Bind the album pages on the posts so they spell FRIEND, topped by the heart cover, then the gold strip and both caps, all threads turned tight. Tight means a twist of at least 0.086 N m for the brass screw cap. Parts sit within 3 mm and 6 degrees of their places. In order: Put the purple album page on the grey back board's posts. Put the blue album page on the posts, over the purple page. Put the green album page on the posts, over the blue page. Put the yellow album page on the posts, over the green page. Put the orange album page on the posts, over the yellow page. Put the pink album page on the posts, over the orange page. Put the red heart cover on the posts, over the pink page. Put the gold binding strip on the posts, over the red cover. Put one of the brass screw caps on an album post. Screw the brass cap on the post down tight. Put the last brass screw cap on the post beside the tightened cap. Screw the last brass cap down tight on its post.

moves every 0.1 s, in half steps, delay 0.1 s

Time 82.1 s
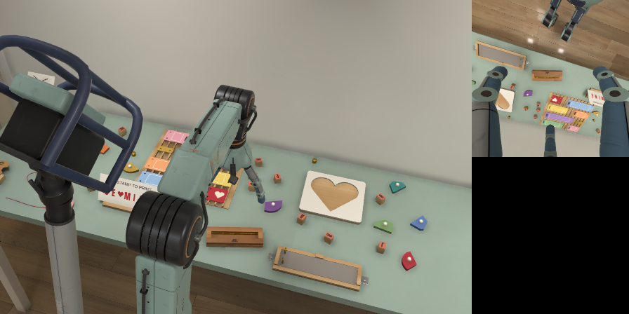C544 R505720449500600500412500547142t500418647i571541647m429541647e479656366

hold
B503502500
B511507500
B522514500
B533521499
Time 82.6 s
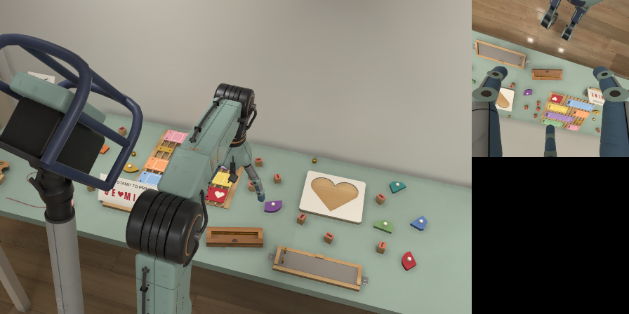C544 R505720453500600500412500547142t500418647i571541647m429541647e479656372

B542527499
B548531499
B551533499
B552534499
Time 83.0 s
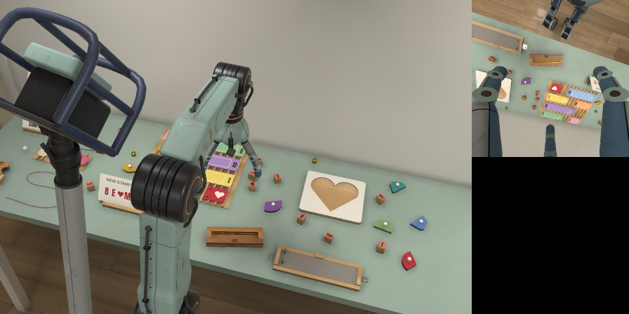C544 R503720477500600500412500547142t500418647i571541647m429541647e477656395

B550532499
B546530499
B539525499
B531520500
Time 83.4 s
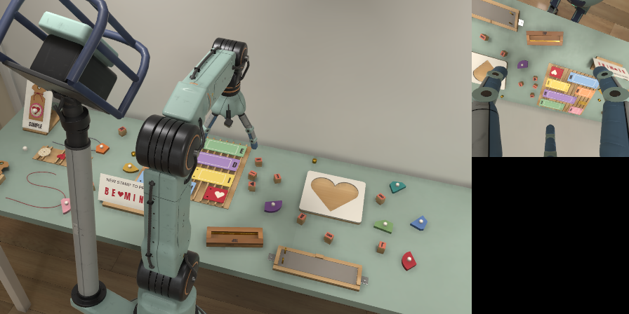C544 R502721502500600500412500548142t500418647i571541647m429541647e475656419

B521513500
B509506500
hold
hold
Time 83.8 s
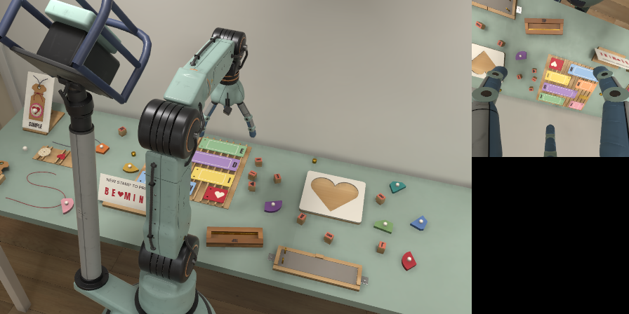C544 R501720508500600500412500548142t500418647i571541647m429541647e475656426

hold
hold
hold
hold
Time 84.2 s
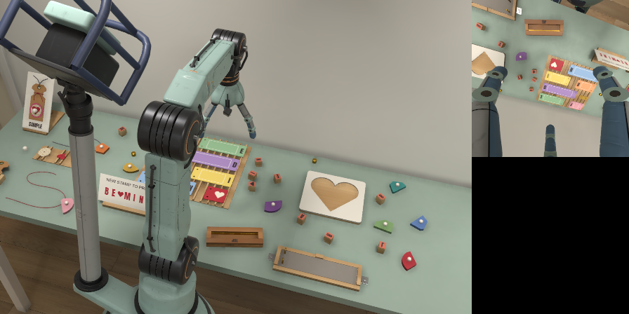C544 R501720508500600500412500548142t500418647i571541647m429541647e475656425

hold
hold
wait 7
R495514510500504500500t500503500i497498500m503498500
R487530520501510502500t500512500i490494500m510494500
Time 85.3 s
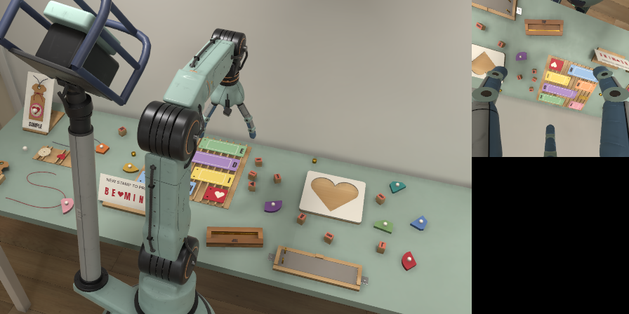C544 R501721508500600500413500549142t500419647i570540647m430540647e475656426

R480548531499518504500i490494500m510494500
R475560541499522504500t500510499i491495499m509495499
R469570549499524504500t500506500i491495500m509495500
R468576553499528504500t500505500i490495500m510495500
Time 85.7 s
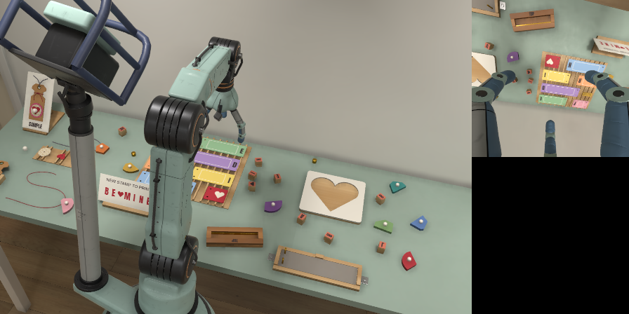C544 R495734517497600499421498561116t500433647i557533647m443533647e478658434

R466580554501528504500t500505500i490494500m510494500
R466580554502528506500t500507500i490494500m510494500
R466580554502530506500t500508500i490494500m510494500
R466578554502528506500t500508500i490494499m510494499
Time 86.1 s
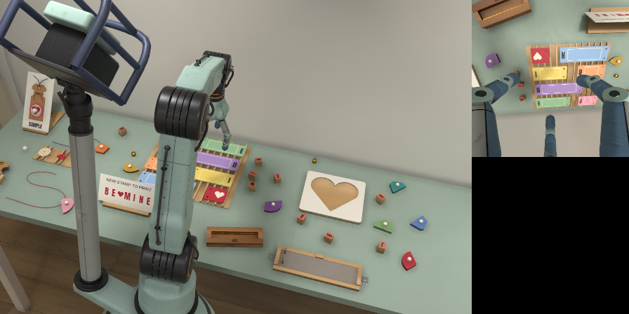C544 R488751528493600500436496577092t500441647i545526647m455526647e480661447

R466580554500528506500t500508500i490494495m510494495
R466580554500528506500t500509500i496498499m504498499
R468580553501528504500t500509500i497498497m503498497
R466580554501530504500t500511495
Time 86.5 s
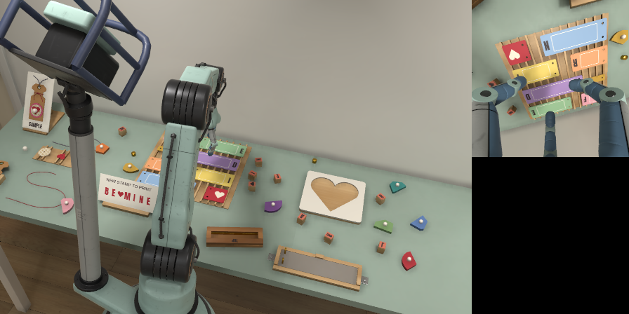C544 R480769540490599501454495589072t500452647i536521644m464521644e480668462

R466578554502528506500t500502500i494497497m506497497
R466578554502526506500t500502498i500500499m500500499
R469568549501520504500t500503500i498499500m502499500
R473556543501514502500t500508498i495497499m505497499
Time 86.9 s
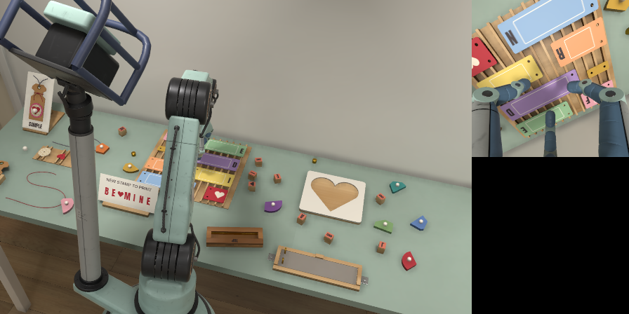C544 R473785551487599502472494596064t500458644i533519642m467519642e480677476

R479540534502506501500t500502498i502501501m498501501
R484526524i503502500m497502500
R491512513
hold
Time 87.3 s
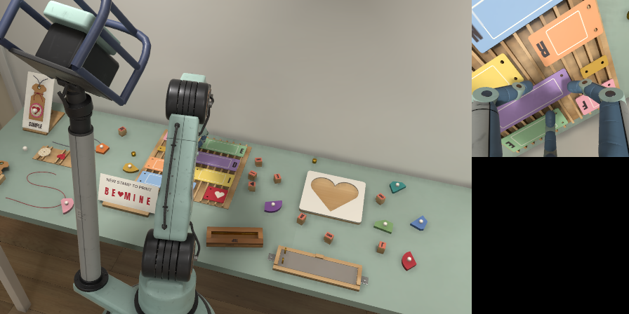C544 R469791557487599504475493597063t500460642i534520642m466520642e478682482

hold
hold
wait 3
R496510507
R492522515
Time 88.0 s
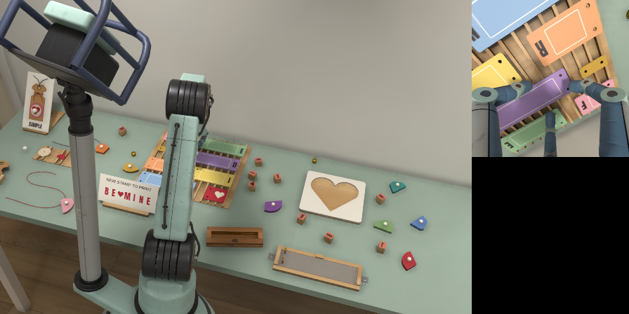C544 R469792557487599504475493596065t500460642i535520642m465520642e478682483

R491526513498502501500
R496524507
R499524502500500500500
R500522500
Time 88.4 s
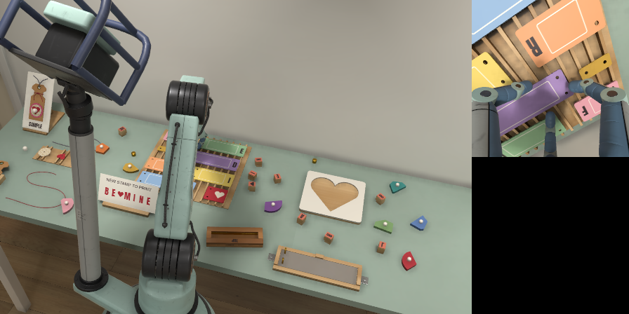C544 R468797559486599503475494597065t500460642i535520642m465520642e478686486

R500514500
hold
hold
Rt500501499i495497494
hold
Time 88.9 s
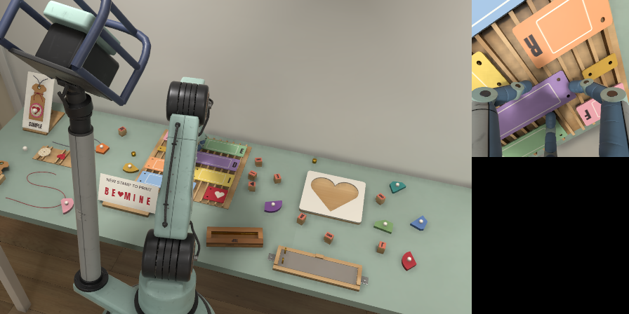C544 R468799559487599503475493597064t500460642i533519640m465521642e478687487

Ri496498494
Ri496498495
Rt500502499i499500500m502498499
Rt500505499i497498501m506496499
Rt500506499i497498501m507495499
Rt500506498i496497498m507495497
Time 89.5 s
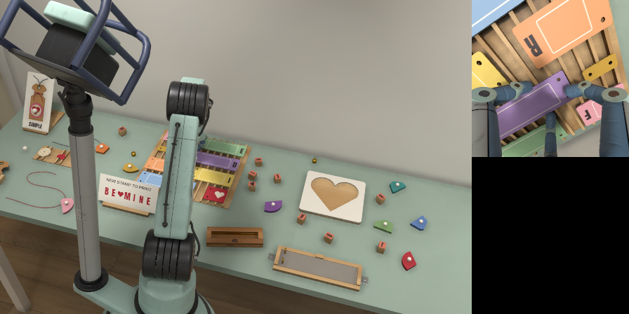C544 R468799559487599503475493597057t500461641i527516635m466521641e478686487

R500500500
R500496500m505495498
R500492500t500505496i498499497m506495496
R500486500
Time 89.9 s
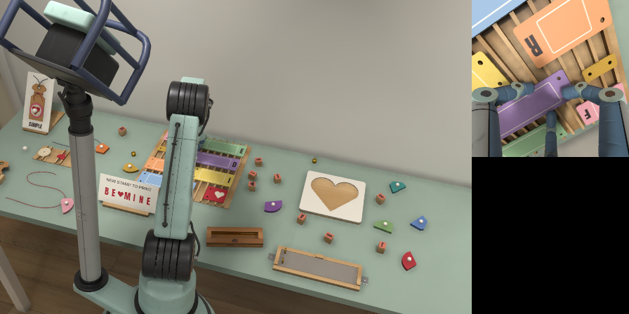C544 R468798559487599503475493597051t500464640i524514633m470519640e478686487

R500478500
R500472500t500506496m505494496
R498470501
R498470501
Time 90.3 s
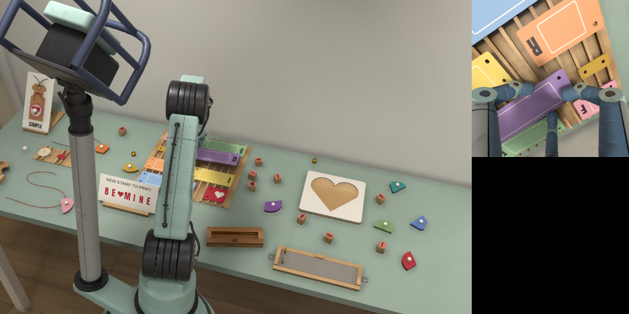C544 R468793559486599503475493597050t500464637i522513631m471521638e478684484

R501478502i499499500m505492496
R500488500
hold
R500500500t500507497m506492496
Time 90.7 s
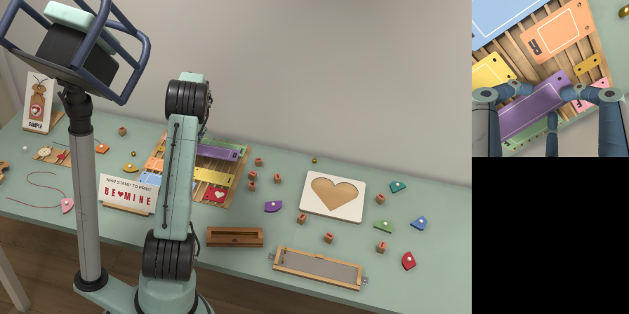C544 R468789559486599503475493597049t500464636i522512631m471521637e478683483

hold
R502492499
R503476497
R517470480
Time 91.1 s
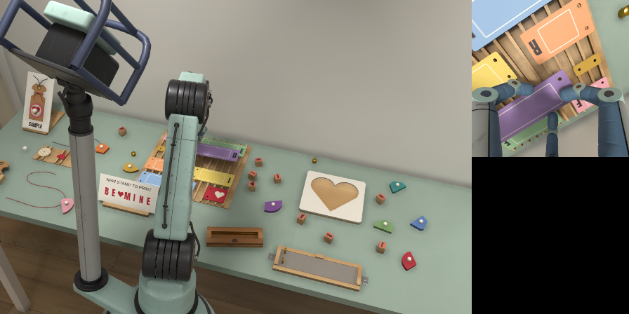C544 R468788559486599503475493597049t500464636i521512631m471522636e478682482

R537478457
R556488437
R567496424
R573500417500502500500
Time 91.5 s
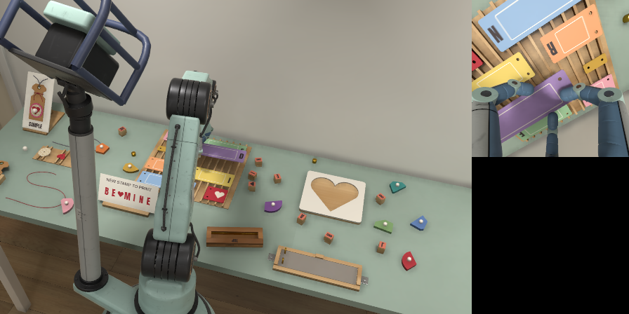C544 R477784549486599504475493597049t500464636i521512631m471522636e482674473

R573500416
R575500415
R573500417
R575500417499502498500
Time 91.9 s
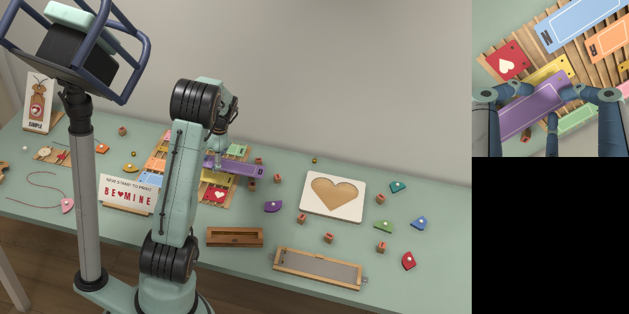C544 R493784531486599504476492597049t500464636i521512631m471522636e486668461

R573498416
R573498416
R575500415
R575500417
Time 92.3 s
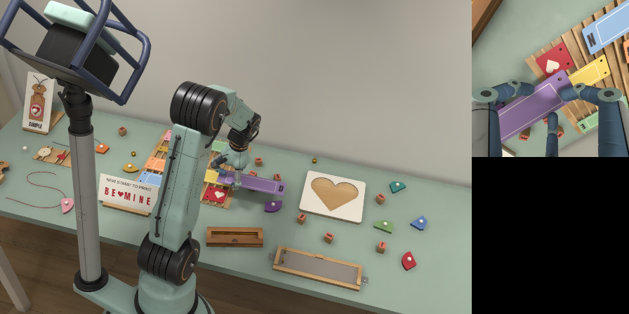C544 R509784513486599505477492597049t500464636i521512631m471522636e488664452

R573500417499502498500
R573500417
R575500417
R575500417
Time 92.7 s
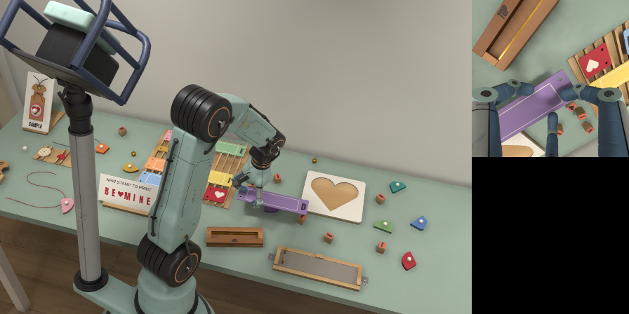C544 R525784495486599506478491597049t500464636i521512631m471522636e490663446

R575500415
R573500416500502500500
R575500417
R571504422
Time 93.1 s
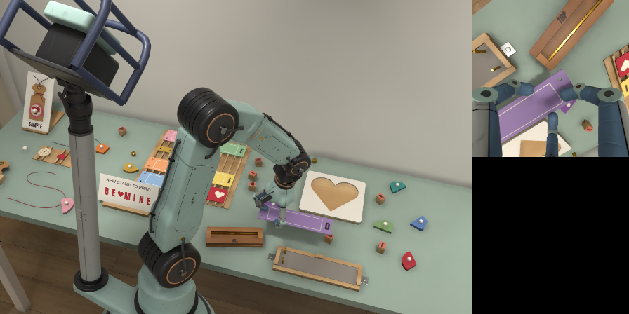C544 R541784477486599507479490597049t500464636i521512631m471522636e495663443

R564508429
R552512443
R538516459
R520512477
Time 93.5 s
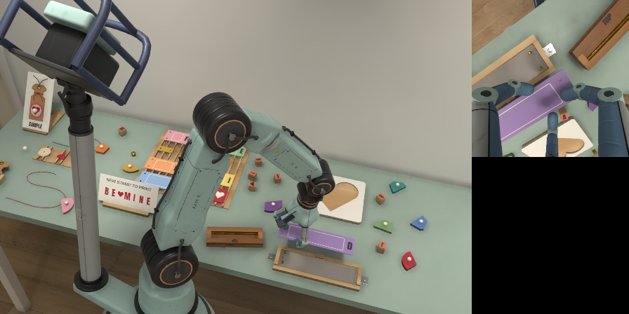C544 R554786463486599507479490597049t500464636i521512631m471522636e502665442

R508506491
hold
hold
hold
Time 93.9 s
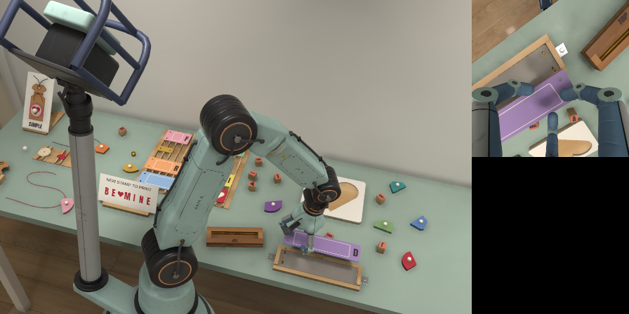C544 R555787461486599506479491597049t500464636i521512631m471522636e503666442

hold
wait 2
R497504489
R493510475498502499500
R489516464
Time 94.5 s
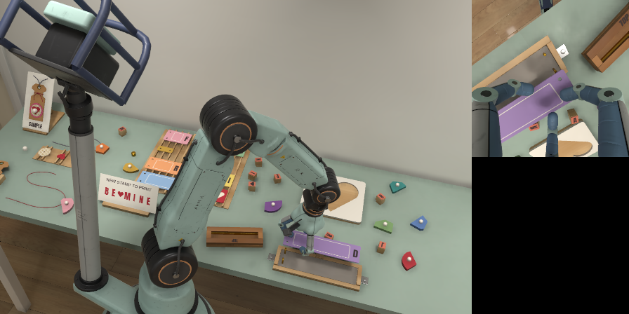C544 R555788459487599506479492598049t500464636i521512631m471522636e503665442

R486518460498500499500
R488516466498500499500
R493512475498500499500
R498510486
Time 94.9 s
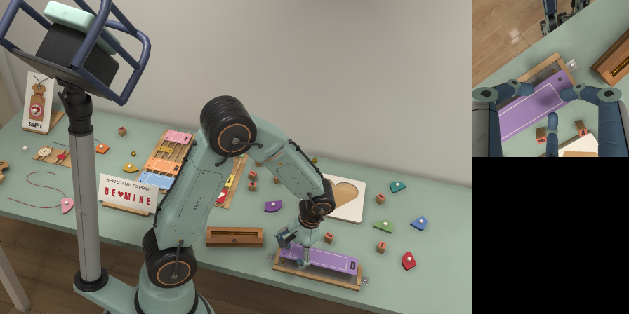C544 R552792452488599504480493598049t500464636i521512631m471522636e503665440

R498508494
R500508500
R500510500
R500516500
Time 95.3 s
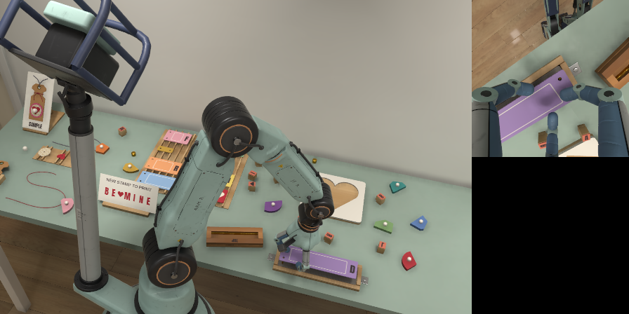C544 R552794451488599504480493598049t500464636i521512631m471522636e505666441

R500518500
R500518500
R500518500
R500514500
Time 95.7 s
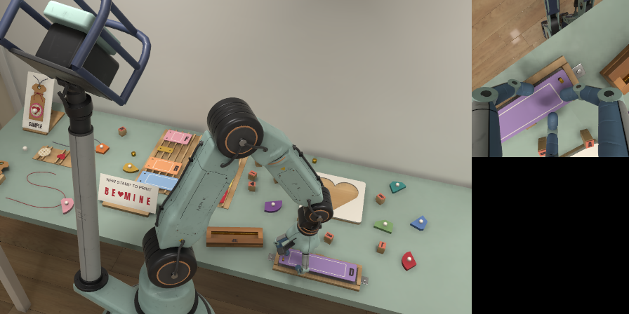C544 R552798451487599504480493598049t500464636i521512631m471522636e507667441

R500508500
hold
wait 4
Ri501501501m506493497
R500498500t500504502i505504506m502496501
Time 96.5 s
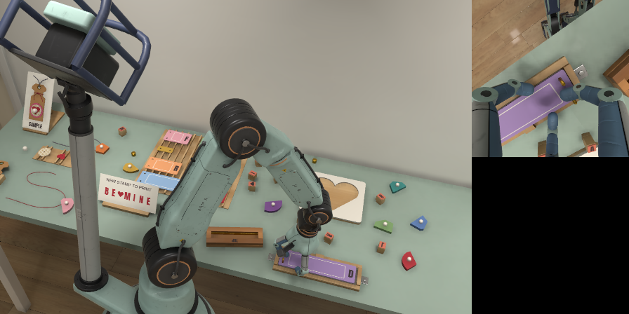C544 R552799451488599504480493598049t500464636i522512631m471522636e508668442

R500494500t500499505i511507510m497498505
R500492500t500495506i512507510m495499506
R500488500t500493504m495499504
R500486500t500496501i504502502
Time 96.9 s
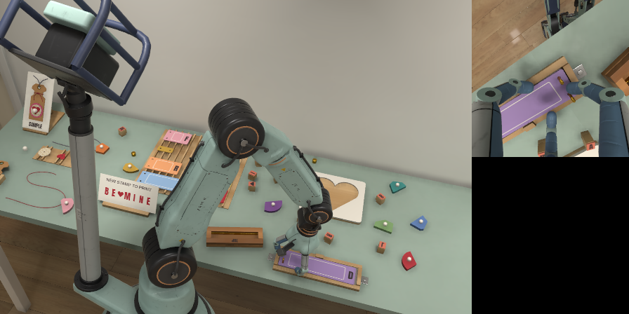C544 R552797451488599504480493598064t500460642i533520642m466521642e507667441

R500480500t500497501
R500472500t500502500
R500464500t500502499
R500454500t500502499
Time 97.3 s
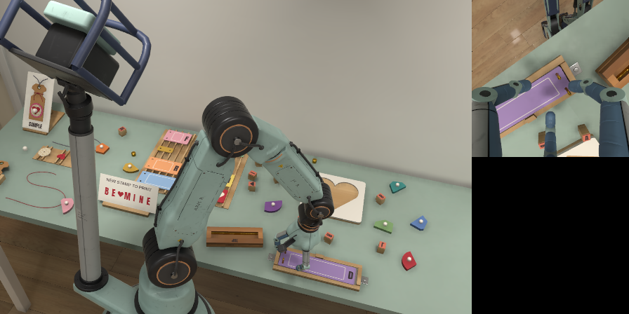C544 R552791451488599504479493598065t500460642i535520642m465520642e503665440

R500434500
R497420503
R477428515
R457446530
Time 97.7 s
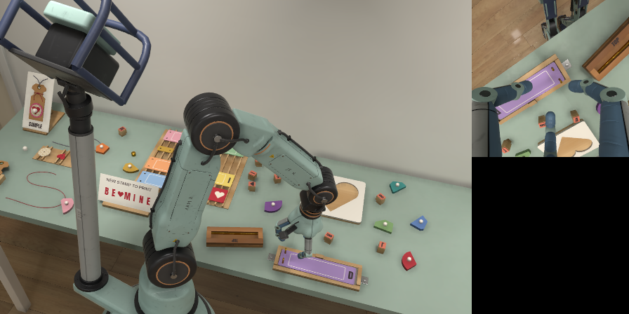C544 R550776452488599504480493598065t500460642i535520642m465520642e491661437

R435468547
R419490558
R413500564501498502500
R411502564
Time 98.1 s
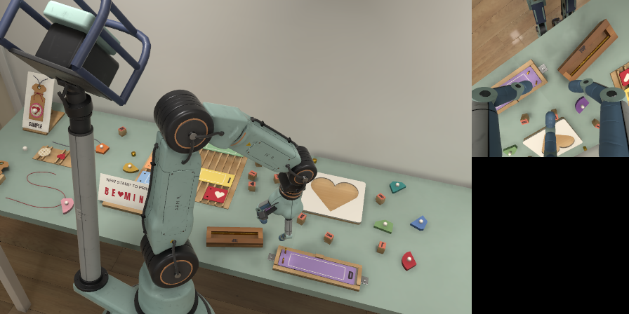C544 R534772463488599503479494598065t500460642i535520642m465520642e478658434

R411500564
R409500565502498501500
R409502565
R409502565
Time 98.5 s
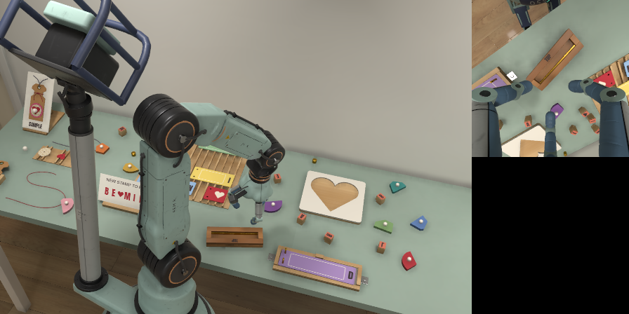C544 R514772477488599503478494597065t500460642i535520642m465520642e472656428

R409500565
R409500565501498504500
R407502565
R409502567
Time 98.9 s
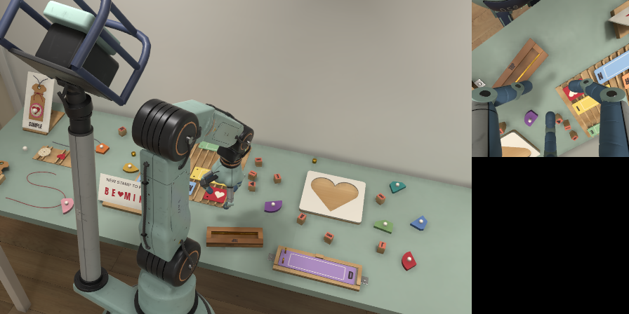C544 R495772490488599503477494597065t500460642i535520642m465520642e474656427

R409500567502498501500
R407502565
R409502565
R409502565
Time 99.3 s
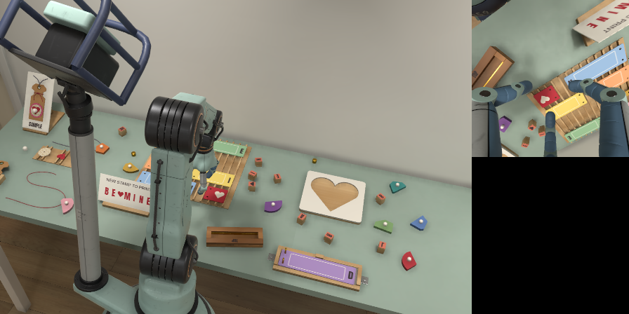C544 R475772504488599503476494597065t500460642i535520642m465520642e478657433

R409502565501498504500
R407502565
R409504565
R414510561
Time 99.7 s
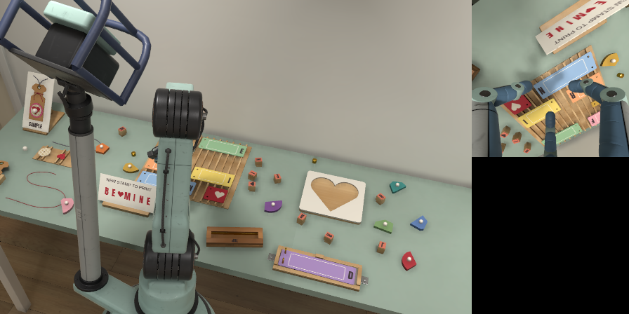C544 R456772517488599503476494597065t500460642i535520642m465520642e476660446

R424530554501498502500
R438552546
R455568532
R471574521
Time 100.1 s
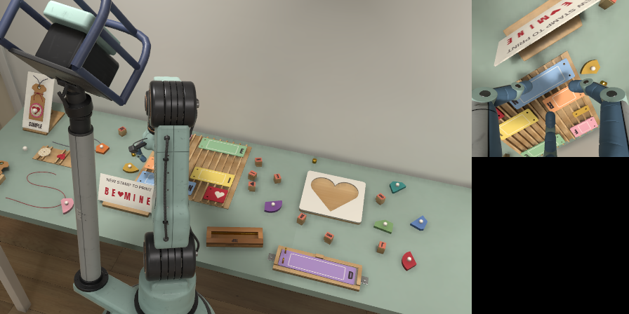C544 R442782526487599503475494597065t500460642i535520642m465520642e471666460

R483562513502500501500
R490544507
R495522504
R498506501
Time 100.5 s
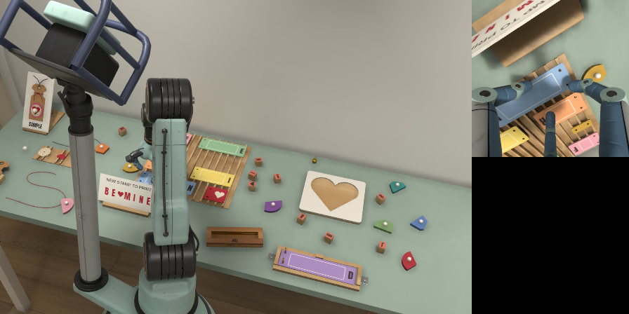C544 R440791528487599503475493597065t500460642i535520642m465520642e469670467

hold
hold
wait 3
R502512499
R501522498
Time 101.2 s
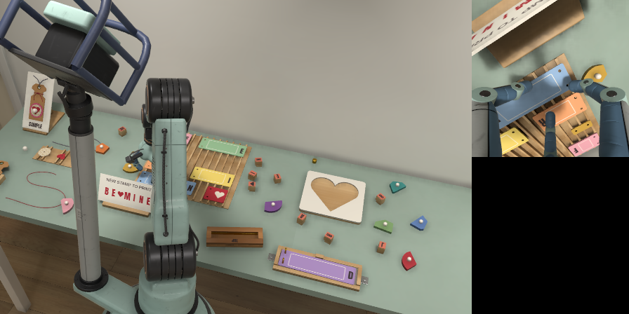C544 R440792528487599504475493596065t500460642i535520642m465520642e469670468

R501526498
R500524500
R500522500
R500518500
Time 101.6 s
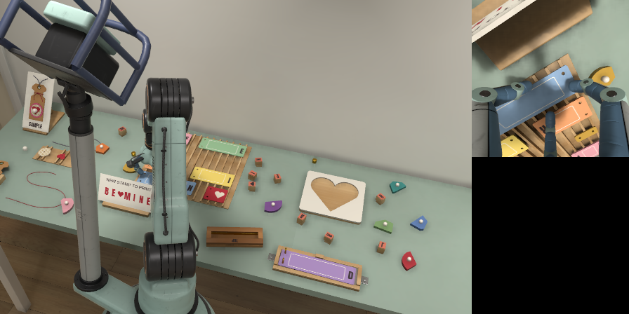C544 R440797528487599503475493597065t500460642i535520642m465520642e468672471

R500510500
hold
Ri495497493
Rt500502499i498499499m503498499
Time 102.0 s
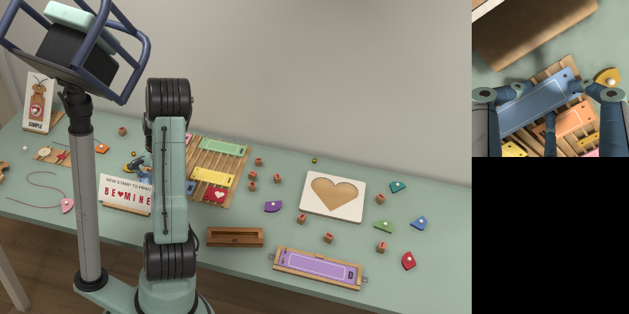C544 R440799528487599504475493597065t500460642i534520642m465521642e468672471

Rt500506498i496497500m507496498
Ri497498502m507495498
Rt500506498i496498500
R500498500
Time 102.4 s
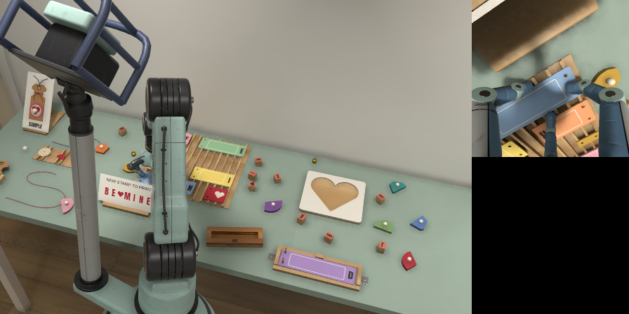C544 R440799528487599504475493597058t500462641i530517640m468520641e468672471

R500494500m505496498
R500488500i499499499
R500482500
R500476500
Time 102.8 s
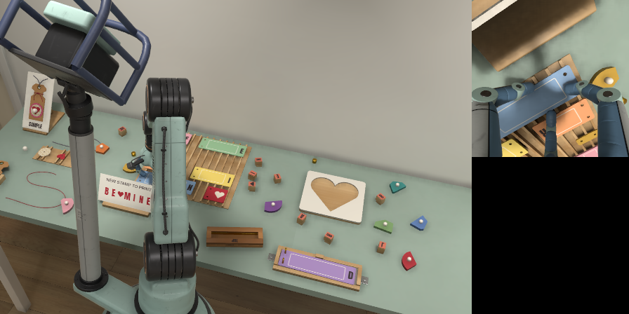C544 R440797528487599504475493597054t500464640i528516640m470520640e469671470

R500472500
R500470500t500504498i499500499m503496498
R500472500
R500484500
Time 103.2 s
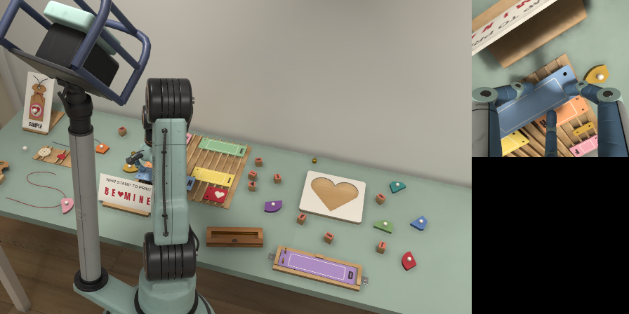C544 R440791528487599504475493596053t500464640i527516639m470520640e469669466

hold
hold
R500480500
R500458500
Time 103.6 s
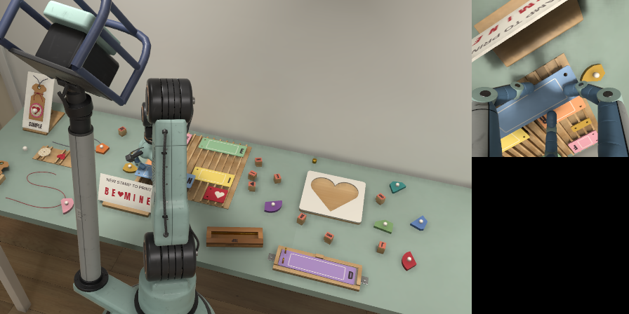C544 R440789528487599503475493597053t500464639i526516639m470520640e470668465

R501438498
R508428493
R531440478
R556462462500502500500
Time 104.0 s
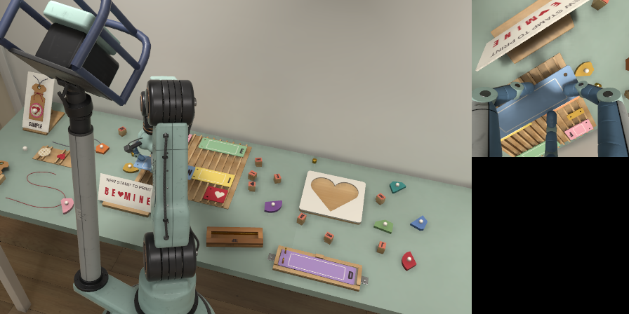C544 R441776527487599504475493596053t500464639i526516639m470520640e472664455

R575480450
R585494443
R590500440498500499500
R590500438
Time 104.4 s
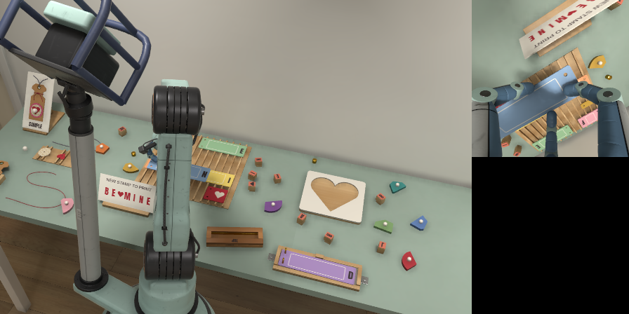C544 R458772516486599504476492597053t500464639i526516639m470520640e477659442

R590500438
R590500438
R590500438499500496500
R592500439
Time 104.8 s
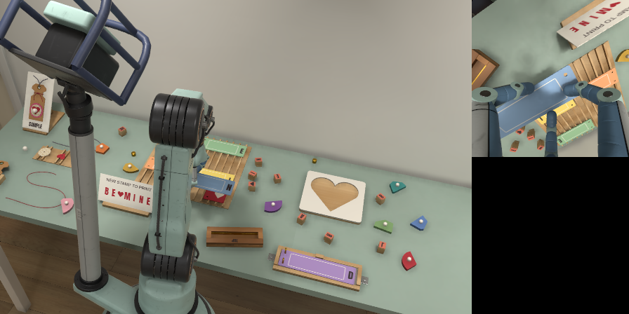C544 R477772503486599504476493597053t500464639i526516639m470520640e477657431

R592500439
R592500437
R592500437499502496500
R592502437
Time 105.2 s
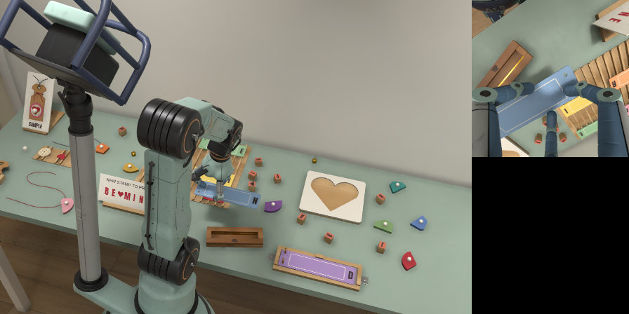C544 R497772489487599504476493597053t500464639i526516639m470520640e473656426

R590500440
R590500440
R592500437
R592502437
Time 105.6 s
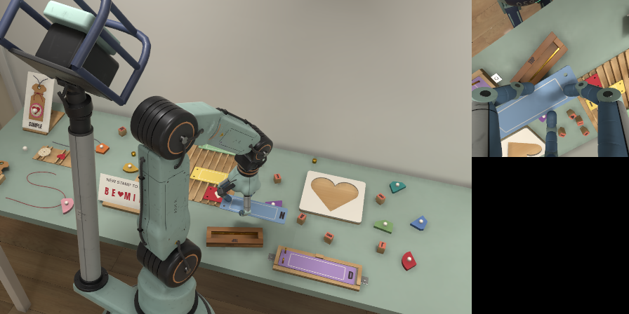C544 R516772476487599505477492597053t500464639i526516639m470520640e473657430

R592502437497502497500
R592502439
R590502438
R587508441
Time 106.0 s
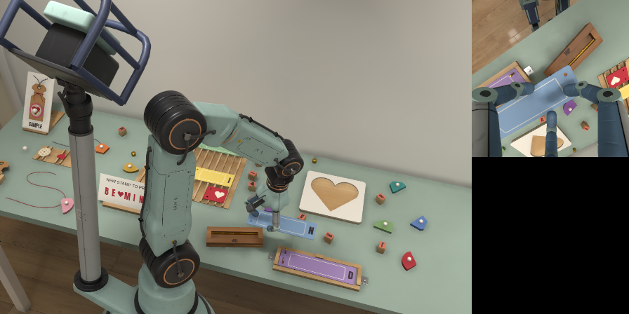C544 R536772463488599504478493597053t500464639i526516639m470520640e480658435

R578528447
R565548458
R547564469
R531572478
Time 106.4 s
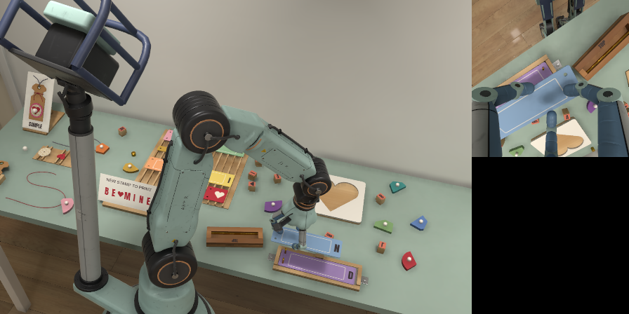C544 R551779453488599504478493597053t500464639i526516639m470520640e495662438

R519560488
R512540492
R505520496
hold
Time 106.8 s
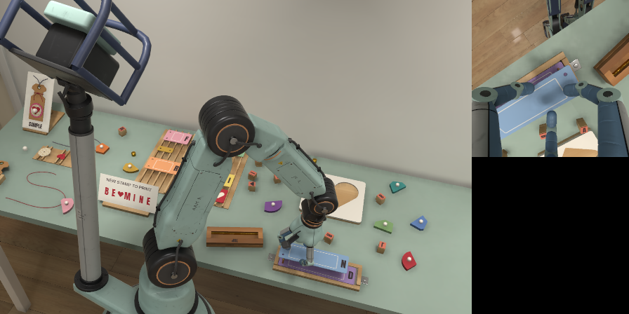C544 R554790451488599504477494597053t500464639i526516639m470520640e503665440

R500500500
hold
hold
R500502500
R502504499498500501500
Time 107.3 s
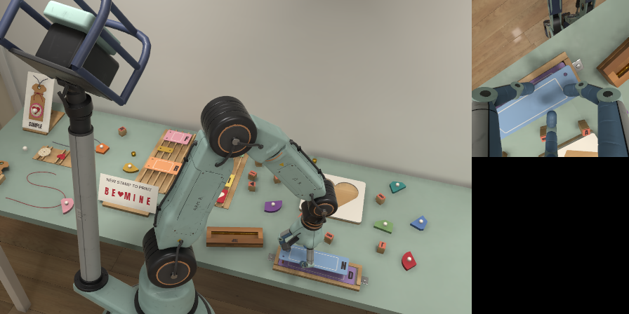C544 R555791451489599504477494597053t500464639i526516639m470520640e503665440

R502506499
R500508500
R500510500
R500510500
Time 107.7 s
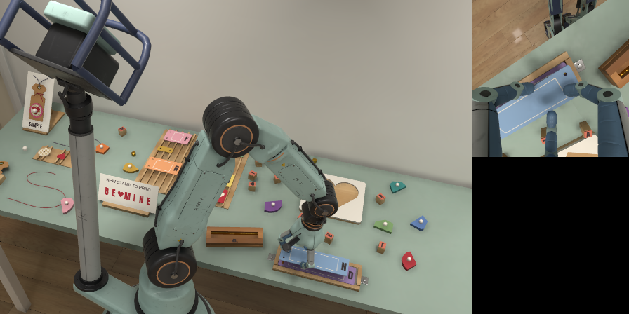C544 R555792450488599503477495597053t500464639i526516639m470520640e505666441

R500518500
R500524500
R500522500
R500516500
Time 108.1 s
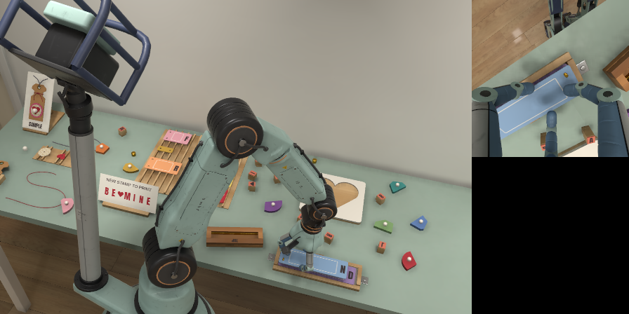C544 R555796450488599503477495597053t500464639i526516639m470520640e508668441

hold
hold
R500500500
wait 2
Rt500504498m504495498
R500498500t500502499i502501500m502496499
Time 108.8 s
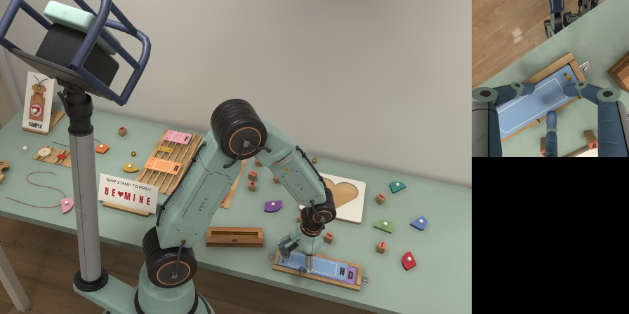C544 R555798450489599503477495597053t500464639i526516639m470520640e509668442

R500494500t500499501i506503502m498498501
R500490500t500497502i508504503m496500502
R500488500t500498502i506503503m496501502
R502486499m497501502
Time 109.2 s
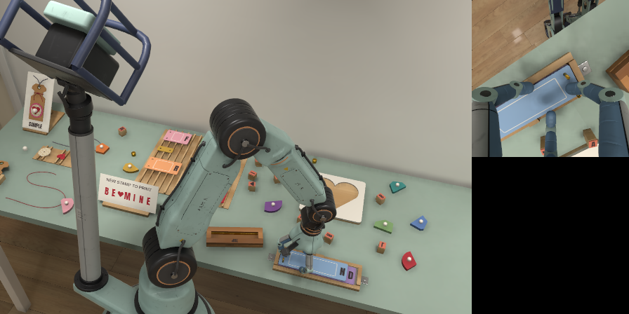C544 R555796450489599503477495597060t500462641i533519641m467519641e507667441

R502480499m498500501
R500472500
R497466503t500499500
R493464511
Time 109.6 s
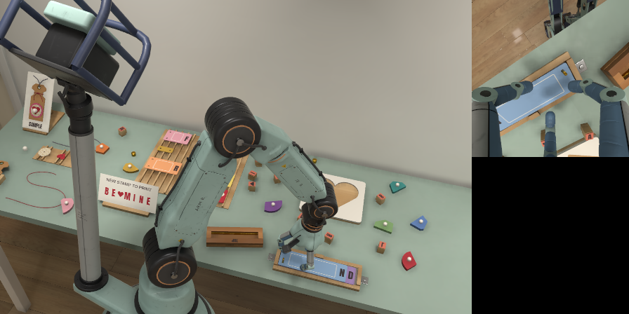C544 R555791450489599503477495597064t500461642i534520642m465520642e503665440

R481472535
R466484562
R454492583
R448498593
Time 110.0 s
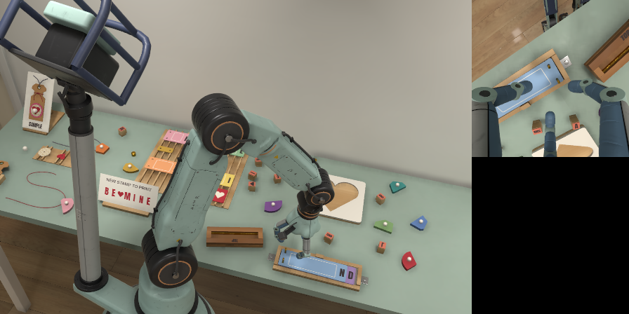C544 R550786460489599502477495597064t500460642i534520642m465520642e497663442

R446500598502498501500
R446500600
R446500600
R446502598
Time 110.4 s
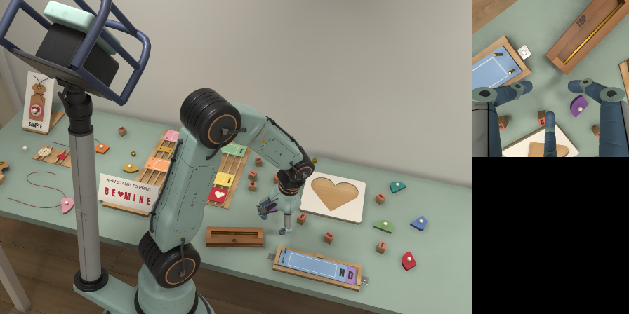C544 R538786481489599502476495597064t500460642i534520642m465520642e493663446

R446502600
R446500600
R444500600
R446502598503498503500
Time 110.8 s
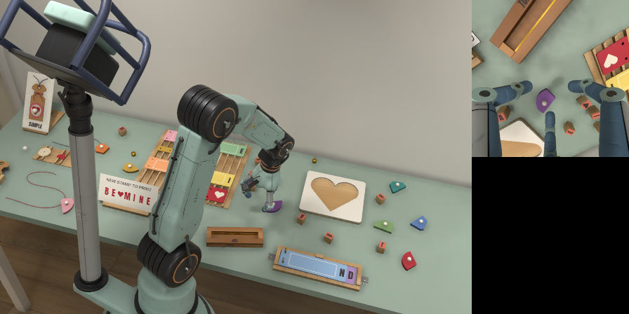C544 R526786502489599502476495597064t500460642i534520642m465520642e492665452

R446502600
R446502600
R446500600
R444500600
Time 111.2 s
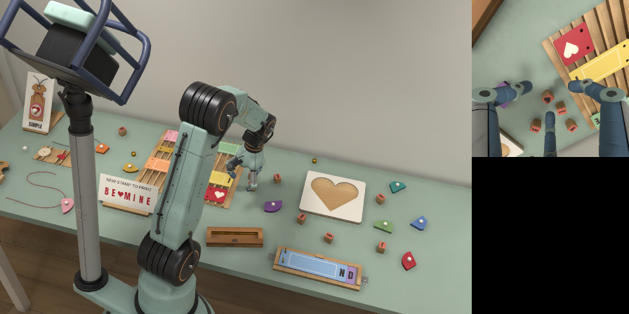C544 R514786523488599503476494597064t500460642i534520642m465520642e492670462

R444502600
R446502598
R446500598502498501500
R446500598
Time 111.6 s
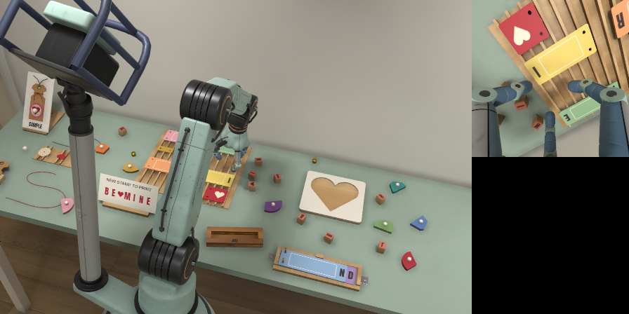C544 R502786544488599503475494597064t500460642i534520642m465520642e489677474

R448502597
R448504597
R454512585502500501500
R460522570
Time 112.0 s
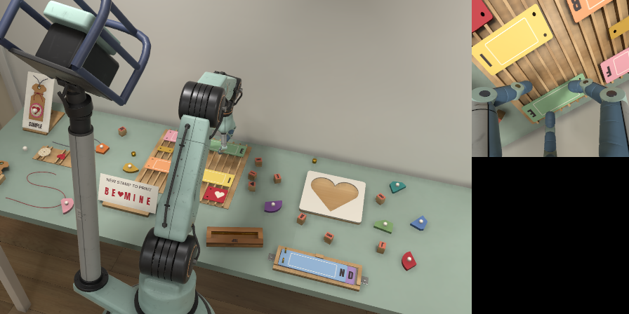C544 R490786565487599503475494597064t500460642i534520642m465520642e486688487

R473526550
R484524530
R492514515
hold
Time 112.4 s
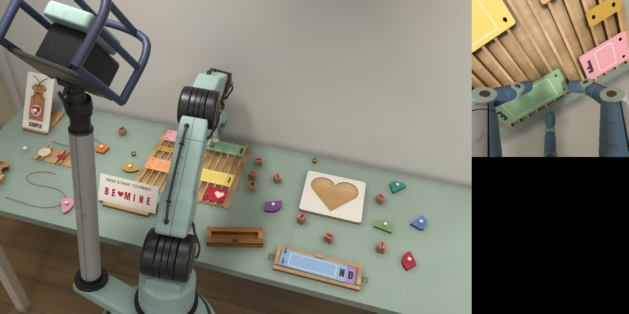C544 R485792574487599503475494597064t500460642i534520642m465520642e484695493

hold
hold
hold
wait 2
R500510500
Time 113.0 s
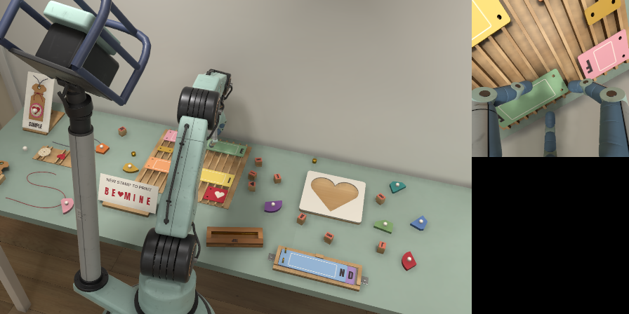C544 R485792574487599504475493596064t500460642i534520642m465520642e484695493

R499520502499500502500
R499526502
R500524500
R500520500
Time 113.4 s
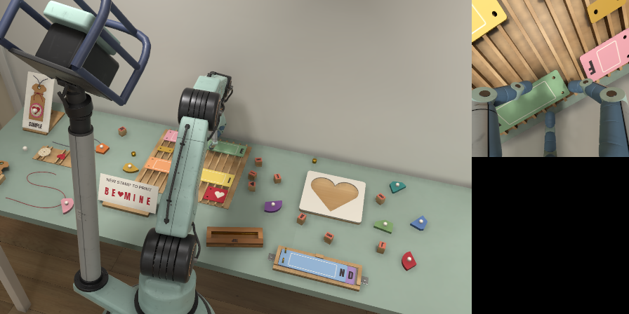C544 R485796575486599503475493597064t500460642i534520642m465520642e485698495

R500516500
R500512500
hold
hold
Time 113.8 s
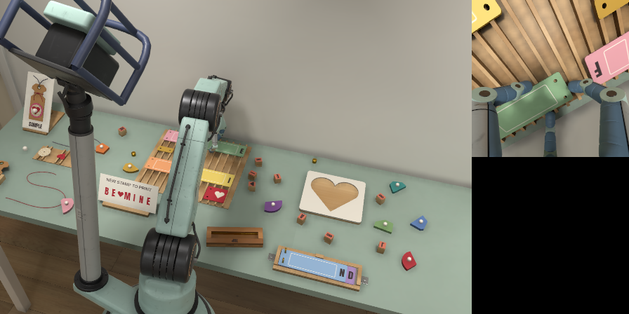C544 R485799575486599503475493597065t500460642i534520642m465520642e485699495

Ri496498494
hold
Rt500501500i496498494
Ri496498495
Rt500502500i499500500m502499500
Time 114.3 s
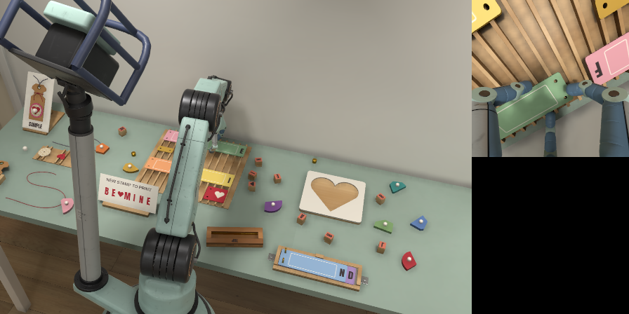C544 R485799575486599503475493597061t500460642i529517635m465521642e485699495

Rt500505499i498498501m506496499
R500500500t500506498i497498500m508495498
R500496500i496497498m507495497
R498494501t500505498
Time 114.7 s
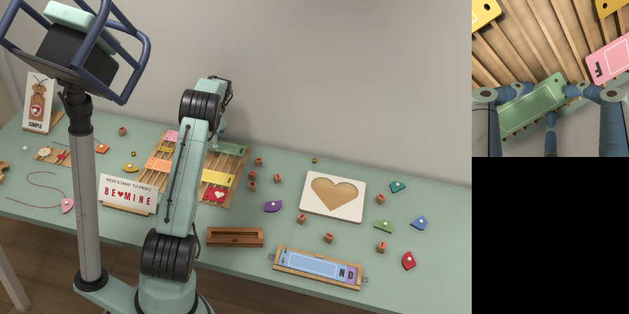C544 R485798575486599503475493597053t500464640i526515634m469519641e485698495

R498490501t500504497i497498497m505496496
R500482500t500505496i498499497
R500474500t500505496i498499498m505495496
R501470502
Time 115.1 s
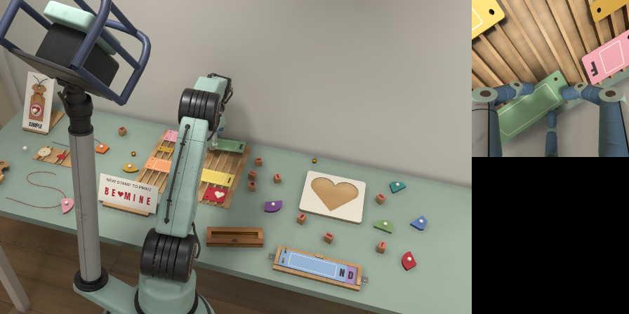C544 R484795575486599503475493597050t500464638i523513631m470521639e484697494

R501470502t500506496m505494496
R500474500
R500484500
Rt500506497i499500500m506492496
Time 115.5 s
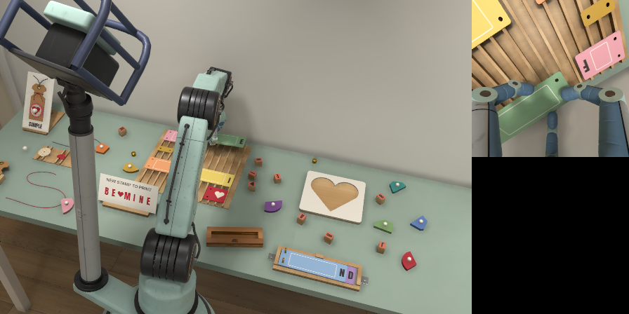C544 R484789575486599503475493597050t500464636i522513631m470522638e484695493

hold
hold
R503484495
R507470488
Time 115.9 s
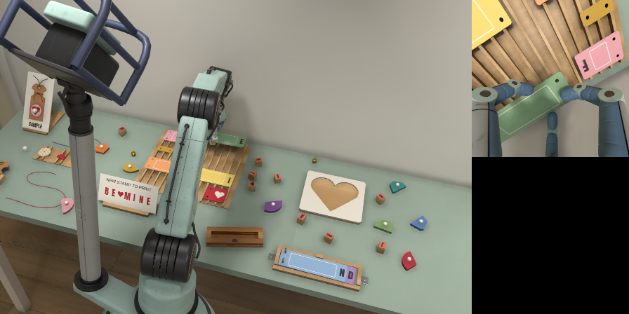C544 R485788574486599503475493597050t500464636i522513631m470522637e484694492

R518472463t500507497m506492496
R534484438500502500500
R544492418
R549498406
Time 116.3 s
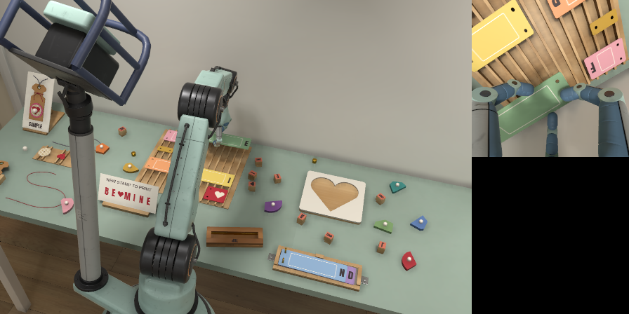C544 R491784563486599504476493597050t500464635i522513631m469522637e487685483

R552500401500500500500
R552498401
R552498403500502500500
R552500403
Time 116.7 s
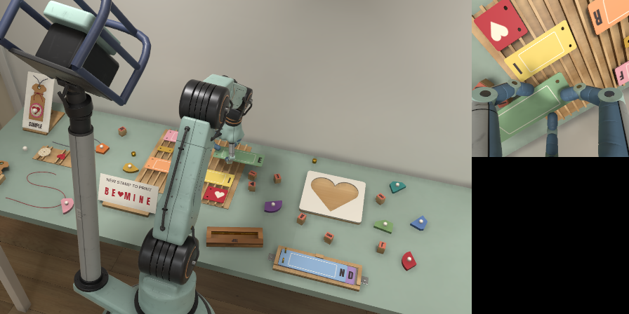C544 R503784541486599505476491597050t500464635i522513631m469522637e490674470

R550500403
R552498403500500500500
R552498403
R552500401
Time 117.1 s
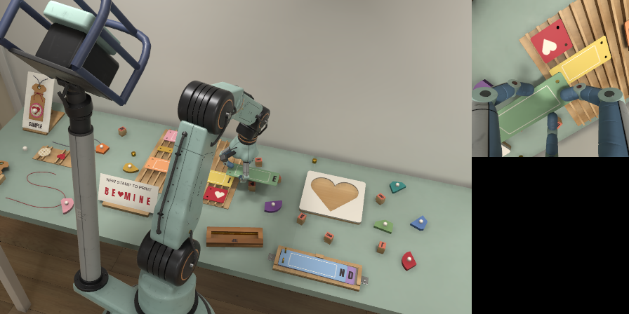C544 R514784520485599506477490597050t500464635i522513631m469522637e491667458

R552500401498502501500
R552500403
R552500403500500500500
R552500403500500500500
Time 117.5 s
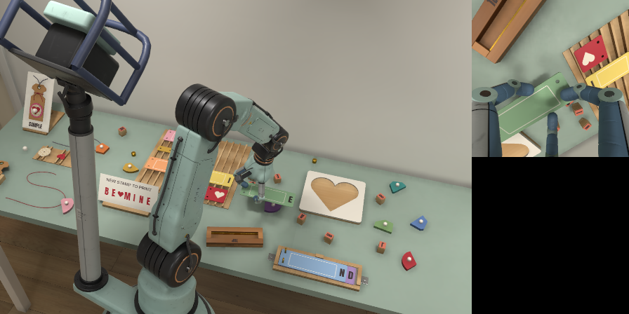C544 R525784499484599507478490597050t500464635i522513631m469522637e491664448

R552500403
R552500403
R552500403
R552500401500502500500
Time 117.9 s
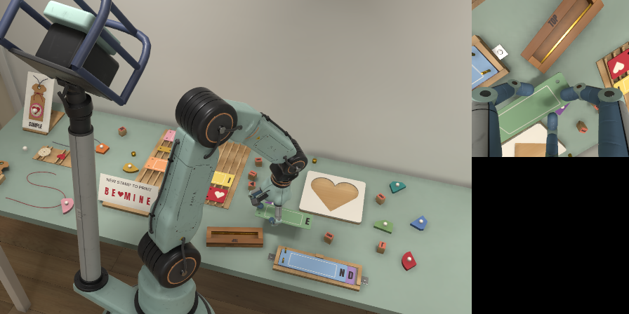C544 R536784478484598508478489597050t500464635i522513631m469522637e492662443

R552500403
R551504405
R546516417
R538528432
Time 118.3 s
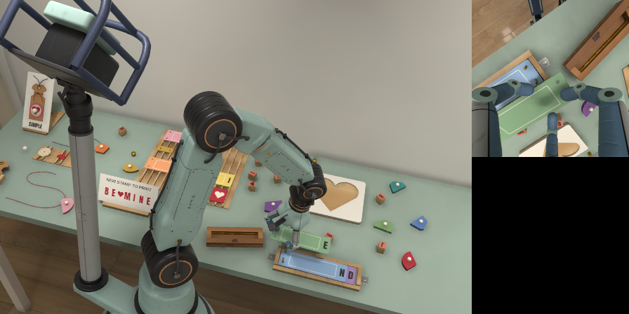C544 R547785458484598509479488597050t500464635i522513631m469522637e497663440

R527532452
R516528470
R509516487
R503506497
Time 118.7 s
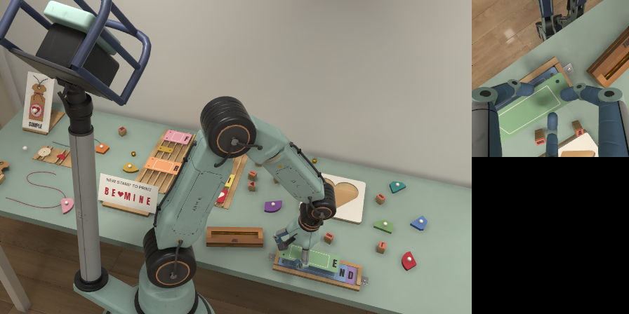C544 R551791451484598508479488597050t500464635i522513631m469522637e504665439

hold
hold
R498502501499500496500
R498504501498500494500
R498504501498500494500
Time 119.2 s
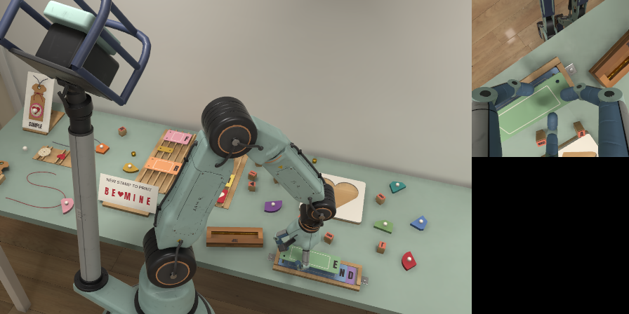C544 R551791451486599508479489597050t500464635i522513631m469522637e503665440

R500504500499498496500
R500506500
R500508500
R500508500
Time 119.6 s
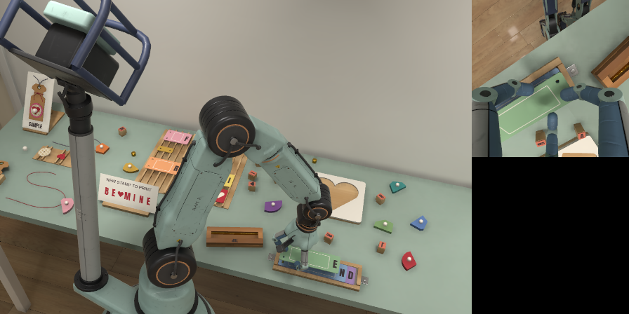C544 R551793451488599507478491597050t500464635i522513631m469522637e503665440

R500510500
R500516500
R500522500
R500520500
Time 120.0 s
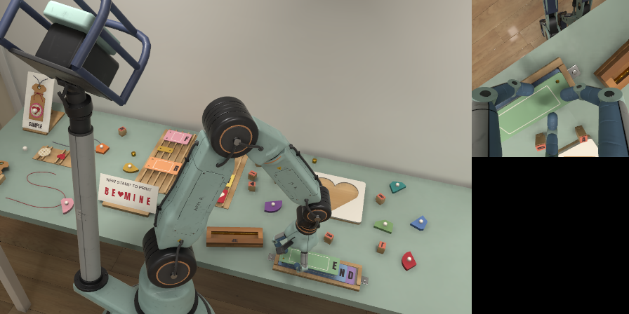C544 R551796451488599507478491597050t500464635i522513631m469522637e506666441

R500514500
hold
R500502500
hold
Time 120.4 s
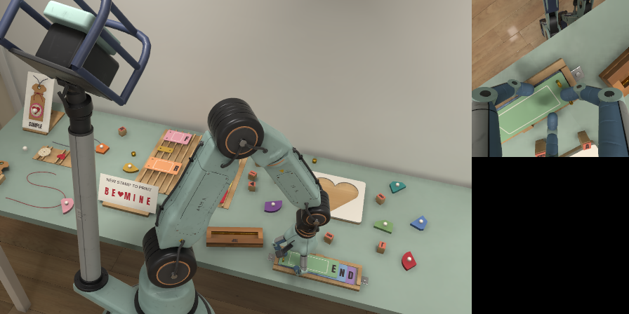C544 R551798451488599507478491597050t500464635i522513631m469522637e507667441

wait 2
Rt500507498i501500501m506493497
R500498500t500503503i505503506m503495501
R500494500t500499505i511506509m498498504
R500492500t500495506i512507509m496499505
R500490500t500493505m496498504
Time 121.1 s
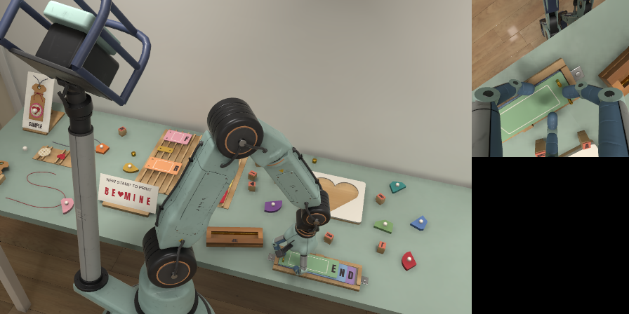C544 R551797451488599507478491597056t500464639i529517638m468522640e506667441

R500486500t500495502m497498503
R500480500t500499499m499499501
R500472500t500502499
R499468502t500502499m501500499
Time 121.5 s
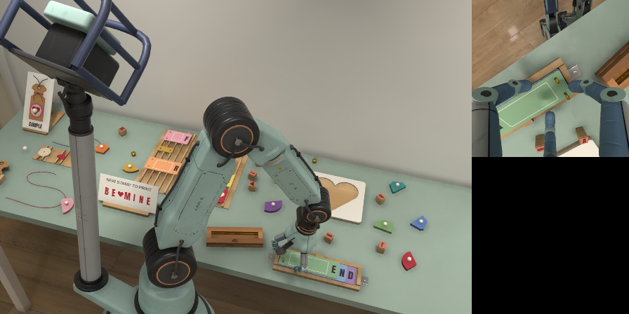C544 R551794451488599507478491597065t500459642i535520642m465520643e503665440

R494464508t500500501
R478470525
R462478547500498500500
R447490566
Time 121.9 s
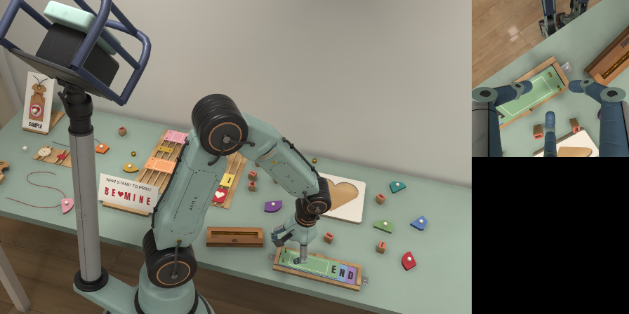C544 R548787455488599507478491597065t500460643i535520642m466520642e495662439

R438498579
R435500582
R433500583501500502500
R432500585
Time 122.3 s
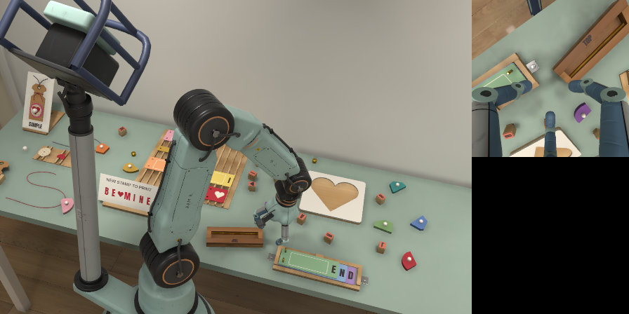C544 R534786471488599506477492597065t500460643i535520642m466520642e489661441

R432500585501498502500
R433500583
R433500585501500502500
R433500585
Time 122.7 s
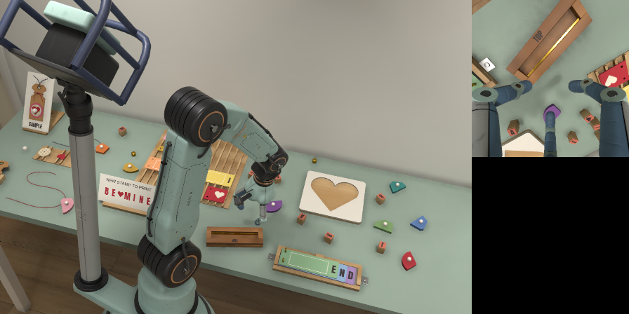C544 R520786489488599505476492597065t500460643i535520642m466520642e486661444

R432500585501500502500
R433502583
R433502585501498502500
R433502585
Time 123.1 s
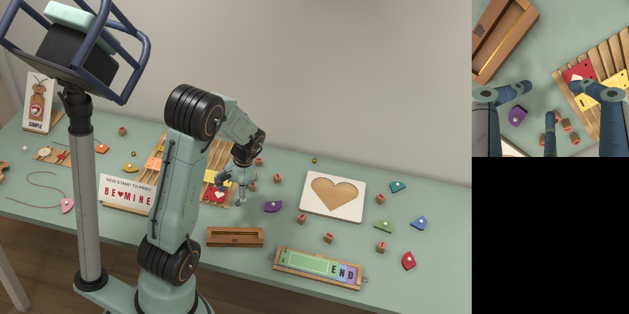C544 R505786506488599504476493597065t500460643i535520642m466520642e486663450

R433500585
R431502583
R434504580501500502500
R444514571
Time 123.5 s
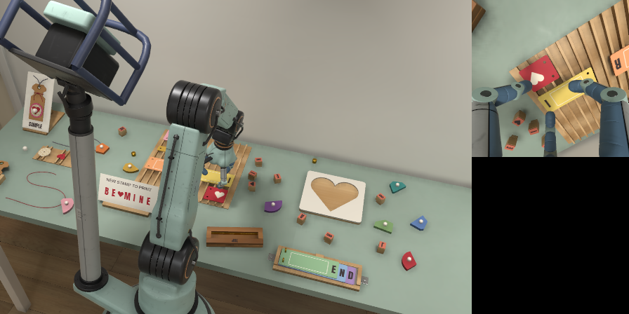C544 R490786524487599503475494597065t500460643i535520642m466520642e484667460

R453522560
R466526541
R478522525
R491514511
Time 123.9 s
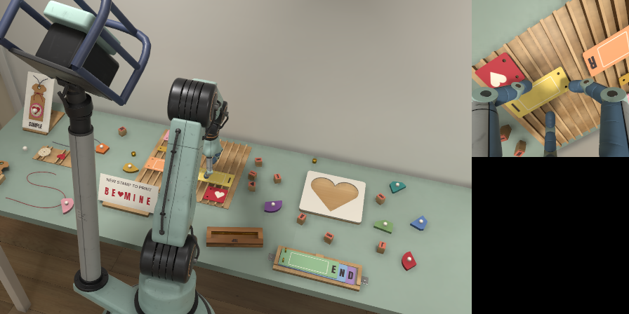C544 R481790535487599503475494597065t500460643i535520642m466520642e483672469

hold
hold
hold
hold
hold
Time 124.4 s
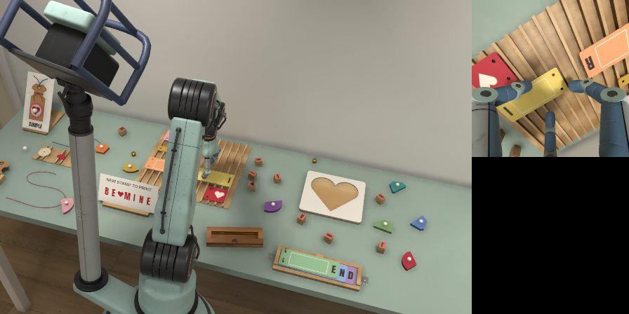C544 R481792536487599504475493597065t500460643i535520642m466520642e483672469

hold
R500510500
R500520500500498500500
R500524500
R499524498
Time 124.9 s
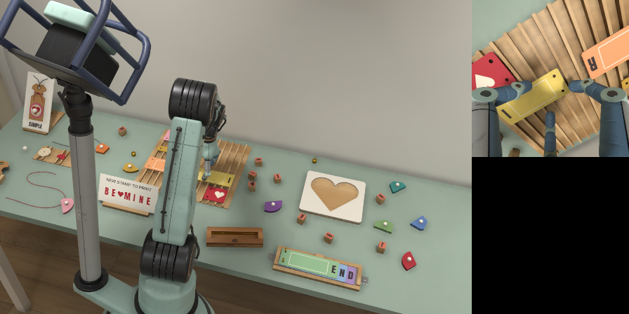C544 R481795536487599504474493596065t500460643i535520642m466520642e483674471

R499522498
R500518500
R500510500
R500504500t500500499
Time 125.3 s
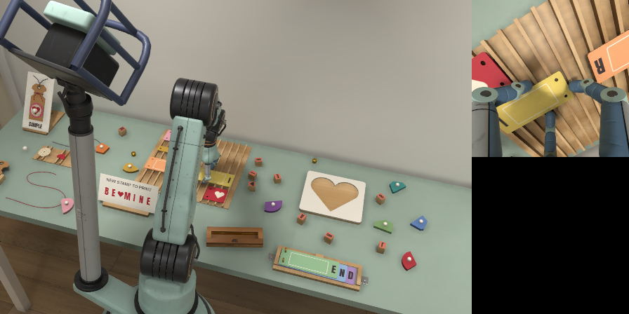C544 R481799536487599504474493596065t500459643i535520642m465520642e483675473

Rt500501499i495497494
hold
Ri496498494
Ri496498495
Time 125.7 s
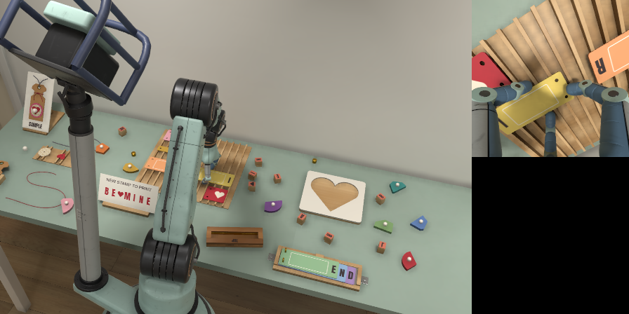C544 R481799536487599504474493596060t500460642i529517634m465520642e483675473

Rt500502499i499500500m501499500
Rt500505499i497498501m505497499
R500500500t500506498i497498500m507495498
R500496500i496497498m507495497
R500494500t500505498
R500488500t500505496i497498496m505496495
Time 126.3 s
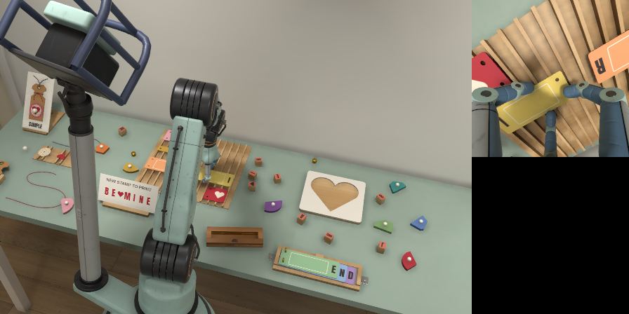C544 R481798536487599504474493596052t500463640i525514634m469519641e483675473

R500482500
R500476500t500505496m505495496
R500470500
R500470500t500506496i499500500m505493496
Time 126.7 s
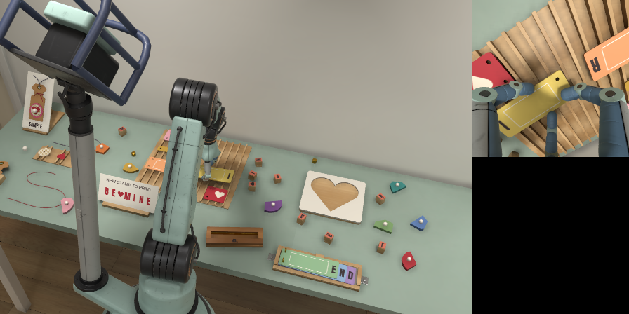C544 R481794536487599504474493596050t500464638i522513630m470521638e483673470

R500474500
R500484500
Rt500507497m506493496
hold
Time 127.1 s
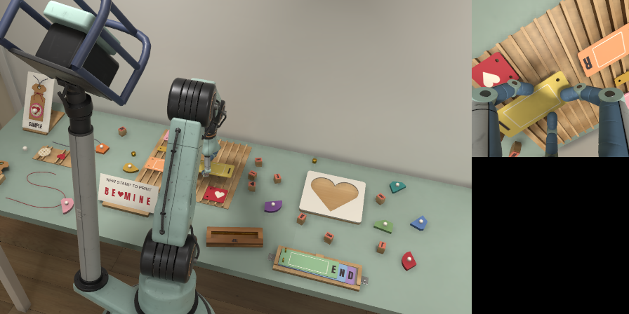C544 R481789536487599504475493596050t500463636i522513630m470521637e482671468

hold
R501484498
R508472491
R525474472
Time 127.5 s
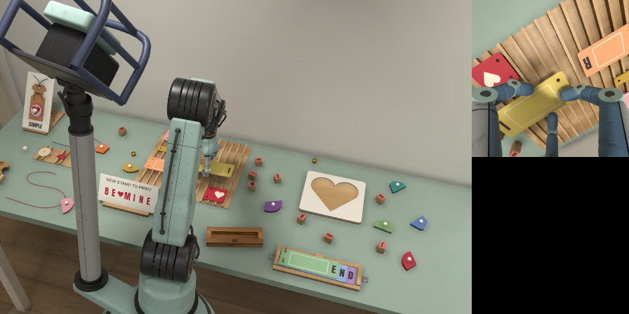C544 R481787535487599504474493596050t500464636i522513630m470522636e482670466

R543484449
R557492431500502500500
R564498420
R566500420
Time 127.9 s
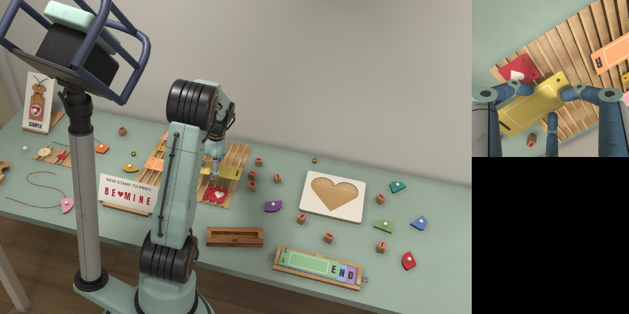C544 R491784524486599504475492597050t500464636i522513630m470522636e484665456

R567500417498502501500
R569500417
R569500417500500500500
R568500419500500500500
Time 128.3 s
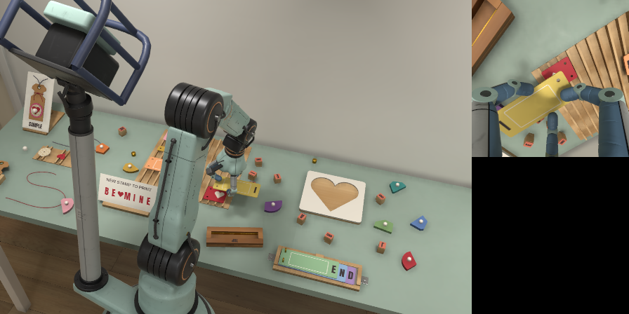C544 R505784506486599505476492597050t500464636i522513630m470522636e485662447

R568500419
R567500417
R569500417498502499500
R567500417
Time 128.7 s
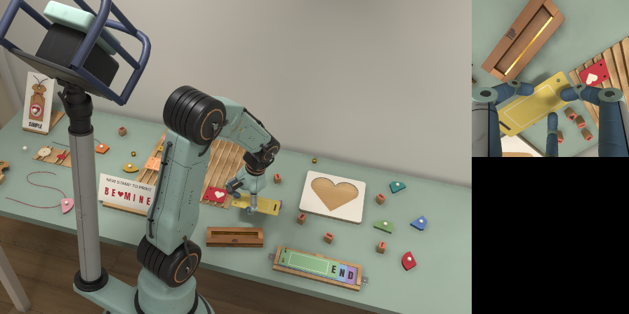C544 R520784488485599505477491597050t500464636i522513630m470522636e486661442

R570500419500502500500
R570500419
R567502417
R567504417
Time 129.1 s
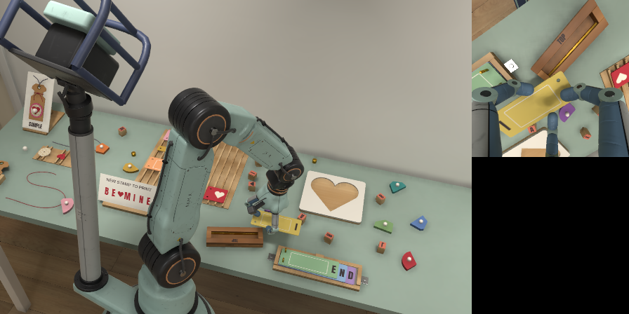C544 R535784471484599507478490597050t500464636i522513630m470522636e490661440

R566506420
R558518430
R547530446498502501500
R533532463
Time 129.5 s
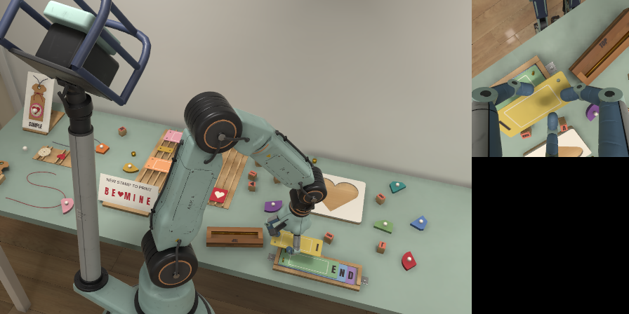C544 R548787455484599506478490597050t500464636i522513630m470522636e500664440

R520526477498500499500
R509514489
hold
hold
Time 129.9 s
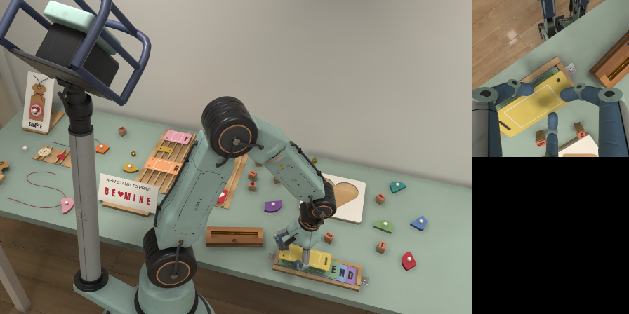C544 R551791451484599506479491597050t500464636i522513630m470522636e504665440

hold
R500504500501500496500
R499506498500500494500
R499506498
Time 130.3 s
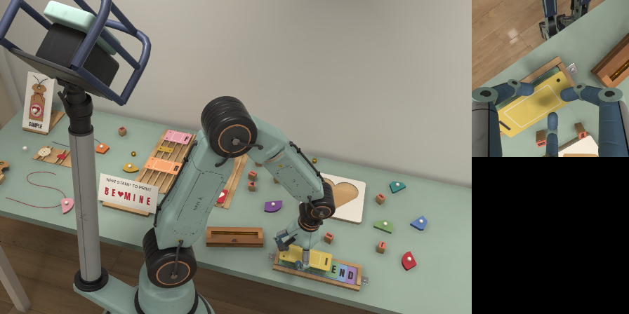C544 R551792451487599506478491597050t500464636i522513630m470522636e503665440

R500508500
R500510500
R500510500
R500514500
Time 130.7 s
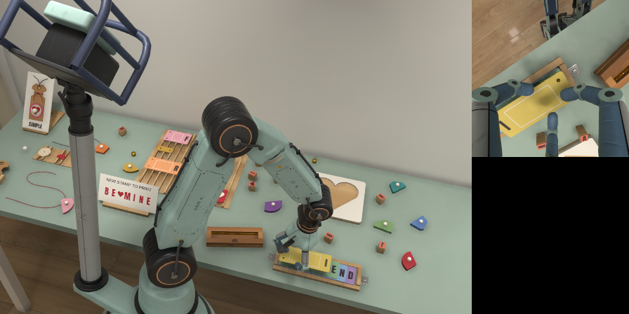C544 R551794451487599506478492597050t500464636i522513630m470522636e504666440

R500520500
R500518500
R500512500
hold
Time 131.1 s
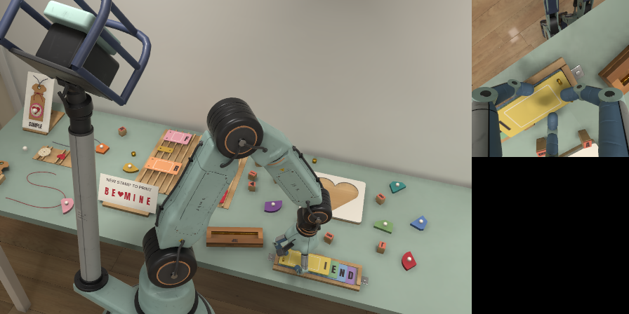C544 R551797451487599506478492597050t500464636i522513630m470522636e507667441

R500502500500498500500
hold
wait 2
R500498500i501500501m506493497
Rt500503502i505503506m502495501
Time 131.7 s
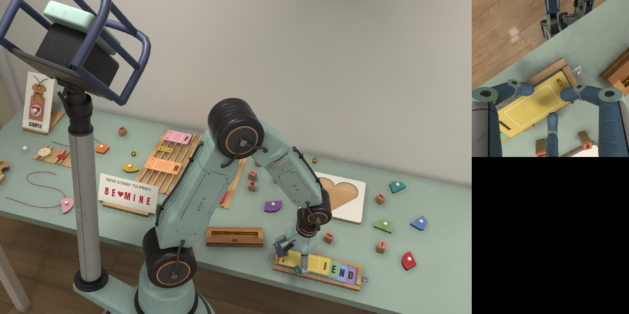C544 R551798451487599506478492597050t500464636i522513630m470522636e507667441

R500496500t500499505i511506510m498498505
R500492500t500496506i512507510m496499506
R500488500t500493505m495499504
R500486500t500495502m496498502
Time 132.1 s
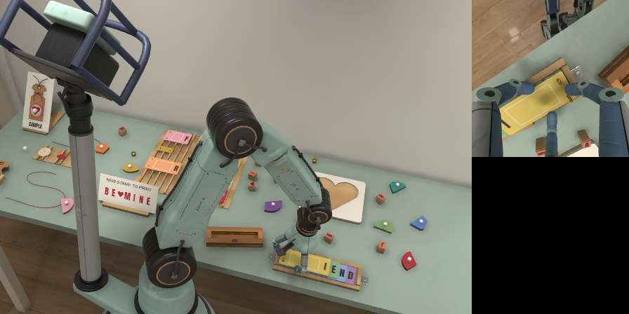C544 R551796451487599505477492597061t500462641i533519641m467521642e506666441

R500480500t500497501m499499500
R501472502t500501499
R497466503t500502499
R492464509
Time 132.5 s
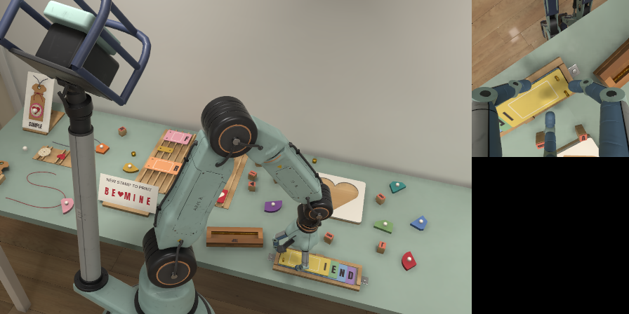C544 R551791451487599506478492597065t500459642i535520642m465520642e501664440

R471474528
R448484549
R430492565
R419498572
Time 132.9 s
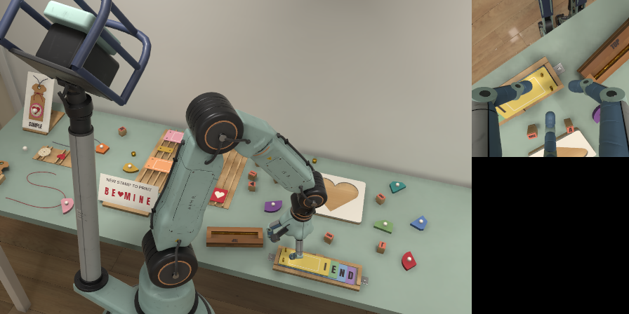C544 R543786458488599505477492597065t500460642i535520642m465520642e492661440

R416500575
R416500575501498502500
R417500577
R415500578
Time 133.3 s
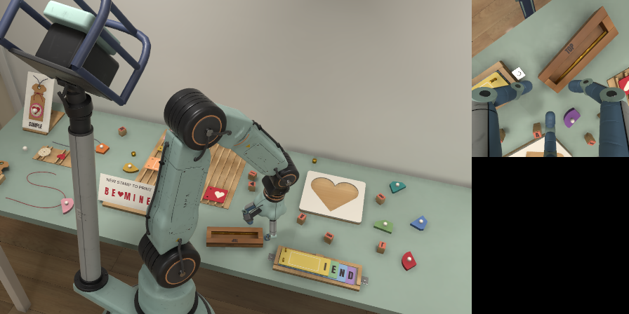C544 R525786474488599504477493597065t500460642i535520642m465520642e484660439

R415500578
R415502578
R417500577
R417500577
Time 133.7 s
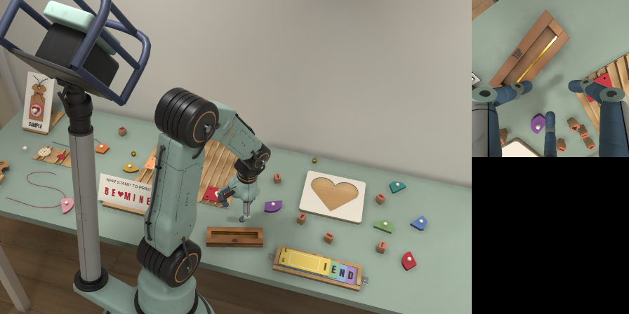C544 R507786490488599504477493597065t500460642i535520642m465520642e482659441

R417500577501498502500
R415502578
R414502576
R415500578
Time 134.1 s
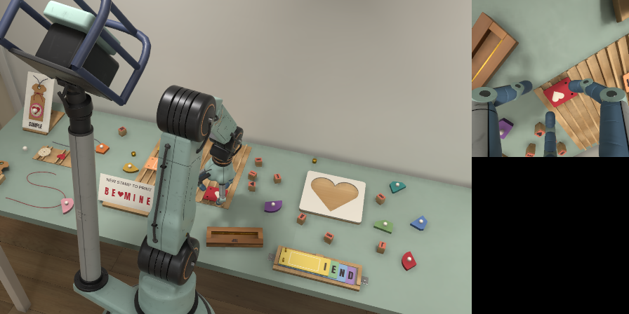C544 R489786506488599504476493597065t500460642i535520642m465520642e481661448

R417500577
R417502577
R417502577501498504500
R417502577
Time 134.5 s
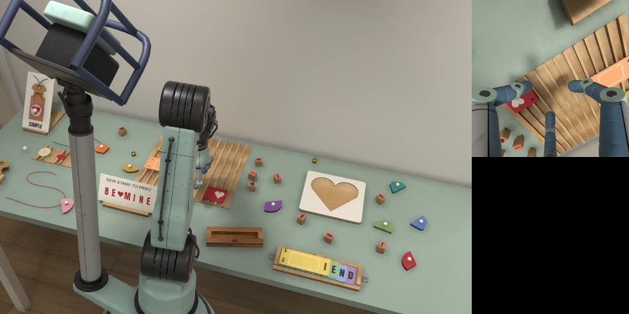C544 R471786522488599504475493597065t500460642i535520642m465520642e478665458

R416502575
R416504575
R426512566
R439522556
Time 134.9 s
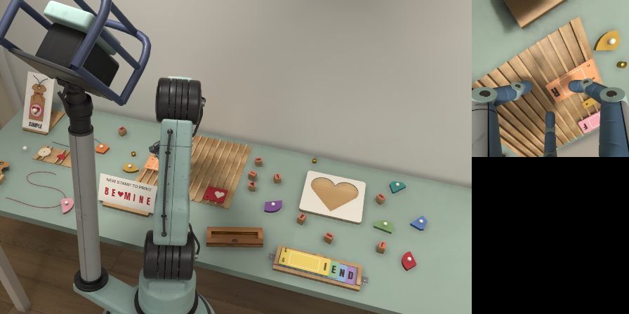C544 R453786538487599504475493597065t500460642i535520642m465520642e473672471

R458526540
R472524525
R487514512
R497506503500500500500
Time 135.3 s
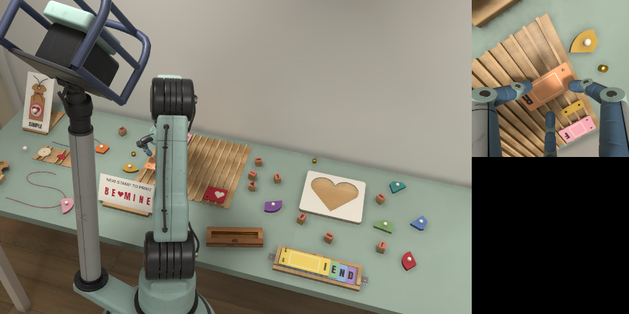C544 R444791546487599504475493597065t500460642i535520642m465520642e469677477

hold
R500500500
hold
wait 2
R485506505
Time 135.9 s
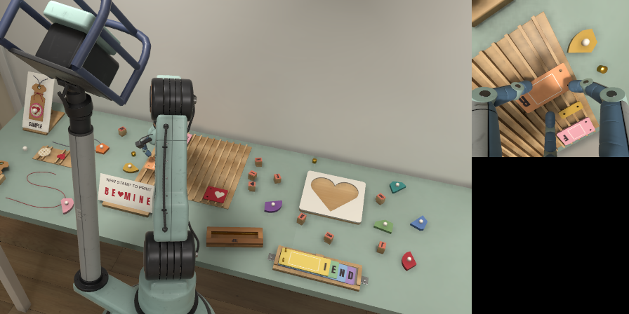C544 R444792546487599504475493597065t500460642i535520642m465520642e469677477

R469514507
R471520507
R481522506
R490524503
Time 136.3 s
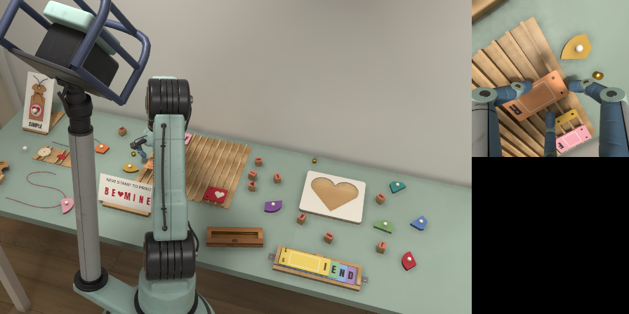C544 R439795547487599503475493597065t500460642i535520642m465520642e466679480

R498524501
R500516500
R500506500
hold
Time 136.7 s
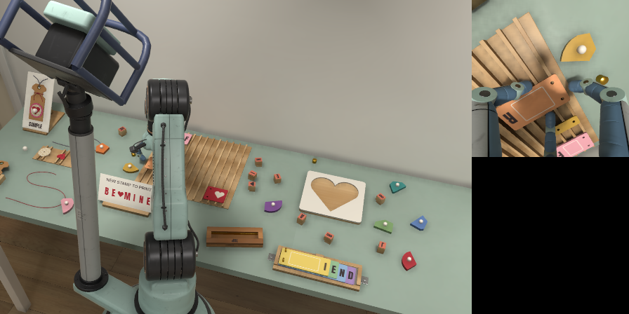C544 R439799547487599504475493597065t500460642i535520642m465521642e466681482

Ri495497493
Rt500502499i498499499m502498499
Rt500506498i496497500m506496498
Ri497498502m507496498
R500500500t500505498i496498499m507496498
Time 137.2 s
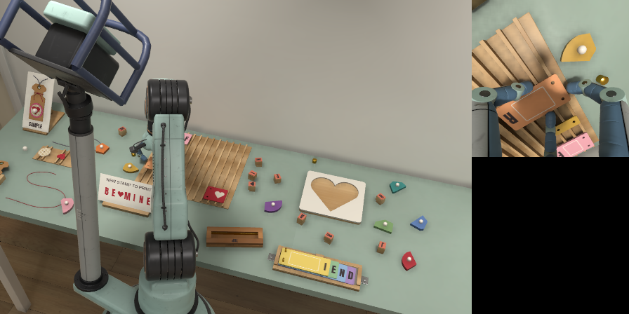C544 R439799547487599504475493597058t500462641i530517641m467520641e466681482

R500498500m505495499
R500494500t500503499i498499499m504496499
R500488500t500503499
R500482500m503496498
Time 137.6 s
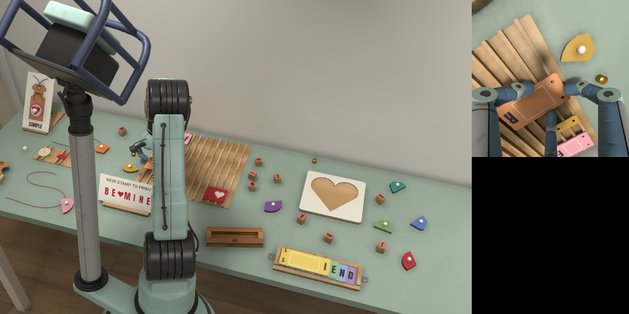C544 R439797547487599503475493597054t500464640i528516639m470519641e466680481

R500476500t500504498m504496498
R500470500i499500499
R500468500
R500472500
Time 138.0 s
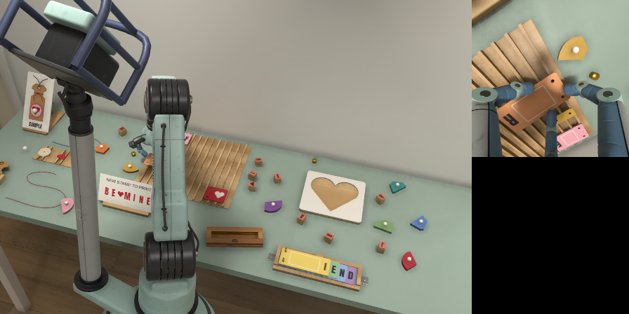C544 R439791547487599504475493597053t500464639i527516639m470520640e467678478

R500484500
hold
hold
R502484499
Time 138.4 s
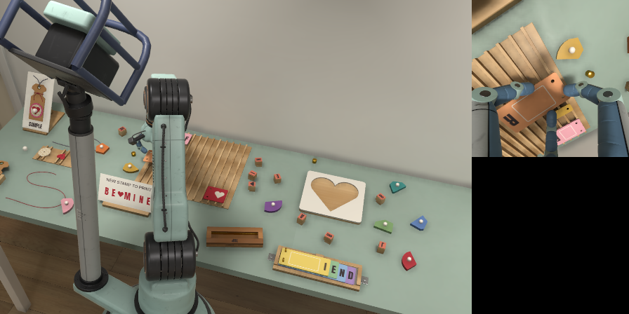C544 R439789547487599504475493597053t500464639i526516639m470520640e467677478

R507468494
R526470475
R548480458501500502500
R567490444
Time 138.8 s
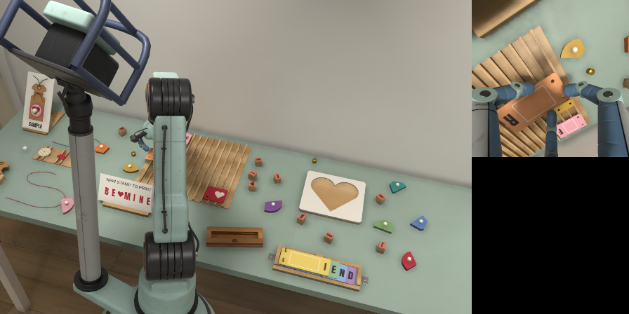C544 R444784543486599504475493597053t500464639i526516639m470520640e470672471

R578496433
R579498430500500500500
R581500430501500502500
R581500430
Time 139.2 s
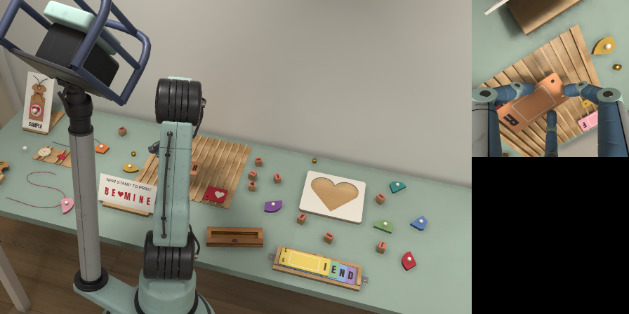C544 R461783528484599505475491596053t500464639i526516639m470520640e477666459

R583500427500502500500
R581500430
R581500430498500501500
R581500430
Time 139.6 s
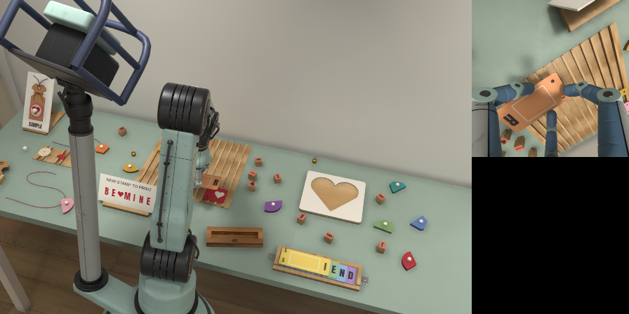C544 R479783513483598506476490597053t500464639i526516639m470520640e480661448

R581500430500500500500
R581500428
R581500428500500500500
R583500429
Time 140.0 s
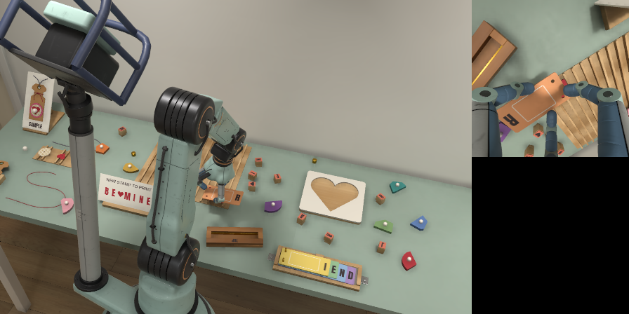C544 R496783497482598507476489596053t500464639i526516639m470520640e481659440

R583500429498500501500
R583500429
R583500429498502501500
R583500427
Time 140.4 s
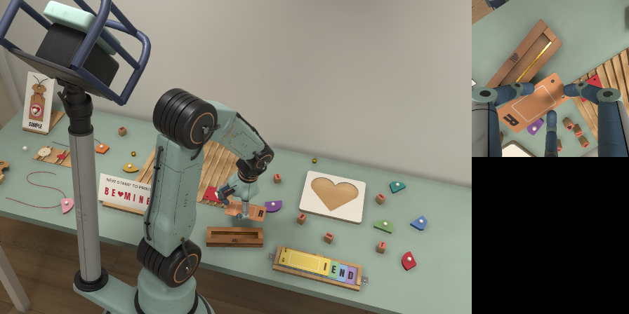C544 R514783482481598507477489597053t500464639i526516639m470520640e482659438

R583500429
R583500429500500500500
R585502429
R583502429
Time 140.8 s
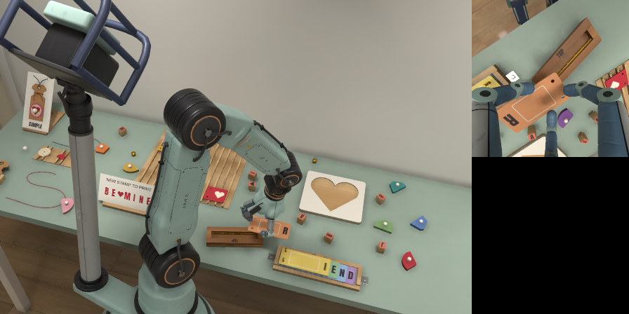C544 R532783467480598508478487597053t500464639i526516639m470520640e488660439

R579506430498500501500
R570518440
R557530452
R540532467
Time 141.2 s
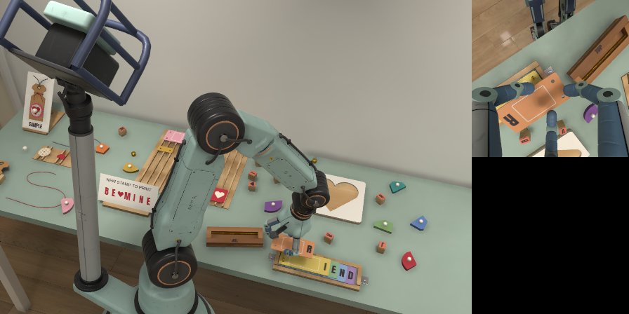C544 R546787455479597508478487597053t500464639i526516639m470520640e500664440

R525526478
R512516490
hold
hold
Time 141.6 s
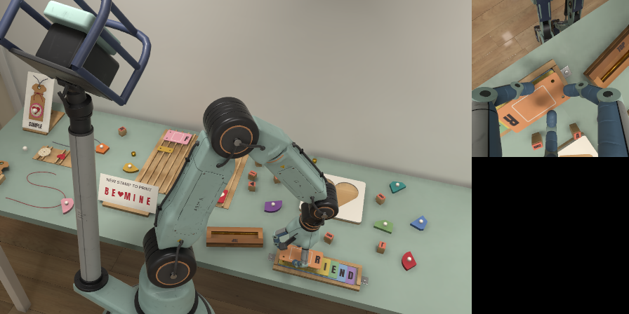C544 R549791452479598508478488597053t500464639i526516639m470520640e504666440

hold
R502500499
R502502499
R500504500
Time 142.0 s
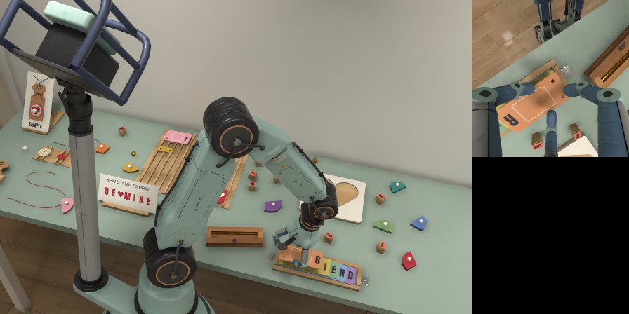C544 R550791452480598507478488597053t500464639i526516639m470520640e505666440

R500508500
R500510500
R500510500502500499500
R500512500
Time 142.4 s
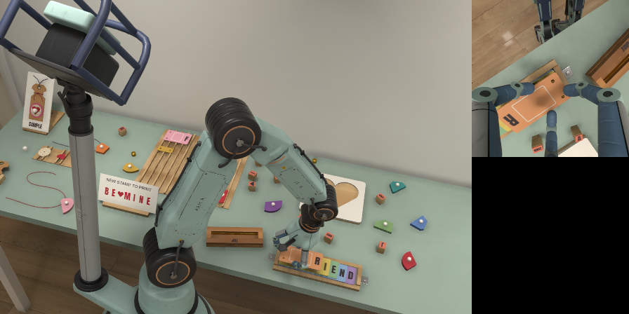C544 R550793452480598508478487597053t500464639i526516639m470520640e506666440

R500516500500498500500
R500514500
R500510500
R500506500
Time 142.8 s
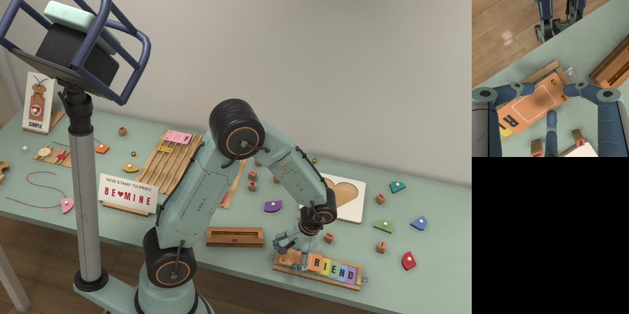C544 R550795452479598508477487596053t500464639i526516639m470520640e508667441

hold
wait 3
R500498500t500503499i501500500m503495498
Rt500500501i504502502m500497500
R500494500t500498502i507504503m496499501
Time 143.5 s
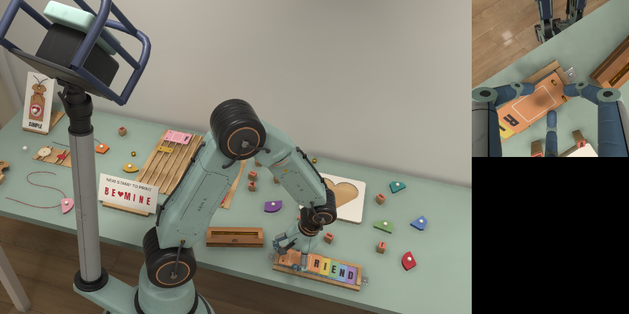C544 R550795452479598508477487596053t500464639i527516639m470520640e508667441

R500492500t500497502i507504503m495500502
R500490500
R500486500m498501501
R500478500
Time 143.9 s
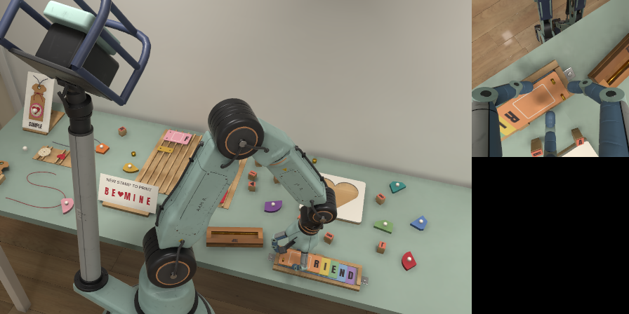C544 R550794452480598508477487596063t500461641i534520642m466519642e506666440

R500472500
R497470505t500499501
R488472516
R470482540
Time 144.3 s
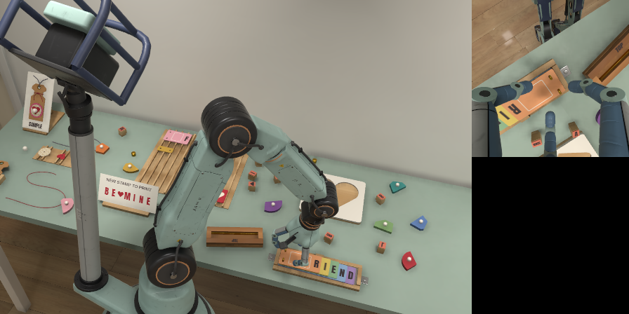C544 R549788452480598508477487596064t500460642i534520642m465520642e501664440

R452494564
R441498582500500500500
R437500588499500498500
R433500589
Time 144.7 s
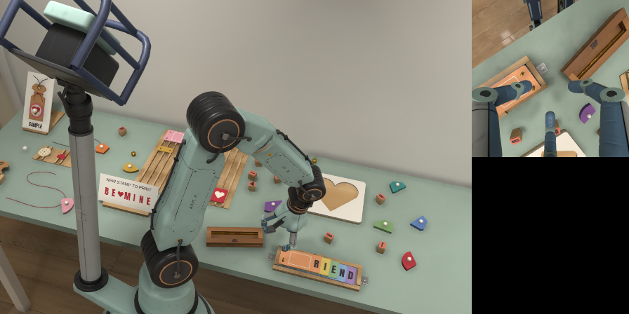C544 R538786467480598507477488597064t500459642i534520642m465520642e494662442

R433500589
R433500591
R433500591502500499500
R433500591
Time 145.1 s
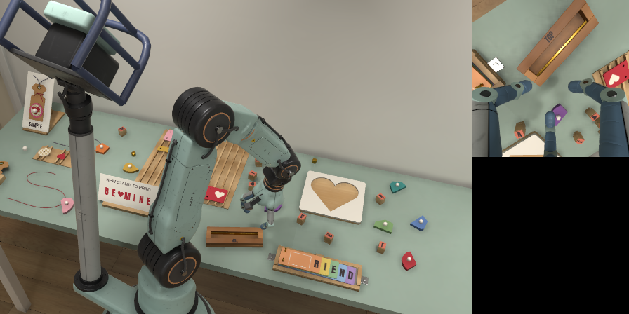C544 R524786486481598506476489597064t500459643i534520642m465520642e489662445

R433500591500500500500
R433500591500500500500
R433502591
R433500589502500499500
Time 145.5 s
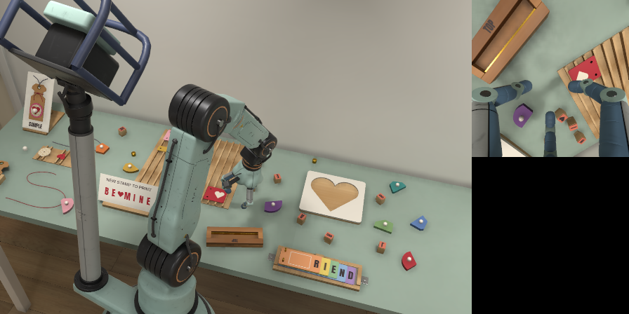C544 R509786505483598505476490597064t500459643i534520642m465520642e488664451

R433500591
R433500591500500500500
R433502591
R433502591500500500500
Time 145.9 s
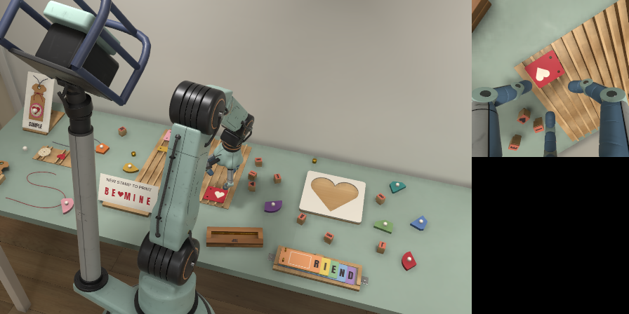C544 R495786524483599505476491597064t500459643i534520642m465520642e486668460

R435502588
R433502589502500499500
R433500591
R433500589501498498500
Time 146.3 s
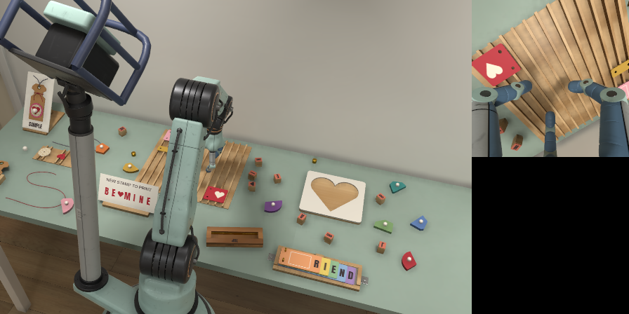C544 R480786543484599504476492597064t500459643i534520642m465520642e482674472

R435500588
R435502588500500500500
R435502588500500500500
R435502588
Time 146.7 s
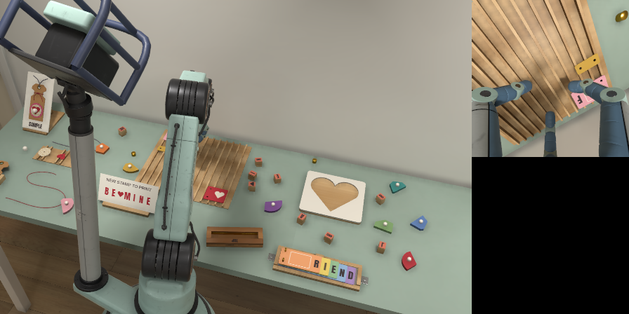C544 R466786562486599503475493597064t500459643i534520642m465520642e476685485

R434502587
R442512578502500499500
R452522564
R468526545
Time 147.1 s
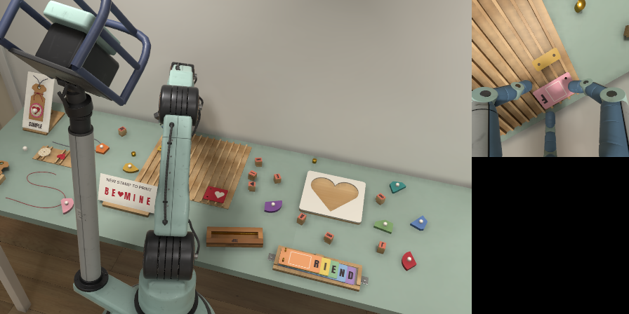C544 R453788580487599503474493596064t500459643i534520642m465520642e469699497

R479524527
R489514514
R497504505500500500500
hold
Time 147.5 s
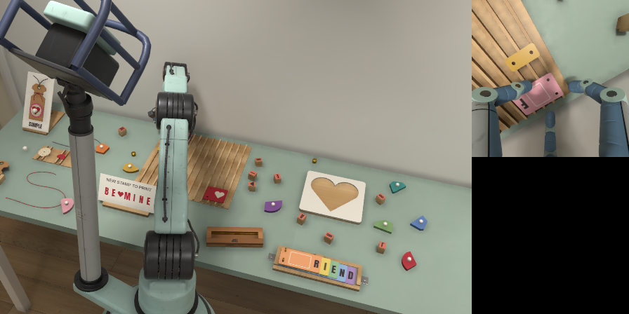C544 R448792585486599504474493596064t500459643i534520642m465520642e467705501

hold
hold
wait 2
R500516500
R500530500500502500500
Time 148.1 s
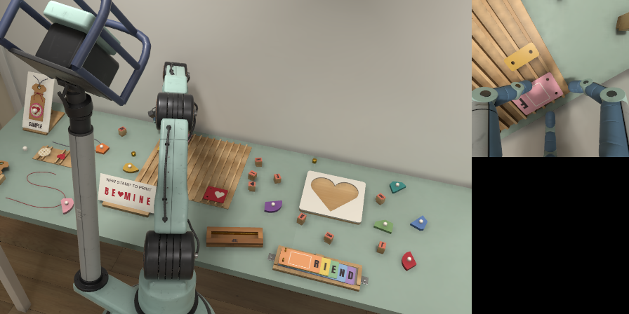C544 R449792585487599504474493596064t500459643i534520642m465520642e467705501

R500534500
R500526500
R500516500
hold
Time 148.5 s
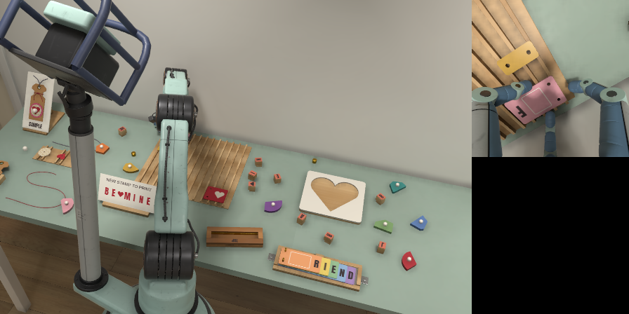C544 R449798585487599504475493597065t500459643i534520642m465520642e467707502

hold
Rt500501499i496497494
hold
Ri496498494
Ri496498495
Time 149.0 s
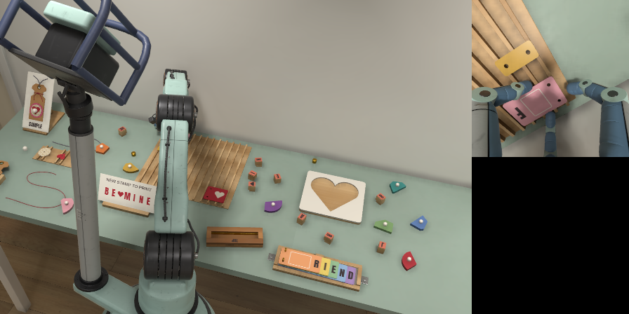C544 R449798585487599504475493597061t500460642i530517636m465521642e467707502

Rt500502500i499500500m501499500
Rt500505499i498498501m505497499
Rt500506498i497498500m507495498
R500498500i496498498m507495497
R501494502t500504498
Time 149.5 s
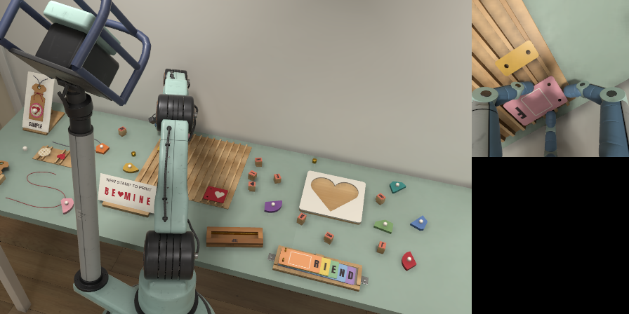C544 R449798585487599504475493597052t500464640i526515634m469519641e467707502

R501488502t500505497i497498497m505496496
R500482500t500505496i498498497m505496496
R500474500t500505496
R500470500
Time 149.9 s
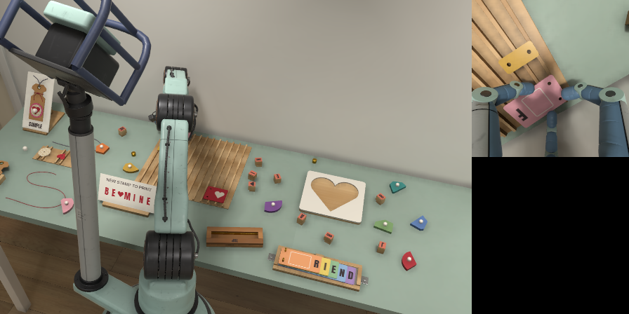C544 R449794585487599504475493597050t500464638i523513631m470521639e467706501

R500470500t500506497i499500500m505493496
R500472500
R500484500
Rt500507496i499499500m506493496
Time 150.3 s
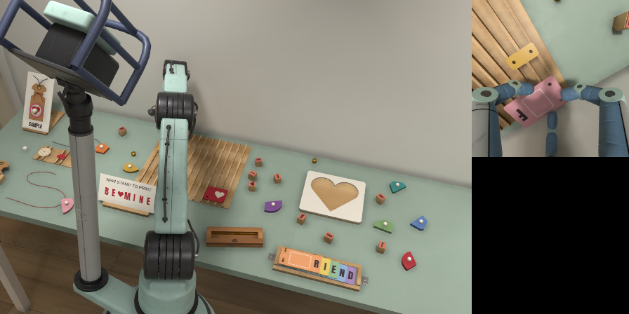C544 R449789585487599504475493597050t500464637i522513631m470521638e467704500

hold
hold
R501484498
R507470489
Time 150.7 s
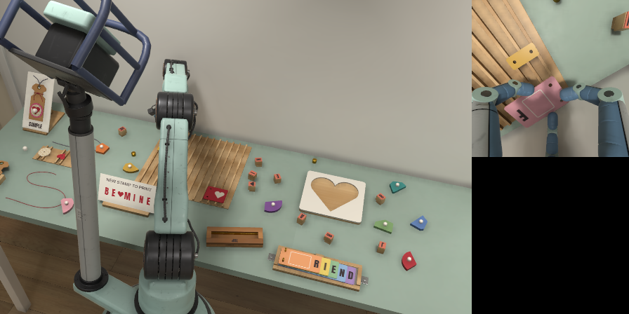C544 R449788585487599504475493597049t500464636i521512631m470522637e467703500

R525474465
R545486441
R558492422
R562496415
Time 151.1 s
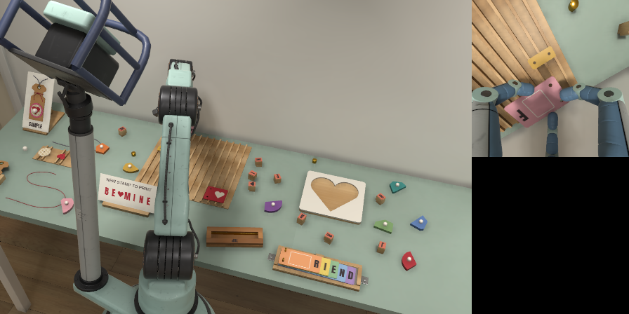C544 R457784574486599504475493597049t500464636i521512631m470522637e473690491

R565500412500502500500
R567500409
R567500409
R565498410498500501500
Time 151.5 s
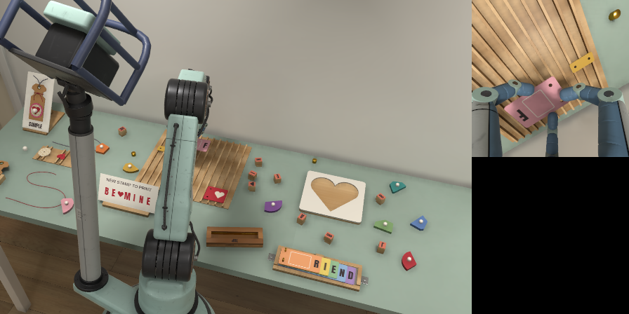C544 R472784554486599505476492597049t500464636i521512631m470522637e479677477

R565498412
R565500412500500500500
R565500412500502500500
R565500412
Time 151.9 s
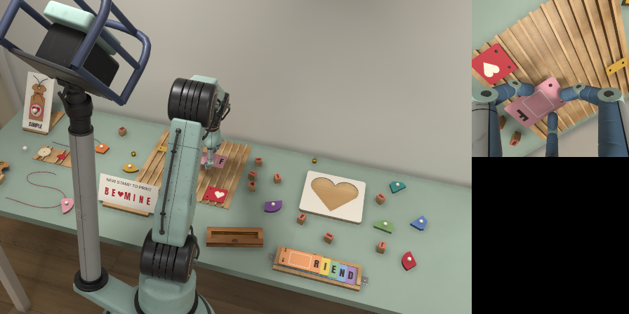C544 R486784535485599506477491597049t500464636i521512631m470522637e484669464

R565500412
R565500412498500501500
R567500409
R567500409
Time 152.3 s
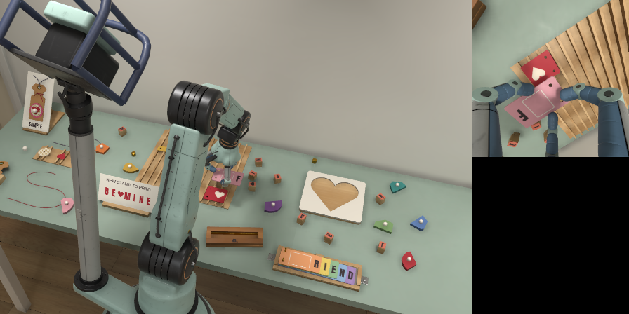C544 R500784515484599506477491597049t500464636i521512631m470522637e486664453

R567500411500502500500
R567500411
R567498411
R567498411
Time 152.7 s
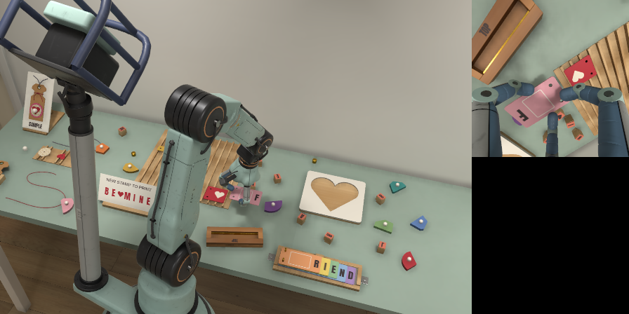C544 R515784496484598507478490597049t500464636i521512631m470522637e486661444

R567500411
R567502411
R567500411498502501500
R567500409
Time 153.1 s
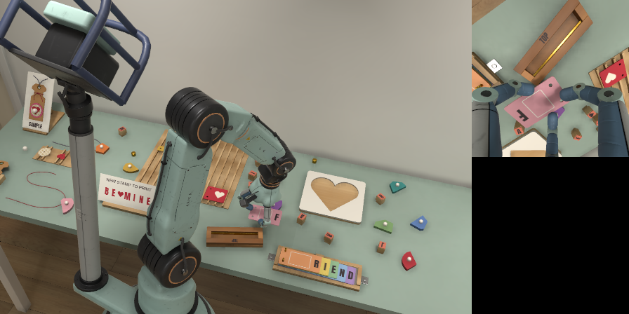C544 R529784477483598507479489597049t500464636i521512631m470522637e488661441

R567502409
R566504413
R557516425
R548528438
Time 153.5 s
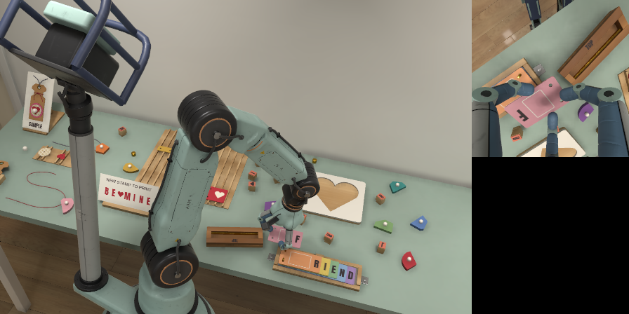C544 R543786459483598507479489597049t500464636i521512631m470522637e495662440

R534532459
R521528473
R511516486
hold
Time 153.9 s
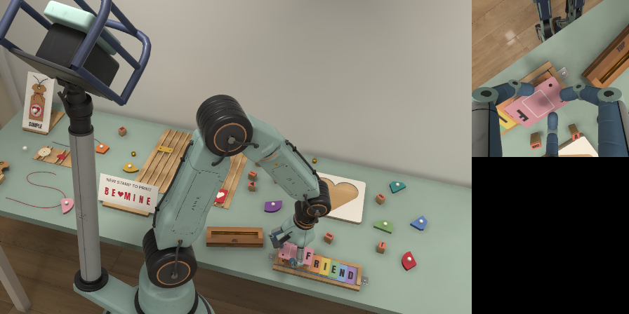C544 R548791452483598507479490597049t500464636i521512631m470522637e502664440

hold
hold
R500504500499500498500
R500506500501500496500
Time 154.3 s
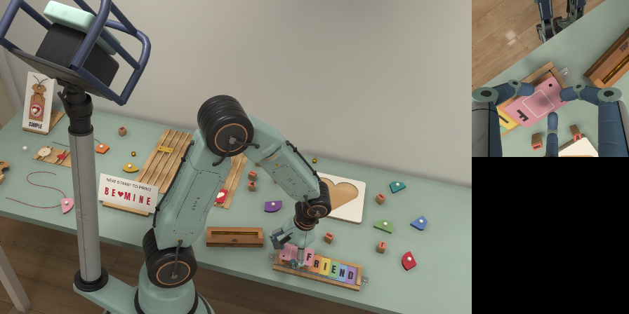C544 R548791452484599506479490597049t500464636i521512631m470522637e502664440

R500506500
R500508500
R500510500
R500510500
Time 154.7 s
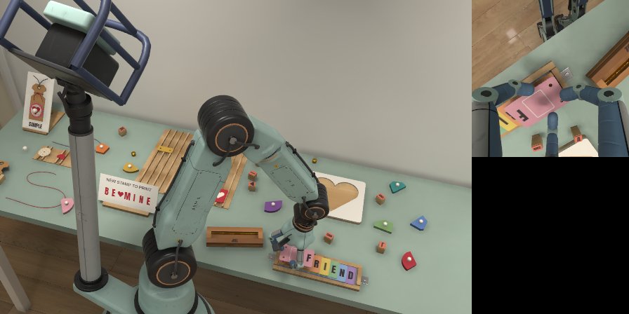C544 R548793452485599507479490597049t500464636i521512631m470522637e502665440

R500514500
R500518500
R500512500500498500500
hold
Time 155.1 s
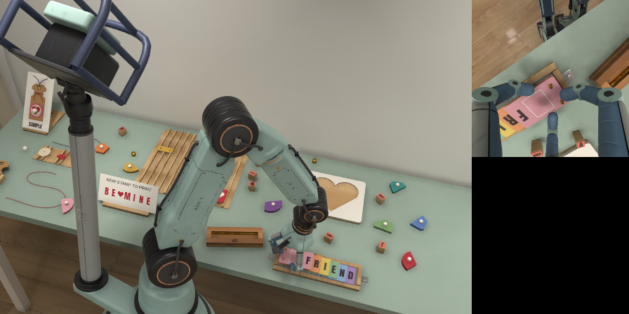C544 R548796452485599507478490597049t500464636i521512631m470522637e505666441

hold
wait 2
Rt500506498i501501501m506493497
R500498500t500503502i505504506m502495500
R500494500t500499505i511507510m498498504
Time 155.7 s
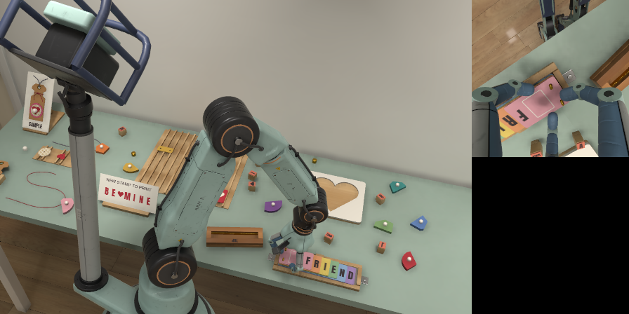C544 R548796452485599507478490597050t500464636i522512631m470522637e504666441

R500490500t500495505i512507509m496499505
R500490500t500492504m496498504
R500486500t500496501i504502502m497499502
R500478500t500498501
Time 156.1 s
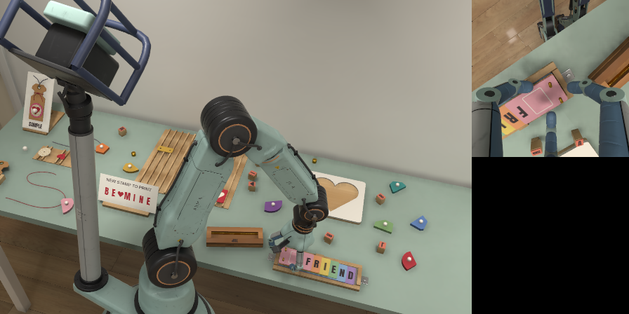C544 R548794452485599507478490597065t500458642i534520642m465520642e503665440

R500472500t500502500
R497470503
R491472511
R473480529
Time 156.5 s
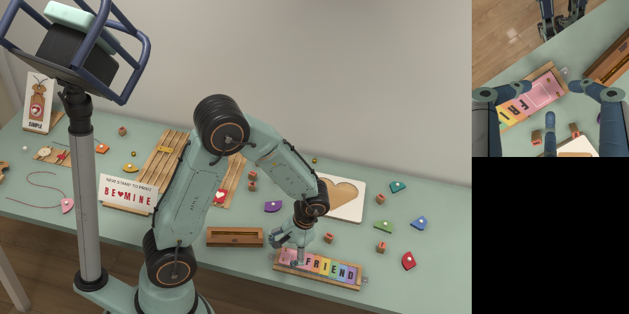C544 R547788452486599507478490597065t500460643i535520642m465520643e497663439

R454490549
R438498566
R431500575500500500500
R431500577
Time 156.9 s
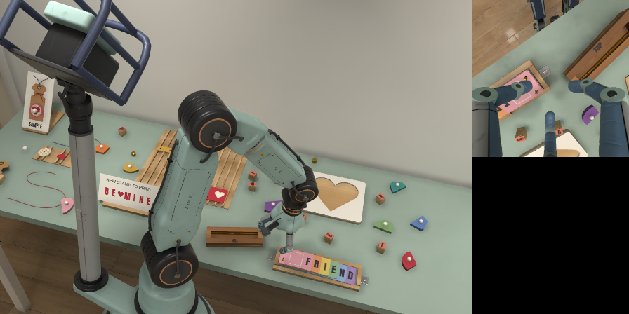C544 R537786464486599506478491597065t500460642i535520642m465520643e489661440

R429500578500500500500
R429500578
R427500578500498500500
R427500578
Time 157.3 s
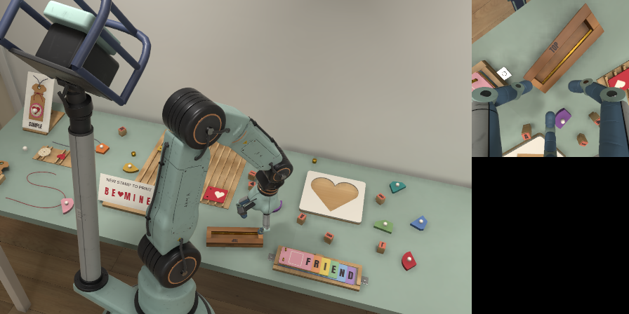C544 R521786480487599505478492597065t500460642i535520642m465520643e484660440

R427500578501500502500
R429500578
R429500578501500502500
R429502578
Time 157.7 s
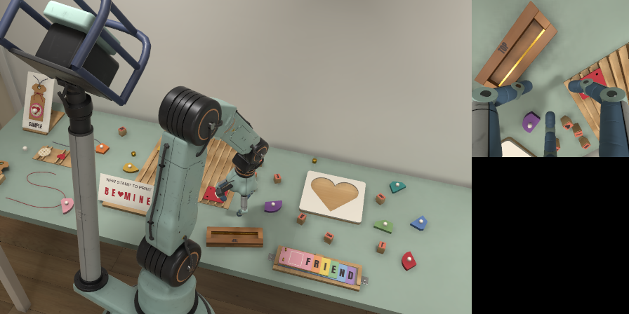C544 R506786496487599504477493597065t500460642i535520642m465520643e484661444

R431504575
R438514566
R451522554
R466526539
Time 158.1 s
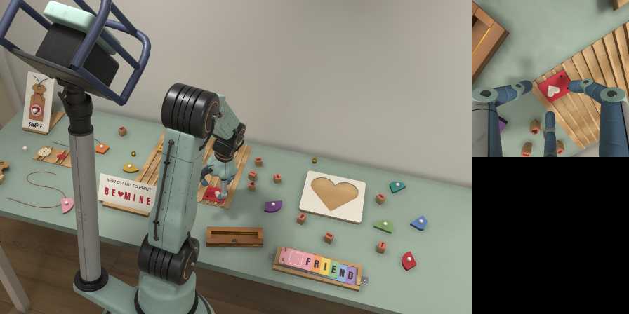C544 R492788511487599504477493597065t500460642i535520642m465520643e484664452

R478522523
R490512509
R497504503
hold
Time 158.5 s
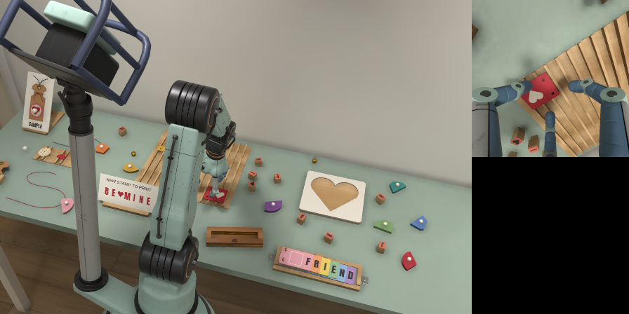C544 R488792515486599504477493597065t500460642i535520642m465520643e484665456

hold
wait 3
R499510498499496498500
R499522496498494499500
R499526498
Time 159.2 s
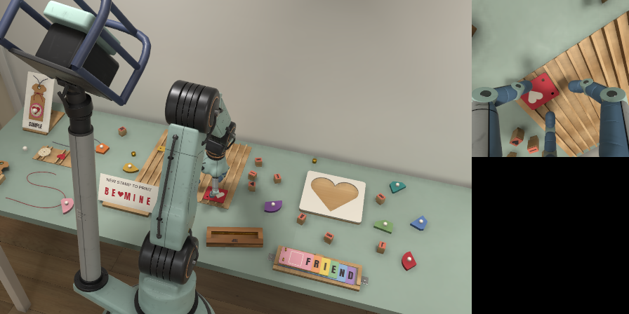C544 R488793515487599504475493597065t500460642i535520642m465520643e484666458

R500524500500498500500
R500522500
R499518498
R500510500
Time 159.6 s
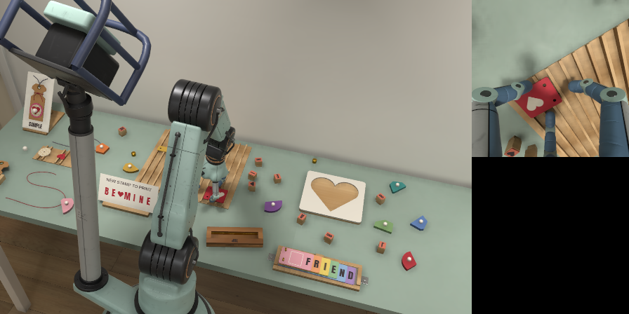C544 R488798515487599503474494596065t500460642i535520642m465520643e485668461

R500504500m501500499
Rt500501499i496498494m501500500
hold
Ri496498494m500499500
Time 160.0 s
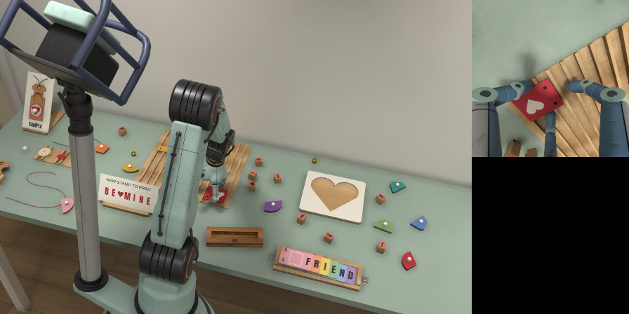C544 R488799515487599503474494596063t500460642i532519639m465521642e485668461

Ri496497495
Rt500502500i499499500m502498500
Rt500505499i497498501m506496499
Rt500506498i496498500m507495498
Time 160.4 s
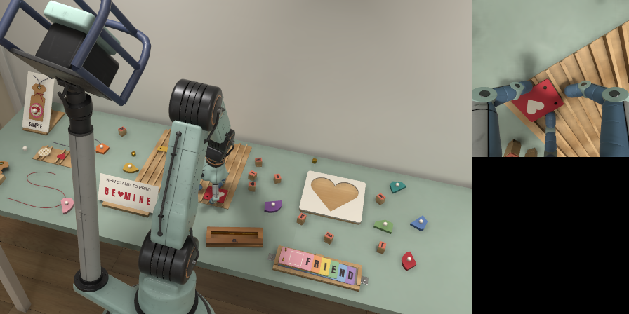C544 R488799515487599503474494596059t500461642i528516635m465521642e485668461

R500496500t500506498m507495497
R500492500t500505498i497499498
R500488500t500505496i497498496m506495495
R500484500
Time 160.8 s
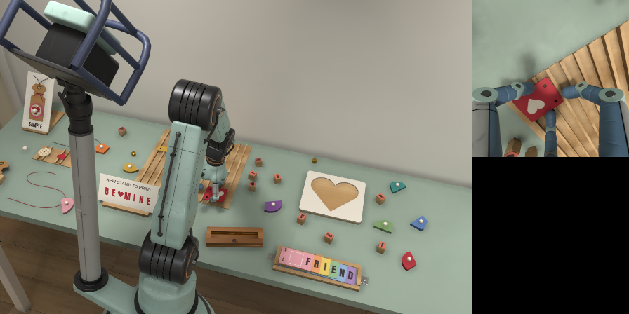C544 R488797515487599503474494596051t500464640i524514633m470520640e485667460

R500476500t500505496
R500470500
R500470500
R500474500t500506497i499500500m505494496
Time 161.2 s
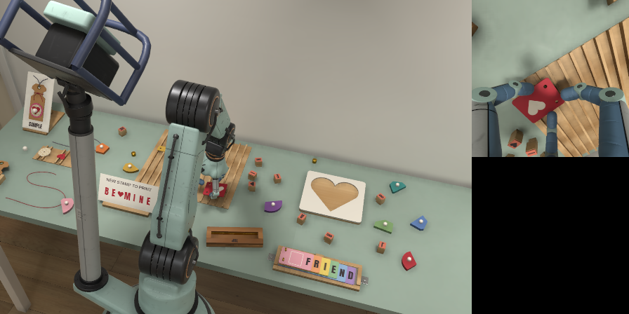C544 R488792515487599503474493596050t500464637i522513631m470521638e484665456

R500484500
hold
Rt500507496m506493496
hold
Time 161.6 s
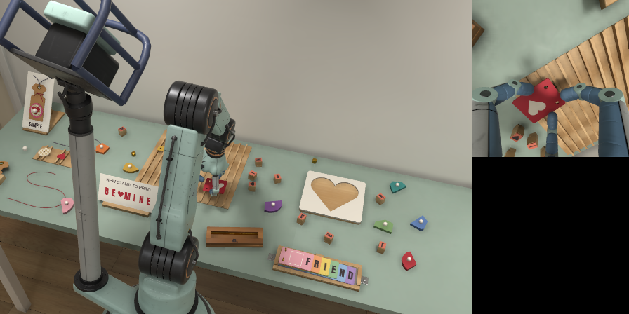C544 R488790515487599503474493596050t500464636i522513631m470522637e483664455

R500498500
R501484498
R507472494
R522472477
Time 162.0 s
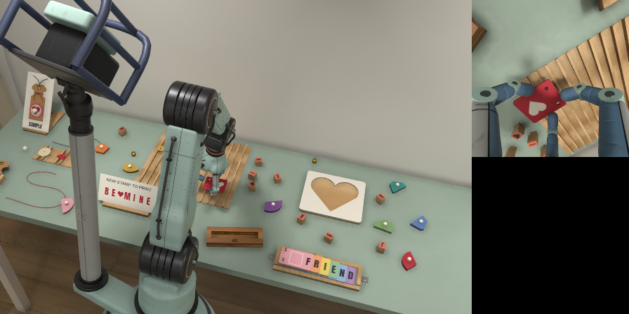C544 R488786514487599503474493596050t500464635i522513631m470523637e483663452

R541480456500502500500
R557490439501502502500
R568498427501502502500
R571500422
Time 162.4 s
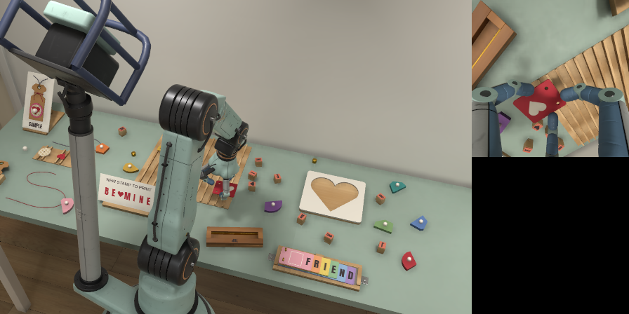C544 R500784502486599504475492597050t500464635i522513631m470523637e483661444

R571500422500502500500
R572502420500502500500
R571500422500502500500
R571500422498502501500
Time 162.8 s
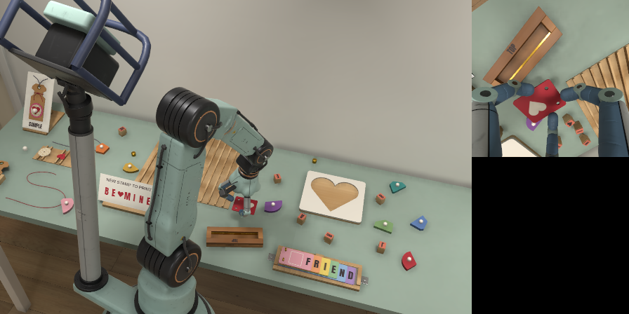C544 R515784485485599506477491597050t500464635i522513631m470523637e483659439

R571500422498502501500
R573502422498502501500
R573502422500502500500
R573504422500502500500
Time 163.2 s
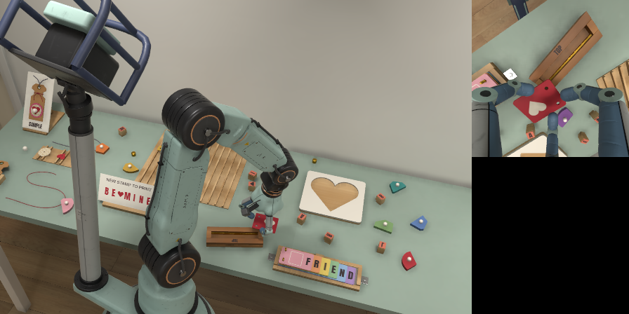C544 R530784469483598507479490597050t500464635i522513631m470523637e487660439

R569508425498502501500
R558518437
R546528451
R531532466
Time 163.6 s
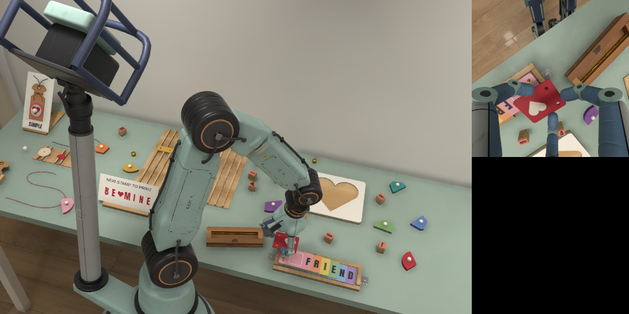C544 R543787455482598507480490597050t500464635i522513631m470523637e496662440

R521526479
R510516491
R503504497
hold
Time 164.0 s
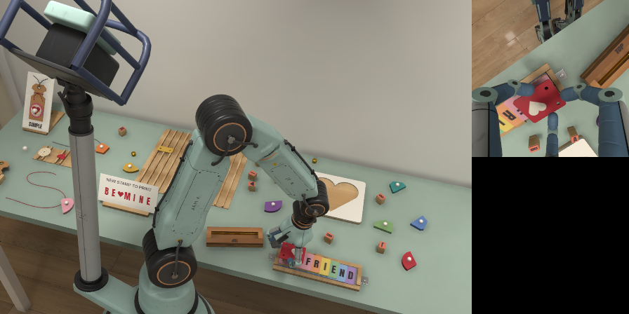C544 R546791453483598506479490597050t500464635i522513631m470523637e501664440

R500500500
hold
R499502498501500498500
R499504498501500496500
R499504498500500494500
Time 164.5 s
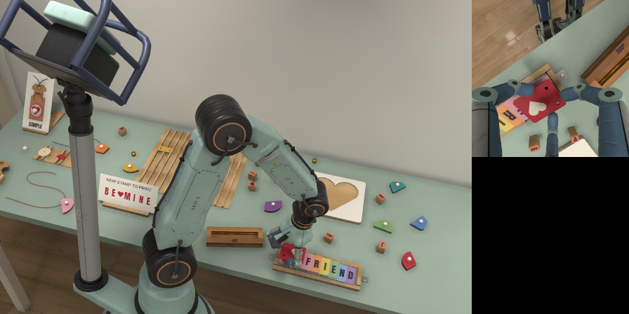C544 R546791452484598507479490597050t500464635i522513631m470523637e500664440

R499504498500500494500
R499504498
R500508500
R500510500
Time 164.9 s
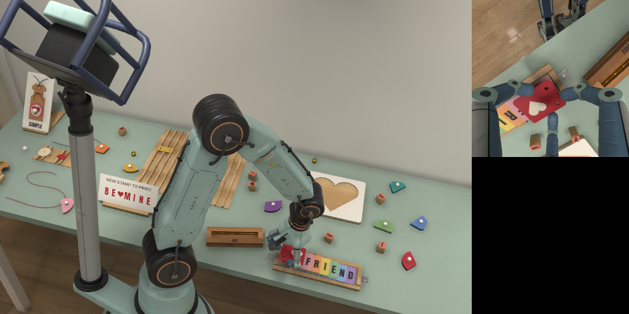C544 R546792452487599507479491597050t500464635i522513631m470523637e500664440

R500510500
R500512500
R500512500
R500508500
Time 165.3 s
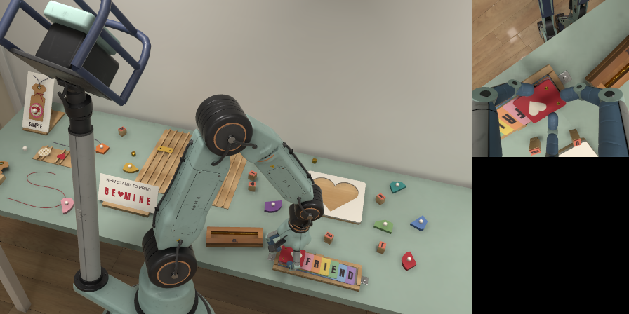C544 R546795452487599507479491597050t500464635i522513631m470523637e502665440

hold
hold
hold
hold
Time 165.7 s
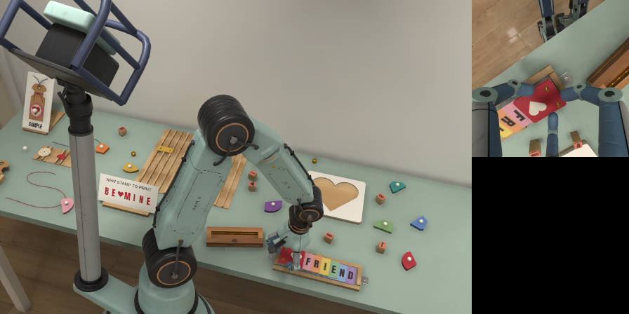C544 R546795452487599507479491597050t500464635i522513631m470523637e502665440

Rt500506498i501500501m506493497
R500498500t500503503i505503506m502495501
R500496500t500499506i511506510m498498505
R500492500t500495506i512507509m496499505
R500490500t500493504m496498504
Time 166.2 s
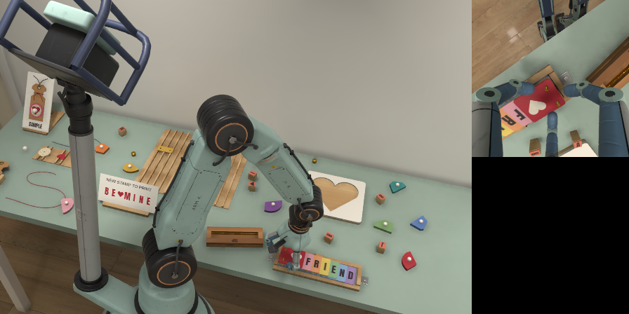C544 R546794452487599507479491597059t500463641i531518640m468522641e501664440

R500486500t500496501i504502502m497498502
R500478500t500497501
R501472502500498500500t500502500
R495470506
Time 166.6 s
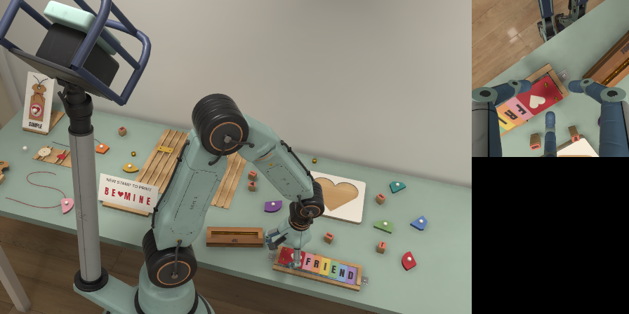C544 R546790452487599507479491597066t500458643i535520642m465520643e498663439

R489472512500494500500t500502499
R470482534500486500500
R450494557500476500500
R436500571500468500500
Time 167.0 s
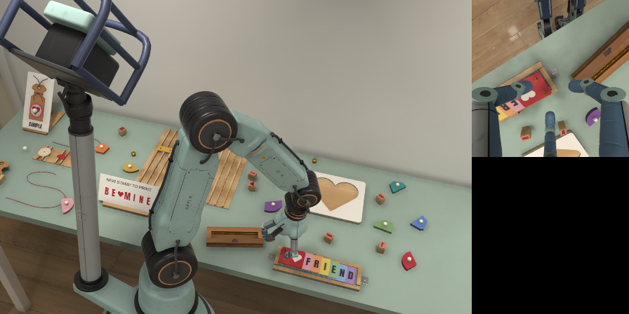C544 R540786459487599505469491595065t500460642i535520642m465520643e491661439

R429500578500466500500
R428500580501466502500
R428500582501466502500
R428500582501466502500
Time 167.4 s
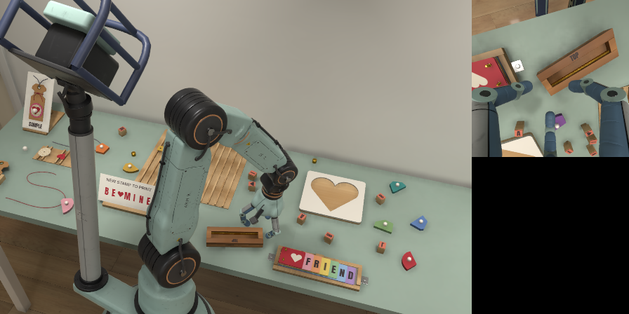C544 R524786476486599501446492584065t500460642i535520642m465520643e486660440

R428500580501466502500
R426500581502466501500
R426502581502466501500
R427500583501466502500
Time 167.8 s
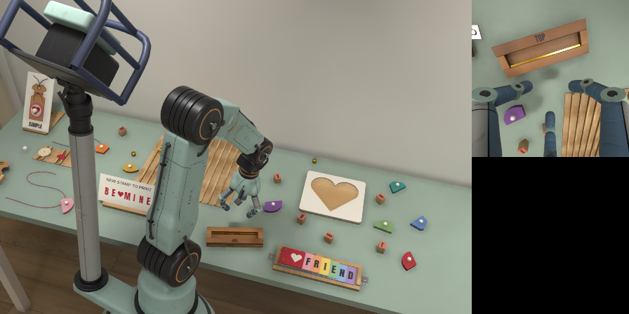C544 R508786492487599497426492567065t500460642i535520642m465520643e485661444

R428500580500466500500
R428502580500464500500
R428502580501464502500
R426500581501466502500
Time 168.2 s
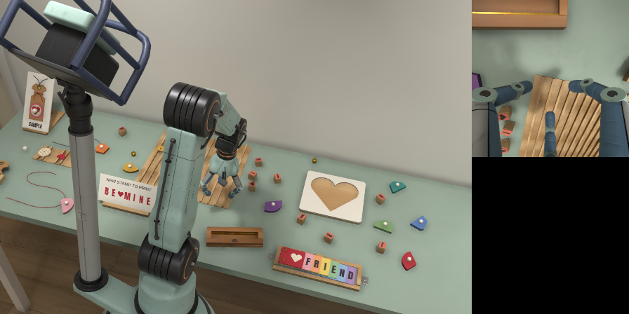C544 R493786509489599493411493545065t500460642i535520642m465520643e484664454

R426500581501466502500
R428502580501466502500
R430502579501466502500
R428502580502466499500
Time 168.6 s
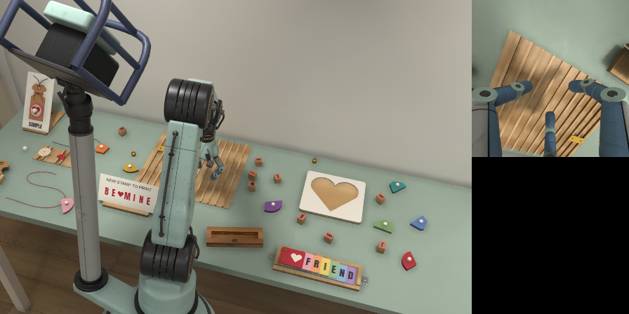C544 R477786526490599490403493521065t500460642i535520642m465520643e480670466

R428500580502466499500
R427500578501466502500
R427502578501466502500
R429502578500466500500
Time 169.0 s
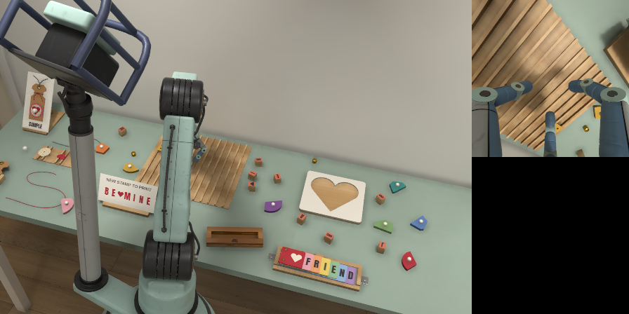C544 R461786543494599487400493495065t500460642i535520642m465520643e474678479

R429504578500468500500
R438514566502476501500
R450522555502484501500
R465524538
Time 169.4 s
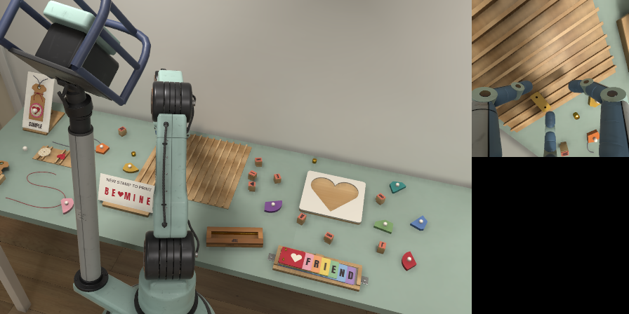C544 R448788558496599486403493476065t500460642i535520642m465520643e466689490

R478522525
R491514511
R497506503
R500500500500500500500
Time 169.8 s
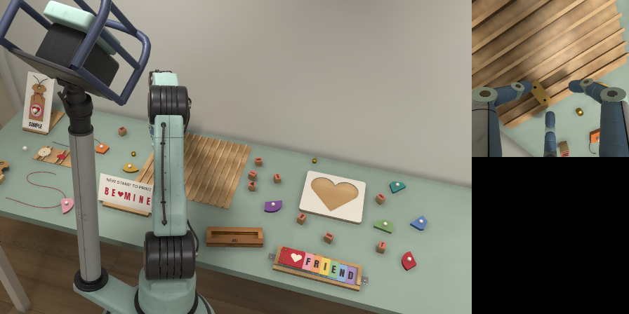C544 R445792561496599487403493476065t500460642i535520642m465520643e464693493

hold
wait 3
R500514500500498500500
R498530501
R498534501
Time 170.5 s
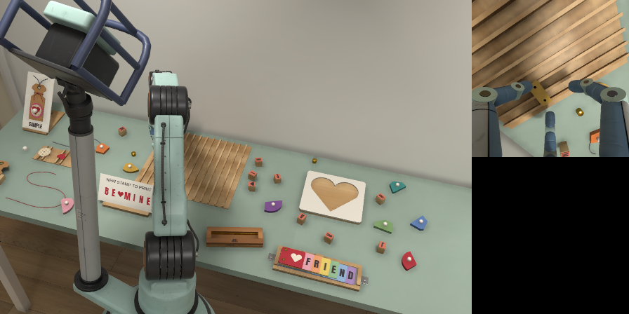C544 R445794561496599486403493475065t500460642i535520642m465520643e464695494

R500528500
R500516500
hold
Rm501500499
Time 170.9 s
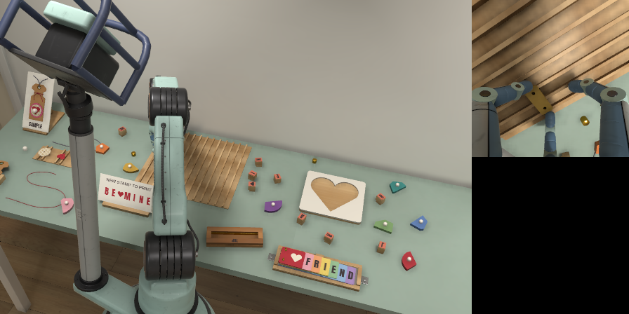C544 R445798561496599487403493475065t500460642i535520642m465520643e464696495

Ri495497494m500501500
hold
Ri496498494
Ri496498495
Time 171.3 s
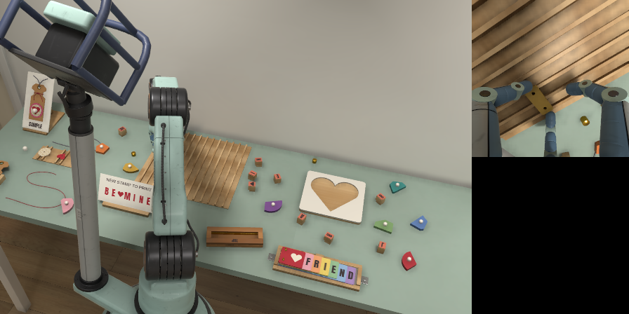C544 R445798561496599487403493475060t500460642i528516634m465521643e464696495

Rt500502499i499500500m502498499
Rt500505499i497498501m506496499
Rt500506499i497498501m507495499
R500496500t500505498i496498498m506496498
R500492500
R502488499t500503497i497498496m506495495
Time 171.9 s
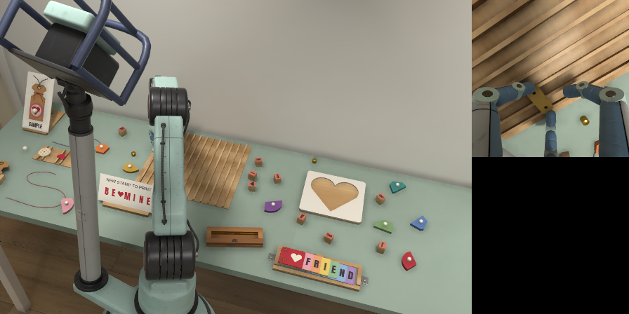C544 R444798561496599487403493475051t500465640i525515634m469519642e464696495

R502482499t500504496
R500476500
R498470501m504495497
R500470500t500505497i499500500m505494496
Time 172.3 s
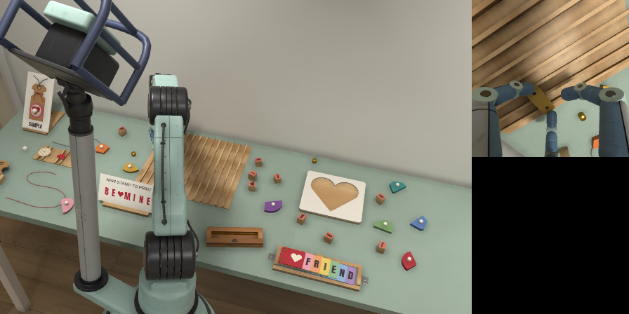C544 R445793561496599487403493475049t500465638i523513631m470520639e464694493

R500474500
R500484500t500506496i499499500m505494496
hold
hold
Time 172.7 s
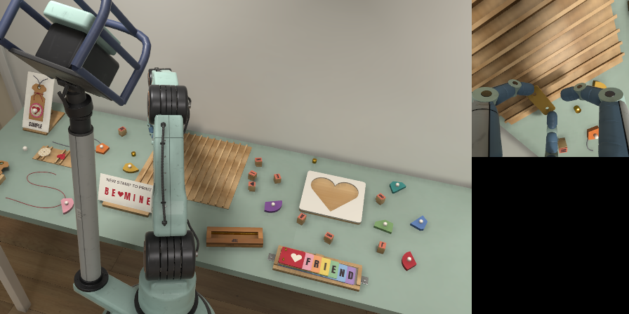C544 R445789561496599487403493475049t500464636i522513631m470521638e464692492

Rt500507497m506493496
R502498499
R503484497
R510472491500502500500
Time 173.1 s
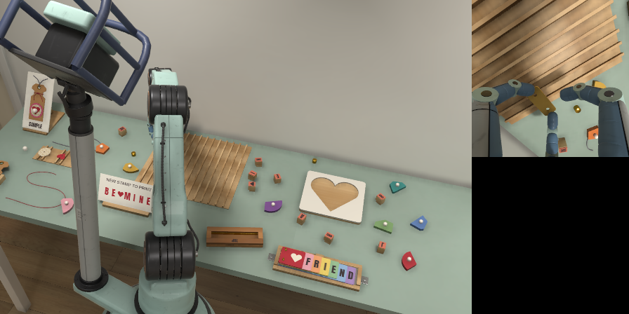C544 R445788561496599486403493475049t500465636i522512631m470522637e464692492

R528474467500514500500t500506497i499499500m506492496
R550486443500528500500
R566494426500536500500
R574498419500538500500
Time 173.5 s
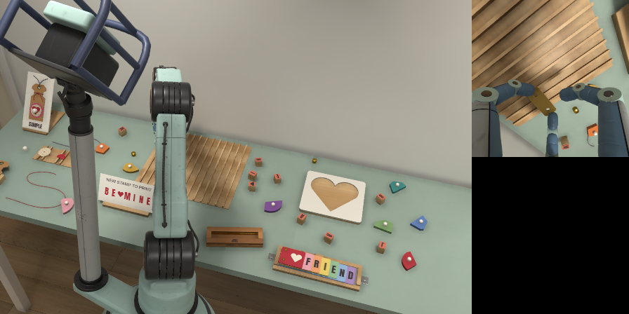C544 R452784553494599488401493489048t500465635i521511631m470522636e471682483

R575498415500538500500
R575498415498538501500
R575500415498538499500
R573500417498538499500
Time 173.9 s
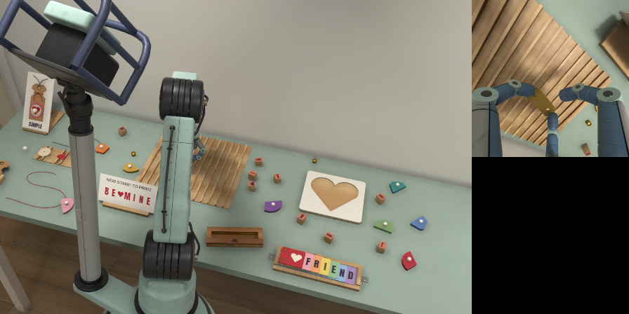C544 R469784534491599490402492518048t500465635i521511631m470522636e478671468

R575498415498538499500
R575498415498538499500
R575500415499538498500
R575500417499538498500
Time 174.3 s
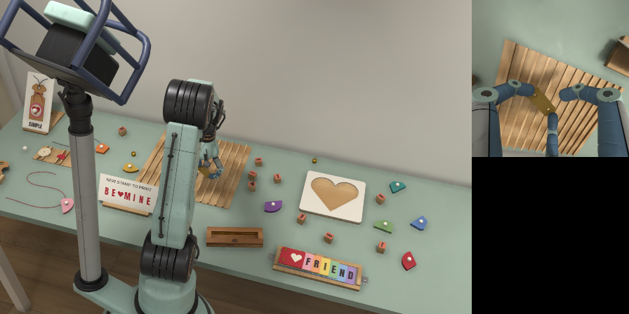C544 R485784516488599493411493545048t500465635i521511631m470522636e483664455

R575500415498538499500
R575500415498538499500
R575498415499538498500
R575498415498538499500
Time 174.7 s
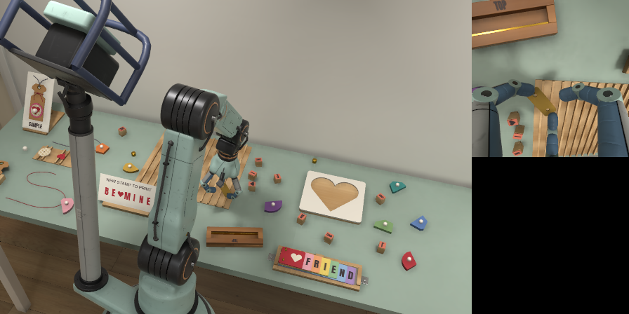C544 R501784498487599496428493569048t500465635i521511631m470522636e483661444

R577500414498538499500
R577500416498538499500
R575500417498538499500
R577500414498538499500
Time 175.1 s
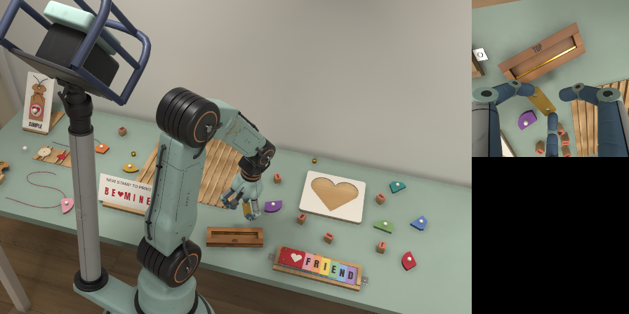C544 R518784480486599500451493587048t500465635i521511631m470522636e483659439

R575502415499538498500
R573504416499536498500
R566516426498528499500
R556528442498518499500
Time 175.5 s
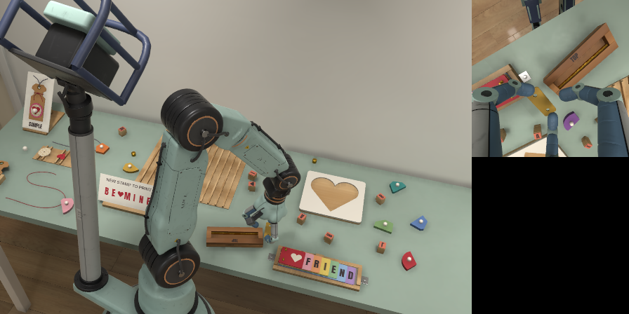C544 R533785462486599504477493597048t500465635i521511631m470522636e488660438

R540532459498508499500
R524528474
R511516488
hold
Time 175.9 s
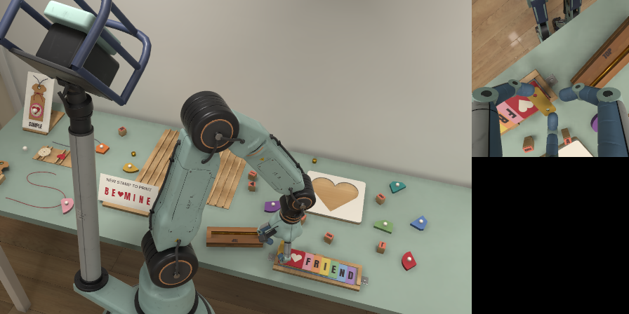C544 R540791454487599504482494598048t500465635i521511631m470522636e495662440

hold
hold
R502504499498500501500
R501506498499500502500
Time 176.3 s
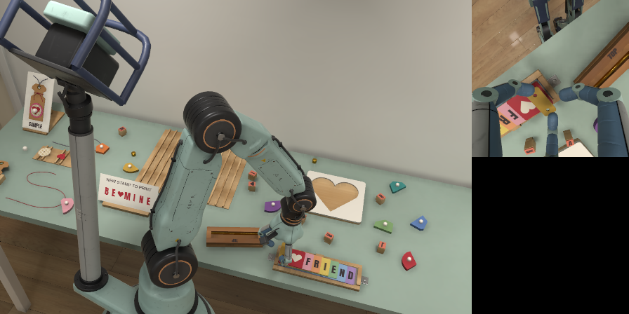C544 R541791454487599504482494598048t500465635i521511631m470522636e495662440

R502508499
R502508499
R500508500
R500510500
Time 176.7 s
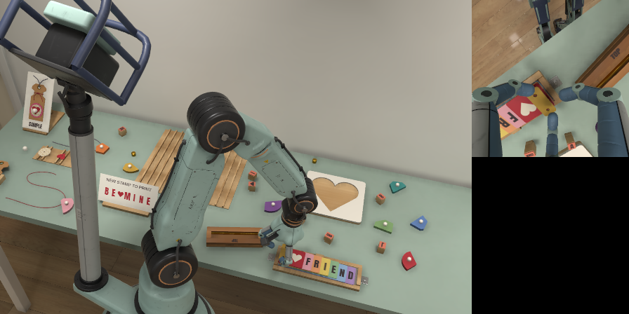C544 R541793454486599503482494598048t500465635i521511631m470522636e497663440

R500510500500498500500
R500510500
hold
hold
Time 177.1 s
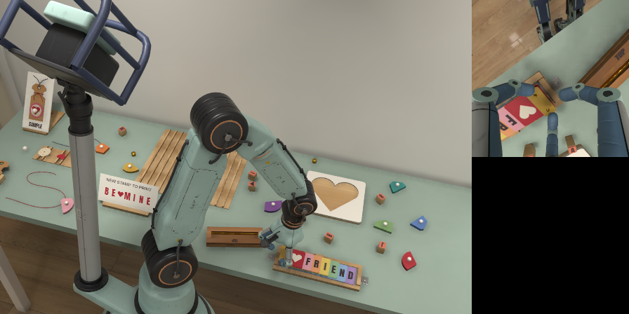C544 R541795454486599503481494598048t500465635i521511631m470522636e499664441

hold
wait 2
Rt500506498i500501501m506493497
R500498500t500503503i505504506m502495501
R500494500t500497507i512507510m497498505
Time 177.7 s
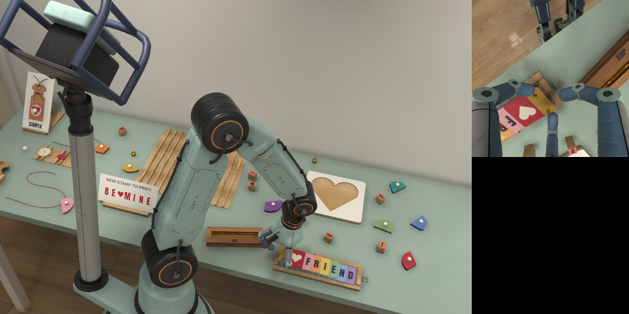C544 R541795454486599503481494598049t500465636i522513633m470522636e499664441

R500492500t500494507i513507510m496499506
R500488500t500494503m495499505
R500486500t500498500
R500480500t500499500
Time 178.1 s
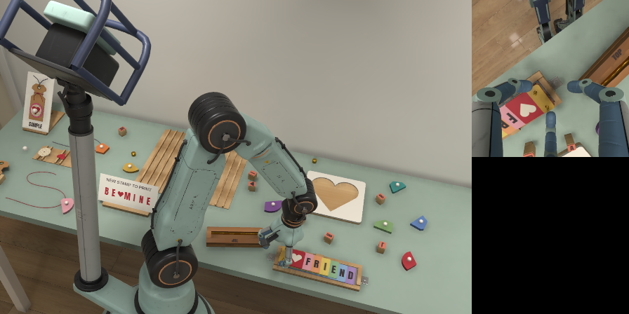C544 R541792454486599503481494598065t500459642i534519642m465520643e497663440

R500474500t500501500i501501500m500500499
R500474500m501500499
R500480500
hold
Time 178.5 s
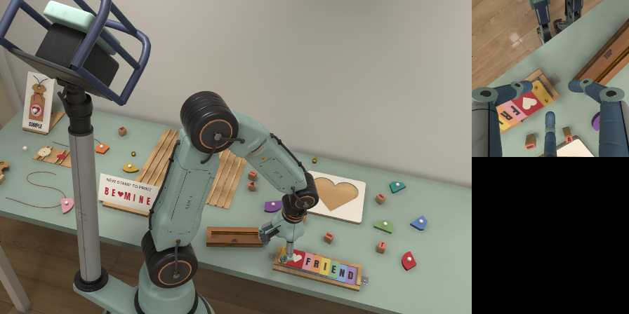C544 R541787454486599503481494598064t500460642i535520643m465520642e493661439

R500498500
Rt500499500
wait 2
Rt500494503i505503502m495503503
Rt500481506i516509505m483510506
Rt500470506i524514506m474515506
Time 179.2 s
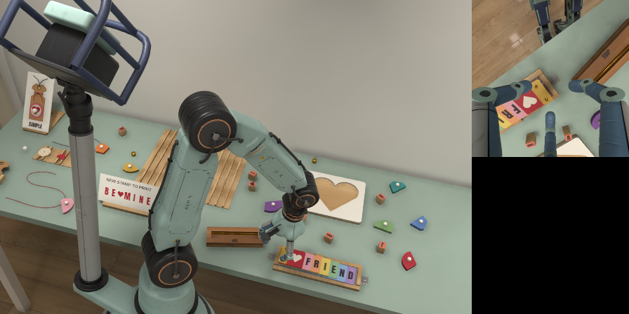C544 R541787454486599503481494598072t500455644i538522644m462522644e492661439

Rt500470502i529517502m475515502
Rt500481499i521512499m480512498
Rt500489498
Rt500493498
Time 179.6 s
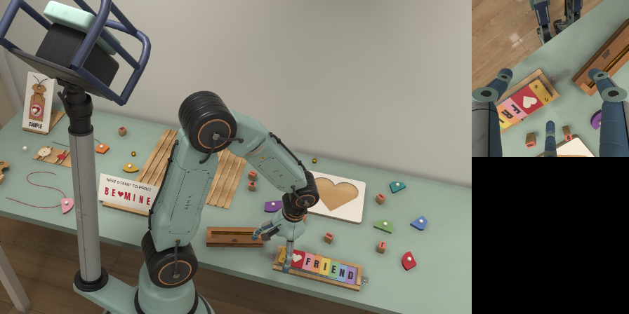C544 R541787454486599503481494598142t500422648i569540648m432539647e492661439

hold
Rt500499500
R500496500t500507500i495497499m505497500
R500480500t500513500i490494499m511494500
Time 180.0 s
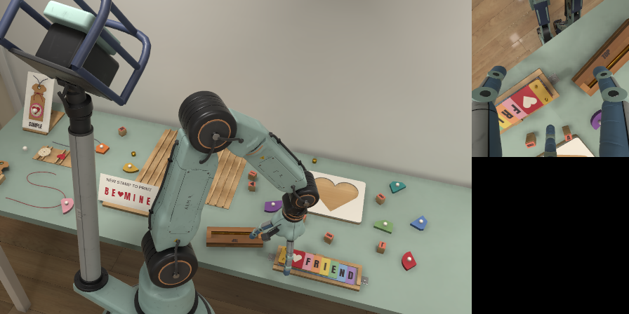C544 R541787454486599503481494598142t500417647i570541647m430541647e492661439

R498462501t500512500m510494500
R492446507t500509500i491495500m509494500
R482440518500502500500t500506500i490494500m510494500
R459452537498506499500t500505500i489494500m510494500
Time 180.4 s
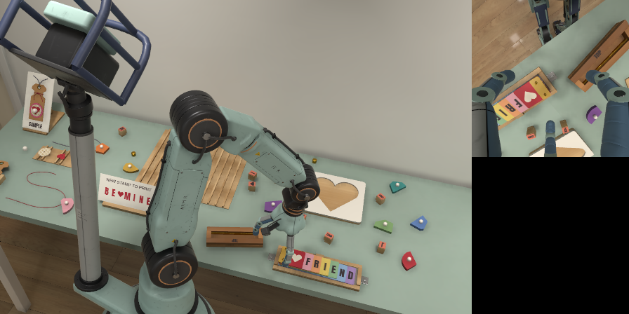C544 R540778455486599503482494598118t500432647i558533647m443533647e483659436

R438472556498508499500t500505500i490494500m510495500
R419488572498510499500t500507500i490494500m510494500
R415496578499512498500t500508500i490494500m510494500
R410500581499512498500t500509500i490494500m510494500
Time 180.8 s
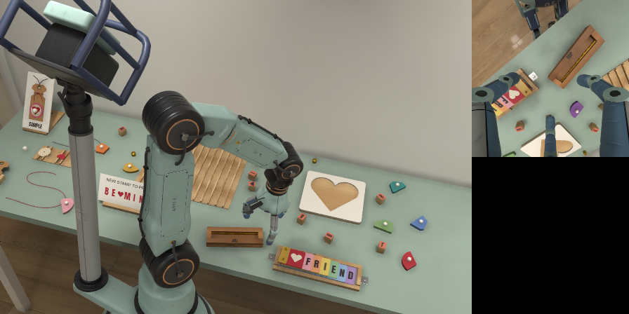C544 R525772467488599501488497599093t500440647i545526647m455526647e473657431

R410500581500512500500t500509500i490494500m510494500
R410500581500514500500t500509500i490494500m510494500
R410502583500514500500t500508500i489494500m511494500
R410502583500512500500t500511500i489494500m511494500
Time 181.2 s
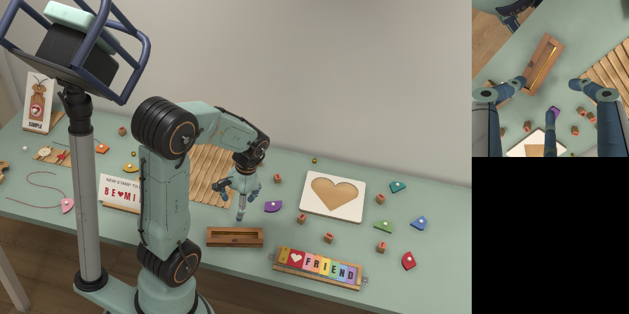C544 R506772484491600501498499600067t500452647i533519647m467519647e474656428

R408502584500512500500t500512500i489494500m511494500
R410500581502512499500t500513500i495497500m505497500
R408502582502512499500t500513500i495497500m505497500
R408502582499512498500t500513500
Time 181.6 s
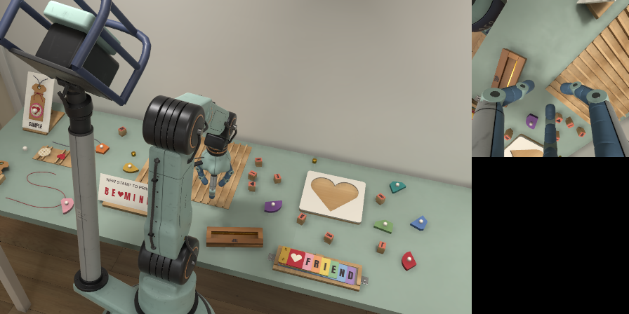C544 R487772501493600501506499600041t500467647i523513647m478513647e478658434

R408502582499514498500t500503498i494497498m506496498
R410502581500514500500t500505500i498499500m501499500
R410502581500512500500t500504499i496498499m504498499
R410502581500512500500t500508498i493496497m507496497
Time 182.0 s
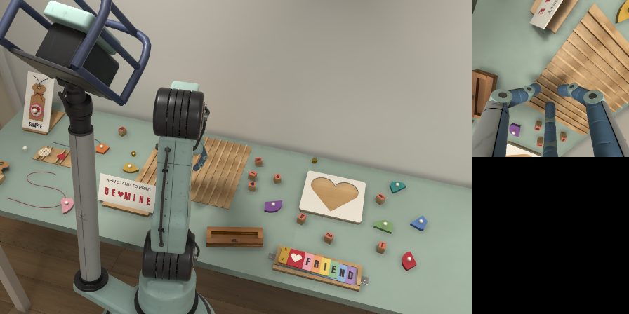C544 R468772518495600500516501599029t500476647i518511646m482510646e477661449

R408504582502512499500t500501500i501501500m499501500
R408504582501512498500
R411502581499512498500
R410502581500512500500
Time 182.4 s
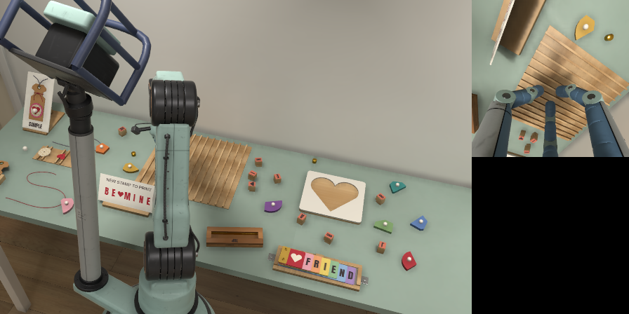C544 R448772535498600500525500597026t500478646i518511646m482510646e469668465

R410504581500514500500
R411504579501512498500
R416508575501512498500
R432528560502510499500
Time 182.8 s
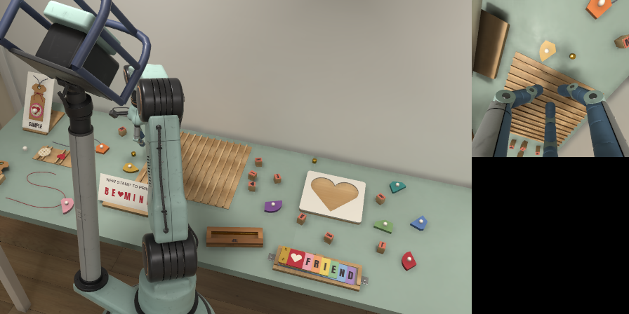C544 R429772552500600500534500594028t500478646i519511646m481511646e458680480

R451552544500506500500
R476568524
R492574509
R500562500502500501500
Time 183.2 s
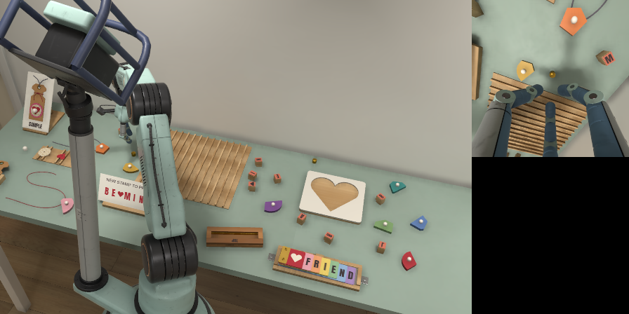C544 R420784560500600499538501593028t500478646i519511646m481511646e453690488

R500544500
R500522500
hold
R502500499
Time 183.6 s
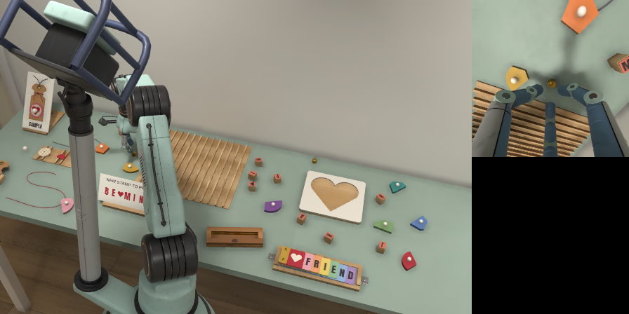C544 R419792560500600500538500593028t500478646i519511646m481511646e452691490

hold
hold
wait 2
R496510501t500502499i498499499m502499499
R490520503499502498500t500505498i494496497m506496497
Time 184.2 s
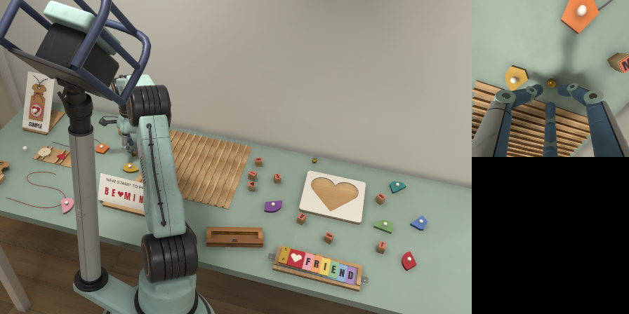C544 R420792560500600500538500593028t500478646i519511646m481511646e452692490

R490526503t500501500i499499500m502499500
R494526500t500503499i497498499m504498499
R498524501t500497501i503502502m497502502
R500520500
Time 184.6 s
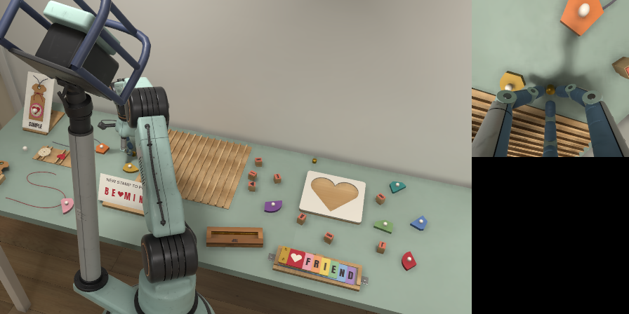C544 R418797561501600500539500592020t500481645i516509645m485509645e450695492

R500512500
R500504500t500499501
hold
Rt500504500i496498500m504497500
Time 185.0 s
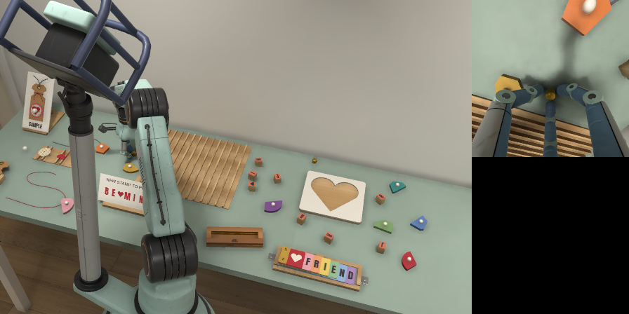C544 R418800561501600500539500592027t500478647i518511646m482511647e450695492

Rt500505500
Rt500505500i496497500m504497500
Rt500505500i496497500m505497500
Rt500505500i496497500m505498500
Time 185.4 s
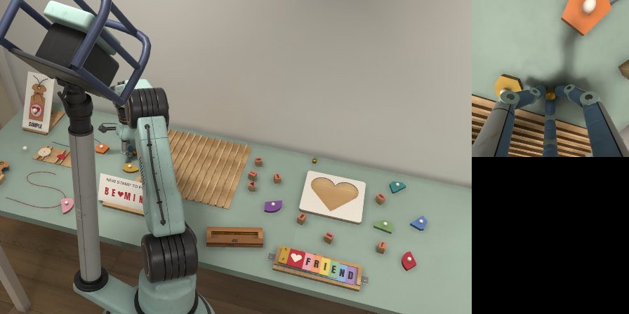C544 R418800561501600500539500592016t500484647i514508647m487507647e450695492

Rt500505500i496498500m505498500
Rt500502499i497498498m503498498
Rt500505497i493496496m507495496
Rt500508495i489494493m511493493
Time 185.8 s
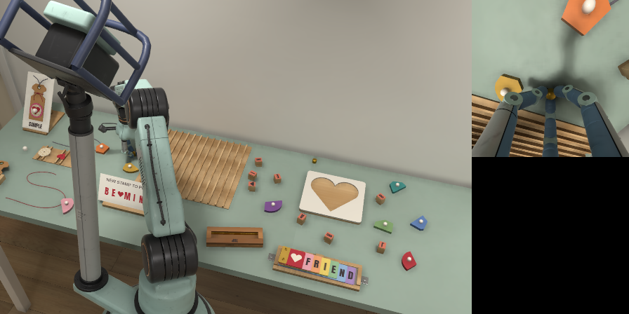C544 R418799561501600500539500592012t500486647i513507647m488506647e450695492

hold
R500498500i490494494
R500492500
R500486500m511495494
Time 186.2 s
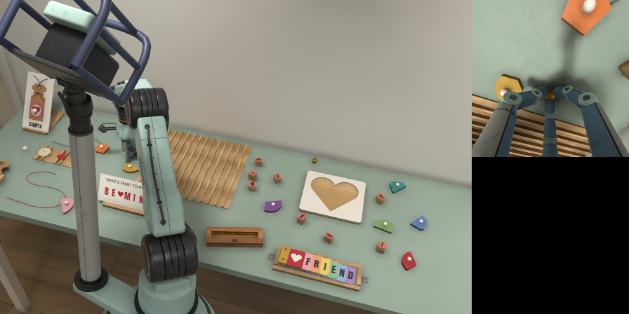C544 R418799561501600500539500592011t500486646i512507646m488506647e450695492

R500480500
R500474500
R500470500
R500470500
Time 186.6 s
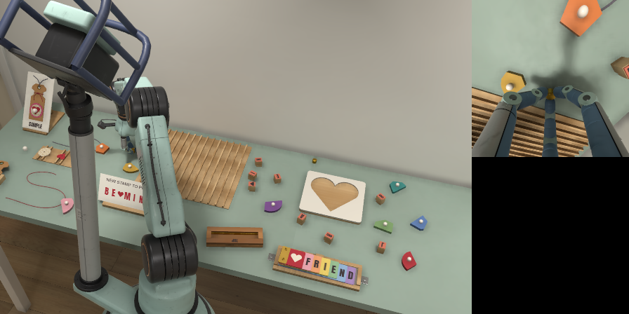C544 R418794561501600500539500592011t500487646i512507646m489506647e451693491

R500472500
R500480500
hold
hold
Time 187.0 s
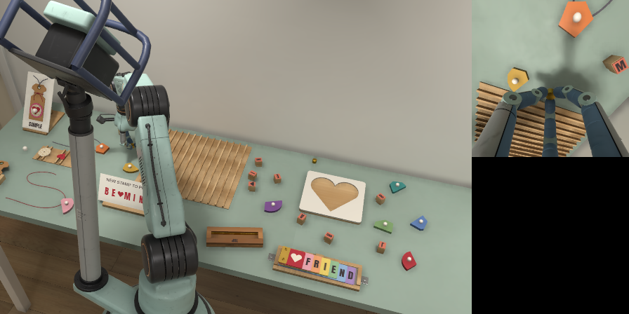C544 R418789561501600500539500592011t500487646i512507646m489506647e451691489

hold
R500482500
R500460500
R503440497
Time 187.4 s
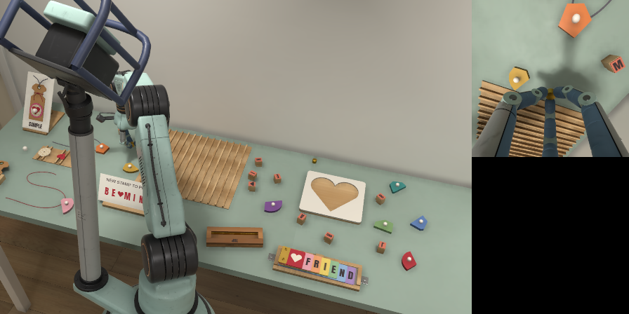C544 R418785561501600500539500592011t500487646i512507646m489506647e452690488

R510432491
R530440474500504500500
R554458457500508500500
R574476440500510500500
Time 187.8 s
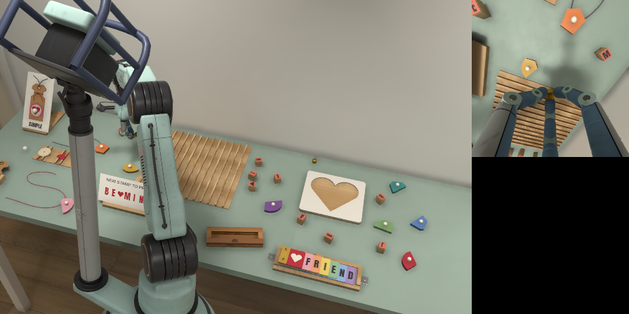C544 R425773555500600500541500591011t500487646i512507646m489506647e457681481

R586492431500512500500
R590498425498512501500
R592500424498512501500
R591500427499512498500i491493495m512495494
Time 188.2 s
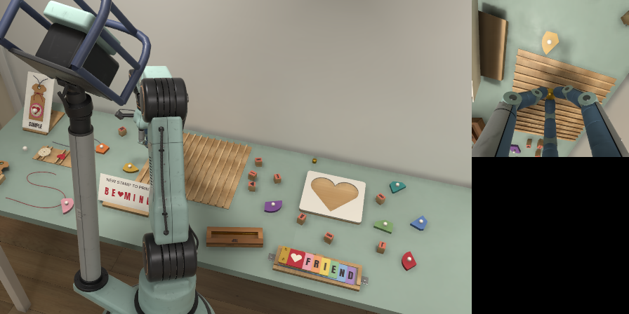C544 R444772540500600500549500587011t500487646i512507646m489506647e468670467

R590500425499512498500
R590498425498512499500
R589498427498512499500
R591500427498512499500
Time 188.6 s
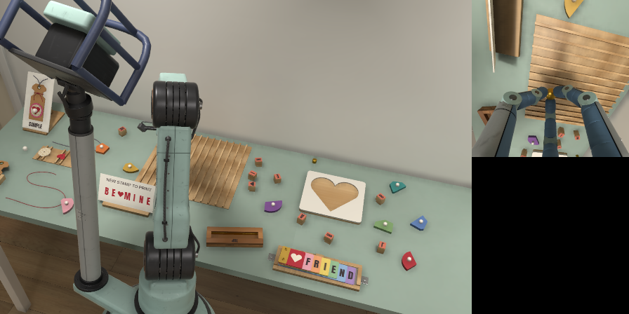C544 R463772524500600500557500582011t500486646i513506646m489506646e476663452

R592500424500512500500
R590498425500512500500
R591498427499512498500
R593500426498512499500
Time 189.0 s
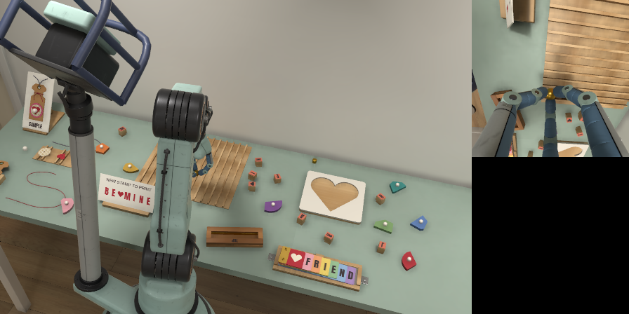C544 R483772508499600501564500577011t500486646i513506646m489506646e478658438

R591500427498512499500
R593500426498512499500i489495495m510494494
R593498426499512498500
R593498426499512498500
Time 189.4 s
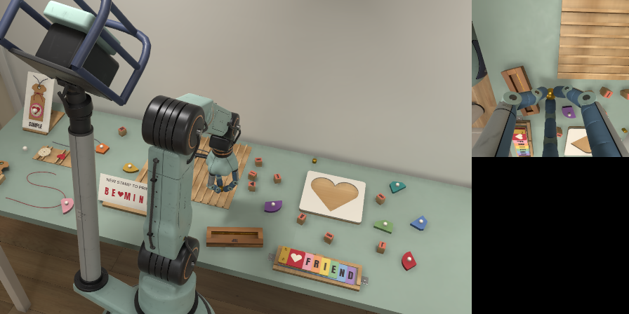C544 R503772492499600501571500571011t500486646i513507646m489506646e475657429

R592500424497512497500
R593500426497512497500
R595500426498512499500
R594500424498512499500
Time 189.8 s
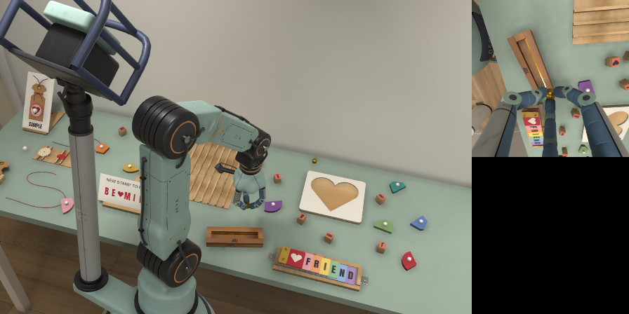C544 R523772476499600501577500564011t500486646i512507646m489506646e473657429

R592500424499512498500
R590504429499512498500
R581512436498510499500
R561528453498508499500
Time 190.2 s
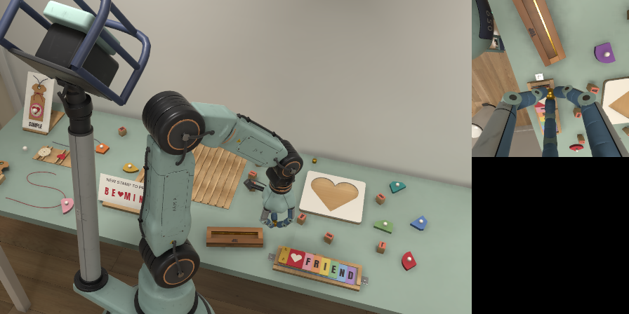C544 R541774460499600501582500557011t500486646i512507646m489506646e479658434

R536542473
R517544489
R506536498
R502520501i490493494
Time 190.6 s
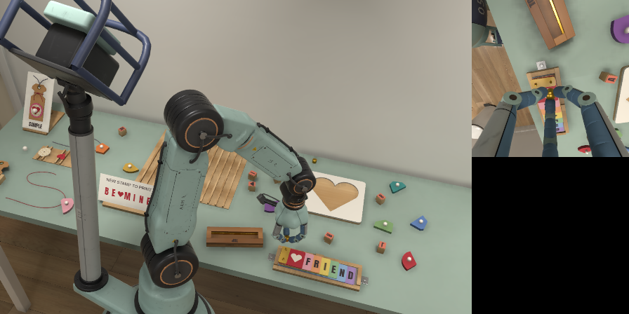C544 R546782457499600500583500556011t500486646i512507646m489506646e487660438

hold
R500500500
hold
hold
hold
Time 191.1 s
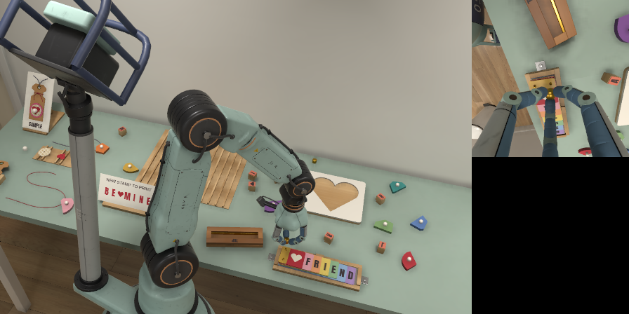C544 R546783457500600500583500556011t500486646i513507646m489506646e487660438

hold
R500500500500468500500
R500502500500432500500
R501504502500408500500
R501504502500394500500
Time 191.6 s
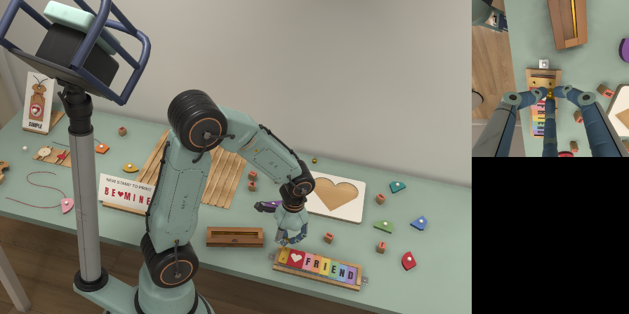C544 R546783457500600500552500585011t500486646i513506646m489506646e488660438

R500502500500390500500
R498502501500388500500
R498502501499386498500
R500502500499386498500
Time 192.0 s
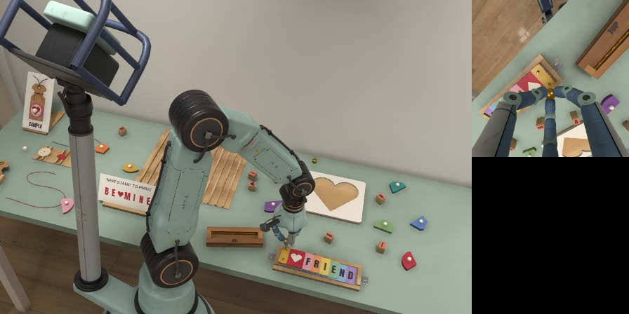C544 R546784457500600500472500596011t500486646i513506646m489506646e488660438

R500502500498386501500
R500502500498388501500
R501502502500386500500
R500502500500392500500
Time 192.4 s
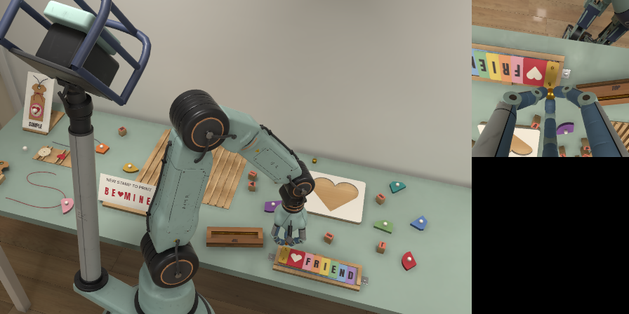C544 R546784457500600500410500543011t500486646i513506646m489506646e488660438

R500502500500410500500i489495494
R500502500500436500500
R500502500500466500500
R500500500
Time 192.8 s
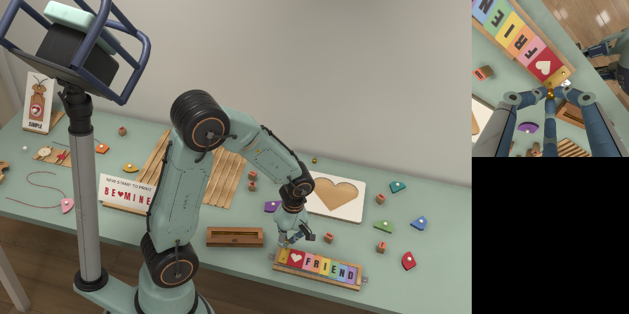C544 R546785457500600500400500495011t500486646i512507646m489506646e489660439

hold
hold
hold
R500510500500498500500
R500520500
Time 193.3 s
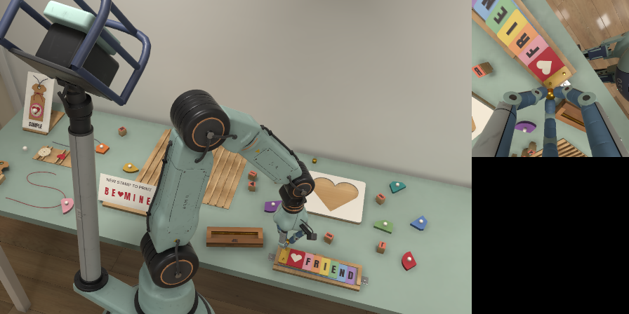C544 R546785457500600500400500494011t500486646i512507646m489506646e489660439

R500524500
R500522500501500498500
R500516500
R500512500500500500500
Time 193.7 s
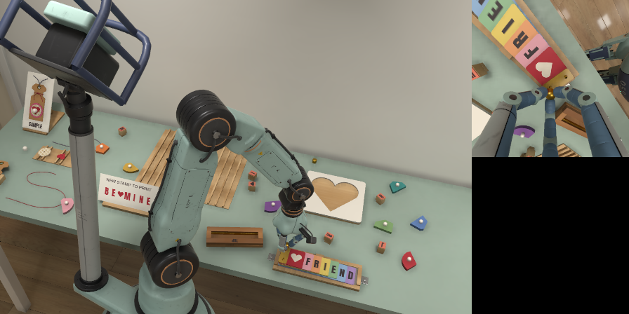C544 R546790457501600500400501493011t500486646i512507646m489506646e492661440

R500512500
R500512500
Ri490493495m511495494
hold
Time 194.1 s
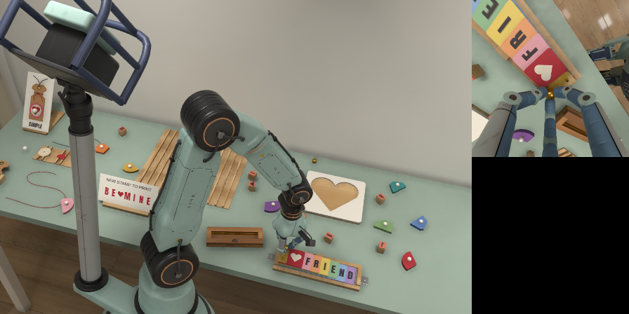C544 R546792457500600500400500493011t500486646i512507646m489506646e494662441

hold
R502502499500546500500
R502502499500594500500
R502502499500612500500
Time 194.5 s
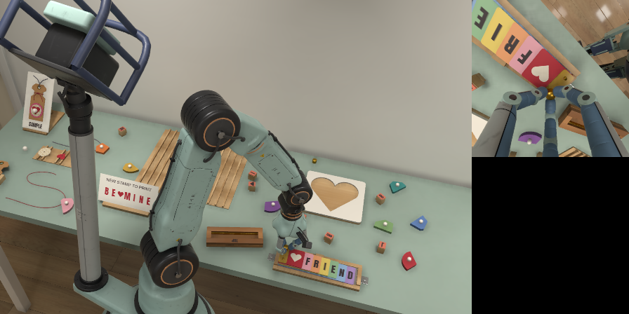C544 R546792457500600500403500526011t500486646i513506646m490507646e494662441

R502502499500614500500t501508497i488495494
R500502500500612500500
R499502498500614500500t501508497m509493495
R499502498500612500500
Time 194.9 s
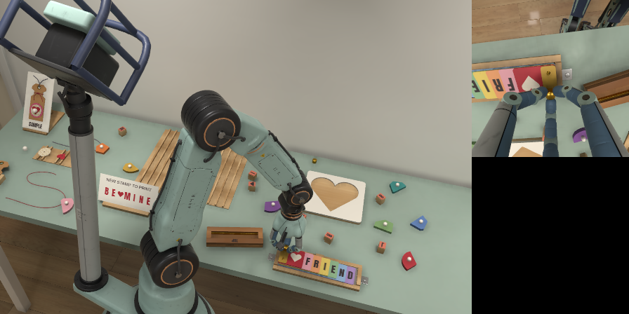C544 R546792457500600500455500589011t500486647i513506646m490507646e494662441

R499502498500614500500
R499502498502612499500
R499502498502612499500
R499502498501614502500
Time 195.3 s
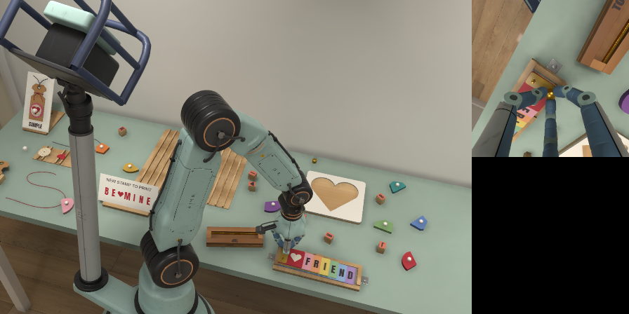C544 R546792457501600500535500593011t500487647i513506646m489507646e494662441

R500502500501614502500
R500502500500614500500t501507496i488496493m509492494
R498502501500616500500
R498502501500614500500
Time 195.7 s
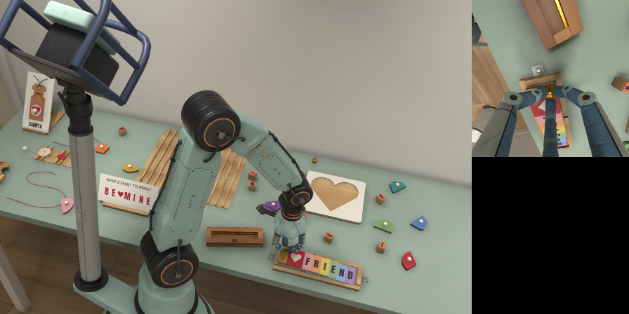C544 R546792457500600500594500535011t500486646i512507646m489506646e494662441

R498502501500612500500
R498502501502612499500
R498500501502610499500
R500500500500612500500
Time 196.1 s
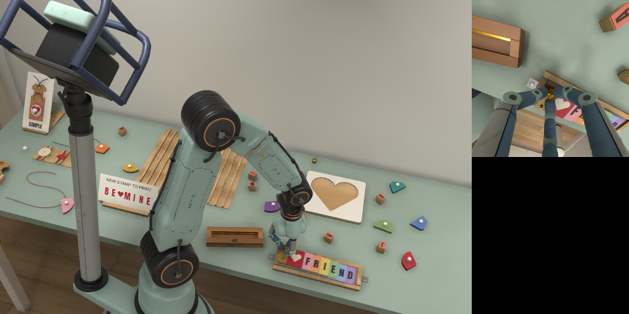C544 R546792457500600500589500454011t500487646i512507646m489506646e494662441

R500502500500612500500
R500502500502612499500
R500500500502612499500
R501500502500612500500t501508497i489494495m510495495
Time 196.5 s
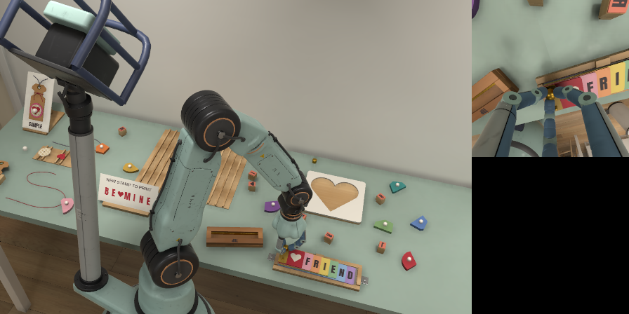C544 R546792457500600500525500403011t500486646i512507646m488505646e494662441

R501502502500612500500
R501502502500612500500
R500500500500614500500
R500502500500612500500
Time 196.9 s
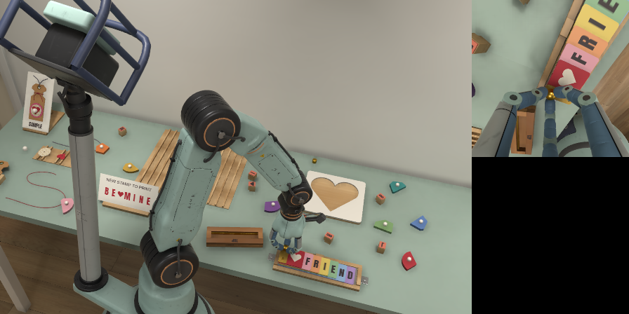C544 R546792457500600500445500417011t500487646i512507646m489506646e494662441

R500502500500604500500t501506497i491495495m507496496
R500500500500566500500t500502499i497499499m503499499
R500496500500516500500t500499500i501501500m499501500
R500492500500458500500t500497500i503502500m497501500
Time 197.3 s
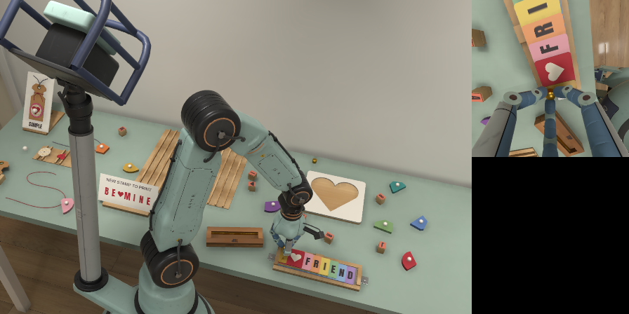C544 R546792457500600500412500452013t500485647i513508647m488507646e494662441

R502490499500412500500t500496500i503502500m497502500
R502494499500392500500
R500498500500386500500m498502500
R500500500500388500500
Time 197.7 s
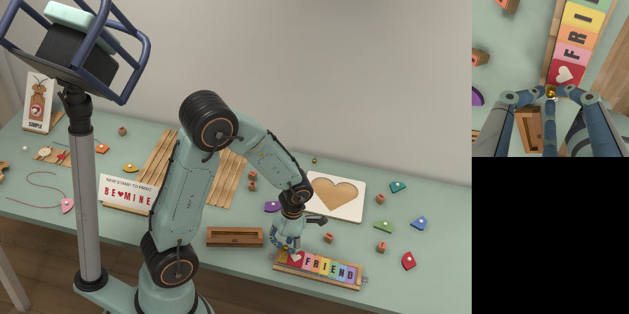C544 R546790457500600500467500406020t500482647i516509647m485508646e493662440

R500500500500388500500
R500500500500388500500
R500500500500388500500m499500500
R500500500500388500500
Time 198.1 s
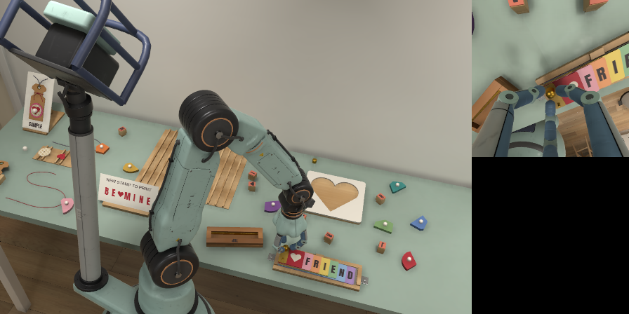C544 R546790457500600500548500412021t500481647i516509647m484509646e493662440

R500500500500390500500
R500500500500388500500
R500500500500388500500
R500500500500388500500
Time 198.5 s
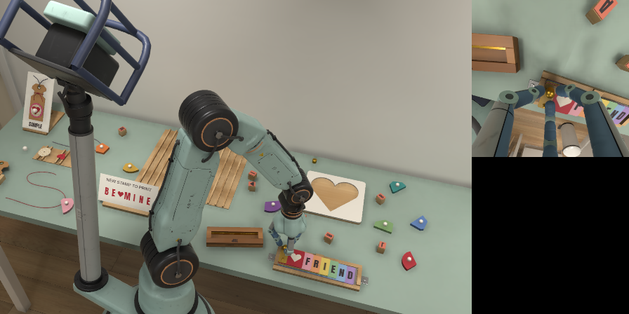C544 R546790457500600500597500477022t500481647i516509647m483509646e493662440

R500500500500388500500
R500500500500388500500
R500500500500388500500
R500500500500388500500
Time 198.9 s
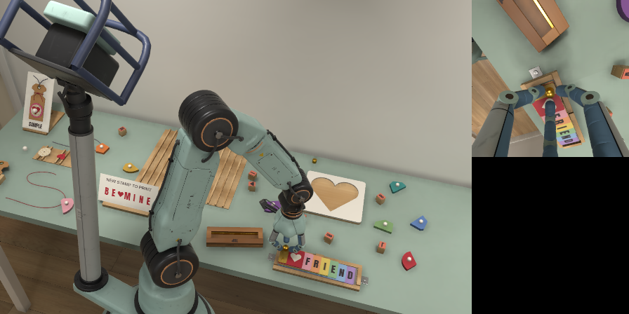C544 R546790457500600500583500556022t500481647i516509647m483509646e493662440

R500500500500388500500
R500500500500390500500
R500500500499386498500
R500500500499388498500
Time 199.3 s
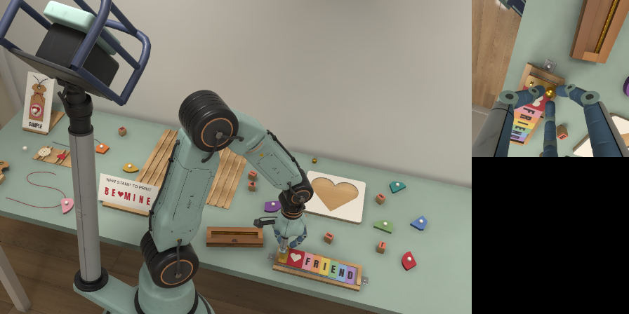C544 R546790457500600500514500599022t500481647i516509647m483509646e493662440

R500500500498388501500
R500500500498388501500
R500500500500388500500
R500500500500388500500
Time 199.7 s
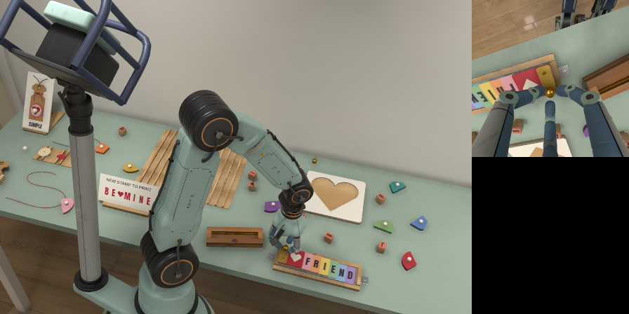C544 R546790457500600500436500577022t500481647i516509647m483509646e493662440

R500502500500388500500
R500504500500386500500
R499508498500396500500
R499508498500434500500
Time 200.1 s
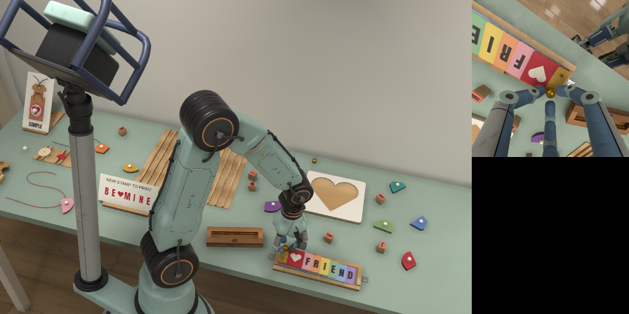C544 R546791457500600500400500505022t500481647i516509647m483509646e494662441

R500506500
hold
hold
hold
Rt500505500i495497500m504498500
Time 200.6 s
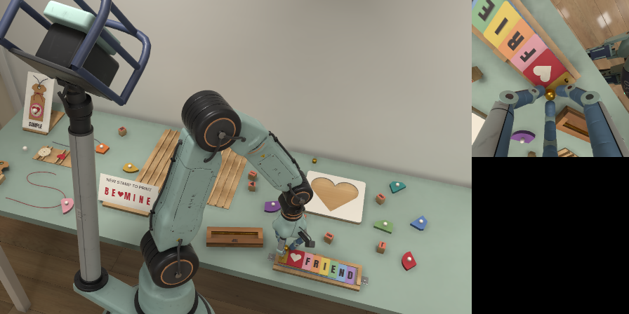C544 R546792457500600500400500496022t500481647i516509647m483509646e494662441

hold
Rt500505500i495497500m504498500
Rt500501500m504498500
Ri499500499m502499500
Rt500505498i494497497m504498498
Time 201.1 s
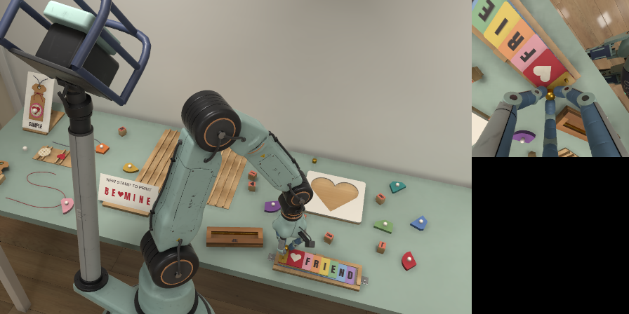C544 R546792457500600500400500496012t500486647i512507647m488507646e494662441

Rt500509496i490494494m508496495
Rt500508496i491494495
R500500500500524500500m507496496
R500500500500568500500
R500500500500600500500
R500500500500610500500i491495495m507495496
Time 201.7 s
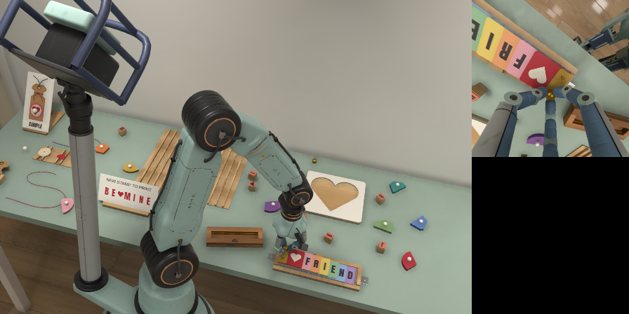C544 R546792457500600500408500538012t500487647i512507647m488507646e494662441

R500500500500612500500t500508497i490494495m508494496
R500500500500614500500t500509496i488494494m509494495
R500498500500612500500
R500500500500612500500
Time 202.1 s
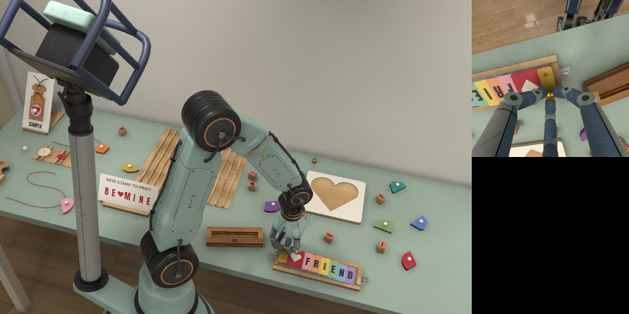C544 R546792457500600500466500594011t500487647i511507647m488507646e494662441

R500500500500612500500i489493494
R500500500500612500500
R500500500500612500500
R500500500500612500500
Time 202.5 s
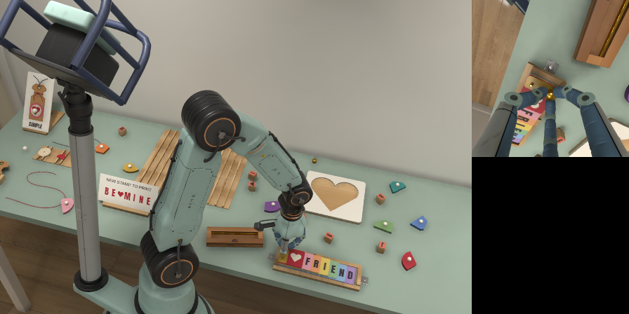C544 R546792457500600500548500588011t500487647i512507647m488507646e494662441

R500500500500610500500
R500500500500612500500m510493494
R500500500502612499500
R500500500502610499500
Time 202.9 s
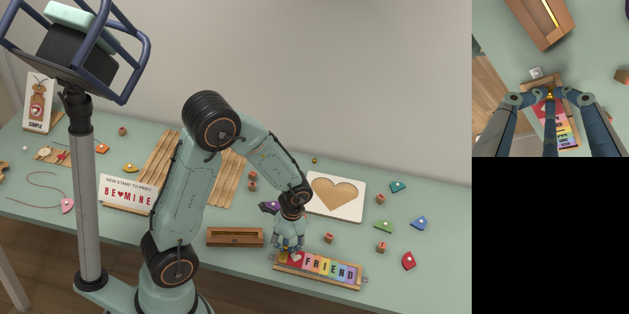C544 R546792457500600500597500524011t500487647i512507647m488507646e494662441

R500500500500612500500
R500500500500612500500
R500500500500612500500
R500500500500612500500
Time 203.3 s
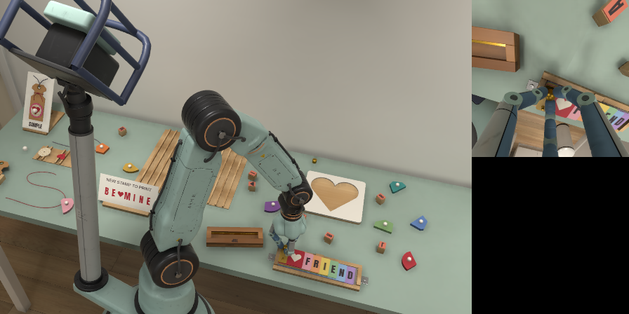C544 R546792457500600500583500444011t500487647i512507647m488507646e494662441

R500500500500612500500
R500500500500612500500
R500500500500612500500
R500500500500612500500
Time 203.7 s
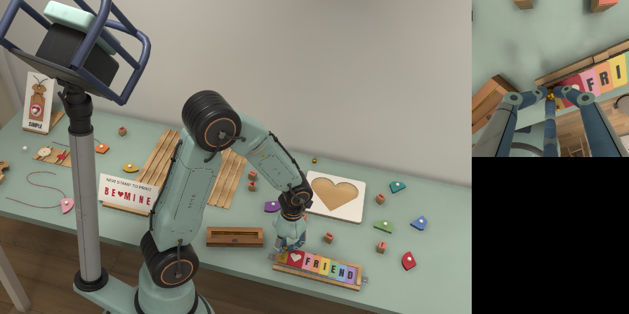C544 R546792457500600500514500401011t500487647i512507647m488507646e494662441

R500500500500612500500
R500500500500612500500
R500500500500612500500
R500500500500612500500
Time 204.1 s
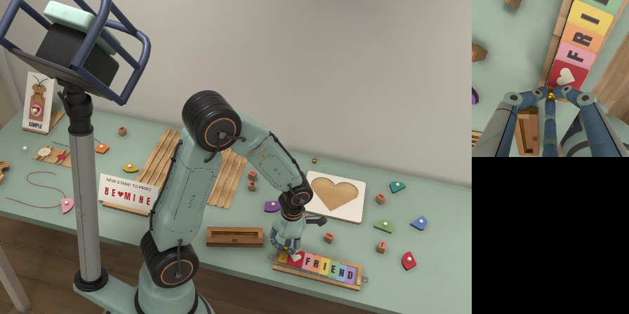C544 R546792457500600500436500423011t500487647i512507647m488507646e495662441

R500498500500586500500t500505498i494497497m505497497
R500496500500542500500t500501500i499500500m501500500
R500494500500486500500t500498500i502501500m498501500
R500490500500432500500t500496500i503502500m496502500
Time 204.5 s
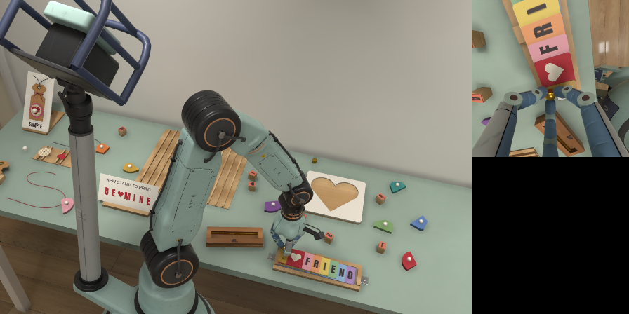C544 R546792457500600500415500448014t500485647i513508647m487508647e494662441

R500490500500400500500t500496499i503502499
R500496500500388500500m498501500
R500500500500388500500i502501500
R500500500500390500500t500499500
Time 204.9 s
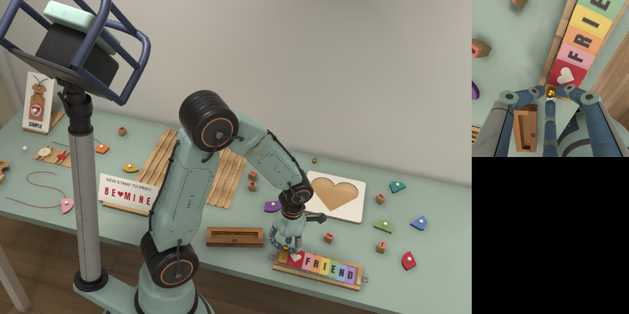C544 R546791457500600500477500403021t500481646i516509646m484509646e493662440

R500500500500388500500
R500500500500386500500
R500500500500388500500
R500500500500388500500
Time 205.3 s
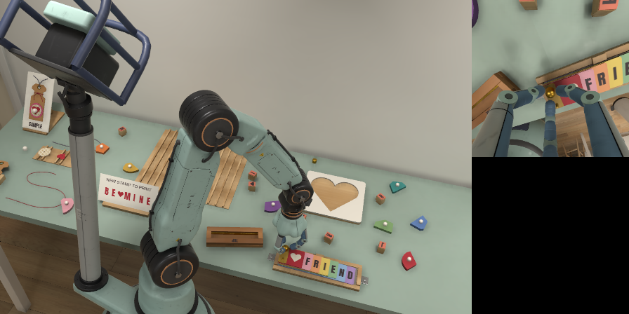C544 R546790457500600500556500417022t500481647i516509647m484509646e493662440

R500500500500388500500
R500500500500388500500
R500500500500388500500
R500500500500390500500
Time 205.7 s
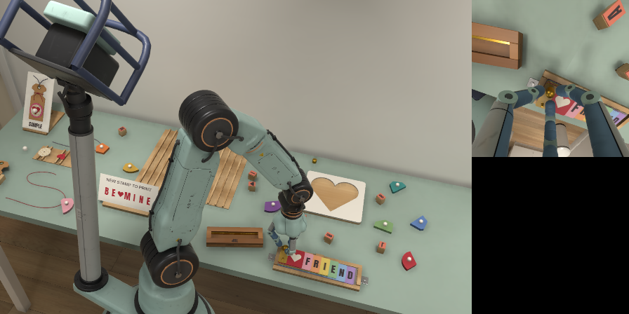C544 R546790457500600500599500487022t500481647i516509647m484509646e493662440

R500500500500390500500
R500500500500388500500
R500500500500388500500
R500500500500388500500
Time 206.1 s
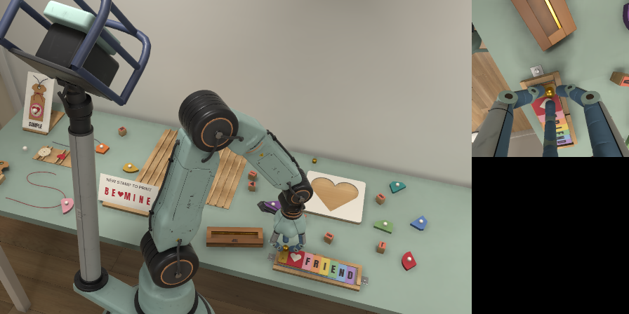C544 R546790457500600500576500564022t500481647i516509647m484509646e493662440

R500500500500388500500
R500500500498390501500
R500500500498388501500
R500500500500386500500
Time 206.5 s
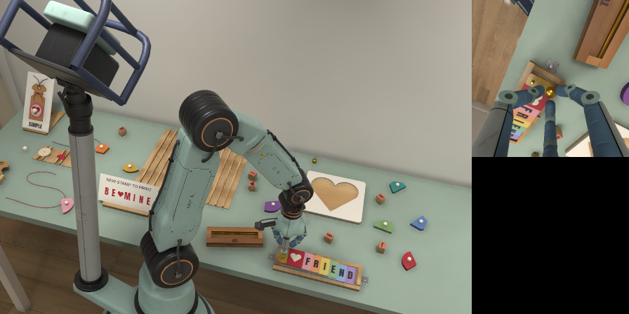C544 R546790457499600500503500600022t500481647i516509647m484509646e493662440

R500500500500388500500
R500500500499388498500
R500500500500390500500
R500500500500390500500
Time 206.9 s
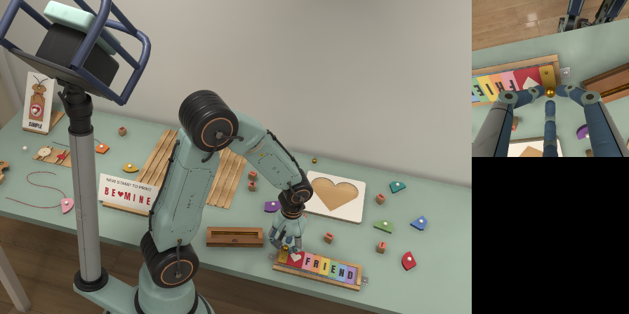C544 R546790457500600500428500569022t500481647i516509647m484509646e493662440

R502504499500388500500
R500506500500386500500
R500508500500412500500
R500506500500458500500
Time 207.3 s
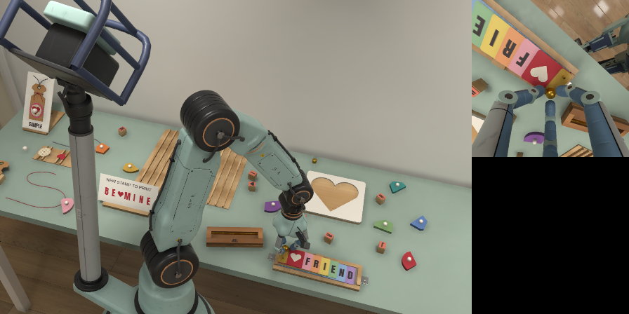C544 R546792457500600500400500500022t500481647i516509647m484509646e494662441

R500504500
hold
hold
hold
Rt500505500i496497500m504498500
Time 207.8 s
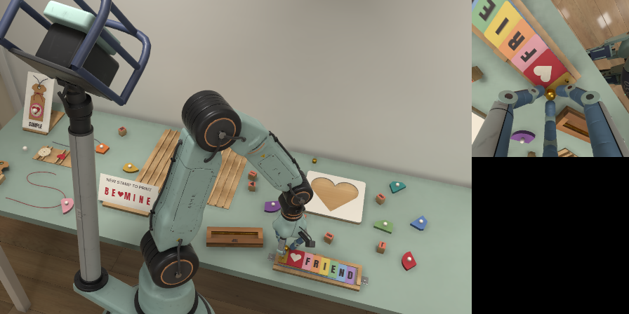C544 R546792457500600500400500495022t500481647i516509647m484509646e494662441

hold
Rt500505500i495497500m504498500
Rt500505500i495498500m504498500
Rt500501499i497499498m502499499
Rt500504497i493496495m506496496
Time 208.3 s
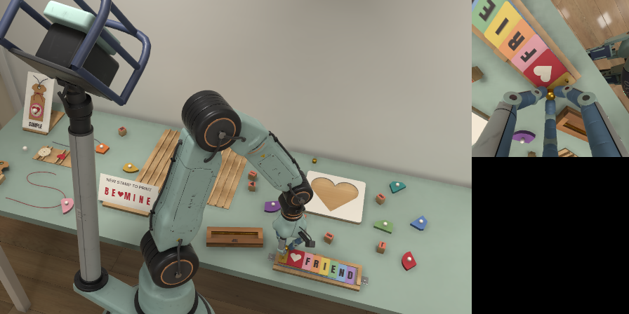C544 R546792457500600500400500495013t500486647i513507647m487507647e494662441

Rt500507496i489494494m510494494
Rt500508496i489494494m511494494
R500500500500524500500
R500500500500570500500
R500500500500600500500
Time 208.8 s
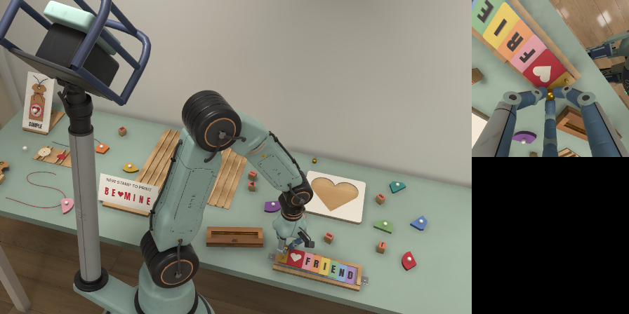C544 R546792457500600500400500510011t500487646i512506646m488507646e494662441

R500500500500610500500
R500500500500612500500
R500500500500612500500
R500500500500612500500
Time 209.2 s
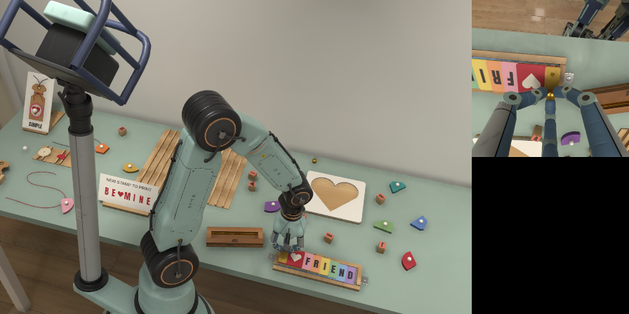C544 R546792457500600500439500579011t500487646i512506646m488507646e494662441

R500500500500612500500
R500500500500610500500
R500500500500610500500
R500500500500612500500
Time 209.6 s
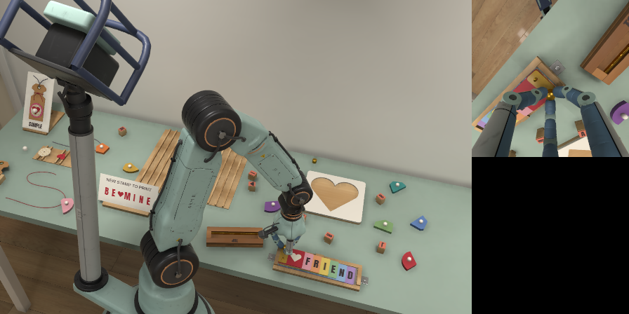C544 R546792457500600500518500598011t500487646i512506646m488507646e494662441

R500500500500612500500
R500500500502612499500
R500500500502612499500
R500500500500610500500
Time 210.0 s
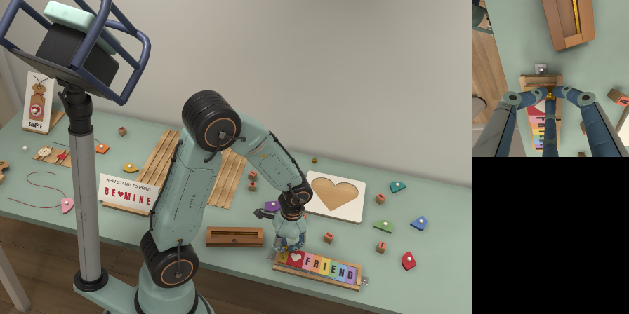C544 R546792457500600500585500553011t500487646i512506646m488507646e494662441

R500500500500612500500
R500500500500612500500
R500500500500612500500
R500500500500612500500
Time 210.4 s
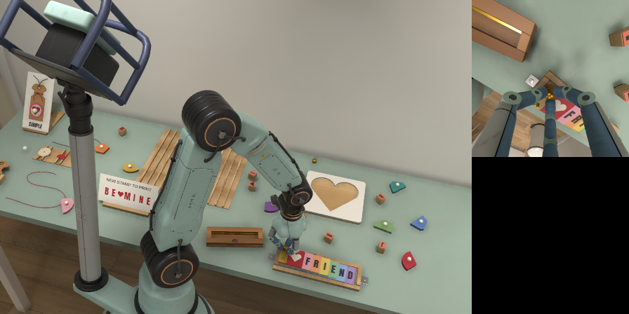C544 R546792457500600500596500473011t500487646i512506646m488507646e495662441

R500500500502612499500
R500500500502612499500
R500500500500610500500
R500500500500612500500
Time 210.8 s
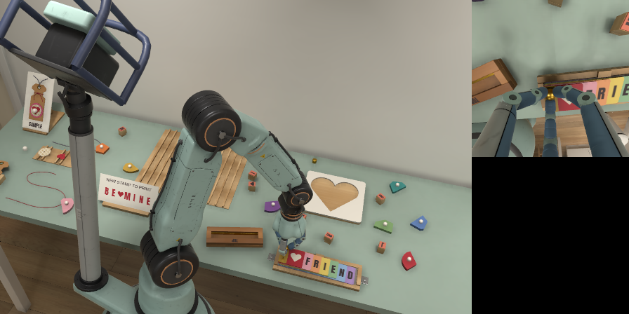C544 R546792457500600500544500410011t500487646i512506646m488507646e495662441

R500500500500612500500
R499500498500612500500
R500500500500612500500
R500500500500612500500
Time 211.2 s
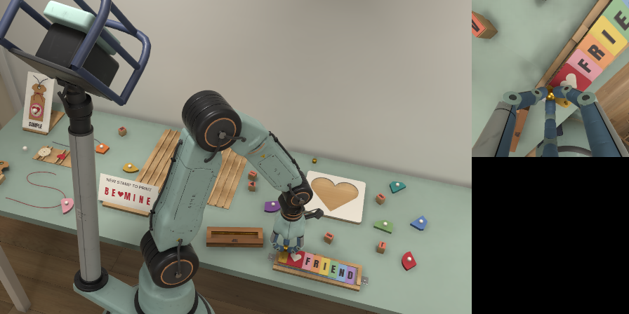C544 R546792457500600500463500407011t500487646i512506646m488507646e494662441

R500500500500612500500
R500500500500586500500t500504498i494498497m505496497
R500498500500542500500t500501500i499500500m501500500
R500494500500486500500t500498500i502501500m498501500
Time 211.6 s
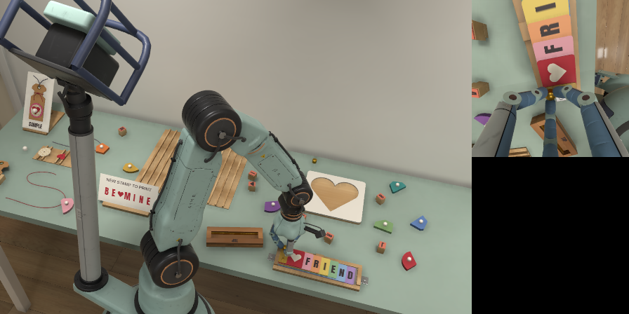C544 R546792457500600500412500452012t500486646i512507646m488507646e494662441

R500490500500432500500t500496500i503502500m497502500
R500490500500400500500
R500494500500388500500t500498500i502501500
R500500500500388500500t500499500i501501500m499501500
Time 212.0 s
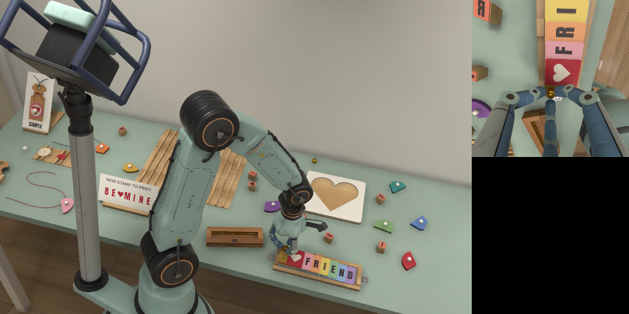C544 R546791457500600500448500414019t500482646i515508647m485509646e493662440

R500502500500390500500i501501500m499501500
R500500500500388500500t500499500
R500500500500386500500m499500500
R500500500500388500500
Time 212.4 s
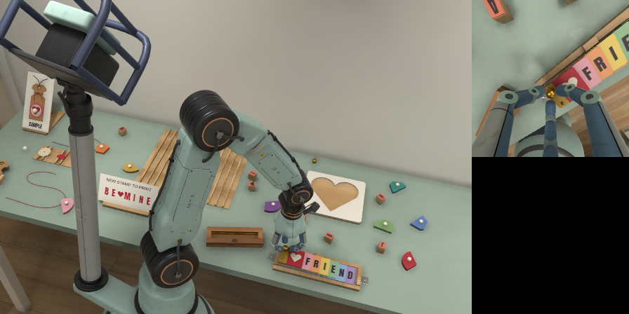C544 R546791457500600500529500404021t500482646i516509647m484510646e493662440

R500500500500390500500
R500500500500390500500
R500500500500388500500
R500500500500388500500
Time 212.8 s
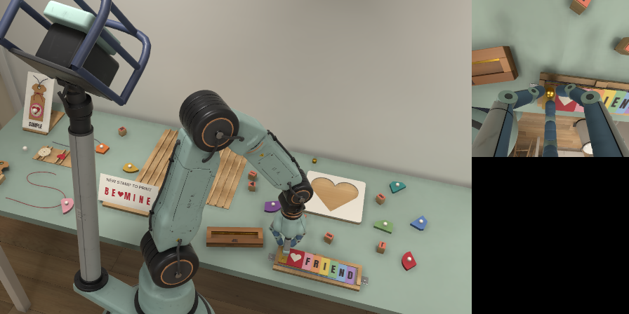C544 R546791457500600500590500457022t500481646i516509647m484509646e493662440

R500500500500390500500
R500500500500390500500
R500500500500388500500
R500500500500388500500
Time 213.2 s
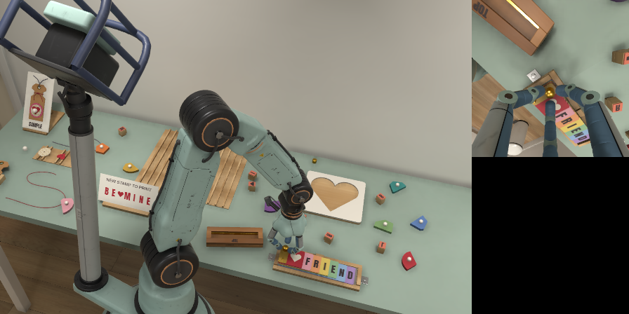C544 R546791457500600500593500538022t500481646i516509647m484509646e493662440

R500500500500388500500
R500500500500388500500
R500500500499388498500
R500500500499388498500
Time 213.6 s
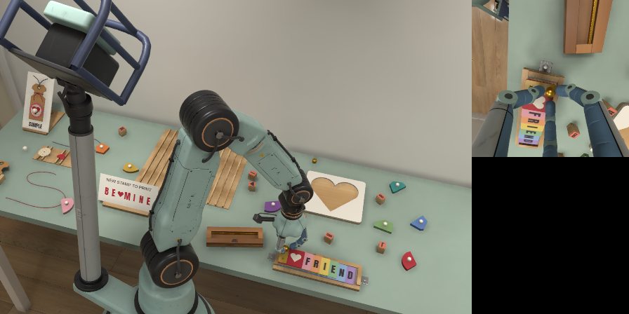C544 R546791457500600500534500594022t500481646i516509647m484509646e493662440

R500500500498390501500
R500500500498388501500
R500500500500388500500
R500500500500388500500
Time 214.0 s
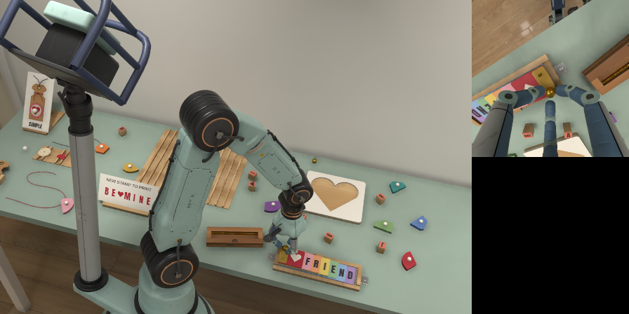C544 R546791457500600500453500588022t500481646i516509647m484509646e493662440

R500500500500388500500
R500502500500388500500
R500506500500388500500
R500508500500412500500
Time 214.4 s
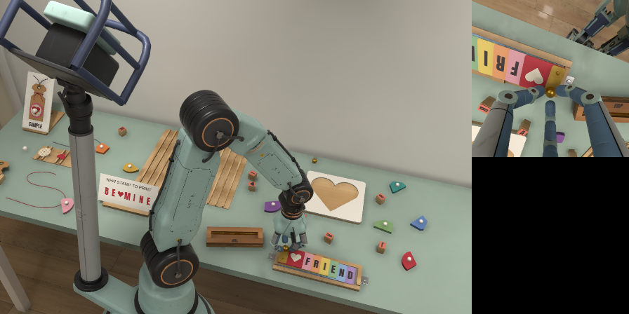C544 R546791457500600500403500525022t500481646i516509647m484509646e494662441

R500508500500458500500
hold
hold
R500500500499500498500
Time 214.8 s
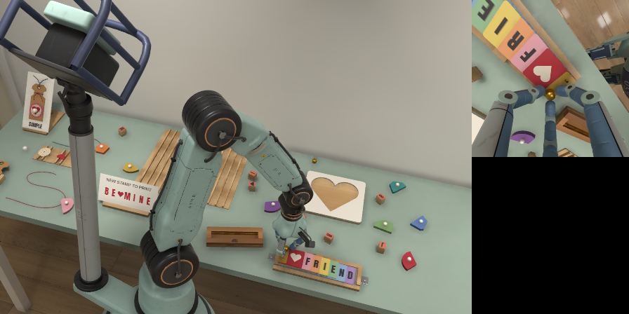C544 R546792457499600500400499496022t500481646i516509647m484509646e495662441

hold
R500500500500500500500
Rt500504500i496498500m504498500
hold
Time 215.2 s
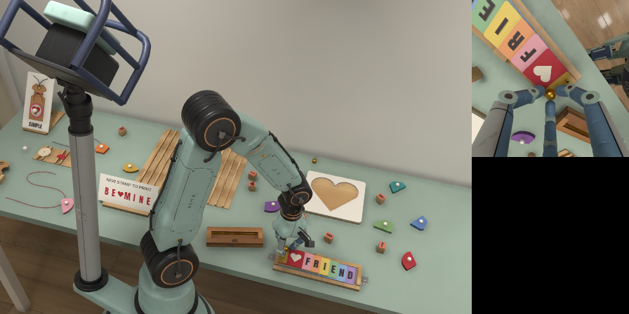C544 R546792457500600500400500496022t500481646i516509647m484509646e494662441

Rt500504500i496498500m504498500
Rt500504500i495497500m504498500
Rt500500501i499500500m502499500
Rt500502499i495498498m504498498
Rt500506497i491495495m508495495
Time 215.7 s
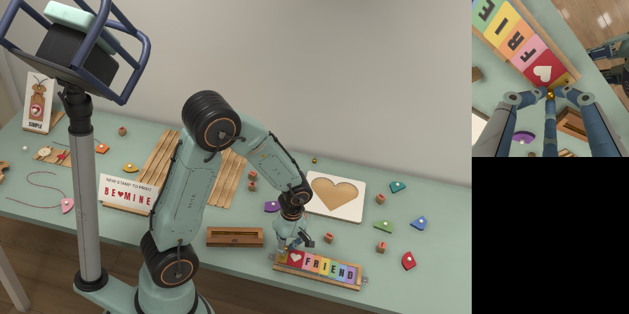C544 R546792457500600500400500496012t500486646i512507647m488507646e494662441

Rt500508495i489493493m511494493
R500500500500524500500m510494494
R500500500500568500500
R500500500500600500500
R500500500500612500500i489495494m509495495
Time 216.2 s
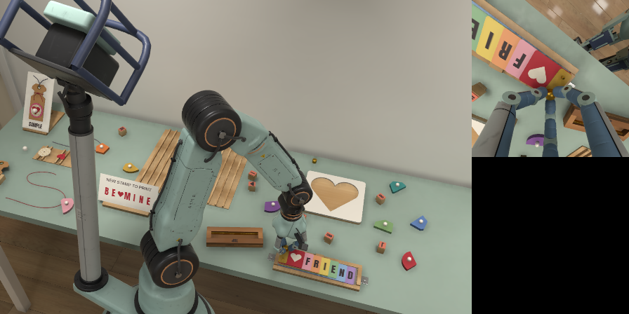C544 R546793457500600500408500538011t500486646i512506646m489507646e495662441

R500500500500612500500
R500500500500612500500
R500500500502612499500
R500500500502612499500
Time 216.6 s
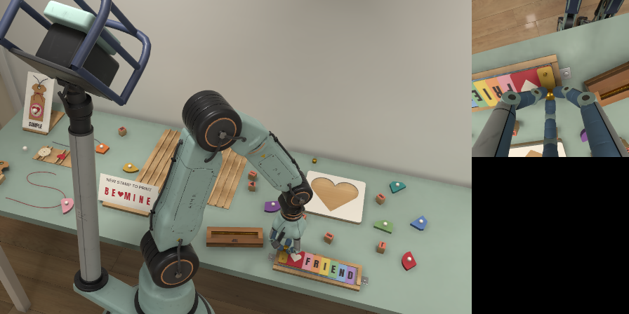C544 R546793457500600500466500594011t500486646i512506646m489507646e495662441

R500500500500612500500
R500500500500612500500
R500500500500612500500
R500500500501612502500
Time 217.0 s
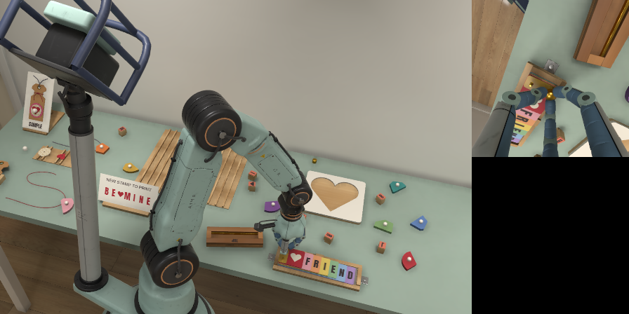C544 R546793457500600500547500588011t500486646i512506646m489507646e495662441

R500500500501612502500
R500500500500612500500
R500500500500614500500
R500500500500612500500
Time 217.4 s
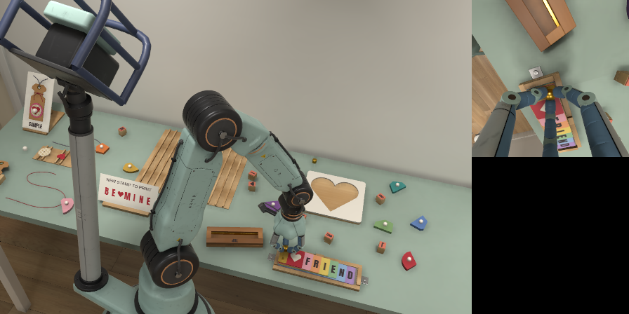C544 R546793457500600500597501524011t500486646i512506646m489507646e495662441

R500500500500612500500
R500500500499614498500
R500500500499612498500t500507497m509494495
R500500500502612499500
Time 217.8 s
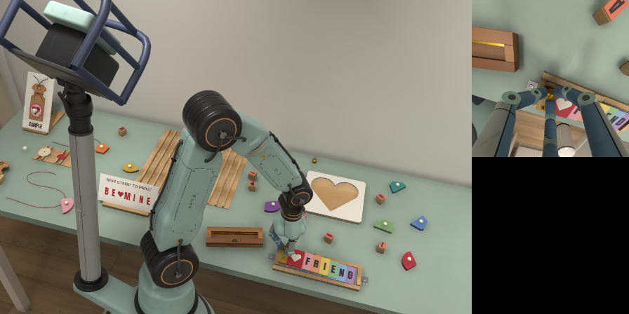C544 R546793457500600499583500444011t500486646i512506646m489507646e495662441

R500500500502612499500
R500500500500612500500
R500500500500612500500
R500500500500612500500
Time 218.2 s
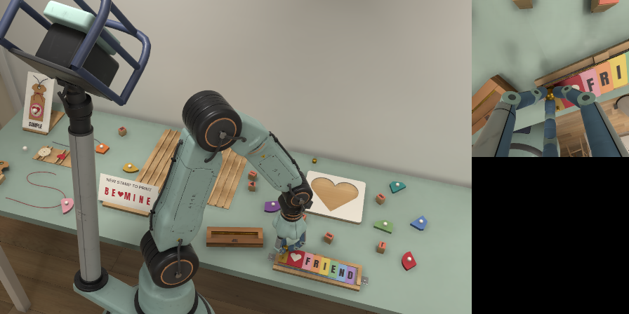C544 R546793457500600500514500401011t500486646i512506646m488506646e495662441

R500500500500610500500
R500500500500612500500
R500500500500612500500
R500500500500612500500
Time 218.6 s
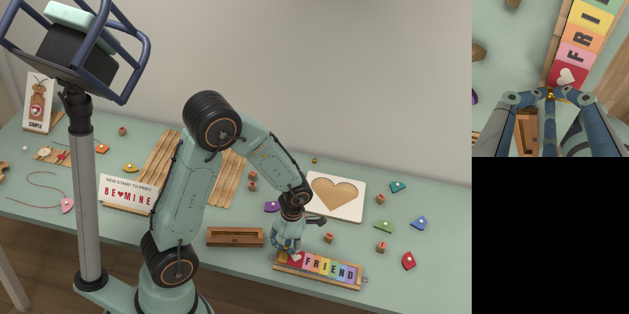C544 R546793457500600500436500423011t500486646i512506646m488506646e495662441

R500498500500588500500t500504499i495497498m504497498
R500496500500544500500t500499500i499500500m501500500
R500494500500488500500t500498500i502501500m498501500
R500490500500432500500t500497500i502502500m497501500
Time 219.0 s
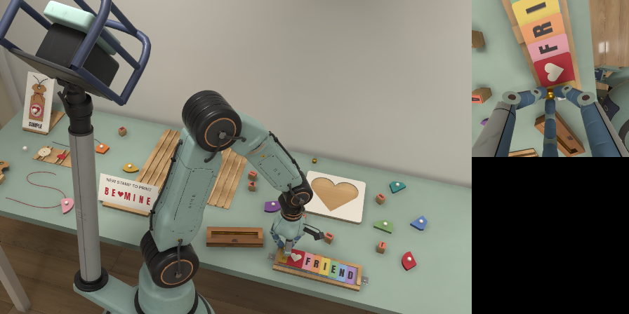C544 R546792457500600500415500448015t500484646i513507647m487507646e494662441

R500490500500398500500i502501499
R500496500500388500500t500499500i502501500m498501500
R500500500500390500500i502501500m498502500
R500500500500388500500t500499500
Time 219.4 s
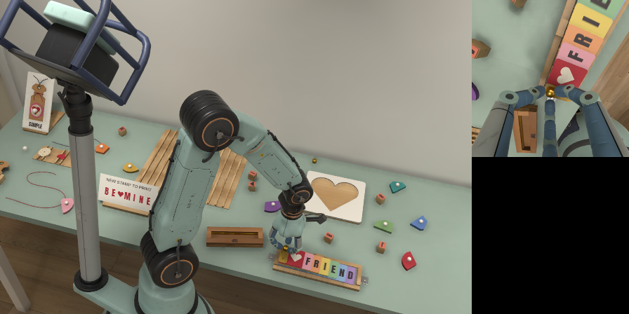C544 R546791457500600500477500403019t500482646i515508646m485508646e493662441

R500500500500388500500i501501500
R500500500500390500500
R500500500500388500500
R500500500500386500500
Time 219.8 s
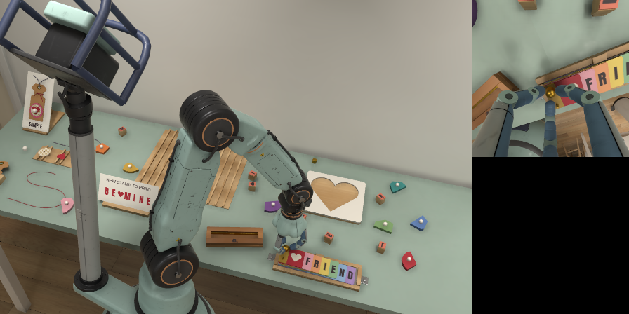C544 R546791457500600500556500417021t500481646i516509646m484509646e493662440

R500500500500388500500
R500500500500390500500
R500500500500388500500
R500500500500386500500
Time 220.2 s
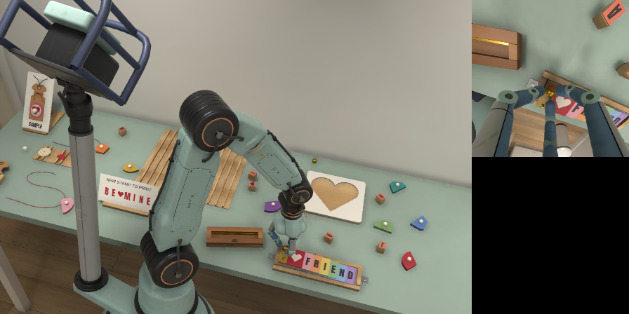C544 R546791457500600500599500486022t500481646i516509646m484509646e493662440

R500500500500386500500
R500500500500388500500
R500500500500388500500
R500500500498390501500
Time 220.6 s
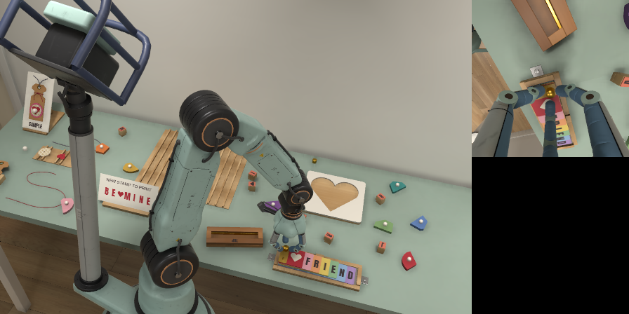C544 R546791457500600500576500565022t500481646i516509646m484509646e493662440

R500500500498388501500
R500500500500386500500
R500500500500388500500
R500500500500388500500
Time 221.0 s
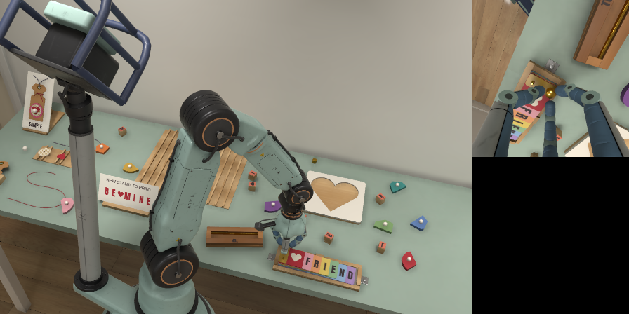C544 R546791457500600500503500600022t500481646i516509646m484509646e493662441

R500500500500388500500
R502500499500390500500
R500500500499388498500
R500500500499388498500
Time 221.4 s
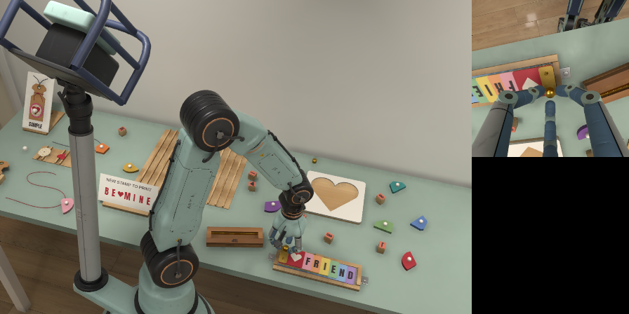C544 R546791457500600500428500569022t500481646i516509646m484509646e493662440

R500502500500390500500
R500508500500390500500
R500510500500412500500
R500506500500458500500
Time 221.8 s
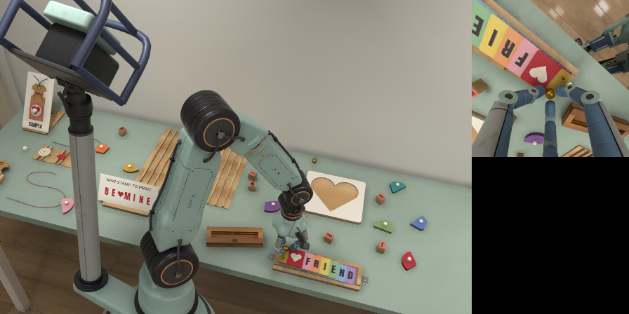C544 R546792457500600500400500500022t500481646i516509646m484509646e494662441

hold
R500502500500500500500
hold
hold
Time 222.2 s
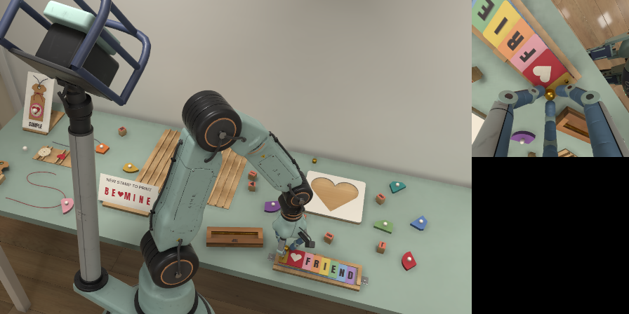C544 R546793457500600500400500496022t500481646i516509646m484509646e495662441

hold
Rt500504500i496498500m504498500
hold
Rt500504500i496498500
Rt500505500i496498500m504498500
Rt500499500i499500500m504498500
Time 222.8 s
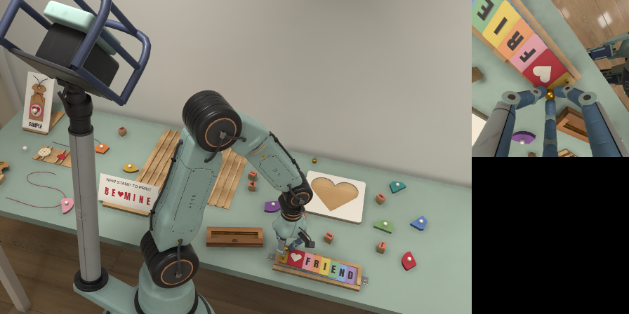C544 R546793457500600500400500496014t500485647i513507647m487507647e495662441

Rt500502498i496498498m503498498
Rt500506496i492495495m507496495
Rt500507497
R500500500500526500500t500506498
R500500500500572500500
R500500500500604500500m506495497
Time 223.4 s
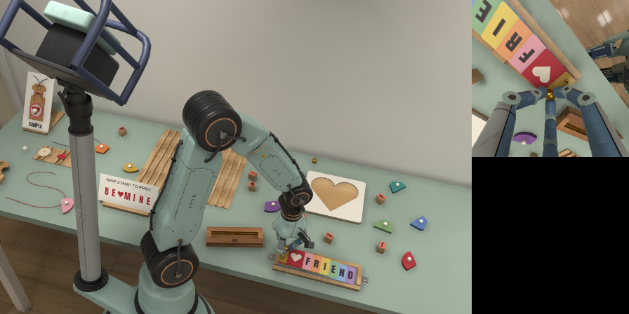C544 R546793457500600500401500510012t500486646i512506646m488507646e495662441

R500500500500614500500i492496496m507495496
R500498500500616500500t500507497i491495496m508494496
R500498500500616500500i490495495m509493495
R500500500500616500500t500508496
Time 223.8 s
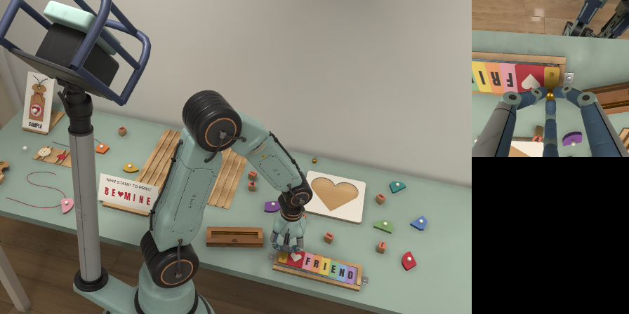C544 R546793457500600500442500582012t500486646i512506646m489507646e495662441

R500500500500616500500i490495494
R500500500500616500500
R500500500502616499500
R500500500502618499500
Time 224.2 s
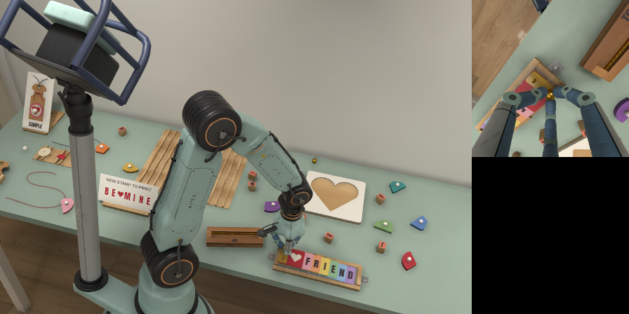C544 R546793457500600500524500597011t500486646i512506646m489507646e495662441

R499500498500618500500
R499500498501616502500
R500498500500616500500
R500498500500618500500
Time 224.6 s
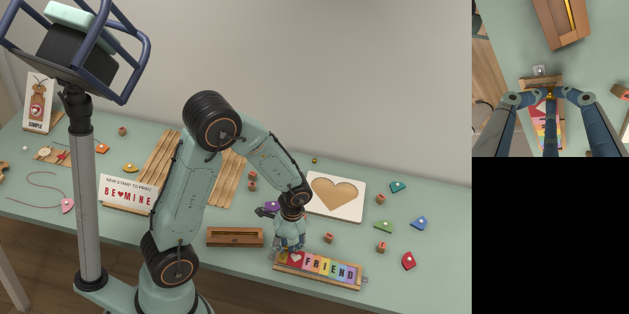C544 R546793457500600500590500543011t500486646i512506646m489508646e495662441

R500500500502616499500i489496495m507491495
R500500500502616499500
R500500500500616500500i488498495
R500500500500618500500
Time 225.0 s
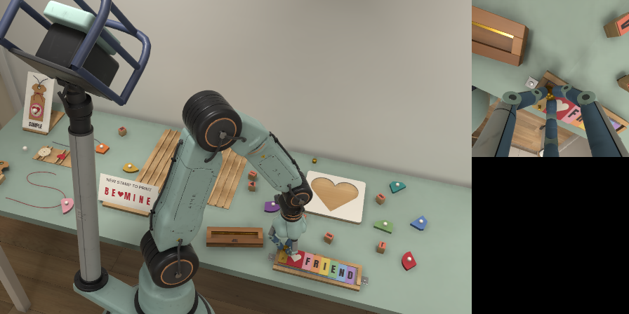C544 R546793457500600500592500460011t500486646i513504646m490508646e495662441

R500500500500618500500i487499495m506490495
R500500500500590500500
R500500500500544500500i487501495m506488495
Rt500504499i494500498m503494498
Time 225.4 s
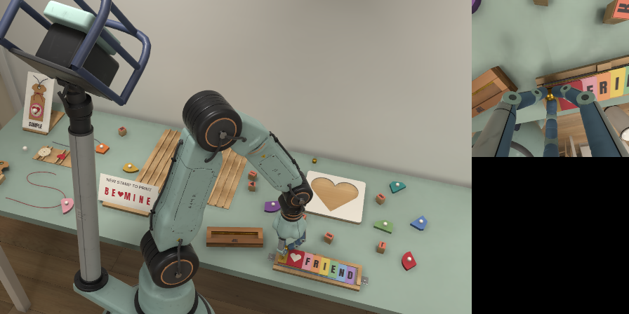C544 R546793457500600500542500409011t500486646i512504646m490509646e495662441

Rt500501500i501499500m500499500
Rt500498500i503500500m498501500
Rt500497500i503502500m497501500
Rt500497499
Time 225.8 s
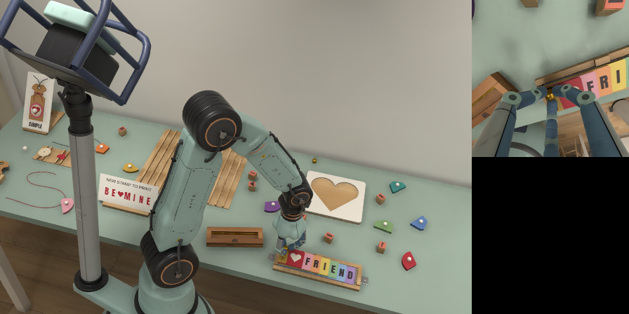C544 R546793457500600500540500408015t500485646i514504646m488510646e495662441

Rt500499500
Rt500499500i501502500m498500500
Ri501502500m498499500
R500496500500476500500t500499500i501502500m498499500
R500490500500432500500i501502500
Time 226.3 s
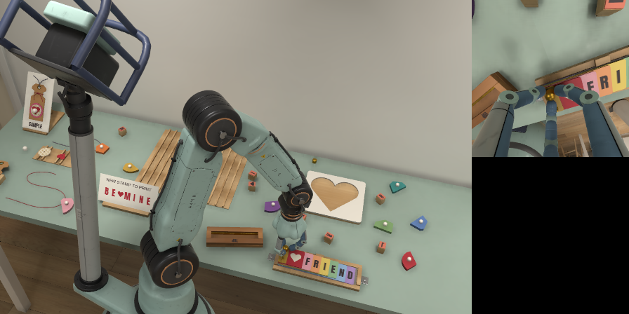C544 R546793457500600500542500409020t500482646i516508646m485510646e495662441

R500488500500402500500t500499500
R500494500500394500500m499500500
R500498500500390500500
R500500500500390500500
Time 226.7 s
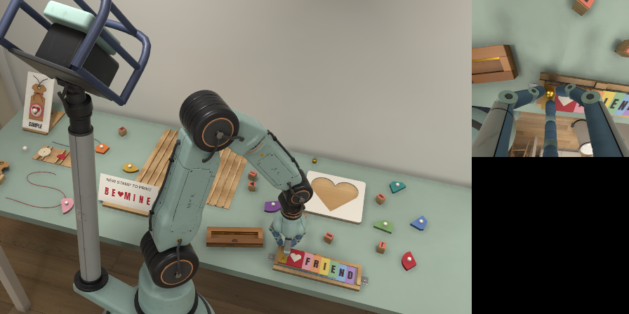C544 R546791457500600500591500459022t500481646i517509646m484510646e493662440

R500500500500390500500
R500500500500392500500
R500500500500392500500
R500500500498390501500
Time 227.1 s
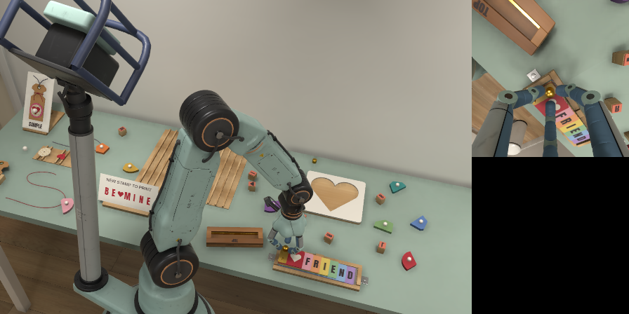C544 R546791457500600500592500539022t500481646i517509646m484510646e493662440

R500500500498390501500
R500500500500390500500
R500504500500392500500
R500508500500392500500
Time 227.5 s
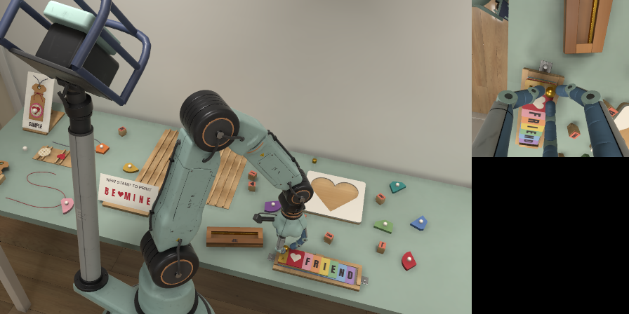C544 R546791457500600500535500594022t500481646i517509646m484510646e494662441

R500510500500416500500
R500508500500456500500
R500504500
hold
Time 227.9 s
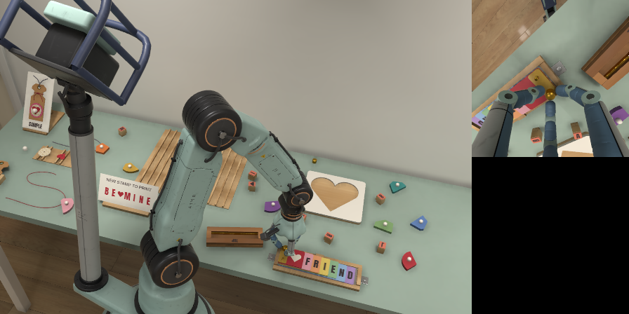C544 R546793457500600500486500599022t500481646i517509646m484510646e495662441

hold
Rt500504500i496498500m504498500
hold
Rt500504500m504497500
Rt500504500i496498500m504497500
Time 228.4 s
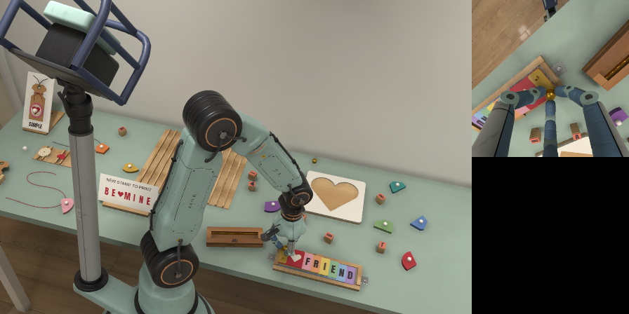C544 R546793457500600500487500599016t500484646i514508646m486508647e495662441

Rt500499500i496498500m504497500
Rt500503499i496498498m504498498
Rt500509495i489494493m511494493
Rt500514493i483491489m517490488
R500500500500510500500t500514492i483490488m518490488
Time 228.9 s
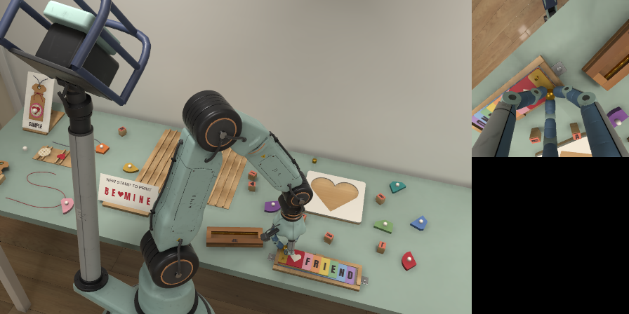C544 R546793457500600500487500599011t500486646i512507646m489506646e495662441

R500500500500530500500i483490489
R500500500500542500500
R500500500500546500500t500513493
R500500500500546500500m515489489
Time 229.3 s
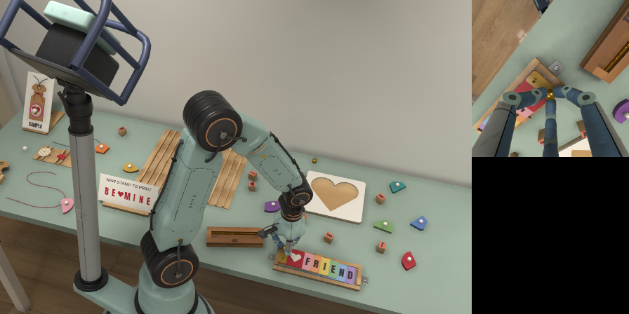C544 R546793457500600500509500600010t500487645i512505646m490508646e495663441

R500500500500546500500
R500500500500548500500i481494489m514487489
R500498500500546500500
R500498500500546500500
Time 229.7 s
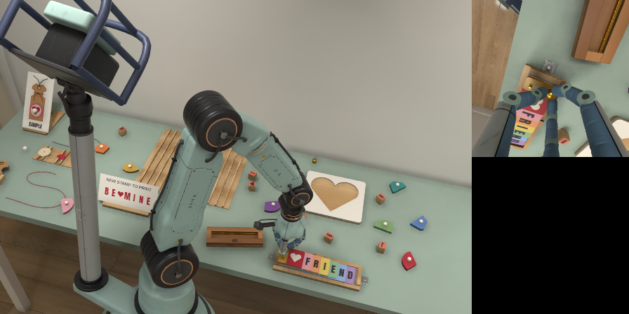C544 R546793457500600500543500590010t500487645i513503645m491509645e495663441

R500500500500546500500i480496490m513485490
R500500500500546500500
R500500500500546500500
R499500498500536500500i480498489m512483489
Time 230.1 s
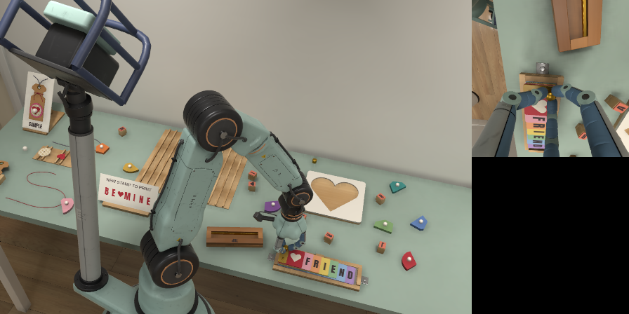C544 R546793457500600500571500570010t500487645i513503645m491509646e495663441

R499500498500518500500
hold
Ri480500491m512481489
hold
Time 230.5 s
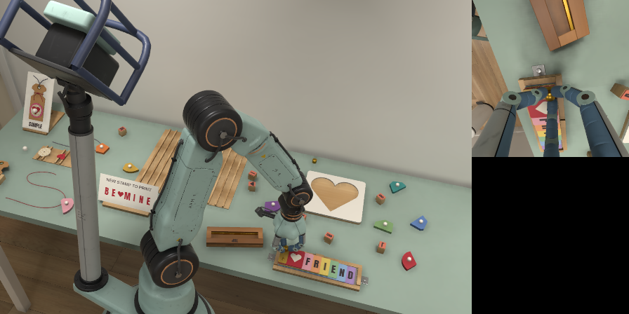C544 R546793457500600500579500561010t500487645i512503645m491509646e495663441

Rt500507497i491498496m507492495
Rt500499500i500499500m501500500
R500500500t500498500i502501500m498501500
Rt500497500i502502499m497501500
hold
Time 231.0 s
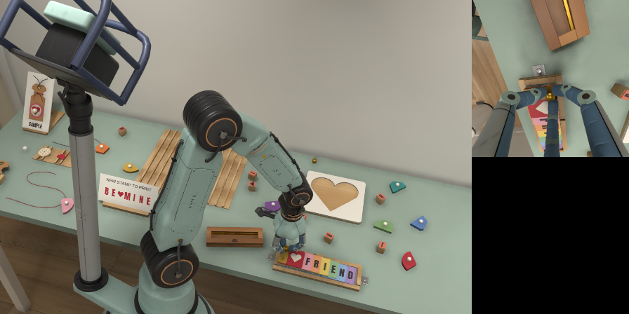C544 R546793457500600500579500561015t500484646i515504645m489512646e495663441

hold
R500498500500480500500i500501500m498500500
R500498500500442500500t500499500i501503501m497499500
R500498500500416500500t500498501i501504502m497498501
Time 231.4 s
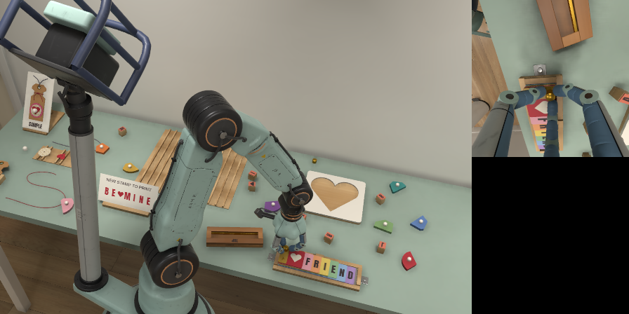C544 R546793457500600500566500575018t500483646i515505645m487511646e495662441

R500498500500408500500m497499501
R500500500500406500500i501502501
R500502500500406500500m499499500
R500502500500428500500
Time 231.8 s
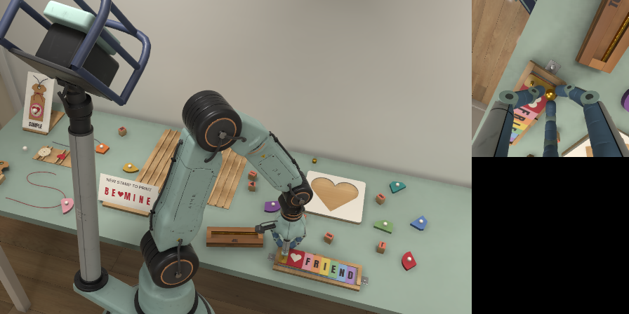C544 R546793457500600500502500600021t500481647i516509647m484510647e495662441

R500502500500464500500i500501500
hold
R500500500
Rt500499500
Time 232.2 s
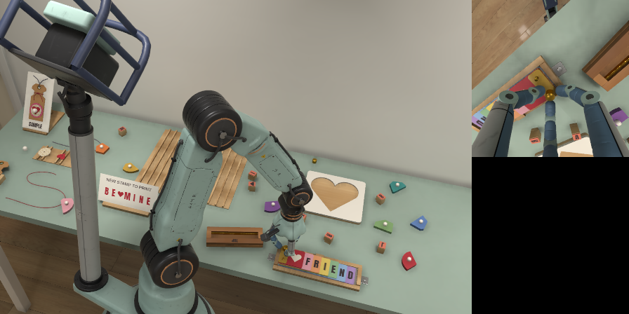C544 R546793457500600500486500599022t500481647i516509647m484509647e495662441

Rt500505500i496497500m505497500
Rt500505500
Rt500505500i496497500m505497500
Rt500505500i495498500m501500500
Rt500503499i496498498m504498498
Rt500509495i489494493m512493493
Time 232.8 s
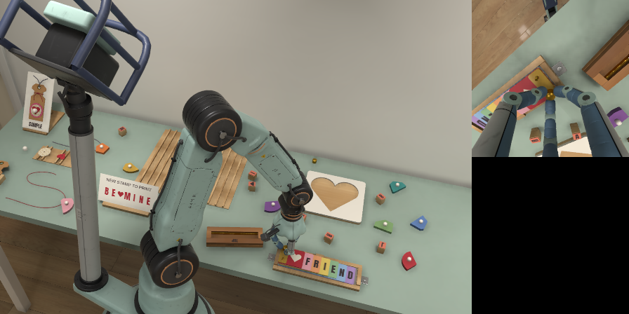C544 R546793457500600500486500599013t500486647i512507647m487508647e495662441

Rt500514492i482490488m520488488
Rt500511494i486492492m516491491
R500500500500510500500
R500500500500530500500
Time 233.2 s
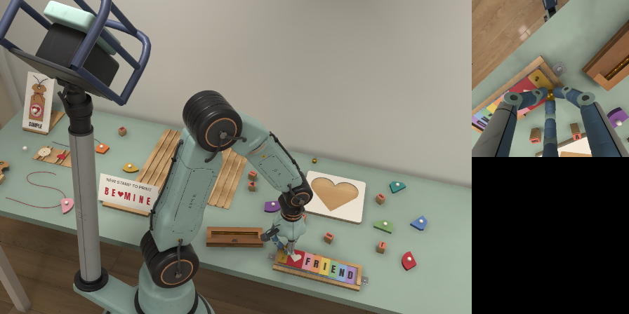C544 R546793457500600500489500599011t500487646i512506646m488507647e495662441

R500500500500542500500m515491491
R500500500500546500500
R500500500500546500500i485495492m513489492
R500500500500548500500
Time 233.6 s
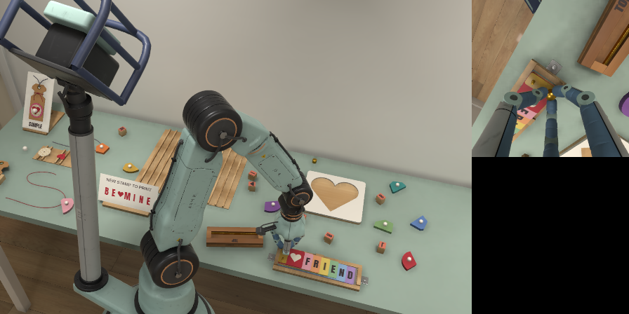C544 R546793457500600500522500598011t500487646i513504646m490509646e495662441

R500500500500548500500i484496492m511487492
R500500500500546500500
R500500500500546500500t500511494i482498491m511485491
R500500500500546500500t500513493i480498489m513483489
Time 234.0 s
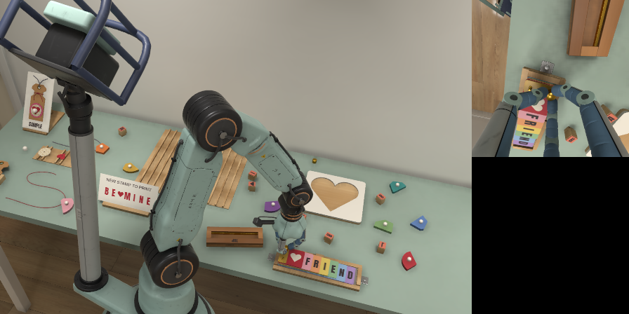C544 R546793457500600500554500584011t500487646i513503646m491510646e495662441

R500500500500546500500t500511494i482500491m511483490
R500500500500546500500t500512493i480500490m512481489
R500500500500536500500t500514492i478500489m513479487
R500500500500518500500t500513493i481501492m511479489
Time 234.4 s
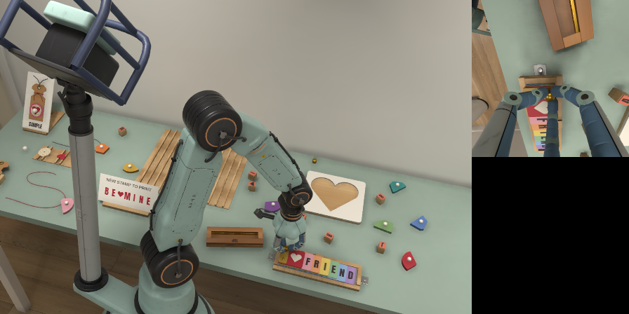C544 R546793457500600500578500563010t500487646i511502645m491511646e495662441

Rt500514492i480501490m513478487
R501500498t500515492i479501490m513477486
Ri478502490m513476486
Rt500508497i490498496m508489494
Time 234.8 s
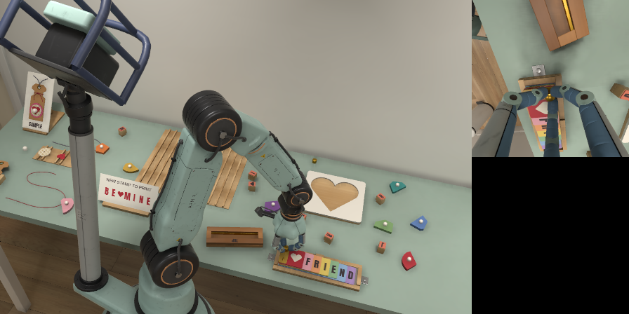C544 R546793457500600500579500561010t500487646i511503645m491510646e495662441

Rt500500499i500499500m500500501
Rt500498500i502500500m498501500
Rt500497500i502501500m497501500
Rt500498500i501501499
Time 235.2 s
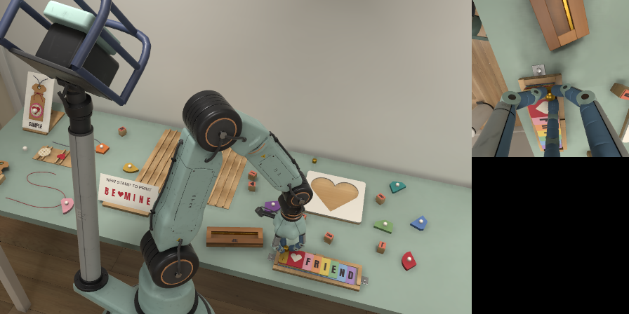C544 R546793457500600500579500561015t500485646i514503646m489512647e495662441

hold
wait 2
R500498500t500495500i504505501m494501500
R500492500i504506501m493500500
R500480500t500496500i504506501
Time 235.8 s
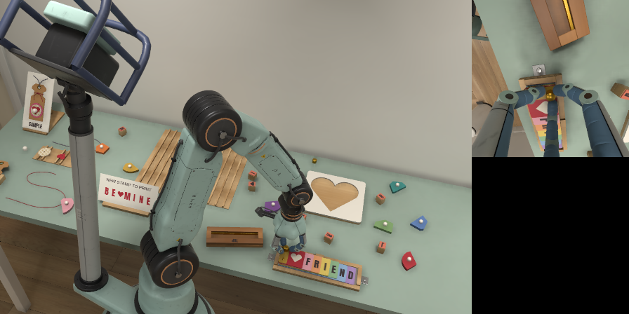C544 R546792457500600500579500561024t500480646i517507646m484512647e494662441

R500470500t500498500m497499500
R501466502
R502466508502498499500
R511472528502494499500i500501500
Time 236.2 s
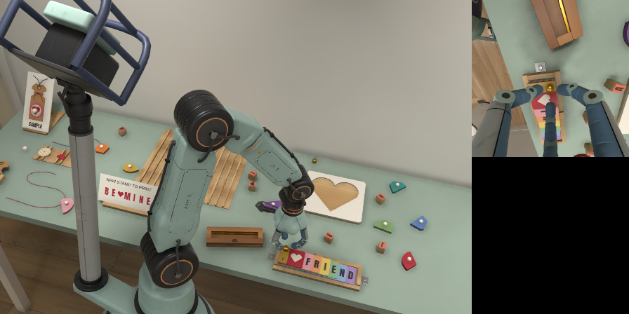C544 R546785458500600500579500561028t500478646i519510646m481511647e489660439

R519486557504488499500
R530496585504480499500
R537500602506476498500
R539500609508476498500
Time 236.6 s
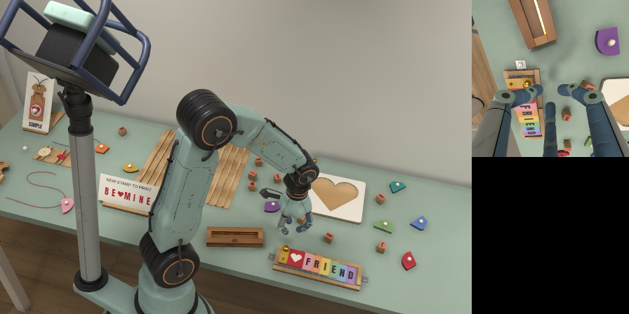C544 R552783474501600503570497571029t500478646i519511646m481511647e494663443

R538500612508476498500
R538502614509474495500
R540502611509474495500
R540500611509474495500
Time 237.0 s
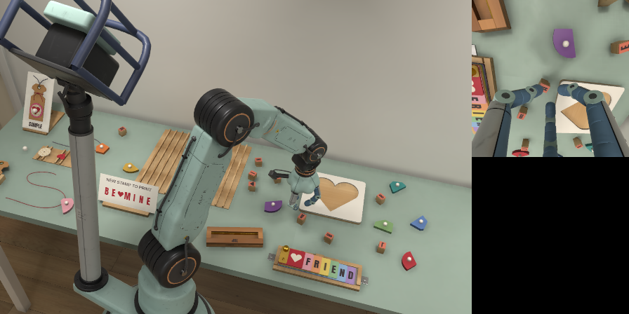C544 R560783499502600508556492583029t500478646i519511646m481511647e503669453

R540500613509474495500
R540502611507476494500
R540502613507476494500
R540500613507476494500
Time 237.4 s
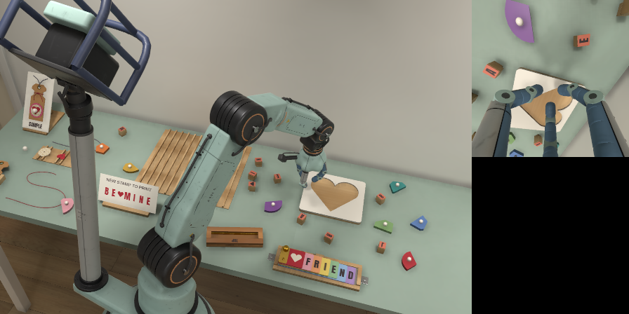C544 R569783523503599513539487591029t500478646i519511646m481511647e511679464

R540500613507480494500
R539502609505488496500
R540504611
R534512594504498499500
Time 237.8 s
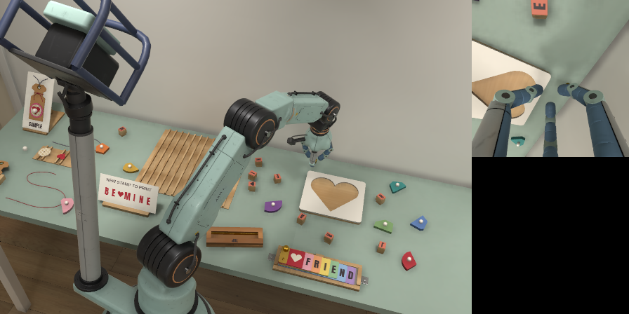C544 R577783548504599515529484594029t500478646i519511646m481511647e519696477

R523528564
R513536536
R507538515
R503528503
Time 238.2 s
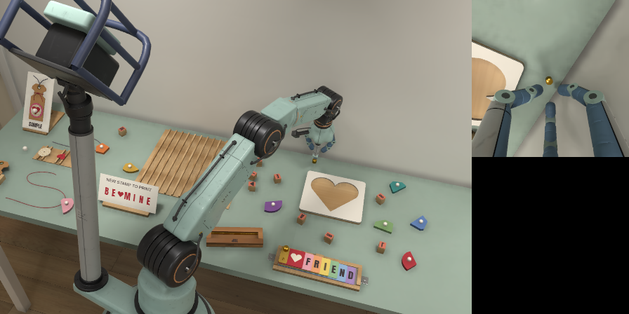C544 R580790557504599516529483594029t500478646i519511646m481511647e523708483

R502512499
hold
hold
hold
hold
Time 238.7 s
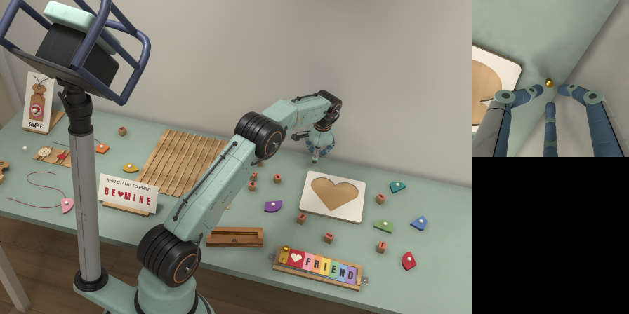C544 R580792557504598517529482594029t500478646i519511646m481511647e523709483

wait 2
R497512503t500501500i498499499m503498499
R495522506t500504498i494496497m507496497
R495528504t500501500i499499500m502499500
R498526501t500503499i496498499m504498498
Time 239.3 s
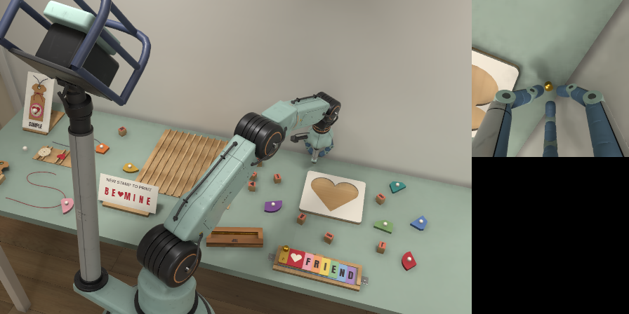C544 R580796558504598517529483594021t500480645i516509645m485509645e523710484

R500522500t500497501i503502501m497501501
R501518502t500501500i498499500m502499500
R500512500t500498501i503501501m497501501
Rt500502499i498498499m502499499
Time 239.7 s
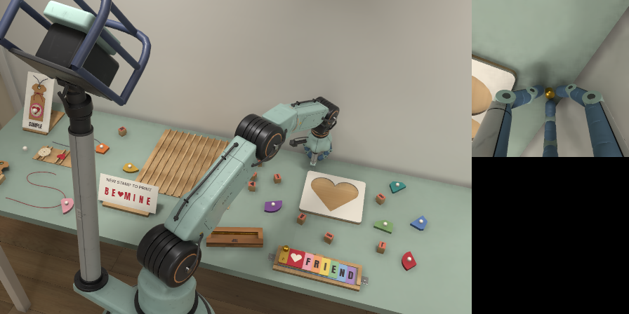C544 R580799558504598517529482594022t500480646i516509646m485509646e524712485

R500502500t500499501i502501501m497501501
Rt500503501i498499501m502499501
hold
Rt500504501i496498501m503498501
Rt500504500i496498500m504498500
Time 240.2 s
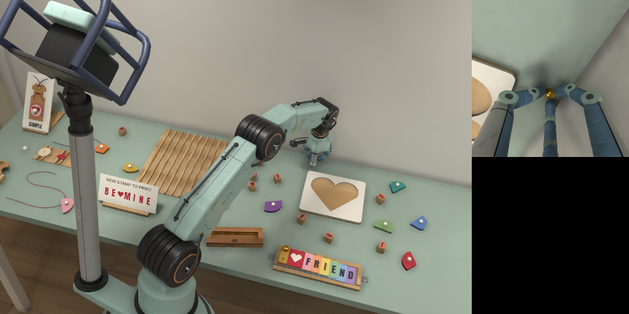C544 R580799558504598517529482594018t500483646i515509647m486508647e524712485

Rt500504500i495498500m505497500
Rt500501500i497499499m501499499
Rt500502499i495497497m505497497
Rt500506497i491495495m509495495
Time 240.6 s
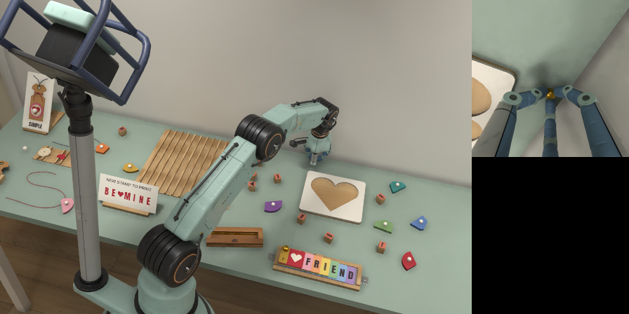C544 R580799558504598517529482594014t500486647i513508647m487507647e524712485

R499502498t500508496i489493494m512493494
R498500492
R496500487m511494494
R494500481
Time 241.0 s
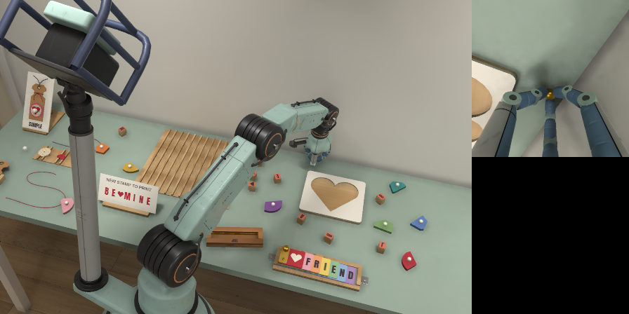C544 R579800557504598517529482594011t500487646i512507646m488507647e523710484

R495500476498502501500
R496500480
R496500487t500506498i492496496m508495496
Rt500502499i497498499m503498499
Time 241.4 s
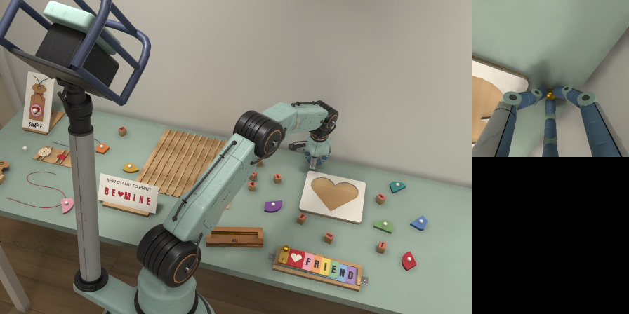C544 R578800553504599516530483594011t500486646i512507646m488507646e522706482

Rt500499500i501501500m499501500
Rt500497500i503502500m497502500
Rt500496500i503502500m497502500
hold
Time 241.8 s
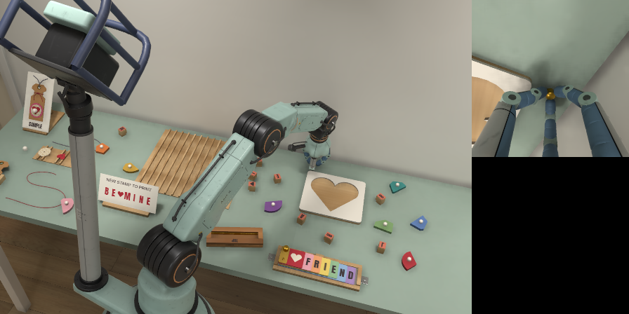C544 R578800552504599516530483594016t500485646i514508647m486508647e522706482

Rt500497500i502501500
hold
Rt500498500
R500502500490500503500
R501504502483500505500
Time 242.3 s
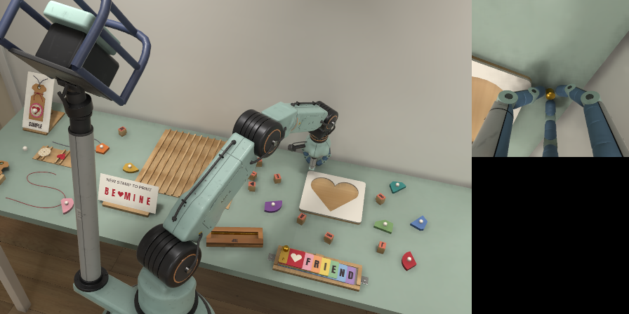C544 R578800552504599515530484594021t500482646i516509647m484509647e523707483

R502504506479500506500m499500500
R501502504478500504500t500500501
R500500500486500502500
hold
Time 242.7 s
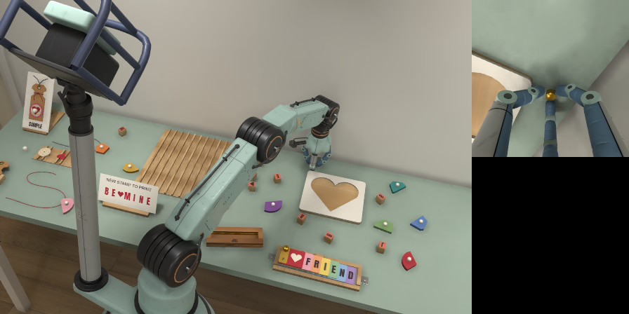C544 R578800553501600500530499595022t500481646i516509647m484509647e524718487

hold
hold
Rt500505500i495497500m505497500
hold
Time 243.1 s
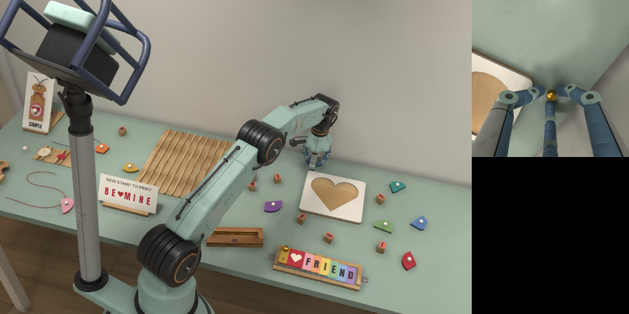C544 R578800552500600500530500595020t500482647i516509647m485509647e524718487

Rt500505500i495497500m506497500
Rt500505500i499500499m502499499
Rt500502499i497499498m504498498
Rt500504498i492496496m508496496
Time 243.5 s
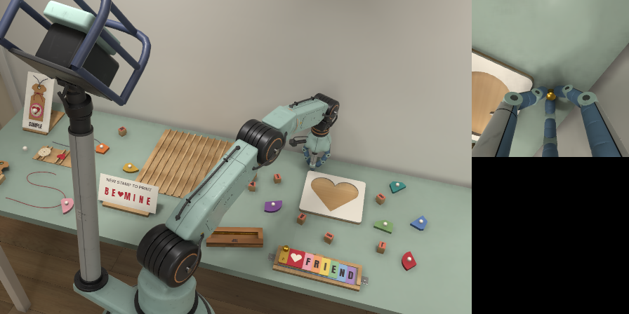C544 R578800552501600500530500595013t500487647i514508647m487507647e524718487

Rt500507496i488493494m512493494
Rt500508496i487493494m513493493
R500498500
R500494500
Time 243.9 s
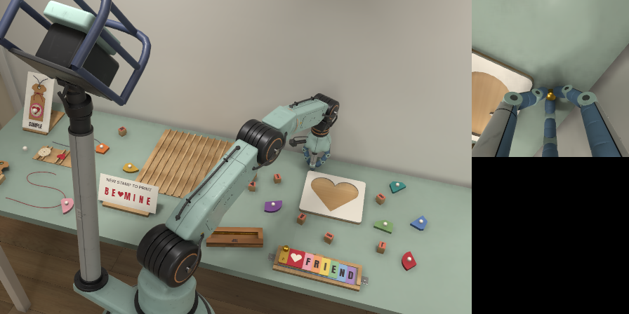C544 R578800552500600500530500595011t500487646i513507647m488506647e524718487

R501486502
R500478500
R500474500
R500470500
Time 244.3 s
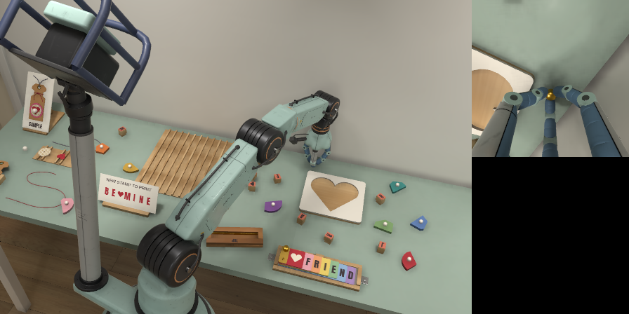C544 R578796552501600500530500595011t500487646i513507647m488506647e524717487

R500470500
R500474500
R500482500
R500492500
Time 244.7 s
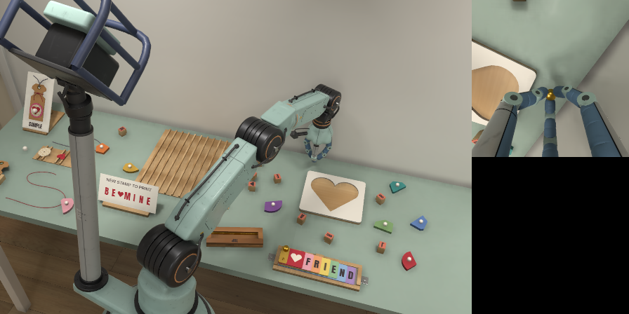C544 R578790553501600500530500595011t500487646i513507647m488506647e524715486

hold
hold
R499484498
R498468492
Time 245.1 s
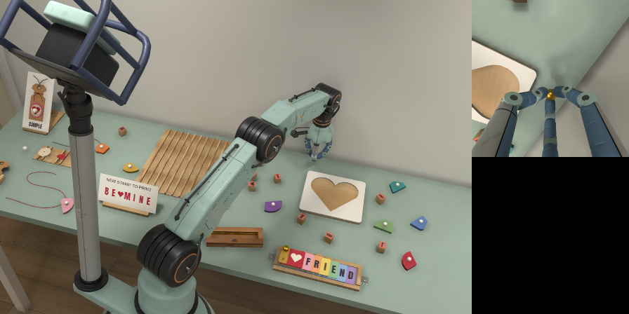C544 R578789552500600500530500595011t500487646i513507647m488506647e524714486

R489466472
R481474445
R473484416500504500500
R465494396500510500500
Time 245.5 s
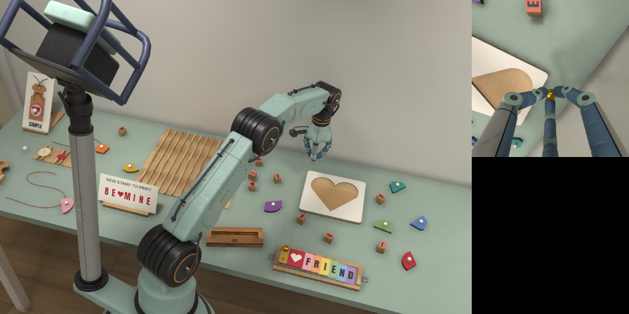C544 R575783541501600500531500595011t500487646i513507647m488506647e519698478

R460498389499518502500
R462500388499524502500
R463500390498528501500
R460500389498530501500
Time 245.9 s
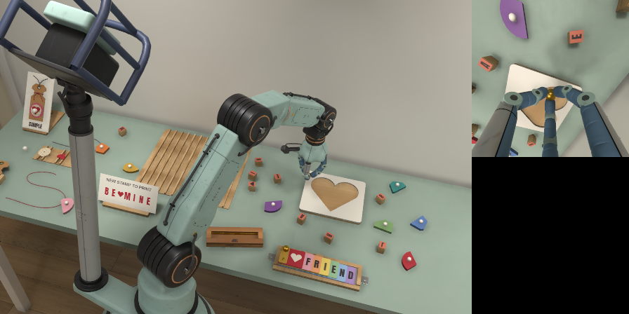C544 R567783517501600501546499589011t500487646i513507647m488506647e511680465

R460500387499530502500
R462500388499530502500
R462500388498528501500
R462500388498528501500
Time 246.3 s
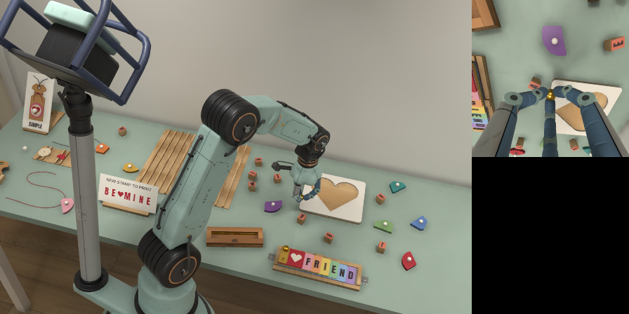C544 R558783493500600501565499576011t500487646i513507647m488506647e502669452

R462500386498530501500
R462500388498530501500
R463498390498528501500
R463498392498528501500
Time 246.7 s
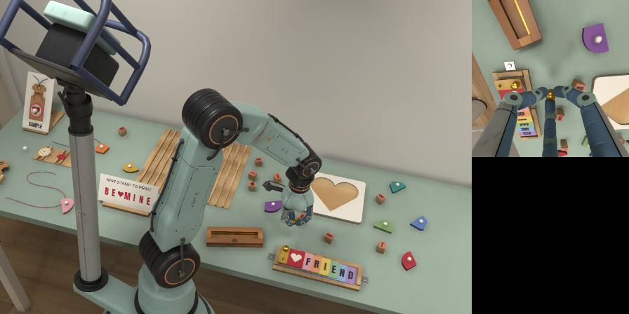C544 R550783468501600501580499560011t500487646i513507647m488506647e492662442

R467500405499526502500t500508496i487495493m513495493
R473500423499520502500
R480500441498514501500
R488500460498510501500
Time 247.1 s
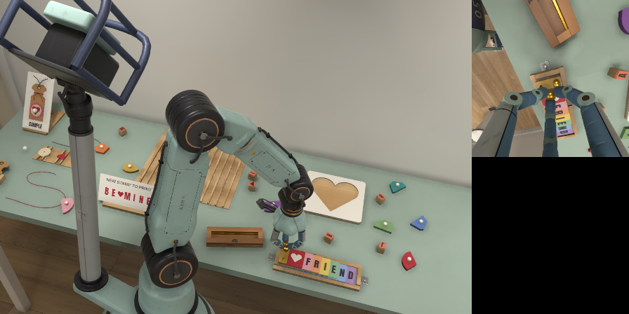C544 R544783451500600501588500547011t500487646i512507647m488507647e485659436

R494500481498506501500
hold
hold
R502500499
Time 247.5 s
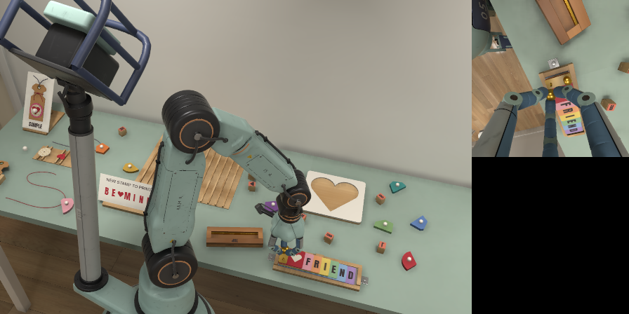C544 R543783448500600500589500545011t500487646i512507647m488507647e484659436

hold
R500500500
hold
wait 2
R500500500500468500500
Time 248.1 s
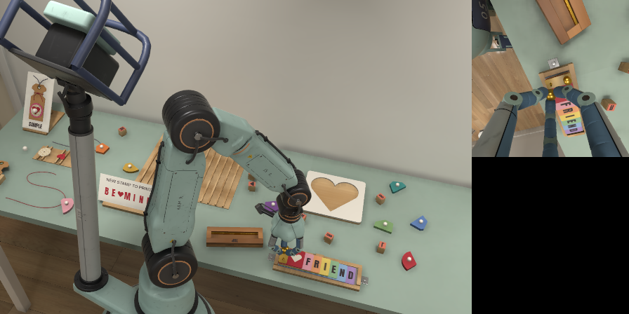C544 R543783448500600500589500545011t500487646i512507647m488507647e484659436

R502502499500432500500
R502502499500408500500
R502502499500394500500
R500504500500390500500
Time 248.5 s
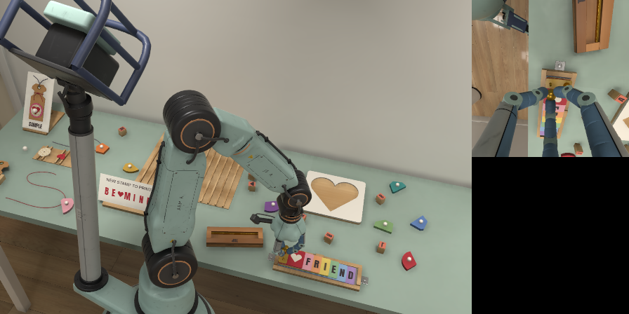C544 R544784448500600500545500589011t500487646i512507647m488507647e485659436

R501504502500388500500
R501502502500386500500
R502502499500386500500
R502504499499388498500
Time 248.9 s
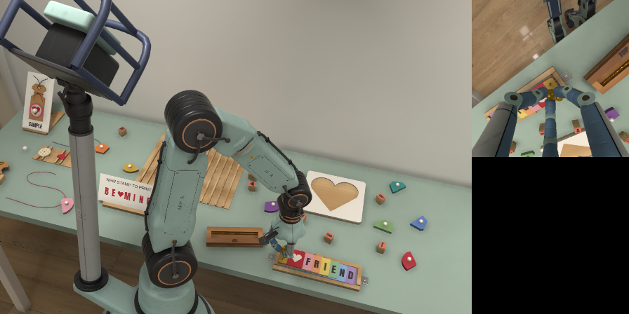C544 R544784448500600500463500593011t500487646i512507647m488507647e486659436

R502504499499388498500
R500502500498386501500
R501502502498392501500
R501502502500412500500
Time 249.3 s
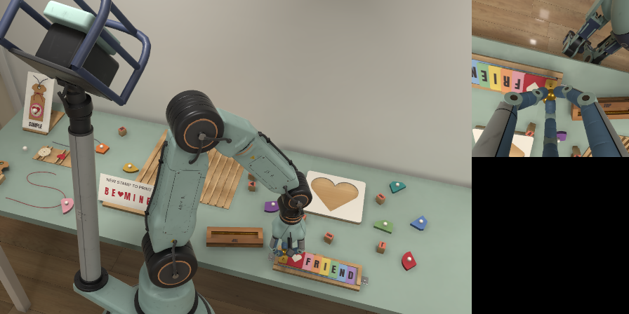C544 R544785449500600500407500536011t500487646i512507647m489507647e486659437

R500502500500434500500
R499500498500464500500
hold
hold
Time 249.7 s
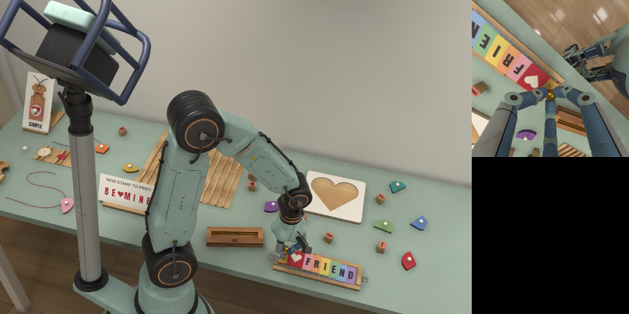C544 R544785448500600500400500506011t500487646i512507647m489507647e487659437

hold
hold
R500510500
R500520500
R500522500
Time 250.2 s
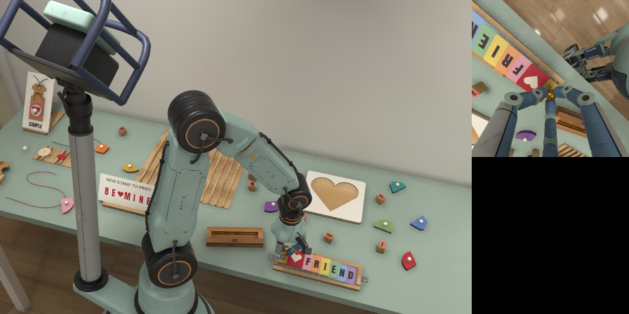C544 R544787448500600500400500506011t500487646i512507647m489507647e488660437

R500520500
R500516500501498498500
R500512500
R500512500500500500500
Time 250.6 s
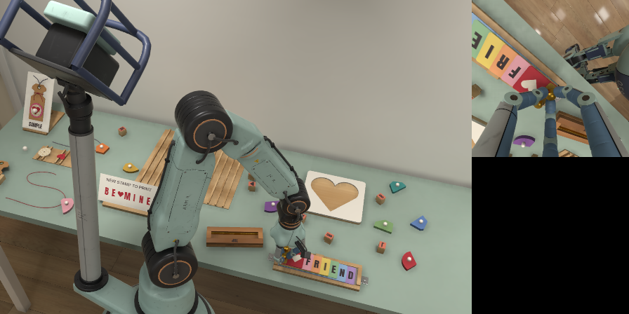C544 R544791448501600500400501505011t500487646i512507647m489507647e491661438

R500512500
hold
R500502500i488493493
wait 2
R500502500500546500500
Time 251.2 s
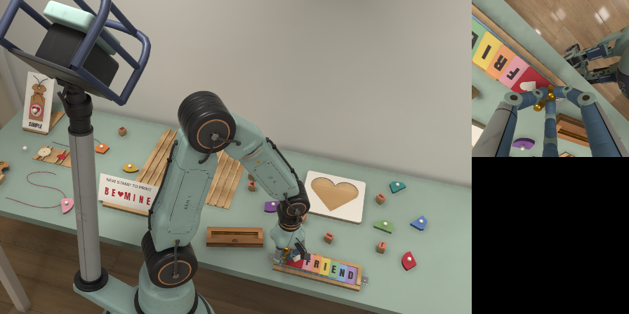C544 R544792449500600500400500506011t500488646i513507647m489507647e492661439

R499502498500594500500
R499502498500612500500
R499502498500612500500i487495493m511494494
R499502498501612502500
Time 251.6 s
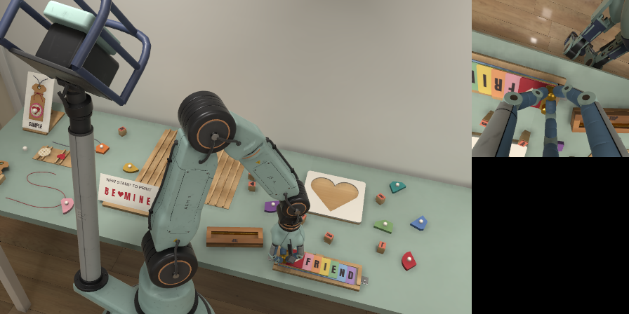C544 R544792448500600500424500565011t500488646i513506646m489507647e492661439

R498502499501614502500
R498502499500614500500
R498502501500614500500
R498502501500614500500
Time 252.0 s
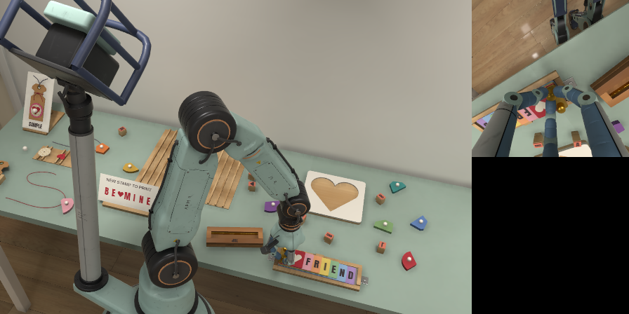C544 R544792448500600500497500600011t500488646i513506646m489507647e492661439

R498502501500614500500
R498502501500612500500
R498502501502612499500
R498502501502614499500t501507496i486496494m511493494
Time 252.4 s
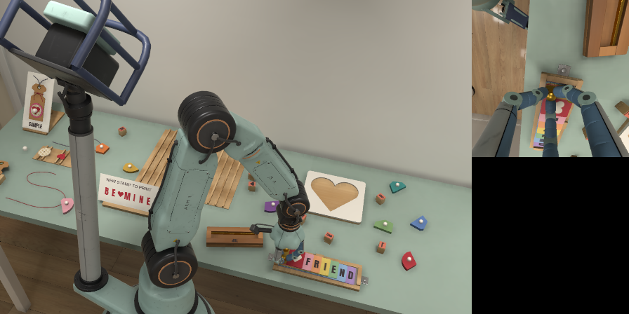C544 R544792448500600500572500570011t500488646i513506646m489507647e492661438

R499502502500614500500
R499502502500614500500
R501502502500614500500
R501502502502614499500
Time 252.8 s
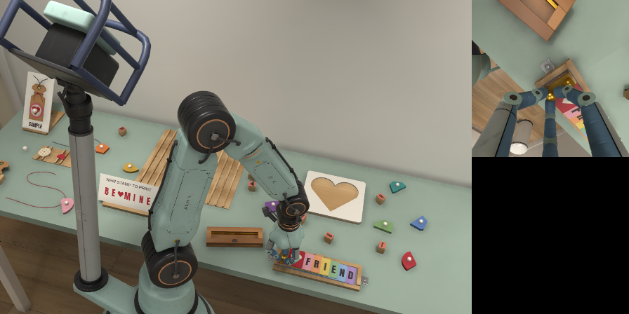C544 R544792448500600500600500493011t500488646i512507646m488506647e492661439

R501502502502612499500
R501502502500614500500
R501502502500614500500
R501502502502612499500
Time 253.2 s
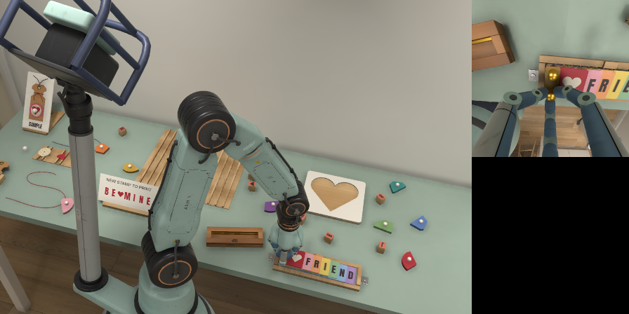C544 R544792449500600500561500421011t500487646i512507646m488506647e492661439

R501502502502614499500
R502502499500614500500
R502502499500612500500
R502500499500614500500t501507497i487494493m512495494
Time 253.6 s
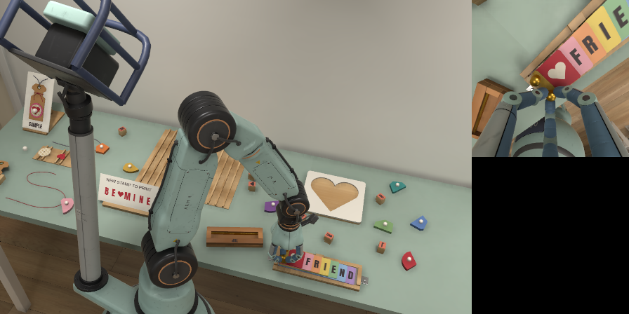C544 R544792449500600500483500402011t500487646i512507647m488506647e492661439

R502500499500614500500
R502502499500614500500
R500502500500604500500t501505498i490496496m509496496
R500500500500566500500t500502500i497499499m503498499
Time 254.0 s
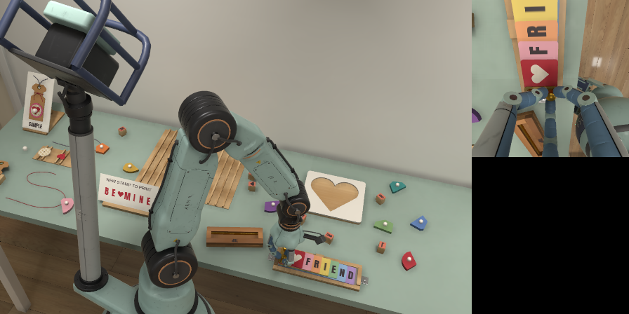C544 R544792449500600500415500447011t500487646i512507647m489507647e493661439

R500496500t500499500i501501500m499500500
R499492498500504500500t500497500i502502500m497501500
R499488498500492500500t500496499i503502499m497502499
R500490500500454500500
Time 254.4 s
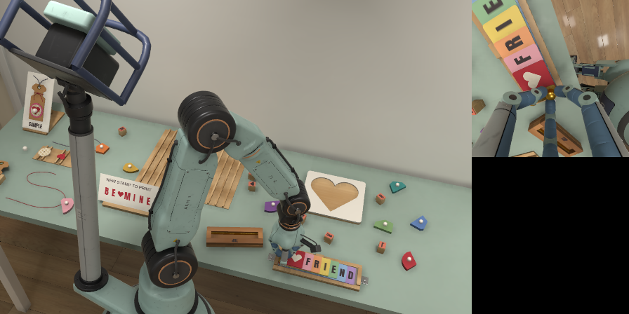C544 R544791448500600500407500465016t500484646i514508647m486508647e491661438

R500496500500412500500m497502500
R500500500500392500500t500499500
R500500500500388500500t500499501
R500500500500388500500
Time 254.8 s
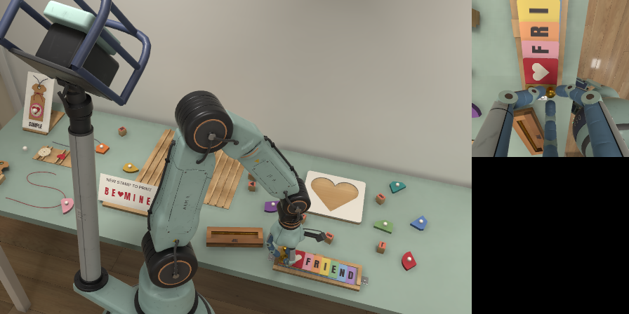C544 R544790449500600500447500415021t500482646i516509646m484510647e491661438

R500500500500388500500
R500500500500388500500
R500500500500390500500
R500500500500388500500
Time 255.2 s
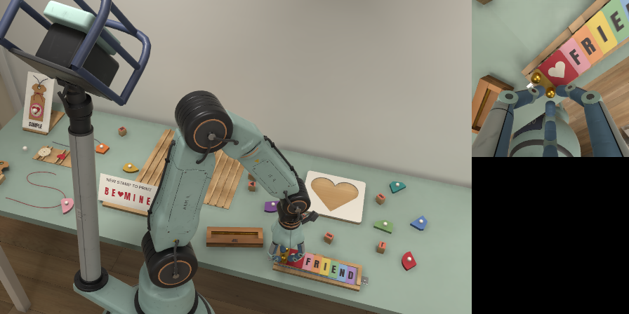C544 R544790449500600500527500404022t500481647i516509646m483510647e491661438

R500500500500388500500
R500500500500388500500
R500500500500390500500
R500500500500388500500
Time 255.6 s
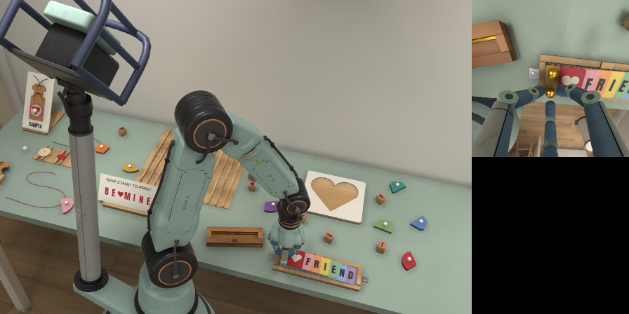C544 R544790449500600500589500455022t500481647i516509646m483510647e490661438

R500500500500388500500
R500502500500386500500
R500502500500388500500
R500500500498388501500
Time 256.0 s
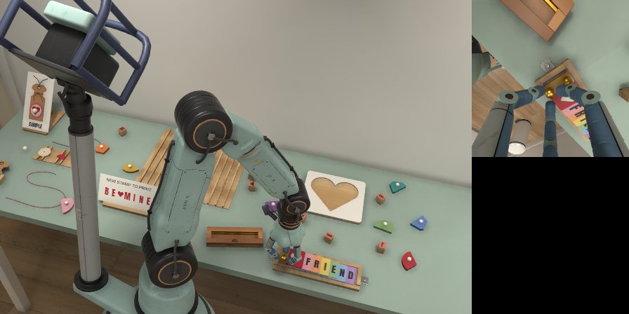C544 R544791449500600500593500536022t500481647i516509646m483510647e491661438

R500500500498388501500
R500500500500388500500
R500500500500388500500
R500500500500388500500
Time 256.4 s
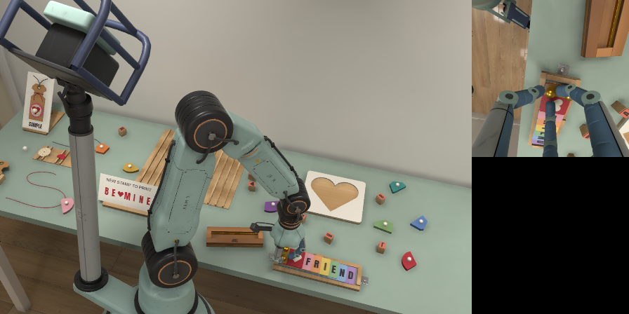C544 R544790449500600500535500594022t500481647i516509646m483510647e491661438

R500500500500388500500
R500500500500388500500
R500500500500390500500
R500500500500388500500
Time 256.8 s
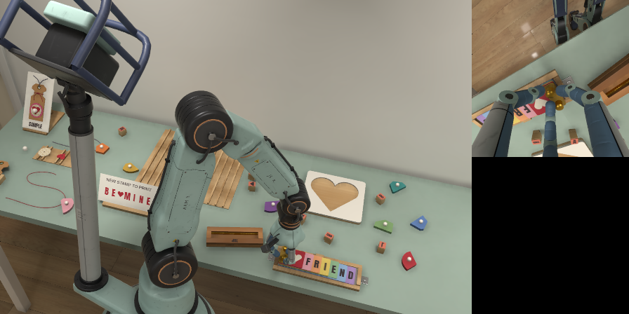C544 R544790449500600500455500589022t500481647i516509646m483510647e491661438

R500500500499388498500
R500500500499388498500
R500500500500396500500
R500506500500436500500
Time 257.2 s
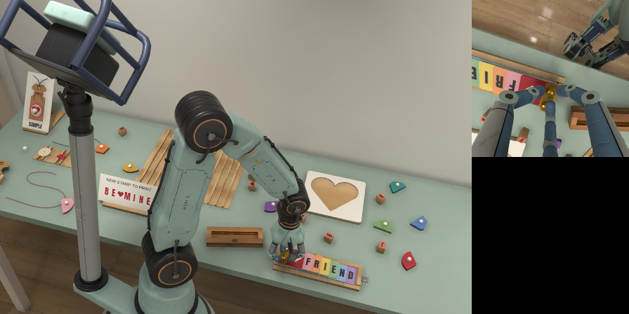C544 R544790449500600500404500526022t500481647i516509646m483510647e491661438

R500512500500476500500
hold
hold
hold
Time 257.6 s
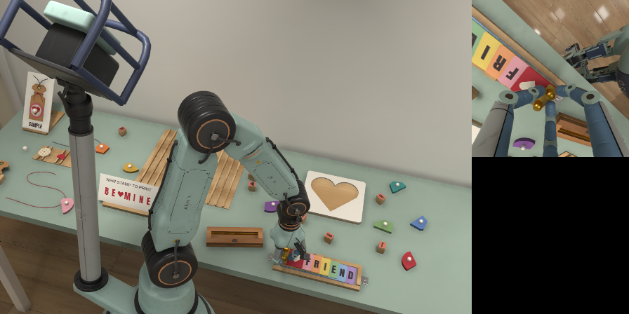C544 R544792449500600500400500507022t500481647i516509646m483510647e492661438

Rt500505500i496498500m505497500
hold
Rt500505500m505497500
Rt500500499i496498500m505497500
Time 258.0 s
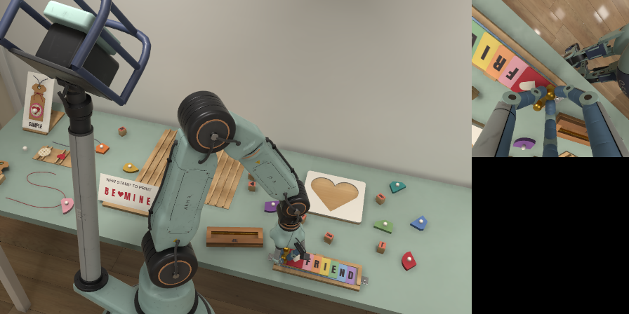C544 R544792449500600500400500507014t500485647i513508647m487507647e492661438

Rt500501499i499500500m501499499
Rt500505498i496497498m505497497
Rt500509497i492495495m509495494
Rt500510496i489494494m511494494
R500500500500526500500i490494494
R500500500500570500500
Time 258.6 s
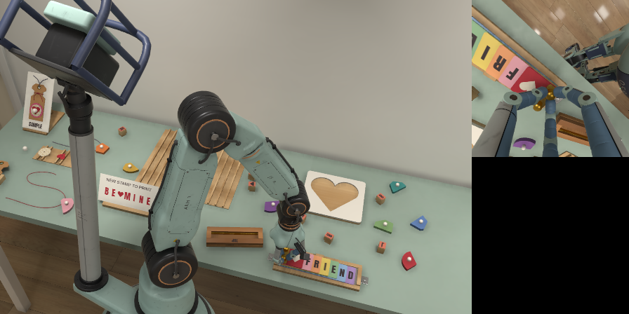C544 R544792449500600500401500515011t500487646i512507646m489507646e492661438

R500500500500600500500m510493494
R500500500500610500500
R500500500500612500500
R500500500500610500500
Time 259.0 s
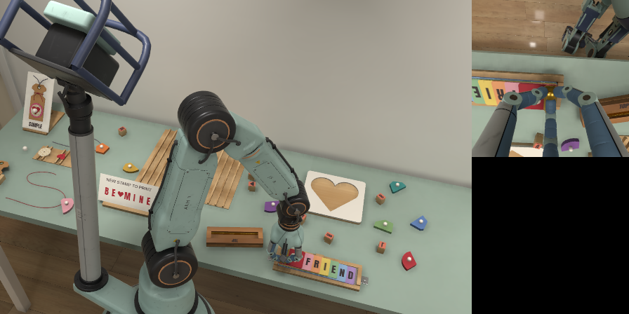C544 R544792449500600500440500580011t500487646i512507646m489507646e492661438

R500500500500614500500
R500500500500614500500
R500500500500612500500
R500500500502610499500
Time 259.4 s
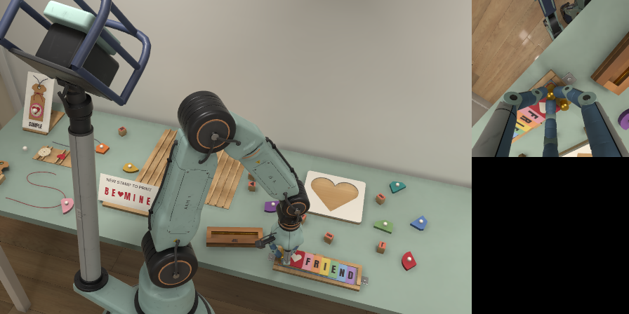C544 R544792448500600499519501598011t500487646i512507646m489507646e492661439

R500500500502612499500
R500500500501614502500
R500500500501612502500m509492494
R500500500500612500500
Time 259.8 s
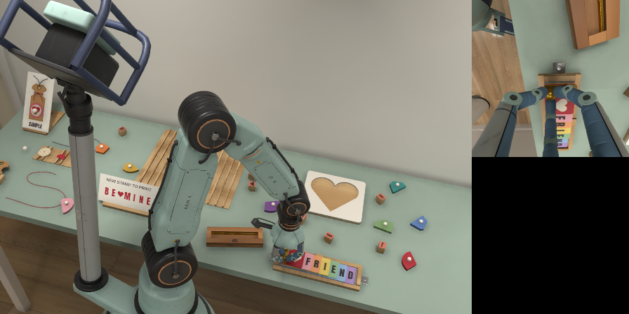C544 R544792448499600500586501552011t500487646i512507646m489507646e492661439

R500500500499612498500
R500500500500612500500
R500500500502612499500
R500500500502612499500
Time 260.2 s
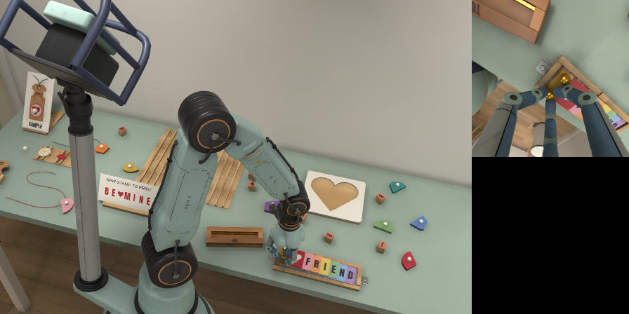C544 R544792448500600500596500471011t500486646i512507646m489507646e492661439

R500500500500612500500
R500500500500612500500
R500500500500612500500
R500500500500612500500
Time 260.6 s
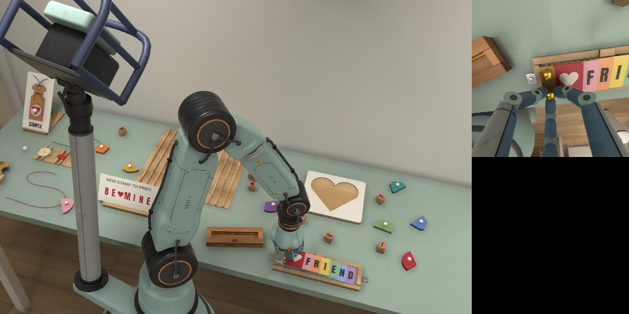C544 R544792449500600500542500409011t500486646i512507646m489507646e492661439

R500500500500610500500
R500500500500612500500
R500500500500612500500
R500500500500614500500
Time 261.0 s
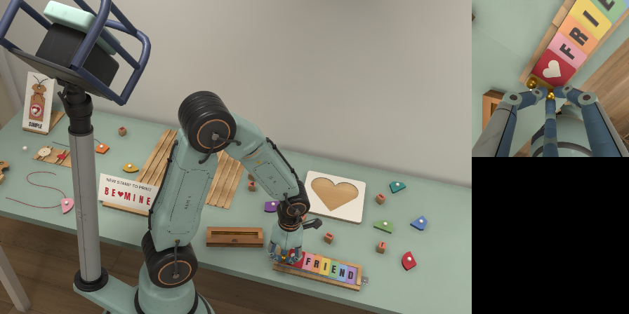C544 R544792449500600500462500408011t500486646i512507646m489507646e492661439

R500500500500612500500
R500500500500610500500
R500498500500586500500t500504498i495498498m504496498
R500496500500544500500t500499500i499500500m501500500
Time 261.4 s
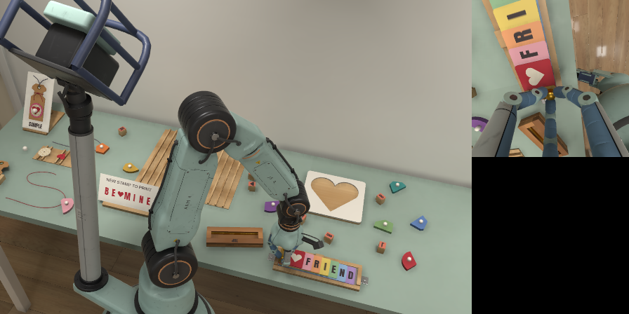C544 R544792449500600500408500460012t500486647i513507646m489507646e492661438

R500494500t500498500i502501500m498501500
R500492500t500496500i503502500m497502500
R500492500500474500500m497501499
R500496500500430500500m497501500
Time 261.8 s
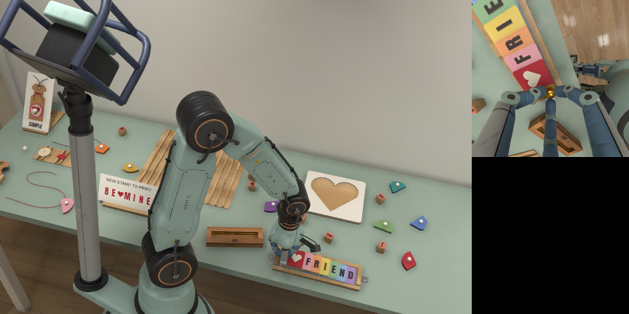C544 R544791449500600500409500459019t500482647i515509646m486508646e491661438

R502498499500398500500
R502500499499388498500
R500500500499388498500m499501500
R500500500498390501500
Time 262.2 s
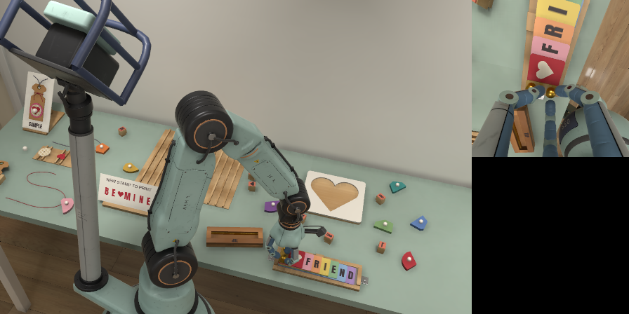C544 R544791449500600500465500406021t500482647i516509646m484509646e491661438

R500500500498388501500
R500500500500388500500
R500500500500390500500
R500500500500390500500
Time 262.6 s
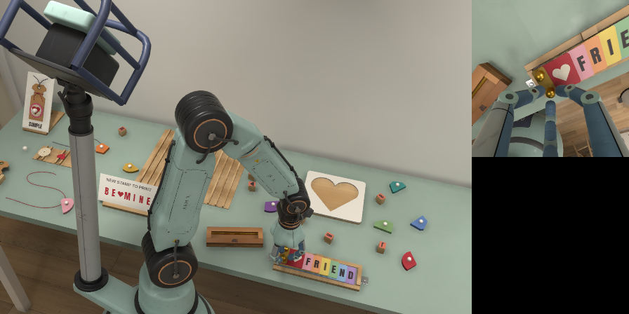C544 R544790449500600500546500411021t500481647i516509646m484510646e491661438

R500500500500388500500
R500500500500388500500
R500500500500388500500
R500500500500390500500
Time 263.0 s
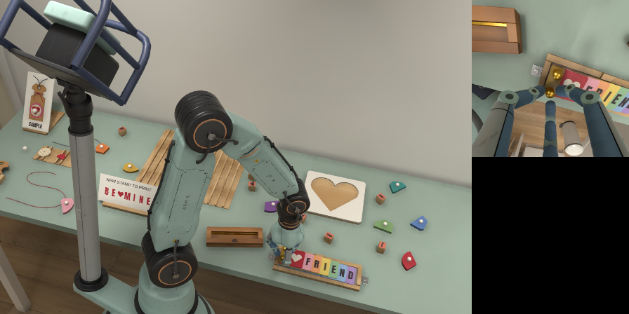C544 R544790449500600500597500474021t500481647i516509646m484510646e490661438

R500500500498388501500
R500500500498388501500
R500500500500386500500
R500500500500388500500
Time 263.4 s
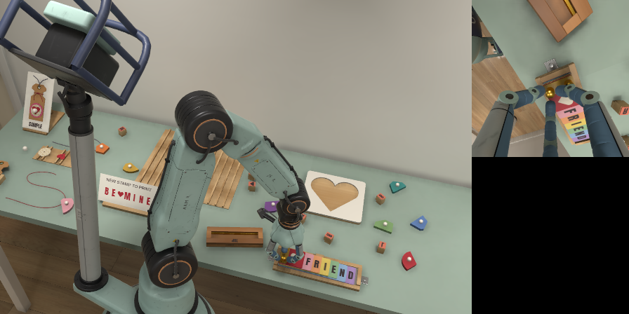C544 R544790449500600500584500555021t500481647i516509646m484510646e491661438

R500500500500388500500
R500500500500388500500
R500500500498388501500
R500500500498388501500
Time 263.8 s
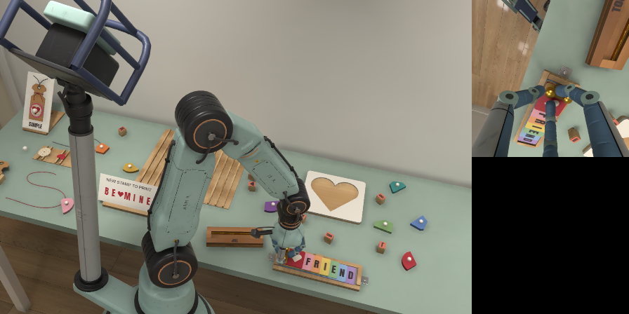C544 R544790449500600500516500599021t500481647i516509646m484510646e491661438

R500500500500388500500
R500500500500388500500
R500500500500388500500
R500500500500390500500
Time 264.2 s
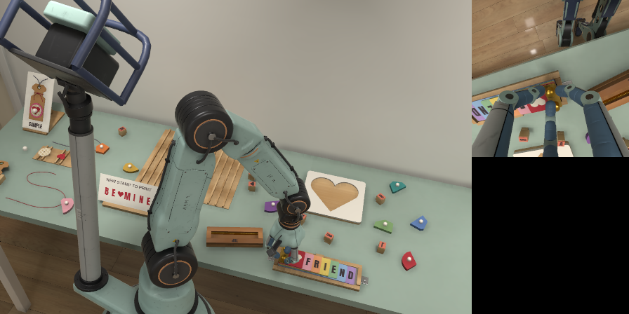C544 R544790449500600500437500578021t500481647i516509646m484510646e491661438

R500500500500390500500
R500500500500388500500
R500504500500414500500
R500510500500458500500
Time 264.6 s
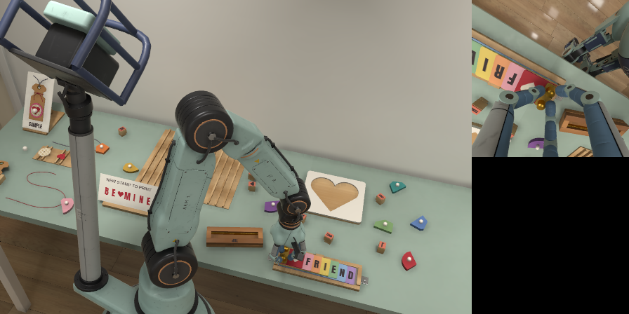C544 R544791449499600500401499513021t500481647i516509646m484510646e491661438

R500510500
hold
hold
hold
Rt500505500i496498500m504497500
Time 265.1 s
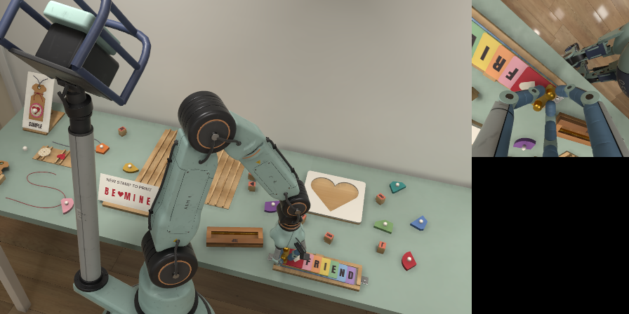C544 R544792449500600500400500508021t500481647i516509646m484510646e492661439

hold
Rt500505500i496498500
Rt500501500i496498500m504498500
Ri500500499m504498500
Rt500505498i496497498m504498498
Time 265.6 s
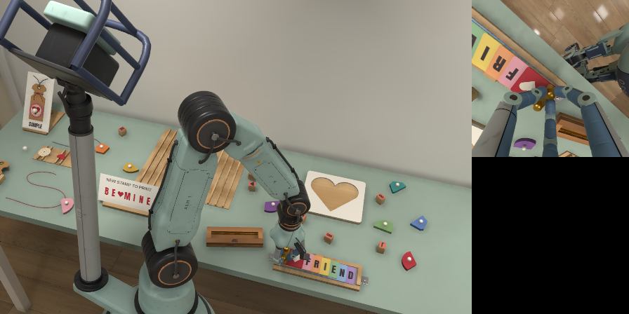C544 R544792449500600500400500508014t500485647i513508647m488507647e492661439

R500502500t500508496i492495495m507496495
Rt500508496
R499500498500524500500
R499502498500568500500
R500502500500600500500
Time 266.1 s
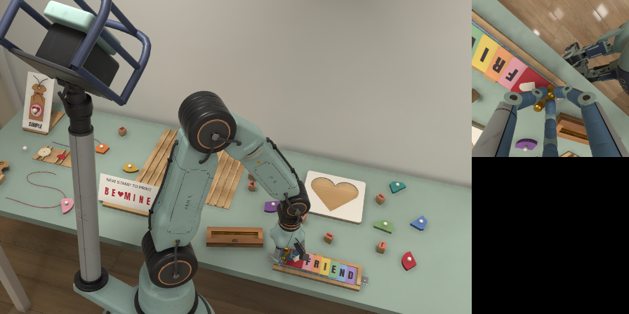C544 R544792448500600500402500522012t500487646i512507646m488507646e492661439

R500500500500610500500i492495496m507495496
R500500500500612500500t500508497i491495496m508494496
R500502500500612500500t500508496i489494495m509494495
R498502501500610500500t500509496i489494494m510493494
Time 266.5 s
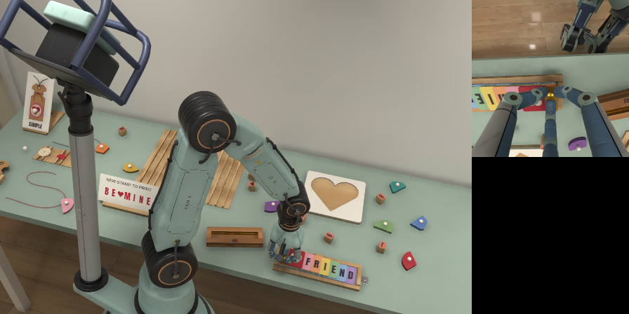C544 R544792448500600500449500586012t500487647i512507646m488507646e492661439

R500500500500612500500
R500500500500614500500
R500502500500612500500
R500500500500612500500
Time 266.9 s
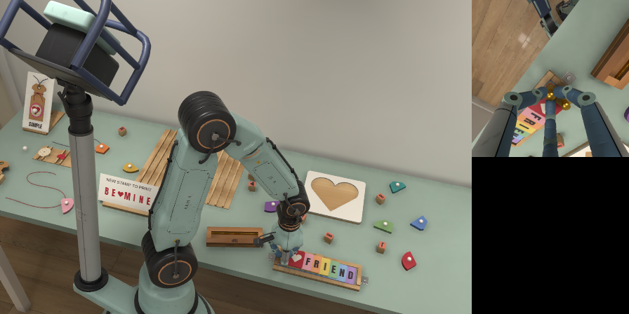C544 R544792448500600500530500595011t500487646i512507646m488507646e492661439

R500500500502610499500
R500502500502610499500
R500500500500612500500
R501500502500612500500
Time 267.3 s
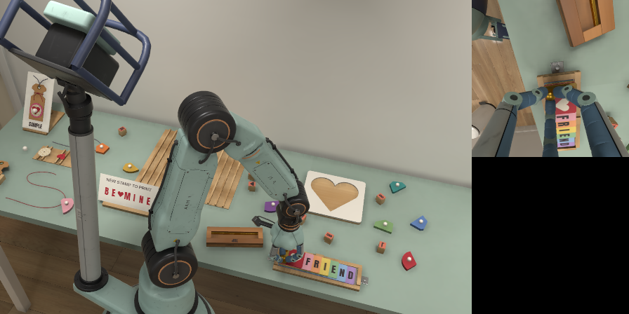C544 R544792448500600500590500543011t500487647i512507646m488507646e492661439

R500502500500612500500
R500500500500612500500
R500500500500612500500
R500500500502612499500
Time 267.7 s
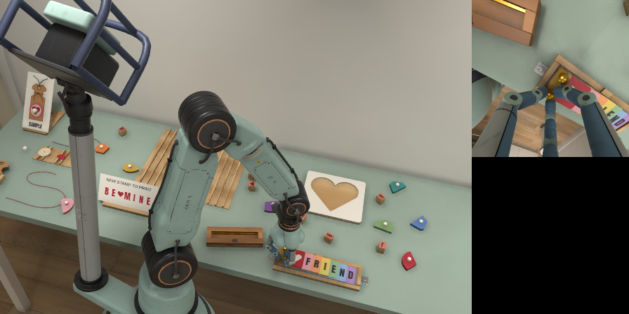C544 R544792449500600500592500461011t500487647i512507646m488507646e492661439

R500500500502612499500
R500500500500612500500
R500500500500612500500
R500500500500612500500
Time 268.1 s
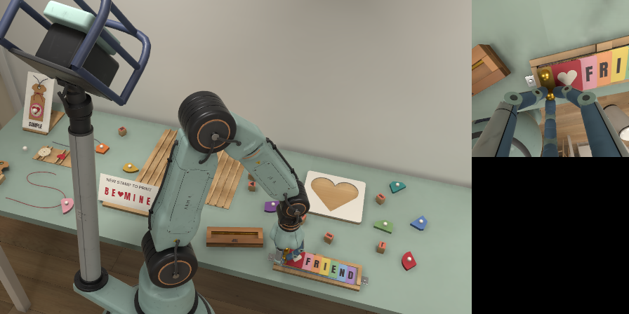C544 R544792449500600500533500406011t500487647i512507646m488507646e492661439

R500500500500612500500
R500502500500612500500
R500500500500612500500
R500500500500612500500
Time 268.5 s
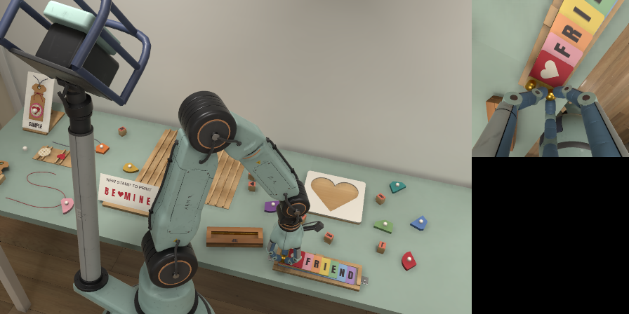C544 R544793449500600500452500412011t500487647i512506646m488507646e492661439

R500502500500612500500
R500500500500588500500t500505498i494498498m505496498
R500498500500542500500t500499500i500500501m501500500
R500494500t500498500i502501500m498501500
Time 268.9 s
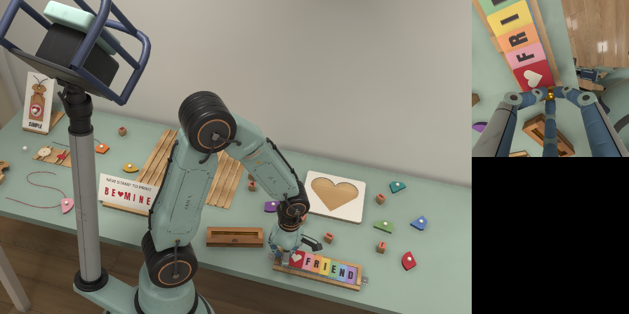C544 R544792449500600500407500464012t500486647i512507646m488507646e492661439

R500492500t500496499i503502499m497502499
R500492500500476500500
R500496500500432500500t500497500m498501500
R500498500500400500500
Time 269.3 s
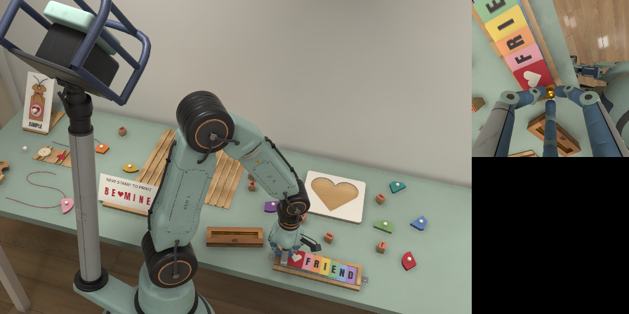C544 R544791449500600500412500452019t500482646i515508646m485509645e491661438

R500500500500388500500i501501501m499500501
R500500500500386500500
R500500500500388500500
R500500500500390500500m499500500
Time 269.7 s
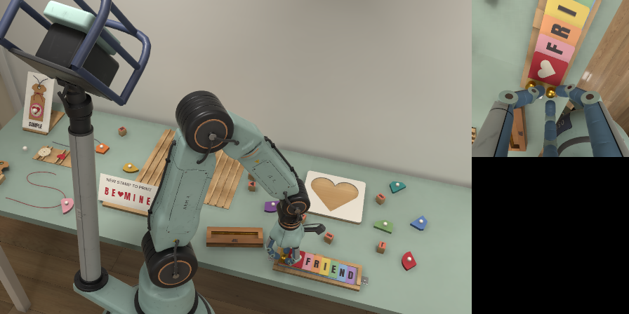C544 R544791449500600500476500403022t500481647i516509647m484509646e491661438

R500500500500390500500
R500500500500388500500
R500500500500388500500
R500500500500388500500
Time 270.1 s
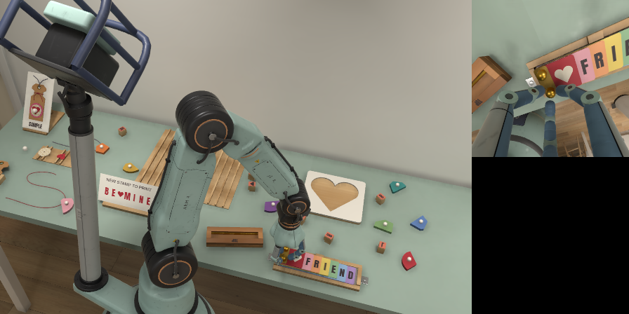C544 R544791449500600500556500417022t500481647i516510647m483509646e491661438

R500500500500388500500
R502500499500388500500
R502500499500388500500
R500500500500388500500
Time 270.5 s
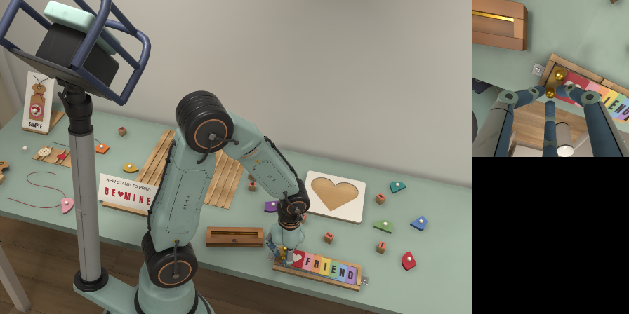C544 R544791449500600500599500485022t500481647i516510647m483509646e491661438

R500500500500388500500
R500500500500388500500
R500500500500388500500
R500500500500388500500
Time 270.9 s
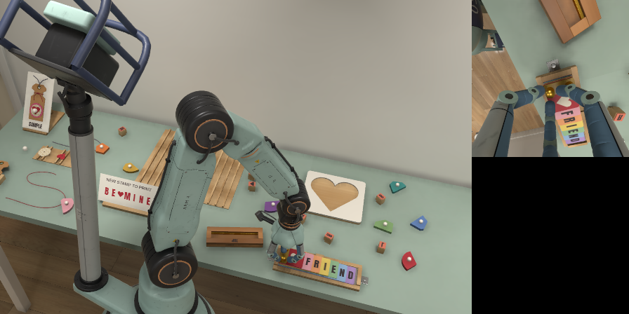C544 R544791449500600500577500563022t500481647i516510647m483509646e491661438

R500500500500388500500
R500500500499390498500
R500500500499388498500
R500500500498388501500
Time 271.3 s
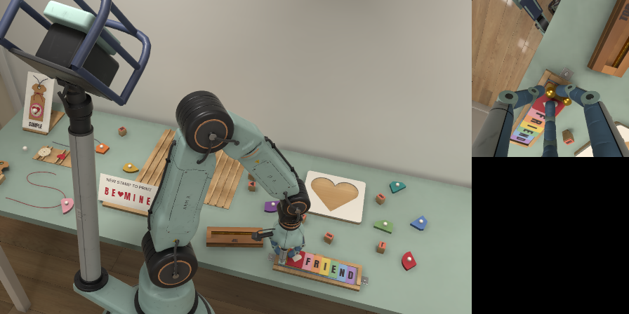C544 R544791449500600500506500600022t500481647i516510647m483509646e491661438

R500500500498388501500
R500500500500388500500
R500500500500388500500
R500500500500388500500
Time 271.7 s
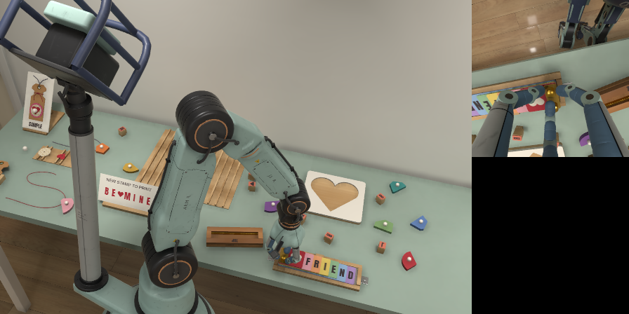C544 R544791449500600500430500571022t500481647i516510647m483509646e491661438

R500500500500388500500
R500504500500414500500
R500510500500458500500
R500510500
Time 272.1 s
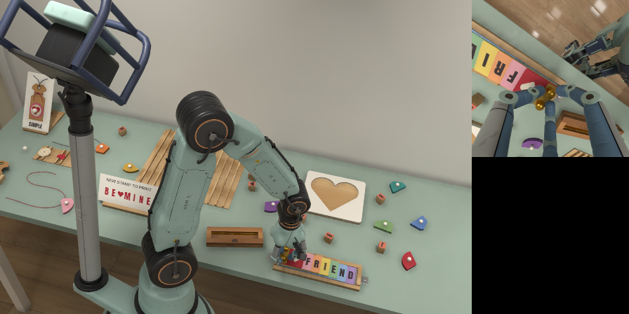C544 R544791449500600500400500509022t500481647i516510647m483509646e492661438

hold
hold
hold
Rt500505500i495497500m504498500
hold
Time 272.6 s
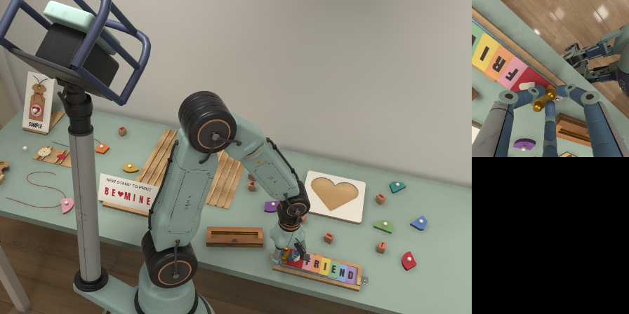C544 R544792449500600500400500508022t500481647i516509647m483509646e492661439

Rt500505500i495497500m504498500
Rt500505500m504498500
Rt500501500i498499499m501500500
Rt500504498i494496497m505498498
Rt500507496i490494494m509495495
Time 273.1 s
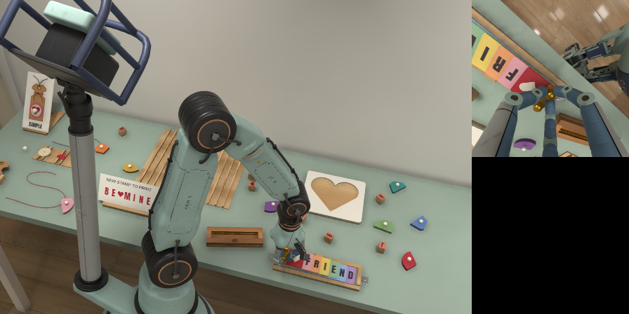C544 R544792449500600500400500508012t500486647i512507647m488507647e492661439

Rt500508496i489493494m510494495
R500502500500524500500m509495495
R500500500500568500500t500506497i492495495m507496496
R500500500500600500500
R500500500500610500500i491495495
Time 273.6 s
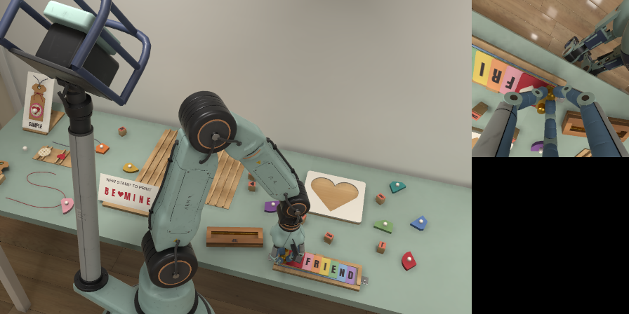C544 R544792449500600500413500549012t500487647i512507647m488507646e492661439

R500500500500612500500t500507496i489495494m508495495
R500500500500612500500t500508496i488494494m509494495
R500500500500612500500
R500500500500612500500
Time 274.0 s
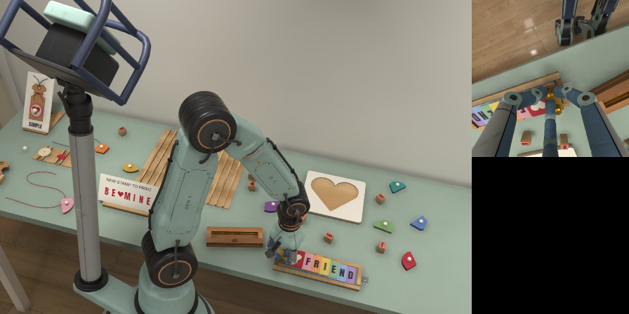C544 R544793448500600500478500598011t500487646i512507647m488507646e492661439

R500500500500612500500
R500500500500612500500m510494495
R500500500500612500500
R500500500500612500500
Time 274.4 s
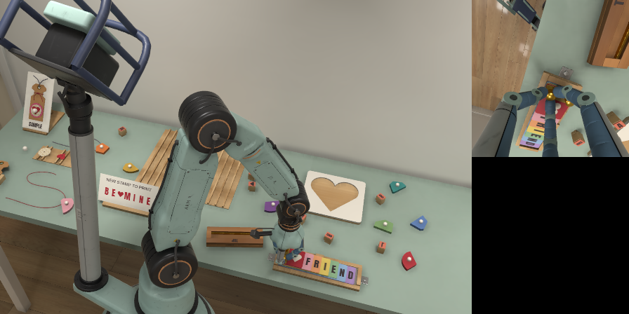C544 R544793448500600500557500582011t500487646i512507647m488507646e492661439

R500500500502612499500
R500500500502612499500
R500500500500612500500
R500500500500612500500
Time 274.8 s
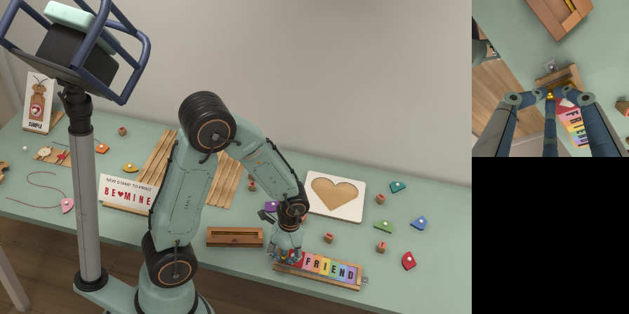C544 R544793448500600500599500512011t500487646i512507647m488507646e492661439

R500500500500612500500
R500500500500614500500
R500500500500612500500
R500500500502612499500
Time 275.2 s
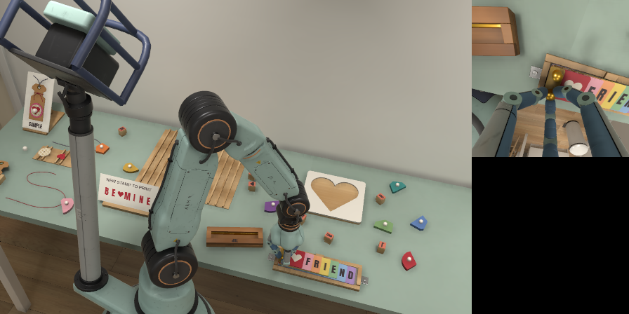C544 R544793449500600500576500435011t500487646i512507647m488507646e493661439

R500500500502612499500
R500500500500612500500
R500500500500612500500
R500500500500612500500
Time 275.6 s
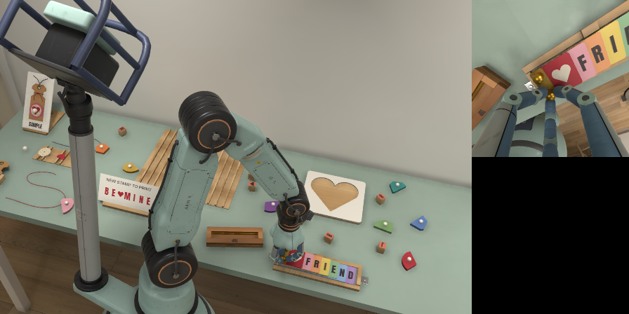C544 R544793449500600500502500400011t500487646i512507647m488507646e492661439

R500500500500612500500
R500500500500612500500
R500500500500614500500
R500500500500614500500
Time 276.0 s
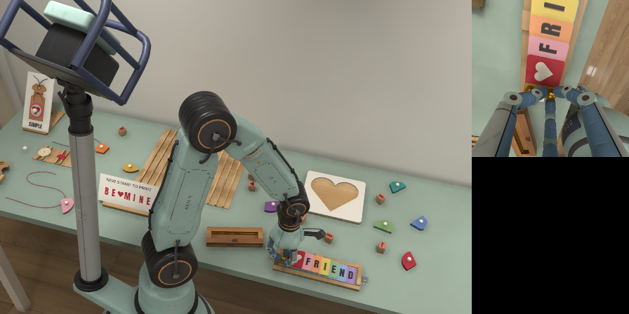C544 R544793449500600500427500431011t500487646i512507647m488507646e493661439

R500498500500588500500t500504498i494497497m505497497
R500496500500542500500t500501500i499500500m501500500
R500494500t500498500i502501500m498501500
R500492500t500496500i503502500m496502500
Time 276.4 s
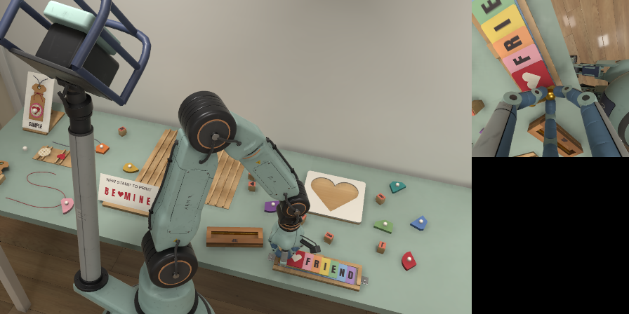C544 R544792449500600500406500465014t500485647i514507647m487508647e492661439

R500492500500474500500i503502499
R500494500500430500500m498501500
R500498500500400500500t500499500
R500500500500388500500t500499500m499500500
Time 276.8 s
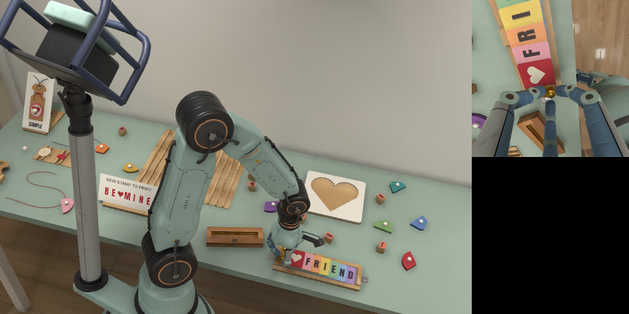C544 R544791449500600500430500429021t500482647i516509646m484509646e491661438

R500500500500388500500
R500500500500388500500
R500500500500388500500
R500500500500388500500
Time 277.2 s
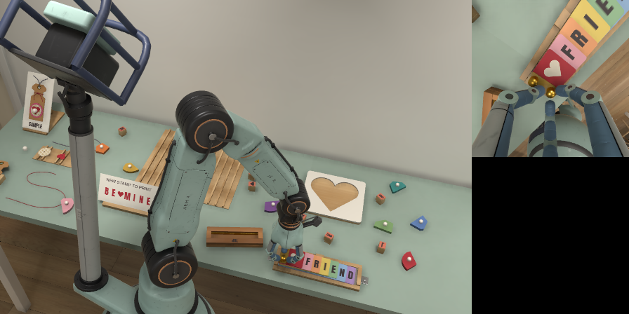C544 R544791449500600500507500400022t500481647i516509646m484509646e491661438

R500500500500390500500
R500500500500388500500
R500500500500388500500
R500500500500388500500
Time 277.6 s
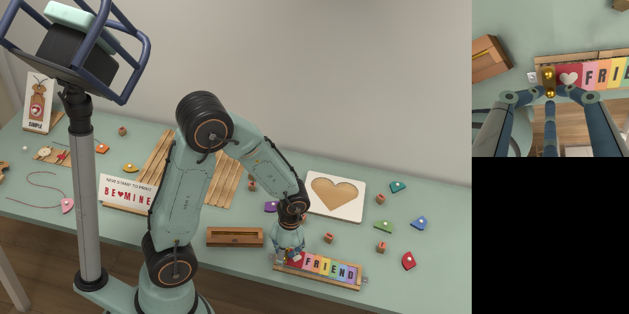C544 R544791449500600500578500437022t500481647i516509646m484509646e491661438

R500500500500388500500
R500500500500388500500
R500500500500388500500
R500500500500388500500
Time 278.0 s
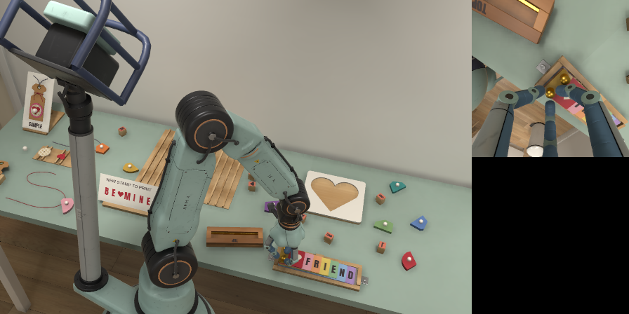C544 R544791449500600500599500516022t500481647i516509646m484509646e491661438

R500502500500388500500
R500502500500388500500
R500500500500388500500
R500498500500388500500
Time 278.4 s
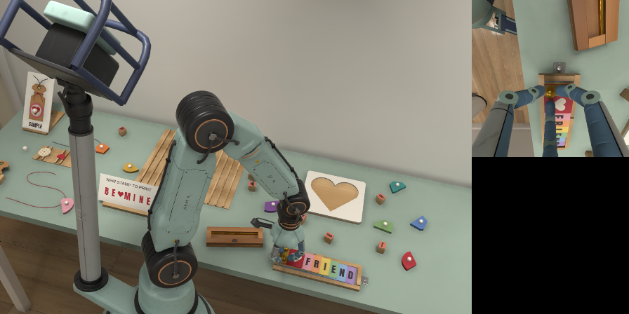C544 R544791449500600500554500584022t500481647i516509646m484509646e491661438

R502500499499388498500
R502500499499388498500
R500500500498388501500
R498500501498388501500
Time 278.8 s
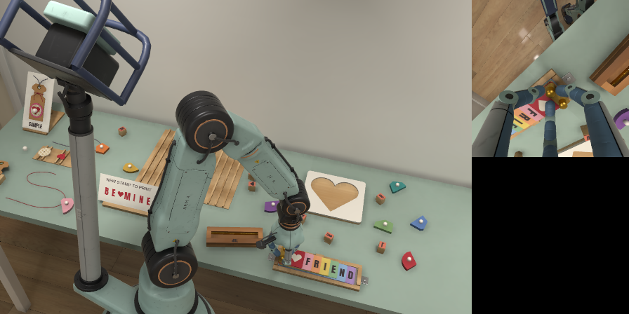C544 R544791449500600500474500597022t500481647i516509646m484509646e491661438

R500500500500388500500
R500500500500388500500
R500500500500390500500
R500500500500388500500
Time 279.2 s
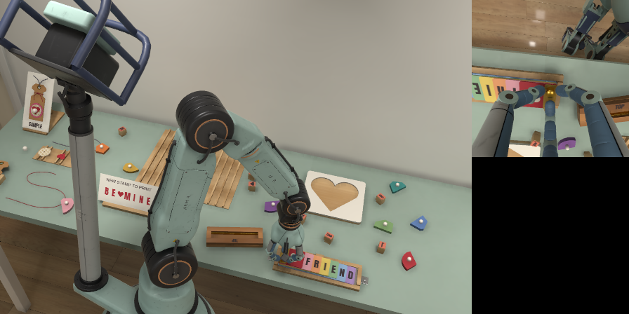C544 R544791449500600500411500546022t500481647i516509646m484509646e491661438

R500504500500412500500
R500510500499458498500
R500510500
hold
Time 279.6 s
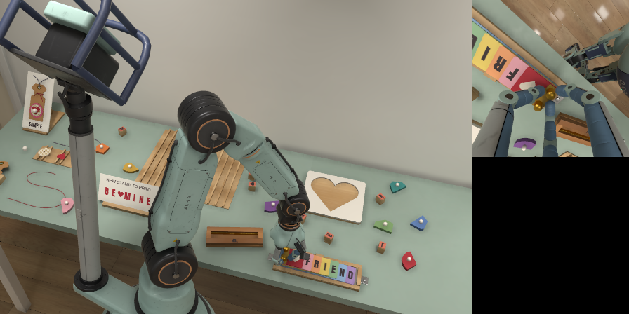C544 R544792449500600500400500508022t500481647i516509646m484509646e492661439

R500502500500500500500
R500500500
hold
Rt500505500i496498500m504498500
hold
Rt500505500i496498500m504498500
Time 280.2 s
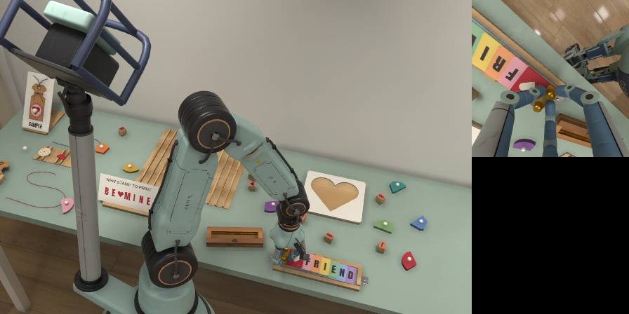C544 R544793449500600500400500508016t500485647i514508647m486508647e492661439

Rt500505500i496498500m504498500
Rt500500499i500501500m502499500
Rt500504498i496497498m504498498
Rt500507496i491495495m508495495
Ri492495495
R500500500500526500500m507496496
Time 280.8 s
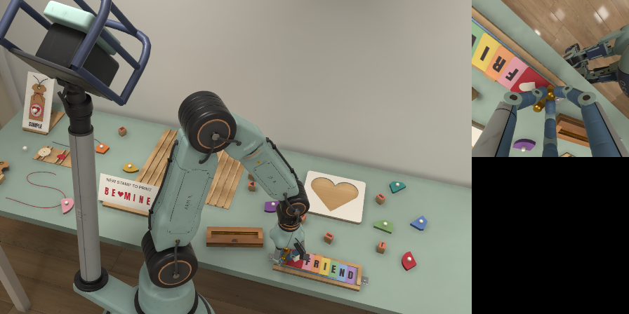C544 R544793449500600500400500508012t500487646i513507646m488507646e492661439

R500500500500572500500i493496496
R500500500500604500500
R500500500500616500500i492496496m507495496
R500500500502618499500t500507497i490496496m508494496
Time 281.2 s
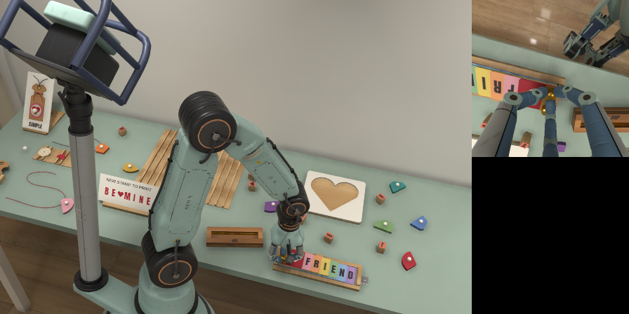C544 R544793449500600500427500568012t500487646i513507646m489507646e493661439

R500500500502616499500t500508497i489495495m509494495
R500498500501616502500t500508496i489495494m510494494
R500498500501614502500
R500500500500616500500t500508496m510493494
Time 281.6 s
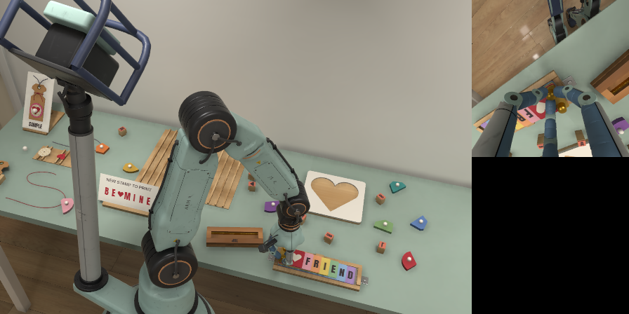C544 R544793449500600500505500600011t500487646i513507646m489507646e493661439

R500500500500616500500
R500500500500616500500
R500500500500616500500
R500500500500616500500
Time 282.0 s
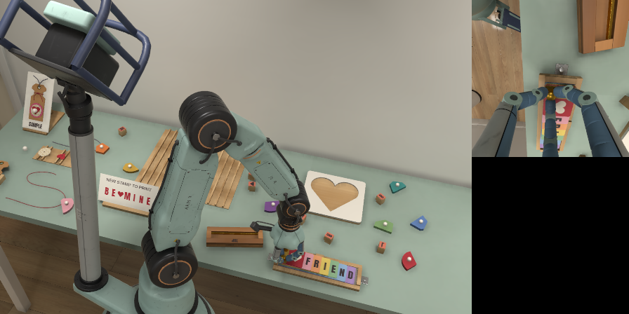C544 R544793449500600500579500561011t500487646i513507646m489507646e493661439

R500498500502616499500
R500498500502618499500
R500500500500616500500
R500500500500616500500
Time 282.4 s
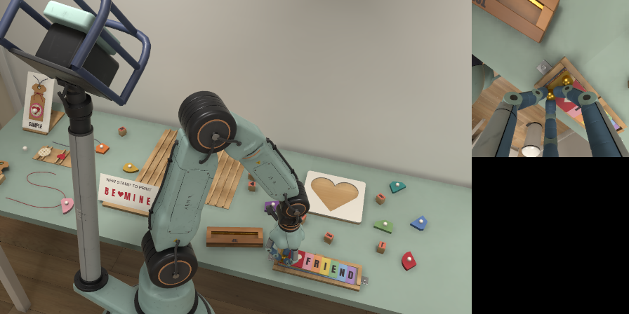C544 R544793448500600500598500479011t500487646i513507646m489507646e493661439

R500500500500616500500
R500500500500616500500t500507497i489497495m507493496
R502498499500616500500t500505498i490499496m504494497
R502498499500592500500m504493497
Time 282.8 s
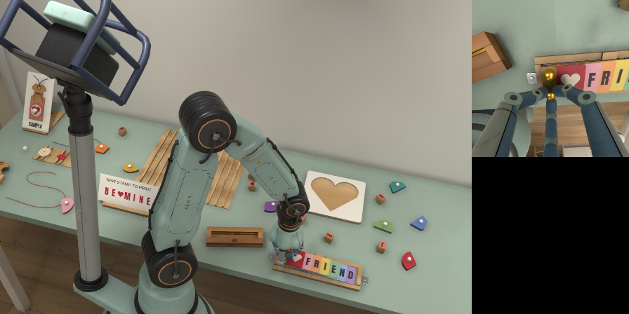C544 R544793449500600500547500412012t500487647i514505646m490508646e493661439

R500500500500546500500i490501496m504492496
Rt500503498i496500498m503496498
Rt500501500i501499500m501500500
Rt500498500i503500500m499501500
Rt500496500i504502500m497502500
hold
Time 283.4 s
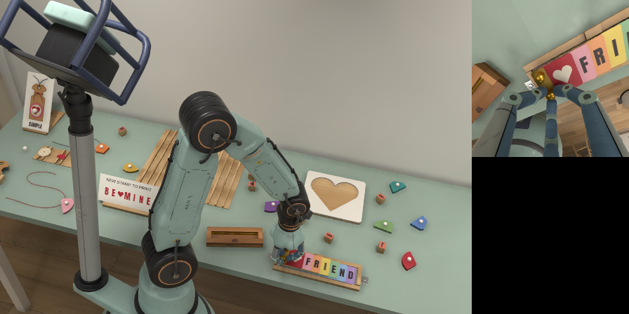C544 R544793449500600500528500404015t500485647i515506646m488510647e493661439

Rt500497500i501501500m497501500
Ri500501500m498500500
Ri499502501m498499500
R500496500
R500490500
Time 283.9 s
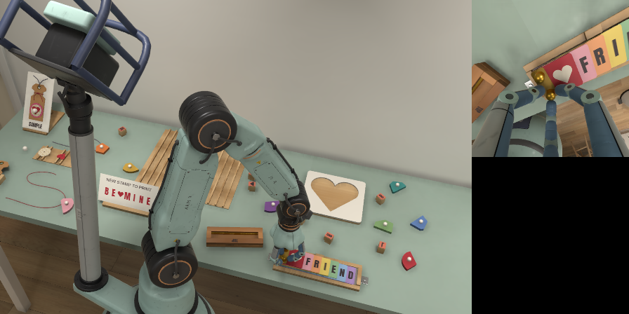C544 R544793449500600500529500404021t500481647i517509646m485510646e492661439

R500488500500474500500m499500500
R500494500500428500500
R502498499500398500500
R502500499500388500500
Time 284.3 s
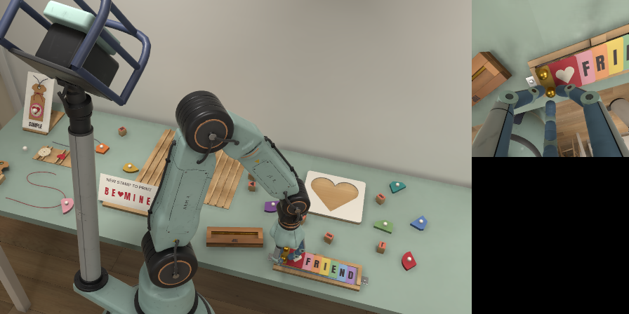C544 R544791449500600500560500420022t500481647i516509647m484510646e491661438

R500500500500386500500
R500500500500384500500
R500500500500384500500
R500500500500386500500
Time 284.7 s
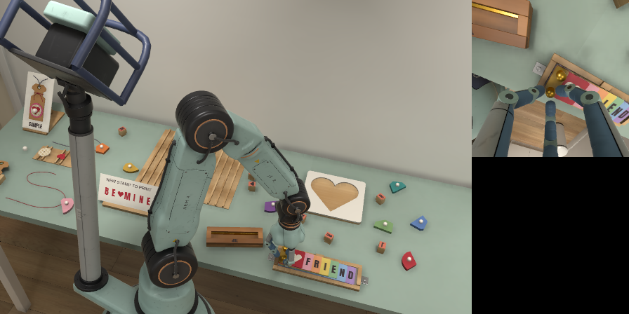C544 R544791448500600500600500492022t500481647i516509647m484510646e491661438

R500500500500386500500
R500500500500384500500
R500502500500384500500
R500502500500386500500
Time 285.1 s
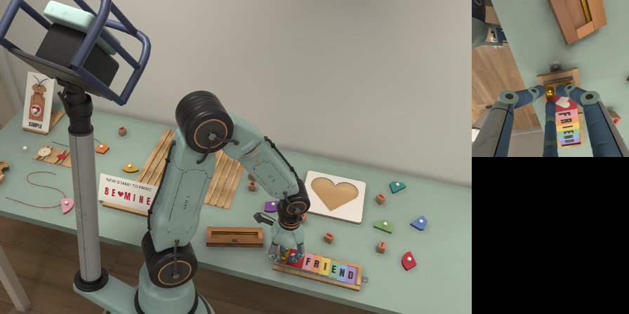C544 R544791449500600500571500571022t500481647i516509647m484510646e491661438

R500500500500386500500
R500498500500384500500
R500504500500412500500
R500512500499456498500
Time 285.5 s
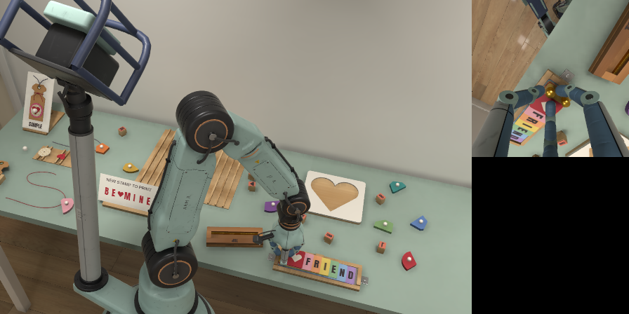C544 R544791449500600501495499600022t500481647i516509647m484510646e491661438

R500512500
hold
hold
hold
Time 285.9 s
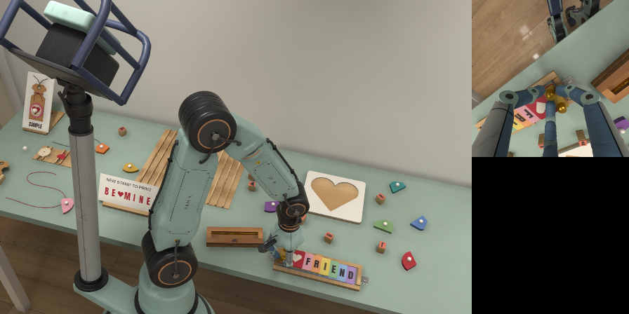C544 R544793448500600500485500599022t500481647i516509647m484510646e492661439

Rt500506500i495497500m504497500
hold
Rt500506500i495497500m504497500
Rt500501500i499499500m504497500
Rt500504498i495497497m504498498
Rt500510495i487493493m511494494
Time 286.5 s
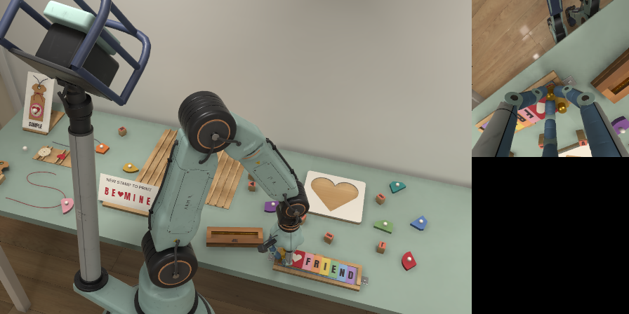C544 R544793448500600500485500599012t500487647i512507647m488507647e492661439

Rt500512494i485491491m513493492
Rm513493492
R500500500500510500500
R500500500500528500500
R500500500500542500500
R500500500500546500500
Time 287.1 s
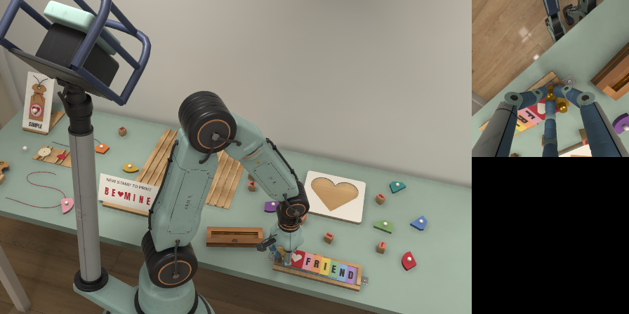C544 R544793448500600500499500600011t500487647i512506647m489508646e492661439

R500500500500546500500
R500500500500548500500i484495492m510490493
R500500500500548500500
R500500500500546500500t500511494i483497491m510488492
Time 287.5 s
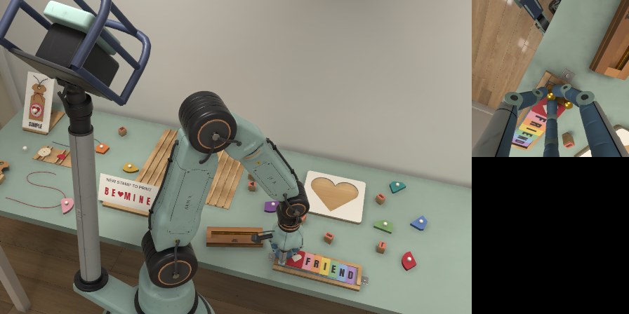C544 R544793448500600500534500594011t500487647i513504647m490509646e493661439

R500500500500546500500
R502500499500546500500t500512494i482498492m510485492
R502500499500546500500t500513493i481498490m511483490
R502500499500546500500t500514492i479498489m513481488
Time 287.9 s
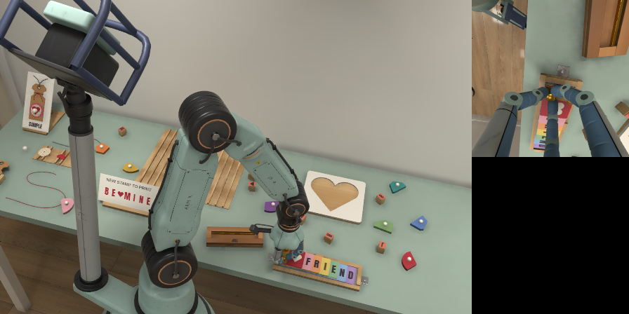C544 R544793448500600500563500577010t500488646i512502646m490511646e493661439

R502500499500536500500i478499488m513480488
R502500499500518500500
Ri477500489m512479489
hold
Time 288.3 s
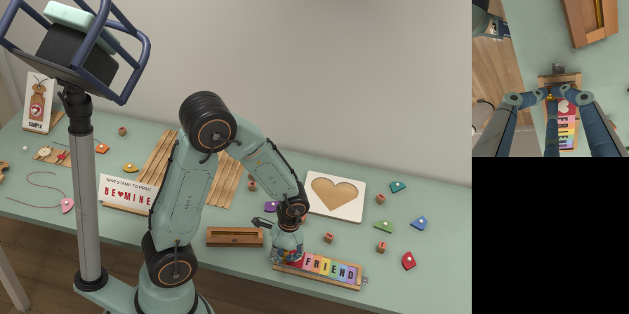C544 R544793448500600500578500563010t500488646i512502646m490510646e493661439

Rt501514493i477501489m511478488
Rt500507497i490498495m508491495
Rt500501500i500499500m501500500
Rt500498500i502501500m500503500
Rt500496500i502503500m497503500
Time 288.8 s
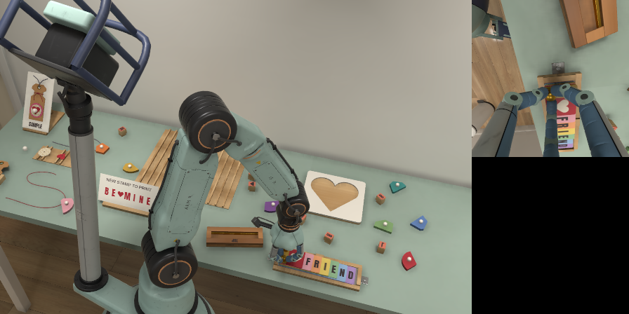C544 R544793448500600500578500563012t500487646i514502646m489511646e493661439

Ri502503499
hold
hold
Rt500498500i501503501m499498500
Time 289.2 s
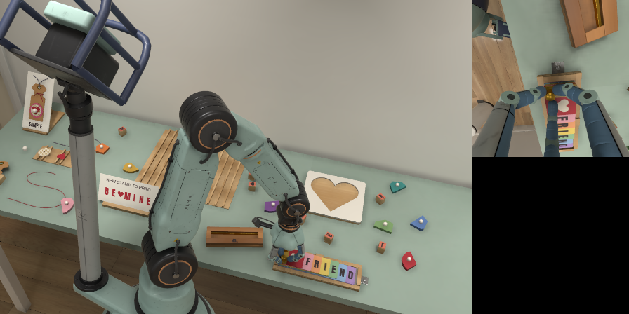C544 R544793448500600500578500563019t500483646i516504645m486513646e493661439

R500498500500480500500i500504501m498498500
R500498500500444500500m498498500
R500498500500416500500t500499500i500502500
R500498500500406500500m499499500
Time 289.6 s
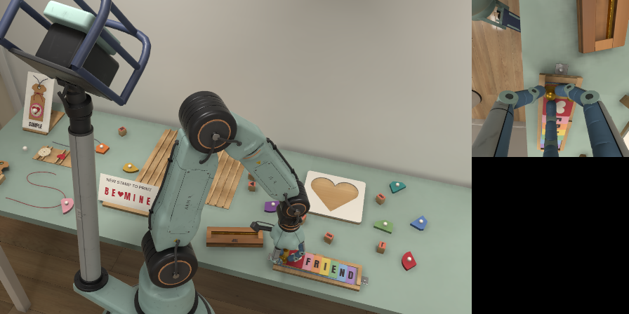C544 R544793448500600500550500586021t500482646i516508646m484510646e492661439

R500500500500408500500i500501500
R500502500500406500500
R500502500500428500500
R500502500500464500500
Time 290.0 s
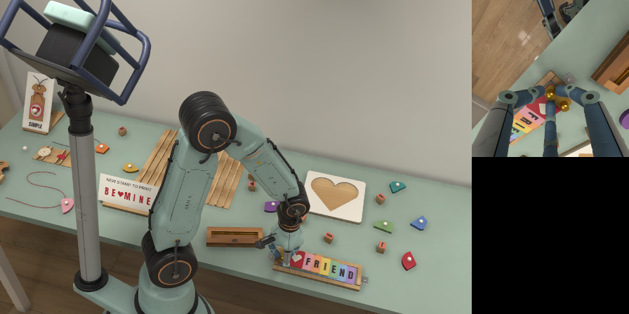C544 R544793448500600500489500599022t500481646i516509646m484510646e493661439

hold
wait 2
Rt500504500i496498500m504497500
hold
Rt500504500
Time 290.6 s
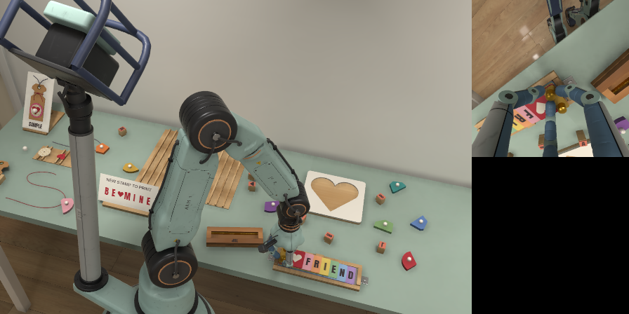C544 R544793448500600500485500599018t500483646i514508646m486509646e493661439

Rt500504500i496498500m504498500
Rt500500499i499500500m501500500
Rt500505497i492496496m508495496
Rt500511494i485491491m515491491
R500500500t500515492i480488486m520489486
R500500500500510500500i481489487m519489487
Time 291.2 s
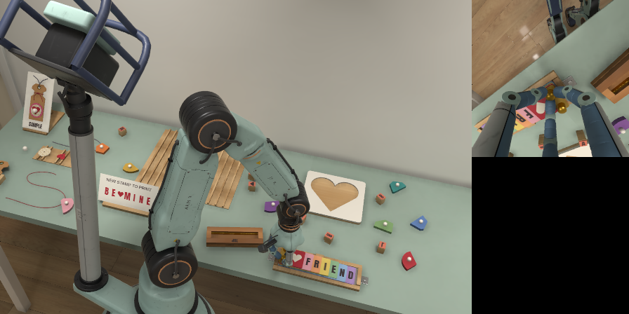C544 R544793448500600500485500599011t500486646i512506646m488507646e493661439

R500500500500528500500i482490488
R500498500500542500500
R500498500500546500500
R500500500500546500500
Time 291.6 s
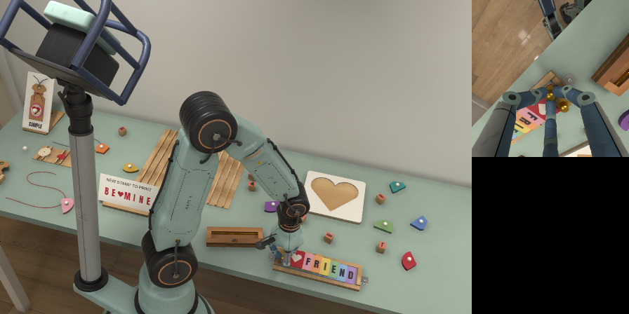C544 R544793449500600500508500600010t500487645i512505646m490508646e493661439

R500500500500546500500i480492488m516487489
R500500500500546500500
R500500500500546500500i479495488m515485489
R500500500500548500500
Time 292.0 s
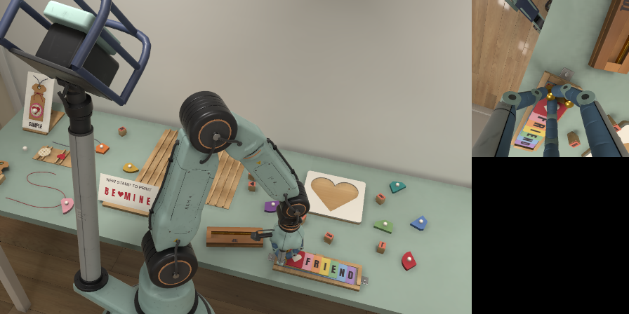C544 R544793449500600500541500591010t500487645i513503645m491509646e493661439

R500500500500548500500i479496488m514483488
R500500500500546500500
R500500500500546500500i479498489m513481488
R500500500500536500500
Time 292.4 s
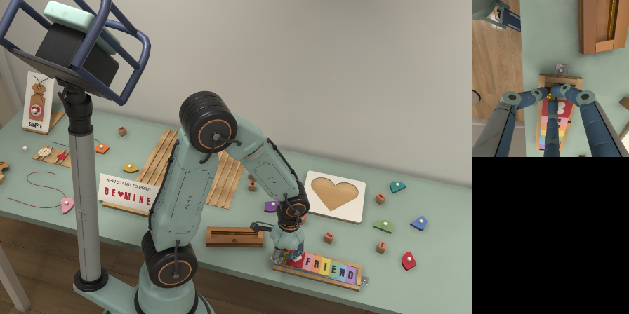C544 R544793449500600500570500572010t500487645i512502645m492510646e493661439

R501500498500518500500i480500490m512479487
R501500498i480501491m511477488
hold
Ri480502491m510476488
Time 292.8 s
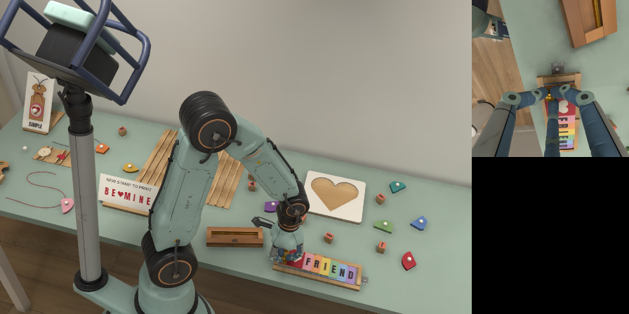C544 R544793449500600500578500562010t500487645i511502645m492511645e493661439

Rt500507497i491499496m507488495
Rt500501500i500499500m501500500
Rt500498500i502501500m498501500
hold
hold
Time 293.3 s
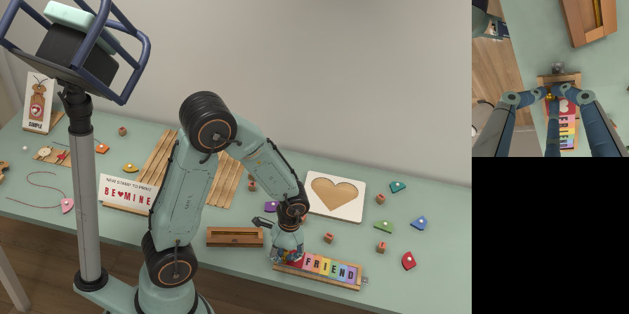C544 R544793448500600500578500562015t500484646i514502645m490512646e493661439

R500500500
R500496500t500494500i504506500m493501500
R500490500t500493501i506508501m492500501
R500480500t500495501i506508502m493500501
R500472500i503504502
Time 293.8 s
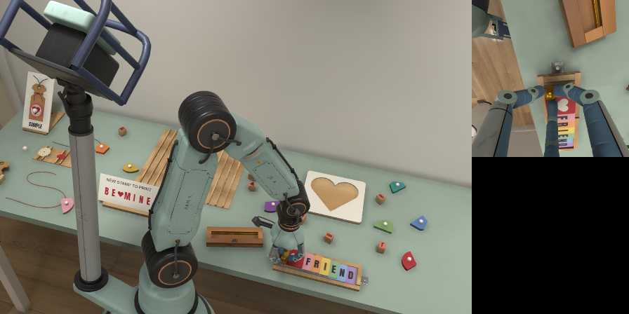C544 R544792449500600500578500562025t500479646i518508645m484512646e491661438

R500466500t500488500i510507500m488505500
R500462500t500481500i516510500m482509500
R500452500
R500440500
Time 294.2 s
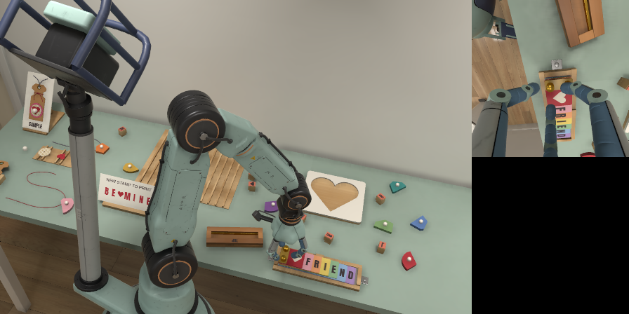C544 R544784449500600500578500563055t500464647i530517647m470518647e484659436

R500432500t500497500
R500432500
R500442500
R500456500
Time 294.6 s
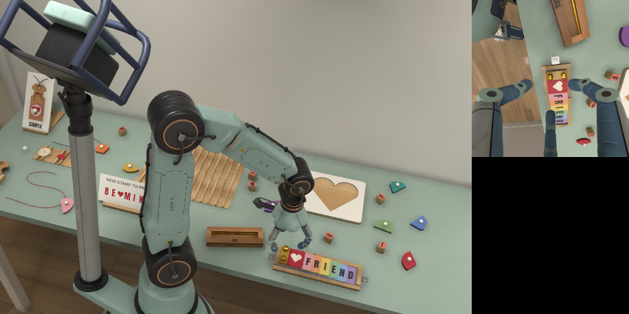C544 R544770449500600500578500563067t500459647i536520647m465521647e474657433

R502474499
hold
R500498500
hold
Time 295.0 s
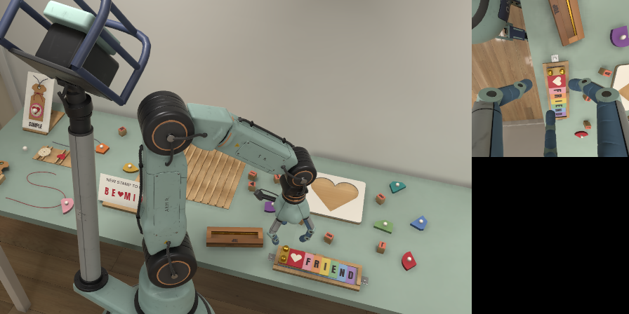C544 R544765448500600500578500562067t500459647i536520647m464521647e472657432

hold
hold
hold
hold
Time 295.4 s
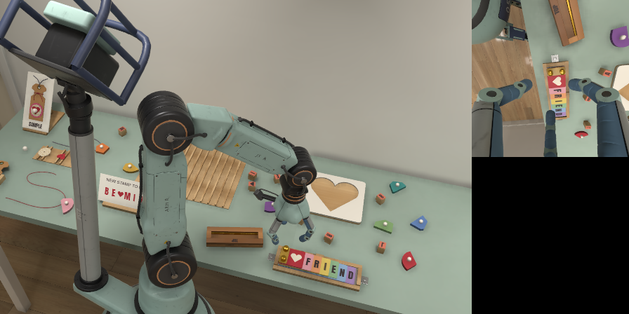C544 R544765448500600500578500563067t500459647i536520647m464521647e472657432

hold
hold
hold
hold
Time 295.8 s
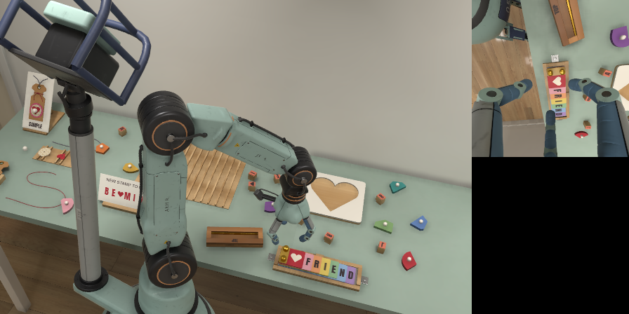C544 R544765448500600500578500563067t500459647i536520647m464521647e472657432

done
